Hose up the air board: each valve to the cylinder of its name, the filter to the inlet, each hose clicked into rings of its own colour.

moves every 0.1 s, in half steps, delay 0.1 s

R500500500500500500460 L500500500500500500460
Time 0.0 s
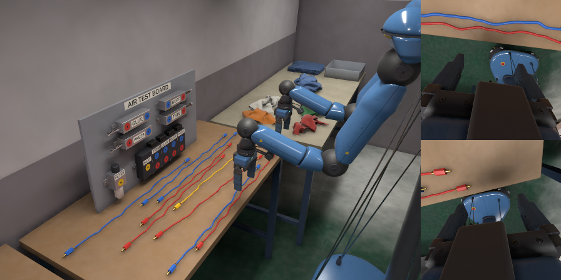C528 R592689625500600500556500583094e662650593 L535689515500600500556500583094e608654495

R501502502501498504460 L500508506503502503460
R504506507504496507460 L498522515504502507460
R508508512508494512500 L501532523508504512500
R509508516512492517460 L501534529512508517460
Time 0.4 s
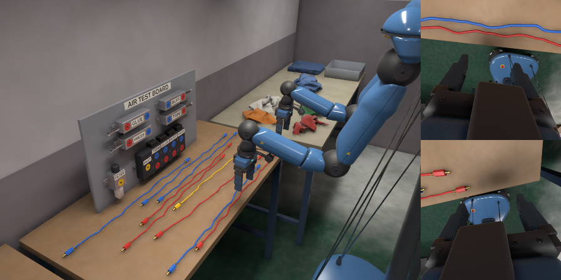C528 R592690626496600502554500584083e664651592 L534692518497600502557500582072e610654495

R514506519513490521460 L504530534515508520461
R519498519514488523465 L509520537518510524500
R524490518514486525500 L516504537520512525500
R526482515513486527500 L522486535520512525500
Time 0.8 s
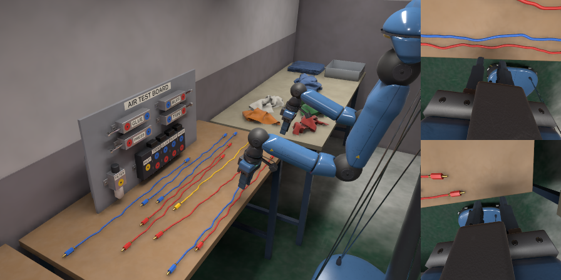C528 R596690631479597511547500588026e674655589 L536698526481597515563500578026e620657493

R529472512513486527500 L526470530520512523500
R532464509513486527500 L529456526522512523500
R533456504511488528500 L531444524522512523500
R535448504511488528500 L534434521521514521500
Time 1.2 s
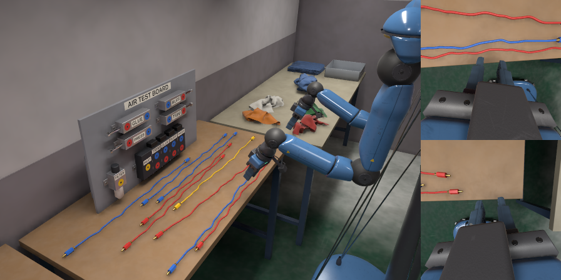C528 R603683633458589517537500593026e688658583 L542690532467588533570500572026e633659489

R536442501511486528500 L536424520521516521500
R537436499508486527500 L537416518522516518500
R539432498506486527500 L538414513522516516500
R541430496506486527500 L535412510522516516500
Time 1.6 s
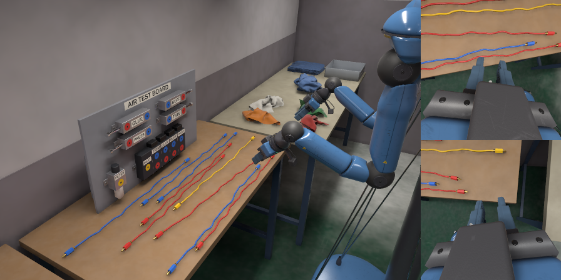C528 R611670633438576517527500596026e700659575 L550673536459576551578500563026e643659485

R536434495506488525500 L530420509519516515500
R532442494505490522500 L525432507516514512500
R523454495503492516500 L520448502513510508500
R516466497503494510500 L513464502510508505500
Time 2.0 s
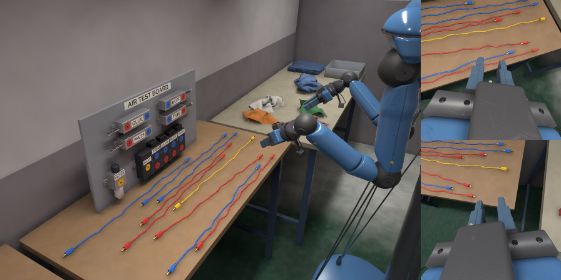C528 R619656632424563514518500598026e705658568 L556656538458563565584500554026e648658484

R510482497502496506500 L507480502
R502494499 L503492501503502501500
hold
R500500500
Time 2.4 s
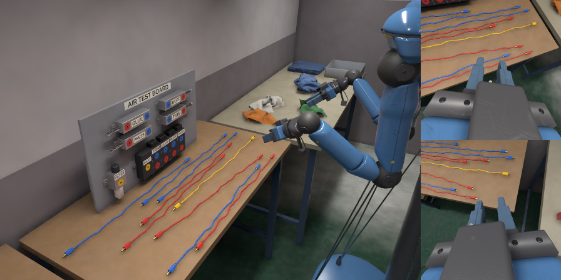C528 R620652631421560513516500599026e705658567 L558652538459560569586500552026e649658485

hold
B501502500
B505506501
B511512502
B517518502
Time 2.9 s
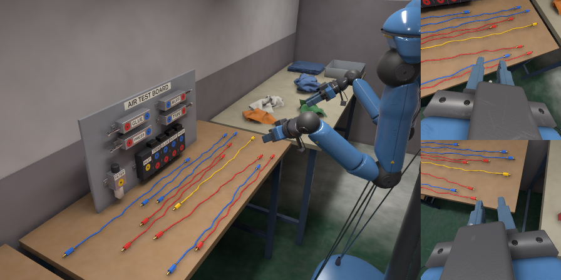C528 R619652631421560513516500599026e703658566 L557652537458560568586500552026e648658484

B522523502
B526528503
B530533504
B533537505
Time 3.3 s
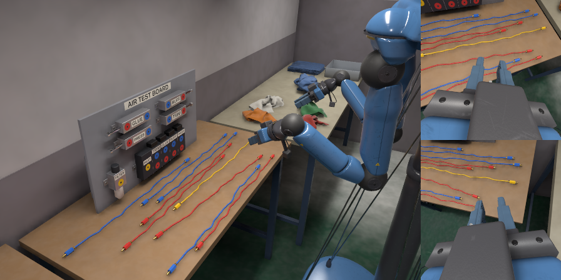C528 R603652627421560512515500599026e690658564 L541652533458560568585500553026e635658481

B535539505
B537541505
B539543505
B540544506
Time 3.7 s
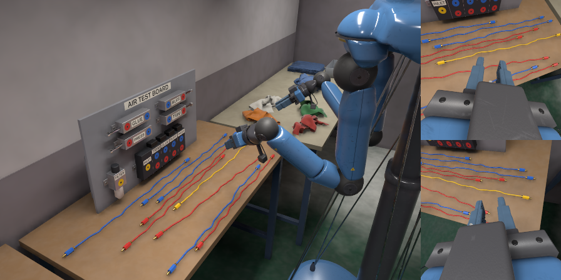C528 R578652619421560511513500599026e666658558 L517652524457560567584500554026e613658474

B540544506
B539544505
B538542505
B536539505
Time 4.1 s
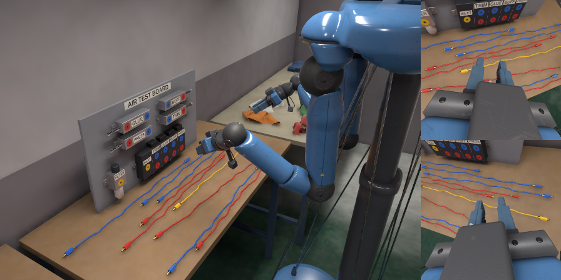C528 R550652611421560509512500599026e640658551 L491652515456560567583500555026e588658467

B532535504
B529532504
B525527503
B521522503
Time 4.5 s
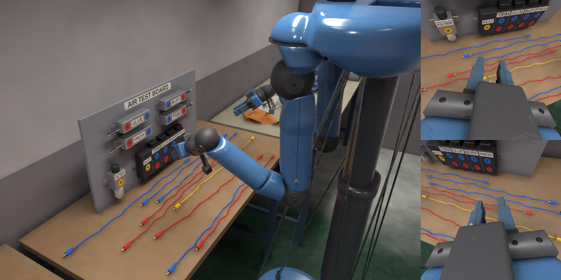C528 R528652604421560508510500599026e618658545 L471652507455560566583500556026e567658460

B515517502
B510512502
B505506501
hold
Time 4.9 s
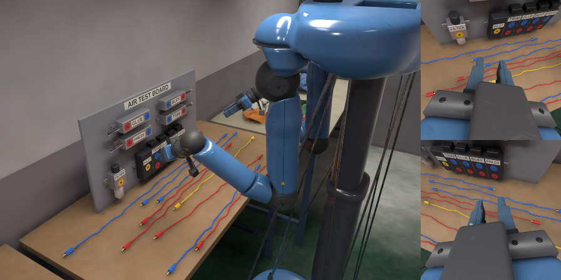C528 R518652601421560508510500600026e607658542 L462652504455560566582500557026e557658457

hold
hold
hold
hold
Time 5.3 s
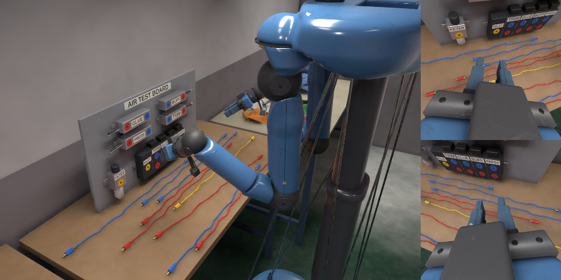C528 R520652601420560508510500600026e607658542 L463652504454560566582500557026e557658456

hold
hold
hold
hold
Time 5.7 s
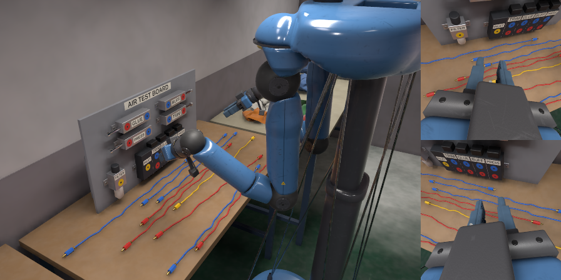C528 R519652601421560508510500600026e607658542 L462652504454560566582500557026e557658456

R496506501500506500500 L496504501500494500500
R489514499500512500500 L487512500500486500500
R484522497500516500500 L481520500497480499500
R480528498500520500500 L477524499497476499500
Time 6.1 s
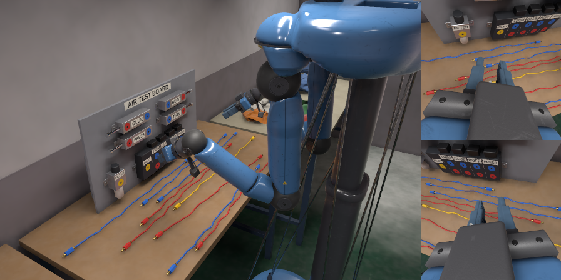C528 R517654601421560513516500599026e608658541 L460654504450560562578500563026e558658456

R477534499499524498500 L475528500497470497500
R473538502499528498500 L471532501497466497500
R473540502500530500500 L469532501497464499500
R473538500500530500500 L470532499499464496500
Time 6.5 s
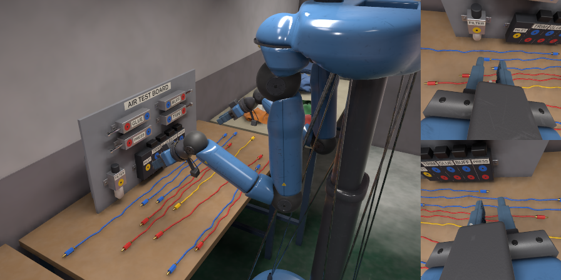C528 R512662601426561528535500594026e613657540 L454661504438563547561500579026e559658454

R472536498500528500500 L472532498499464496500
R472536498500528500500 L472532498499464498500
R475536500500530500500 L472532498499466496500
R475536500500530500500 L472530498499466496500
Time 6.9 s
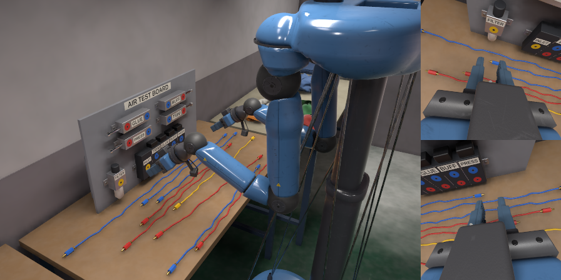C528 R506671601434561543555500584026e615658544 L448668504429565529537500593026e556658453

R473534500500528500500 L474530498499464496500
R473534500499528498500 L474530498499464496500
R473532500497530499500 L474530498499464496500
R472532498498530501500 L477530499499464496500
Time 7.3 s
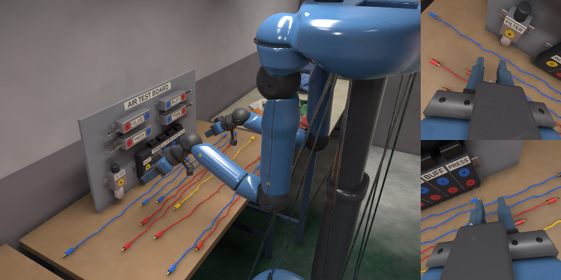C528 R499679601445562557572499569026e609659549 L442675503426567508511500599026e549659455

R472530498500528500500 L479530498501466496500
R473528500500528500500 L478528496501466496500
R473528500498530501500 L478528496501464496500
R473526500497530499500 L479528498501464496500
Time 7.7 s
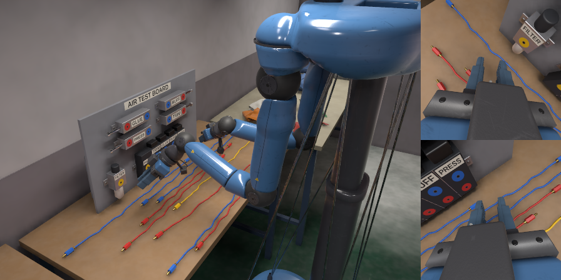C528 R493685601459561568586500551026e598659551 L436682503429569488483500599026e541659461

R470524499499528498500 L481526500501466496500
R468522499500528500500 L481526500503466495500
R469520501498528501500 L483526499503466495500
R469520501498528501500 L482524497503466495500
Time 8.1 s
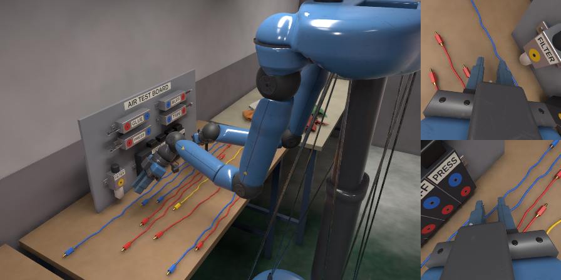C528 R486691601476562575595500531026e582657552 L432688503437572470457500590026e532657469

R469520501497530499500 L485524498503464497500
R467518502497530499500 L484526497503464497500
R466520504498528501500 L484530497503466495500
R468526506500526500500 L484532497505468494500
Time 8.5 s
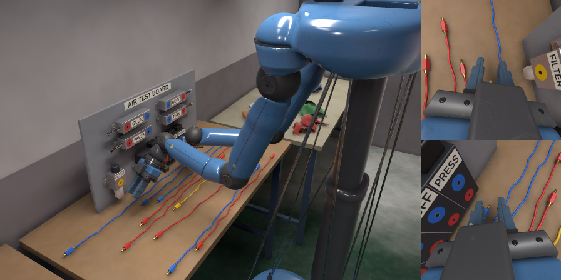C528 R479695601493563578600500508026e565652552 L428694502449574456434500575026e522654477

R473530508500522500500 L486534494503472497500
R480530510498518501500 L487536492504478499500
R491528511498510501500 L489534491502486499500
R499522509500504500500 L493526492502494499500
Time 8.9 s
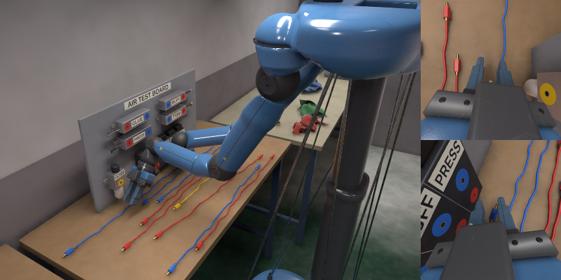C528 R473702604506563578600500492026e548642554 L425702501461576449421500561026e513649483

R501514504 L498514494
hold
hold
hold
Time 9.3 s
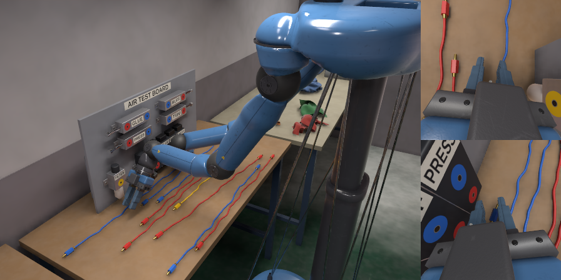C528 R473704605507563578600500491026e544640554 L424705500461577448420500560026e511648483

R499506498496498499500
R498512494494498500500
R498518492492498500500
R496522489490498501500
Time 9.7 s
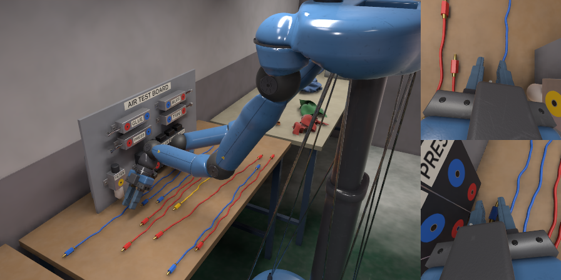C528 R473706604506565576600500492026e545640554 L424705500461577449420500560026e511648483

R498526492492498500500
R499528496
R499522498498500501500
R499512498
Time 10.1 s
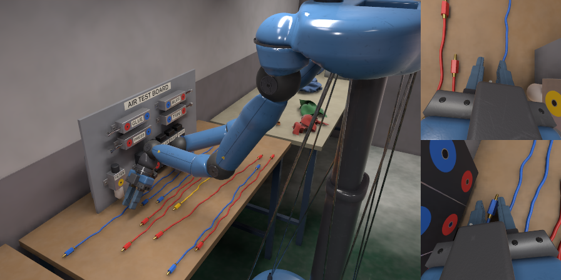C528 R473712602505569573600500493026e542638555 L424705500461577449420500560026e511648483

R500506500
R500502500
hold
R500498500500500500474
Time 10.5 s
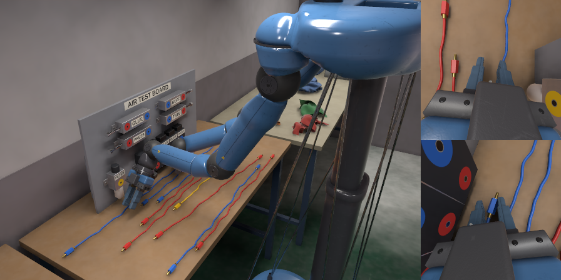C528 R472714602505569572600500493026e541637555 L424705500461577449420500560026e511648483

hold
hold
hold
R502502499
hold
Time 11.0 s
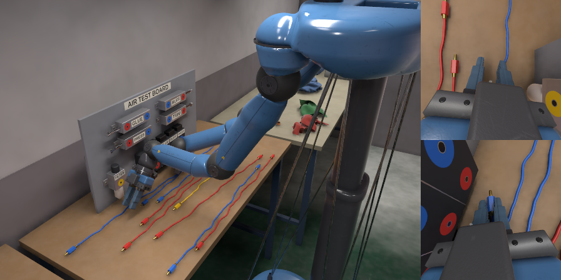C528 R472713602505569572600500493014e541637555 L424705500461577449420500560026e511648483

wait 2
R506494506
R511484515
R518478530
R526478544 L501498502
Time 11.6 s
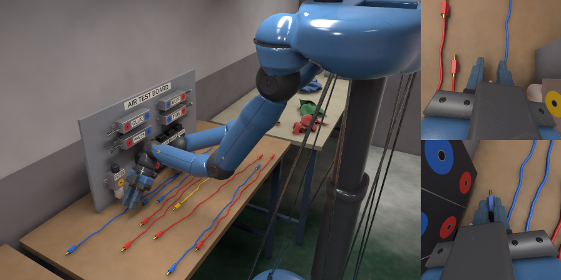C528 R473712604505569572600500493014e544640555 L424705500461577449420500560026e511648483

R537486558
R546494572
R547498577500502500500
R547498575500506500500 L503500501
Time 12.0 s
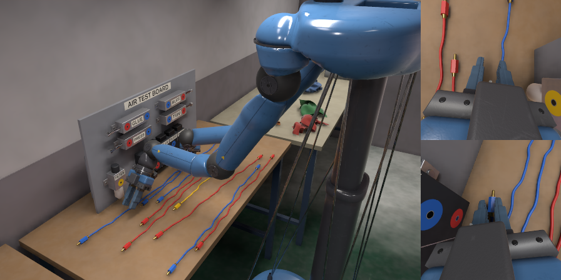C528 R481709616505569572600500493016e554646560 L424705500461577449420500560026e511648483

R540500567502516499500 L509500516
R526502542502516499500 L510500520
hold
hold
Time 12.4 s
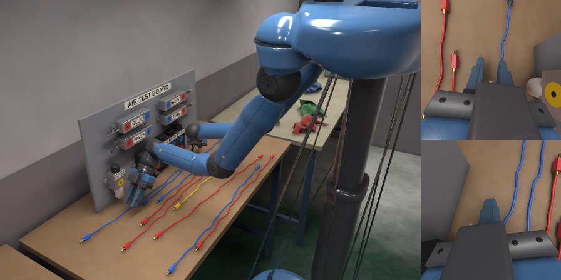C528 R490709630511569571599500485000e556647565 L426705502461576449420500560026e511648484

hold
R500494481496496501526
R497490463492490500500
R485488452488490502500
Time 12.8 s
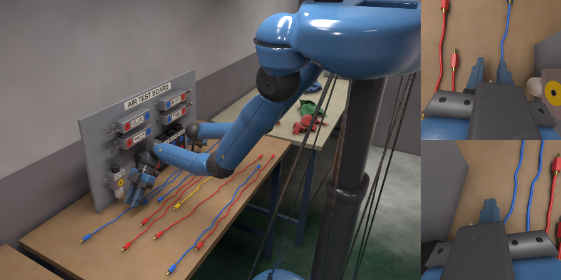C528 R489708629510570571599500485000e557647564 L425705502461577449420500560026e511648485

R474486451488492502500
R473486460490496501500
R478490476494500500500
R486494490
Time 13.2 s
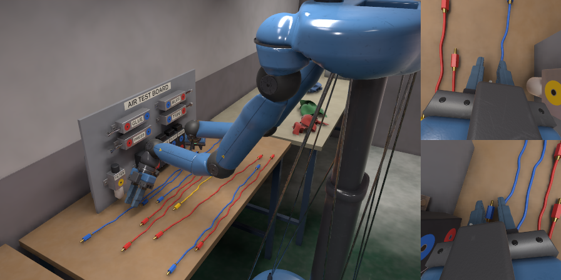C528 R485706619506576565600500491026e558648561 L426705502461577449420500560026e511648485

hold
hold
hold
hold
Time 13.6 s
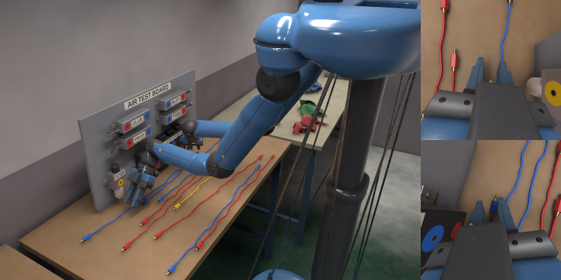C528 R483705618506576564600500491026e557647561 L425705503461577449420500560026e511648485

R499508498
R497518499 L500500500
R498524501498498501500
R501528502
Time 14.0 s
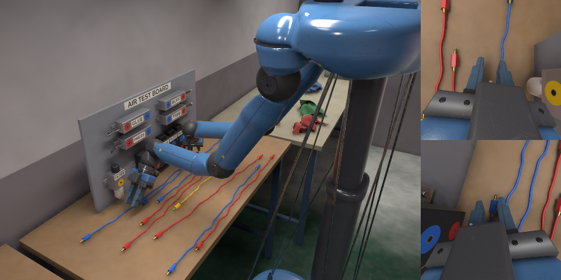C528 R483707617506576564600500491026e556647561 L426705502461577449420500560026e511648485

R500526500
R500520500
R500514500
R500510500
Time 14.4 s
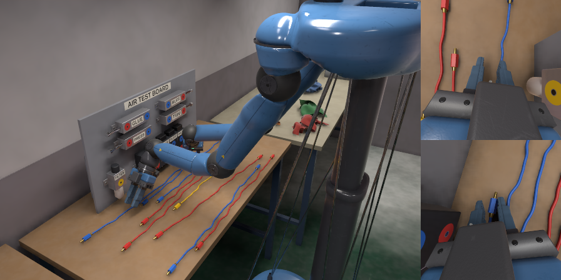C528 R483713618505577564600500492026e555646562 L426705503461577449420500560026e511648485

hold
hold
R502500499500500500474
hold
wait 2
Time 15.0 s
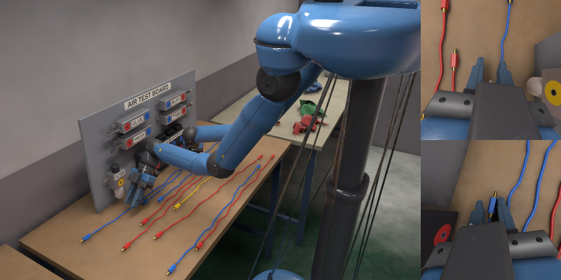C528 R483714618505577564600500492026e555646562 L426705503461577449420500560026e511648485

hold
hold
hold
hold
R503490503
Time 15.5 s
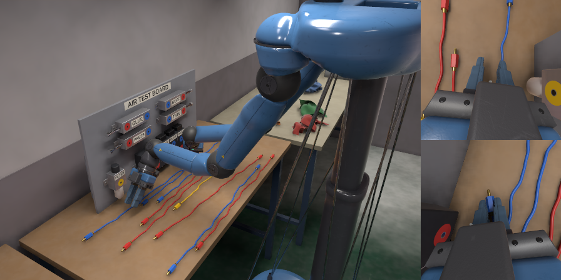C528 R483714618505577564600500492014e555646562 L426705503461577449420500560026e511648485

R507482510
R514478525
R523478539
R536486556500502500500
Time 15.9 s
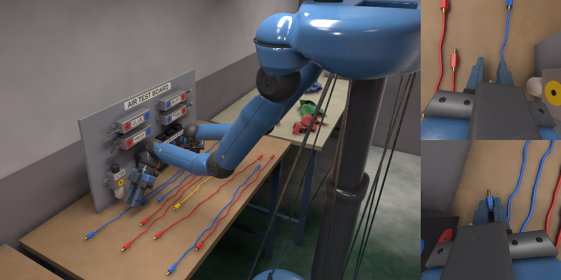C528 R485711620505577564600500492014e557647563 L426705503461577449420500560026e511648485

R541494565500506500500 L503500503
R534500556502516499500 L509500514
R525504540502524499500 L517500526
R518504532500528500500 L523500541
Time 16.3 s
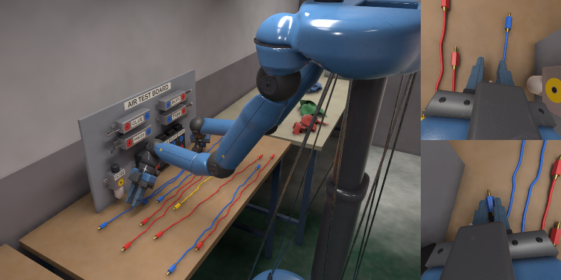C528 R493709633509577563599500486014e560648567 L427705504461577449420500560026e511648485

R515504529500526500500 L530500549
R513510521500520500500 L532500549
R509516514500514500500 L529500545
R507516508500508500500 L522500535
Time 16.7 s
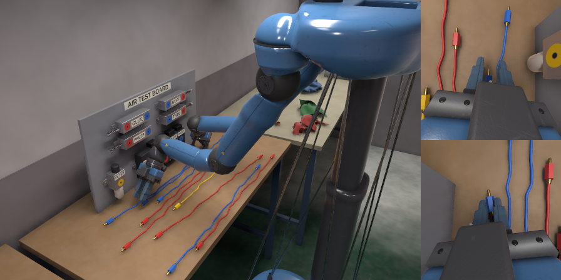C528 R496711639521577561595500467014e554644572 L433705514461576448420500560026e512647490

R503512501 L513500521
L507500508
hold
hold
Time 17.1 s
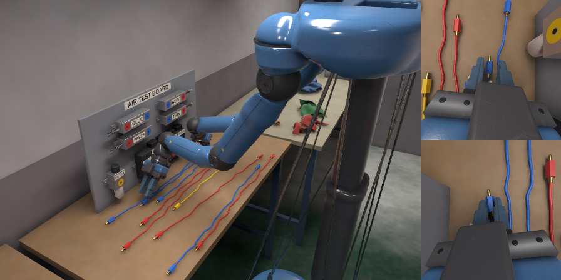C528 R497714640523577560593500464014e552642573 L436705519461576448420500560026e513646492

R500500500
hold
R500500500501500502512
hold
R500500500500500500500
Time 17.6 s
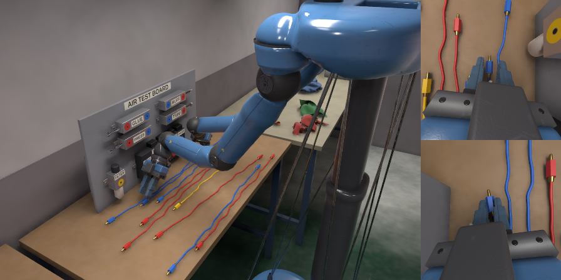C528 R497714640523577560593500464014e552642573 L436705519461577449420500560026e513646492

hold
hold
hold
R502496499
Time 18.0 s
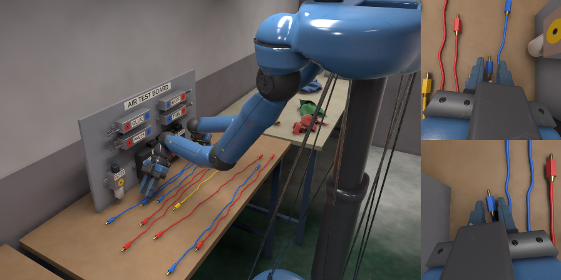C528 R497714640523577560593500464026e552642573 L436705519461577449420500560026e513646492

R504482501
R509468503
R526458509
R547456515500502500500
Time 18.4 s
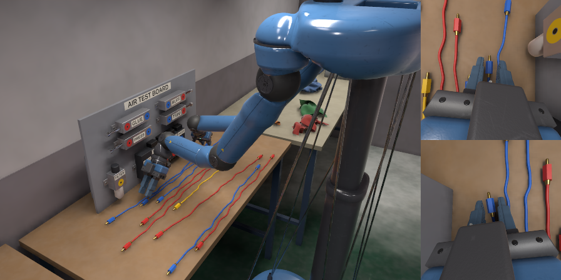C528 R498710640523577560593500464026e554644572 L436705519461577449420500560026e513646492

R567464521500504500500
R584476526500506500500
R593486528
R593492528501504497500
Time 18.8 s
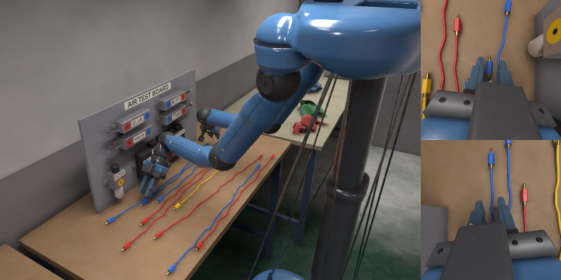C528 R511702645524577559592501462026e567650570 L436705519461577449420500560026e513646492

R593494528501506497500
R593494528502506499500
R592494526500506500500
R591494524
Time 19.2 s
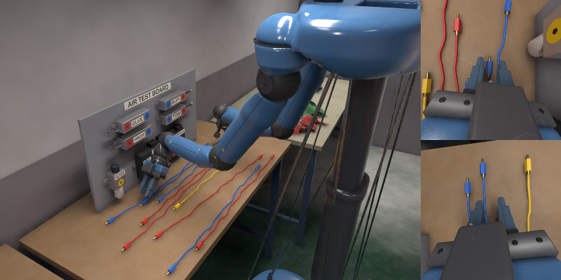C528 R532701651526577558591501459026e580655567 L436705519461577449420500560026e513646492

R589496522502504499500
R585498524502506499500
R570508522
R552520519
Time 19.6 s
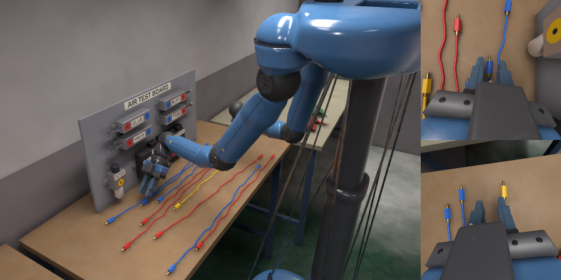C528 R552700656528577557590501455026e589658563 L436705519461577449420500560026e513646492

R532526515499502498500
R516524510
R504512505
hold
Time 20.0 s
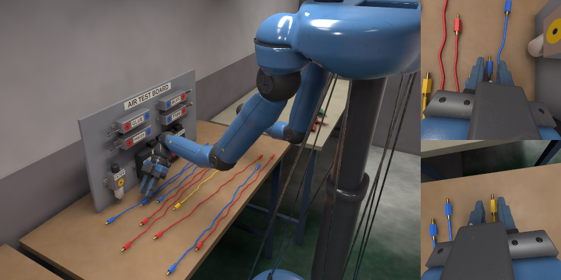C528 R560705660529577557589500454026e591658563 L436705519461577449420500560026e513646492

hold
hold
L504504505500500500487
L508512512
L510518518
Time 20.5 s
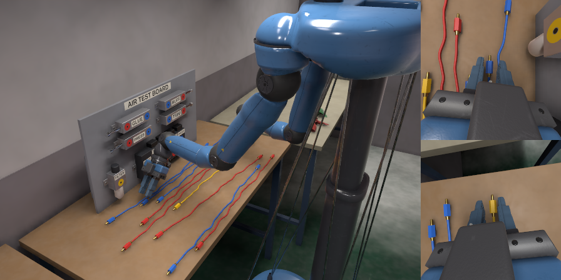C528 R560705660529577557589500454026e591658563 L436705520461577449420500560026e513645493

L510522520499498498500
L509526514
L504526507
L503520501
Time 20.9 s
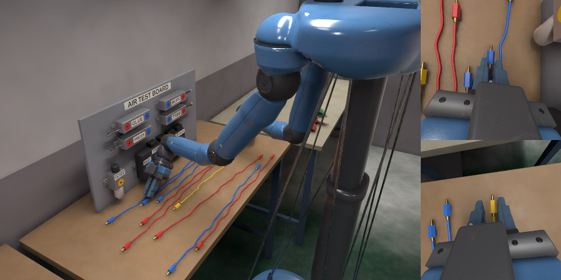C528 R560705660529577557589500454026e591658563 L438710523462577448419501559013e511643497

L502514499502500499517
L500506500
hold
hold
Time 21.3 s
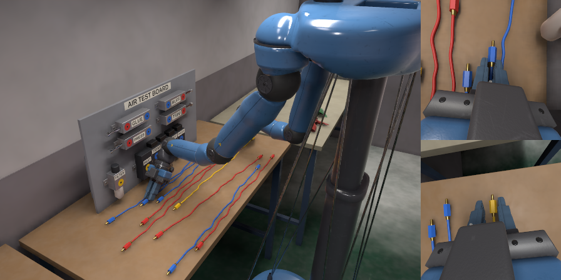C528 R560705660529577557589500454026e591658563 L439714523463577448419501559014e511642497

L500500500
hold
hold
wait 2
L496498493
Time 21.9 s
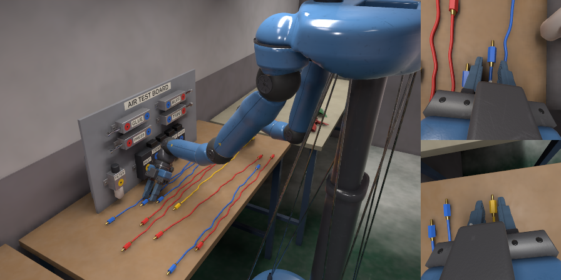C528 R560705660529577557589500454026e591658563 L438714524463577448419500559030e510642497

L489500487
L489500485
L491500486
L494500489
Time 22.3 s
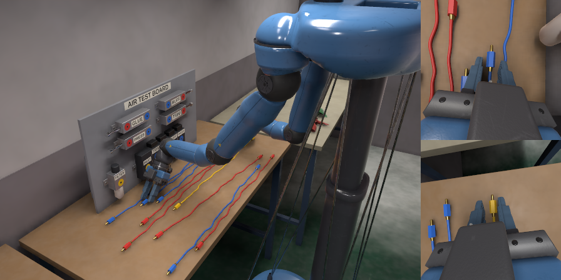C528 R560705660529577557589500454026e591658563 L437714521463577448419500559030e510642496

hold
hold
L500498500499500503470
hold
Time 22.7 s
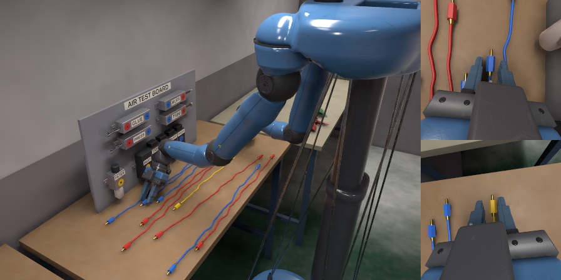C528 R560705660529577557589500454026e591658563 L436714520463577448419500559030e510643495

L500500500500500500500
hold
hold
hold
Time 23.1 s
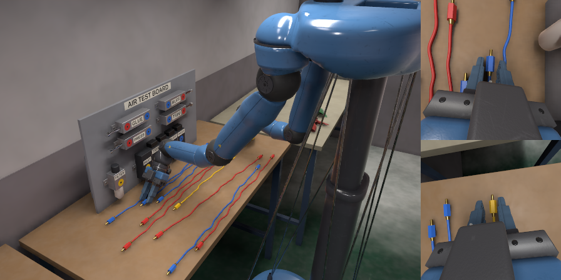C528 R560705660529577557589500454026e591658563 L436714520462577448419500559019e510643496

hold
hold
L498490492
L491480484
L481478466
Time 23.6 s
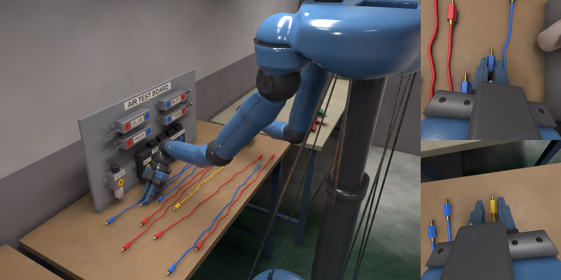C528 R560706660529577557589500454026e591658563 L436713520462577448419500559014e510643495

L471480448
L461488428
L451494417
L448498409
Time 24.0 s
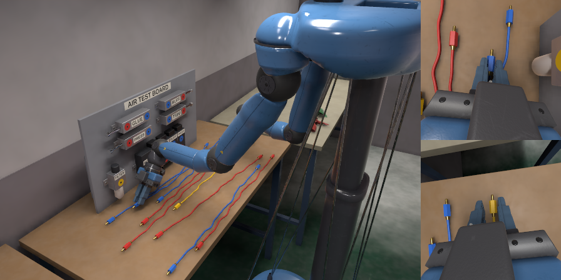C528 R560705660529577557589500454026e591658563 L429709509462577448419500559014e510646488

L449498411
L453502416
L455506422
L464510438
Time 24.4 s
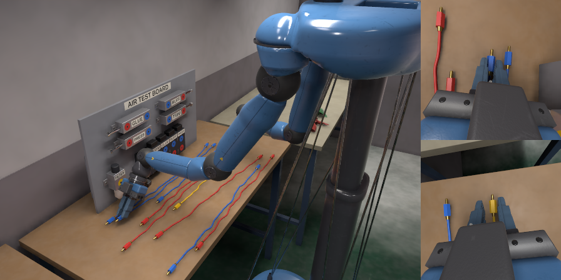C528 R560705660529577557589500454026e591658563 L418709489462577448419500559014e508648480

L476514457
L488516476
L496514493
L500508500
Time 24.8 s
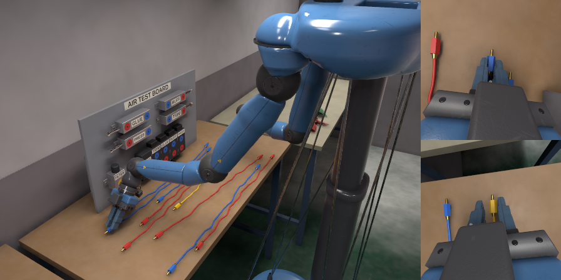C528 R560705660529577557589500454026e591658563 L412712479462577448419500559014e504647477

L501502502
hold
hold
L500498500500500500512
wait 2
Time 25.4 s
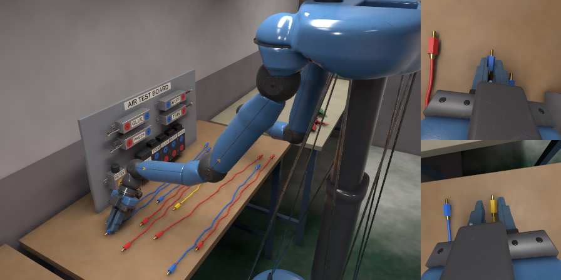C528 R560705660529577557589500454026e591658563 L412714479462577448419500559014e504647477

hold
hold
hold
L502498499
L503482503
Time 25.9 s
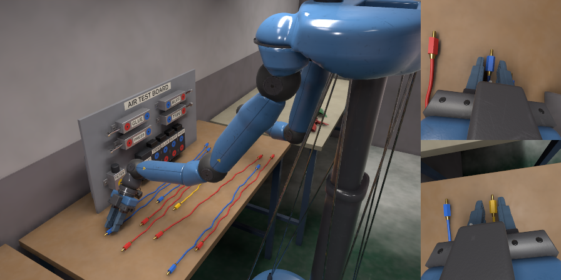C528 R560705660529577557589500454026e591658563 L412713479462577448419500559026e504647477

L507464510
L522456524
L537456539
L550464560
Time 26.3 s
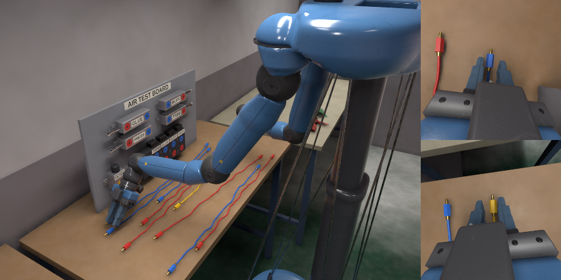C528 R560705660529577557589500454026e591658563 L414707482462577448419500559026e507648477

L561478573
L567488580
L569494579
L567496580
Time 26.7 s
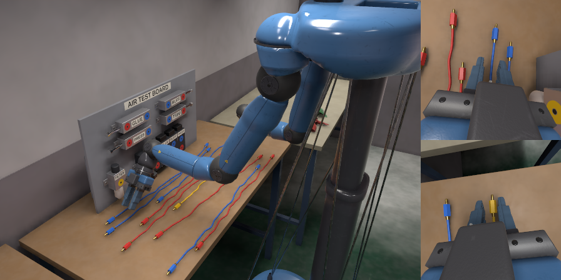C528 R560705660529577557589500454026e591658563 L427701497462577448419500559026e514650481

L567496580
L567492580
L563494574
L553504561502498499500
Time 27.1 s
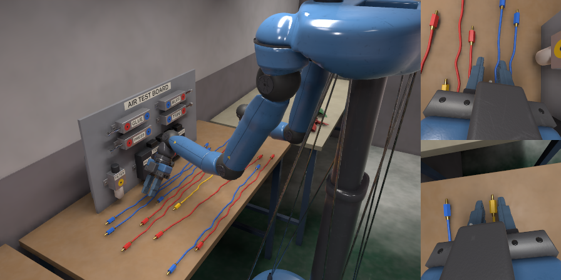C528 R560705660529577557589500454026e591658563 L442700515462576448419500559026e519650487

L540516546
L520524525
L506526505
L499518496
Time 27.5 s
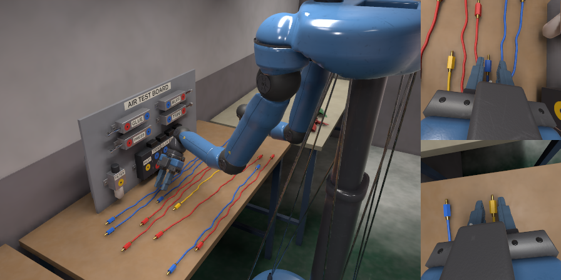C528 R560706660529577557589500454026e591658563 L451703525462577448419500558026e521649492

hold
hold
hold
L504504505499500498487
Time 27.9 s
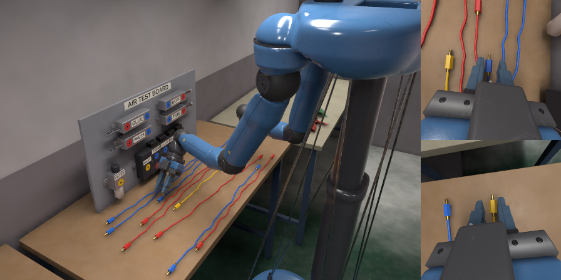C528 R560705660529577557589500454026e591658563 L451705525462577448419500558026e520649492

L506512511
L507518515498500501500
L508522518
L506526513
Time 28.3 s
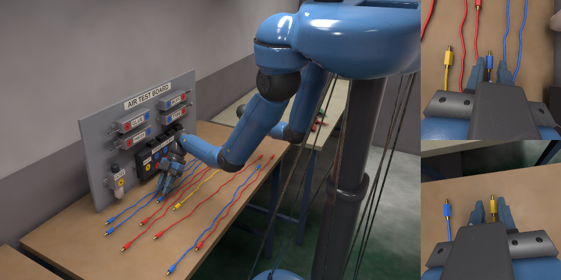C528 R560705660529577557589500454026e591658563 L452708527463576447419501558026e520648494

L504526505
L501520502
L502514499502500499514
hold
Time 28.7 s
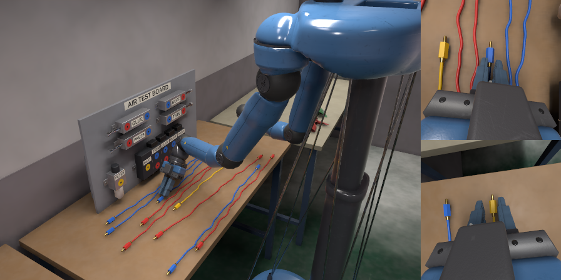C528 R560705660529577557589500454026e591658563 L453713529463576447419501558013e519646496

L500502500500500500500
hold
hold
hold
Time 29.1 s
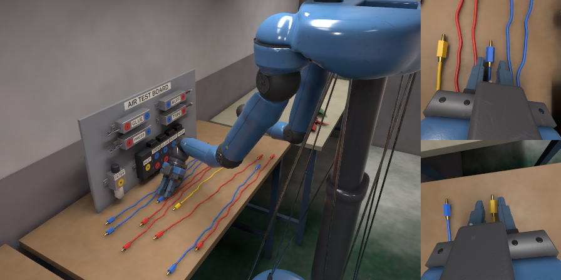C528 R560705660529577557589500454026e591658563 L453714529463577448419500558030e519646497

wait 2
L501498497
L498498492
L493500485
L490500482
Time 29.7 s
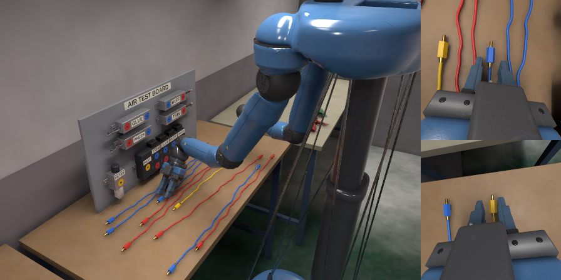C528 R560705660529577557589500454026e591658563 L453714528463577448419500558030e519646496

L491500484
L494500489
hold
hold
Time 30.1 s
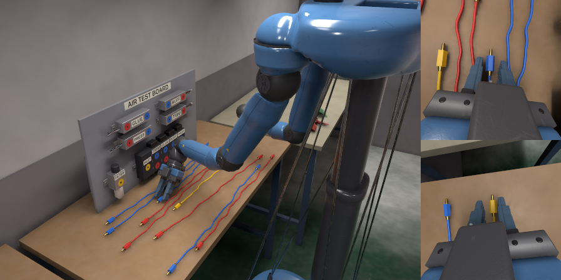C528 R560705660529577557589500454026e591658563 L451714525463577448419500558030e519647494

L501498502500500500470
hold
hold
hold
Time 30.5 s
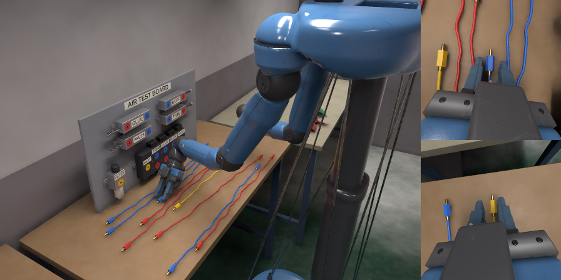C528 R560705660529577557589500454026e591658563 L451714525463577448419500558030e519647494

hold
hold
hold
hold
L495490491
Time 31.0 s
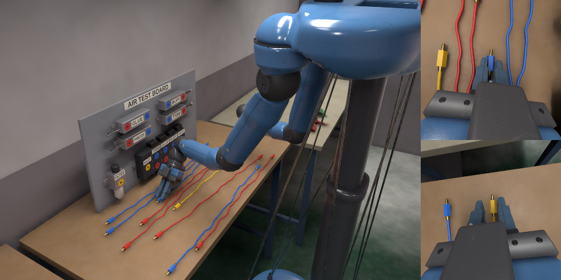C528 R560705660529577557589500454026e591658563 L451714525463577448419500558014e519647494

L490480480
L480478464
L469480447
L458486427
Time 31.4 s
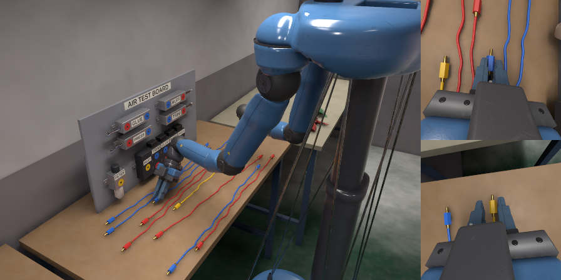C528 R560706660529577557589500454026e591658563 L448710519463577448419500558014e519649490

L450492413
L448498407
L448500407
L449500411
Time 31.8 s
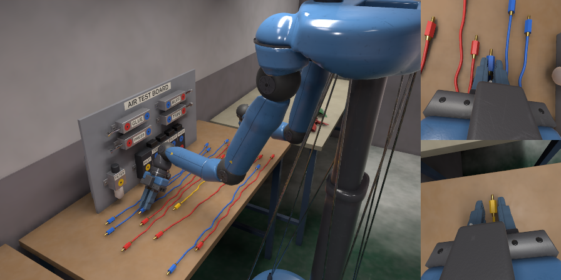C528 R560705660529577557589500454026e591658563 L437709500463577448419500558014e519652481

L453504418
L463510436
L475514453498502501500
L486516477
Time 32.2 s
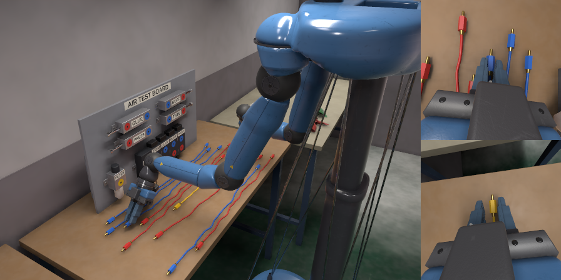C528 R560705660529577557589500454026e591658563 L427711484463577448419501558014e517653475

L496514493
L500506500
hold
hold
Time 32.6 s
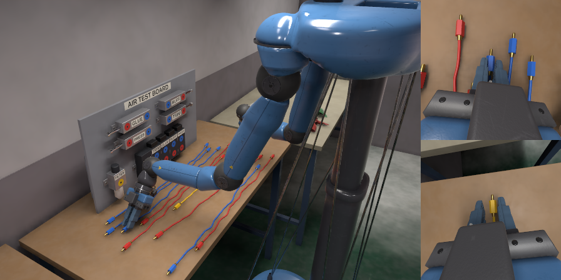C528 R560705660529577557589500454026e591658563 L426713482462576447419501559014e516653474

hold
L500500500500500500512
hold
hold
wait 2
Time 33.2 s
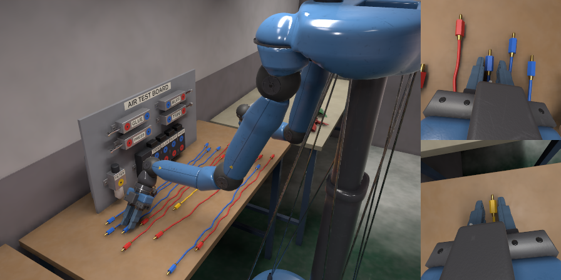C528 R560705660529577557589500454026e591658563 L426713482462576447419501559026e516653474

hold
L502490499
L505474503
L512462511500502500500
L526454521500504500500
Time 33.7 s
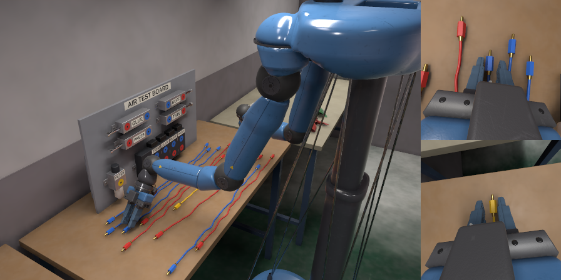C528 R560705660529577557589500454026e591658563 L426710482462576448419501559026e517653474

L544458534500504500500
L561472548500506500500
L572486557500508500500
L575492558500506500500
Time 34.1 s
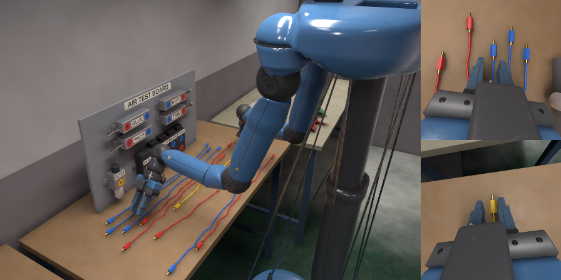C528 R560705660529577557589500454026e591658563 L436702490460577449422500562026e524655473

L575494558
L577496558
L576494556500498500500
L576494554500496500500
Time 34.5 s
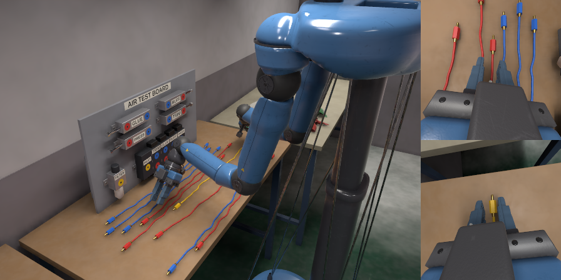C528 R560705660529577557589500454026e591658563 L453700503458576451424500564026e531657473

L567502546500494500500
L556514537499494498500
L536522522501496497500
R500500500 L514526506
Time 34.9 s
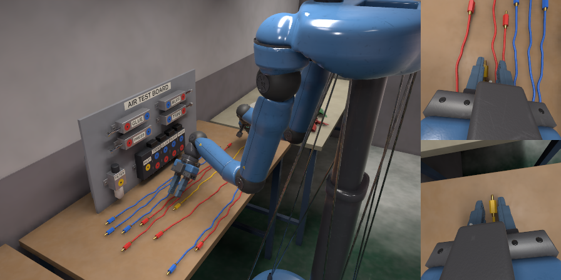C528 R560705660529577557589500454026e591658563 L467701513460576449421500562026e534657476

L503522497
hold
hold
hold
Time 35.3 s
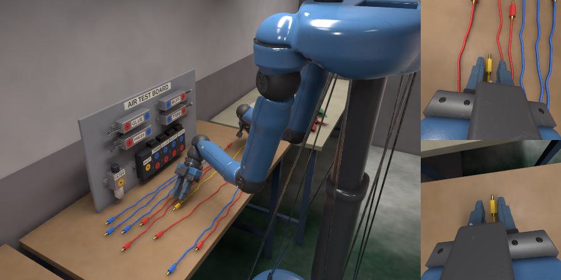C528 R560706660529577557589500454026e591658563 L469705513461577449421500561026e535657475

R500508500500498500500 L498508501
R500516500 L498518501
R499522498500498500500 L498524501
R499526498503496501500 L497528499501500502500
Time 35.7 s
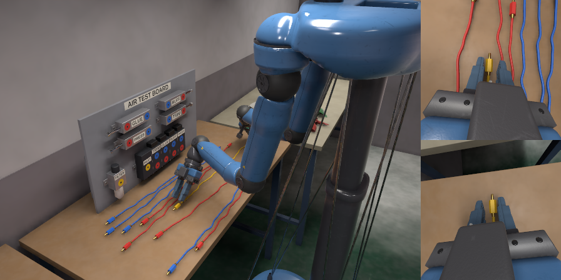C528 R560707660529577557589500455026e591658562 L469707513461577449421500561026e534657476

R499526498 L497526499
R500518500500500500500 L500522500
R500512500 L500514500
R500508500 L500508500
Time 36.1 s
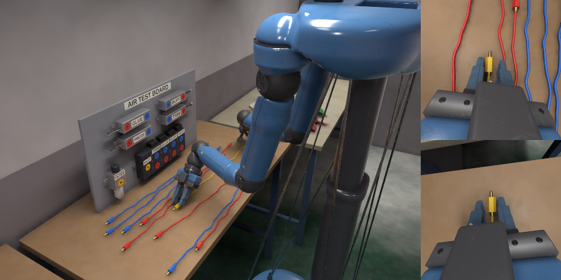C528 R560713660528577558590500456026e592658562 L469713513460576449421500561026e534656476

R500504500 L500504500
hold
R500500500500500500474 L500500500500500500474
hold
hold
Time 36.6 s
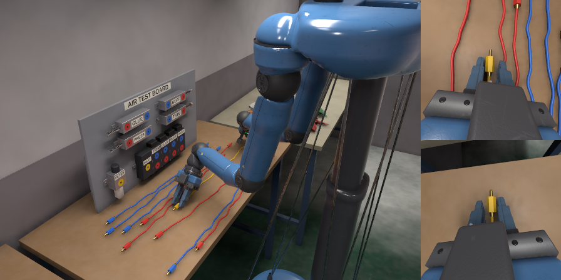C528 R560714660528577558590500456026e591658562 L469714513460576449421500561026e534656476

hold
hold
hold
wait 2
R499486496 L503488501
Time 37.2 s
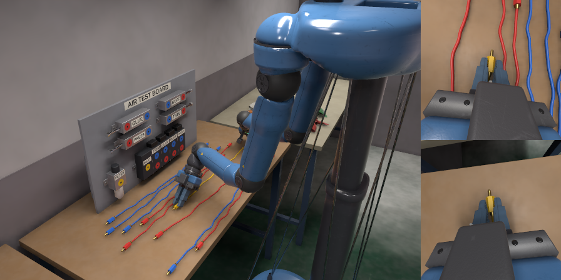C528 R560714660528577558590500456014e591658562 L469714513460576449421500561014e534656476

R496472493 L504476505
R488460483500498500500 L507462508500502500500
R477452467500494500500 L506452511500506500500
R457456451500486500500 L497450511500514500500
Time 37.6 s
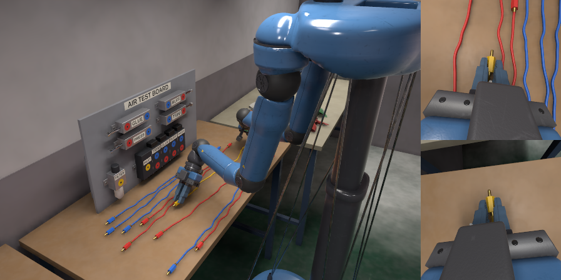C528 R559709658527577558590500457014e592658561 L470709515460577450421499562014e535657476

R440464435500480500500 L488454508498524501500
R429474428500474500500 L480466502498528501500
R424484425500472500500 L473478500500530500500
R422490424500470500500 L470484499500530500500
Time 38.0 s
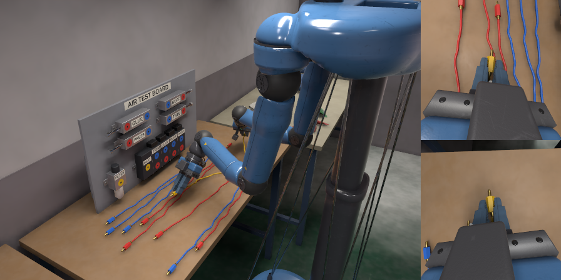C528 R546700644519576562596500471014e595659555 L467699516452576456432500574014e536657474

R422494424498470501500 L472486496500530500500
R420494425498468501500 L471484494500530500500
R420494425500468500500 L469486495500530500500
R421492422500468500500 L469486495500530500500
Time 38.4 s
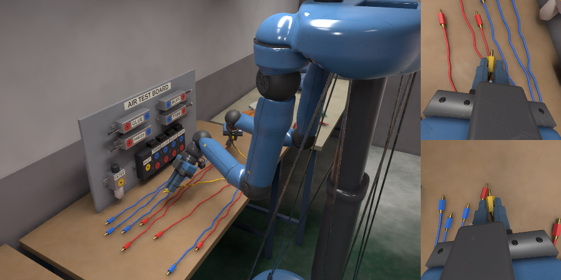C528 R529698627504576564600500494014e597659552 L461696516444577469451500587014e538658468

R421490422498468501500 L469486495500530500500
R421490422498468501500 L469484495501530502500
R421490422498468501500 L470484493500530500500
R421488422498468501500 L468482493500530500500
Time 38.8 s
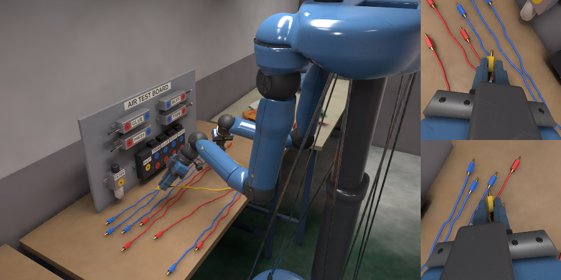C528 R511696610488576563598500518014e595659552 L454693515438577482473500596014e541659464

R420488420500468500500 L469482495500528500500
R422486420500468500500 L471482494500528500500
R425486421498468501500 L471482494501530502500
R425484421498468501500 L471482494501530502500
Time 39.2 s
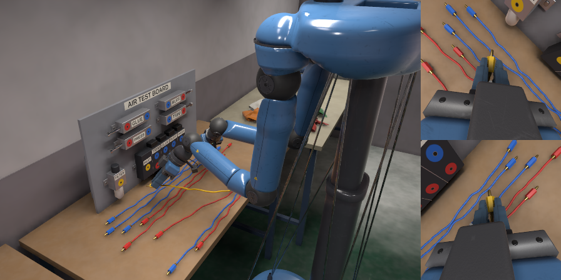C528 R494694592474576559591499542014e588658552 L447689513436577497495500600014e542659462

R426484418500468500500 L471480494500530500500
R426484418500468500500 L473482494500530500500
R426484418498468501500 L473482494500530500500
R426484416498468501500 L472484496500530500500
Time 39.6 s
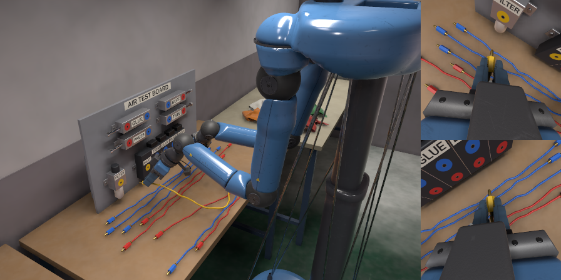C528 R477690574460576551578499562014e579657550 L440685512437577512519500598014e541659461

R424488419500468500500 L470488497500530500500
R422492424500470500500 L468496499497528499500
R424498432498472501500 L465502503498526501500
R431510448498478501500 L462512506500522500500
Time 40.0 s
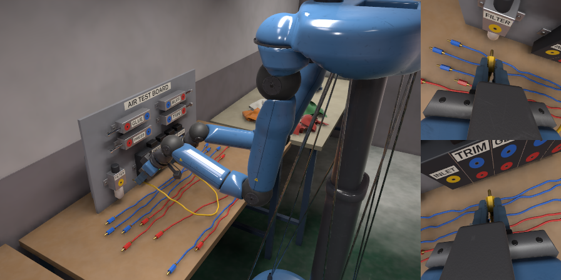C528 R460688556449577540561499579014e567653546 L434683512441577526540500591014e537659462

R442520470500484500500 L461520510500516500500
R457522490500490500500 L472522511500510500500
R473520502 L484518509
R491512505498498501500 L493508504
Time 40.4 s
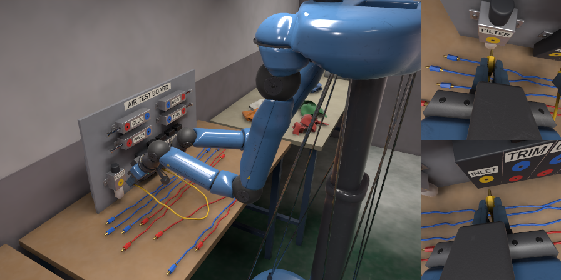C528 R446691548445577533550499587014e558648543 L426687513445577533552500585014e530658464

R501502502
hold
L502500499
R498500501
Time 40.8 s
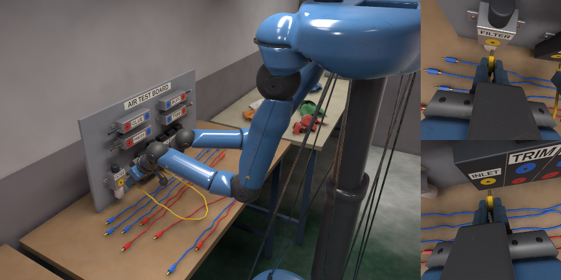C528 R445693549444577531549500587014e557648544 L425688514445577533552500585014e529657465

R491506505
R487510511
R487506511
R486500509
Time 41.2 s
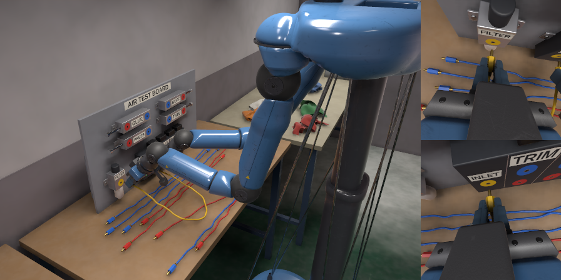C528 R443694550445577532549500587014e555647544 L425688514445577533552500585014e529657465

R483498507
R484498509
R482498510501500502500
R479498513504500505500
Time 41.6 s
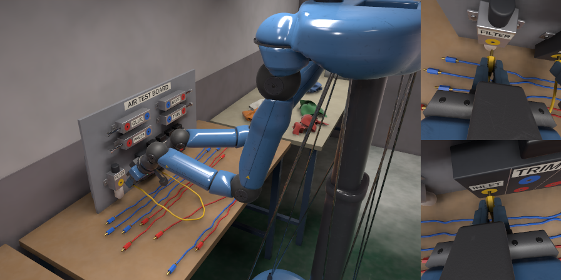C528 R440694552445577531549500587014e552645544 L425688514445577533552500585014e529657465

R476496516
R470494518502500508500
R463494522504500511500
R461494523506500511500
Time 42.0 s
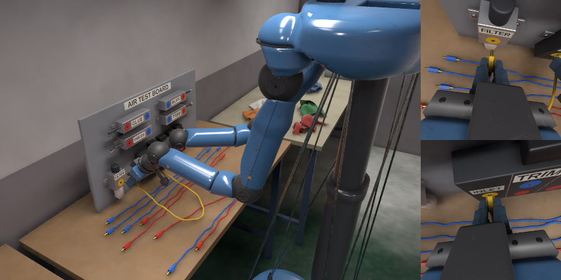C528 R439694553444577532549500587014e550643544 L426687513445576533552500585014e530657464

R465492522
R467494521
R475494514502500508500
R486496509502500506500
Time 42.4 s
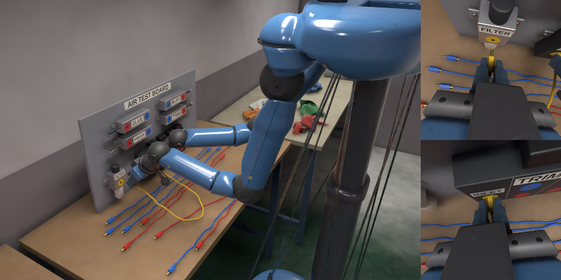C528 R438694553444576532549499587014e549643544 L426687513445576533552500585014e530657464

R497496503501500502500
R506498498500500500500
R506498498500500500500
R506498498
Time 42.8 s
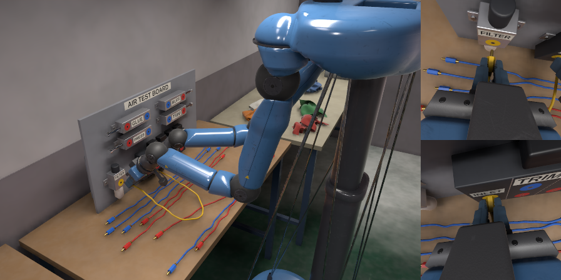C528 R438694553444576532549500587014e550644544 L424688514445577533552500585014e529657465

hold
hold
R502498499500500500500 B500500500
hold
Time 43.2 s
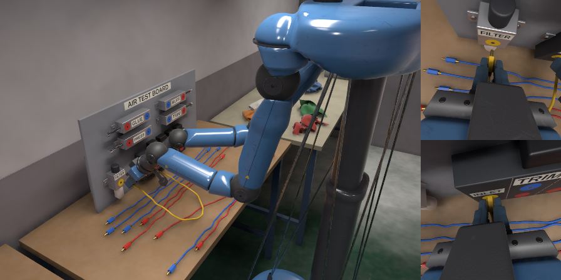C528 R438694553444576532549500587014e550644545 L424688514445577533552500585014e529657465

hold
hold
R502498499500500500512
hold
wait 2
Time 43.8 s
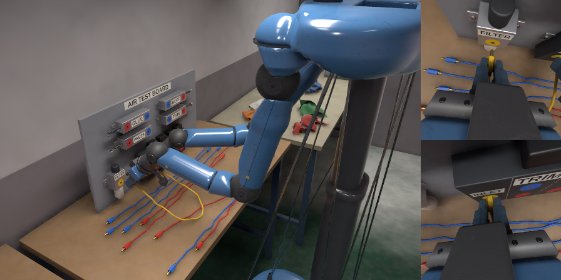C528 R438694553444576532549500587014e550644545 L424688514445577533552500585014e529657465

hold
hold
hold
R505494496 L497504503500502500500
R513486494499502498500 L491510505
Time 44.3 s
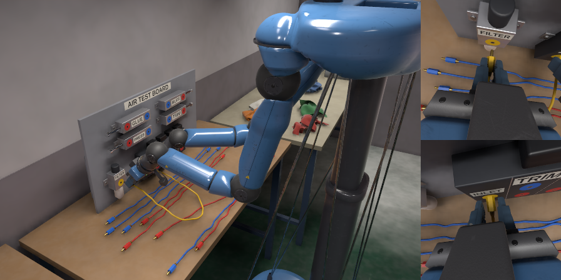C528 R438694553444576532549500587026e550644545 L424688514445577533552500585014e529657465

R523476493 L487508506
R529466493500502500500 L488502508
R542466508500510500500 L487498511
R556472526500520500500 L484498509
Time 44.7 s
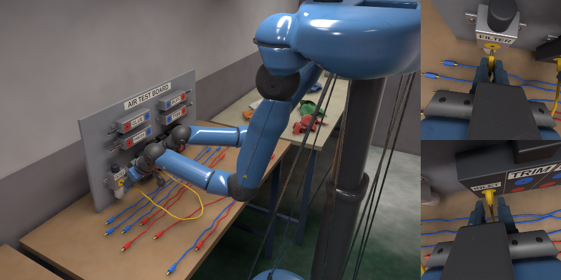C528 R442689551444577532550500587026e554646544 L422690516446577534553500585014e527657466

R566488549500528500500 L482498510501502502500
R568504569500534500500 L481496512503502503500
R567516580500536500500 L477496514504500505500
R565522580500538500500 L472494517504500507500
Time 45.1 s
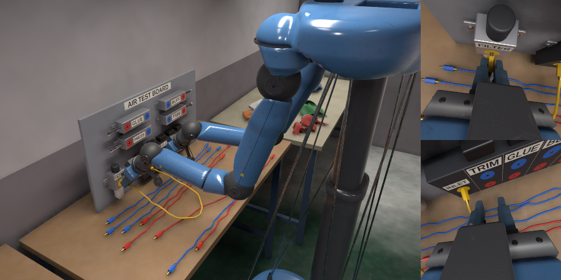C528 R457686561452577542566500575026e563651546 L419690517446577534554500584014e524656467

R564522583502538499500 L469494520505500509500
R562522583502536499500 L461492523506500511500
R559524582499534498500 L461492523507500510500
R556522579499534498500
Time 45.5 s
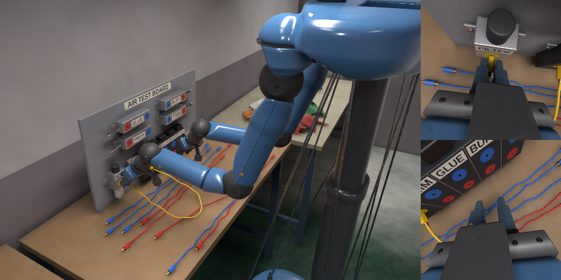C528 R473690578465576555584500554026e571654550 L418690518445576535554500584014e522655468

R549518570499530498500 L474492517504500507500
R539516559499524498500 L488494508502500506500
R528512544500518500500 L497494503501500502500
R522506529502512499500 L508496500499500498500
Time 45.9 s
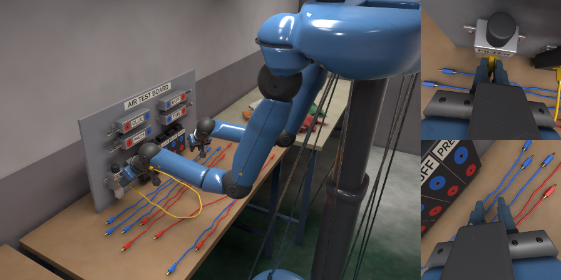C528 R485693593479577560594500533026e576656553 L418690518445576535553500585014e523656467

R516502516502506499500 L510496499
R508498506500502500500
hold
hold
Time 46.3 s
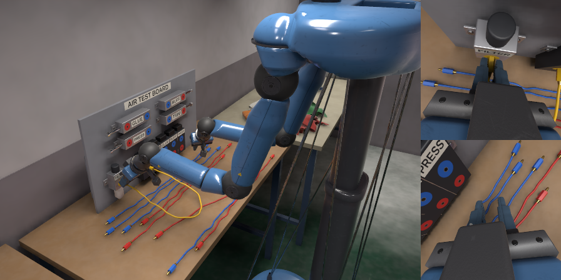C528 R487694598482577562596500528026e577656553 L418690518445576534553500585014e523656467

hold
hold
R503498497
R505496496
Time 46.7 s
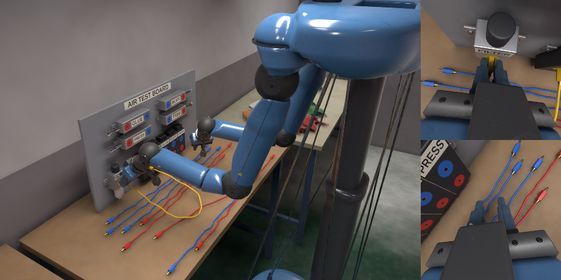C528 R487694598482577562596500528026e577656553 L418690518445576534553500585014e523656467

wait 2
L511496496
hold
L504496499500500500500
hold
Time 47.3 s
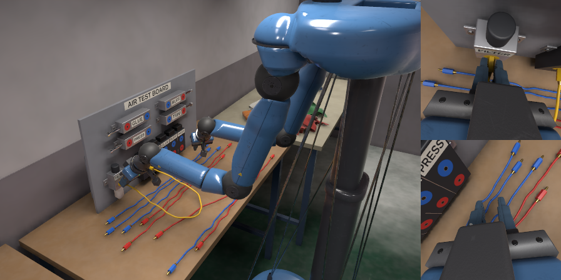C528 R488694597482577562596500528026e578656553 L418690518445576534553500585014e523656467

R504498499
hold
L502498499
hold
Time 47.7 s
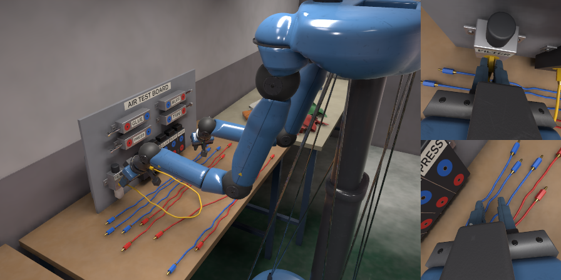C528 R488694597482577562596500528026e578656553 L418690518445576534553500585014e523656467

hold
hold
L500498500500500500512
hold
hold
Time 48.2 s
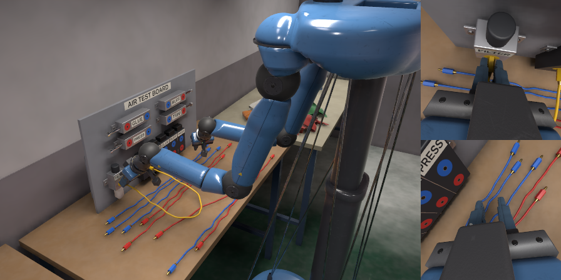C528 R488694597482577562596500528026e578656553 L418690518445576534553500585014e523656467

hold
L502500499
R504500505500502500500 L509492495
R508502512500506500500 L517484493499502498500
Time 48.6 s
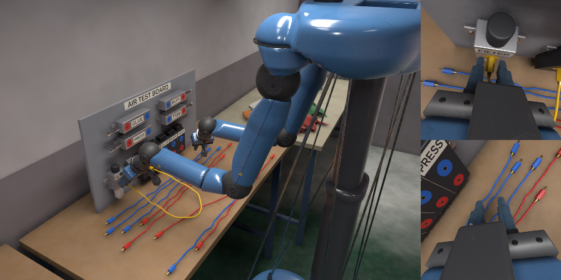C528 R488694597482577562596500528026e578656553 L418689518445576534553500585026e523656467

R514504517500508500500 L524474488
R517504522500508500500 L526464483500498500500
R520504525500510500500 L533458477500490500500
R522504529500512500500 L541458470500482500500
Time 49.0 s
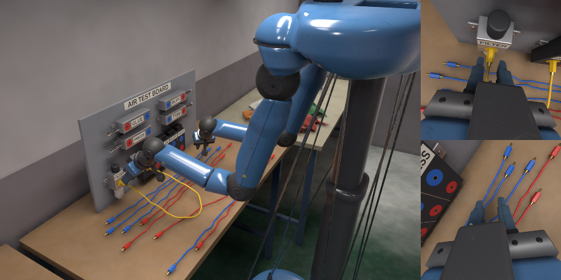C528 R491695602486577563598500522026e578656554 L423683515445577534552500585026e526657466

R522506531500514500500 L545466469500474500500
R524506530500514500500 L545478469500468500500
R524506530500512500500 L542490468500464500500
R524506530500512500500 L540494467500464500500
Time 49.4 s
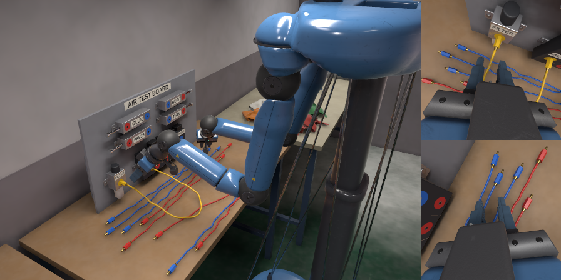C528 R496696608493577564599500512026e579656555 L433676508439576521533500595026e535658463

R524504528500514500500 L540498467499464498500
R525504528500514500500 L541500464500464500500
R525504528500512500500 L544502461498466501500
R525504528500512500500 L548504460498466501500
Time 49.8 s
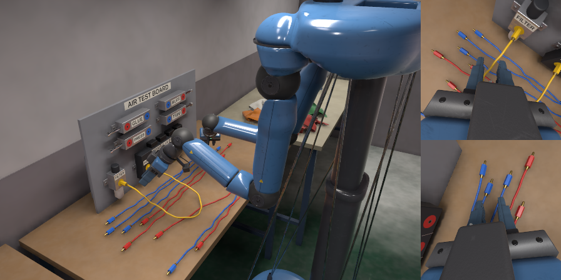C528 R502697615499577564600500501026e579657556 L442676500436577504505500600026e543659459

R528504529502512499500 L548508460500464500500
R527504527502512499500 L549512457500464500500
R527504525500514500500 L549516457500464500500
R527502525500514500500 L551522457499464498500
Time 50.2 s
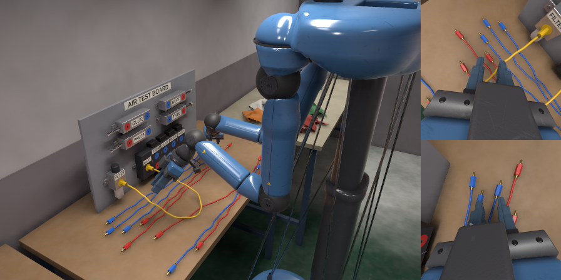C528 R508698621505576564600500492026e580657557 L453678490437576486478500598026e550659454

R527500525500512500500 L551530457499466498500
R527500525500512500500 L549536457500466500500
R528500523500514500500 L550544459500464500500
R526500521500514500500 L548550460500464500500
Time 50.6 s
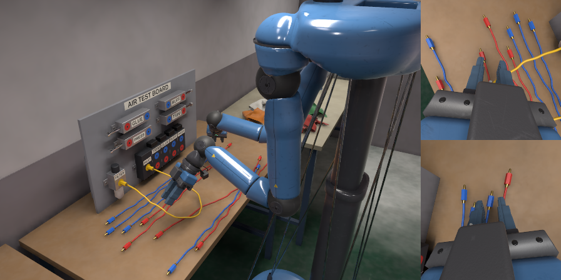C528 R514699627511577563598500482026e581657559 L464685481443577470453500588026e557658449

R526498521500512500500 L541558464500464500500
R525498519500512500500 L532566469500466500500
R523500520500514500500 L501570491500472500500
R521500521502514499500 L467568515499480498500
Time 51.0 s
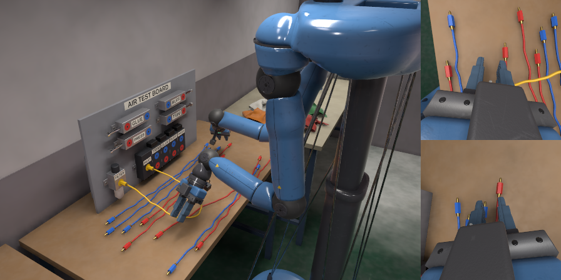C528 R520699631518577562596500472026e581657560 L472699473453576456431500573026e559657445

R524502522502512499500 L436550535501490497500
R521506521500512500500 L418528547
R521510521500512500500 L417510549500500500500
R521514521500510500500 L422502545
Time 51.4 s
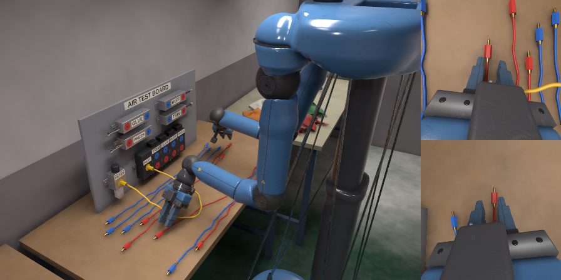C528 R525700636524576560593500463026e581656561 L457709481457577452426500567026e547659457

R516518516500506500500 L435500539
R510518512500504500500 L446498534
R506516506 L457498524
R504510505 L469498516
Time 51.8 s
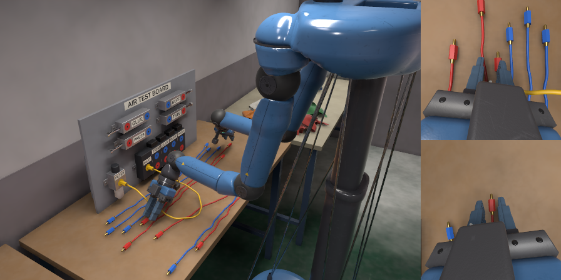C528 R528704639527576559591500458026e580656563 L443709490457576452426501567026e533658468

R501506502 L484500509
hold
hold
hold
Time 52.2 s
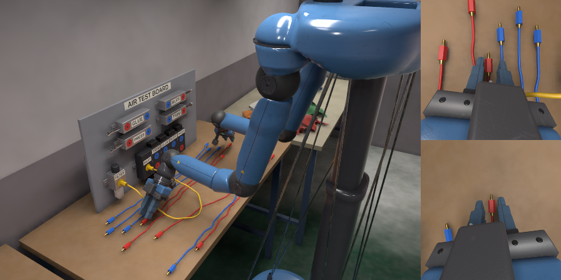C528 R528705640527576559591500458026e580656563 L440709491457577452426500568026e529657471

hold
hold
R499500503
hold
R500500500
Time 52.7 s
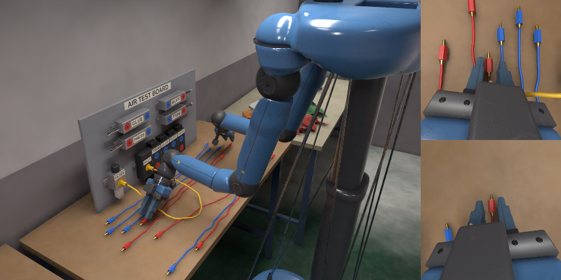C528 R528705640527576559591500458026e580656563 L440709491457577452426500568026e529657471

hold
hold
R500502500 L504500505500500500487
R500506500 L508502512
R500508500 L510506518
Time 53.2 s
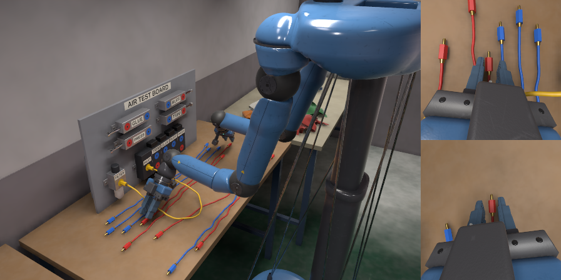C528 R528705640527576559591500458026e580656563 L441709492457577453426500568026e529657471

R500508500 L512508517501498502500
R498510501 L508514512
R498512501 L503520503
R498514501 L500516500
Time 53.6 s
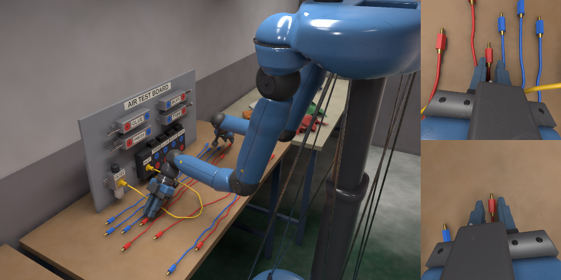C528 R527708640527576559591500458026e580656564 L443712495457576452426500567014e529656472

R498516501 L500510500502500499517
R500516500
R500514500 L500502500
R500512500
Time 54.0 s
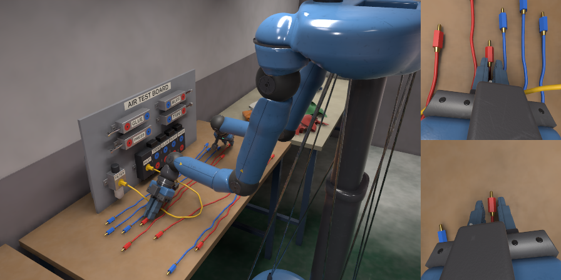C528 R527711640527576559591500458026e579656564 L443714495457577453426499567017e529656472

R500510500
R500508500 L496500493
R500506500 L491500486
L490498482
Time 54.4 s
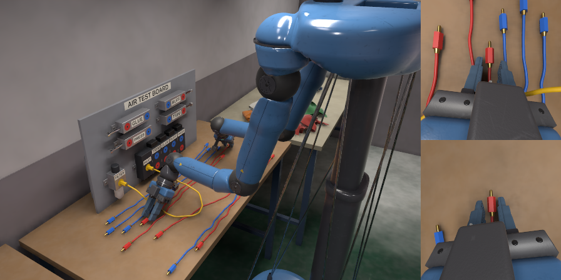C528 R527714640527576559591500458026e579656564 L442714494457577453426499567030e529656472

R499502498 L491498484
L495500491
hold
hold
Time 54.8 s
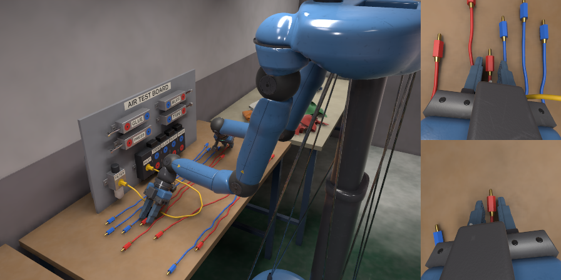C528 R527714640527576559591500458026e578655564 L441714491457577453426499567030e529657471

R500500500498500501474 L500500500498500501470
hold
R500500500500500500500
hold
hold
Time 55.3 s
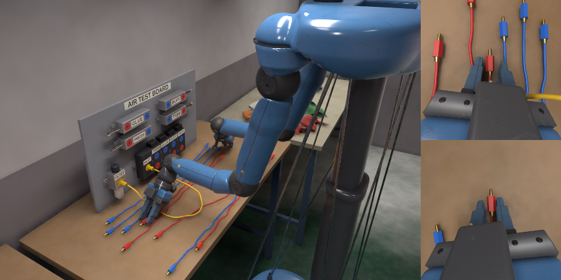C528 R527714640527577558591500458016e578655564 L441714491456576452426499567030e529657471

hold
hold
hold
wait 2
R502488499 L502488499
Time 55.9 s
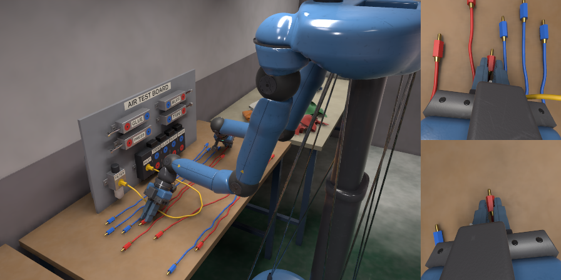C528 R527714640527577558591500459014e578655564 L441714491456576452426499567014e529657471

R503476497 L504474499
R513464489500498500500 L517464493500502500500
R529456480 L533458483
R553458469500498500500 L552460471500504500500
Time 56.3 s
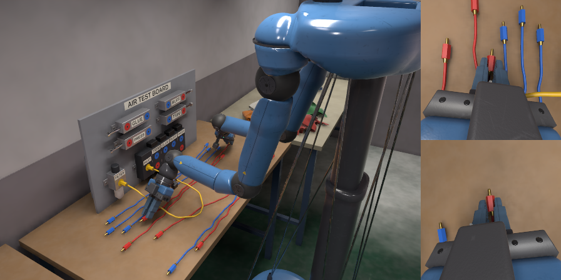C528 R529708638526577559591500460015e581656563 L443708490456577453426499568014e531657469

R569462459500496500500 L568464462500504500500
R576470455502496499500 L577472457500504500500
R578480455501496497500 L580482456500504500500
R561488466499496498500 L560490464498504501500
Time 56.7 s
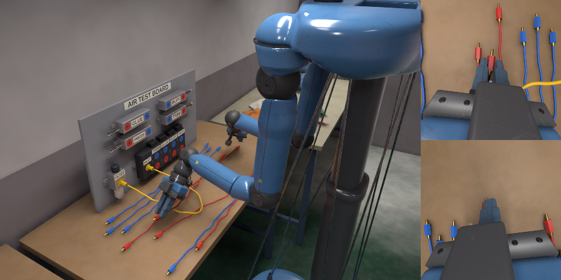C528 R544700629524577560593501462000e596659554 L458701482455577455429499570014e544659459

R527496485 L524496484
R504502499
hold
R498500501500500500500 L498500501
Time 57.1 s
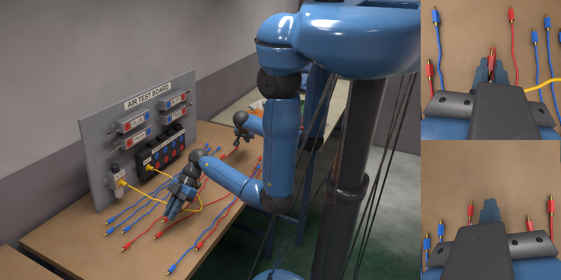C528 R550700626523577560593500464000e604659549 L464700479454576455430499571014e551659453

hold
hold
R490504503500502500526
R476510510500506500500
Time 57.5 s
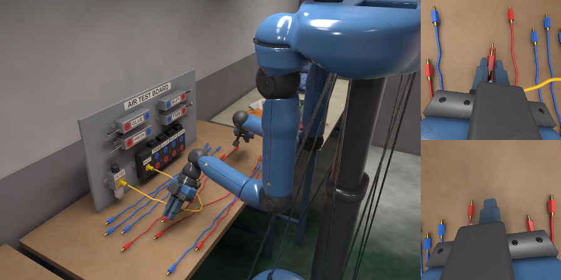C528 R549700626523577560593500464000e604659549 L464700479454576455430499571014e551659453

R463514516500510500500
R457518518499510498500
R457516516499510498500
R462514514500510500500
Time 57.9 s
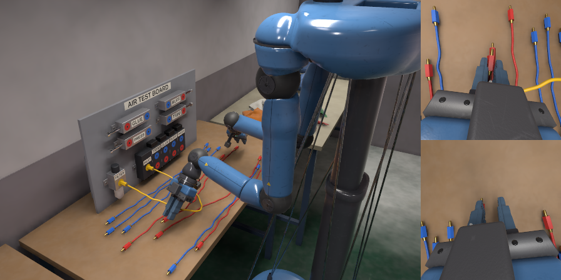C528 R541703629528577558590499457026e595659554 L464700479454576455430500571014e551659453

R471510509501508502500
R481506506
R490502503500502500500
hold
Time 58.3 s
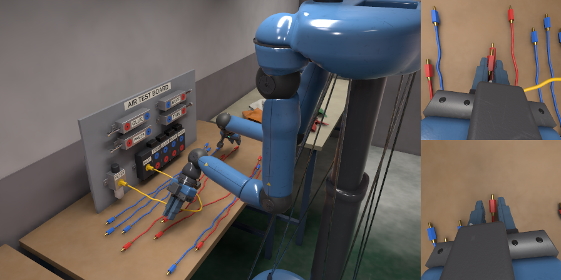C528 R535705631531577557588500453026e587658558 L464700479454576455430499571014e551659453

hold
hold
R502508499
R502518499
R500524500
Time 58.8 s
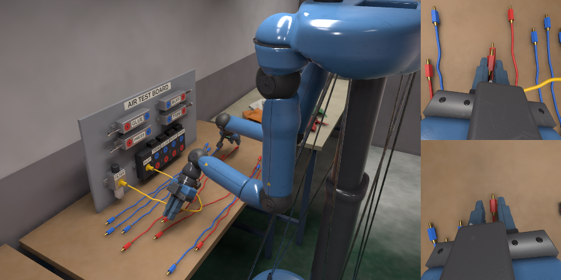C528 R535706631531577556588500452026e587658559 L464700479454576455430499571014e551659453

R500528500501500502500
R500526500
R500522500
R500514500
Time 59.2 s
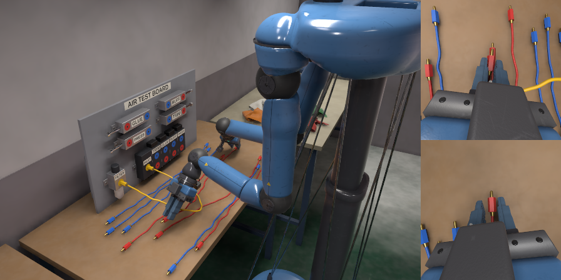C528 R535712631531577557588500452026e586658559 L464700479454576455430499571014e551659453

R499508498
hold
hold
R500500500500500500474
hold
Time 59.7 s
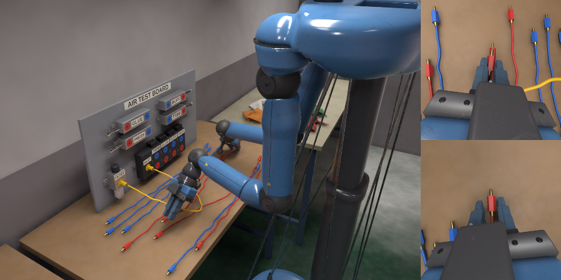C528 R535714631531577557588500452026e586658559 L464700479454576455430499571014e551659453

hold
hold
hold
hold
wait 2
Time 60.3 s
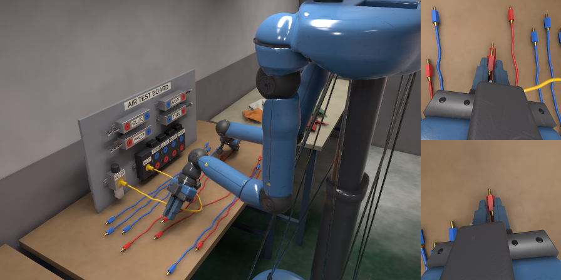C528 R535714631531577557588500452014e586658559 L464700479454576455430499571014e551659453

R502490499 L506500500
R503476497 L512500498500502500500
R513462489500498500500 L520498491500504500500
R528456481 L527498485500504500500
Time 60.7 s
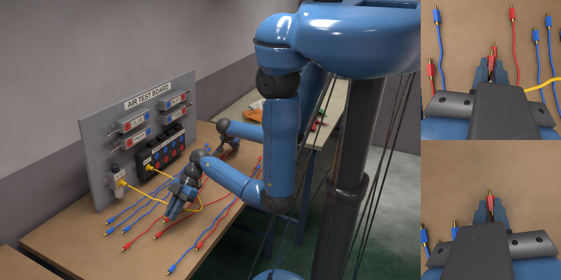C528 R536710631530577557588500452014e587658558 L466700478453576455430499572014e552659452

R548456472500496500500 L535498478500504500500
R566460463500494500500 L539496477500506500500
R577470457500494500500 L541494477500506500500
R579480456501494497500 L541494477500506500500
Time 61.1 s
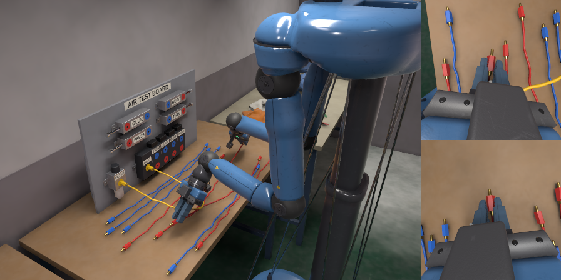C528 R547701624527577558590501456014e598659552 L473699474452576457433499575014e559657445

R579488456501494497500 L541494477500506500500
R577490457500494500500 L539492477500506500500
R568492462500496500500 L535494478500504500500
R554494466500494500500 L530492482500504500500
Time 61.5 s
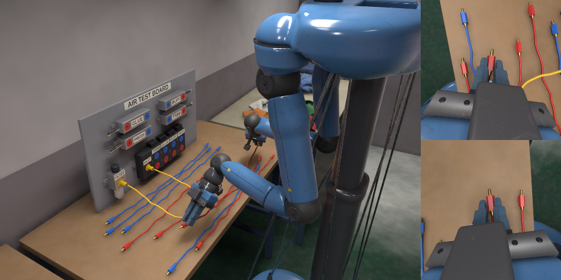C528 R565698614525577559592501461014e617657541 L482698469450576460437499577014e567654436

R527486473500488500500 L521480493500508500500
R497480478499482498500 L510466505500514500500
R461484483499476498500 L489458526500520500500
R432492490500470500500 L468458544499526498500
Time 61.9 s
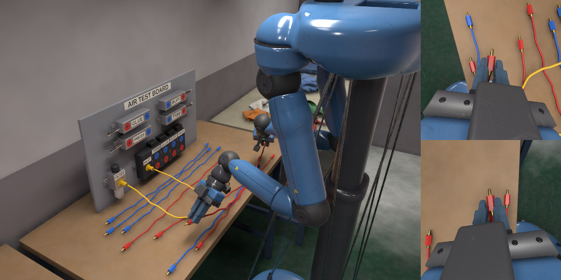C528 R568695608519577562596500471014e628653536 L486692468446576464444499583014e571651430

R417496497500466500500 L456460554499528498500
R413498498500466500500 L451462557500528500500
R413498496498466501500 L451460557500528500500
R415498495498466501500 L450460555500528500500
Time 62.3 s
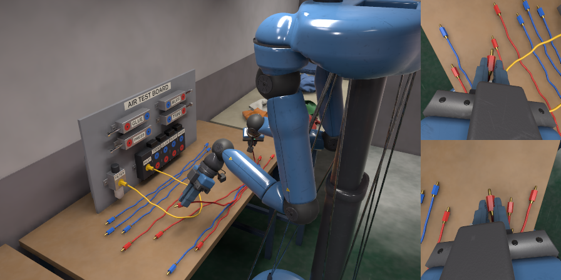C528 R550694607503576564600500496014e624655542 L476683480441577476462500593014e566654436

R417496495501466502500 L450460555500530500500
R417496495501466502500 L453462557500530500500
R417496495500464500500 L453460557500528500500
R421496495500466500500 L455460556500528500500
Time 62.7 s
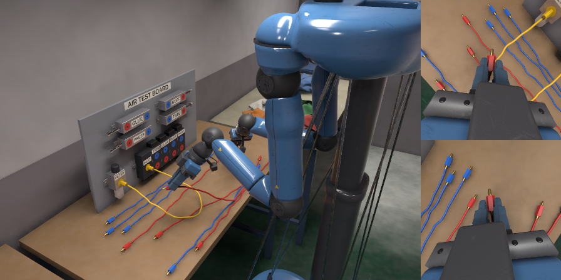C528 R531694606486576563598500522014e616657546 L466675493437577490484500599014e558657446

R423496495498466501500 L456462554500528500500
R426496492498466501500 L459462551500528500500
R431494492500466500500 L461462550500528500500
R432494492501466502500 L462464547502528499500
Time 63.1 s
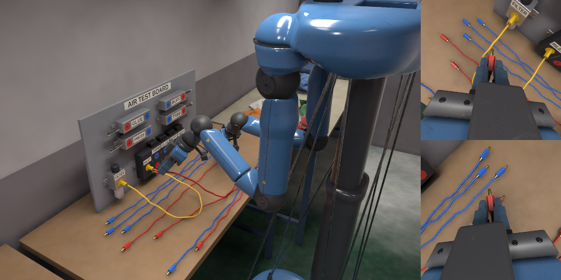C528 R514693605470577557588500547014e608659549 L456666505436577503506501600014e548659456

R434494491501466502500 L466464544502528499500
R437496493500466500500 L468464544500528500500
R437496493498466501500 L468466544500530500500
R435500493498466501500 L465470542500530500500
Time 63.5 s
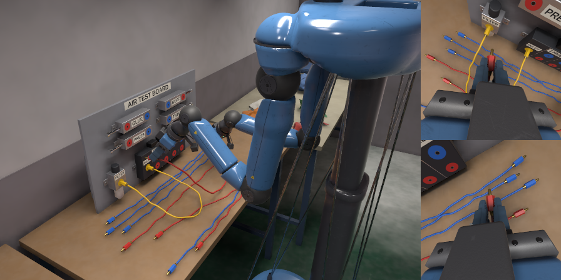C528 R499692603456577547573500568014e601659551 L448658515439577517528500596014e537658464

R434506496500466500500 L464472545500528500500
R435512500500468500500 L461476544500526500500
R438520503500474500500 L462484539500522500500
R448524508500482500500 L462494533500516500500
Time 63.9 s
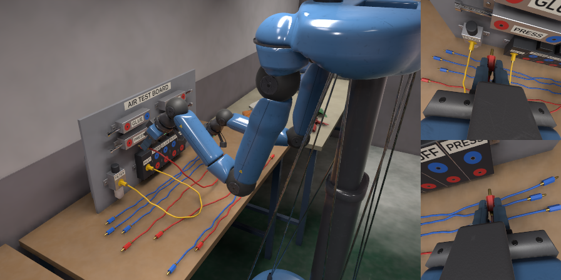C528 R484694602446577535554500584014e592659554 L440653525444577530547500588014e526656471

R465524509500490500500 L470500524
R479520507 L480504515501502502500
R490510503
L501498502
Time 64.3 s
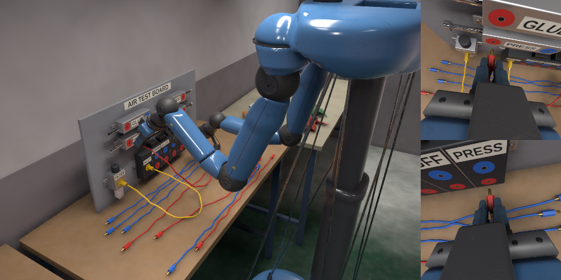C528 R477699604444577531548500588014e585658557 L433653530445577533552501585014e520654474

L502498499
hold
hold
hold
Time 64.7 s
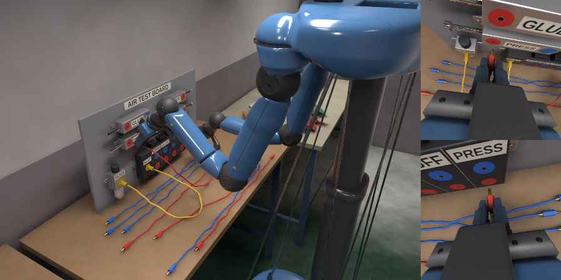C528 R477699604444577531548500588014e584657557 L434653530445577533552501585014e520654474

R494506506
R488510510500498500500
R486508509
R485502507
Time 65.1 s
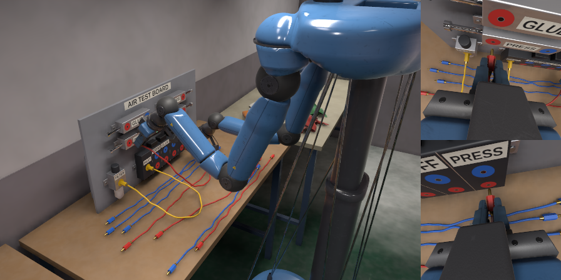C528 R475701606444577530548500588014e583657558 L434653530445577533552501586014e520654474

R484498509
R484498509
R482498510501500502500
R479498513502500506500
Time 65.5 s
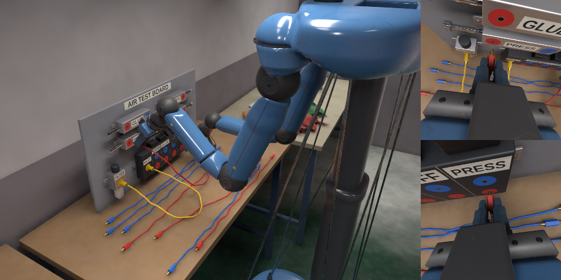C528 R472701607444577530548500588014e579656559 L434653530445577533552501586014e520654474

R476496516504500507500
R469496520504500507500
R463494522505500509500 L495504504499502498500
R458492526506502513500
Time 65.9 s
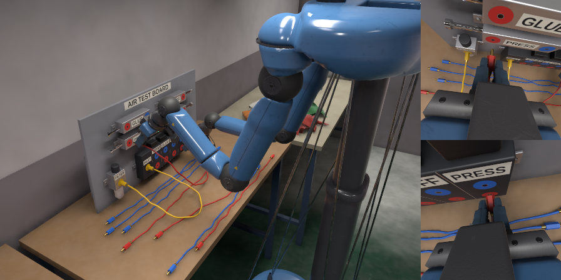C528 R471701608443576530547500588014e578656560 L435652529445577533552501585014e520654474

R461494523
R463494522
R474494517504500507500
R485496511503498503500
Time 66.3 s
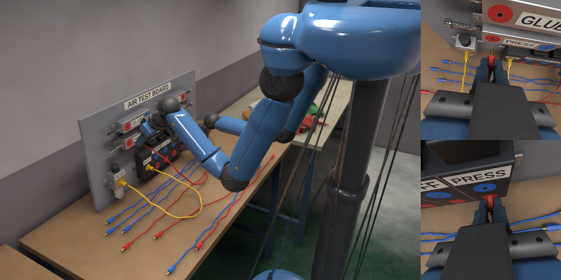C528 R470701608443576531548501588014e577655561 L435652529445577533553500585014e520654474

R495498504503498501500
R501500497500500500500
R503500497
hold
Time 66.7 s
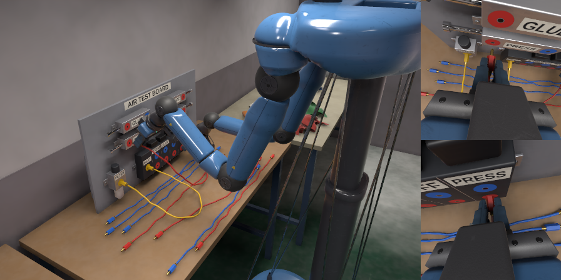C528 R470701608443576531548500588014e578656560 L433653530446577533553500585014e520654475

hold
R503500497499500498512
R503500497
hold
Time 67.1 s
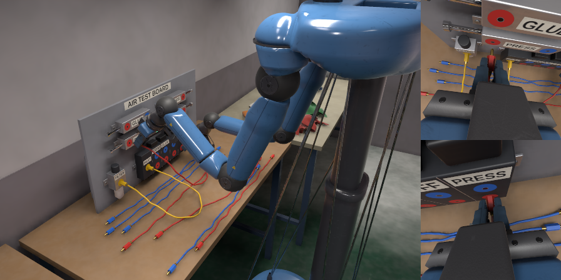C528 R470701608443576531548500588014e578656560 L433653530446577533553500585014e520654475

hold
hold
hold
R502496499 L496502501
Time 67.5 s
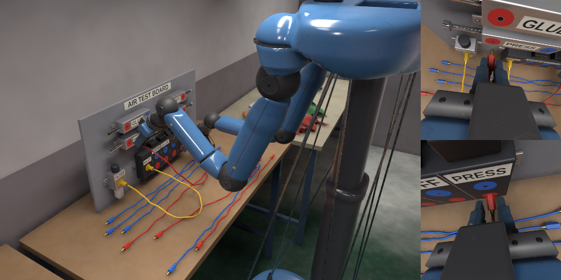C528 R471701608444577531548500588026e578656560 L434653530446577533553500585014e520654474

R506490498 L493506504502500499500
R515480493 L489506506
R524468490 L487502506
R536462489500506500500 L487500506
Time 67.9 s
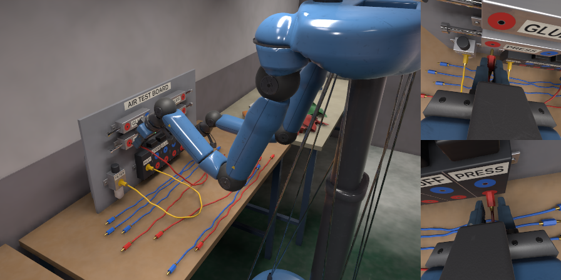C528 R473698607444577531548500588026e580656559 L432654531446577534553499585014e520654475

R555464489500516500500 L486500509
R569474493500524500500 L484498509501500502500
R575490499500530500500 L482498510
R578504503500534500500 L477498514501500504500
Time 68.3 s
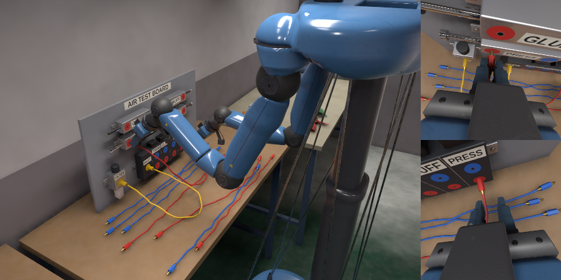C528 R486691605448577538559500580026e589658555 L429654532446577534553500585014e517653476

R577512505500536500500 L471498515504500507500
R574514508500536500500 L468500518505500509500
R574516510499536498500 L460500521506500511500
R572518509499536498500 L459498523
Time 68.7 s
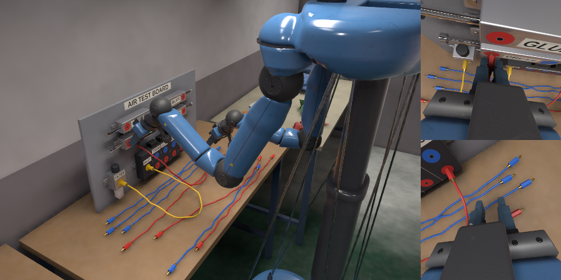C528 R505692605460576551579501561026e601659551 L428655533445577534553500585014e516652477

R568516510499534498500
R560514511499530498500 L471498515504500507500
R551514509499524498500 L482498510504500505500
R540512506499518498500 L493498504503500503500
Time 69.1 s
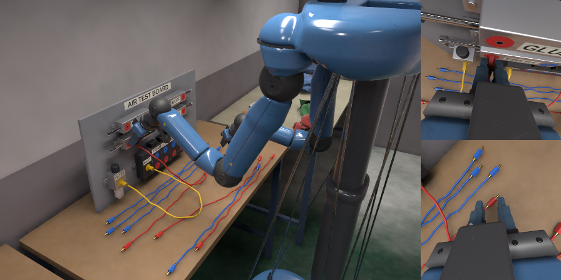C528 R521694606473576559592501540026e611658547 L427654533445577534553500585014e515652477

R529508506499514498500 L504498499500500500500
R518504503500510500500 L510498497
R509500501
hold
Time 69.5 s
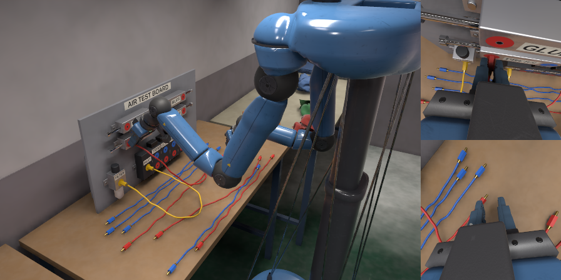C528 R526696607479577561595501531026e615658546 L427654533445577534552500585014e516652477

L508498498
hold
hold
hold
R505498496
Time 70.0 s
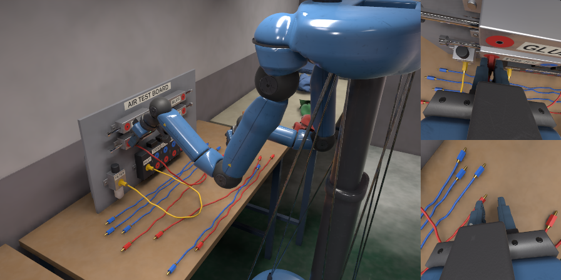C528 R527696607479577561595501531026e615658546 L427654533445576534552500585014e516652477

hold
hold
hold
L504496499500500500500
hold
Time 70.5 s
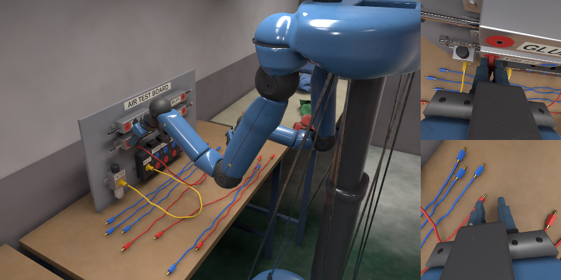C528 R527696607479577561595501532026e615658546 L427654533445576534552500585014e517652477

hold
hold
L502498499
R502498499
hold
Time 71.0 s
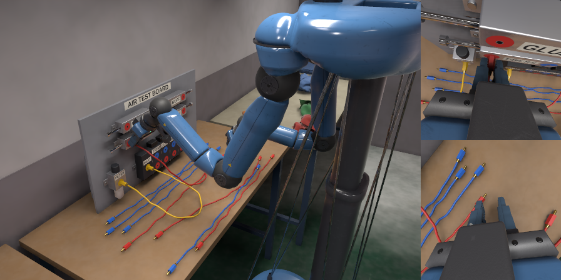C528 R527696607479577561595501532026e615658546 L427654533445576534552500585014e516652477

hold
hold
L500500500
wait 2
L500500500500500500512
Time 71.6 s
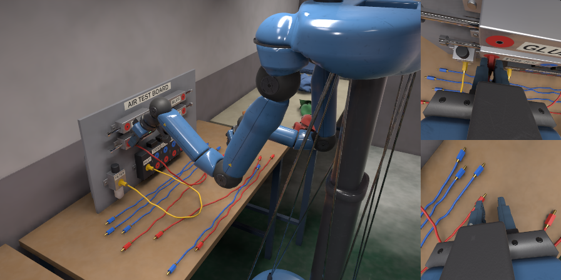C528 R528696607479577561595501532026e615658546 L427654533445576534552500585014e516652477

hold
hold
hold
hold
hold
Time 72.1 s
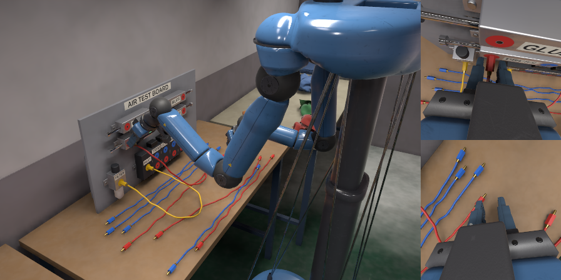C528 R527696607479577561595501532026e615658546 L427655533445576534552500585026e516652477

L502498499
R508500500500502500500 L509492495
R517502501500506500500 L518486490499502498500
R526504502500508500500 L527480485499500498500
R532504502500510500500 L531474480499496498500
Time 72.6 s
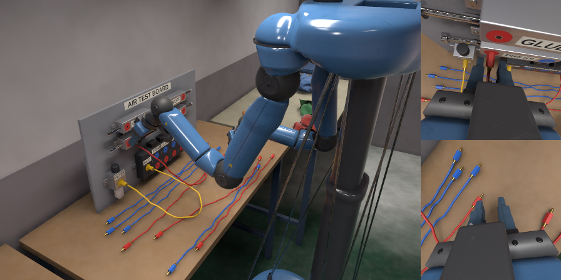C528 R530696607481577561596501529026e616657545 L430652532446577534553500585026e517652476

R539504503500514500500 L543480470500490500500
R542506501500514500500 L555490462500482500500
R545504503500514500500 L558500457500474500500
R547504502500516500500 L553506454500468500500
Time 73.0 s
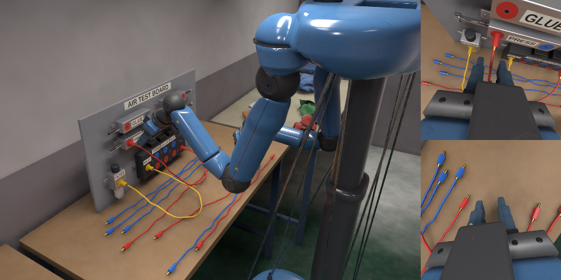C528 R539697607487577563598501519026e621656544 L440649525442577528544499590026e523655474

R546506500500516500500 L549514455500466500500
R544506501501516497500 L544520455500466500500
R542504501501516497500 L544526453499466498500
R542504501500516500500 L545530450499466498500
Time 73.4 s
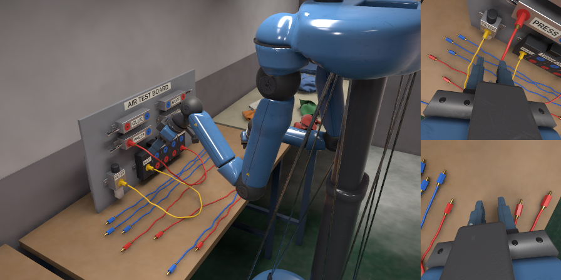C528 R549699608496577564600500507026e625655541 L451653514437577513519499598026e534658468

R542504501500516500500 L546536448500466500500
R542502499500516500500 L548542445500466500500
R540502500500516500500 L549546443500466500500
R538502501500514500500 L550550440500466500500
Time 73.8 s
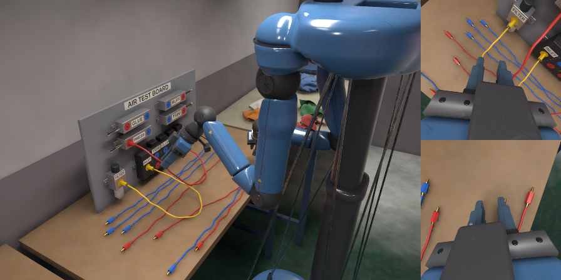C528 R558699608503577564600500495026e629653538 L461661502436577496492499600026e545659459

R535500499500514500500 L550554438500464500500
R535498497500516500500 L550554440499464498500
R533498498500516500500 L548554441499466498500
R531500499500516500500 L547554443500466500500
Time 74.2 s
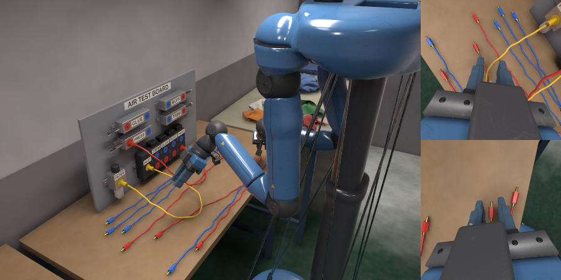C528 R566699608510577563599501483026e632652536 L472673489440577479466499594026e555658447

R529500497500516500500 L548552445500466500500
R529498497500516500500 L546552446500466500500
R527498500500514500500 L544554446499464498500
R525502500499514498500 L544552446499466498500
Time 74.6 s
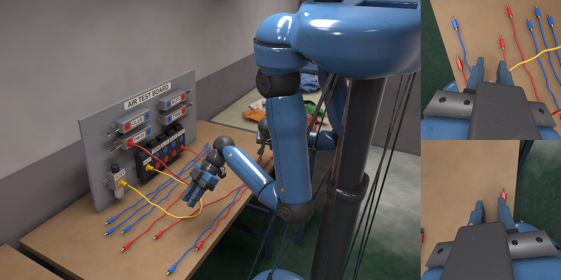C528 R573699607518577561596501471026e633651534 L483685476447577464442499582026e562655437

R525508500499516498500 L541552449500468500500
R524514503502516499500 L536554453500470500500
R519518507500512500500 L527552460500474500500
R513522507500506500500 L519548467500480500500
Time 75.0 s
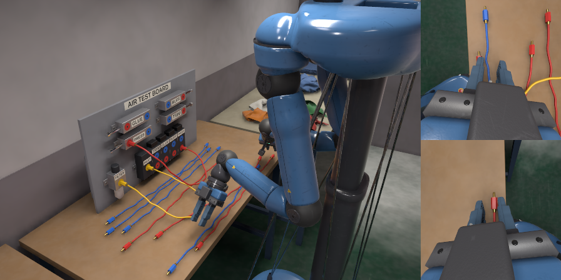C528 R578702608525577559592500461026e632651532 L491697465457577452425499566026e567653432

R508520506 L508540479499488498500
R504514505 L502530487
R501506504 L500516494500498500500
hold
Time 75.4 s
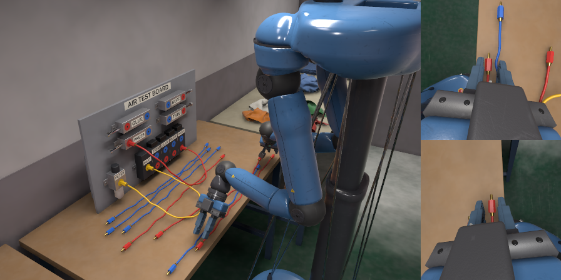C528 R580705609526577559591500459026e631651531 L493705461462577448419500559026e569652432

hold
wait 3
R498500501
hold
R498500501
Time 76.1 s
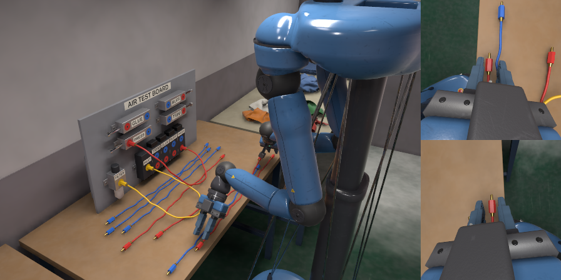C528 R579705609526577559591500459026e631651531 L493705461462577448419500559026e569652432

hold
hold
R500502500 L501506504500500500487
R500504500 L505512509
R498508501 L507518515
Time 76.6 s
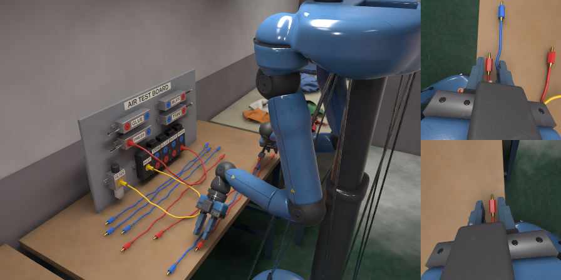C528 R579706609526577559591500459026e630651531 L493706461462577448419500559026e569652432

R498508501 L507524517
R500510500 L504526511
R500512500500502500500 L502526506
R498514501 L503520501
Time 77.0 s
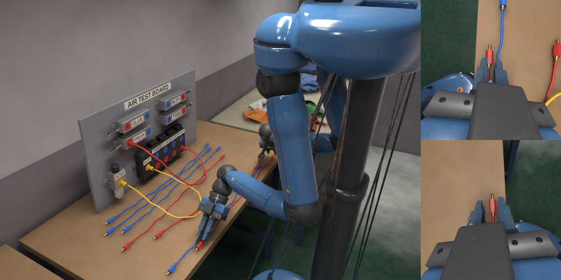C528 R579708609526577559591500459026e630652531 L494711464462576448419500559013e566653432

R498516501 L500512500500500500517
R500516500
R500512500 L500500500
R500510500
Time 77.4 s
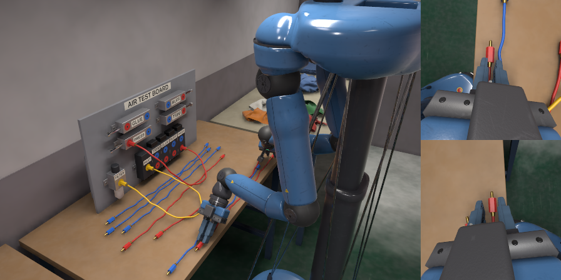C528 R579711609527576559591500458026e629652532 L494714464462576448419500559014e565653433

R500510500 L499500498
R500508500 L496500493
R500506500 L493500485
L493500483
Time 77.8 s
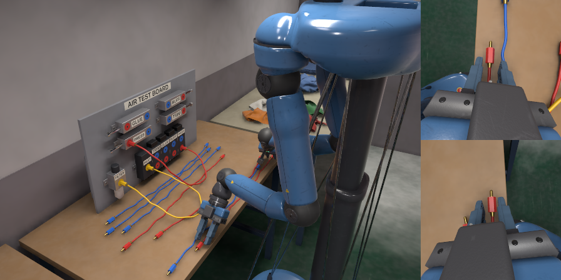C528 R579713609527577559591500458026e629652532 L494714463462577448419500559030e566653433

R500502500 L493500483
L494500489
hold
hold
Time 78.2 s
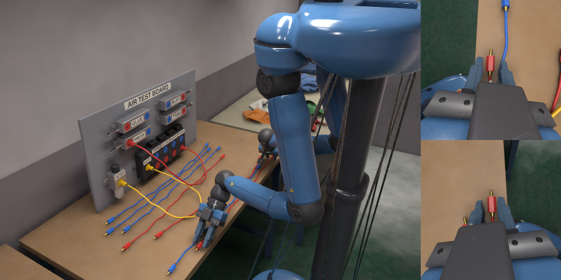C528 R579714609527576559591500458026e629652532 L493714460462577448419500559030e568653434

R500500500500500500474 L498500501500500500470
hold
hold
hold
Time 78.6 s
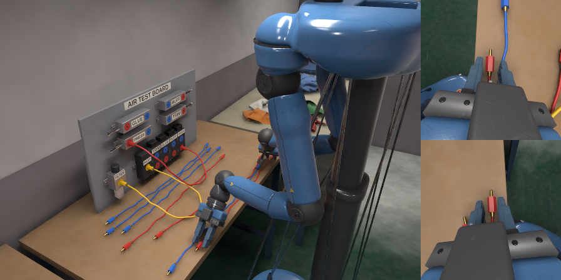C528 R579714609527576559591500458026e629652532 L492714460462577448419500559030e568653434

hold
hold
hold
hold
R499488496 L503486501
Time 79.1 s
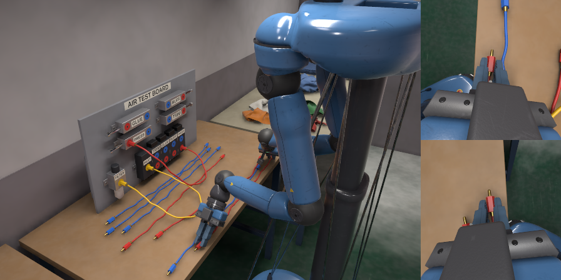C528 R579714609527576559591500458014e629652532 L492714460462577448419500559014e568653434

R496472493 L504472507
R491456486498498501500 L504456513500504500500
R483446480498494501500 L501444523500508500500
R464444480500484500500 L488438535500518500500
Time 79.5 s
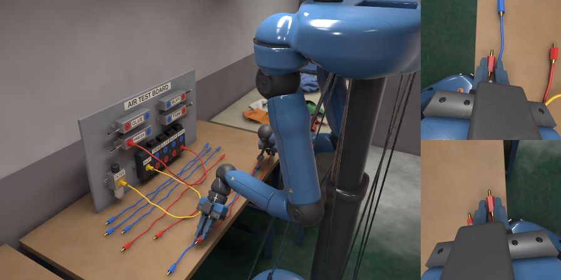C528 R577707607526577559591500460014e631652533 L493706462461577449421500561014e568652432

R446450481500472500500 L475436546500528500500
R432460484500466500500 L463440549500534500500
R422466485500464500500 L458448547500536500500
R412466481500464500500 L454452546500536500500
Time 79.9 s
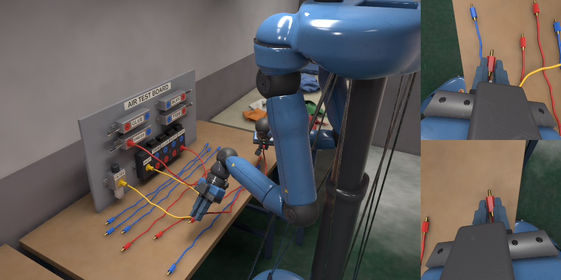C528 R565696603512577563598500480014e633652539 L487693473451577459436500577014e565653433

R404464476500464500500 L452450549500536500500
R401468470500462500500 L452448549500536500500
R397474467498462501500 L451446551501536502500
R395482466498464501500 L450442554501536502500
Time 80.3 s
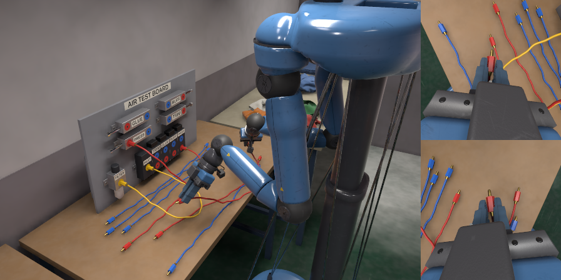C528 R543689597494577564600500509014e626655546 L476682483442577474460500591014e562655439

R395488466500464500500 L448440556500536500500
R397494465500462500500 L447436557500536500500
R397498465498462501500 L447434559500536500500
R399500467498464501500 L449432558500536500500
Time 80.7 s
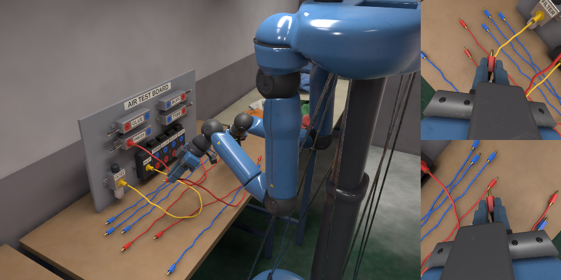C528 R520687589477577560593499537014e613658550 L465668496437577492486500599014e554658449

R400502469501464502500 L451432557500536500500
R400506469501462502500 L454434554500536500500
R401508470498462501500 L456434554500536500500
R399510473498462501500 L456434554500536500500
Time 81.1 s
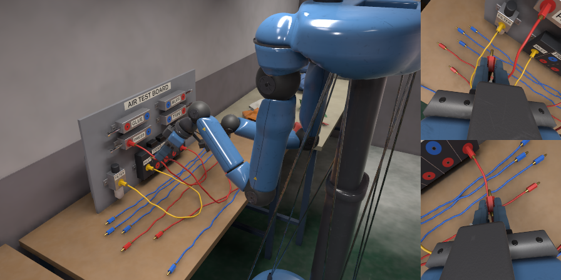C528 R497688582461577551579500561014e600659551 L454653509437577509514500599014e540659462

R397514474500464500500 L455436552500534500500
R397520478500466500500 L454440552500534500500
R403526484498468501500 L454448552500534500500
R418530492498474501500 L454460548500528500500
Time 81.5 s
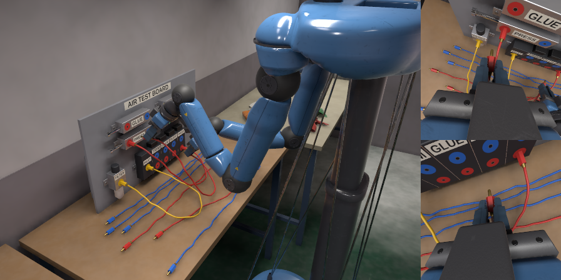C528 R474691577449577538560500580014e585658551 L444639521442577526540500592014e523655474

R439532498501482502500 L456474541503522501500
R460528506501490502500 L465488530503512501500
R477522507 L476498518500506500500
R491510505 L490502507
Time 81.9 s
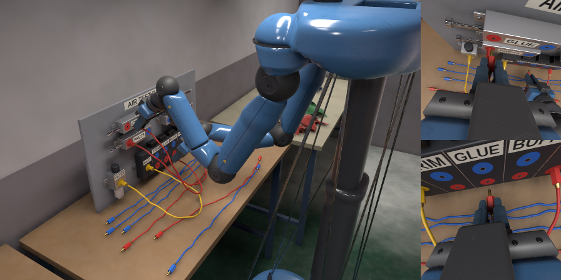C528 R461698577444577532550500587014e574655553 L435635529446577534553500585014e512650480

hold
hold
hold
hold
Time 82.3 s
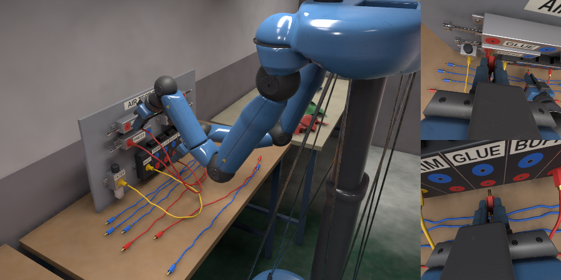C528 R461699577444577532550500587014e573655553 L434635529446577534553500585014e511649480

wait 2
R494508502
R487514506499498498500
R485508507
R486502509
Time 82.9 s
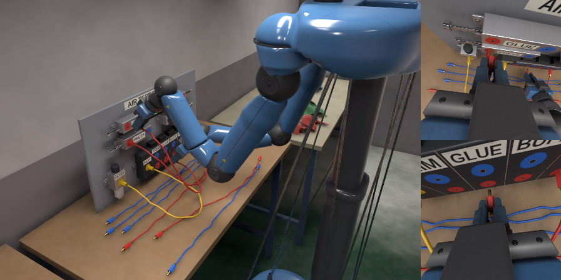C528 R459700578444577532549500587014e571654553 L434635529446577534553500585014e511649480

R486500509
R484498509
R480496510501500504500
R477498514502500506500
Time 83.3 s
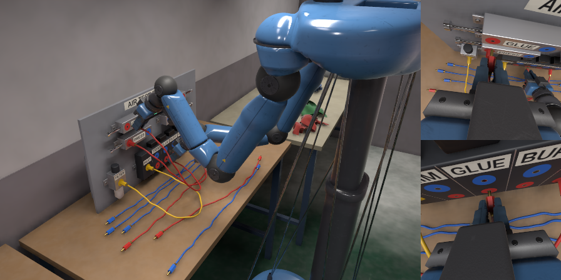C528 R456701579445578531549500587014e568653554 L434635529446577534553500585014e511649480

R473496515502500508500
R468494518505500509500
R461494523506500511500
R456492526506500511500
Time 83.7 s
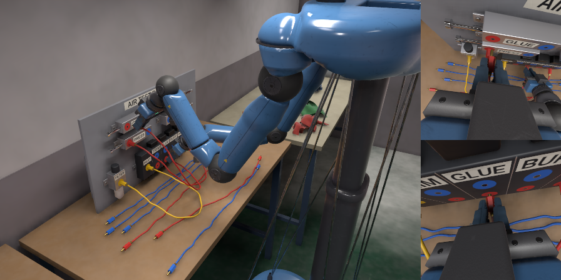C528 R455701580444577531549500587014e566652554 L435634529446577534553500585014e511649480

R456492526506500511500
R464494520
R475496514504500507500
R486496509501500504500
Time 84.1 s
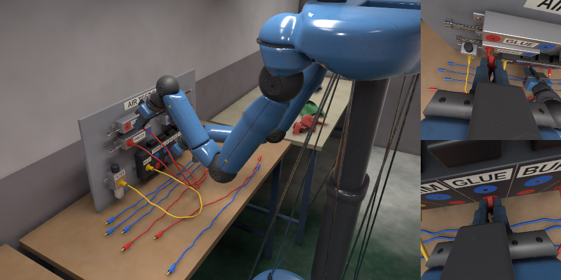C528 R454701581443576532549500587014e565652555 L435634528446577534553500585014e511649480

R496498501501500502500
R505500496500500500500 L495502504
R505500496
hold
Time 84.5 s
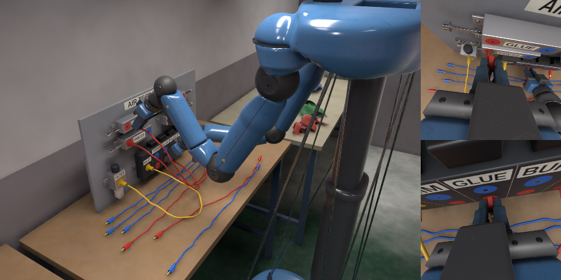C528 R454701581444577531549500587014e567653554 L433635530446577534553500585014e510649480

hold
R504496499500500500500 B500500500
hold
hold
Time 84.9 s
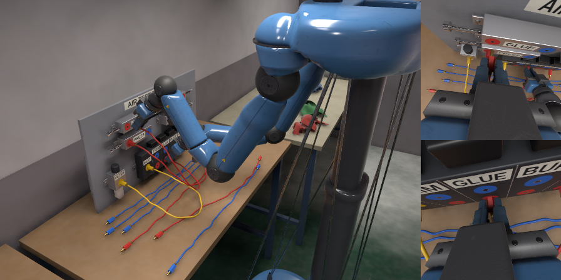C528 R454701581444576531549500587014e567653554 L434635530446577534553500585014e510649480

hold
R504498499500500500512
hold
hold
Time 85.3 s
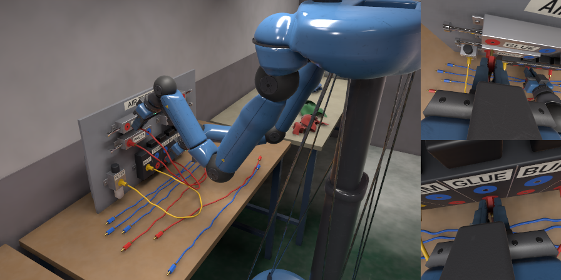C528 R454701581444577531549500587014e567653554 L433635530446577534553500585014e510649481

hold
R503496497 L498502501
R506492494 L493508504
R514484491 L489512506
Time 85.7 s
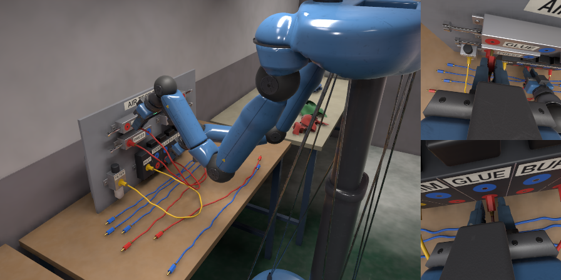C528 R455700580444576531549500587026e567653554 L434635530446577534553500585014e510649480

R524472490499502498500 L487506506
R535464491499506498500 L488500508
R551458495500510500500 L486498509
R571460501500516500500 L484500509501500502500
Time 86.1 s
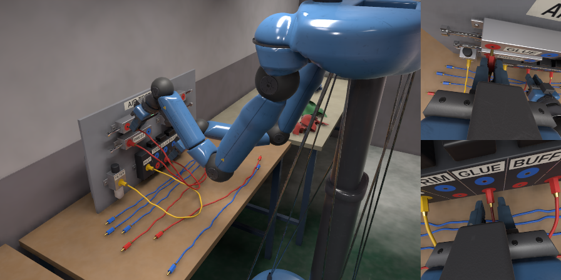C528 R460694578445577532551500586026e572655553 L431637531446577534553500585014e509649481

R588462508500524500500 L482498510
R598468513500532500500 L481500512501500504500
R600476519500534500500 L473500515504500505500
R600480523499536498500 L470500518504500507500
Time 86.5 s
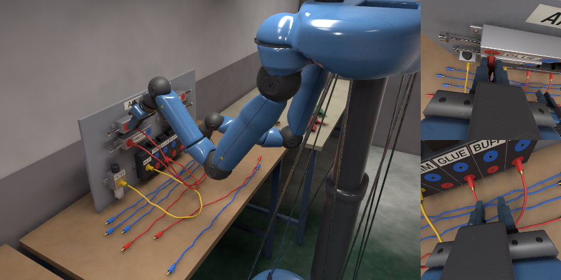C528 R479686579451577541565500576026e585658552 L428637533446577534553500585014e508647482

R599484528499538498500 L464502520505500509500
R593488529499536498500 L461502523
R584492528501534497500 L461502523
R572494528501532497500 L468502518
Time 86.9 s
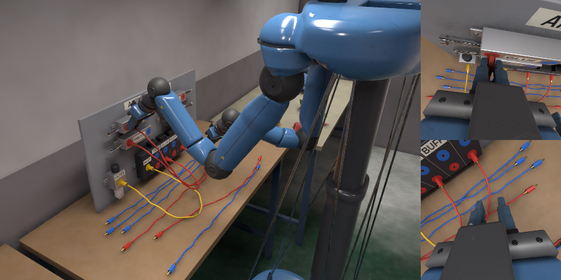C528 R503680583463577552583501556026e599659551 L427637533446576534554500584014e507647482

R558496526499528498500 L483500512504500505500
R545498524499522498500 L493500504503500503500
R533498517499516498500 L504498499500500500500
R522498510499510498500 L510498497
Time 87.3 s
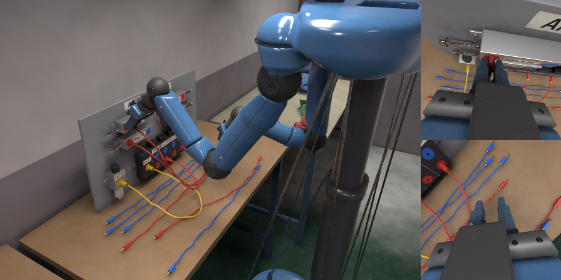C528 R517679588475577559592501538026e607659551 L427637533445576534553500585014e507647482

L510498497500500500500
R506498500
L510498497
hold
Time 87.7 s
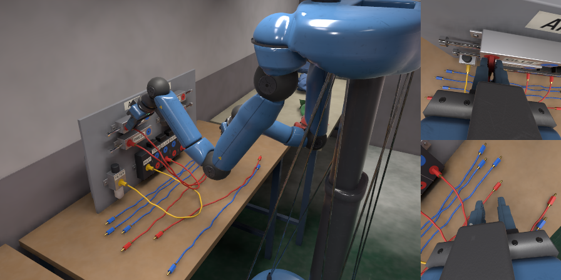C528 R520679590479577560594500534026e608659551 L427637533445576534553500585014e508648482

hold
hold
R505498496
hold
hold
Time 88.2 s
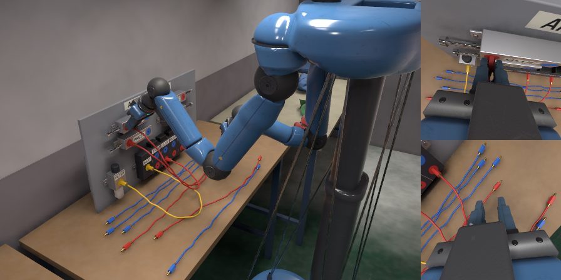C528 R520679589479577560594500534026e609659551 L427637533445576534553500585014e508648482

hold
L504496499500500500500
hold
R504498499
hold
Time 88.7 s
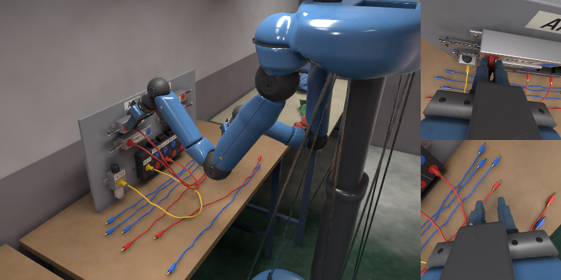C528 R520679589478577560594500534026e609659551 L427637533445576534553500585014e508648482

L502498499
hold
hold
hold
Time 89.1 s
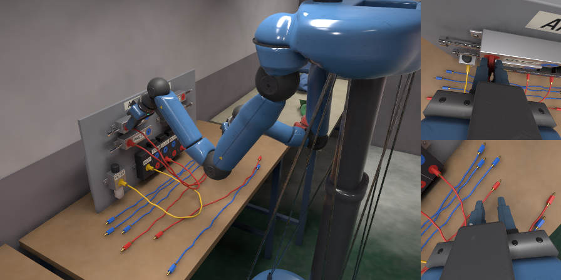C528 R520678589478577560594500534026e609659551 L427637533445576534553500585014e508648482

L500498500500500500512
hold
hold
hold
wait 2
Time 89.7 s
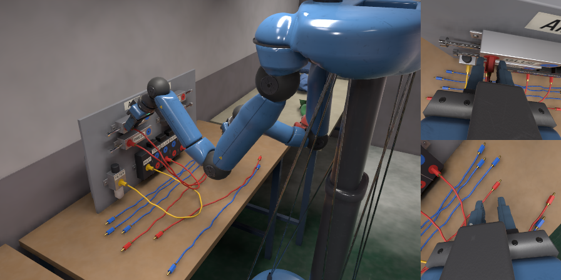C528 R520678589478577560594500534026e609659551 L427637534445576534553500585026e508647482

L502500499
R508494506500504500500 L511494494
R516488512500508500500 L520486490499500498500
R524484518500512500500 L526478483
R530482522500516500500 L530476476499498498500
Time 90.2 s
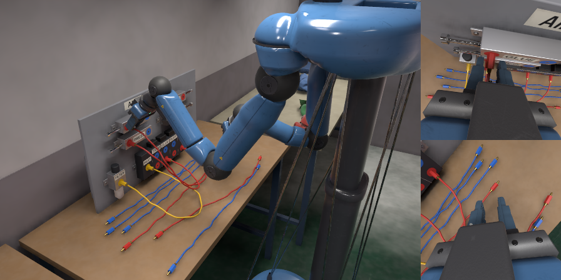C528 R522677590480577560595500531026e609659551 L429636532445576534553500585026e508648482

R533486525502518499500 L531488459499488498500
R535490525502520499500 L526502444500478500500
R536498520500522500500 L516516436500472500500
R535506516500522500500 L506526433500466500500
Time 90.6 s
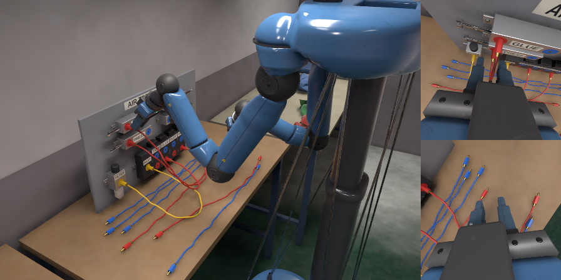C528 R529674596489577563598500518026e610658550 L435633524443577529545500589026e511650479

R529514514502522499500 L502534432500464500500
R526522511502522499500 L502538432500464500500
R525528507500522500500 L504542432500464500500
R523532505500522500500 L509548428500464500500
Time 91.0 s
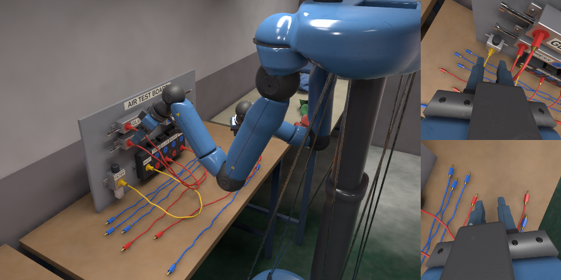C528 R536677599499577564600500501026e611658549 L436640509437577513520499598026e519654473

R520534502500522500500 L515554426500464500500
R519538500500522500500 L520558424498464501500
R517542501500522500500 L524562423498464501500
R513544502500520500500 L526566423500464500500
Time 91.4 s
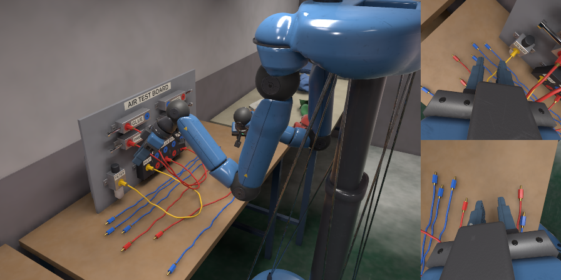C528 R541685600510577563599500484026e611658549 L439652492436577495492500600026e531658466

R509548503500520500500 L529568426500464500500
R504552505500522500500 L530570430500464500500
R493554511500520500500 L532574433500464500500
R480550517500514500500 L533576437500464500500
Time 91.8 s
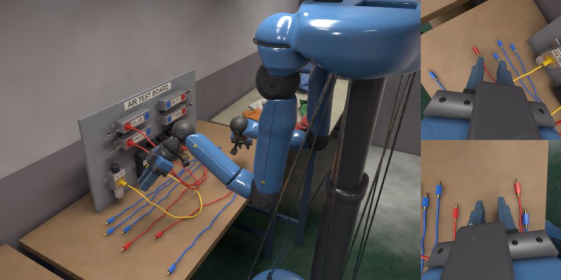C528 R543696601521576561595500468026e609659549 L445667475440577478465499594026e545659458

R467542523498510501500 L532576442500464500500
R456532526 L529578447499464498500
R448522529500502500500 L525582452499464498500
R446514529 L518586459500466500500
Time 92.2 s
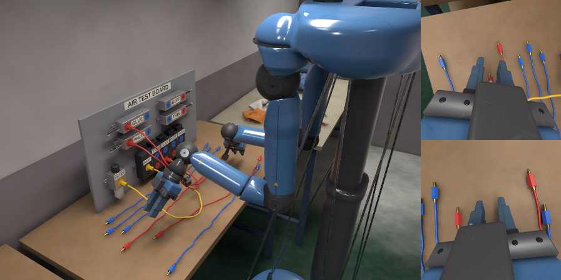C528 R536706605526577559592500460026e598659551 L452685462448577462440499580026e554659454

R446508529 L495586477500470500500
R447506531 L466580500500476500500
R445504532 L437556526500488500500
R443504531 L420532544500496500500
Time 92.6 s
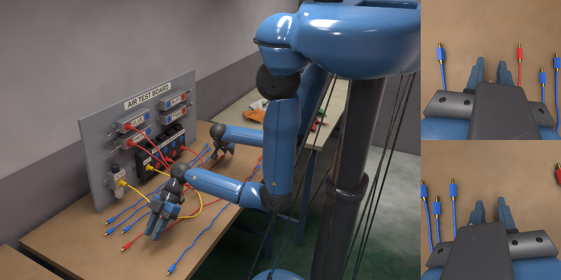C528 R524708612527577559591499459026e585658555 L451704457458577451423499564026e549659456

R443502533 L411516551
R445500532 L412506553
R448500529 L416502552
R450500528 L420500546
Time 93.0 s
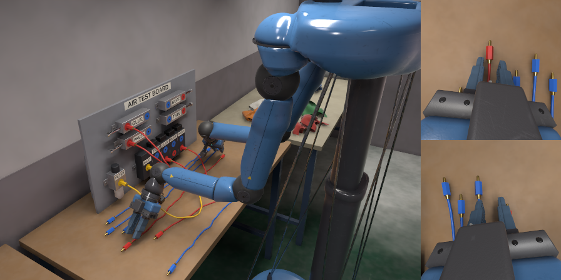C528 R512709620527577559591499459026e572654560 L432709467459576450422500563026e529657465

R456498526 L431498541
R463498522 L446498534
R473500515 L460498525
R482498510 L470498518
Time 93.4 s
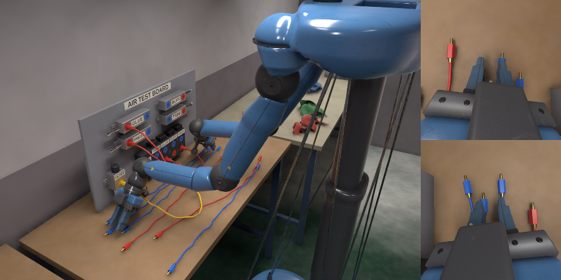C528 R502709625527577559591499459026e560649565 L416709476459576450422500563026e512651473

R491498505 L484498509
hold
hold
hold
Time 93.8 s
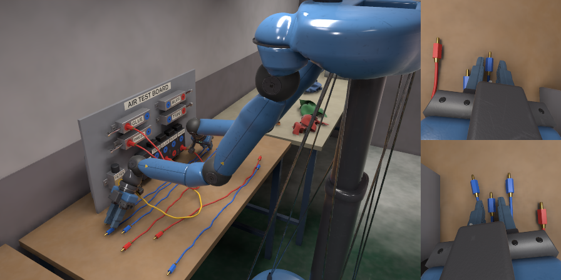C528 R499709627526577559591499460026e557647566 L412709479459576450422500563026e507649475

hold
hold
hold
R498500501
hold
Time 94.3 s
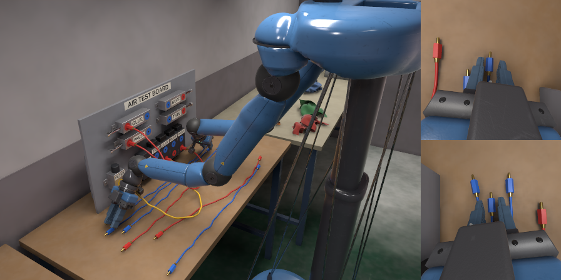C528 R499709627526577559592499460026e557647566 L412709479459577450422500563026e507649475

hold
hold
R500506500 L500508500500502500500
R498514501501498502500 L500516500
R498516501 L499520498499502498500
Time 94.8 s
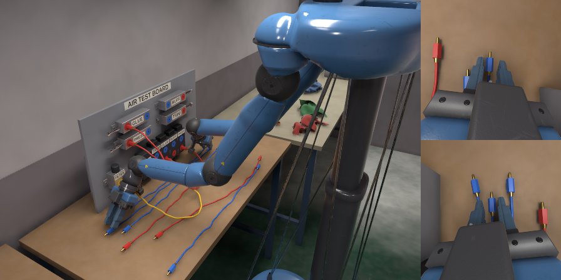C528 R499710627526577559592499460026e557647566 L412709479459577450423499563026e507649475

R500516500 L497518499
R500512500 L500514500
R502508499 L500508500
R502508499 L500504500
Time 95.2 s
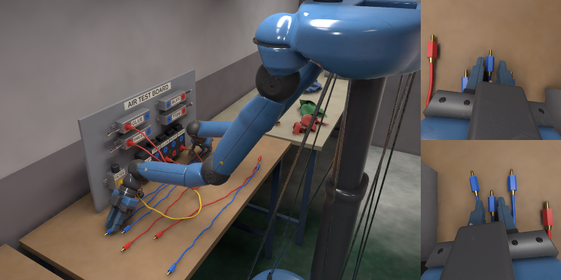C528 R499713627525577559592501460026e556647567 L412713479459577451423500564026e506648476

hold
R500508500499500498474 L499502503500500500474
hold
hold
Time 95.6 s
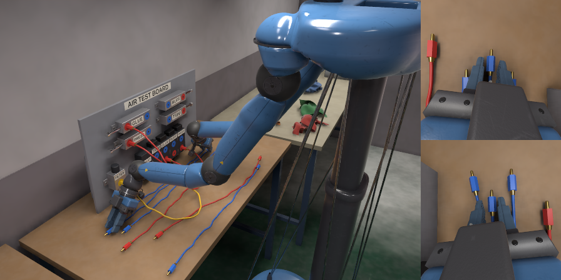C528 R499713627525576560592501460026e556647566 L412714479459577451423500564026e506648476

L498500501
hold
R506508498
hold
hold
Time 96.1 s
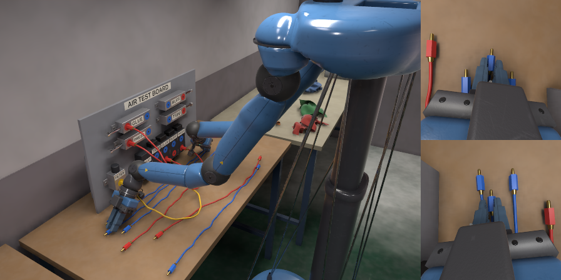C528 R498713627525576560592502460014e556646567 L412714479459577451423500564014e506648476

R507496496 L500488500
R512484492 L506474498
R525470486 L523462493500500500500
R545466477500498500500 L543458482500502500500
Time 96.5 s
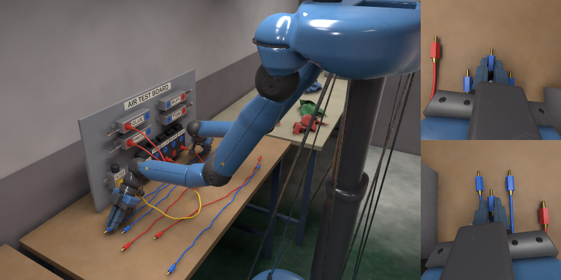C528 R500711626525577559592500460014e558648566 L413710479459577451423500564014e508649475

R567466466500496500500 L566460469
R582468460500496500500 L584466459498504501500
R589476457500496500500 L593474454498504501500
R591482457 L593482454500504500500
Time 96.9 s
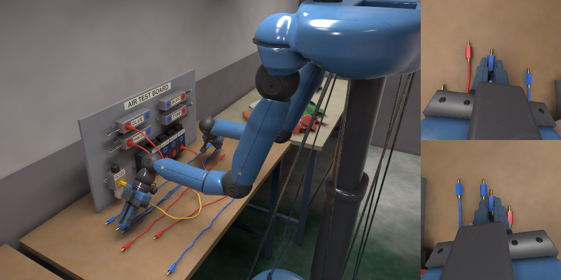C528 R515704618523577560593501463014e574655559 L428702472457577452425500566014e523656468

R589488457501498497500 L593488454500504500500
R587492458501496497500 L593492454498504501500
R589494457500496500500 L593494454
R591494457500496500500 L593494454500504500500
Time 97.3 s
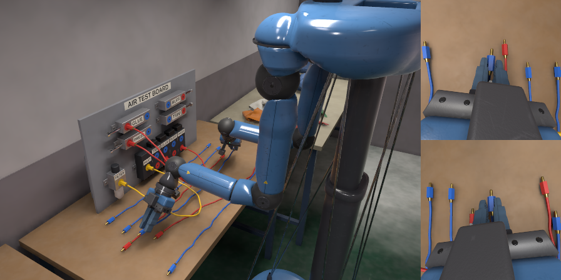C528 R534701609521577560594500466014e596659552 L449699462456577454427499569014e545659458

R591494457502496499500 L593494454500504500500
R587494458502496499500 L591494455498504501500
R577496463499496498500 L580494462
R562496470499496498500 L567492473499504498500
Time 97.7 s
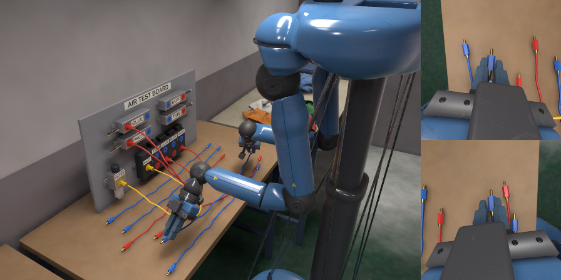C528 R554700599519576562595501470014e619657547 L469698452454577455430499571014e568656449

R533486477502490499500 L549478497499510498500
R497474484502482499500 L535462525500518500500
R461472496504474499500 L520450559500526500500
R433476506506468498500 L507446584500534500500
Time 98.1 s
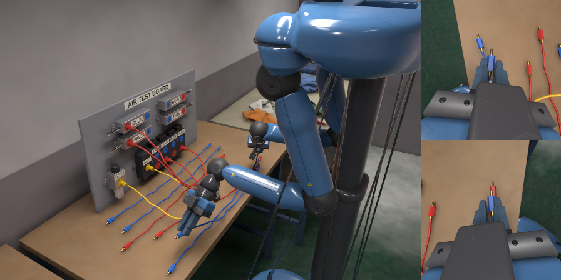C528 R558696594513576564598501480014e630654547 L480691454450577460438500578014e580651441

R418482511506466498500 L499446597500536500500
R414484512506464500500 L496448600501536497500
R414484512504464501500 L494448600501536497500
R413482511504464501500 L493448603500536500500
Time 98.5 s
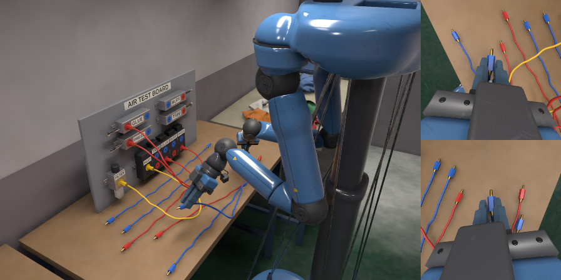C528 R540691597495572569600500507013e623656549 L480679475441577475461500592014e571652433

R415482510504464501500 L493448603500534500500
R419484511505464503500 L493446599500534500500
R421484510505464503500 L491446597502536499500
R423482508505464503500 L489446600502536499500
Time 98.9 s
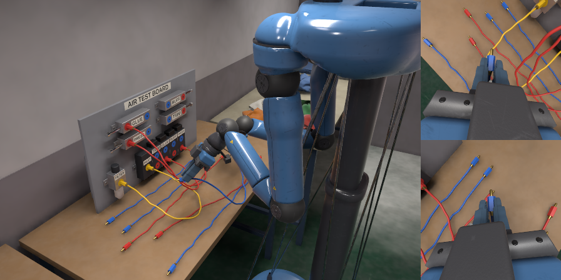C528 R522688599476570568594500534013e615658549 L479667497436577492487500599014e557656440

R424482505503464503500 L485448599500534500500
R428482504503464503500 L481450598500536500500
R432484505505466503500 L472454599500536500500
R434484504503466503500 L465460597500536500500
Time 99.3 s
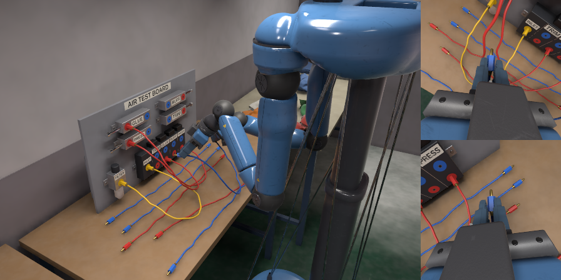C528 R505684600457567561581500558013e608659550 L475656519437577509515500599014e546659457

R436484503503464503500 L454470594502536499500
R435486501503464503500 L445478591502536499500
R434494504503464503500 L438488582500534500500
R433500506503466503500 L434498575500528500500
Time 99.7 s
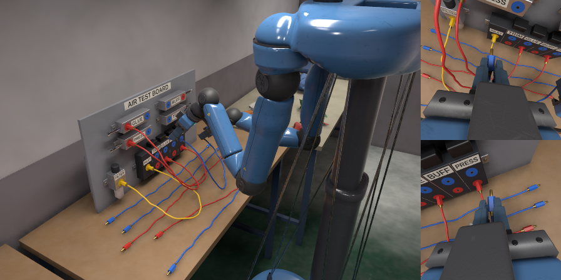C528 R490681601441564548563500578013e601659551 L464650540442577526541500591014e535657474

R438512511501474504500 L438506562502520499500
R445522513501480504500 L447510544502514499500
R462522512501488502500 L460512527501508502500
R477518507 L474510517
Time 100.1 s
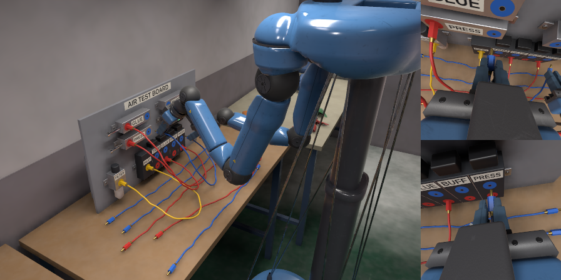C528 R477685604431562537547500588013e592659554 L451651553446577534554500584014e525653483

R492510502 L488506508
R500502500 L498502501502500499500
L501500497
hold
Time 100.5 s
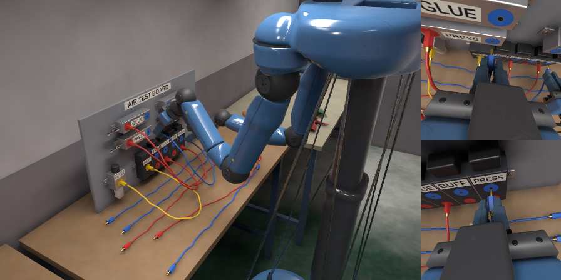C528 R475686605431562537547500588013e590658555 L448653554446577535554500584014e523652484

R498502501499500498500
R494506506498498492500
R488510510494498489500
R487506511495498491500
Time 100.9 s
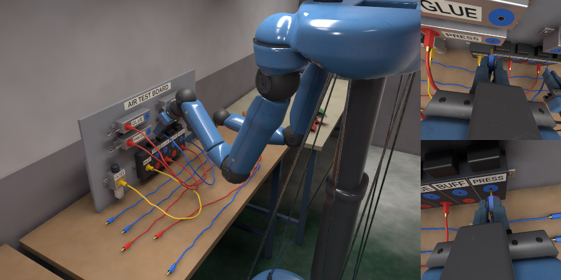C528 R474687606433565535546499589013e588658556 L448653554446577535554500584014e523653484

R486500509
R484498509
R477496514
R471494515504500505500
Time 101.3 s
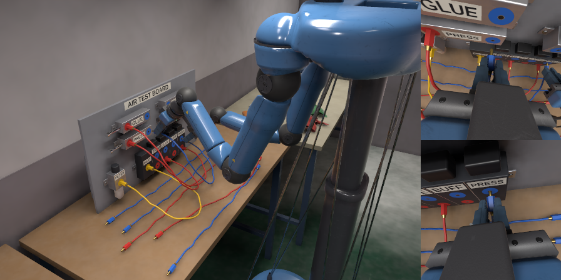C528 R473689607436569533545500589014e584657558 L449652554446577535554500584014e523653484

R462494520505500509500
R457492524506500511500
R450490528507500515500
R443490533509500516500
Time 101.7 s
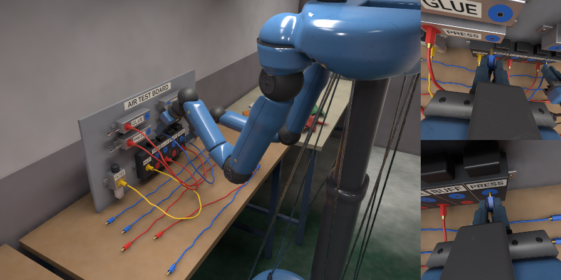C528 R472689607436569533545500589015e582657559 L450652553446576535554500584014e523653484

R443490533509500516500
hold
R491506505499500498500
hold
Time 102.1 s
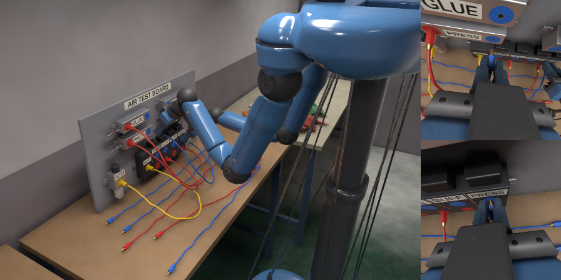C528 R469688609435568534546500589014e580657559 L449652554446576535554500584014e523653484

hold
hold
hold
hold
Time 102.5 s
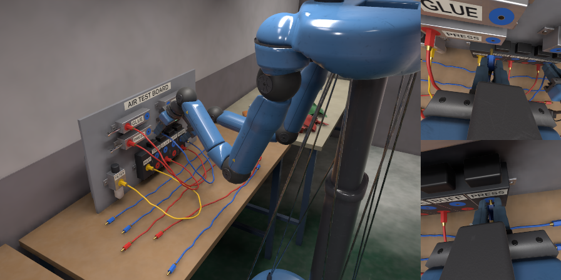C528 R469688609435568534546500589014e580657559 L449652554446577535554500584014e523653484

R498508501
R511506494
R533504483500500500500
R559502475499504498500
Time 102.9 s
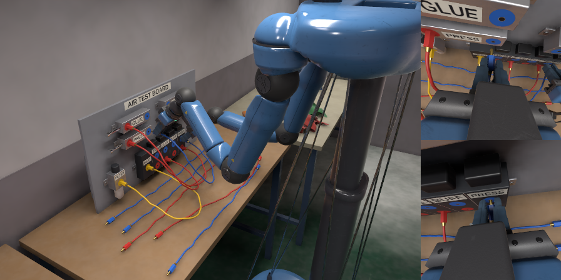C528 R469688609434567535546500589015e581657559 L448653554447577535554500584014e523653484

R577496478499516496500
R581498489497526497500
R573508504497532497500
R562516516497536497500
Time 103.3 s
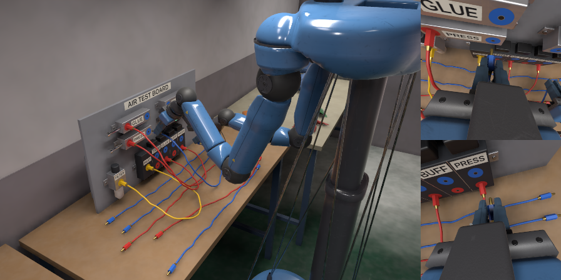C528 R486689605442570542558500581014e593659554 L449652554446577535554500584014e523653484

R557520522496536495500
R557522522496536495500
R561518521497536497500
R565518519497536497500
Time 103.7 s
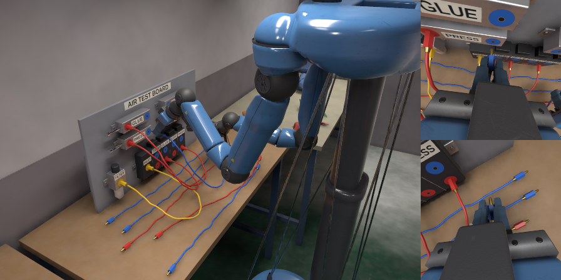C528 R499694610457573554578500562014e599659551 L448653554446577535554500584014e523653484

R565518521495536497500
R565518521495536497500
R565518519495536497500
R563516520495536497500
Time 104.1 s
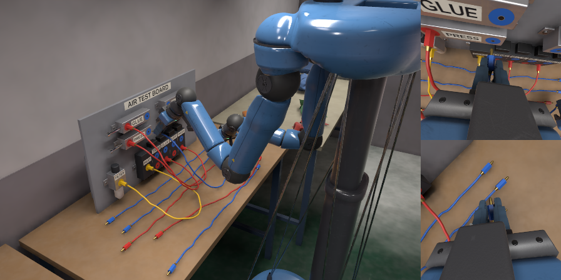C528 R514698614474575561592501538014e603659550 L449653554446577535554500584014e523653484

R562514518496534499500
R562514516496534499500
R561512514496536499500
R559510515495536497500
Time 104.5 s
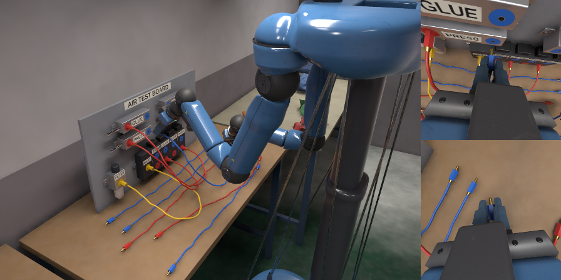C528 R528701618492578562599501512014e605659549 L448653554446577535554500584014e523653484

R557512514496536499500
R554518512494536500500
R552526511494532500500
R543532510496528501500
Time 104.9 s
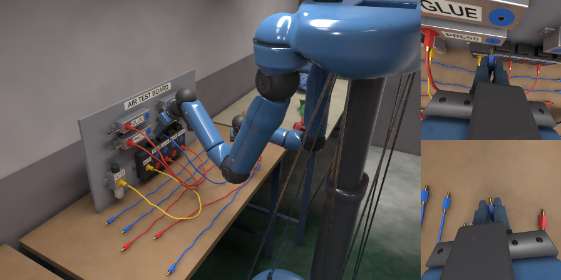C528 R541705621509580559599501485014e605659548 L448653554446577535554500584014e523653484

R532538507498522501500
R518540505498514501500
R509532501
R502520499
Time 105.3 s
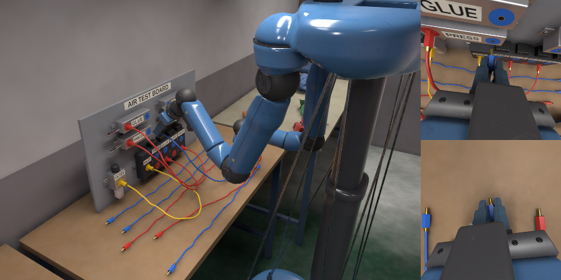C528 R547713623517581556596501470014e605659548 L448653554446577535554500584014e523653484

hold
R502510499
hold
hold
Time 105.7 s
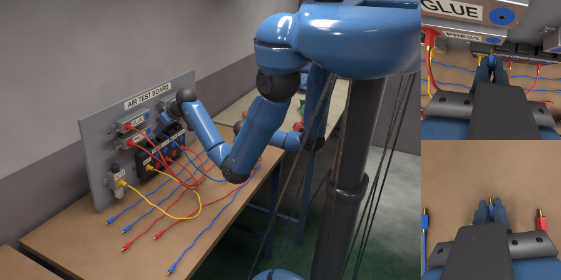C528 R547714623516581556596501470014e605659548 L449653554446577535554500584014e523653484

hold
R499500503500500500500
hold
hold
hold
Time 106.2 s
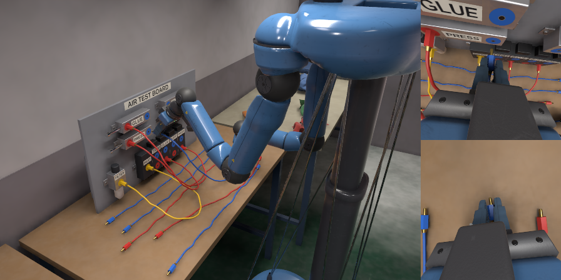C528 R547714623517581556595501470014e604659548 L448653554446577535554500584014e523653484

R500500500500500500500
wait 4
R500500500500500500512
hold
hold
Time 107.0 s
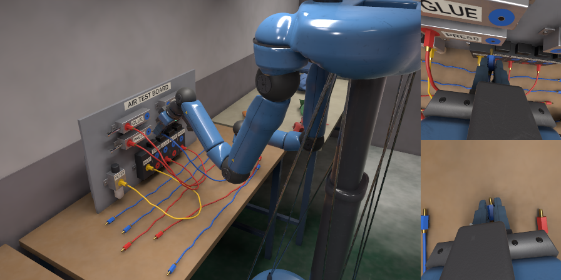C528 R547714623517581556595501470014e604659548 L448653554446577535554500584014e523653484

hold
hold
hold
R501502497
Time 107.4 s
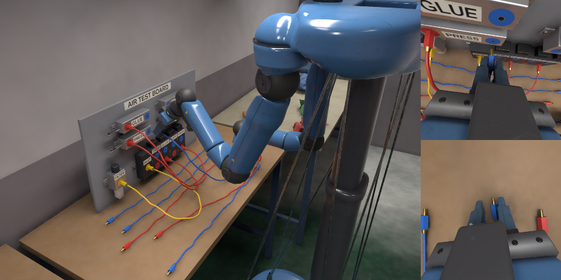C528 R547714623517581556595501470026e604659548 L448653554446577535554500584014e523653484

R500506494502498499500
R494508489506498498500
R489506487510498497500
R489506485508498498500
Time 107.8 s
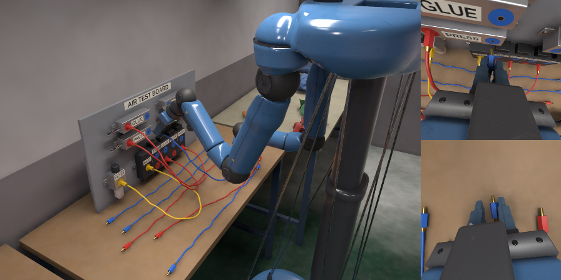C528 R546714622517579559596501471027e605659548 L449652554446577535554500584014e523652484

R489506487504500499500
hold
hold
hold
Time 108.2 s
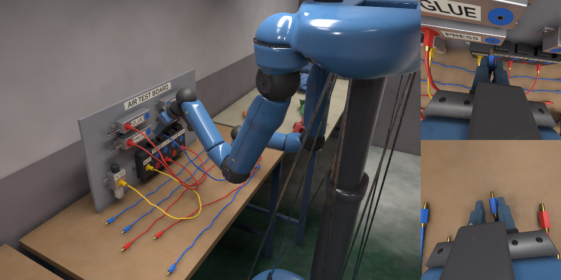C528 R545714621519576563596500471026e605659549 L449653554446577535554500584014e523653484

hold
hold
hold
hold
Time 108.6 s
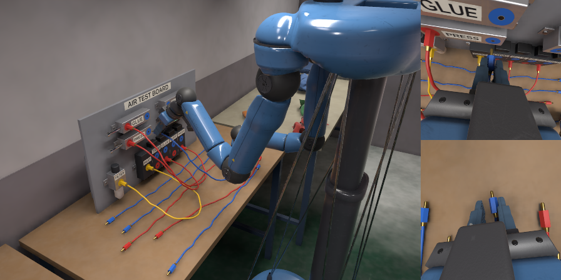C528 R545714621518576563596500472027e605659549 L449653554446577535554500584014e523653484

R496504495
R496502495499500503473
R499502496
hold
R499502498498500501500
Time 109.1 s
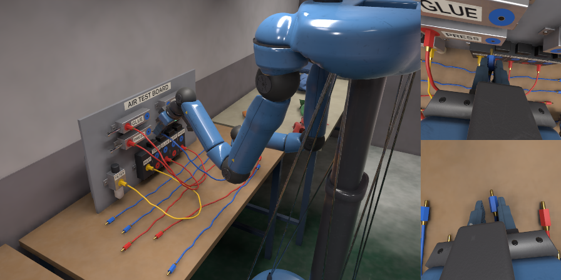C528 R544714620518576563596501472026e605659548 L448653554446577535554500584014e523653484

hold
hold
hold
hold
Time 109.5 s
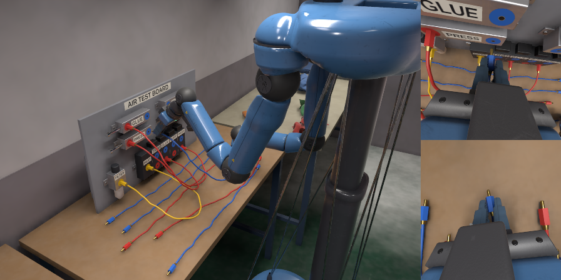C528 R544714620518576562596500472014e605659548 L448653554446577535554500584014e523653484

R497490499
R496474495
R492458488500496500500
R485448480500492500500
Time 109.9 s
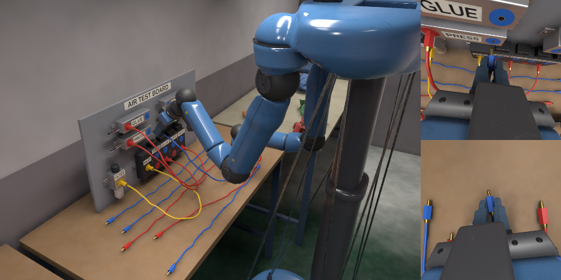C528 R544711619518576562596501472014e605659548 L448653554446577535554500584014e523653484

R468450479500482500500
R454458479500472500500
R445470486502468499500
R443480491502466499500
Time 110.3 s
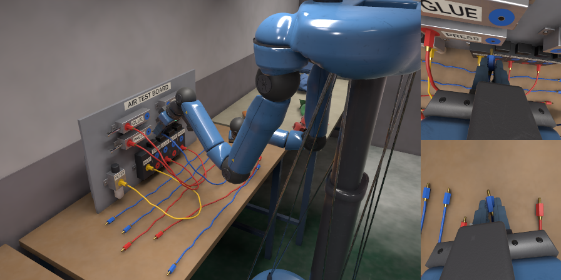C528 R537701615509576564599501485014e606659548 L448653554446577535554500584014e523653484

R443484491500466500500
R441484491501464502500
R440484489501464502500
R439480488500466500500
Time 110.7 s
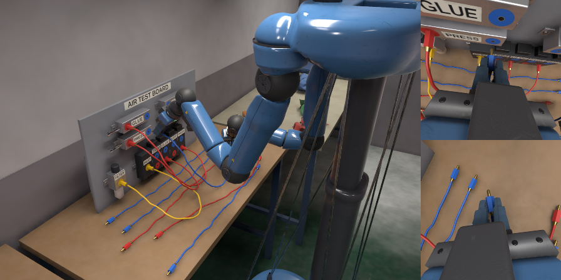C528 R524697613492576565599501512014e605659549 L448653554446577535554500584014e523653484

R439478486500466500500
R439476486500464500500
R439474486500464500500
R440474483501466502500
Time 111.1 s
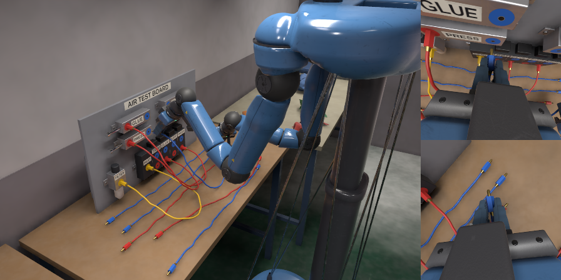C528 R510692610475576560592500538014e601659551 L448653554446577535554500584014e523653484

R444472482501466502500
R447472483500464500500
R448472483500464500500
R448474483501466502500
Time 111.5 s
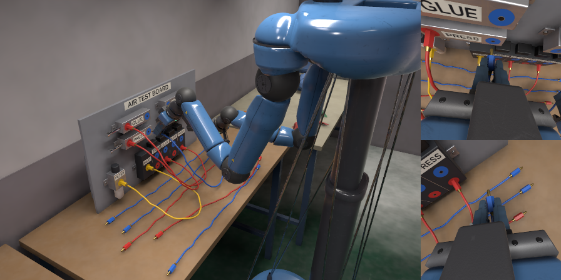C528 R497686606459575552579500562014e596659552 L448653554446577535554500584014e523653484

R447480485501466502500
R446490490500468500500
R446504496500474500500
R451518503500480500500
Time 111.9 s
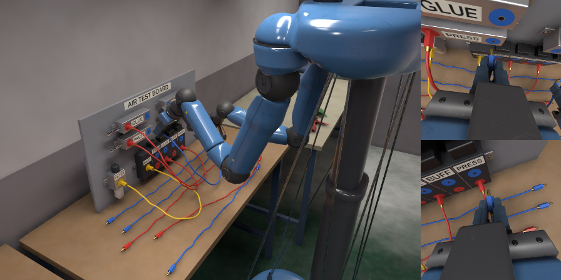C528 R486682603447575540560500580014e590658554 L448653554446577535554500584014e523653484

R464522507500488500500
R477518507
R491510505
hold
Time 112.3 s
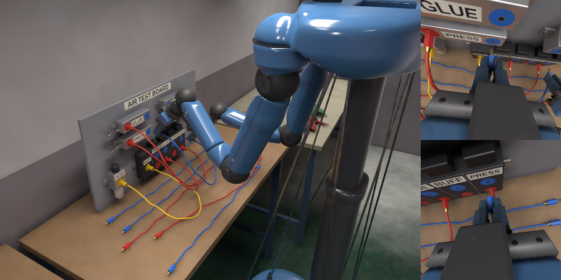C528 R477686604443575534552500585014e584658557 L448653554446577535554500584014e523653484

hold
hold
hold
hold
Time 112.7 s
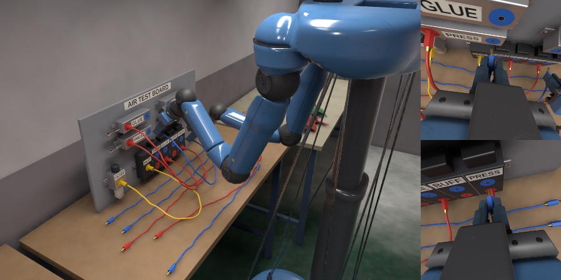C528 R477686604443575534552500585014e584657557 L448653554446577535554500584014e523653484

hold
hold
hold
hold
R493506504499500498500
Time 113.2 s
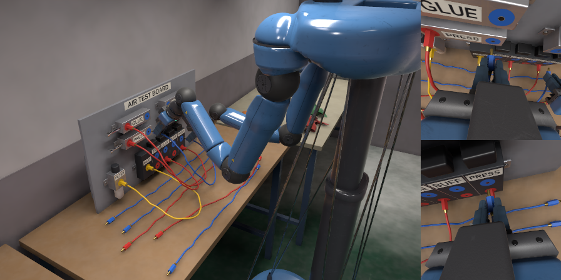C528 R477687604443575535552500585014e584657557 L448653554446577535554500584014e523653484

R486510509497502497500
R484508509497502497500
R486502509
R486500509
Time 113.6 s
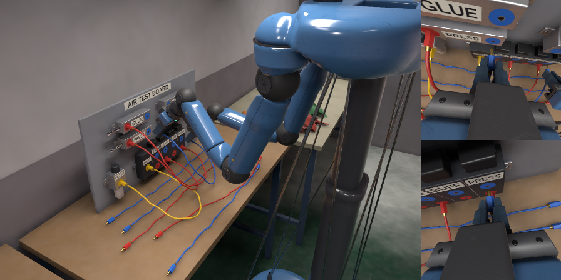C528 R474688606445576534553500585014e581657558 L448653554446577535554500584014e523653484

R484498509
R482498510501500502500
R476498512503500503500
R471496515504500507500
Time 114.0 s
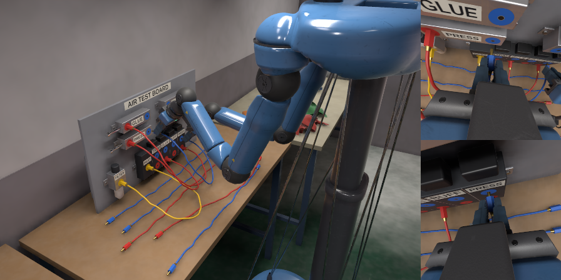C528 R472688607446577534553500585014e577656560 L449652554446577535554500584014e523653484

R468496518505500509500
R461494523505500509500
R457494524506500511500
R457494524
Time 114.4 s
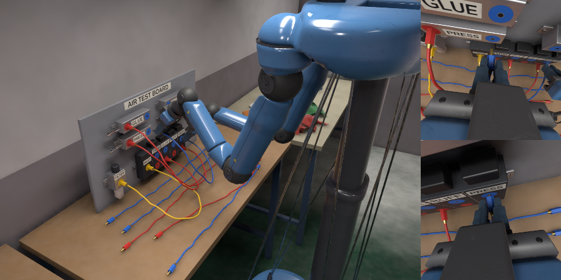C528 R471688608445576534553500585014e576655560 L450652553446576535554500584014e523653484

hold
R473494515504500507500
R484496509504500505500
R494496502501500502500
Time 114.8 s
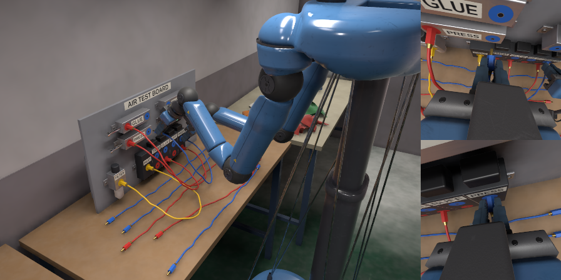C528 R470688608445576534553500585014e575655560 L450652554446576535554500584014e523653484

R503498497500500500500
R503498497
R503498497500498500500
hold
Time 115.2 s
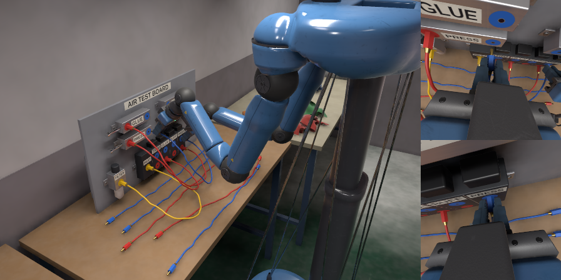C528 R470688608445576534553500585014e576656560 L448653554446577535554500584014e523653484

hold
R502498499500500500500 B500500500
hold
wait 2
R502498499500500500512
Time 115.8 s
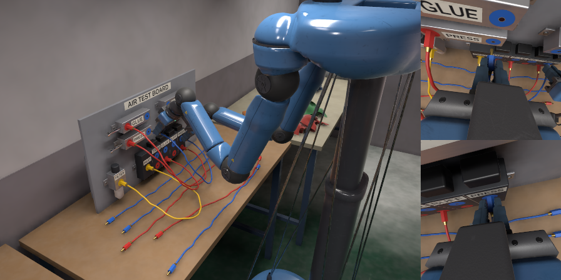C528 R470688608445576534553500585014e576656560 L448653554446577535554500584014e523653484

hold
hold
hold
hold
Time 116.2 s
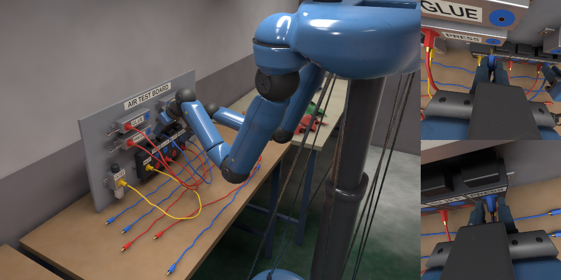C528 R470688608445576534553500585026e576656560 L448653554446577535554500584014e523653484

R505494496 L497504503
R510486493 L492512509
R517474488 L488510510
R526466488500502500500 L488502508
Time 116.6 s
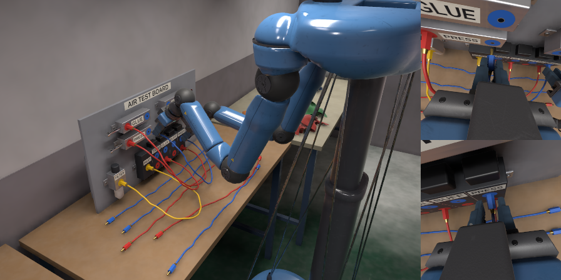C528 R472686607445576534553500585026e577656560 L447654555446577535554500584014e523652484

R536468493500512500500 L486498509
R540476502500520500500 L484498509
R540498515500528500500 L482500510501502502500
R536516527500534500500 L481500512501502504500
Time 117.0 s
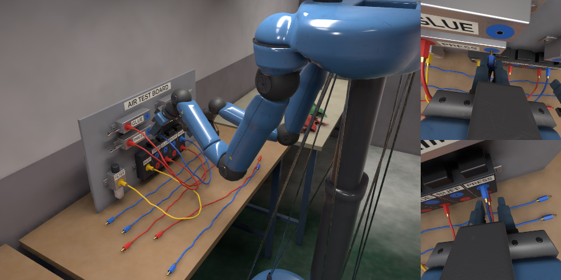C528 R480680607449576540562500579026e582657558 L444654557447577535554500584014e521651486

R527528533500536500500 L475500514504500505500
R523534539500538500500 L472500517504500505500
R520536542499538498500 L467500521504500507500
R516534543499536498500 L461500523505500509500
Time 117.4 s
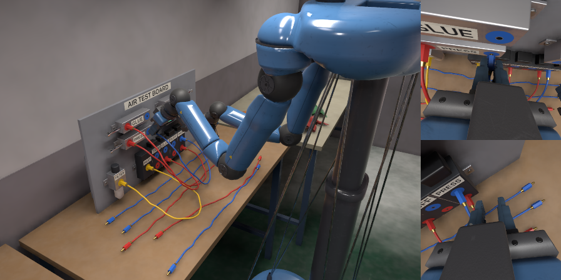C528 R488685613462576553581501558026e583657557 L442654558446577535555500584014e519650487

R511532543499534498500 L463502522
R509530543499532498500
R506526538499528498500 L477500514
R499522532498524501500 L488500508503500503500
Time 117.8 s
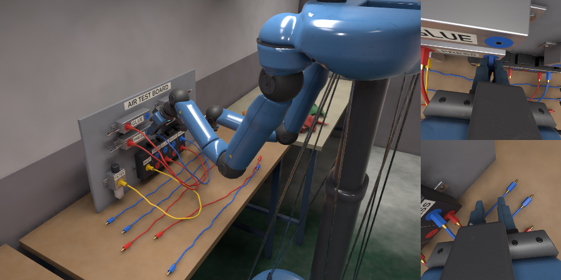C528 R492691622477576560593500536026e579656559 L441654559445576535554500584014e518650487

R499516523498518501500 L499500503500500500500
R503510516499512498500 L508500498499502498500
R502502508 L511500496
R503498501500502500500
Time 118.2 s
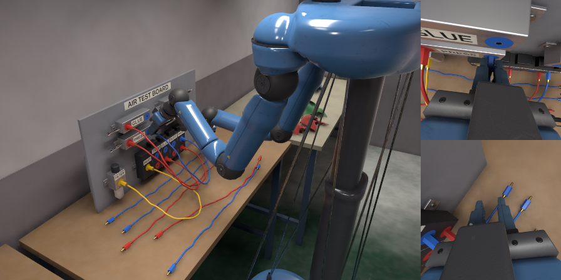C528 R492694627485577562597500524026e575655561 L441654559446576535554500584014e519651487

L510500497
hold
hold
hold
R503498497
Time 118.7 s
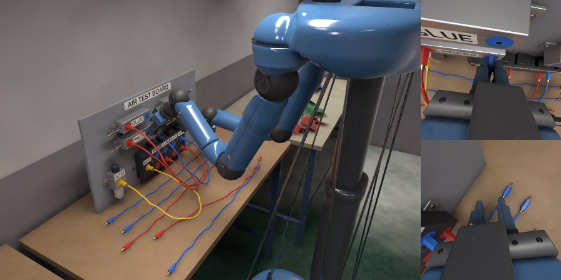C528 R492694627485577562597500523026e575655561 L441654559445576536555500584014e520651486

R505496496
hold
hold
L504496499500500500500
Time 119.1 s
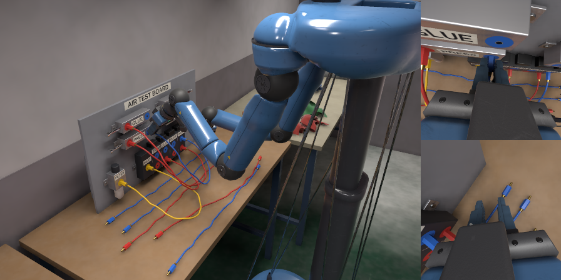C528 R492694627485577562597500523026e576655561 L441654559445576536555500584014e520651486

hold
hold
hold
L502498499
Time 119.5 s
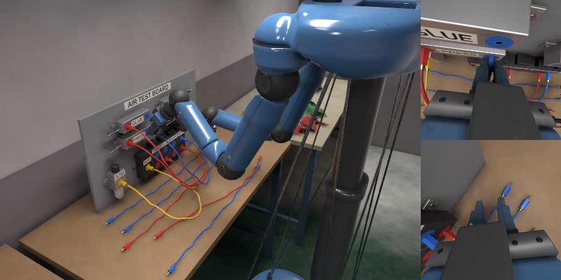C528 R492694626485577562597500523026e576655561 L441654559445576536555500584014e520651486

hold
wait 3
L500498500500500500512
hold
hold
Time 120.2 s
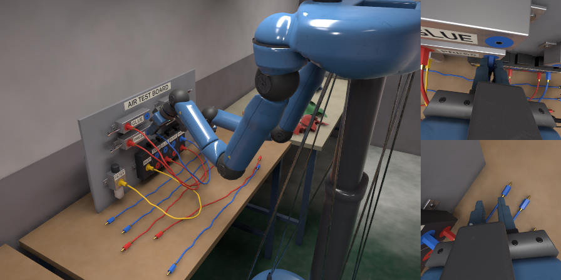C528 R492694626485577562597500523026e576655561 L441654559446576536555500584014e519651487

hold
hold
hold
R503500501 L505498496
R503500503500502500500 L514492491499500498500
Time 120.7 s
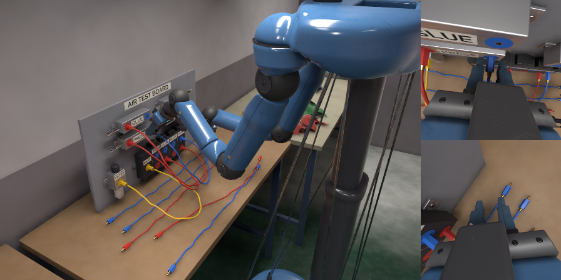C528 R492694626485577562597500523026e576655561 L441654559445576536555500584026e519651487

R506498506500504500500 L523484486
R509498510500504500500 L530476482
R512498513500506500500 L538472473498496501500
R513500515500506500500 L549474462497492499500
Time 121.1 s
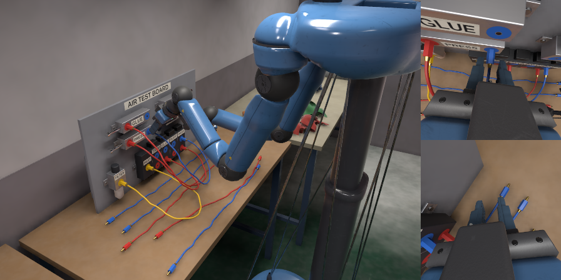C528 R494694628486577563598500521026e576655561 L446651556446576536555499584026e521651486

R513500515500506500500 L557476448499486498500
R515500514500508500500 L563478432500478500500
R513498515500508500500 L560484418500472500500
R514498517500506500500 L551496409500468500500
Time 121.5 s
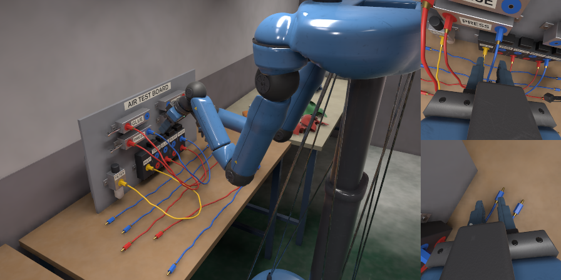C528 R497694631490577563599500516026e576655562 L458645544443577529545500589026e528654481

R514500517500506500500 L536510403500464500500
R511502515502508499500 L523526400500464500500
R509502516502508499500 L514540399499464498500
R509502514500506500500 L506548400497464499500
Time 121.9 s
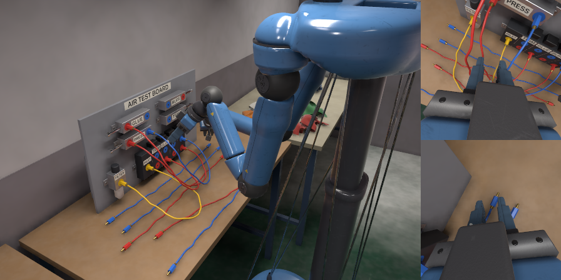C528 R499694635493577564599500510026e575655563 L467647524437576514521499598026e537658469

R506502513500506500500 L500554406498464501500
R504502511500508500500 L495560411500466500500
R503502510500508500500 L490566415500468500500
R502504508500506500500 L485570419500468500500
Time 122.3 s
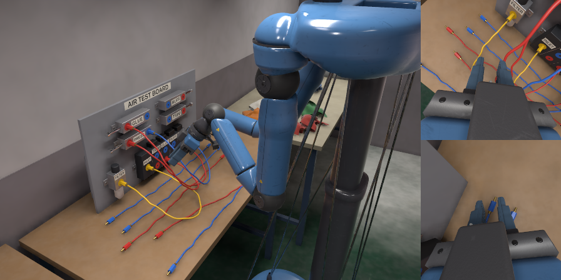C528 R501695638497577564600500505026e574654564 L467659502436577497494499600026e548659455

R499504504500506500500 L482572424500468500500
R497502503500506500500 L480574429498468501500
R496502501500506500500 L477578434498470501500
R494504500500508500500 L474582439500470500500
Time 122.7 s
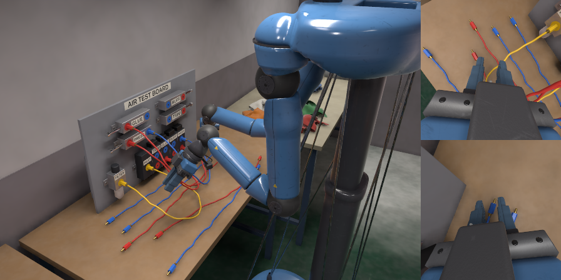C528 R501695639500577564600500500026e572654565 L463675485439577481470500595026e557658449

R493504498500508500500 L470582444500470500500
R493504498500506500500 L462582453500472500500
R494506500500506500500 L451580469500478500500
R494508500500506500500 L436572491500482500500
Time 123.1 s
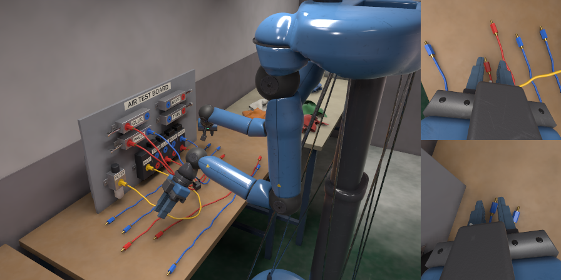C528 R499696639503577564600500495026e569653566 L456694472445577468449500586026e557658451

R493508498500508500500 L425558515500488500500
R493510498500508500500 L417538537
R491512499500506500500 L411520549
R494516500500506500500 L410510553500500500500
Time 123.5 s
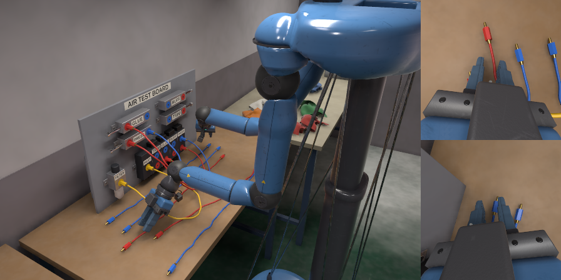C528 R498698639507576564599500489026e566651567 L440707474448577462441500581026e542659460

R496516501 L414504552
R497516503500504500500 L418500551
R497516505 L426498544
R499514504 L438498536
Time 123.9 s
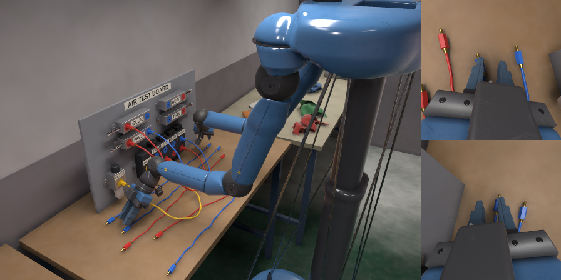C528 R497702639510576564599500485026e563650568 L421709486448577462441500581026e521655471

R501510504 L453498530
R501508502 L465498523
R501506502 L478498515
R501504502500500500500 L486498509
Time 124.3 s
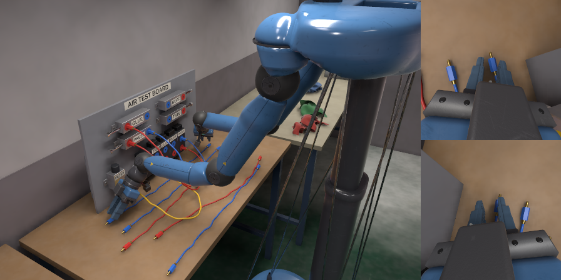C528 R497705639510577564599500485026e563649569 L410709492448577463442500581026e510650477

L490498507
hold
hold
hold
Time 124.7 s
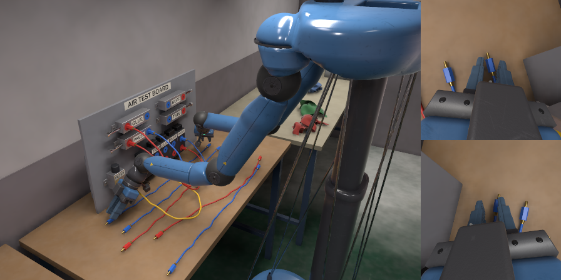C528 R497705639509577564599500485026e563650569 L409709492446577465444499583026e510650477

hold
R495502506
R494506508
R494506508
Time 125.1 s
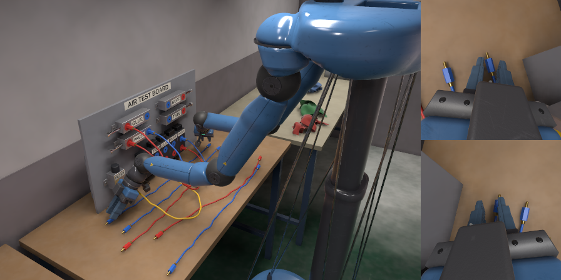C528 R497705640509577564599500485026e563649569 L409709492446577465444498583026e510650477

hold
hold
hold
L494500506497496497503
L492502507497500497500
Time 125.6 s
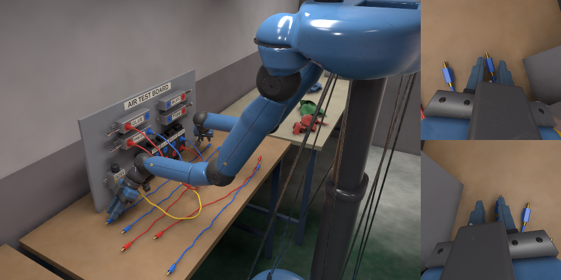C528 R496705640509577564599500485026e562649569 L409709492446577466445498583026e510650477

L492504507495502497500
L494506506495504497500
L495508506495508497500
L497510503492508496500
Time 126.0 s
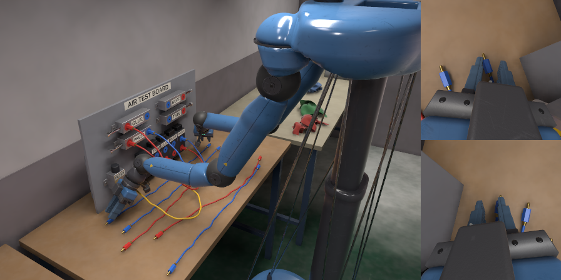C528 R496705640509577564599500485026e562649569 L407709493444577470451498587029e510650476

L499516503493506498500
L499522503
L500524500494500500500
L500522500492500500471
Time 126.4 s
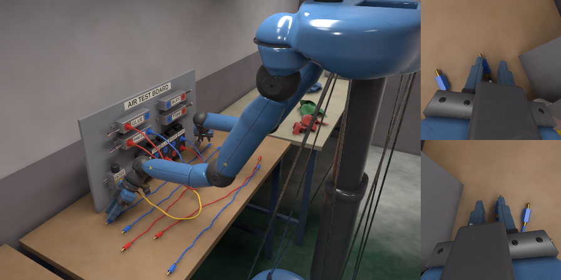C528 R496705640509577564599501485026e562649569 L406711494443578473455498589029e510650475

L502518499
hold
hold
hold
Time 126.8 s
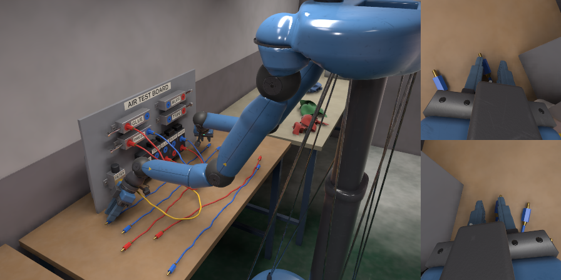C528 R496705640509577564599500485026e562649569 L406712494443578474456497590029e509650475

hold
hold
L506518498489496499500
L503516497
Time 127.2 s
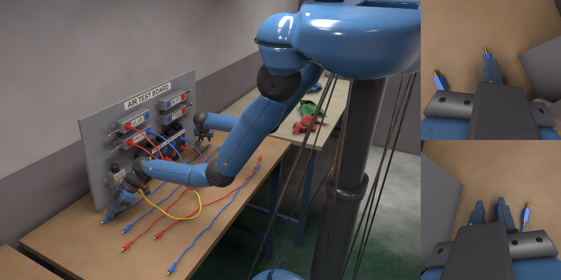C528 R497705640509577564599501485026e562649569 L406712494443578474456498590000e510650475

hold
hold
hold
L502506499492496500510
L502496499493494498517
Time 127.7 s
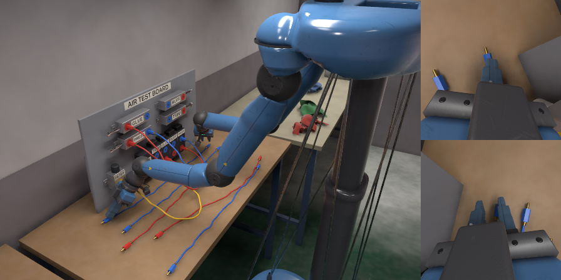C528 R497705640509577564599501485026e562649569 L406712494443578474456498590000e509650476

L501488502496490495500
L499484504500484492522
L499484504503478489500
L501490502505476482510
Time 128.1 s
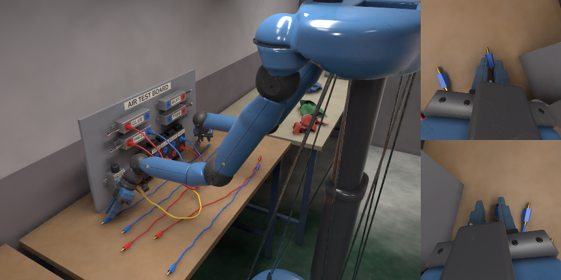C528 R496705640509577564599500485026e562649569 L406709494449581472450498587021e508650476

L506500498505480482500
L505500496505484488500
L503500497504490492500
L503498497503494495500
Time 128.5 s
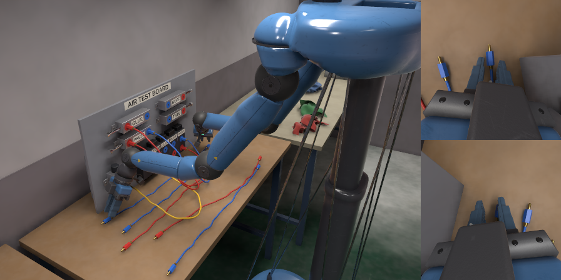C528 R496706641509577563599500485026e562649569 L407709495462587470439501579025e501645479

hold
hold
hold
R500500500 L497502499500502500500
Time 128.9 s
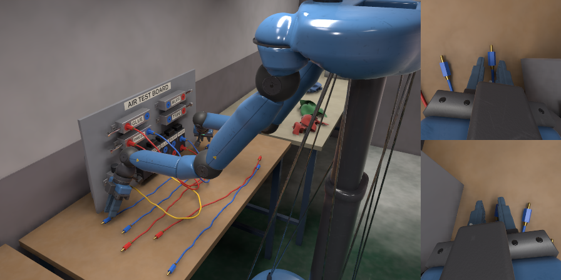C528 R496705641509577563599500485026e562649569 L407709494464588470437501578025e500645479

L496502499500506500500
L496502499500510500500
L496502499502512499500
L493504498502514499500
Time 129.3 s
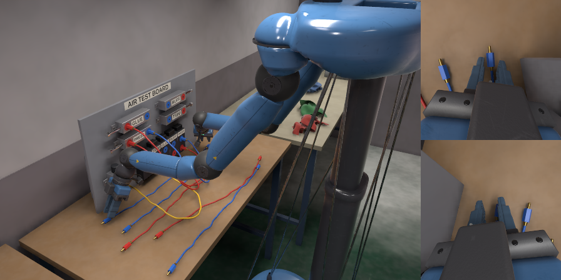C528 R496705641509577563599500485026e562649569 L407709494462588472442501581025e500645478

L491504499500516500500
L491504499501516502500
L494506500503514501500
L497514499
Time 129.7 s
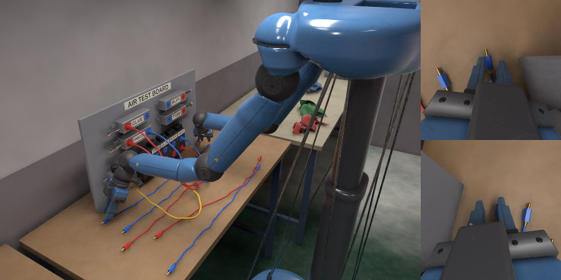C528 R496705641509577563599500485026e562649569 L405710494459588477452500588025e501646477

L500520500500502500500
L500518500
L500512500
L500506500
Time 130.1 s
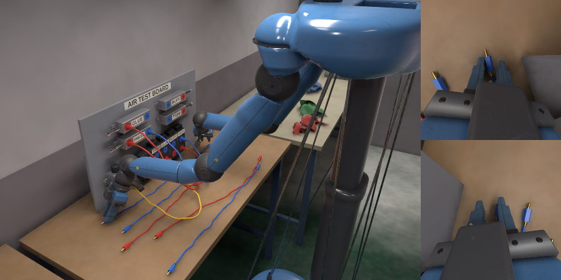C528 R496705641509577563599500485026e562649569 L405714494459588478454500589025e501646476

hold
hold
L500500500500502500475
hold
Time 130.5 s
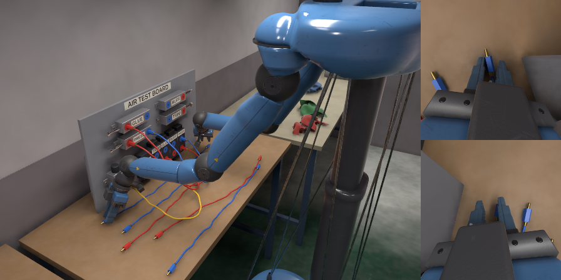C528 R496705641509577563599500485026e562649569 L405715494459588478454500589025e501646476

hold
hold
hold
hold
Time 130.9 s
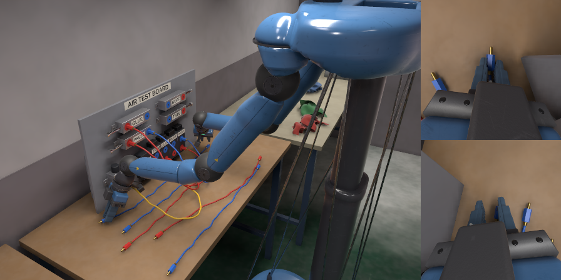C528 R496705641509577563599500485026e562649569 L405714494458588479454500589013e501646476

hold
hold
hold
R500504494500504500500
R500510485500506500500
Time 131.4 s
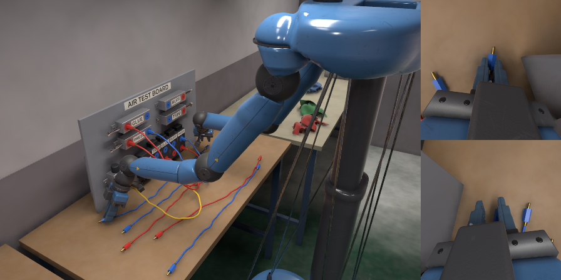C528 R496705641509577563599500485026e562649569 L405714494458588479454500589012e501646476

R501516477502510499500
R502522472501510497500
R502526479501508497500
R501526489
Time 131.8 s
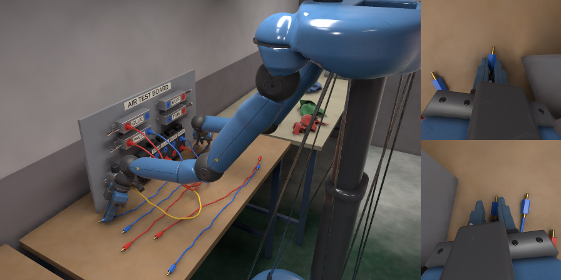C528 R497709636513577563598500479026e561649568 L405714494458588479454500589012e501646476

R499522496
R500516500500502500500
hold
hold
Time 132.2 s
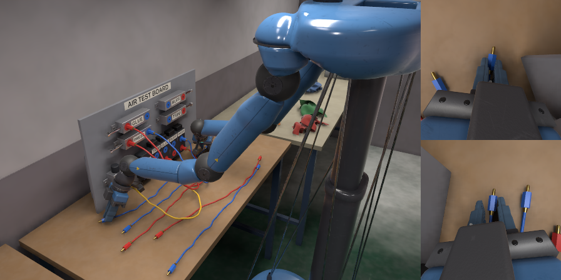C528 R497714634514577562597500478026e560648568 L405714494458588479454500589012e501646476

R498500501502502499474
hold
hold
hold
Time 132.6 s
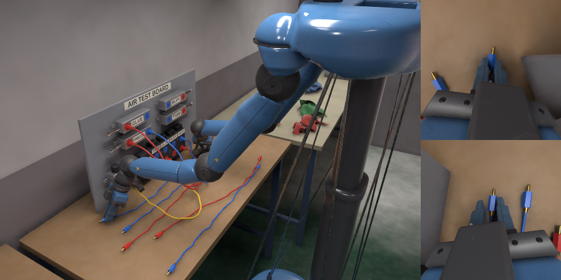C528 R497714635514577562597501477017e559648568 L405714494458588479454500589012e501646476

hold
hold
R502490499 L502490499
R505478496 L506476500
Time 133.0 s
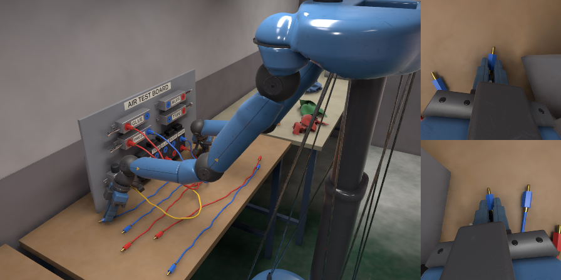C528 R497713634514577562597500477012e559648568 L405714494458588479454500589012e501646476

R518466490502500499500 L523464493
R537460484 L545458484
R561464474500498500500 L569462472
R580470467 L587470464
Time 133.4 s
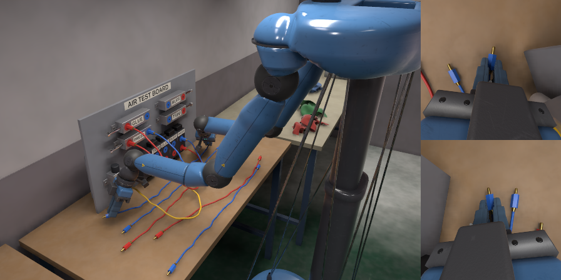C528 R502706632514577563598501478012e566652565 L412706491458588479455500589012e508650474

R587474464501498497500 L594476460
R585478465501496497500 L594480460
R585486465 L596486457
R585492465500498500500 L596490457
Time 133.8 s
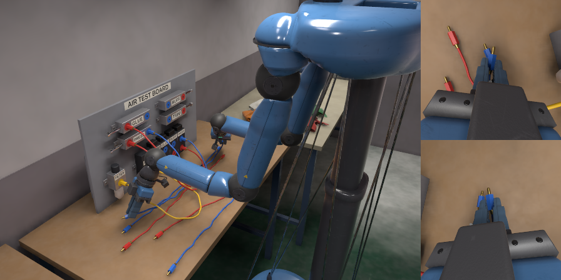C528 R521701624512577563598500481012e585658557 L432701483458588479455499589012e528657465

R587494464500496500500 L596494459
R589494464 L596494459
R587494464501496497500 L596494459
R587494464 L596494459
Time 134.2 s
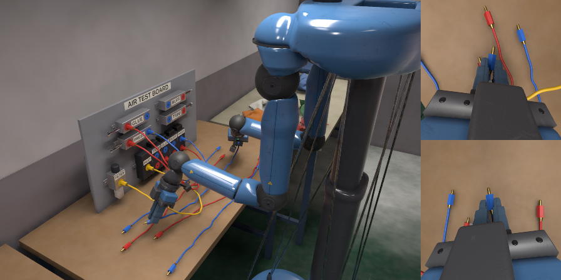C528 R540699615510577563599500483012e605659549 L454699474458588479455500589012e549659457

R587496464500496500500 L596496457
R583496465 L594496460
R574496468500498500500 L583496465
R561494473500496500500 L569494474
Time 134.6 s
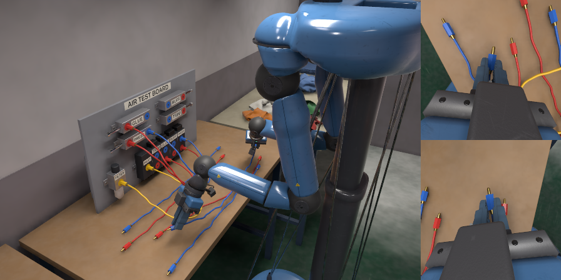C528 R559698607509577564599500486012e626654540 L475698465458588479455500589012e571655448

R534484475500494500500 L557480495502502499500
R502474474500490500500 L546466519504504501500
R459476482499484498500 L533460552507508502500
R424478490497478499500 L525456580509512503500
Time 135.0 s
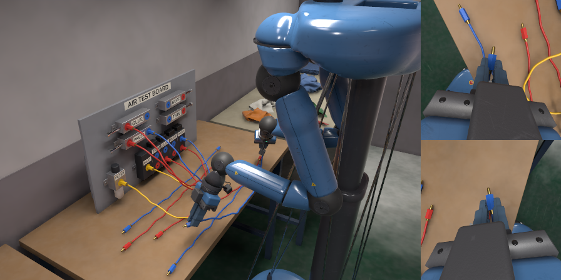C528 R564694601504577564600500493012e637650538 L487693466457588482456497590012e582649439

R410476488497474499500 L517458593509512503500
R411472484498472501500 L512462597511514503500
R414466481498470501500 L509464602511516503500
R418464478498470501500 L505466603511518503500
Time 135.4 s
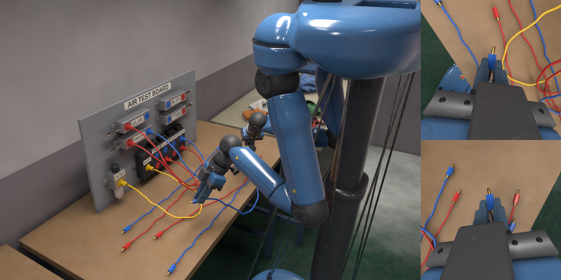C528 R544688598492577563599500513012e628654545 L491684486453588493466489594012e570651430

R419466475498470501500 L501468604511520501500
R416470474497468499500 L497468604511520501500
R414476473500470500500 L488466602511524501500
R411482471500470500500 L479462599513526500500
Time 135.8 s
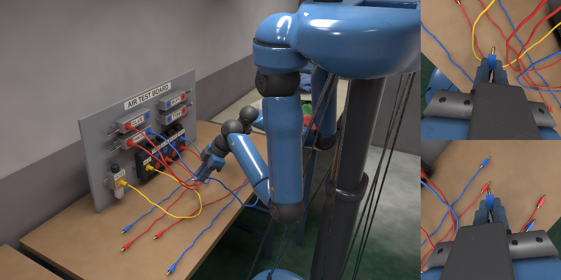C528 R526681593478578558593500536012e617657549 L491676509452587507481482596012e556656438

R413486471498470501500 L470454591513528500500
R413490471498470501500 L461448582511530501500
R413492471500472500500 L453442571511532501500
R413494469500472500500 L446438563510532499500
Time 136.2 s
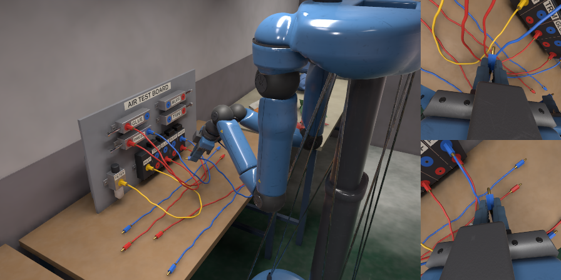C528 R506678586465578552583499556012e604659551 L484666528455586525503473596012e547659455

R413498469498472501500 L442434554510530499500
R413502471498472501500 L439432546510528499500
R412504473500472500500 L435434541510528497500
R413508475500474500500 L435436539508528498500
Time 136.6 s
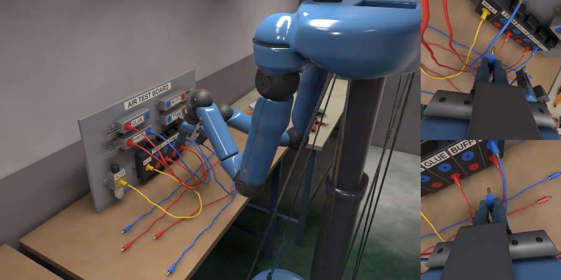C528 R486678580455579543569499573012e590659552 L471651540464584541524466591012e533657471

R416514478499476503500 L434438537508526498500
R421520483499480503500 L434444537508524498500
R432524492500484500500 L439456534506520498500
R449524499500488500500 L450470528504514499500
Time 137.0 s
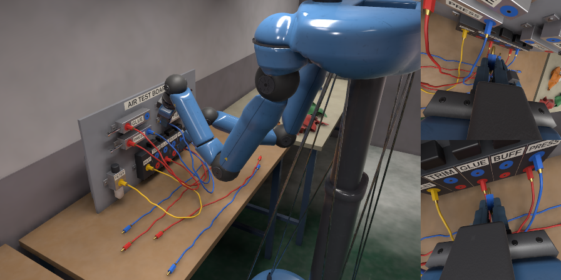C528 R468682576448578535555500583012e577656552 L456638549475582552541461582012e515650483

R468522504 L464486524502508499500
R483518505 L476496518
R492508502 L490500509
hold
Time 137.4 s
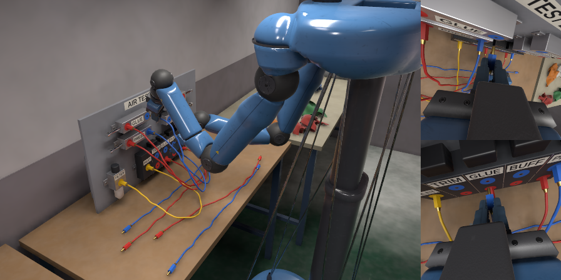C528 R461687576447578533552500585012e571654553 L448636554478582554545459580012e506645488

hold
hold
hold
L500498500500502500500
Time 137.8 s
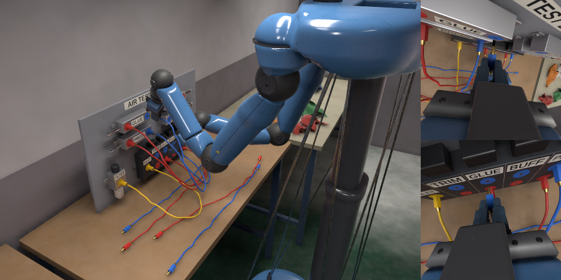C528 R461687576447578533552500585012e571654553 L448636554478581554545459580012e506645488

R502498499
R501498497500498500500
R501498497
hold
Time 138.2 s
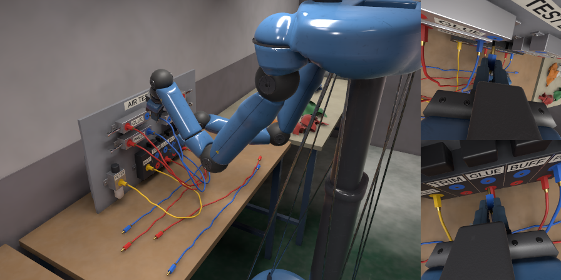C528 R461687576447578532552500586012e571654553 L448636554479581554545460579012e506645488

hold
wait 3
R495506504
R490510509499498498500
R488506510
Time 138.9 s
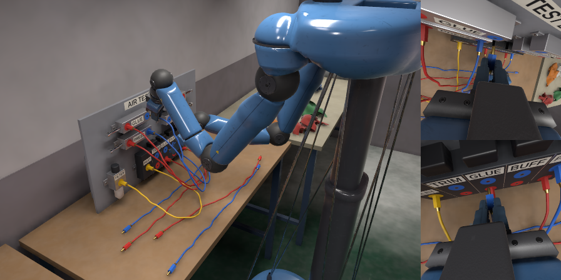C528 R460688577447578532551500586012e571654553 L448636554479581554545460579012e506645488

R486502509 L500500500
R484498509
R484498509
R482498510501500502500
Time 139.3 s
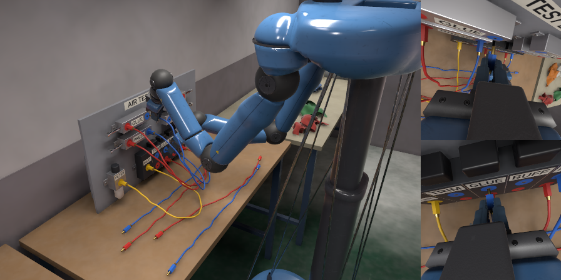C528 R457688579447579531551500586012e567653554 L448636554479581554545460579012e506645488

R479498513502500506500
R477496514502500508500
R472496517504500507500
R465496522505500509500
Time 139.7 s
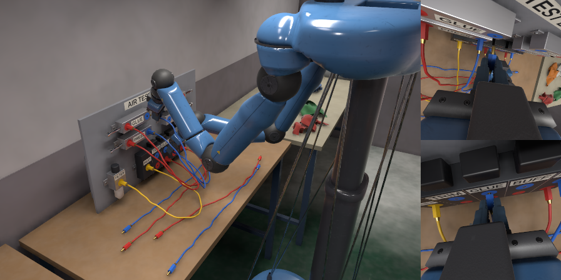C528 R455688580446578532551500586012e565652554 L449635553478581554546460579012e506645488

R465494522505500509500
R463494522506502511500
R467496521
R475496514504500507500
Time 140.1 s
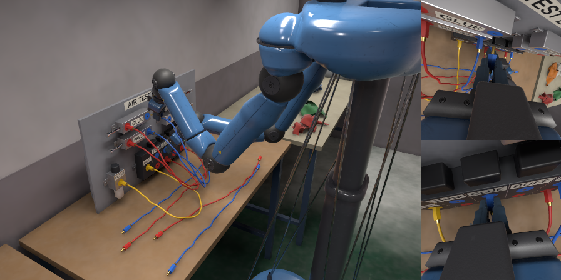C528 R455688580446578532551500586013e564652555 L450635552478581554546460579012e506645488

R488498508501500504500
R498498501500500500500
R505500496499500498500
R507500496
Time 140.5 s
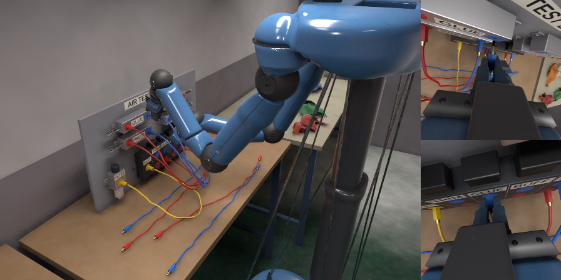C528 R455688580446578532551500586012e565652554 L448636554479582554545460579012e506645488

hold
hold
R504496499500500500500 B500500500
hold
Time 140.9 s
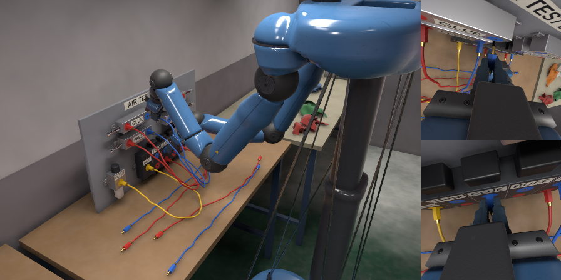C528 R455688580446578532551500586012e565652554 L448636554479582554545460579012e506645488

hold
hold
R502498499
hold
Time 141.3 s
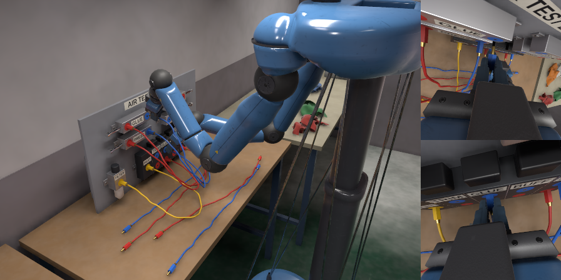C528 R455688580446578532551500586012e565653554 L448636554479582554545460579012e505645488

hold
hold
R502498499500500500514
hold
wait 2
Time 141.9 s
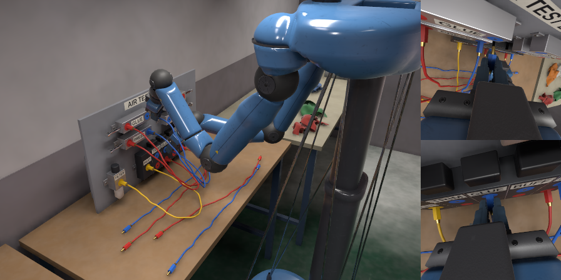C528 R455688580446578532551500586012e565652554 L448636554479581554545460579012e506645488

hold
hold
R502498499 L500502500499500498500
R509492495 L499506504497504490500
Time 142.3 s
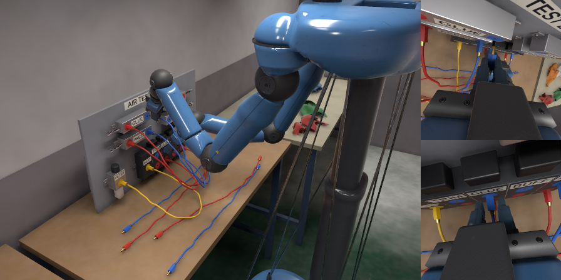C528 R455688580446578532551500586026e565652554 L448636554479582554545459579012e506645488

R516484491499500498500 L498508507494508487500
R524474490499502498500 L494504508496506493500
R533464492500504500500 L490500507
R551460495500508500500 L486498509
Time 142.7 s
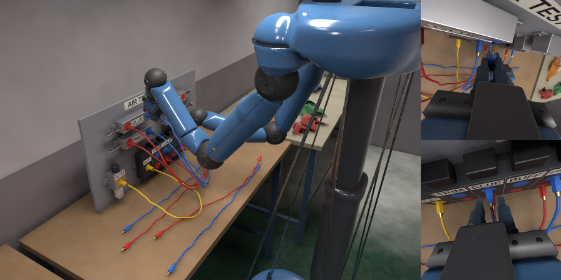C528 R459683578447578532552500586026e568653554 L447638555486584552546459579012e502642490

R570460501500514500500 L484498509
R587466510500522500500 L482500510
R600474519500526500500 L482500510503498503500
R606482525500530500500 L478500511
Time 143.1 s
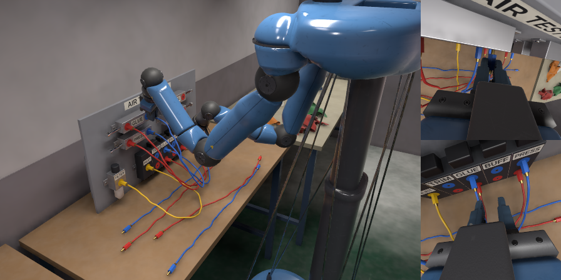C528 R476675579451578538562500578026e577656553 L444637557486584552546459579012e500640491

R605486528500532500500 L474500512504496505500
R604490530499534498500 L467502517504496507500
R601496533499534498500 L464502518504496507500
R592500534501534497500
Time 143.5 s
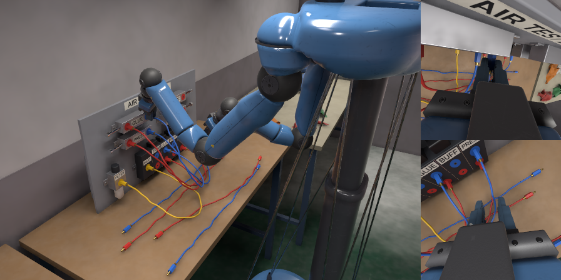C528 R501671585461578549579501561026e593659552 L442638558485584553546459579012e500640491

R582504533501532497500 L471502513
R561508529499528498500 L480500509502498506500
R545508522499524498500 L490500503501498504500
R532506515499518498500 L503498497500500500500
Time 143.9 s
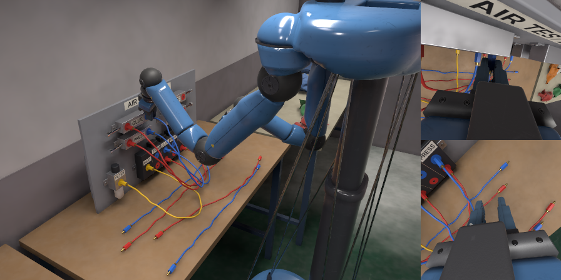C528 R519671590473578556591501542026e605659551 L442638558485584552546459579012e499640492

R522504510502512499500 L511498494499500498500
R511502503502506499500 L511498494
R506498498 L511498494
hold
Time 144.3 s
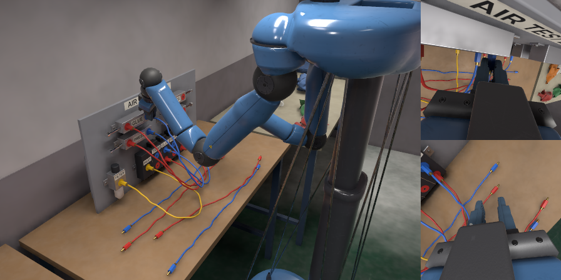C528 R522672592478578558594500535026e608659551 L442638558485584552546459579012e500640491

hold
R503498497
hold
R505498496
R506496494
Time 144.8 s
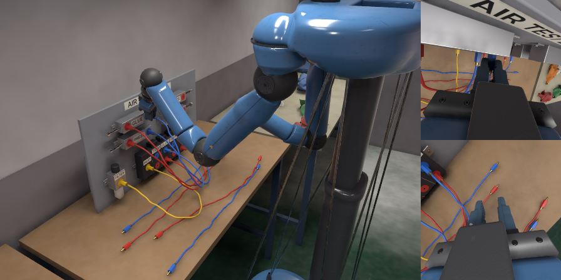C528 R522672592478578558594500535026e608659551 L442638558485584553546459579012e500641491

hold
hold
R506498498 L505496496500500500500
hold
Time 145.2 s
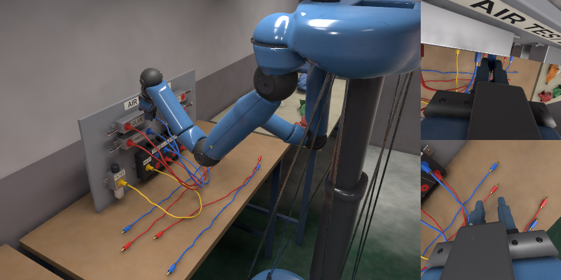C528 R522672592478578558594500535026e608659551 L442638558485584553546459579012e500641491

hold
hold
L502498499
hold
hold
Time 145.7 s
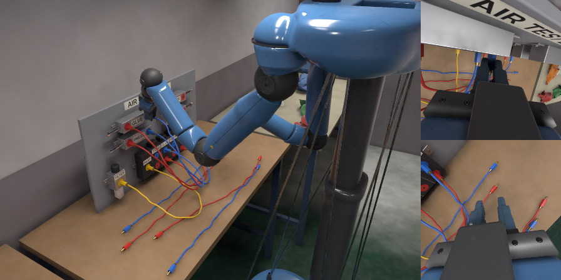C528 R523672591478578559594500535026e609659551 L442638558484584553546459579012e500640491

hold
hold
R509504501500506500500 L501498497500500500514
R518508503500512500500 L503498497
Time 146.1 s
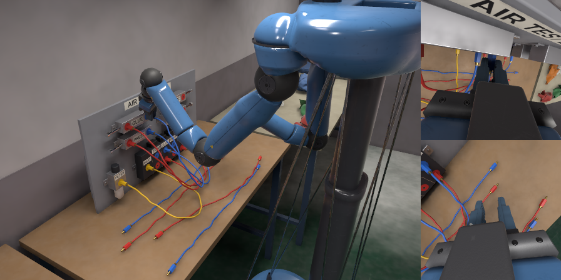C528 R523672591478578559594500535026e609659551 L442638558484584552546459579012e500640491

R526514504500516500500 L508494493501500502500
R533520504500520500500 L513488488
R539524503503526501500 L515478483504496507500
R542526501503530501500 L514474479506494513500
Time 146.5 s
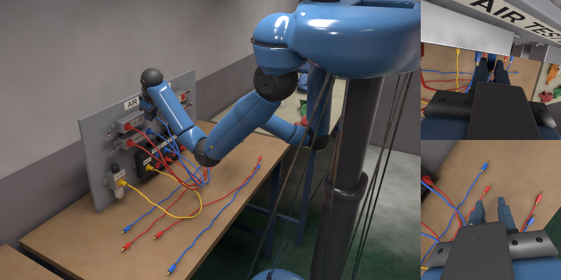C528 R528676593485578561597500524026e611658550 L443637557484583553546459579024e501641491

R542532499502530499500 L515480481503492518500
R538536501500530500500 L514488485503488522500
R534538500500530500500 L516490484501484525500
R533540498500530500500 L519488481500484527500
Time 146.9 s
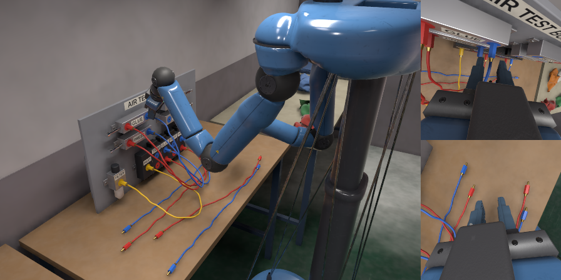C528 R537682593499577564600500501026e614658550 L446632553469578554546462581026e507645488

R530542495500528500500 L519488481500486527500
R527544494502530499500 L520490477499486523500
R522548495502530499500 L523496453498484513500
R512554498500528500500 L521504426497480505500
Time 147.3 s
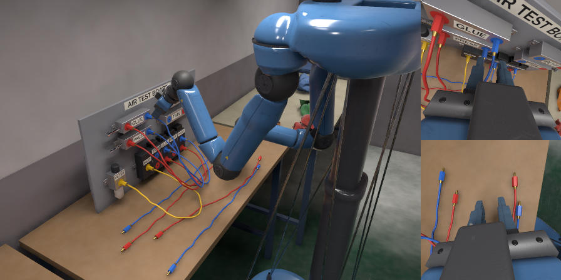C528 R544692592514577563597500478026e614658551 L451630549448570549543471586026e517651485

R490558509500522500500 L506514406494474502500
R467558521500516500500 L490520394492468500500
R445544532 L478526390493464498500
R431526541498502501500 L472530391493462498500
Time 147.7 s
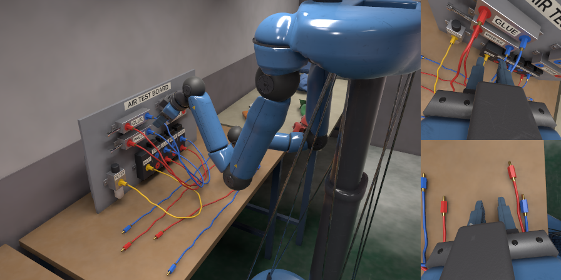C528 R542705594525576560592500461026e606659551 L452632529438570536526476593026e525655476

R427512542 L473536393491462499500
R428504539 L473540395491464499500
R439500534 L472544398493464498500
R452500528 L473552401492464496500
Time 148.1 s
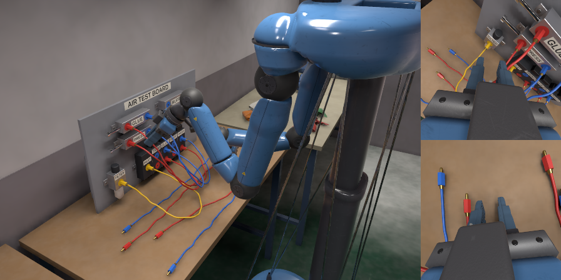C528 R526709603526577559591500460026e589658553 L446640505432572513499481598026e530657468

R465500522 L474558405492464496500
R475498514 L476564411493466498500
R487498506 L478572417495466497500
L480578422494464495500
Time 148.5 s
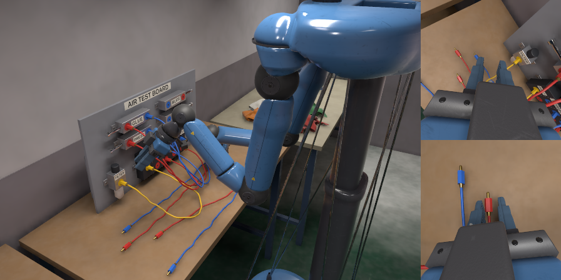C528 R518709608526577559592500460026e580657556 L441652484433574492473486595026e537659462

L481584433492464494500
L482590443494464494500
L484594455494464494500
L487598466494464494500
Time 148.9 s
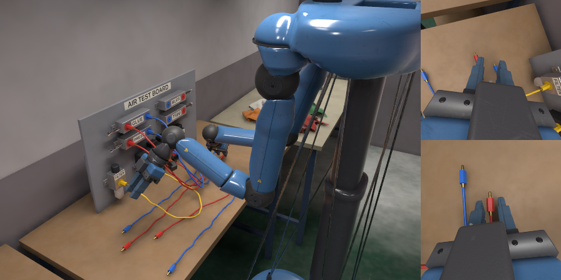C528 R517709608526577559592500460026e580657556 L436671469441575471447492585026e539659460

L490600476496466493500
L490596480496470495500
L491584486496476495500
L493568490499484496500
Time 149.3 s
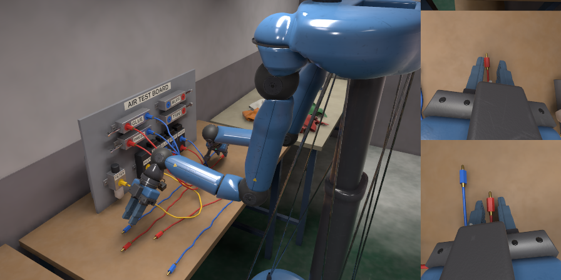C528 R517709609526577559592500460026e580657556 L433693463455576454427498568026e534658462

L493548492499492498500
L494532494
L499516496502498499500
hold
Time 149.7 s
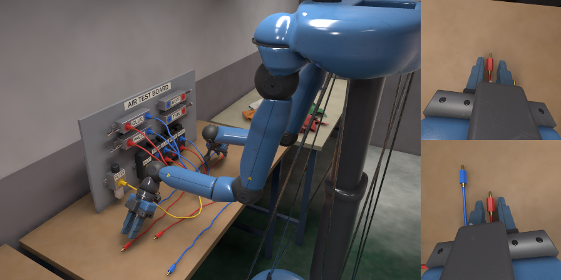C528 R517709609526577559592500460026e580657556 L432705461460577450422500562026e531658463

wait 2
L500500500
hold
R498500501
R497502503
hold
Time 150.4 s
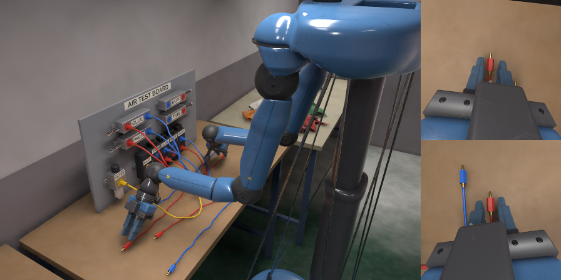C528 R517709609526577559592500460026e580657556 L432705460461577450421500562026e530658463

hold
R501504502 L498506501
R499508503 L496516501498500501500
R499512503502500499500 L496524499
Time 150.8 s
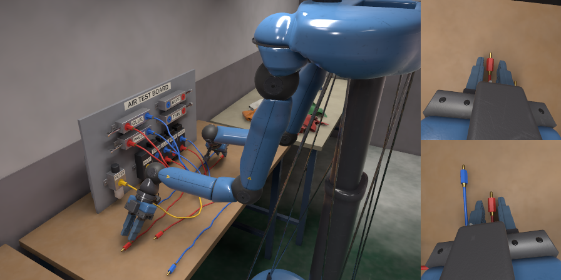C528 R517710609526577559592500460026e579657556 L432706460461577450421500562026e530658463

R501514502 L494526500
R500514500 L496524499
R500512500 L500520500
R500508500 L502514499
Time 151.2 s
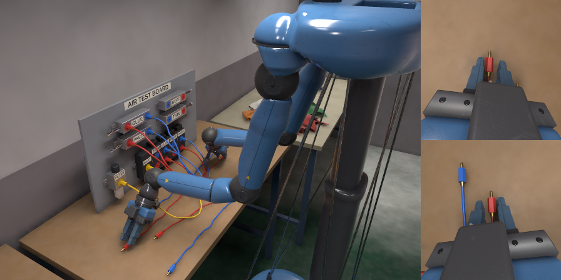C528 R517713609526576559592500460026e579657556 L431712460460577449421500562026e529657464

R500504500 L500508500
R500502500
hold
R500500500500500500473 L500500500500500500474
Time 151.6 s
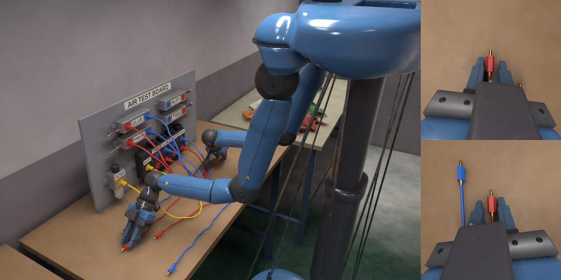C528 R517714610526576559592500460026e578656556 L431714460460577449421500562026e529657464

hold
hold
hold
hold
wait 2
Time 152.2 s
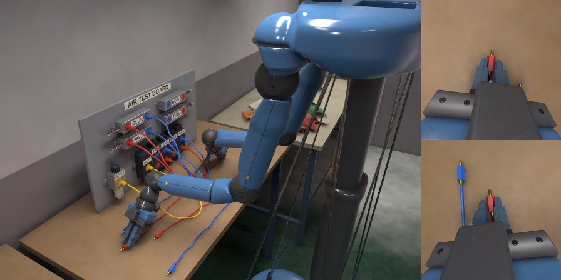C528 R517714609526576559592500460014e578656556 L431714460460577449421500562014e529657464

hold
R502488499 L503486501
R505474496 L506472500
R518462490 L522462495500502500500
R539454486500498500500 L541454489
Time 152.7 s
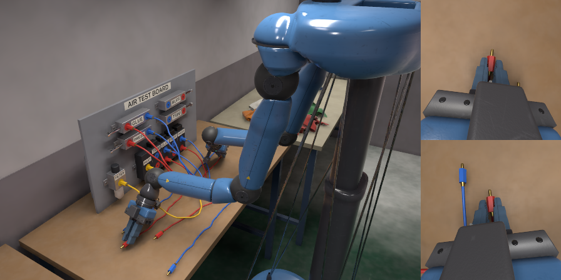C528 R517710609526576559592500460014e579657556 L432710460460577449421500562014e530658464

R564454478500496500500 L565456482500504500500
R583462472500494500500 L585462476500506500500
R593472471499494498500 L593472471498506501500
R597482469501494497500 L597480469498506501500
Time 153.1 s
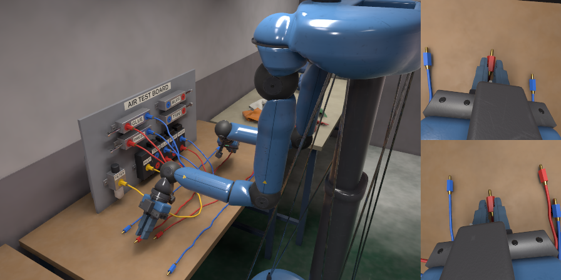C528 R532701603523577560593500464014e594659552 L447701456458577451424500565014e544659459

R595488470502494499500 L595488470500506500500
R593490471500494500500 L592492471500506500500
R583492472499494498500 L583494472498506501500
R568492477499496498500 L571492480498506501500
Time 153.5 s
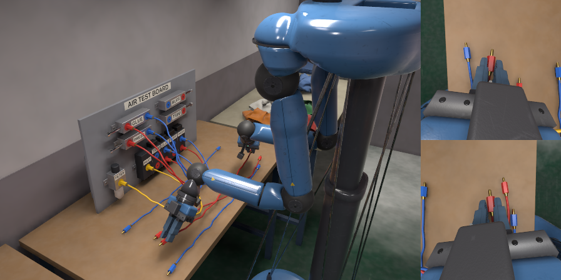C528 R553698597520577561595500468014e618657548 L468698450456576453427500569014e567656450

R543482482500494500500 L555476502499510498500
R515472489500490500500 L541462525499518496500
R485466498502484499500 L529454552497528497500
R464464507502478499500 L520452576495534497500
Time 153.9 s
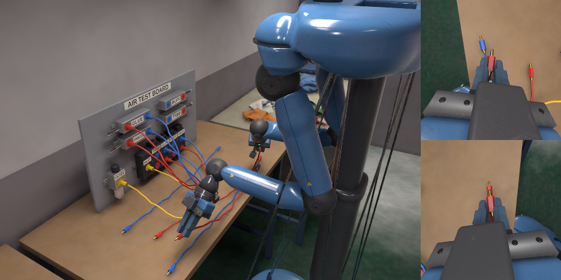C528 R561693593516577562597500475014e630653548 L480692452451576458436501576014e579651442

R453464511500476500500 L514454586494536495500
R449468512500476500500 L512456591496536495500
R448470514500476500500 L510456593497536497500
R448470516500476500500 L509456596495536497500
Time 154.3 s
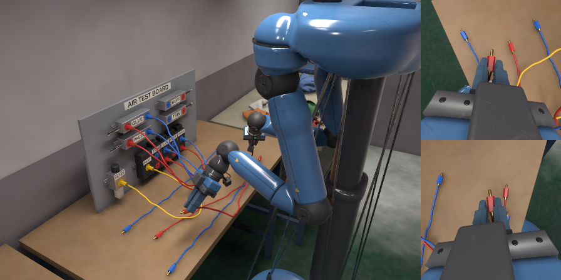C528 R550686595505576565600500493014e627655548 L483681471443576470459506591014e572651431

R446470515500476500500 L508458600495536497500
R446470515500476500500 L507460603495536497500
R446470515500476500500 L507460603495536497500
R447470512500476500500 L508462605495536497500
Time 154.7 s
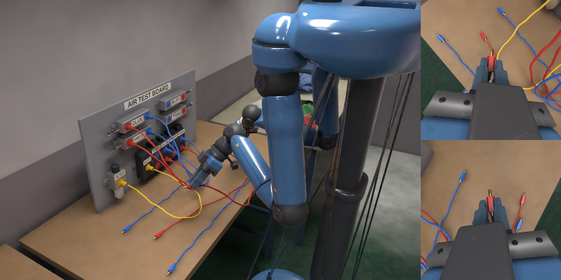C528 R538679599493576564599500512014e619657548 L485672492437576483486510598014e558655434

R449470512500476500500 L508464605494536500500
R449470512500476500500 L508466606494538500500
R449472512500476500500 L510470606496538499500
R451472511500476500500 L511474608496536499500
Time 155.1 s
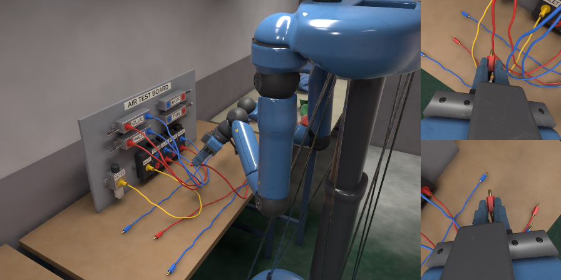C528 R527673602481576562595499530014e611658549 L487664516435576497514515598014e548659449

R452472509498478501500 L512482605494536502500
R452472509498478501500 L513490603494536502500
R454472508500476500500 L516500598494536502500
R456474506501476502500 L519512593494536502500
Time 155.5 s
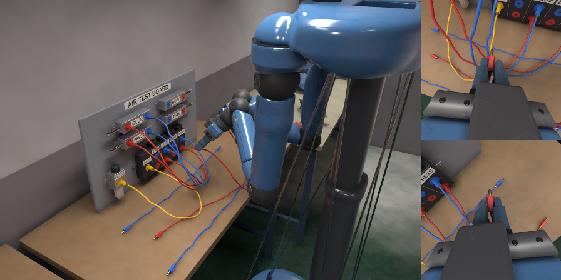C528 R516667604471577557588499547014e602659551 L490661539435575512540520590014e543659465

R456474506501476502500 L522528583495536504500
R458474505500476500500 L522546577495536504500
R459474502500476500500 L510568564495532504500
R459476502500476500500 L493582550495526504500
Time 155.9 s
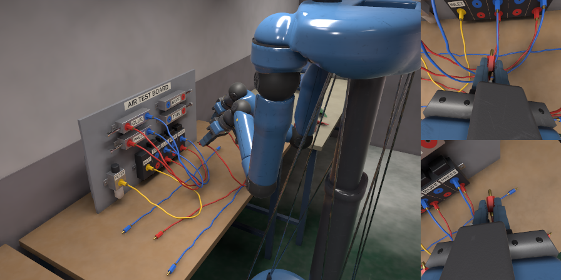C528 R506661605460577551578500562014e594659553 L495669558438575525561526575014e543658471

R459476504500476500500 L462580531495512504500
R458476505500476500500 L431570513497498503500
R458478505500476500500 L408554502499486503500
R456480506500476500500 L400544494499480503500
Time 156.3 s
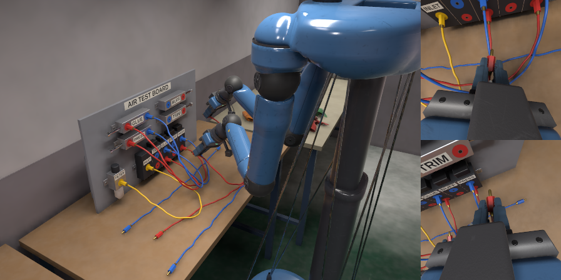C528 R497656606452576542565499576014e586658557 L484685564438574526565530570014e541658473

R454482508500478500500 L398538490498478501500
R452486509498478501500 L403536491500480500500
R455492510498482501500 L418534492501484502500
R460498513500488500500 L435532493501488502500
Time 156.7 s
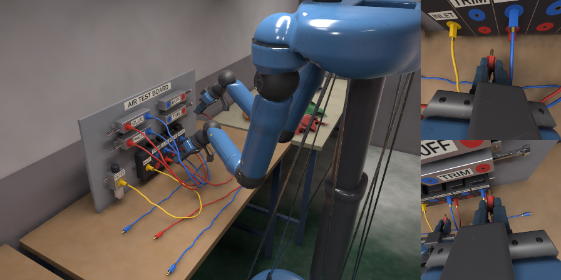C528 R486652608445577533551500586014e577656561 L463694563434574516554531578014e535656481

R470502512500492500500 L455528497
R482502508 L473520500
R493502504 L487510498500498500500
hold
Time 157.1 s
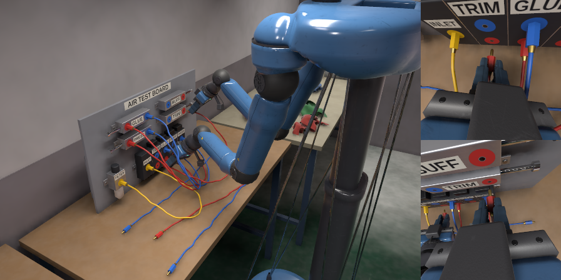C528 R480653611444577530547500588014e572654564 L454699563433573513550532580014e531654485

R502498499
hold
hold
hold
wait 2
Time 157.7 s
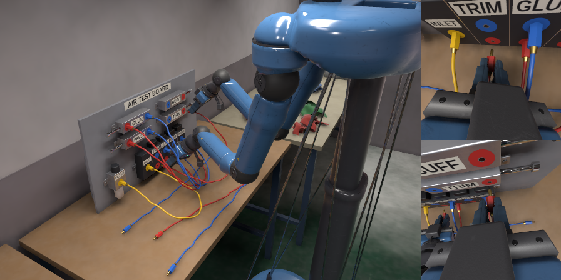C528 R480653611444577530547500588014e572654564 L454699563433573513550532581014e531654485

L489506504502500499500
L479512507501500497500
L479508507
L483502507
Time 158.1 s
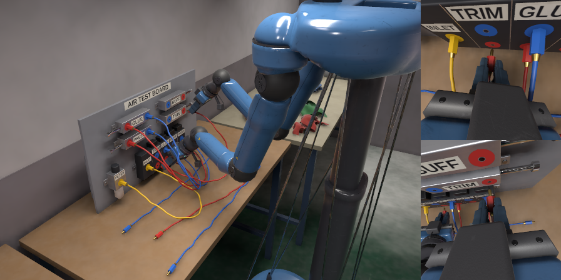C528 R481653611444577530547500588014e572654564 L451701564434574513550531581014e529653487

L486500509
L484498509
L482498510501502502500
L477498514503502503500
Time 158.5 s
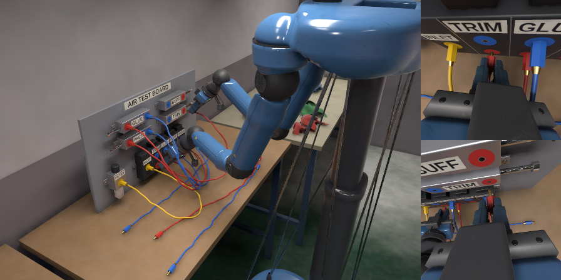C528 R481653610444577530547500588014e572654564 L448701566434574513550531581014e527652489

L474496517504502505500
L469496520505502509500
L463494522507504510500
L462492525507504508500
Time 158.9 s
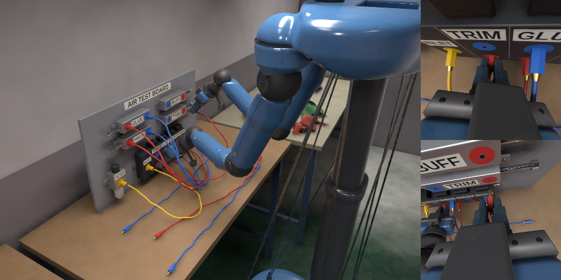C528 R481652610443577530547500588014e572654564 L446701567433573514550531581014e525651491

hold
L463494522
L472496517504502507500
L484496509503502503500
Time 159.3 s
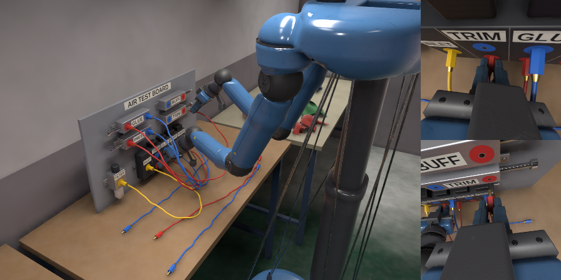C528 R482652610443576530547500588014e572654564 L446701567433573514550531581014e525650491

L495498504503502501500
L502500499500500500500
L504500499
hold
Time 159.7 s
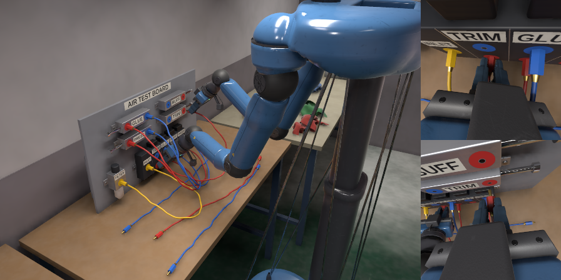C528 R480653611444577530547500588014e572654565 L446701567434573514550531581014e526651490

L502500499499500498500
hold
hold
L503500497500500500512
hold
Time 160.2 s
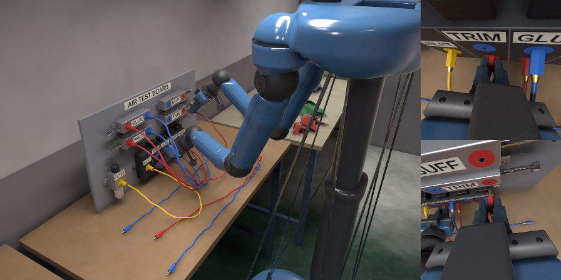C528 R480653611444577530547500588014e572654564 L446701567434574514550530581014e526651490

hold
hold
R500500500 L502498499
R495506504 L506494500
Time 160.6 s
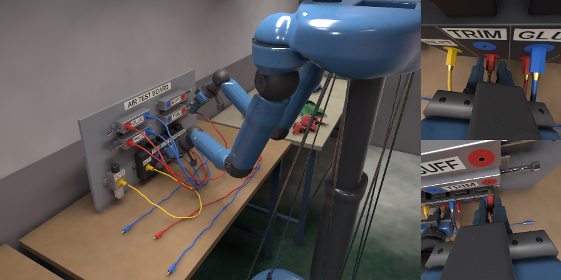C528 R480653611444577530547500588014e572654564 L447701566434574514550531581026e526651490

R490510507 L512486498
R488506510500498500500 L520474496
R486500509 L532464496500502500500
R486498509 L549460495500506500500
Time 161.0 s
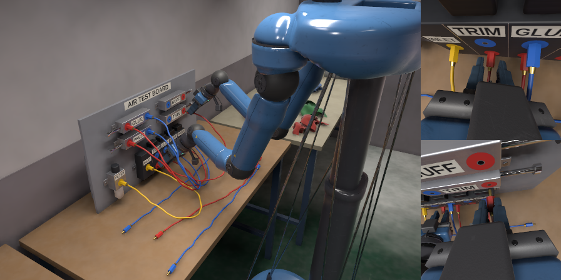C528 R478654612443577530547500588014e571654565 L449698566434574514550530581026e528652489

R486498509 L566460496500510500500
R484498509503500501500 L582462500500514500500
R478498511504500505500 L593464502500518500500
R473500515 L597468503500520500500
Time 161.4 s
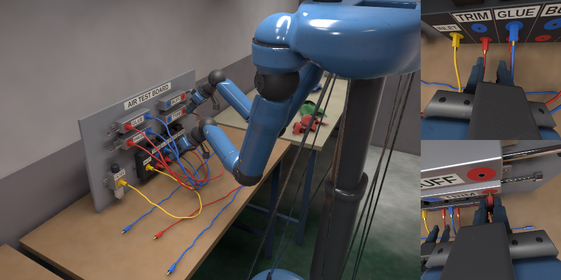C528 R476655614444577530546500589014e569652566 L464689565435574519556530577026e534655482

R472498517504500507500 L597470501499520498500
R465500522505500509500 L591466497499518498500
R457500524506502511500 L581460489501512497500
R457500524 L554450477503498495500
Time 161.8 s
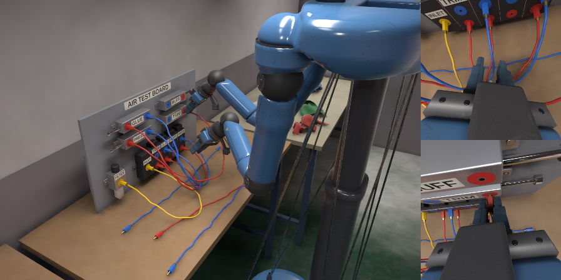C528 R475655614443577530546500589014e568652567 L487680564438573529567530568026e541658473

R463500522505500509500 L525446467504488492500
R477500514504500505500 L501454462505482494500
R487500506503500503500 L484464463503480495500
R496500501501498502500 L483476472503482495500
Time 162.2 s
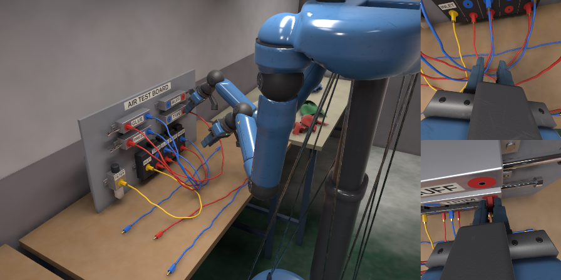C528 R474654615443576531547500588014e567652567 L497668556439574528564526573026e543658469

R505500494500498500500 L487486479501488497500
R505498494 L494494487500494500500
R505498494 L498496494
hold
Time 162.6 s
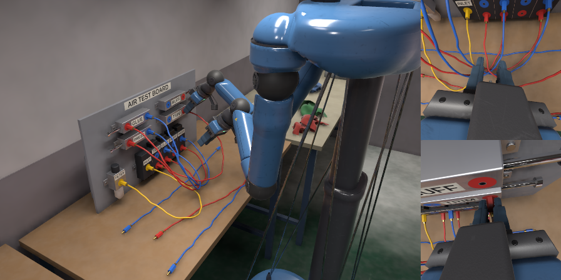C528 R474654615443576531547499588014e568652567 L493664552438575523557523579026e543658469

hold
R505498494497500499500
hold
L504498499
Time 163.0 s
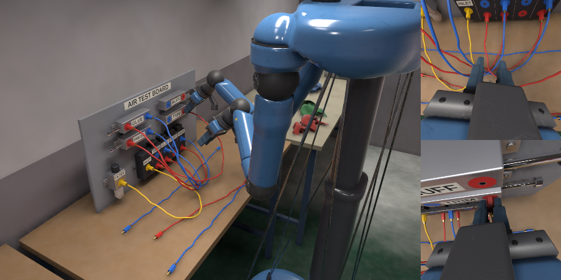C528 R474654615443576531547499588014e568652567 L493664551438575523557523579026e543658469

L506496498
hold
hold
hold
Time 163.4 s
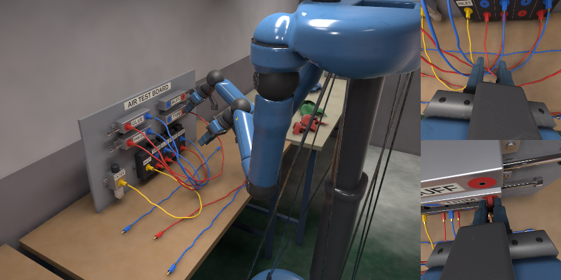C528 R474654615443576531547500588014e568652567 L494664551438575523557523579026e543658469

R503498497500500500500
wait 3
R502498499
hold
hold
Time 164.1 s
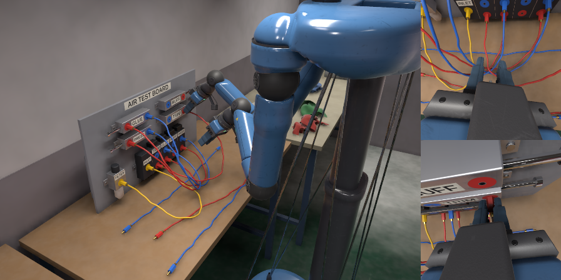C528 R474654615443576531547500588014e568652567 L494664551438575523557523579026e543658469

hold
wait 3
R500500500
R500500500500500500512
hold
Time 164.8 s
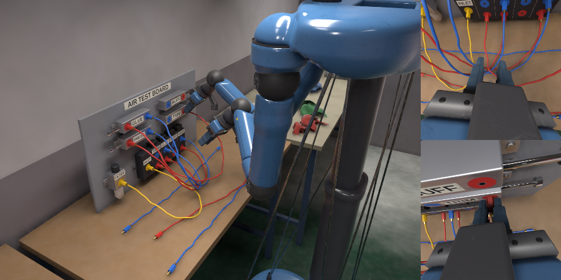C528 R474654615443576531547500588014e568652567 L494664551438575523557523579026e543658469

hold
hold
R502498499 L501500497
R509492495 L503498482502494499500
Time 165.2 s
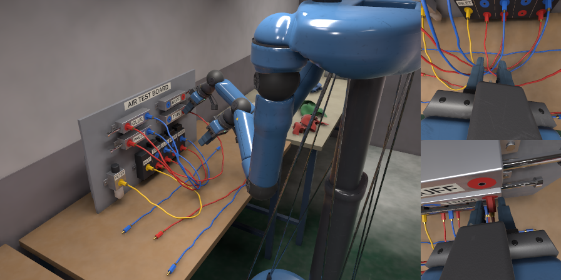C528 R474655615443576531547500588026e568652567 L494664551438575523557523579026e543658469

R517486488 L504498465502488499500
R526480483 L506498446504482499500
R534474481499502498500 L506496431505478496500
R545476477499510498500 L501500418505474496500
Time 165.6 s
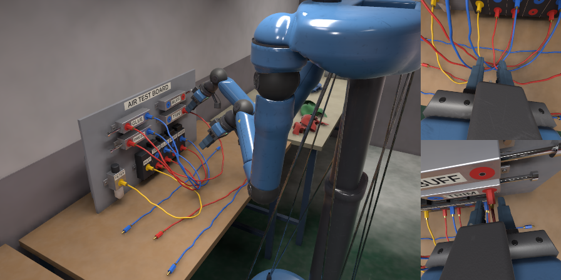C528 R478651612443576531547500588026e570653566 L495663542437575518549521585026e544659464

R555482476500520500500 L497502409506470498500
R559490481500528500500 L492504408506466498500
R555496487500534500500 L489508411504466499500
R552504492500536500500 L486510414504468499500
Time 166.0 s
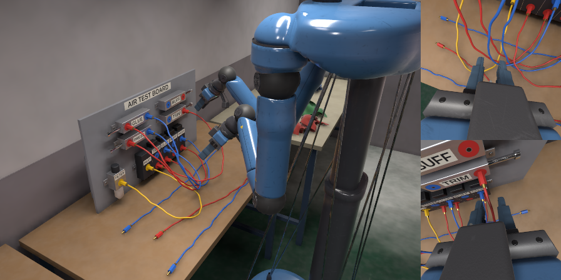C528 R490648608449576540562500579026e575655562 L494664522435576506528516595026e546659452

R551510495500536500500 L482514416504468499500
R553518496500536500500 L479518419504466499500
R558522497500536500500 L475520422504466501500
R562530497500536500500 L473522427504468501500
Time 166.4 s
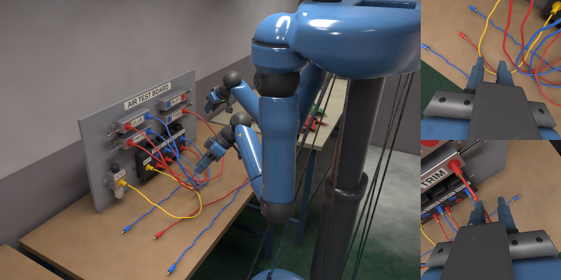C528 R502651607462576552581500559026e582657557 L489668504436577493503512599026e550657441

R565538499500536500500 L473526429504468501500
R567544500499536498500 L471530429504468501500
R569548499499536498500 L470532432504468501500
R571554499500536500500 L472534438503466503500
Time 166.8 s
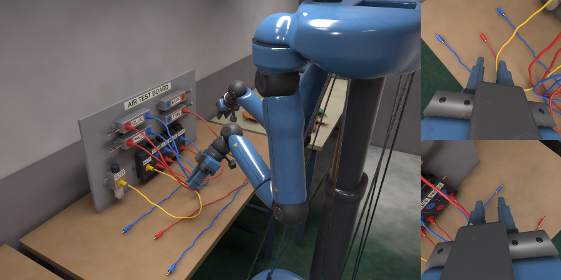C528 R517659606478576561594500534026e592659553 L483674487440577480478508597026e558655436

R571560501500536500500 L474538439503466503500
R569562499500536500500 L475540441503468503500
R566564498500536500500 L474544443503468501500
R564568497499536498500 L473548448503468501500
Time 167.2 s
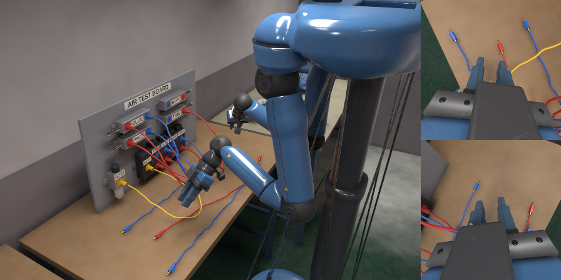C528 R533673606496576564600501506026e605659550 L477683474445577467454505589026e565654438

R561572500500536500500 L474550451503468503500
R557576501500536500500 L471554455503468503500
R551578501500536500500 L465560461503468503500
R532584509500534500500 L453562477503472503500
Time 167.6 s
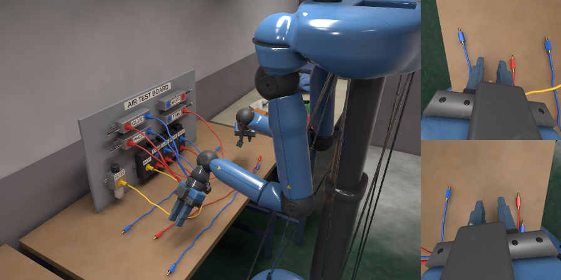C528 R546689606514576563598500478026e613658547 L471695463454577456433502574026e565656444

R509588520500530500500 L442562495501478504500
R468570533500520500500 L428550518501486502500
R434546544498508501500 L422532537
R415526550 L416518547
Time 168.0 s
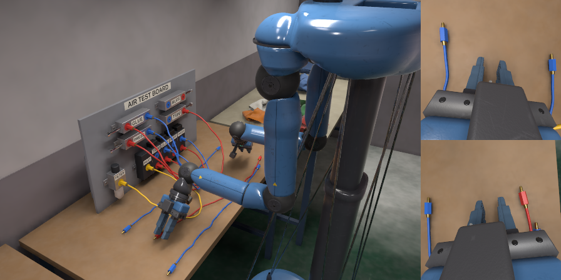C528 R544706611526576560592500460026e607659549 L457707463459577451423500564026e554659454

R409512552 L417510549
R413504548 L421504548
R420500544 L423500547
R432498538 L433498540
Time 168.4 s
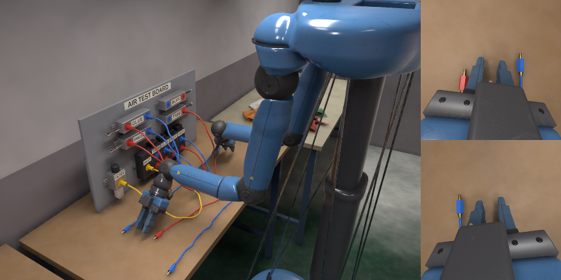C528 R525709623526576559592500460026e586658557 L439709474459577450423500564026e535658464

R443498533 L445498532
R457500524 L460498525
R470498518 L472498517
R486498509 L488498508
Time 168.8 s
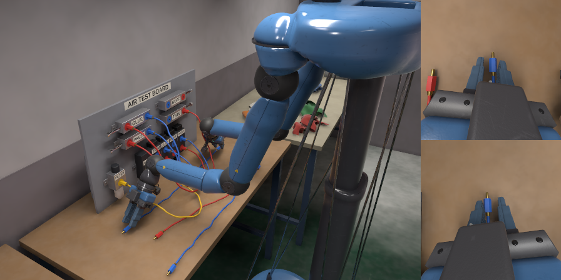C528 R513709630526576559592500460026e572654563 L427709481459577451423500564026e522655471

R496498501
hold
L500500500
hold
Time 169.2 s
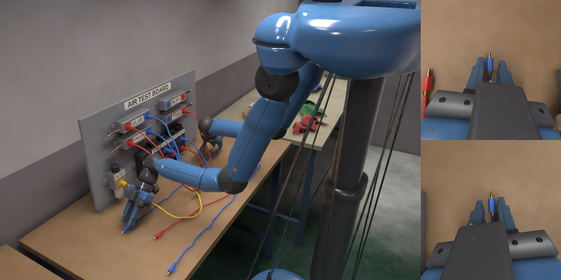C528 R512709630525577559592500460026e570653564 L426709481459577451423500564026e520654472

R500502500
R500512500 L500512500
R501524502 L499524498500498500500
R499522503 L499524498
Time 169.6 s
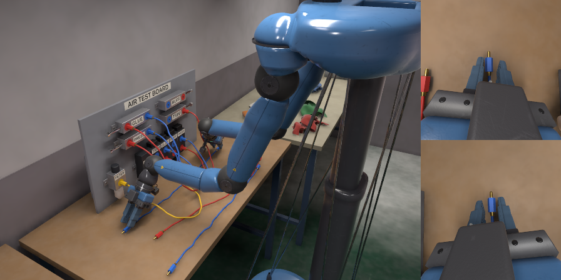C528 R512711630525577559592500460026e570653564 L426711482459577451423500564026e520654472

R498514501 L500516500
R500508500
L500502500
R502500499500500500474 L500500500500500500474
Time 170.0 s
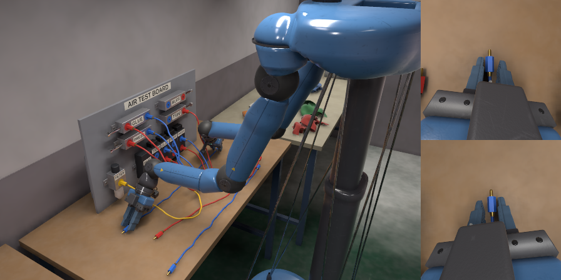C528 R512714631525577559592500460026e569653565 L426714481459577451423500563026e519654473

hold
hold
hold
hold
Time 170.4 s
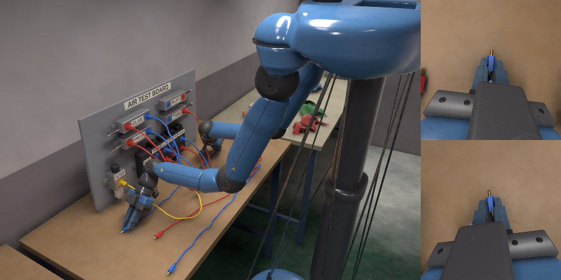C528 R512714630525577559592500460014e569653565 L426714481459577451423500563014e518654473

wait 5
L498502501
L496502501
hold
hold
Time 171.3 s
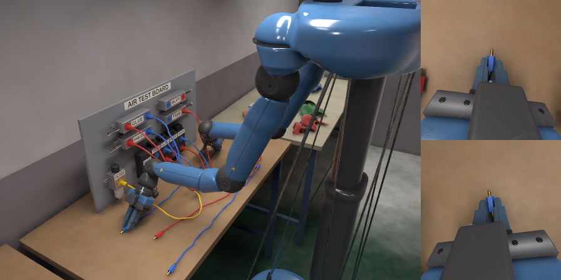C528 R512714630525577559592500460014e569653565 L426714482459577450423500563014e518654473

hold
R499488498 L500488500
R503474495 L504474499
R519462486500498500500 L520462491
R538456475 L542456480500502500500
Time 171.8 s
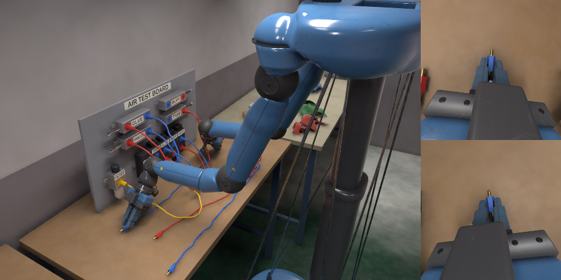C528 R512711630525577559592500460014e570653564 L426711482459577451423500563014e519654472

R562458464502496499500 L564458465501504502500
R582464453501496497500 L580464454499504503500
R591474448499496498500 L588474447498504501500
R589482449500496500500 L590482447497504499500
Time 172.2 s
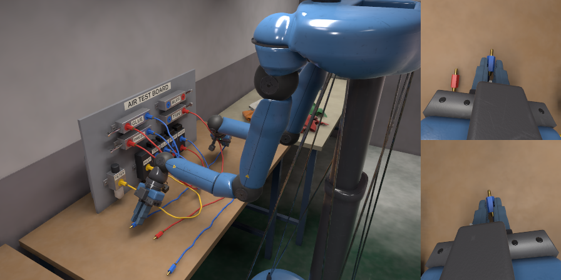C528 R524702622524576560593500463014e585658557 L439703475457577452424499566014e534658464

R589488449502496499500 L589488449498504501500
R591490448501496497500 L589492449500506500500
R591492448499496498500 L589492449500506500500
R589494449500496500500 L589492449498504501500
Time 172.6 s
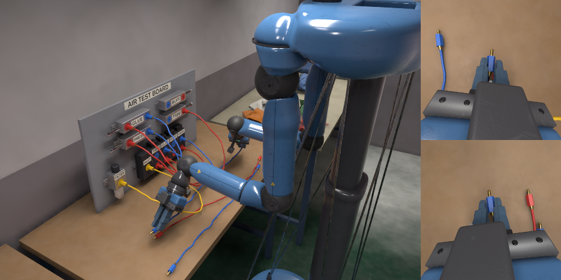C528 R544699610521576561594500467014e607659549 L459700463456577454427499569014e555658453

R580496454500496500500 L580494454498504501500
R564492463500494500500 L567494466499504498500
R536478474499492498500 L553482494499510498500
R508464485499488498500 L541470523497518497500
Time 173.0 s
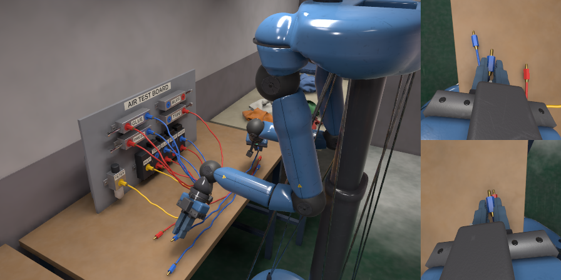C528 R562697600519576562596501471014e628654544 L477698454454577455430500571014e574653443

R479454494500480500500 L529464554497526497500
R460450500500474500500 L522462577496532495500
R449448505500472500500 L517464587494536495500
R446450509500472500500 L512466591494536495500
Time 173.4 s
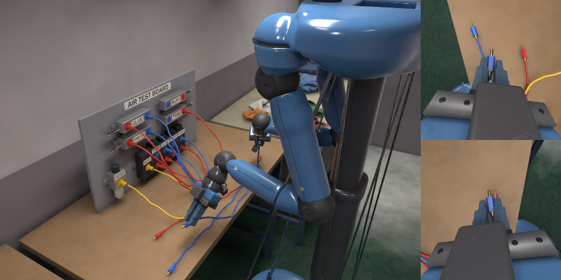C528 R559688598510577564599500485014e631653545 L484690464448577463445503583014e573650432

R444452509500472500500 L508464594494536495500
R444454509500474500500 L508464598495536497500
R444456509500474500500 L508464598495536497500
R444454507500472500500 L505462597495536497500
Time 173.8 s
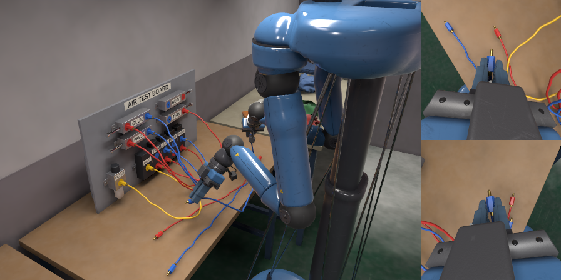C528 R547677600496577564600500506014e623656546 L487682484441576475470508595014e560654431

R443454505500472500500 L504460599495536497500
R445454507500472500500 L504460599493534498500
R445456507500472500500 L504460599494534500500
R445458505500472500500 L502460600494536500500
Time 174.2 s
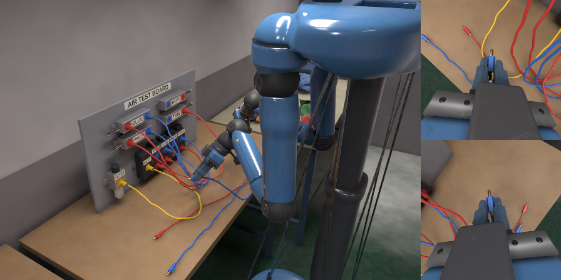C528 R534667601483577562596499527014e613658548 L488673506437576488497513599014e550658443

R444460503500472500500 L501464602492536500500
R446460502500472500500 L499474603490534501500
R446464500498472501500 L495498598488530502500
R442468497498472501500 L487524592486528502500
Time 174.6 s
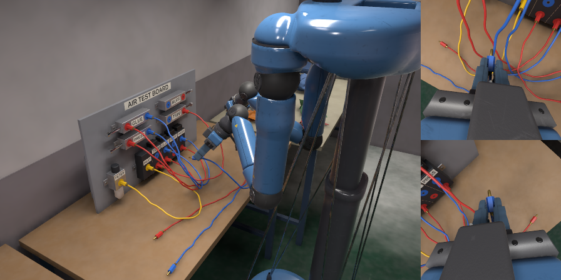C528 R522658602470577557588499548014e602659551 L488666529435576500523520595014e544659461

R441474498500474500500 L466542580489524504500
R440478496500474500500 L443548566492518502500
R439484492500472500500 L426542559496516501500
R436488489500472500500 L417532557498518501500
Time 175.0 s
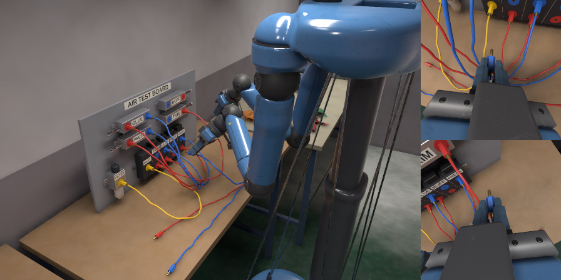C528 R509652602459577549576499565014e590659554 L481674547433574504539530587014e541658473

R435496487500472500500 L414528552500516500500
R437502486500474500500 L416528547501514502500
R444508488499478503500 L429530535501510502500
R453510490499482503500 L444530522502506499500
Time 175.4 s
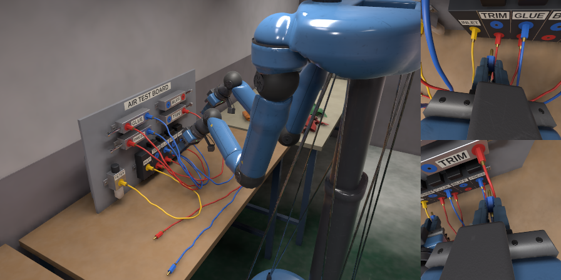C528 R494651599450577539561499579014e581657557 L463680560434574511549531581014e534655482

R465508490500486500500 L460526513502504499500
R478506490500490500500 L475520506
R490504495 L488510502
R497500499
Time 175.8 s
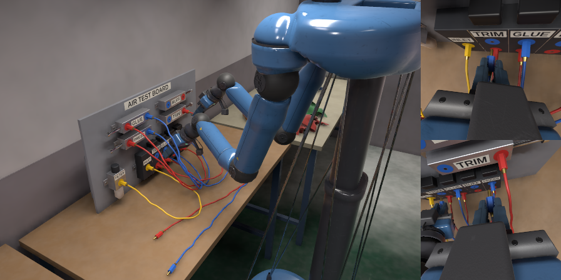C528 R486653597446577533552500586014e578656558 L453686564434574514552531580014e530653486

L499500498
hold
hold
hold
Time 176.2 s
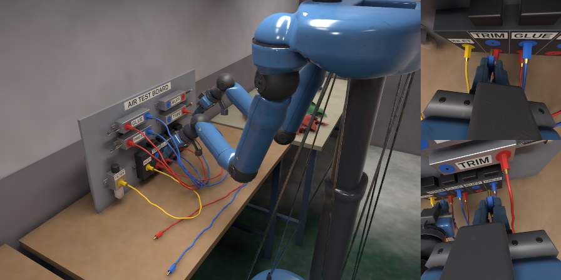C528 R485653597445577533551500586014e578656558 L453687564434574514552531580014e529653486

hold
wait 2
L494506502
L489512504
L487508506
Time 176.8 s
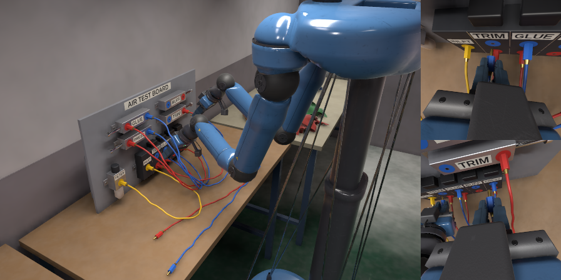C528 R485653597445577533551500586014e578656558 L452688564434574514552531580014e529653486

L487502506
L484498509
L482498510
L482498510
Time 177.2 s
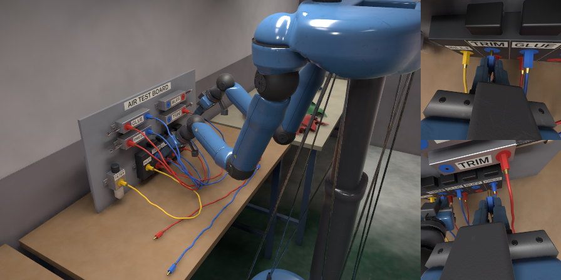C528 R485653597445577533551500586014e578656558 L448689565435574514552531580014e527652488

L479498513503502503500
L474498517504502505500
L470496518504504507500
L463496522507504508500
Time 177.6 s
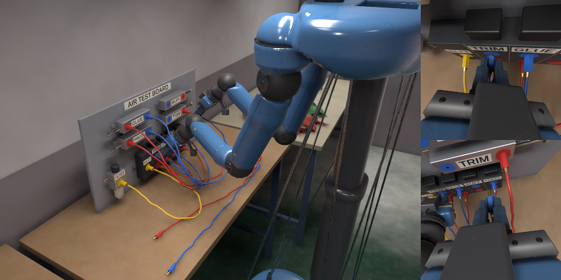C528 R486653596445577533551500586014e578656558 L447688566435574514552531580014e526651490

L458496526507504510500
L460496525
L465496523
L474496517504502505500
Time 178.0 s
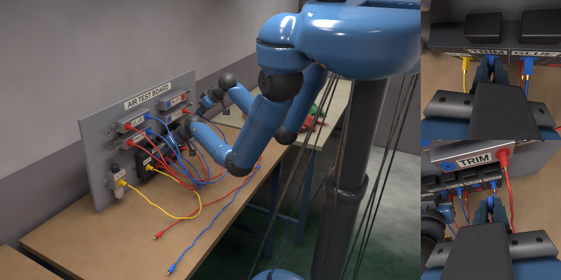C528 R487652596445577533551500586014e578656558 L446688567434574514552531579014e525651491

L485498511503500503500
L495498504503500501500
L504500499500500500500
L506500498500500500500
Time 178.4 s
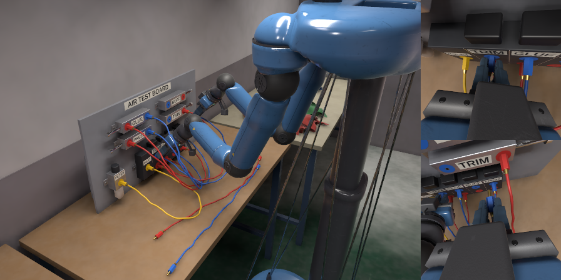C528 R485653597445577533551500586014e578656558 L446688567435574514552531580014e525651490

hold
hold
L502498499500500500500 B500500500
hold
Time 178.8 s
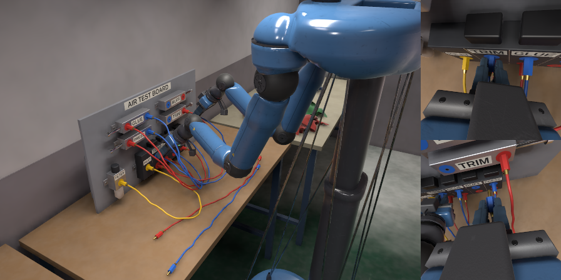C528 R485653597445577533551500586014e578656558 L446688567434574514552531580014e526651490

hold
hold
L502498499500500500512
hold
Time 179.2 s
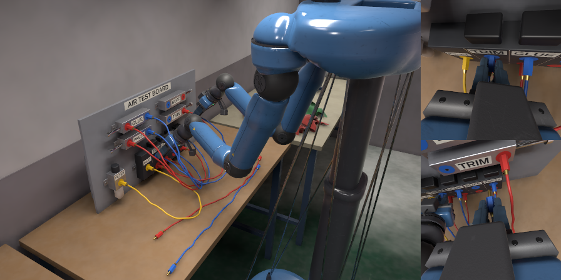C528 R485653597445577533551500586014e578656558 L446688567434574514552531580014e526651490

hold
hold
L504498499
L510492497
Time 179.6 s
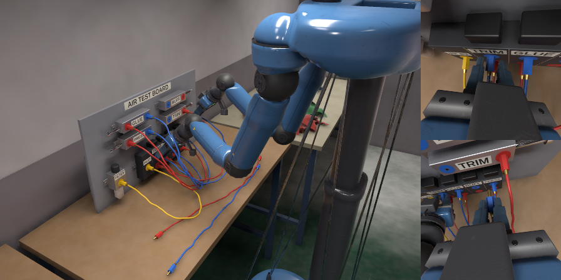C528 R485653597445577533551500586014e578656558 L447688567434574514552531580026e526651490

L515486495
L523476493499500498500
L532466490
L543460482500498500500
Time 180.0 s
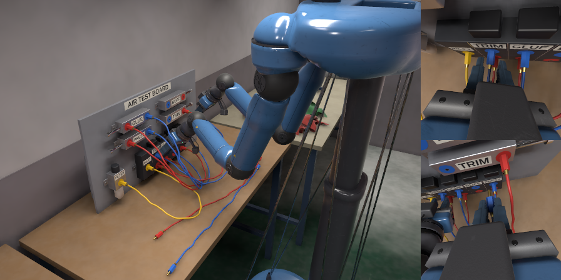C528 R485653597445577533551500586014e578656558 L451684565435575514552531580026e527652489

L554462472500494500500
L568464464500490500500
L576470455500488500500
L579476450500486500500
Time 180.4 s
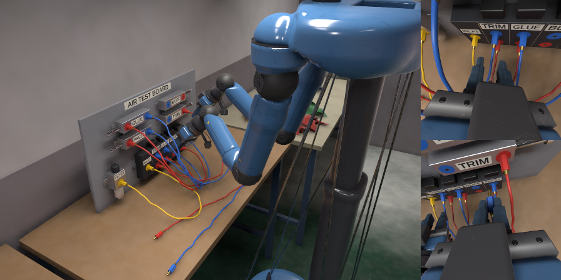C528 R485653597445577533551500586014e578656558 L464676559434575511548531582026e533655484

R496498495 L578478448500484500500
R486496483 L576476447502484499500
R472496471 L570474442504486499500
R456494459 L562468437508484498500
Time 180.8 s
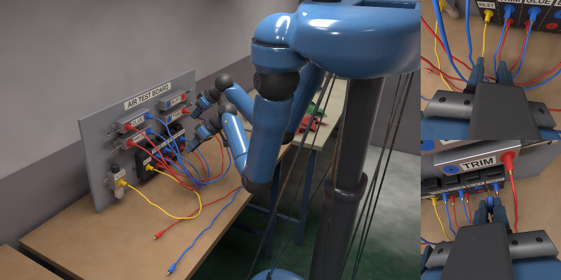C528 R483653595445577533551500586014e577656558 L481670547433574504539529588026e540657475

R444494455 L545468429510482497500
R439498460 L522480422511480496500
R443502472 L505496423511476496500
R458504488 L497508432508478498500
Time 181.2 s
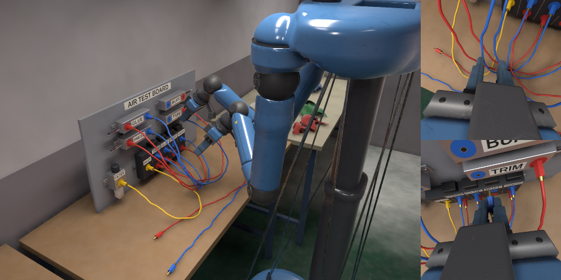C528 R471652586446577533551500586014e568654557 L489665531435576502526521594026e543659464

R474506498500498500500 L496512447504482499500
R488504502 L499512463504486499500
L501508477503490501500
R503498501
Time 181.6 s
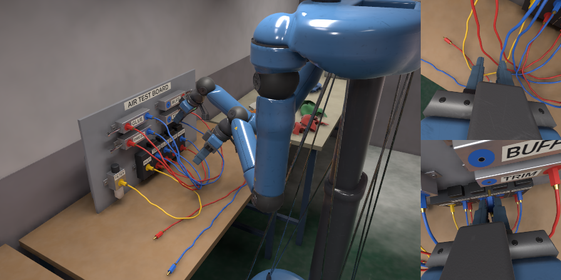C528 R465653585445577533551499586014e564652557 L488667520436577497515517598026e546659455

L499500496
hold
hold
R494504506 L499508484502494499500
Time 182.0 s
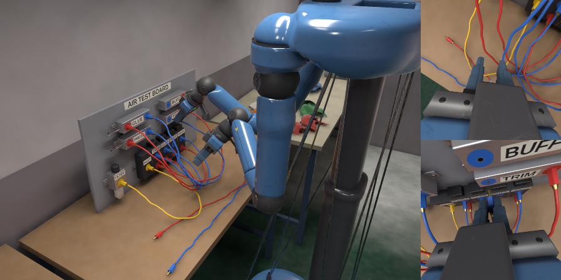C528 R466653585445577533551500586014e564652557 L488667519435576496513517598026e546659453

R488508510498498501500 L497516463504486499500
R486506509 L496522447504480501500
R487500506 L494528435504476501500
R485500507 L489534424506470500500
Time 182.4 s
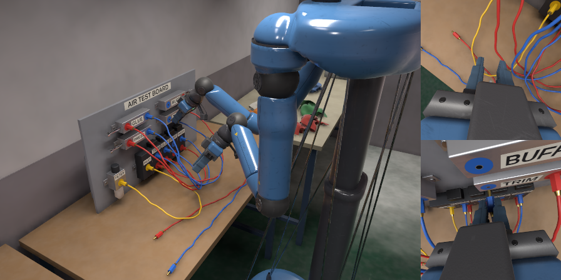C528 R463655587445577531550500587014e563651558 L487672511436576490502514599026e548658448

R484500509501500502500 L487540418506466500500
R483498512 L486542421507464502500
R479498513503500503500 L483542426505464503500
R474498517504500505500 L480544431505466503500
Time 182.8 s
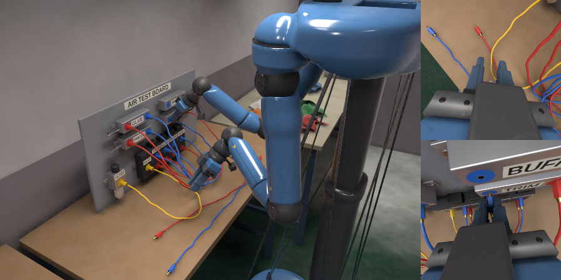C528 R461655589445577531550500587014e560650558 L484680493440577478476509597026e555656438

R470498518505500509500 L477544434505466503500
R463500522 L474546439504464501500
R458500526506500511500 L469548443504464501500
R460500525 L465550448503466503500
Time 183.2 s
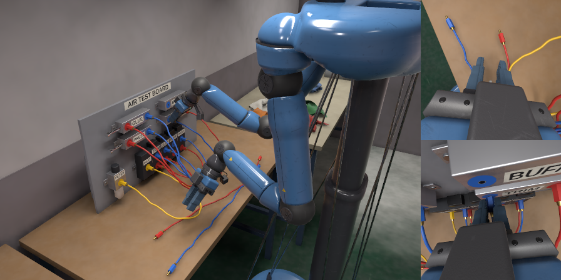C528 R459655590444577532550500587014e559649559 L481690477446577466450504587026e562655437

R465500522 L464552453503468503500
R474500517504502507500 L463550463503472501500
R486500509502500506500 L465548475501476502500
R495498504501500502500 L469538489500484500500
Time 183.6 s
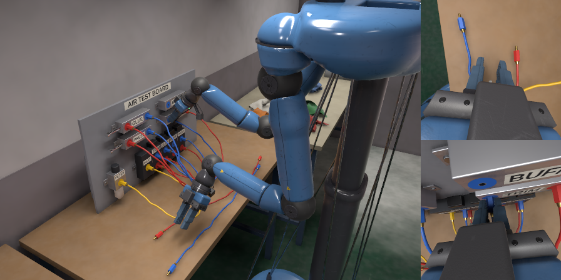C528 R459655590445577532550500587014e559649559 L475700466454577456431500573026e564656443

R503498497500500500500 L478526496500492500500
R505498496 L489514499
hold
hold
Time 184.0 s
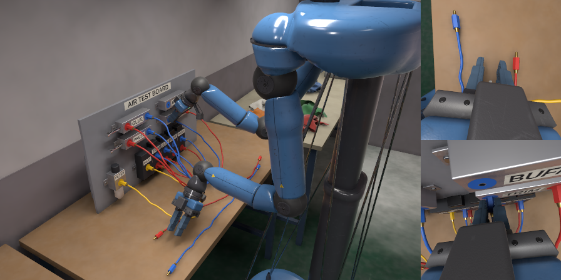C528 R459655590445577532550500587014e560650559 L470706466456577453427500568026e561657447

hold
hold
hold
L504498499
L506496498
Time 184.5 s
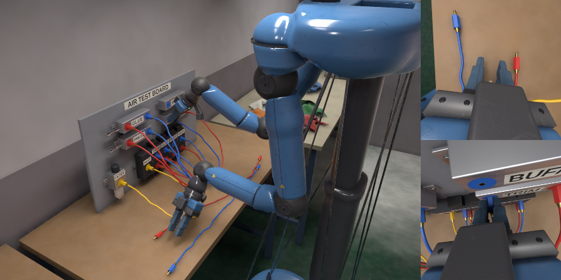C528 R459655590444577532550500587014e560650559 L470706466456577453427500569026e561657446

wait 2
L502500499
hold
R502498499
hold
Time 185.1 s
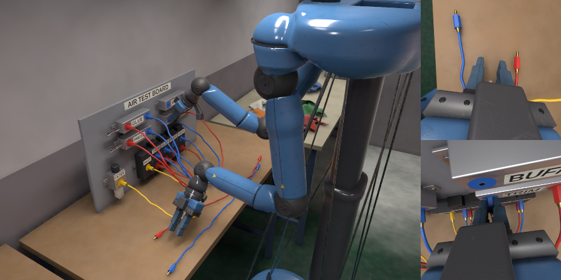C528 R459655590444577532550500587014e560650559 L471706466456577453427500569026e562657446

hold
hold
R500500500
hold
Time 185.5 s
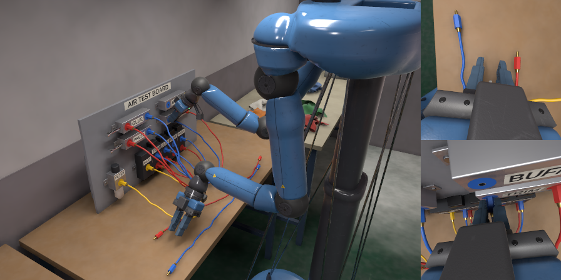C528 R459655590444577532550500587014e560650559 L471706466456577453427500569026e562657446

hold
hold
R500500500500500500512
hold
hold
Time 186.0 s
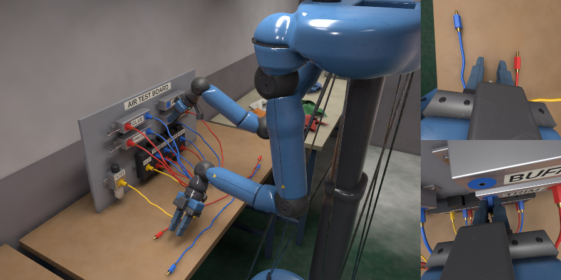C528 R459655590444577532550500587015e560650559 L471706466456577453427500569026e562657446

hold
R502498499 L500498500
R509492495 L500494500
R516484491 L500490500
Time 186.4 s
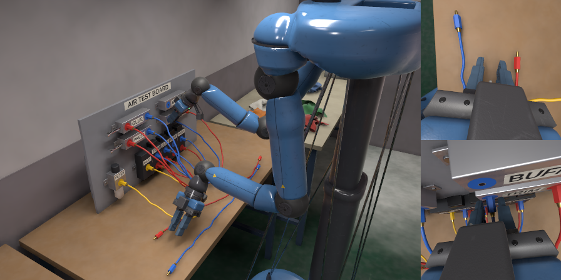C528 R459654590444577532550500587026e560650559 L471705466456577453427500569026e562657446

R526476488500502500500 L500486500
R536470489500504500500 L500484500
R551470496500512500500 L502482499
R563470507500520500500 L504480499
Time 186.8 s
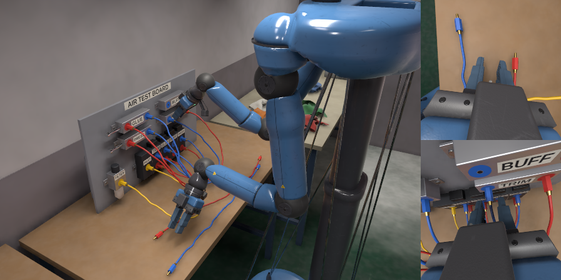C528 R466649587445577533552500585026e562651558 L471702466456577453427500569026e561657446

R565472521500526500500 L504482499
R565478534499532498500 L505488496
R565488540499536498500 L505502496
R564500538500536500500 L505514496
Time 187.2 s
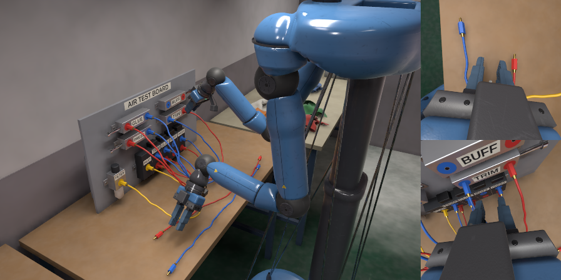C528 R481643593453577544569500572026e565653557 L472699465456577453427500569026e562656446

R568512535500536500500 L507516496
R571522532500536500500 L505512496500498500500
R574532527502536499500 L498512501
R576542522501534497500 L493516504
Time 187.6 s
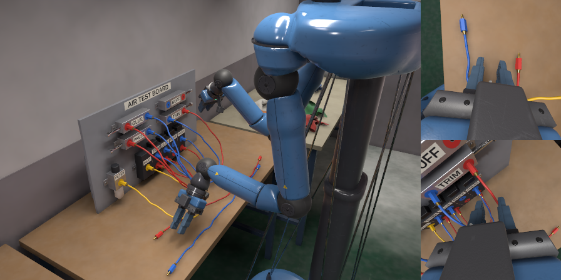C528 R496647600467577555586501551026e572655557 L473703464456577453427500568026e563656445

R577548520500534500500 L489516506
R579552517500536500500 L487516506
R578556513500534500500 L486514509
R576558510500534500500 L484512509
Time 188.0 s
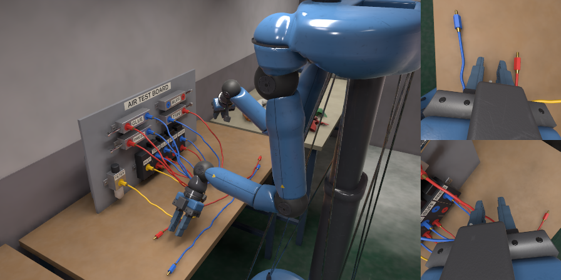C528 R514658604483577562596500526026e586658554 L470706466456577453427500568026e561657447

R576558508499536498500 L484508509
R573558506499536498500 L484508509
R571558505500534500500 L481506512
R570558503500534500500 L481504512
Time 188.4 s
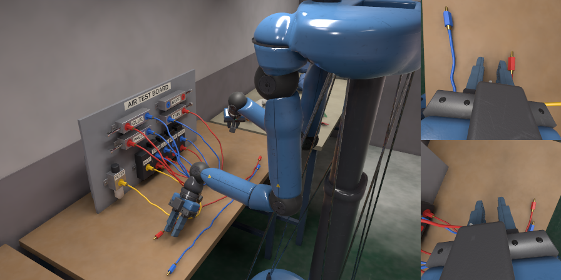C528 R530671606500577564600500500026e599659551 L467708468456577453427500568026e558658449

R570558501500534500500 L482502510
R567558500500534500500 L482500510
R565558500499534498500 L481500512
R565558500499534498500 L481500512
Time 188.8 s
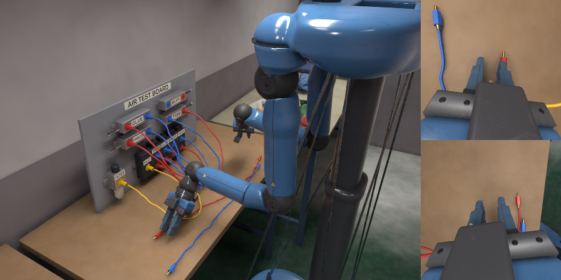C528 R546684606517577562596500473026e609658549 L462709470456577453427500568026e554658452

R561560502500532500500 L482500510
R558560503500530500500 L482500510
R547554504500524500500 L486500509
R535546504500516500500 L487500506
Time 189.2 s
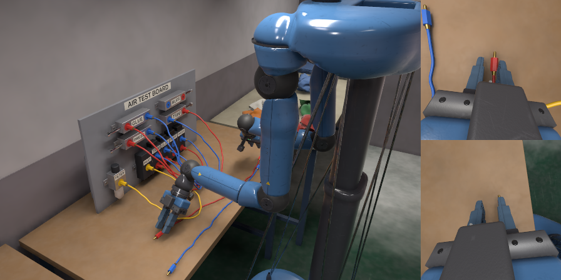C528 R559698607532577556587500451026e615657546 L458709473456577453427500568026e550659455

R523536505500510500500 L491500505
R513526507 L495500504
R505514503
R502504499500500500500
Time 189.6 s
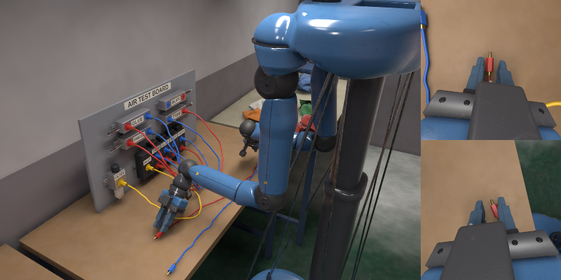C528 R563705608535577554584500445026e616657544 L457709474456577453427500568026e548659456

hold
hold
R497500499500498500500 L500500500
R497502499500494500500 L500504500
R499506496500490500500 L497506499
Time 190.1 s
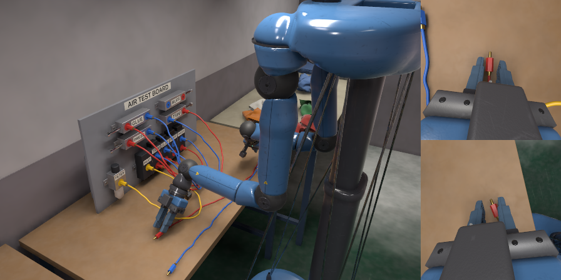C528 R563706608534577554584500446026e616657544 L457709474456577453427500568026e548659456

R500506494500486500500 L497508499501500502500
R500508492500482500500 L500510500
R500510492500482500500 L502512499
R500512492500482500500 L502510499
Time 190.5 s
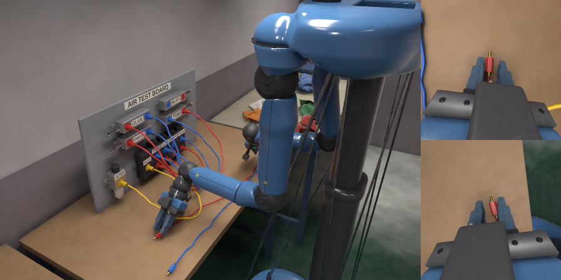C528 R563707606528577558590500456026e620656543 L456711474456576453427499568026e548659456

R498512492500482500500 L500508500
R500518494500486500500 L500508500
R501524496 L500506500
R499522498500498500500
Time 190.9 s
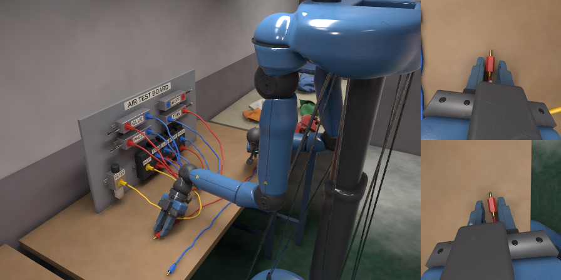C528 R563711605521576561594500467026e624655542 L456713474456576453427499568026e548659456

R498514501 L500502500
R500506500
hold
R500500500500500500474 L500498500500500500474
hold
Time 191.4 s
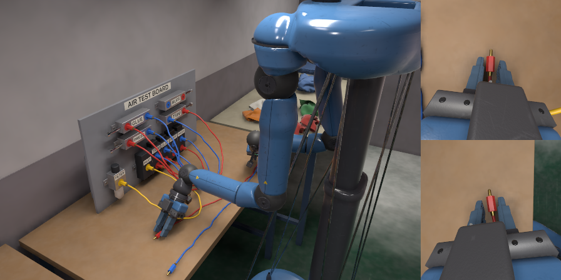C528 R563714605521576561595500467026e624655542 L456714474456576453427499568026e548659456

hold
hold
hold
hold
L500500500
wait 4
L498502501
hold
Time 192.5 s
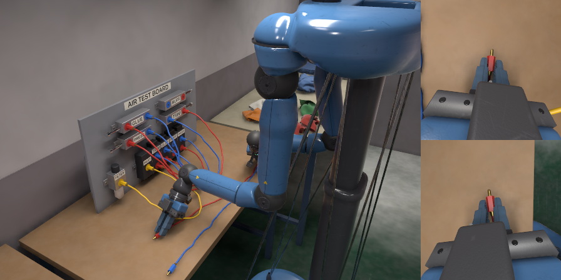C528 R563714605521576561595500467014e624655542 L456714474456576453427500568014e548659456

hold
R499490498 L503490501
R498480494 L510476499
R496472493 L529470493
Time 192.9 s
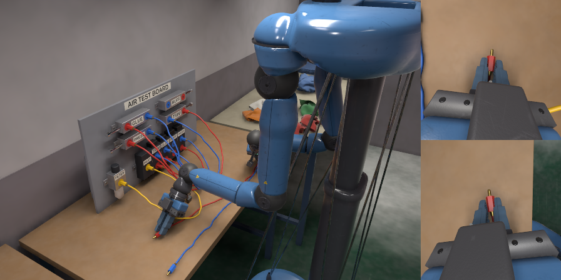C528 R563712605521576561595500467014e625655542 L457712474456576453427499568014e548659456

R494462489500498500500 L550468486
R486450488500492500500 L568464483500504500500
R475446487500486500500 L579462486503506501500
R467450494500482500500 L569450512503516503500
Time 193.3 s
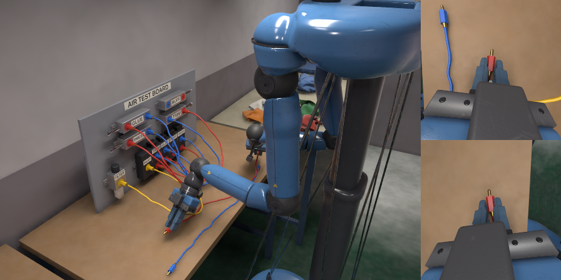C528 R560703602518576562596500472014e626655543 L469705471455577454428499570014e556658449

R462456499500480500500 L550434545506526505500
R459462504500478500500 L534430567506532506500
R458466505500476500500 L524430576508534506500
R456466507500476500500 L519432580508534506500
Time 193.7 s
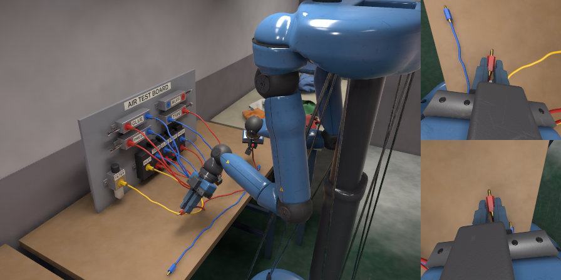C528 R552694602508576564599500487014e624655545 L480690481443576468444493582014e562655438

R458466507500476500500 L518432583508534506500
R458466507500478500500 L521434586509534503500
R456464507500478500500 L521436588511534503500
R456464507500476500500 L522440590511534503500
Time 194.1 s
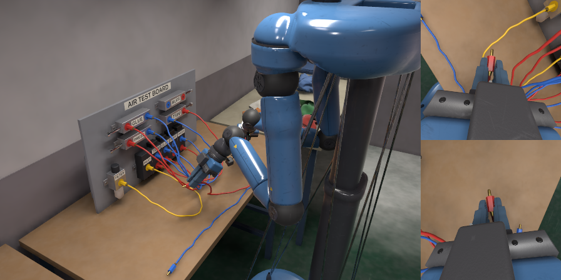C528 R542686604497576564600500505014e620656546 L484675500435575489467485593014e555656437

R454462506501476502500 L525442593511536503500
R452458507501478502500 L527446592511534503500
R452456507500476500500 L529452592511534503500
R450456507500476500500 L531460593511534501500
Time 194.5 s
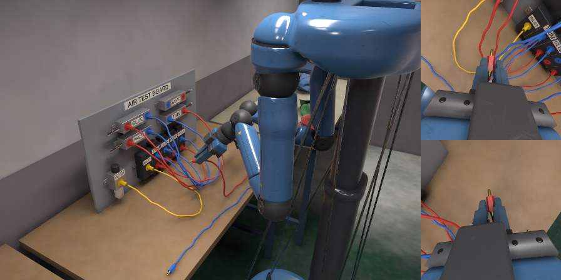C528 R531677605485576563597500523014e614658547 L490663520434574513493477597014e549658444

R449454505500478500500 L532468595510534499500
R449452504500478500500 L531480593512534498500
R451452505500476500500 L531494591512534498500
R451452505500476500500 L529512587512534498500
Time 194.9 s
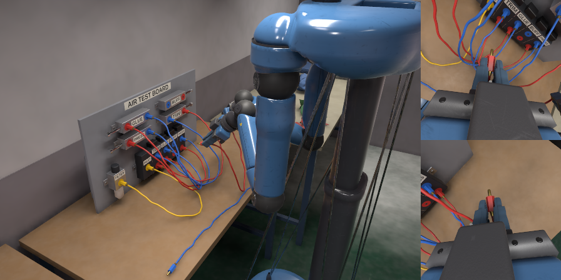C528 R520667606474576559591500541014e604659550 L497657541440572536518469593014e545659454

R451452503498476501500 L528528583513534496500
R452450500498478501500 L523546579513534496500
R454452500500478500500 L516562577513534494500
R454454500500476500500 L503574570511530494500
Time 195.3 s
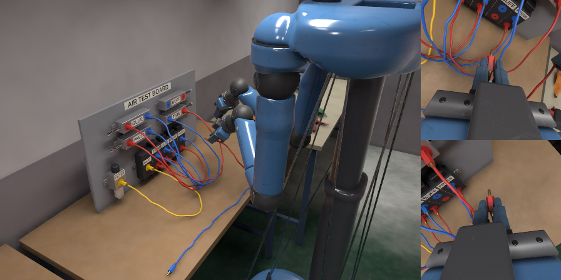C528 R509656607464577553583500556014e592659554 L503664560454569556540460582014e545659457

R456454501500476500500 L486580563511524494500
R457454503500476500500 L463576556509518495500
R456456501500478500500 L444568547507510496500
R456458501500478500500 L424558539505502496500
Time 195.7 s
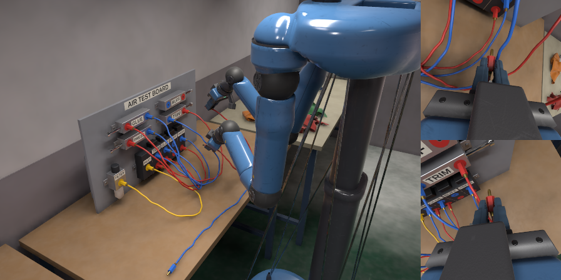C528 R499646607455577545571500571014e581657559 L498681574467566568552453571014e544659460

R454458502500476500500 L412548534503496497500
R451462505500476500500 L409542531501494497500
R450466507500478500500 L411538530502492499500
R455478510501484502500 L428536531500492500500
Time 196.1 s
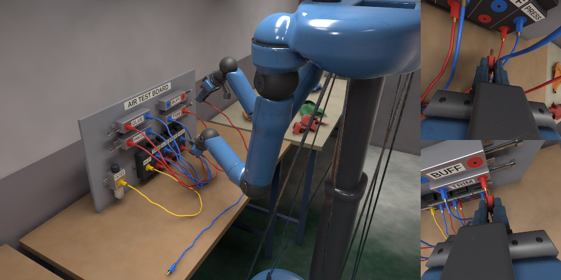C528 R489637608448577537557500582014e569653565 L480691582467565569550450571014e538658470

R461488510501490502500 L446532529500494500500
R471496509498494501500 L465526522500496500500
R482502508 L480520515
L492510509
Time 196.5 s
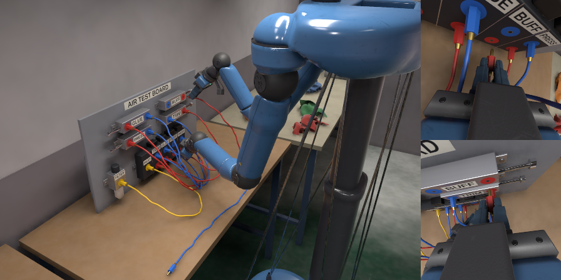C528 R481635611445577532551500586014e562649569 L469698588465565567547450573014e532656480

hold
hold
hold
R500500500
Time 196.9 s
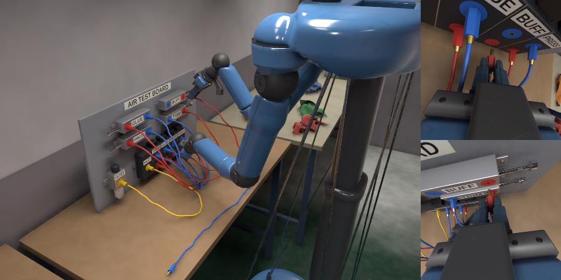C528 R480635611445577532551500586014e562649569 L469699589465565567547450573014e531655481

L498502501
L492508509
R500498500 L488512516
L488510514
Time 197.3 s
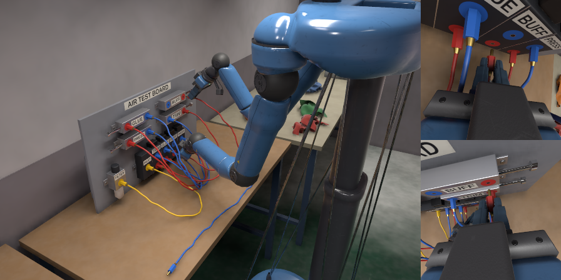C528 R480635611445577532551500586014e562649569 L467700590465565567547450573014e530655482

L486504509
L483498507
L484498509
L482498510
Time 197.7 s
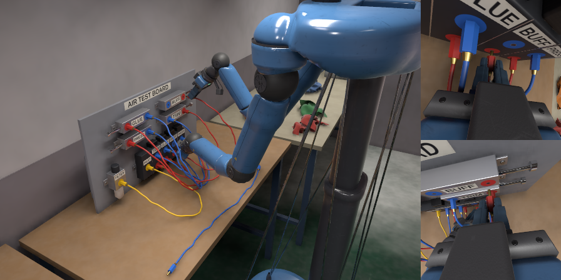C528 R480635611445577532551500586014e562649569 L464701593465565567547450573014e527653486

L478498511501498504500
L473496515504496505500
L467494517504494505500
L462494520504494507500
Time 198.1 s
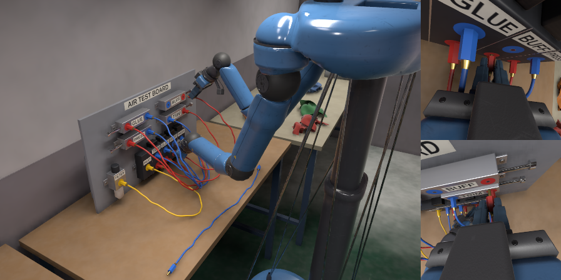C528 R481635610444576532551500586014e562649569 L463701594464565567547450573014e526652488

L460492519507494508500
L460492519
hold
L471494515504496505500
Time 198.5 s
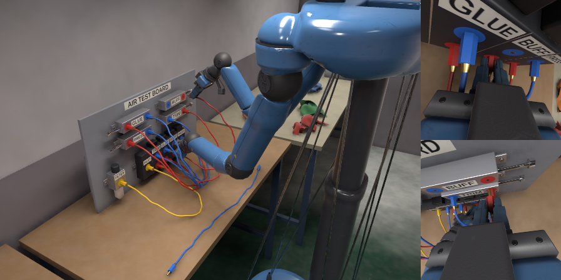C528 R482634610444576533551500586014e562649569 L462701594464564567546450573014e525652489

L484496509501498504500
L495498504501500502500
L502500499500502500500
L504500499
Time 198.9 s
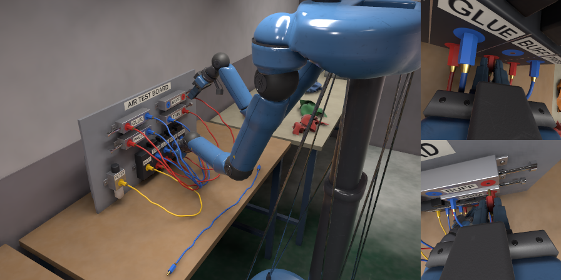C528 R480635611445577532551500586014e561649569 L462701594464565567546450573014e526652488

hold
hold
hold
L503500497500502500512
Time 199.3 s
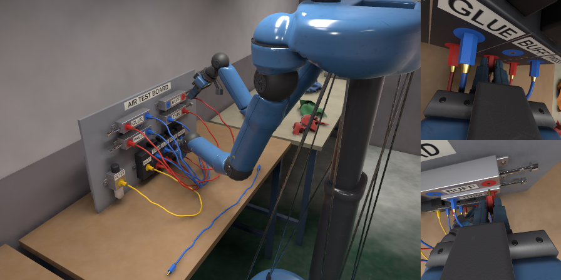C528 R480635611445577532551500586014e561649569 L462701594464565567546450573014e526652488

hold
hold
hold
hold
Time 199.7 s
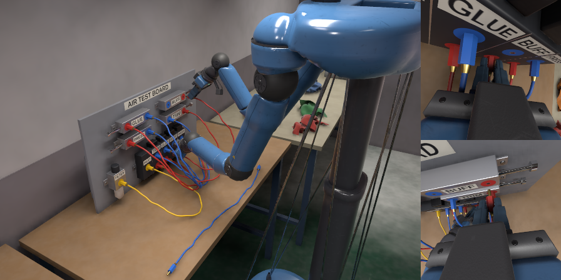C528 R480635611445577532551500586014e562649569 L462701594464565567547450573018e526652488

hold
R500500500502498499500
R495506504 L501494497
R492512507500498500500 L505488490
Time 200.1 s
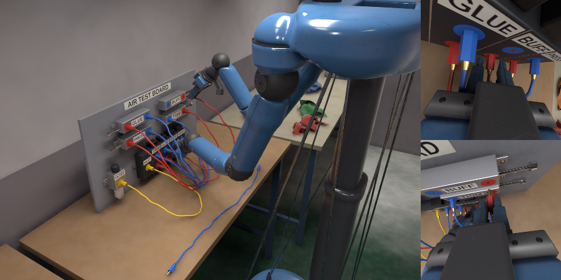C528 R480635611444577532550500587014e562649569 L463700593465565567547450573026e526652487

R490508507500498500500 L511480482
R488502508 L518470478
R486498509 L531464471500502500500
R486498509 L545462469500504500500
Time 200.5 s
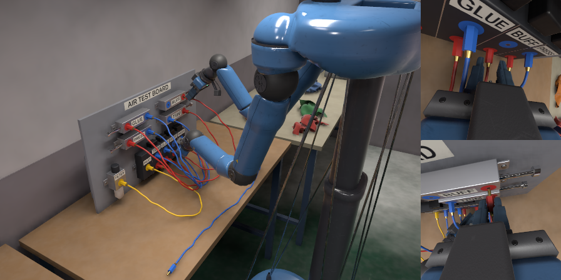C528 R477637613444577532549500587014e561649570 L466695589465565567547450573026e529654483

R484500509501500502500 L562464470500506500500
R481500512501500504500 L573468473500508500500
R476500516504500505500 L574472477500508500500
R472500517 L570476482500506500500
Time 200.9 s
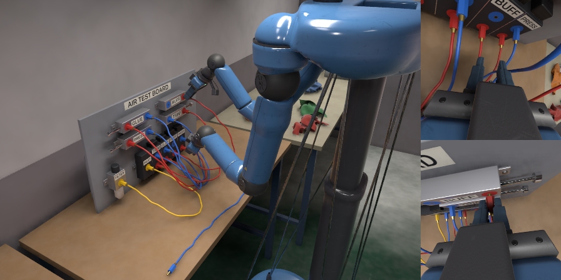C528 R475637614444577532549500587014e559648571 L481687582468565569551450570026e536657474

R465502522504500507500 L557482486497504499500
R462502525506500511500 L543486489497504499500
R465502522 L527490492
R467502521 L513496496
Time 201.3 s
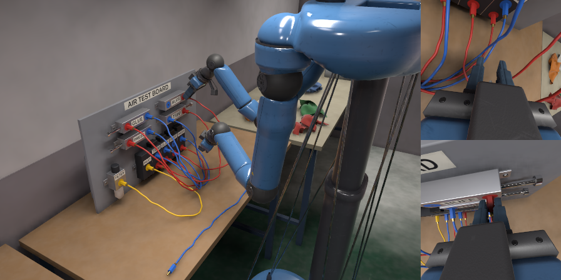C528 R474637615443576532549500587014e559647571 L495682578470565570553451569026e541659466

R478502515504500505500 L501500502
R488502510503500503500
R499500503501500502500
R506500498500500500500
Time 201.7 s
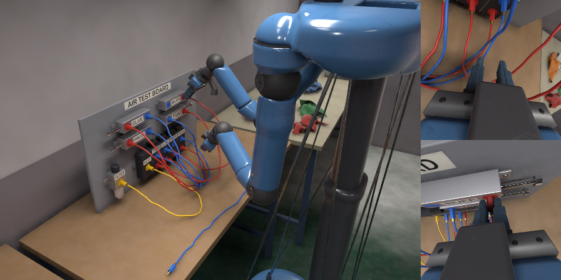C528 R474637615443576532549500587014e559647571 L496681577470566569553451569026e542659464

R507500496 L498500501
hold
R505500496499500498500
hold
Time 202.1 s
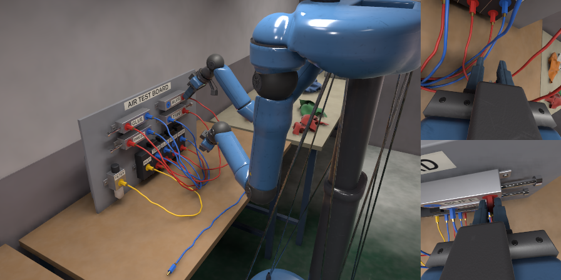C528 R474637615443576532549500587014e559648571 L495682578470566569553451569026e542659464

hold
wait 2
L504498499
L506496498
hold
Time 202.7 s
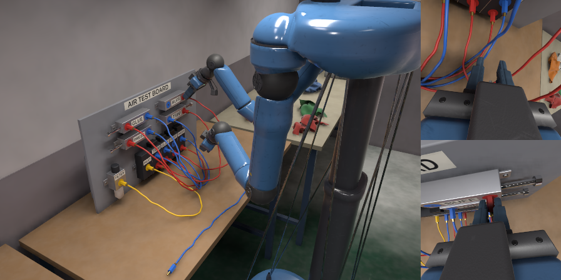C528 R474637615443576532549499587014e559648571 L495682578470566569553451569026e542659464

L504498499
hold
hold
R504498499500500500500
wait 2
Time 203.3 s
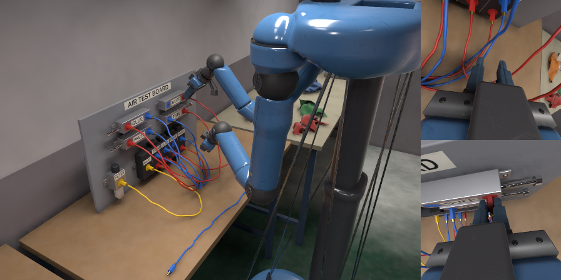C528 R474637615443576532549499587014e559648571 L496681577470566569553451569026e542659464

hold
R502498499
hold
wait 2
R502498499500500500512
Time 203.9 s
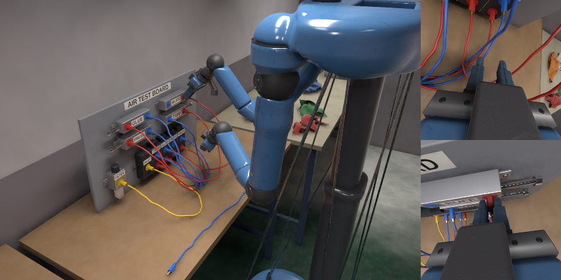C528 R474637615443576532549500587014e559648571 L496681577470566569553451569026e542659464

hold
hold
hold
L506498498
R507496496 L522496495500502500500
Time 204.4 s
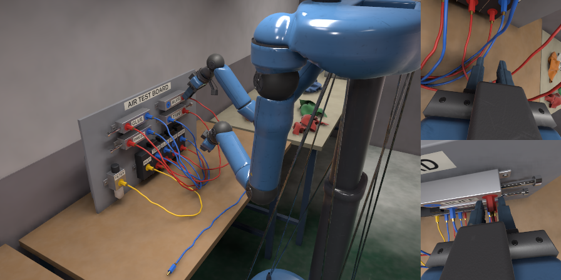C528 R474637615443576532549500587026e559648571 L496681577470566569553451569026e542659464

R514490491499500498500 L537490491500504500500
R522482489499502498500 L545474477498502501500
R530478488 L544458461495494504500
R544486488500504500500 L532442442491484505500
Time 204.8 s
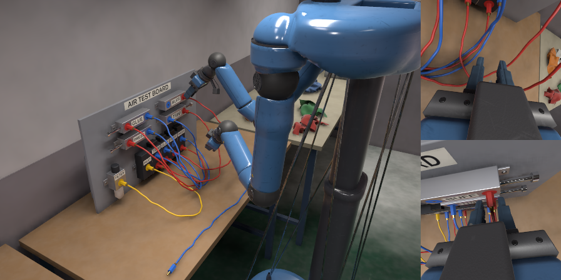C528 R477635613444576532549499587026e559648571 L503678575471566569554452569026e544659460

R558496492500510500500 L516436424489476506500
R568512502500516500500 L499440416489470506500
R571524511500522500500 L486452414487466506500
R572532515499524498500 L477466415487466506500
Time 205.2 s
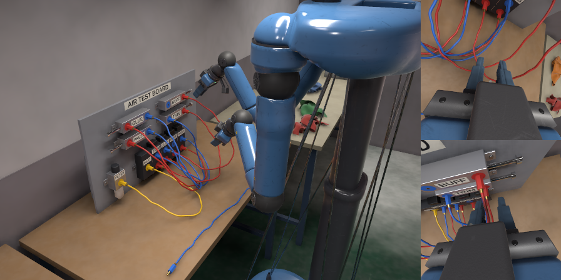C528 R489634612446576536556499583026e566651568 L507665559458569559544459580026e545659454

R571538518499526498500 L473480414489464504500
R570540516500528500500 L469492413489464504500
R569542512500528500500 L466504412488464502500
R569546506500526500500 L466514412488464502500
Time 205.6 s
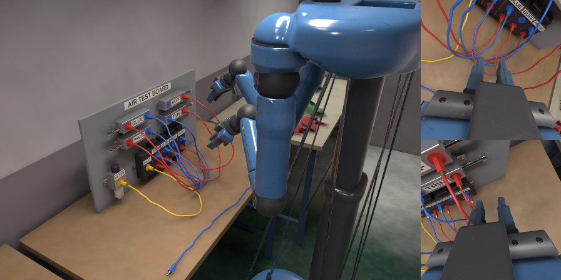C528 R505642616455576546571500570026e579656562 L501660540442572539522467592026e546659449

R567548500500526500500 L465524410490462501500
R565548494500528500500 L464530411490462501500
R562550489500528500500 L466532412489464499500
R560552483500526500500 L468536412491464499500
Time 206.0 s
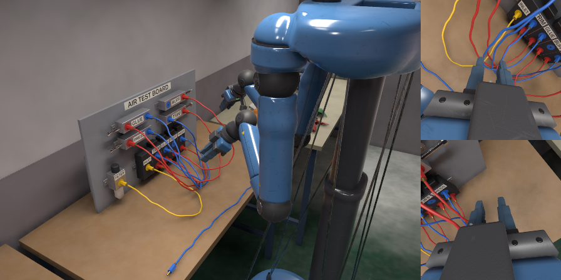C528 R520653616465576554584500554026e594659554 L493665521434574516496475597026e548657442

R558552478500526500500 L468538412491464499500
R556552472500526500500 L470538411491464499500
R553552469500524500500 L474538410493464498500
R550552465499524498500 L476538409492464496500
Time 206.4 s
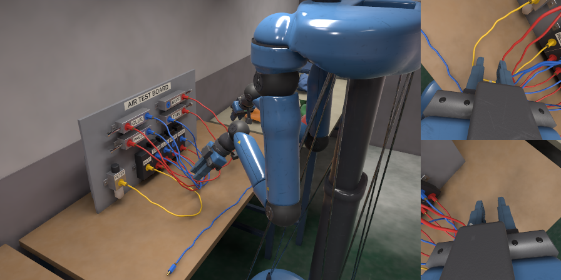C528 R533664611476576560593500536026e610658546 L486673501434575493469481593026e554656435

R546552460499524498500 L476536411492464496500
R545554457500524500500 L478536410492464496500
R543554455500524500500 L478536410492464496500
R540552454500524500500 L481538412494464495500
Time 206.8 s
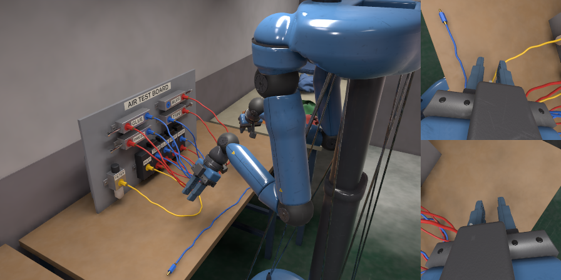C528 R544676602488576564598500518026e624655545 L481681481441576472444487582026e562654435

R538554453500524500500 L483538411494464494500
R536554453498524501500 L482538409494466494500
R534556454498522501500 L482540409494466495500
R531556459500520500500 L483542411496466495500
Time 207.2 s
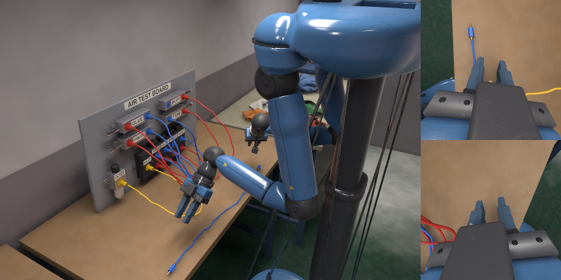C528 R552688592500576565600500500026e632653550 L477690460455577454424494564026e568654442

R527554464500518500500 L484542415496468493500
R519548475498514501500 L485542427496474495500
R512542486497510499500 L487538445497480497500
R507532496 L491530465499488498500
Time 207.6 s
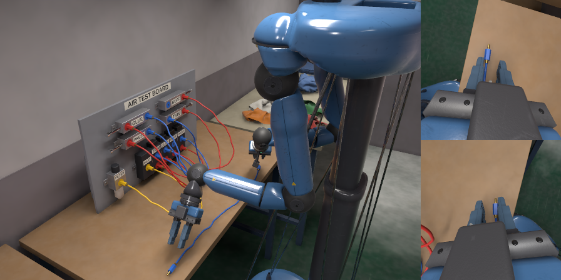C528 R558700584509576565599500486026e633652556 L474700442471577443410499544026e567656451

R504522501498502501500 L493522479500494500500
R503512501 L497512490
hold
hold
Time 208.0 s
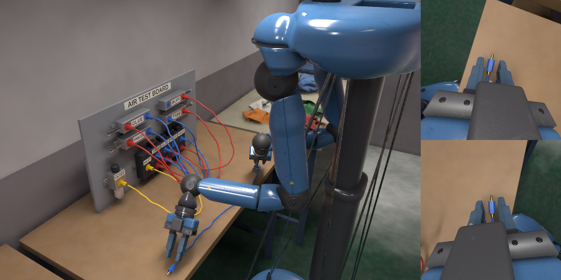C528 R559705584511576564599500484026e632653556 L472705436475577441408500538026e565657454

hold
hold
L498500501
L496502501
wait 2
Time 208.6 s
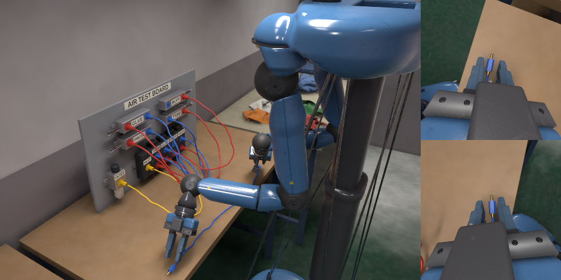C528 R559705584510576564599500484026e632653556 L472705436475577441408500539026e565657454

hold
R499508498 L500506500
R499516498 L500516500
R497522499 L497524499500502500500
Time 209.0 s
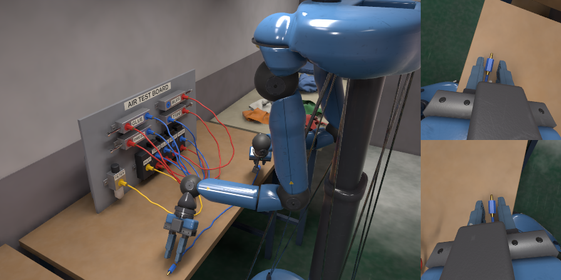C528 R559707583510576564599500484026e632653556 L472706436475577441408500539026e564657454

R497526497 L497528499
R497526499 L499526498
R498522501 L500520500
R500514500 L500514500
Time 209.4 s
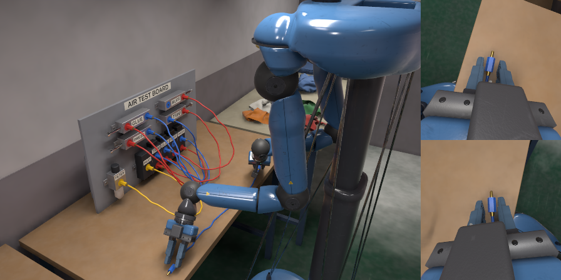C528 R559712583511576564599500484026e631653556 L471712436475577441408500539026e564657454

R500508500 L502510499
R500504500
hold
R500500500500500500474 L500500500500500500474
hold
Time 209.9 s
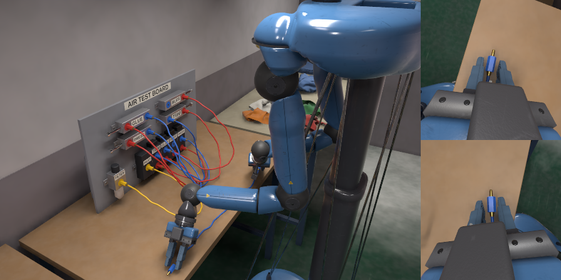C528 R559714583510576564599500484026e630653556 L472714436474577441408500539026e564657454

hold
hold
hold
hold
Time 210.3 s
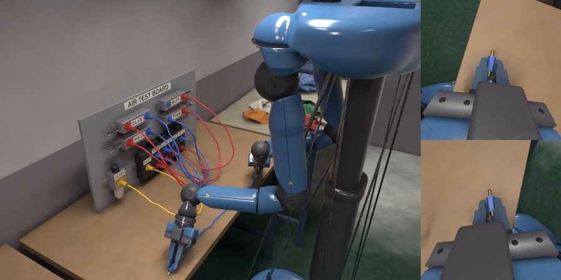C528 R559714583510576564599500484014e630653556 L472714436475577441408500539014e564657454

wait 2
R501488496 L501488504
R500472492 L502474508
R496456489500496500500 L502462512499502498500
R493444483499490498500 L499450517499506498500
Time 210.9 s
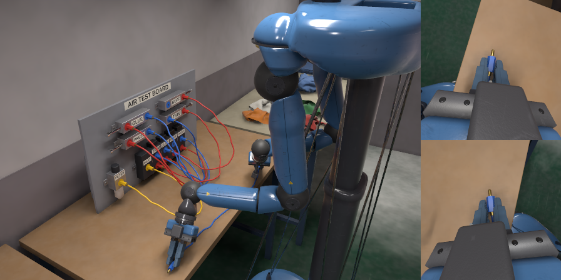C528 R559711582510576564599500484014e631653556 L472711437474577441408500540014e564657454

R486438483500480494500 L491436524500514500500
R481440487499472490500 L480430529500522500500
R479448492500468487500 L472434530500526500500
R475454495501468489500 L467440529500528500500
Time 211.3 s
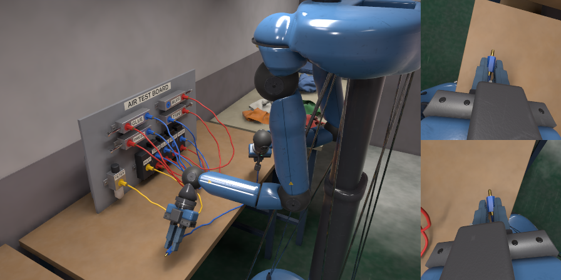C528 R556698579504577564600496499014e631653559 L470698442469577444413500549014e565657453

R474456496501468489500 L465444530500530500500
R474458496503466489500 L464446532500532500500
R472460496503466489500 L467444534500532500500
R470460497503466491500 L470442537500532500500
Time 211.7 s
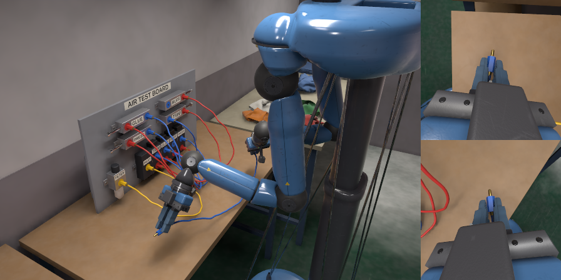C528 R550688578494576565596487524014e630653560 L462685449457577453426500568014e562657453

R465460496503466491500 L470442539500532500500
R460460494505468488500 L471442543500530500500
R455458491507468487500 L473440548500530500500
R448458489507468489500 L476442551500532500500
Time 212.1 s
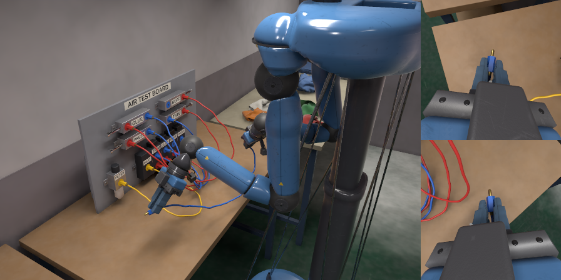C528 R542679577484575564586478547014e627654559 L456672458447577464445500584014e556658454

R441456487507468489500 L478442557502532499500
R436454482509468489500 L481444560502530499500
R426454479513468488500 L485450566500530500500
R420458479515470487500 L488454569500532500500
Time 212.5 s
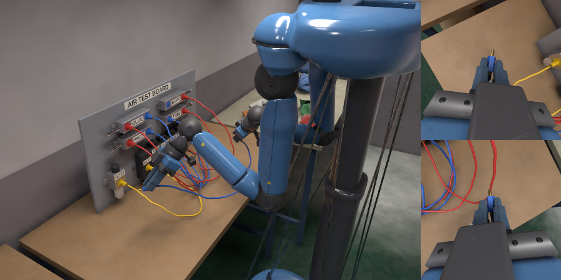C528 R530669574475573563569468565014e615657556 L451659471440577479467500594014e547659458

R413470477516476484500 L491456572500532500500
R411488478520482483500 L492460576500530500500
R421522489524492482500 L494464580502532499500
R434554502524502482500 L497466583502532499500
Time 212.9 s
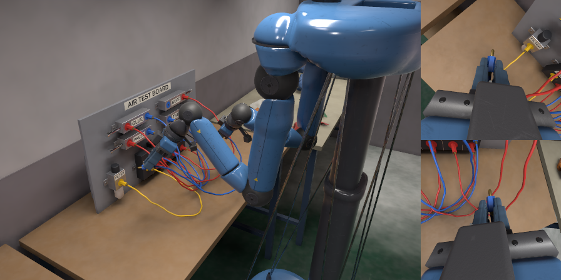C528 R511663569471568567552452571014e596659551 L449649487436577493490501600014e537659463

R435564514519504486500 L502468585500532500500
R431560526513500489500 L502470587500532500500
R421546535508494493500 L505474589502532499500
R411534538503486497500 L505476589502530499500
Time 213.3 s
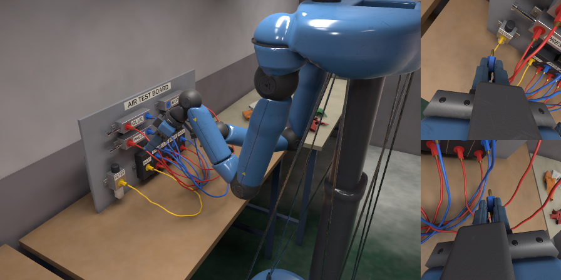C528 R495675572480560578545435561014e582657547 L449642506437577509515501599014e529657470

R411528543502484499500 L505478589500530500500
R418526547500484500500 L506480586500530500500
R437526545500488500500 L507484575500526500500
R455526543501492502500 L507488561502522499500
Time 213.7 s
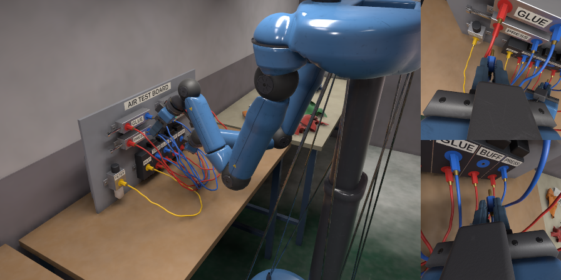C528 R475682581473558577537433564014e570654547 L450637525441577523537500593014e522654478

R473522534499494503500 L506490544502516499500
R486516523 L505494528500510500500
R495508512 L504496513
hold
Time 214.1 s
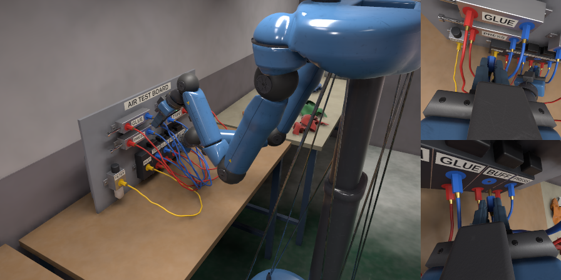C528 R468687589470558576535433565014e566653549 L451635536444577531549500587014e519652483

hold
L500500500
hold
R501500502
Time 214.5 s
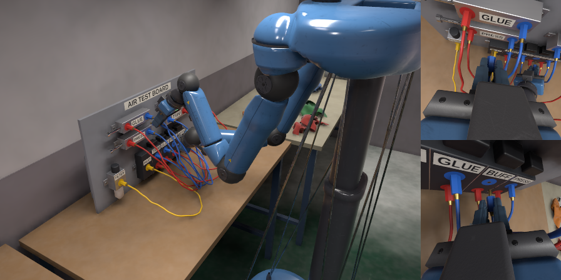C528 R468687589469558575535433566014e566653550 L451635537445577531549500587014e519652483

R497506509499500498500
R492510515
R488506514
R487502511
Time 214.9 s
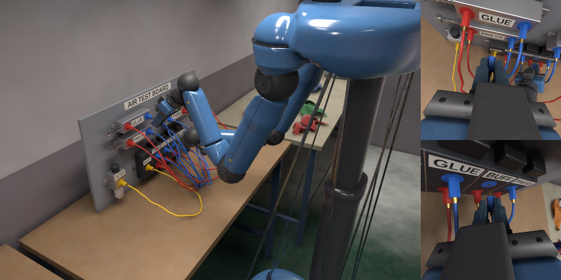C528 R467688591470559575534433566014e565652550 L451635537444577531549500587014e519652483

R486498509
R484498509
R482498510500498500500
R478498511501496502500
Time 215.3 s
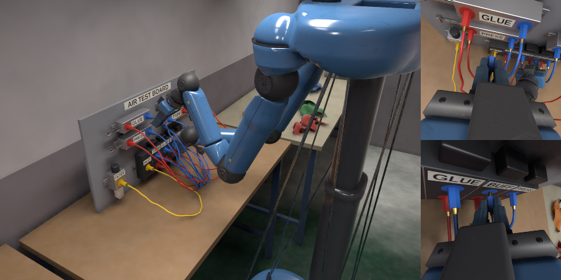C528 R464688593470559575534433566014e561651551 L451635537444577531549500587014e519652483

R473498515502496506500
R469496516502494508500
R462496518
R457496522504492507500
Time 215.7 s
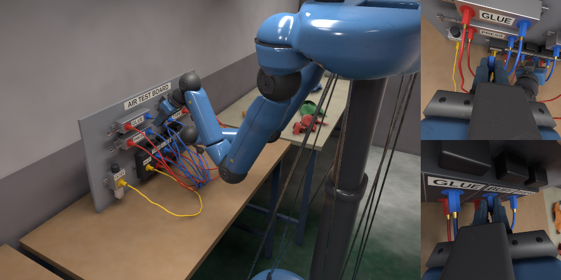C528 R462688594469558575534433566014e560650551 L452635536444577531549500587014e520652483

R462496518
R464496518
R473496513502496506500
R483498507501498504500
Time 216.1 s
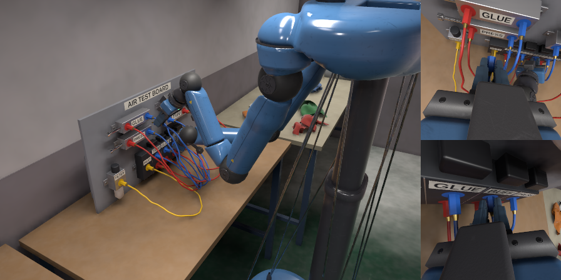C528 R462688594469558575534433566014e558649551 L453634536444577531549500587014e520652483

R494500502501498502500
R504500499500500500500
R505500496
hold
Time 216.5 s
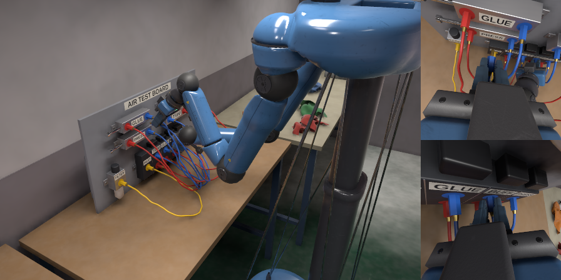C528 R462688594470558575534433566014e560650551 L450635537445577531549500587014e519652483

hold
hold
R502498499500500500500 B500500500
hold
hold
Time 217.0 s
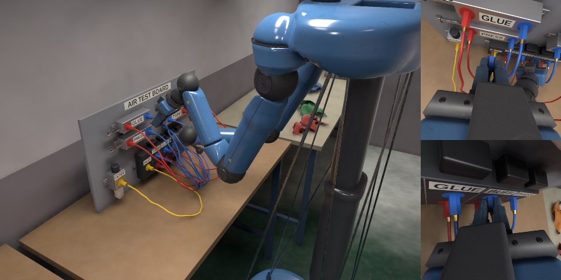C528 R462688594469558575534433566014e560650551 L451635537444577531549500587014e519652483

hold
R502498499500500500512
hold
hold
hold
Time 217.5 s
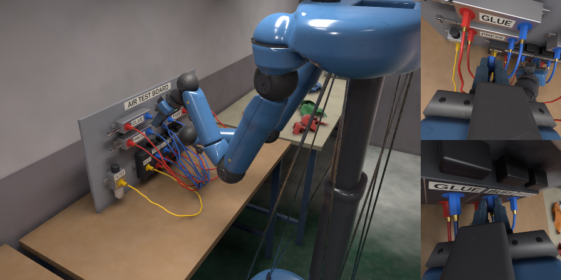C528 R462688594469558575534433566023e560650551 L451635537444577531549500587014e519652483

R501500497
R504496492
R508490487
R514482479499500498500
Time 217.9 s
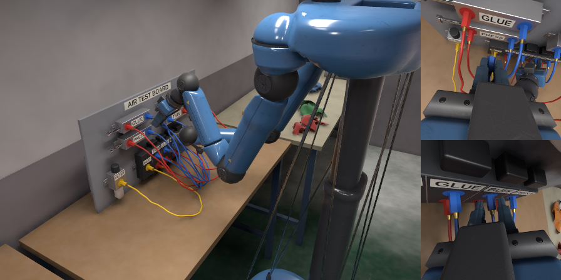C528 R463688593470558575534433566026e560651551 L451635537444577531549500587014e519652483

R520472471499502498500
R532466463500504500500
R547464456500508500500
R567468454500512500500
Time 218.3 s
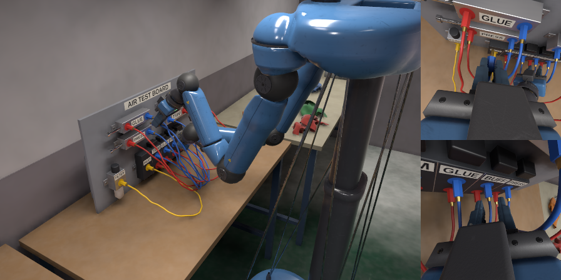C528 R469681586471559576535433565026e564652549 L451635537444577531549500587014e519652483

R586472454500516500500
R594470458499516503500
R595466462499514503500
R589456470495510504500
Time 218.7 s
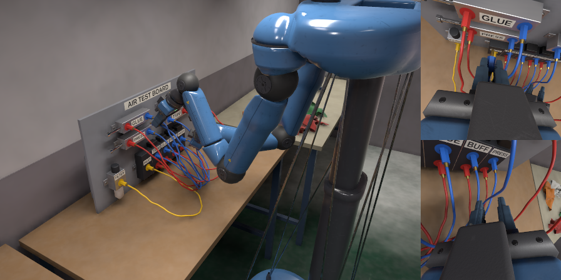C528 R487674576479559578543434562026e575656547 L451635537445577531549500587014e519652483

R579442477493502504500
R558424492490492507500 L506498511
R537412509487486511500 L514498525
R520410531483482512500 L522498543
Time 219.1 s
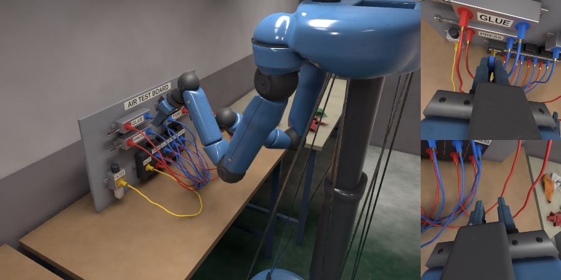C528 R502660572474563573544441567026e586658548 L452635538444577531549500587014e519652484

R507416550480482510500 L525496559
R500428567482486510500 L529496573
R498440580483490512500 L534496582
R499456590481496512500 L537496585
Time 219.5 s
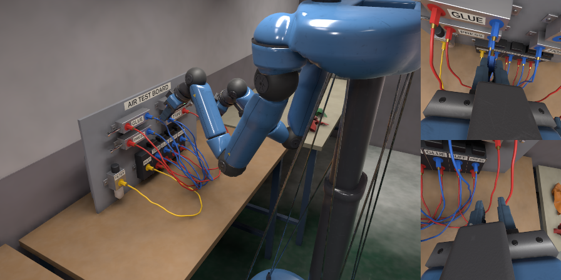C528 R504643584460570559539455580026e585658551 L458635552444577531549500587014e520650490

R503472596480500510500 L538494587
R508490594482504510500 L536496587
R513506588483506512500 L535496585
R515518573483504512500 L526500576
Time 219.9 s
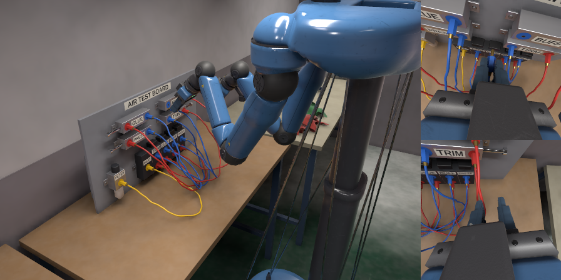C528 R505638605454575548543471586026e579657558 L466634572444577531549500587014e523645501

R515524556484504509500 L510502564502502499500
R514524538489504506500 L497506545
R510518524493504504500 L489506526
R504510511497502503500 L491504511
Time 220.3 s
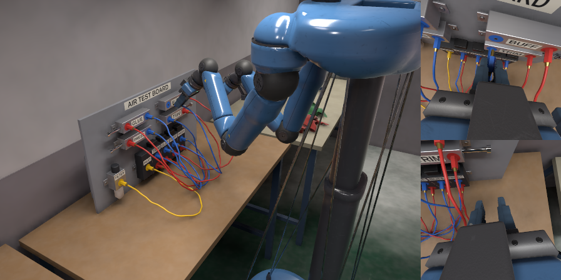C528 R508643617450576541547483587026e582657562 L467635585445577531549500587014e523641509

R501504504
L500500500
hold
hold
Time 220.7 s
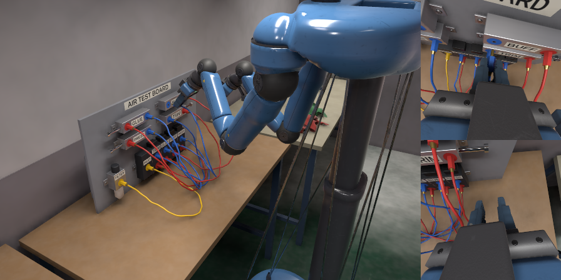C528 R508644618450576541547485587026e583657562 L466635586445577532549500587014e523640510

hold
hold
hold
hold
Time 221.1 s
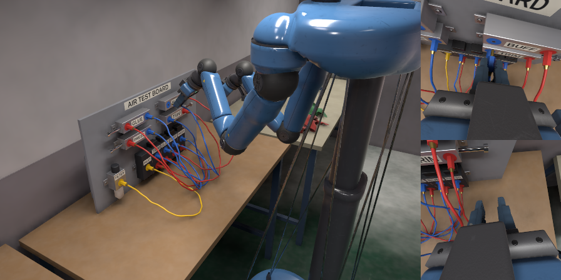C528 R508644618450576541547485587026e583657562 L466635586445577532549500587014e523640510

hold
hold
hold
hold
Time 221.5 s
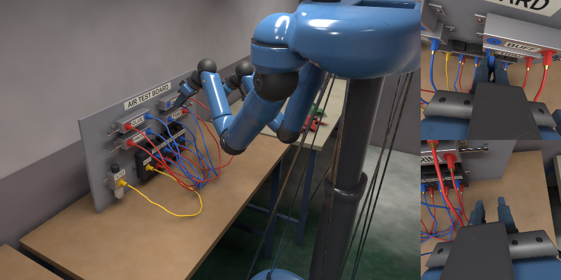C528 R508644618450576541547485587026e583657562 L466635586445577532549500587014e523640510

hold
R502500499 L498500501
R504508507496500501500 L491506505
R510518518493502504500 L483510507500502500500
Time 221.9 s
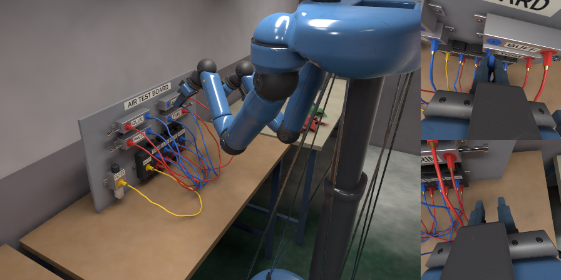C528 R509644618450576541547485587026e583657562 L466636586445577532549500587014e523640510

R514528525492502507500 L482506510
R517536528490502507500 L486502509
R519538526489504506500 L486500509
R517536522489502506500 L484498509
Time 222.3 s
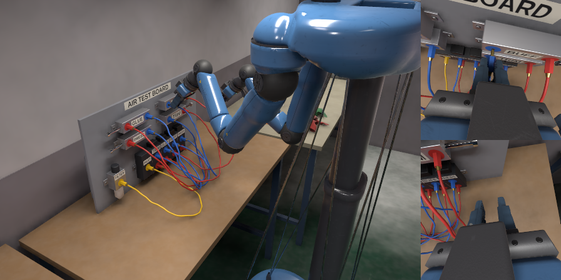C528 R512651624447577536549494587026e587658562 L462637588445577532550500587014e521639510

R513528515493502504500 L482500510501500502500
R509520510495502504500 L477500514
R502512506 L469502516504500505500
L468502518504500507500
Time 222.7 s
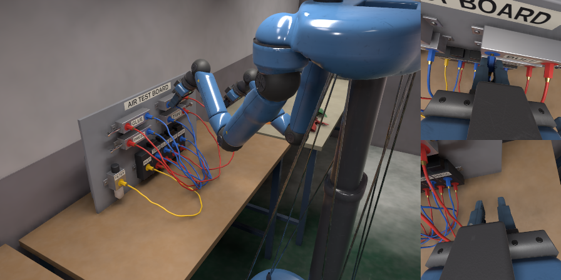C528 R515656626445577533551500586026e591658560 L461637589445578531550500587014e520638512

L460502521505500509500
L453504525507500508500
hold
hold
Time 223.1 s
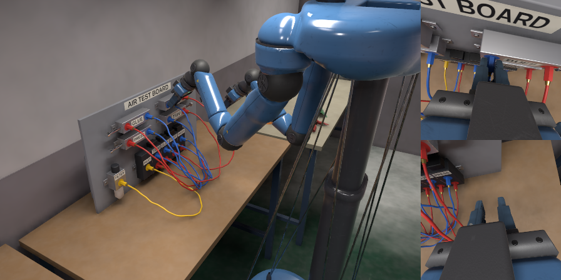C528 R516656625444576533551500586026e591658560 L459637590445577532550500586014e519637512

L473502515504500507500
L484502509503500503500
L494500502503500501500
L501500497500500500500
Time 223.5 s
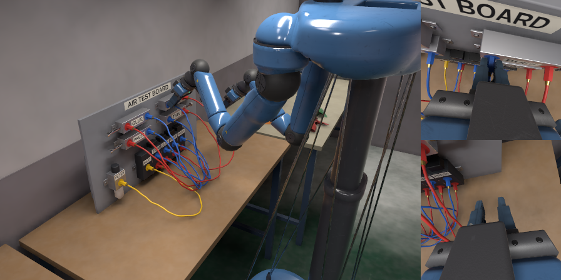C528 R515657626445577533551500586026e591658560 L459637590445577532550500586014e519637512

L503500497
hold
hold
hold
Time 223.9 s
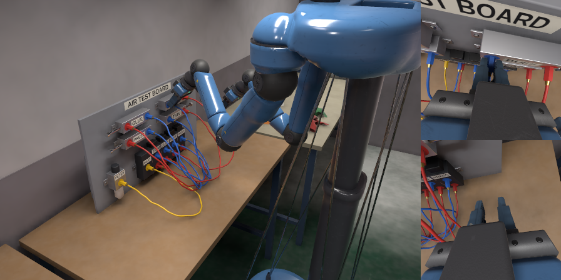C528 R514657627445577532551500586026e591658560 L459637590445577532550500586014e519638512

hold
hold
R504498499
hold
R501498497
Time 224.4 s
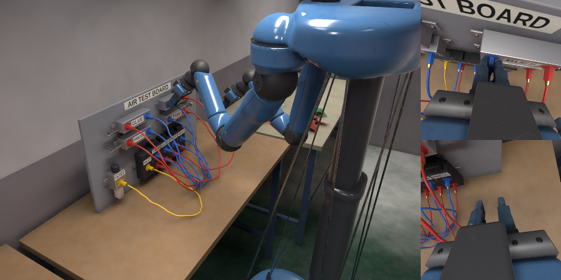C528 R515657627445577532551500586026e591658560 L459637590445577532550500586014e520638512

hold
L502498499500500500500
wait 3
L501498497500500500512
hold
hold
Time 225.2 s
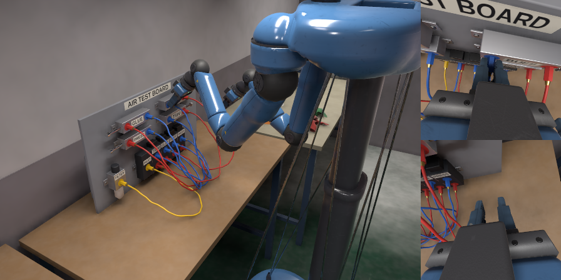C528 R515657627445577532551500586026e591658560 L459637590445577532550500586014e520638512

hold
hold
hold
hold
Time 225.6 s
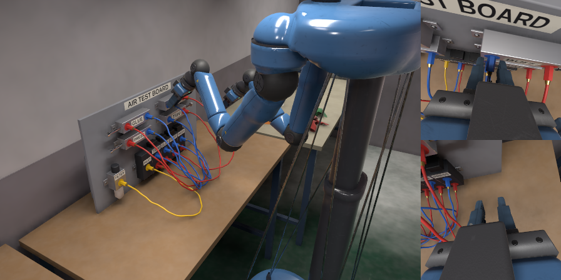C528 R515657626445577532551500586026e591658560 L459637589444577532550500586026e520638512

L506496498
L511490494
L519480488
L525474480
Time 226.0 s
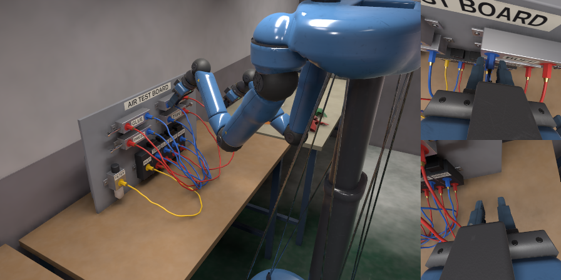C528 R515657627445577532551500586026e591658560 L461635589445577532550500586026e520638511

L522472462500504500500
L514476443499508498500
L490484428499510498500
L467490420500512500500
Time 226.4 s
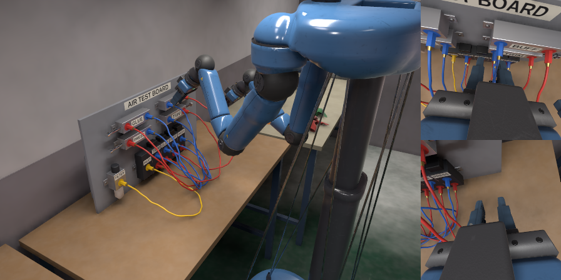C528 R515657627445577532551500586026e591658560 L465630579446577534554500584026e521640509

L453496416500512500500
L448498416500508500500
L448500416500504500500
L451504417500502500500
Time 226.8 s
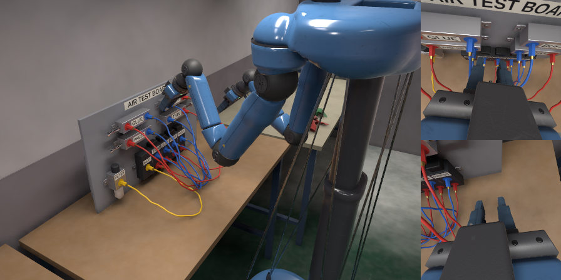C528 R514657626445577532551500586026e591658560 L454629560449577539560500580026e516645498

L457506415
L462508411
L465512408498498501500
L471516407498496501500
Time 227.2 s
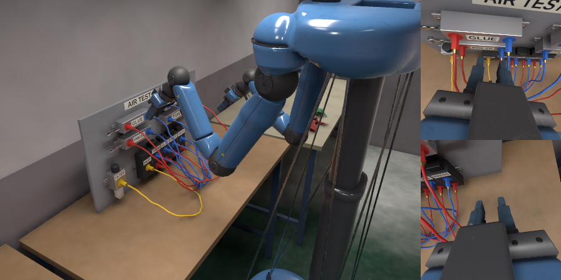C528 R515657627445577532551500586026e591658560 L445631541449577539561500579026e512648488

L479520406500492500500
L485522406500492500500
L492524408500492500500
L498526415500490500500
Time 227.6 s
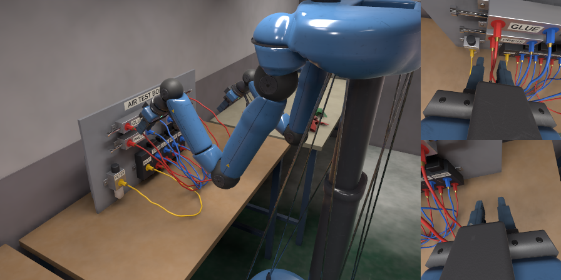C528 R515657626445577532551500586026e591658560 L440635520447577536557500582026e514652476

L503524428500490500500
L504520440498492501500
L505516455498494501500
L505512469500496500500
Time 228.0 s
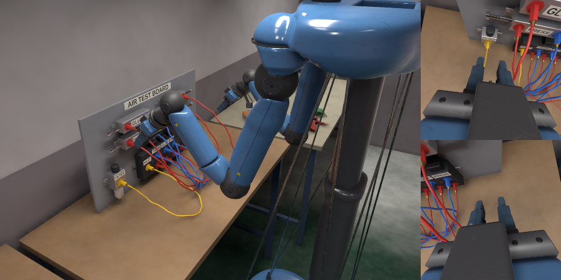C528 R515657626445577532551500586026e591658560 L441640504445577533551500586026e521656468

L503506482
hold
hold
hold
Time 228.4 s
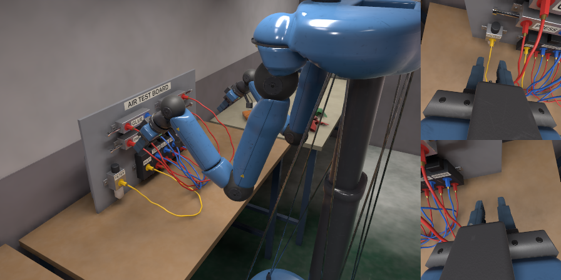C528 R515657626445577532551500586026e591658560 L441641501445577533551500586026e524656465

hold
L500500500
hold
hold
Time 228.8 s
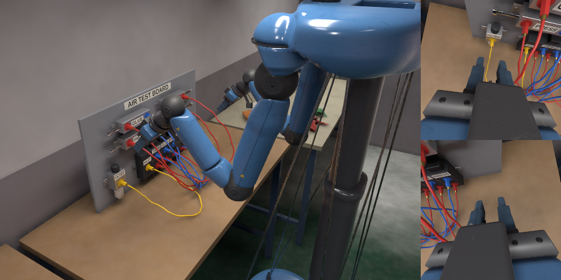C528 R515657626445577532551500586026e591658560 L441642501445577532551500586026e524656465

hold
hold
hold
hold
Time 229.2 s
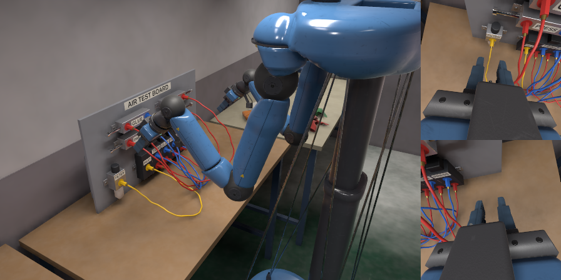C528 R515657626445577532551500586026e591658560 L441642501445577532551500586026e524656465

done
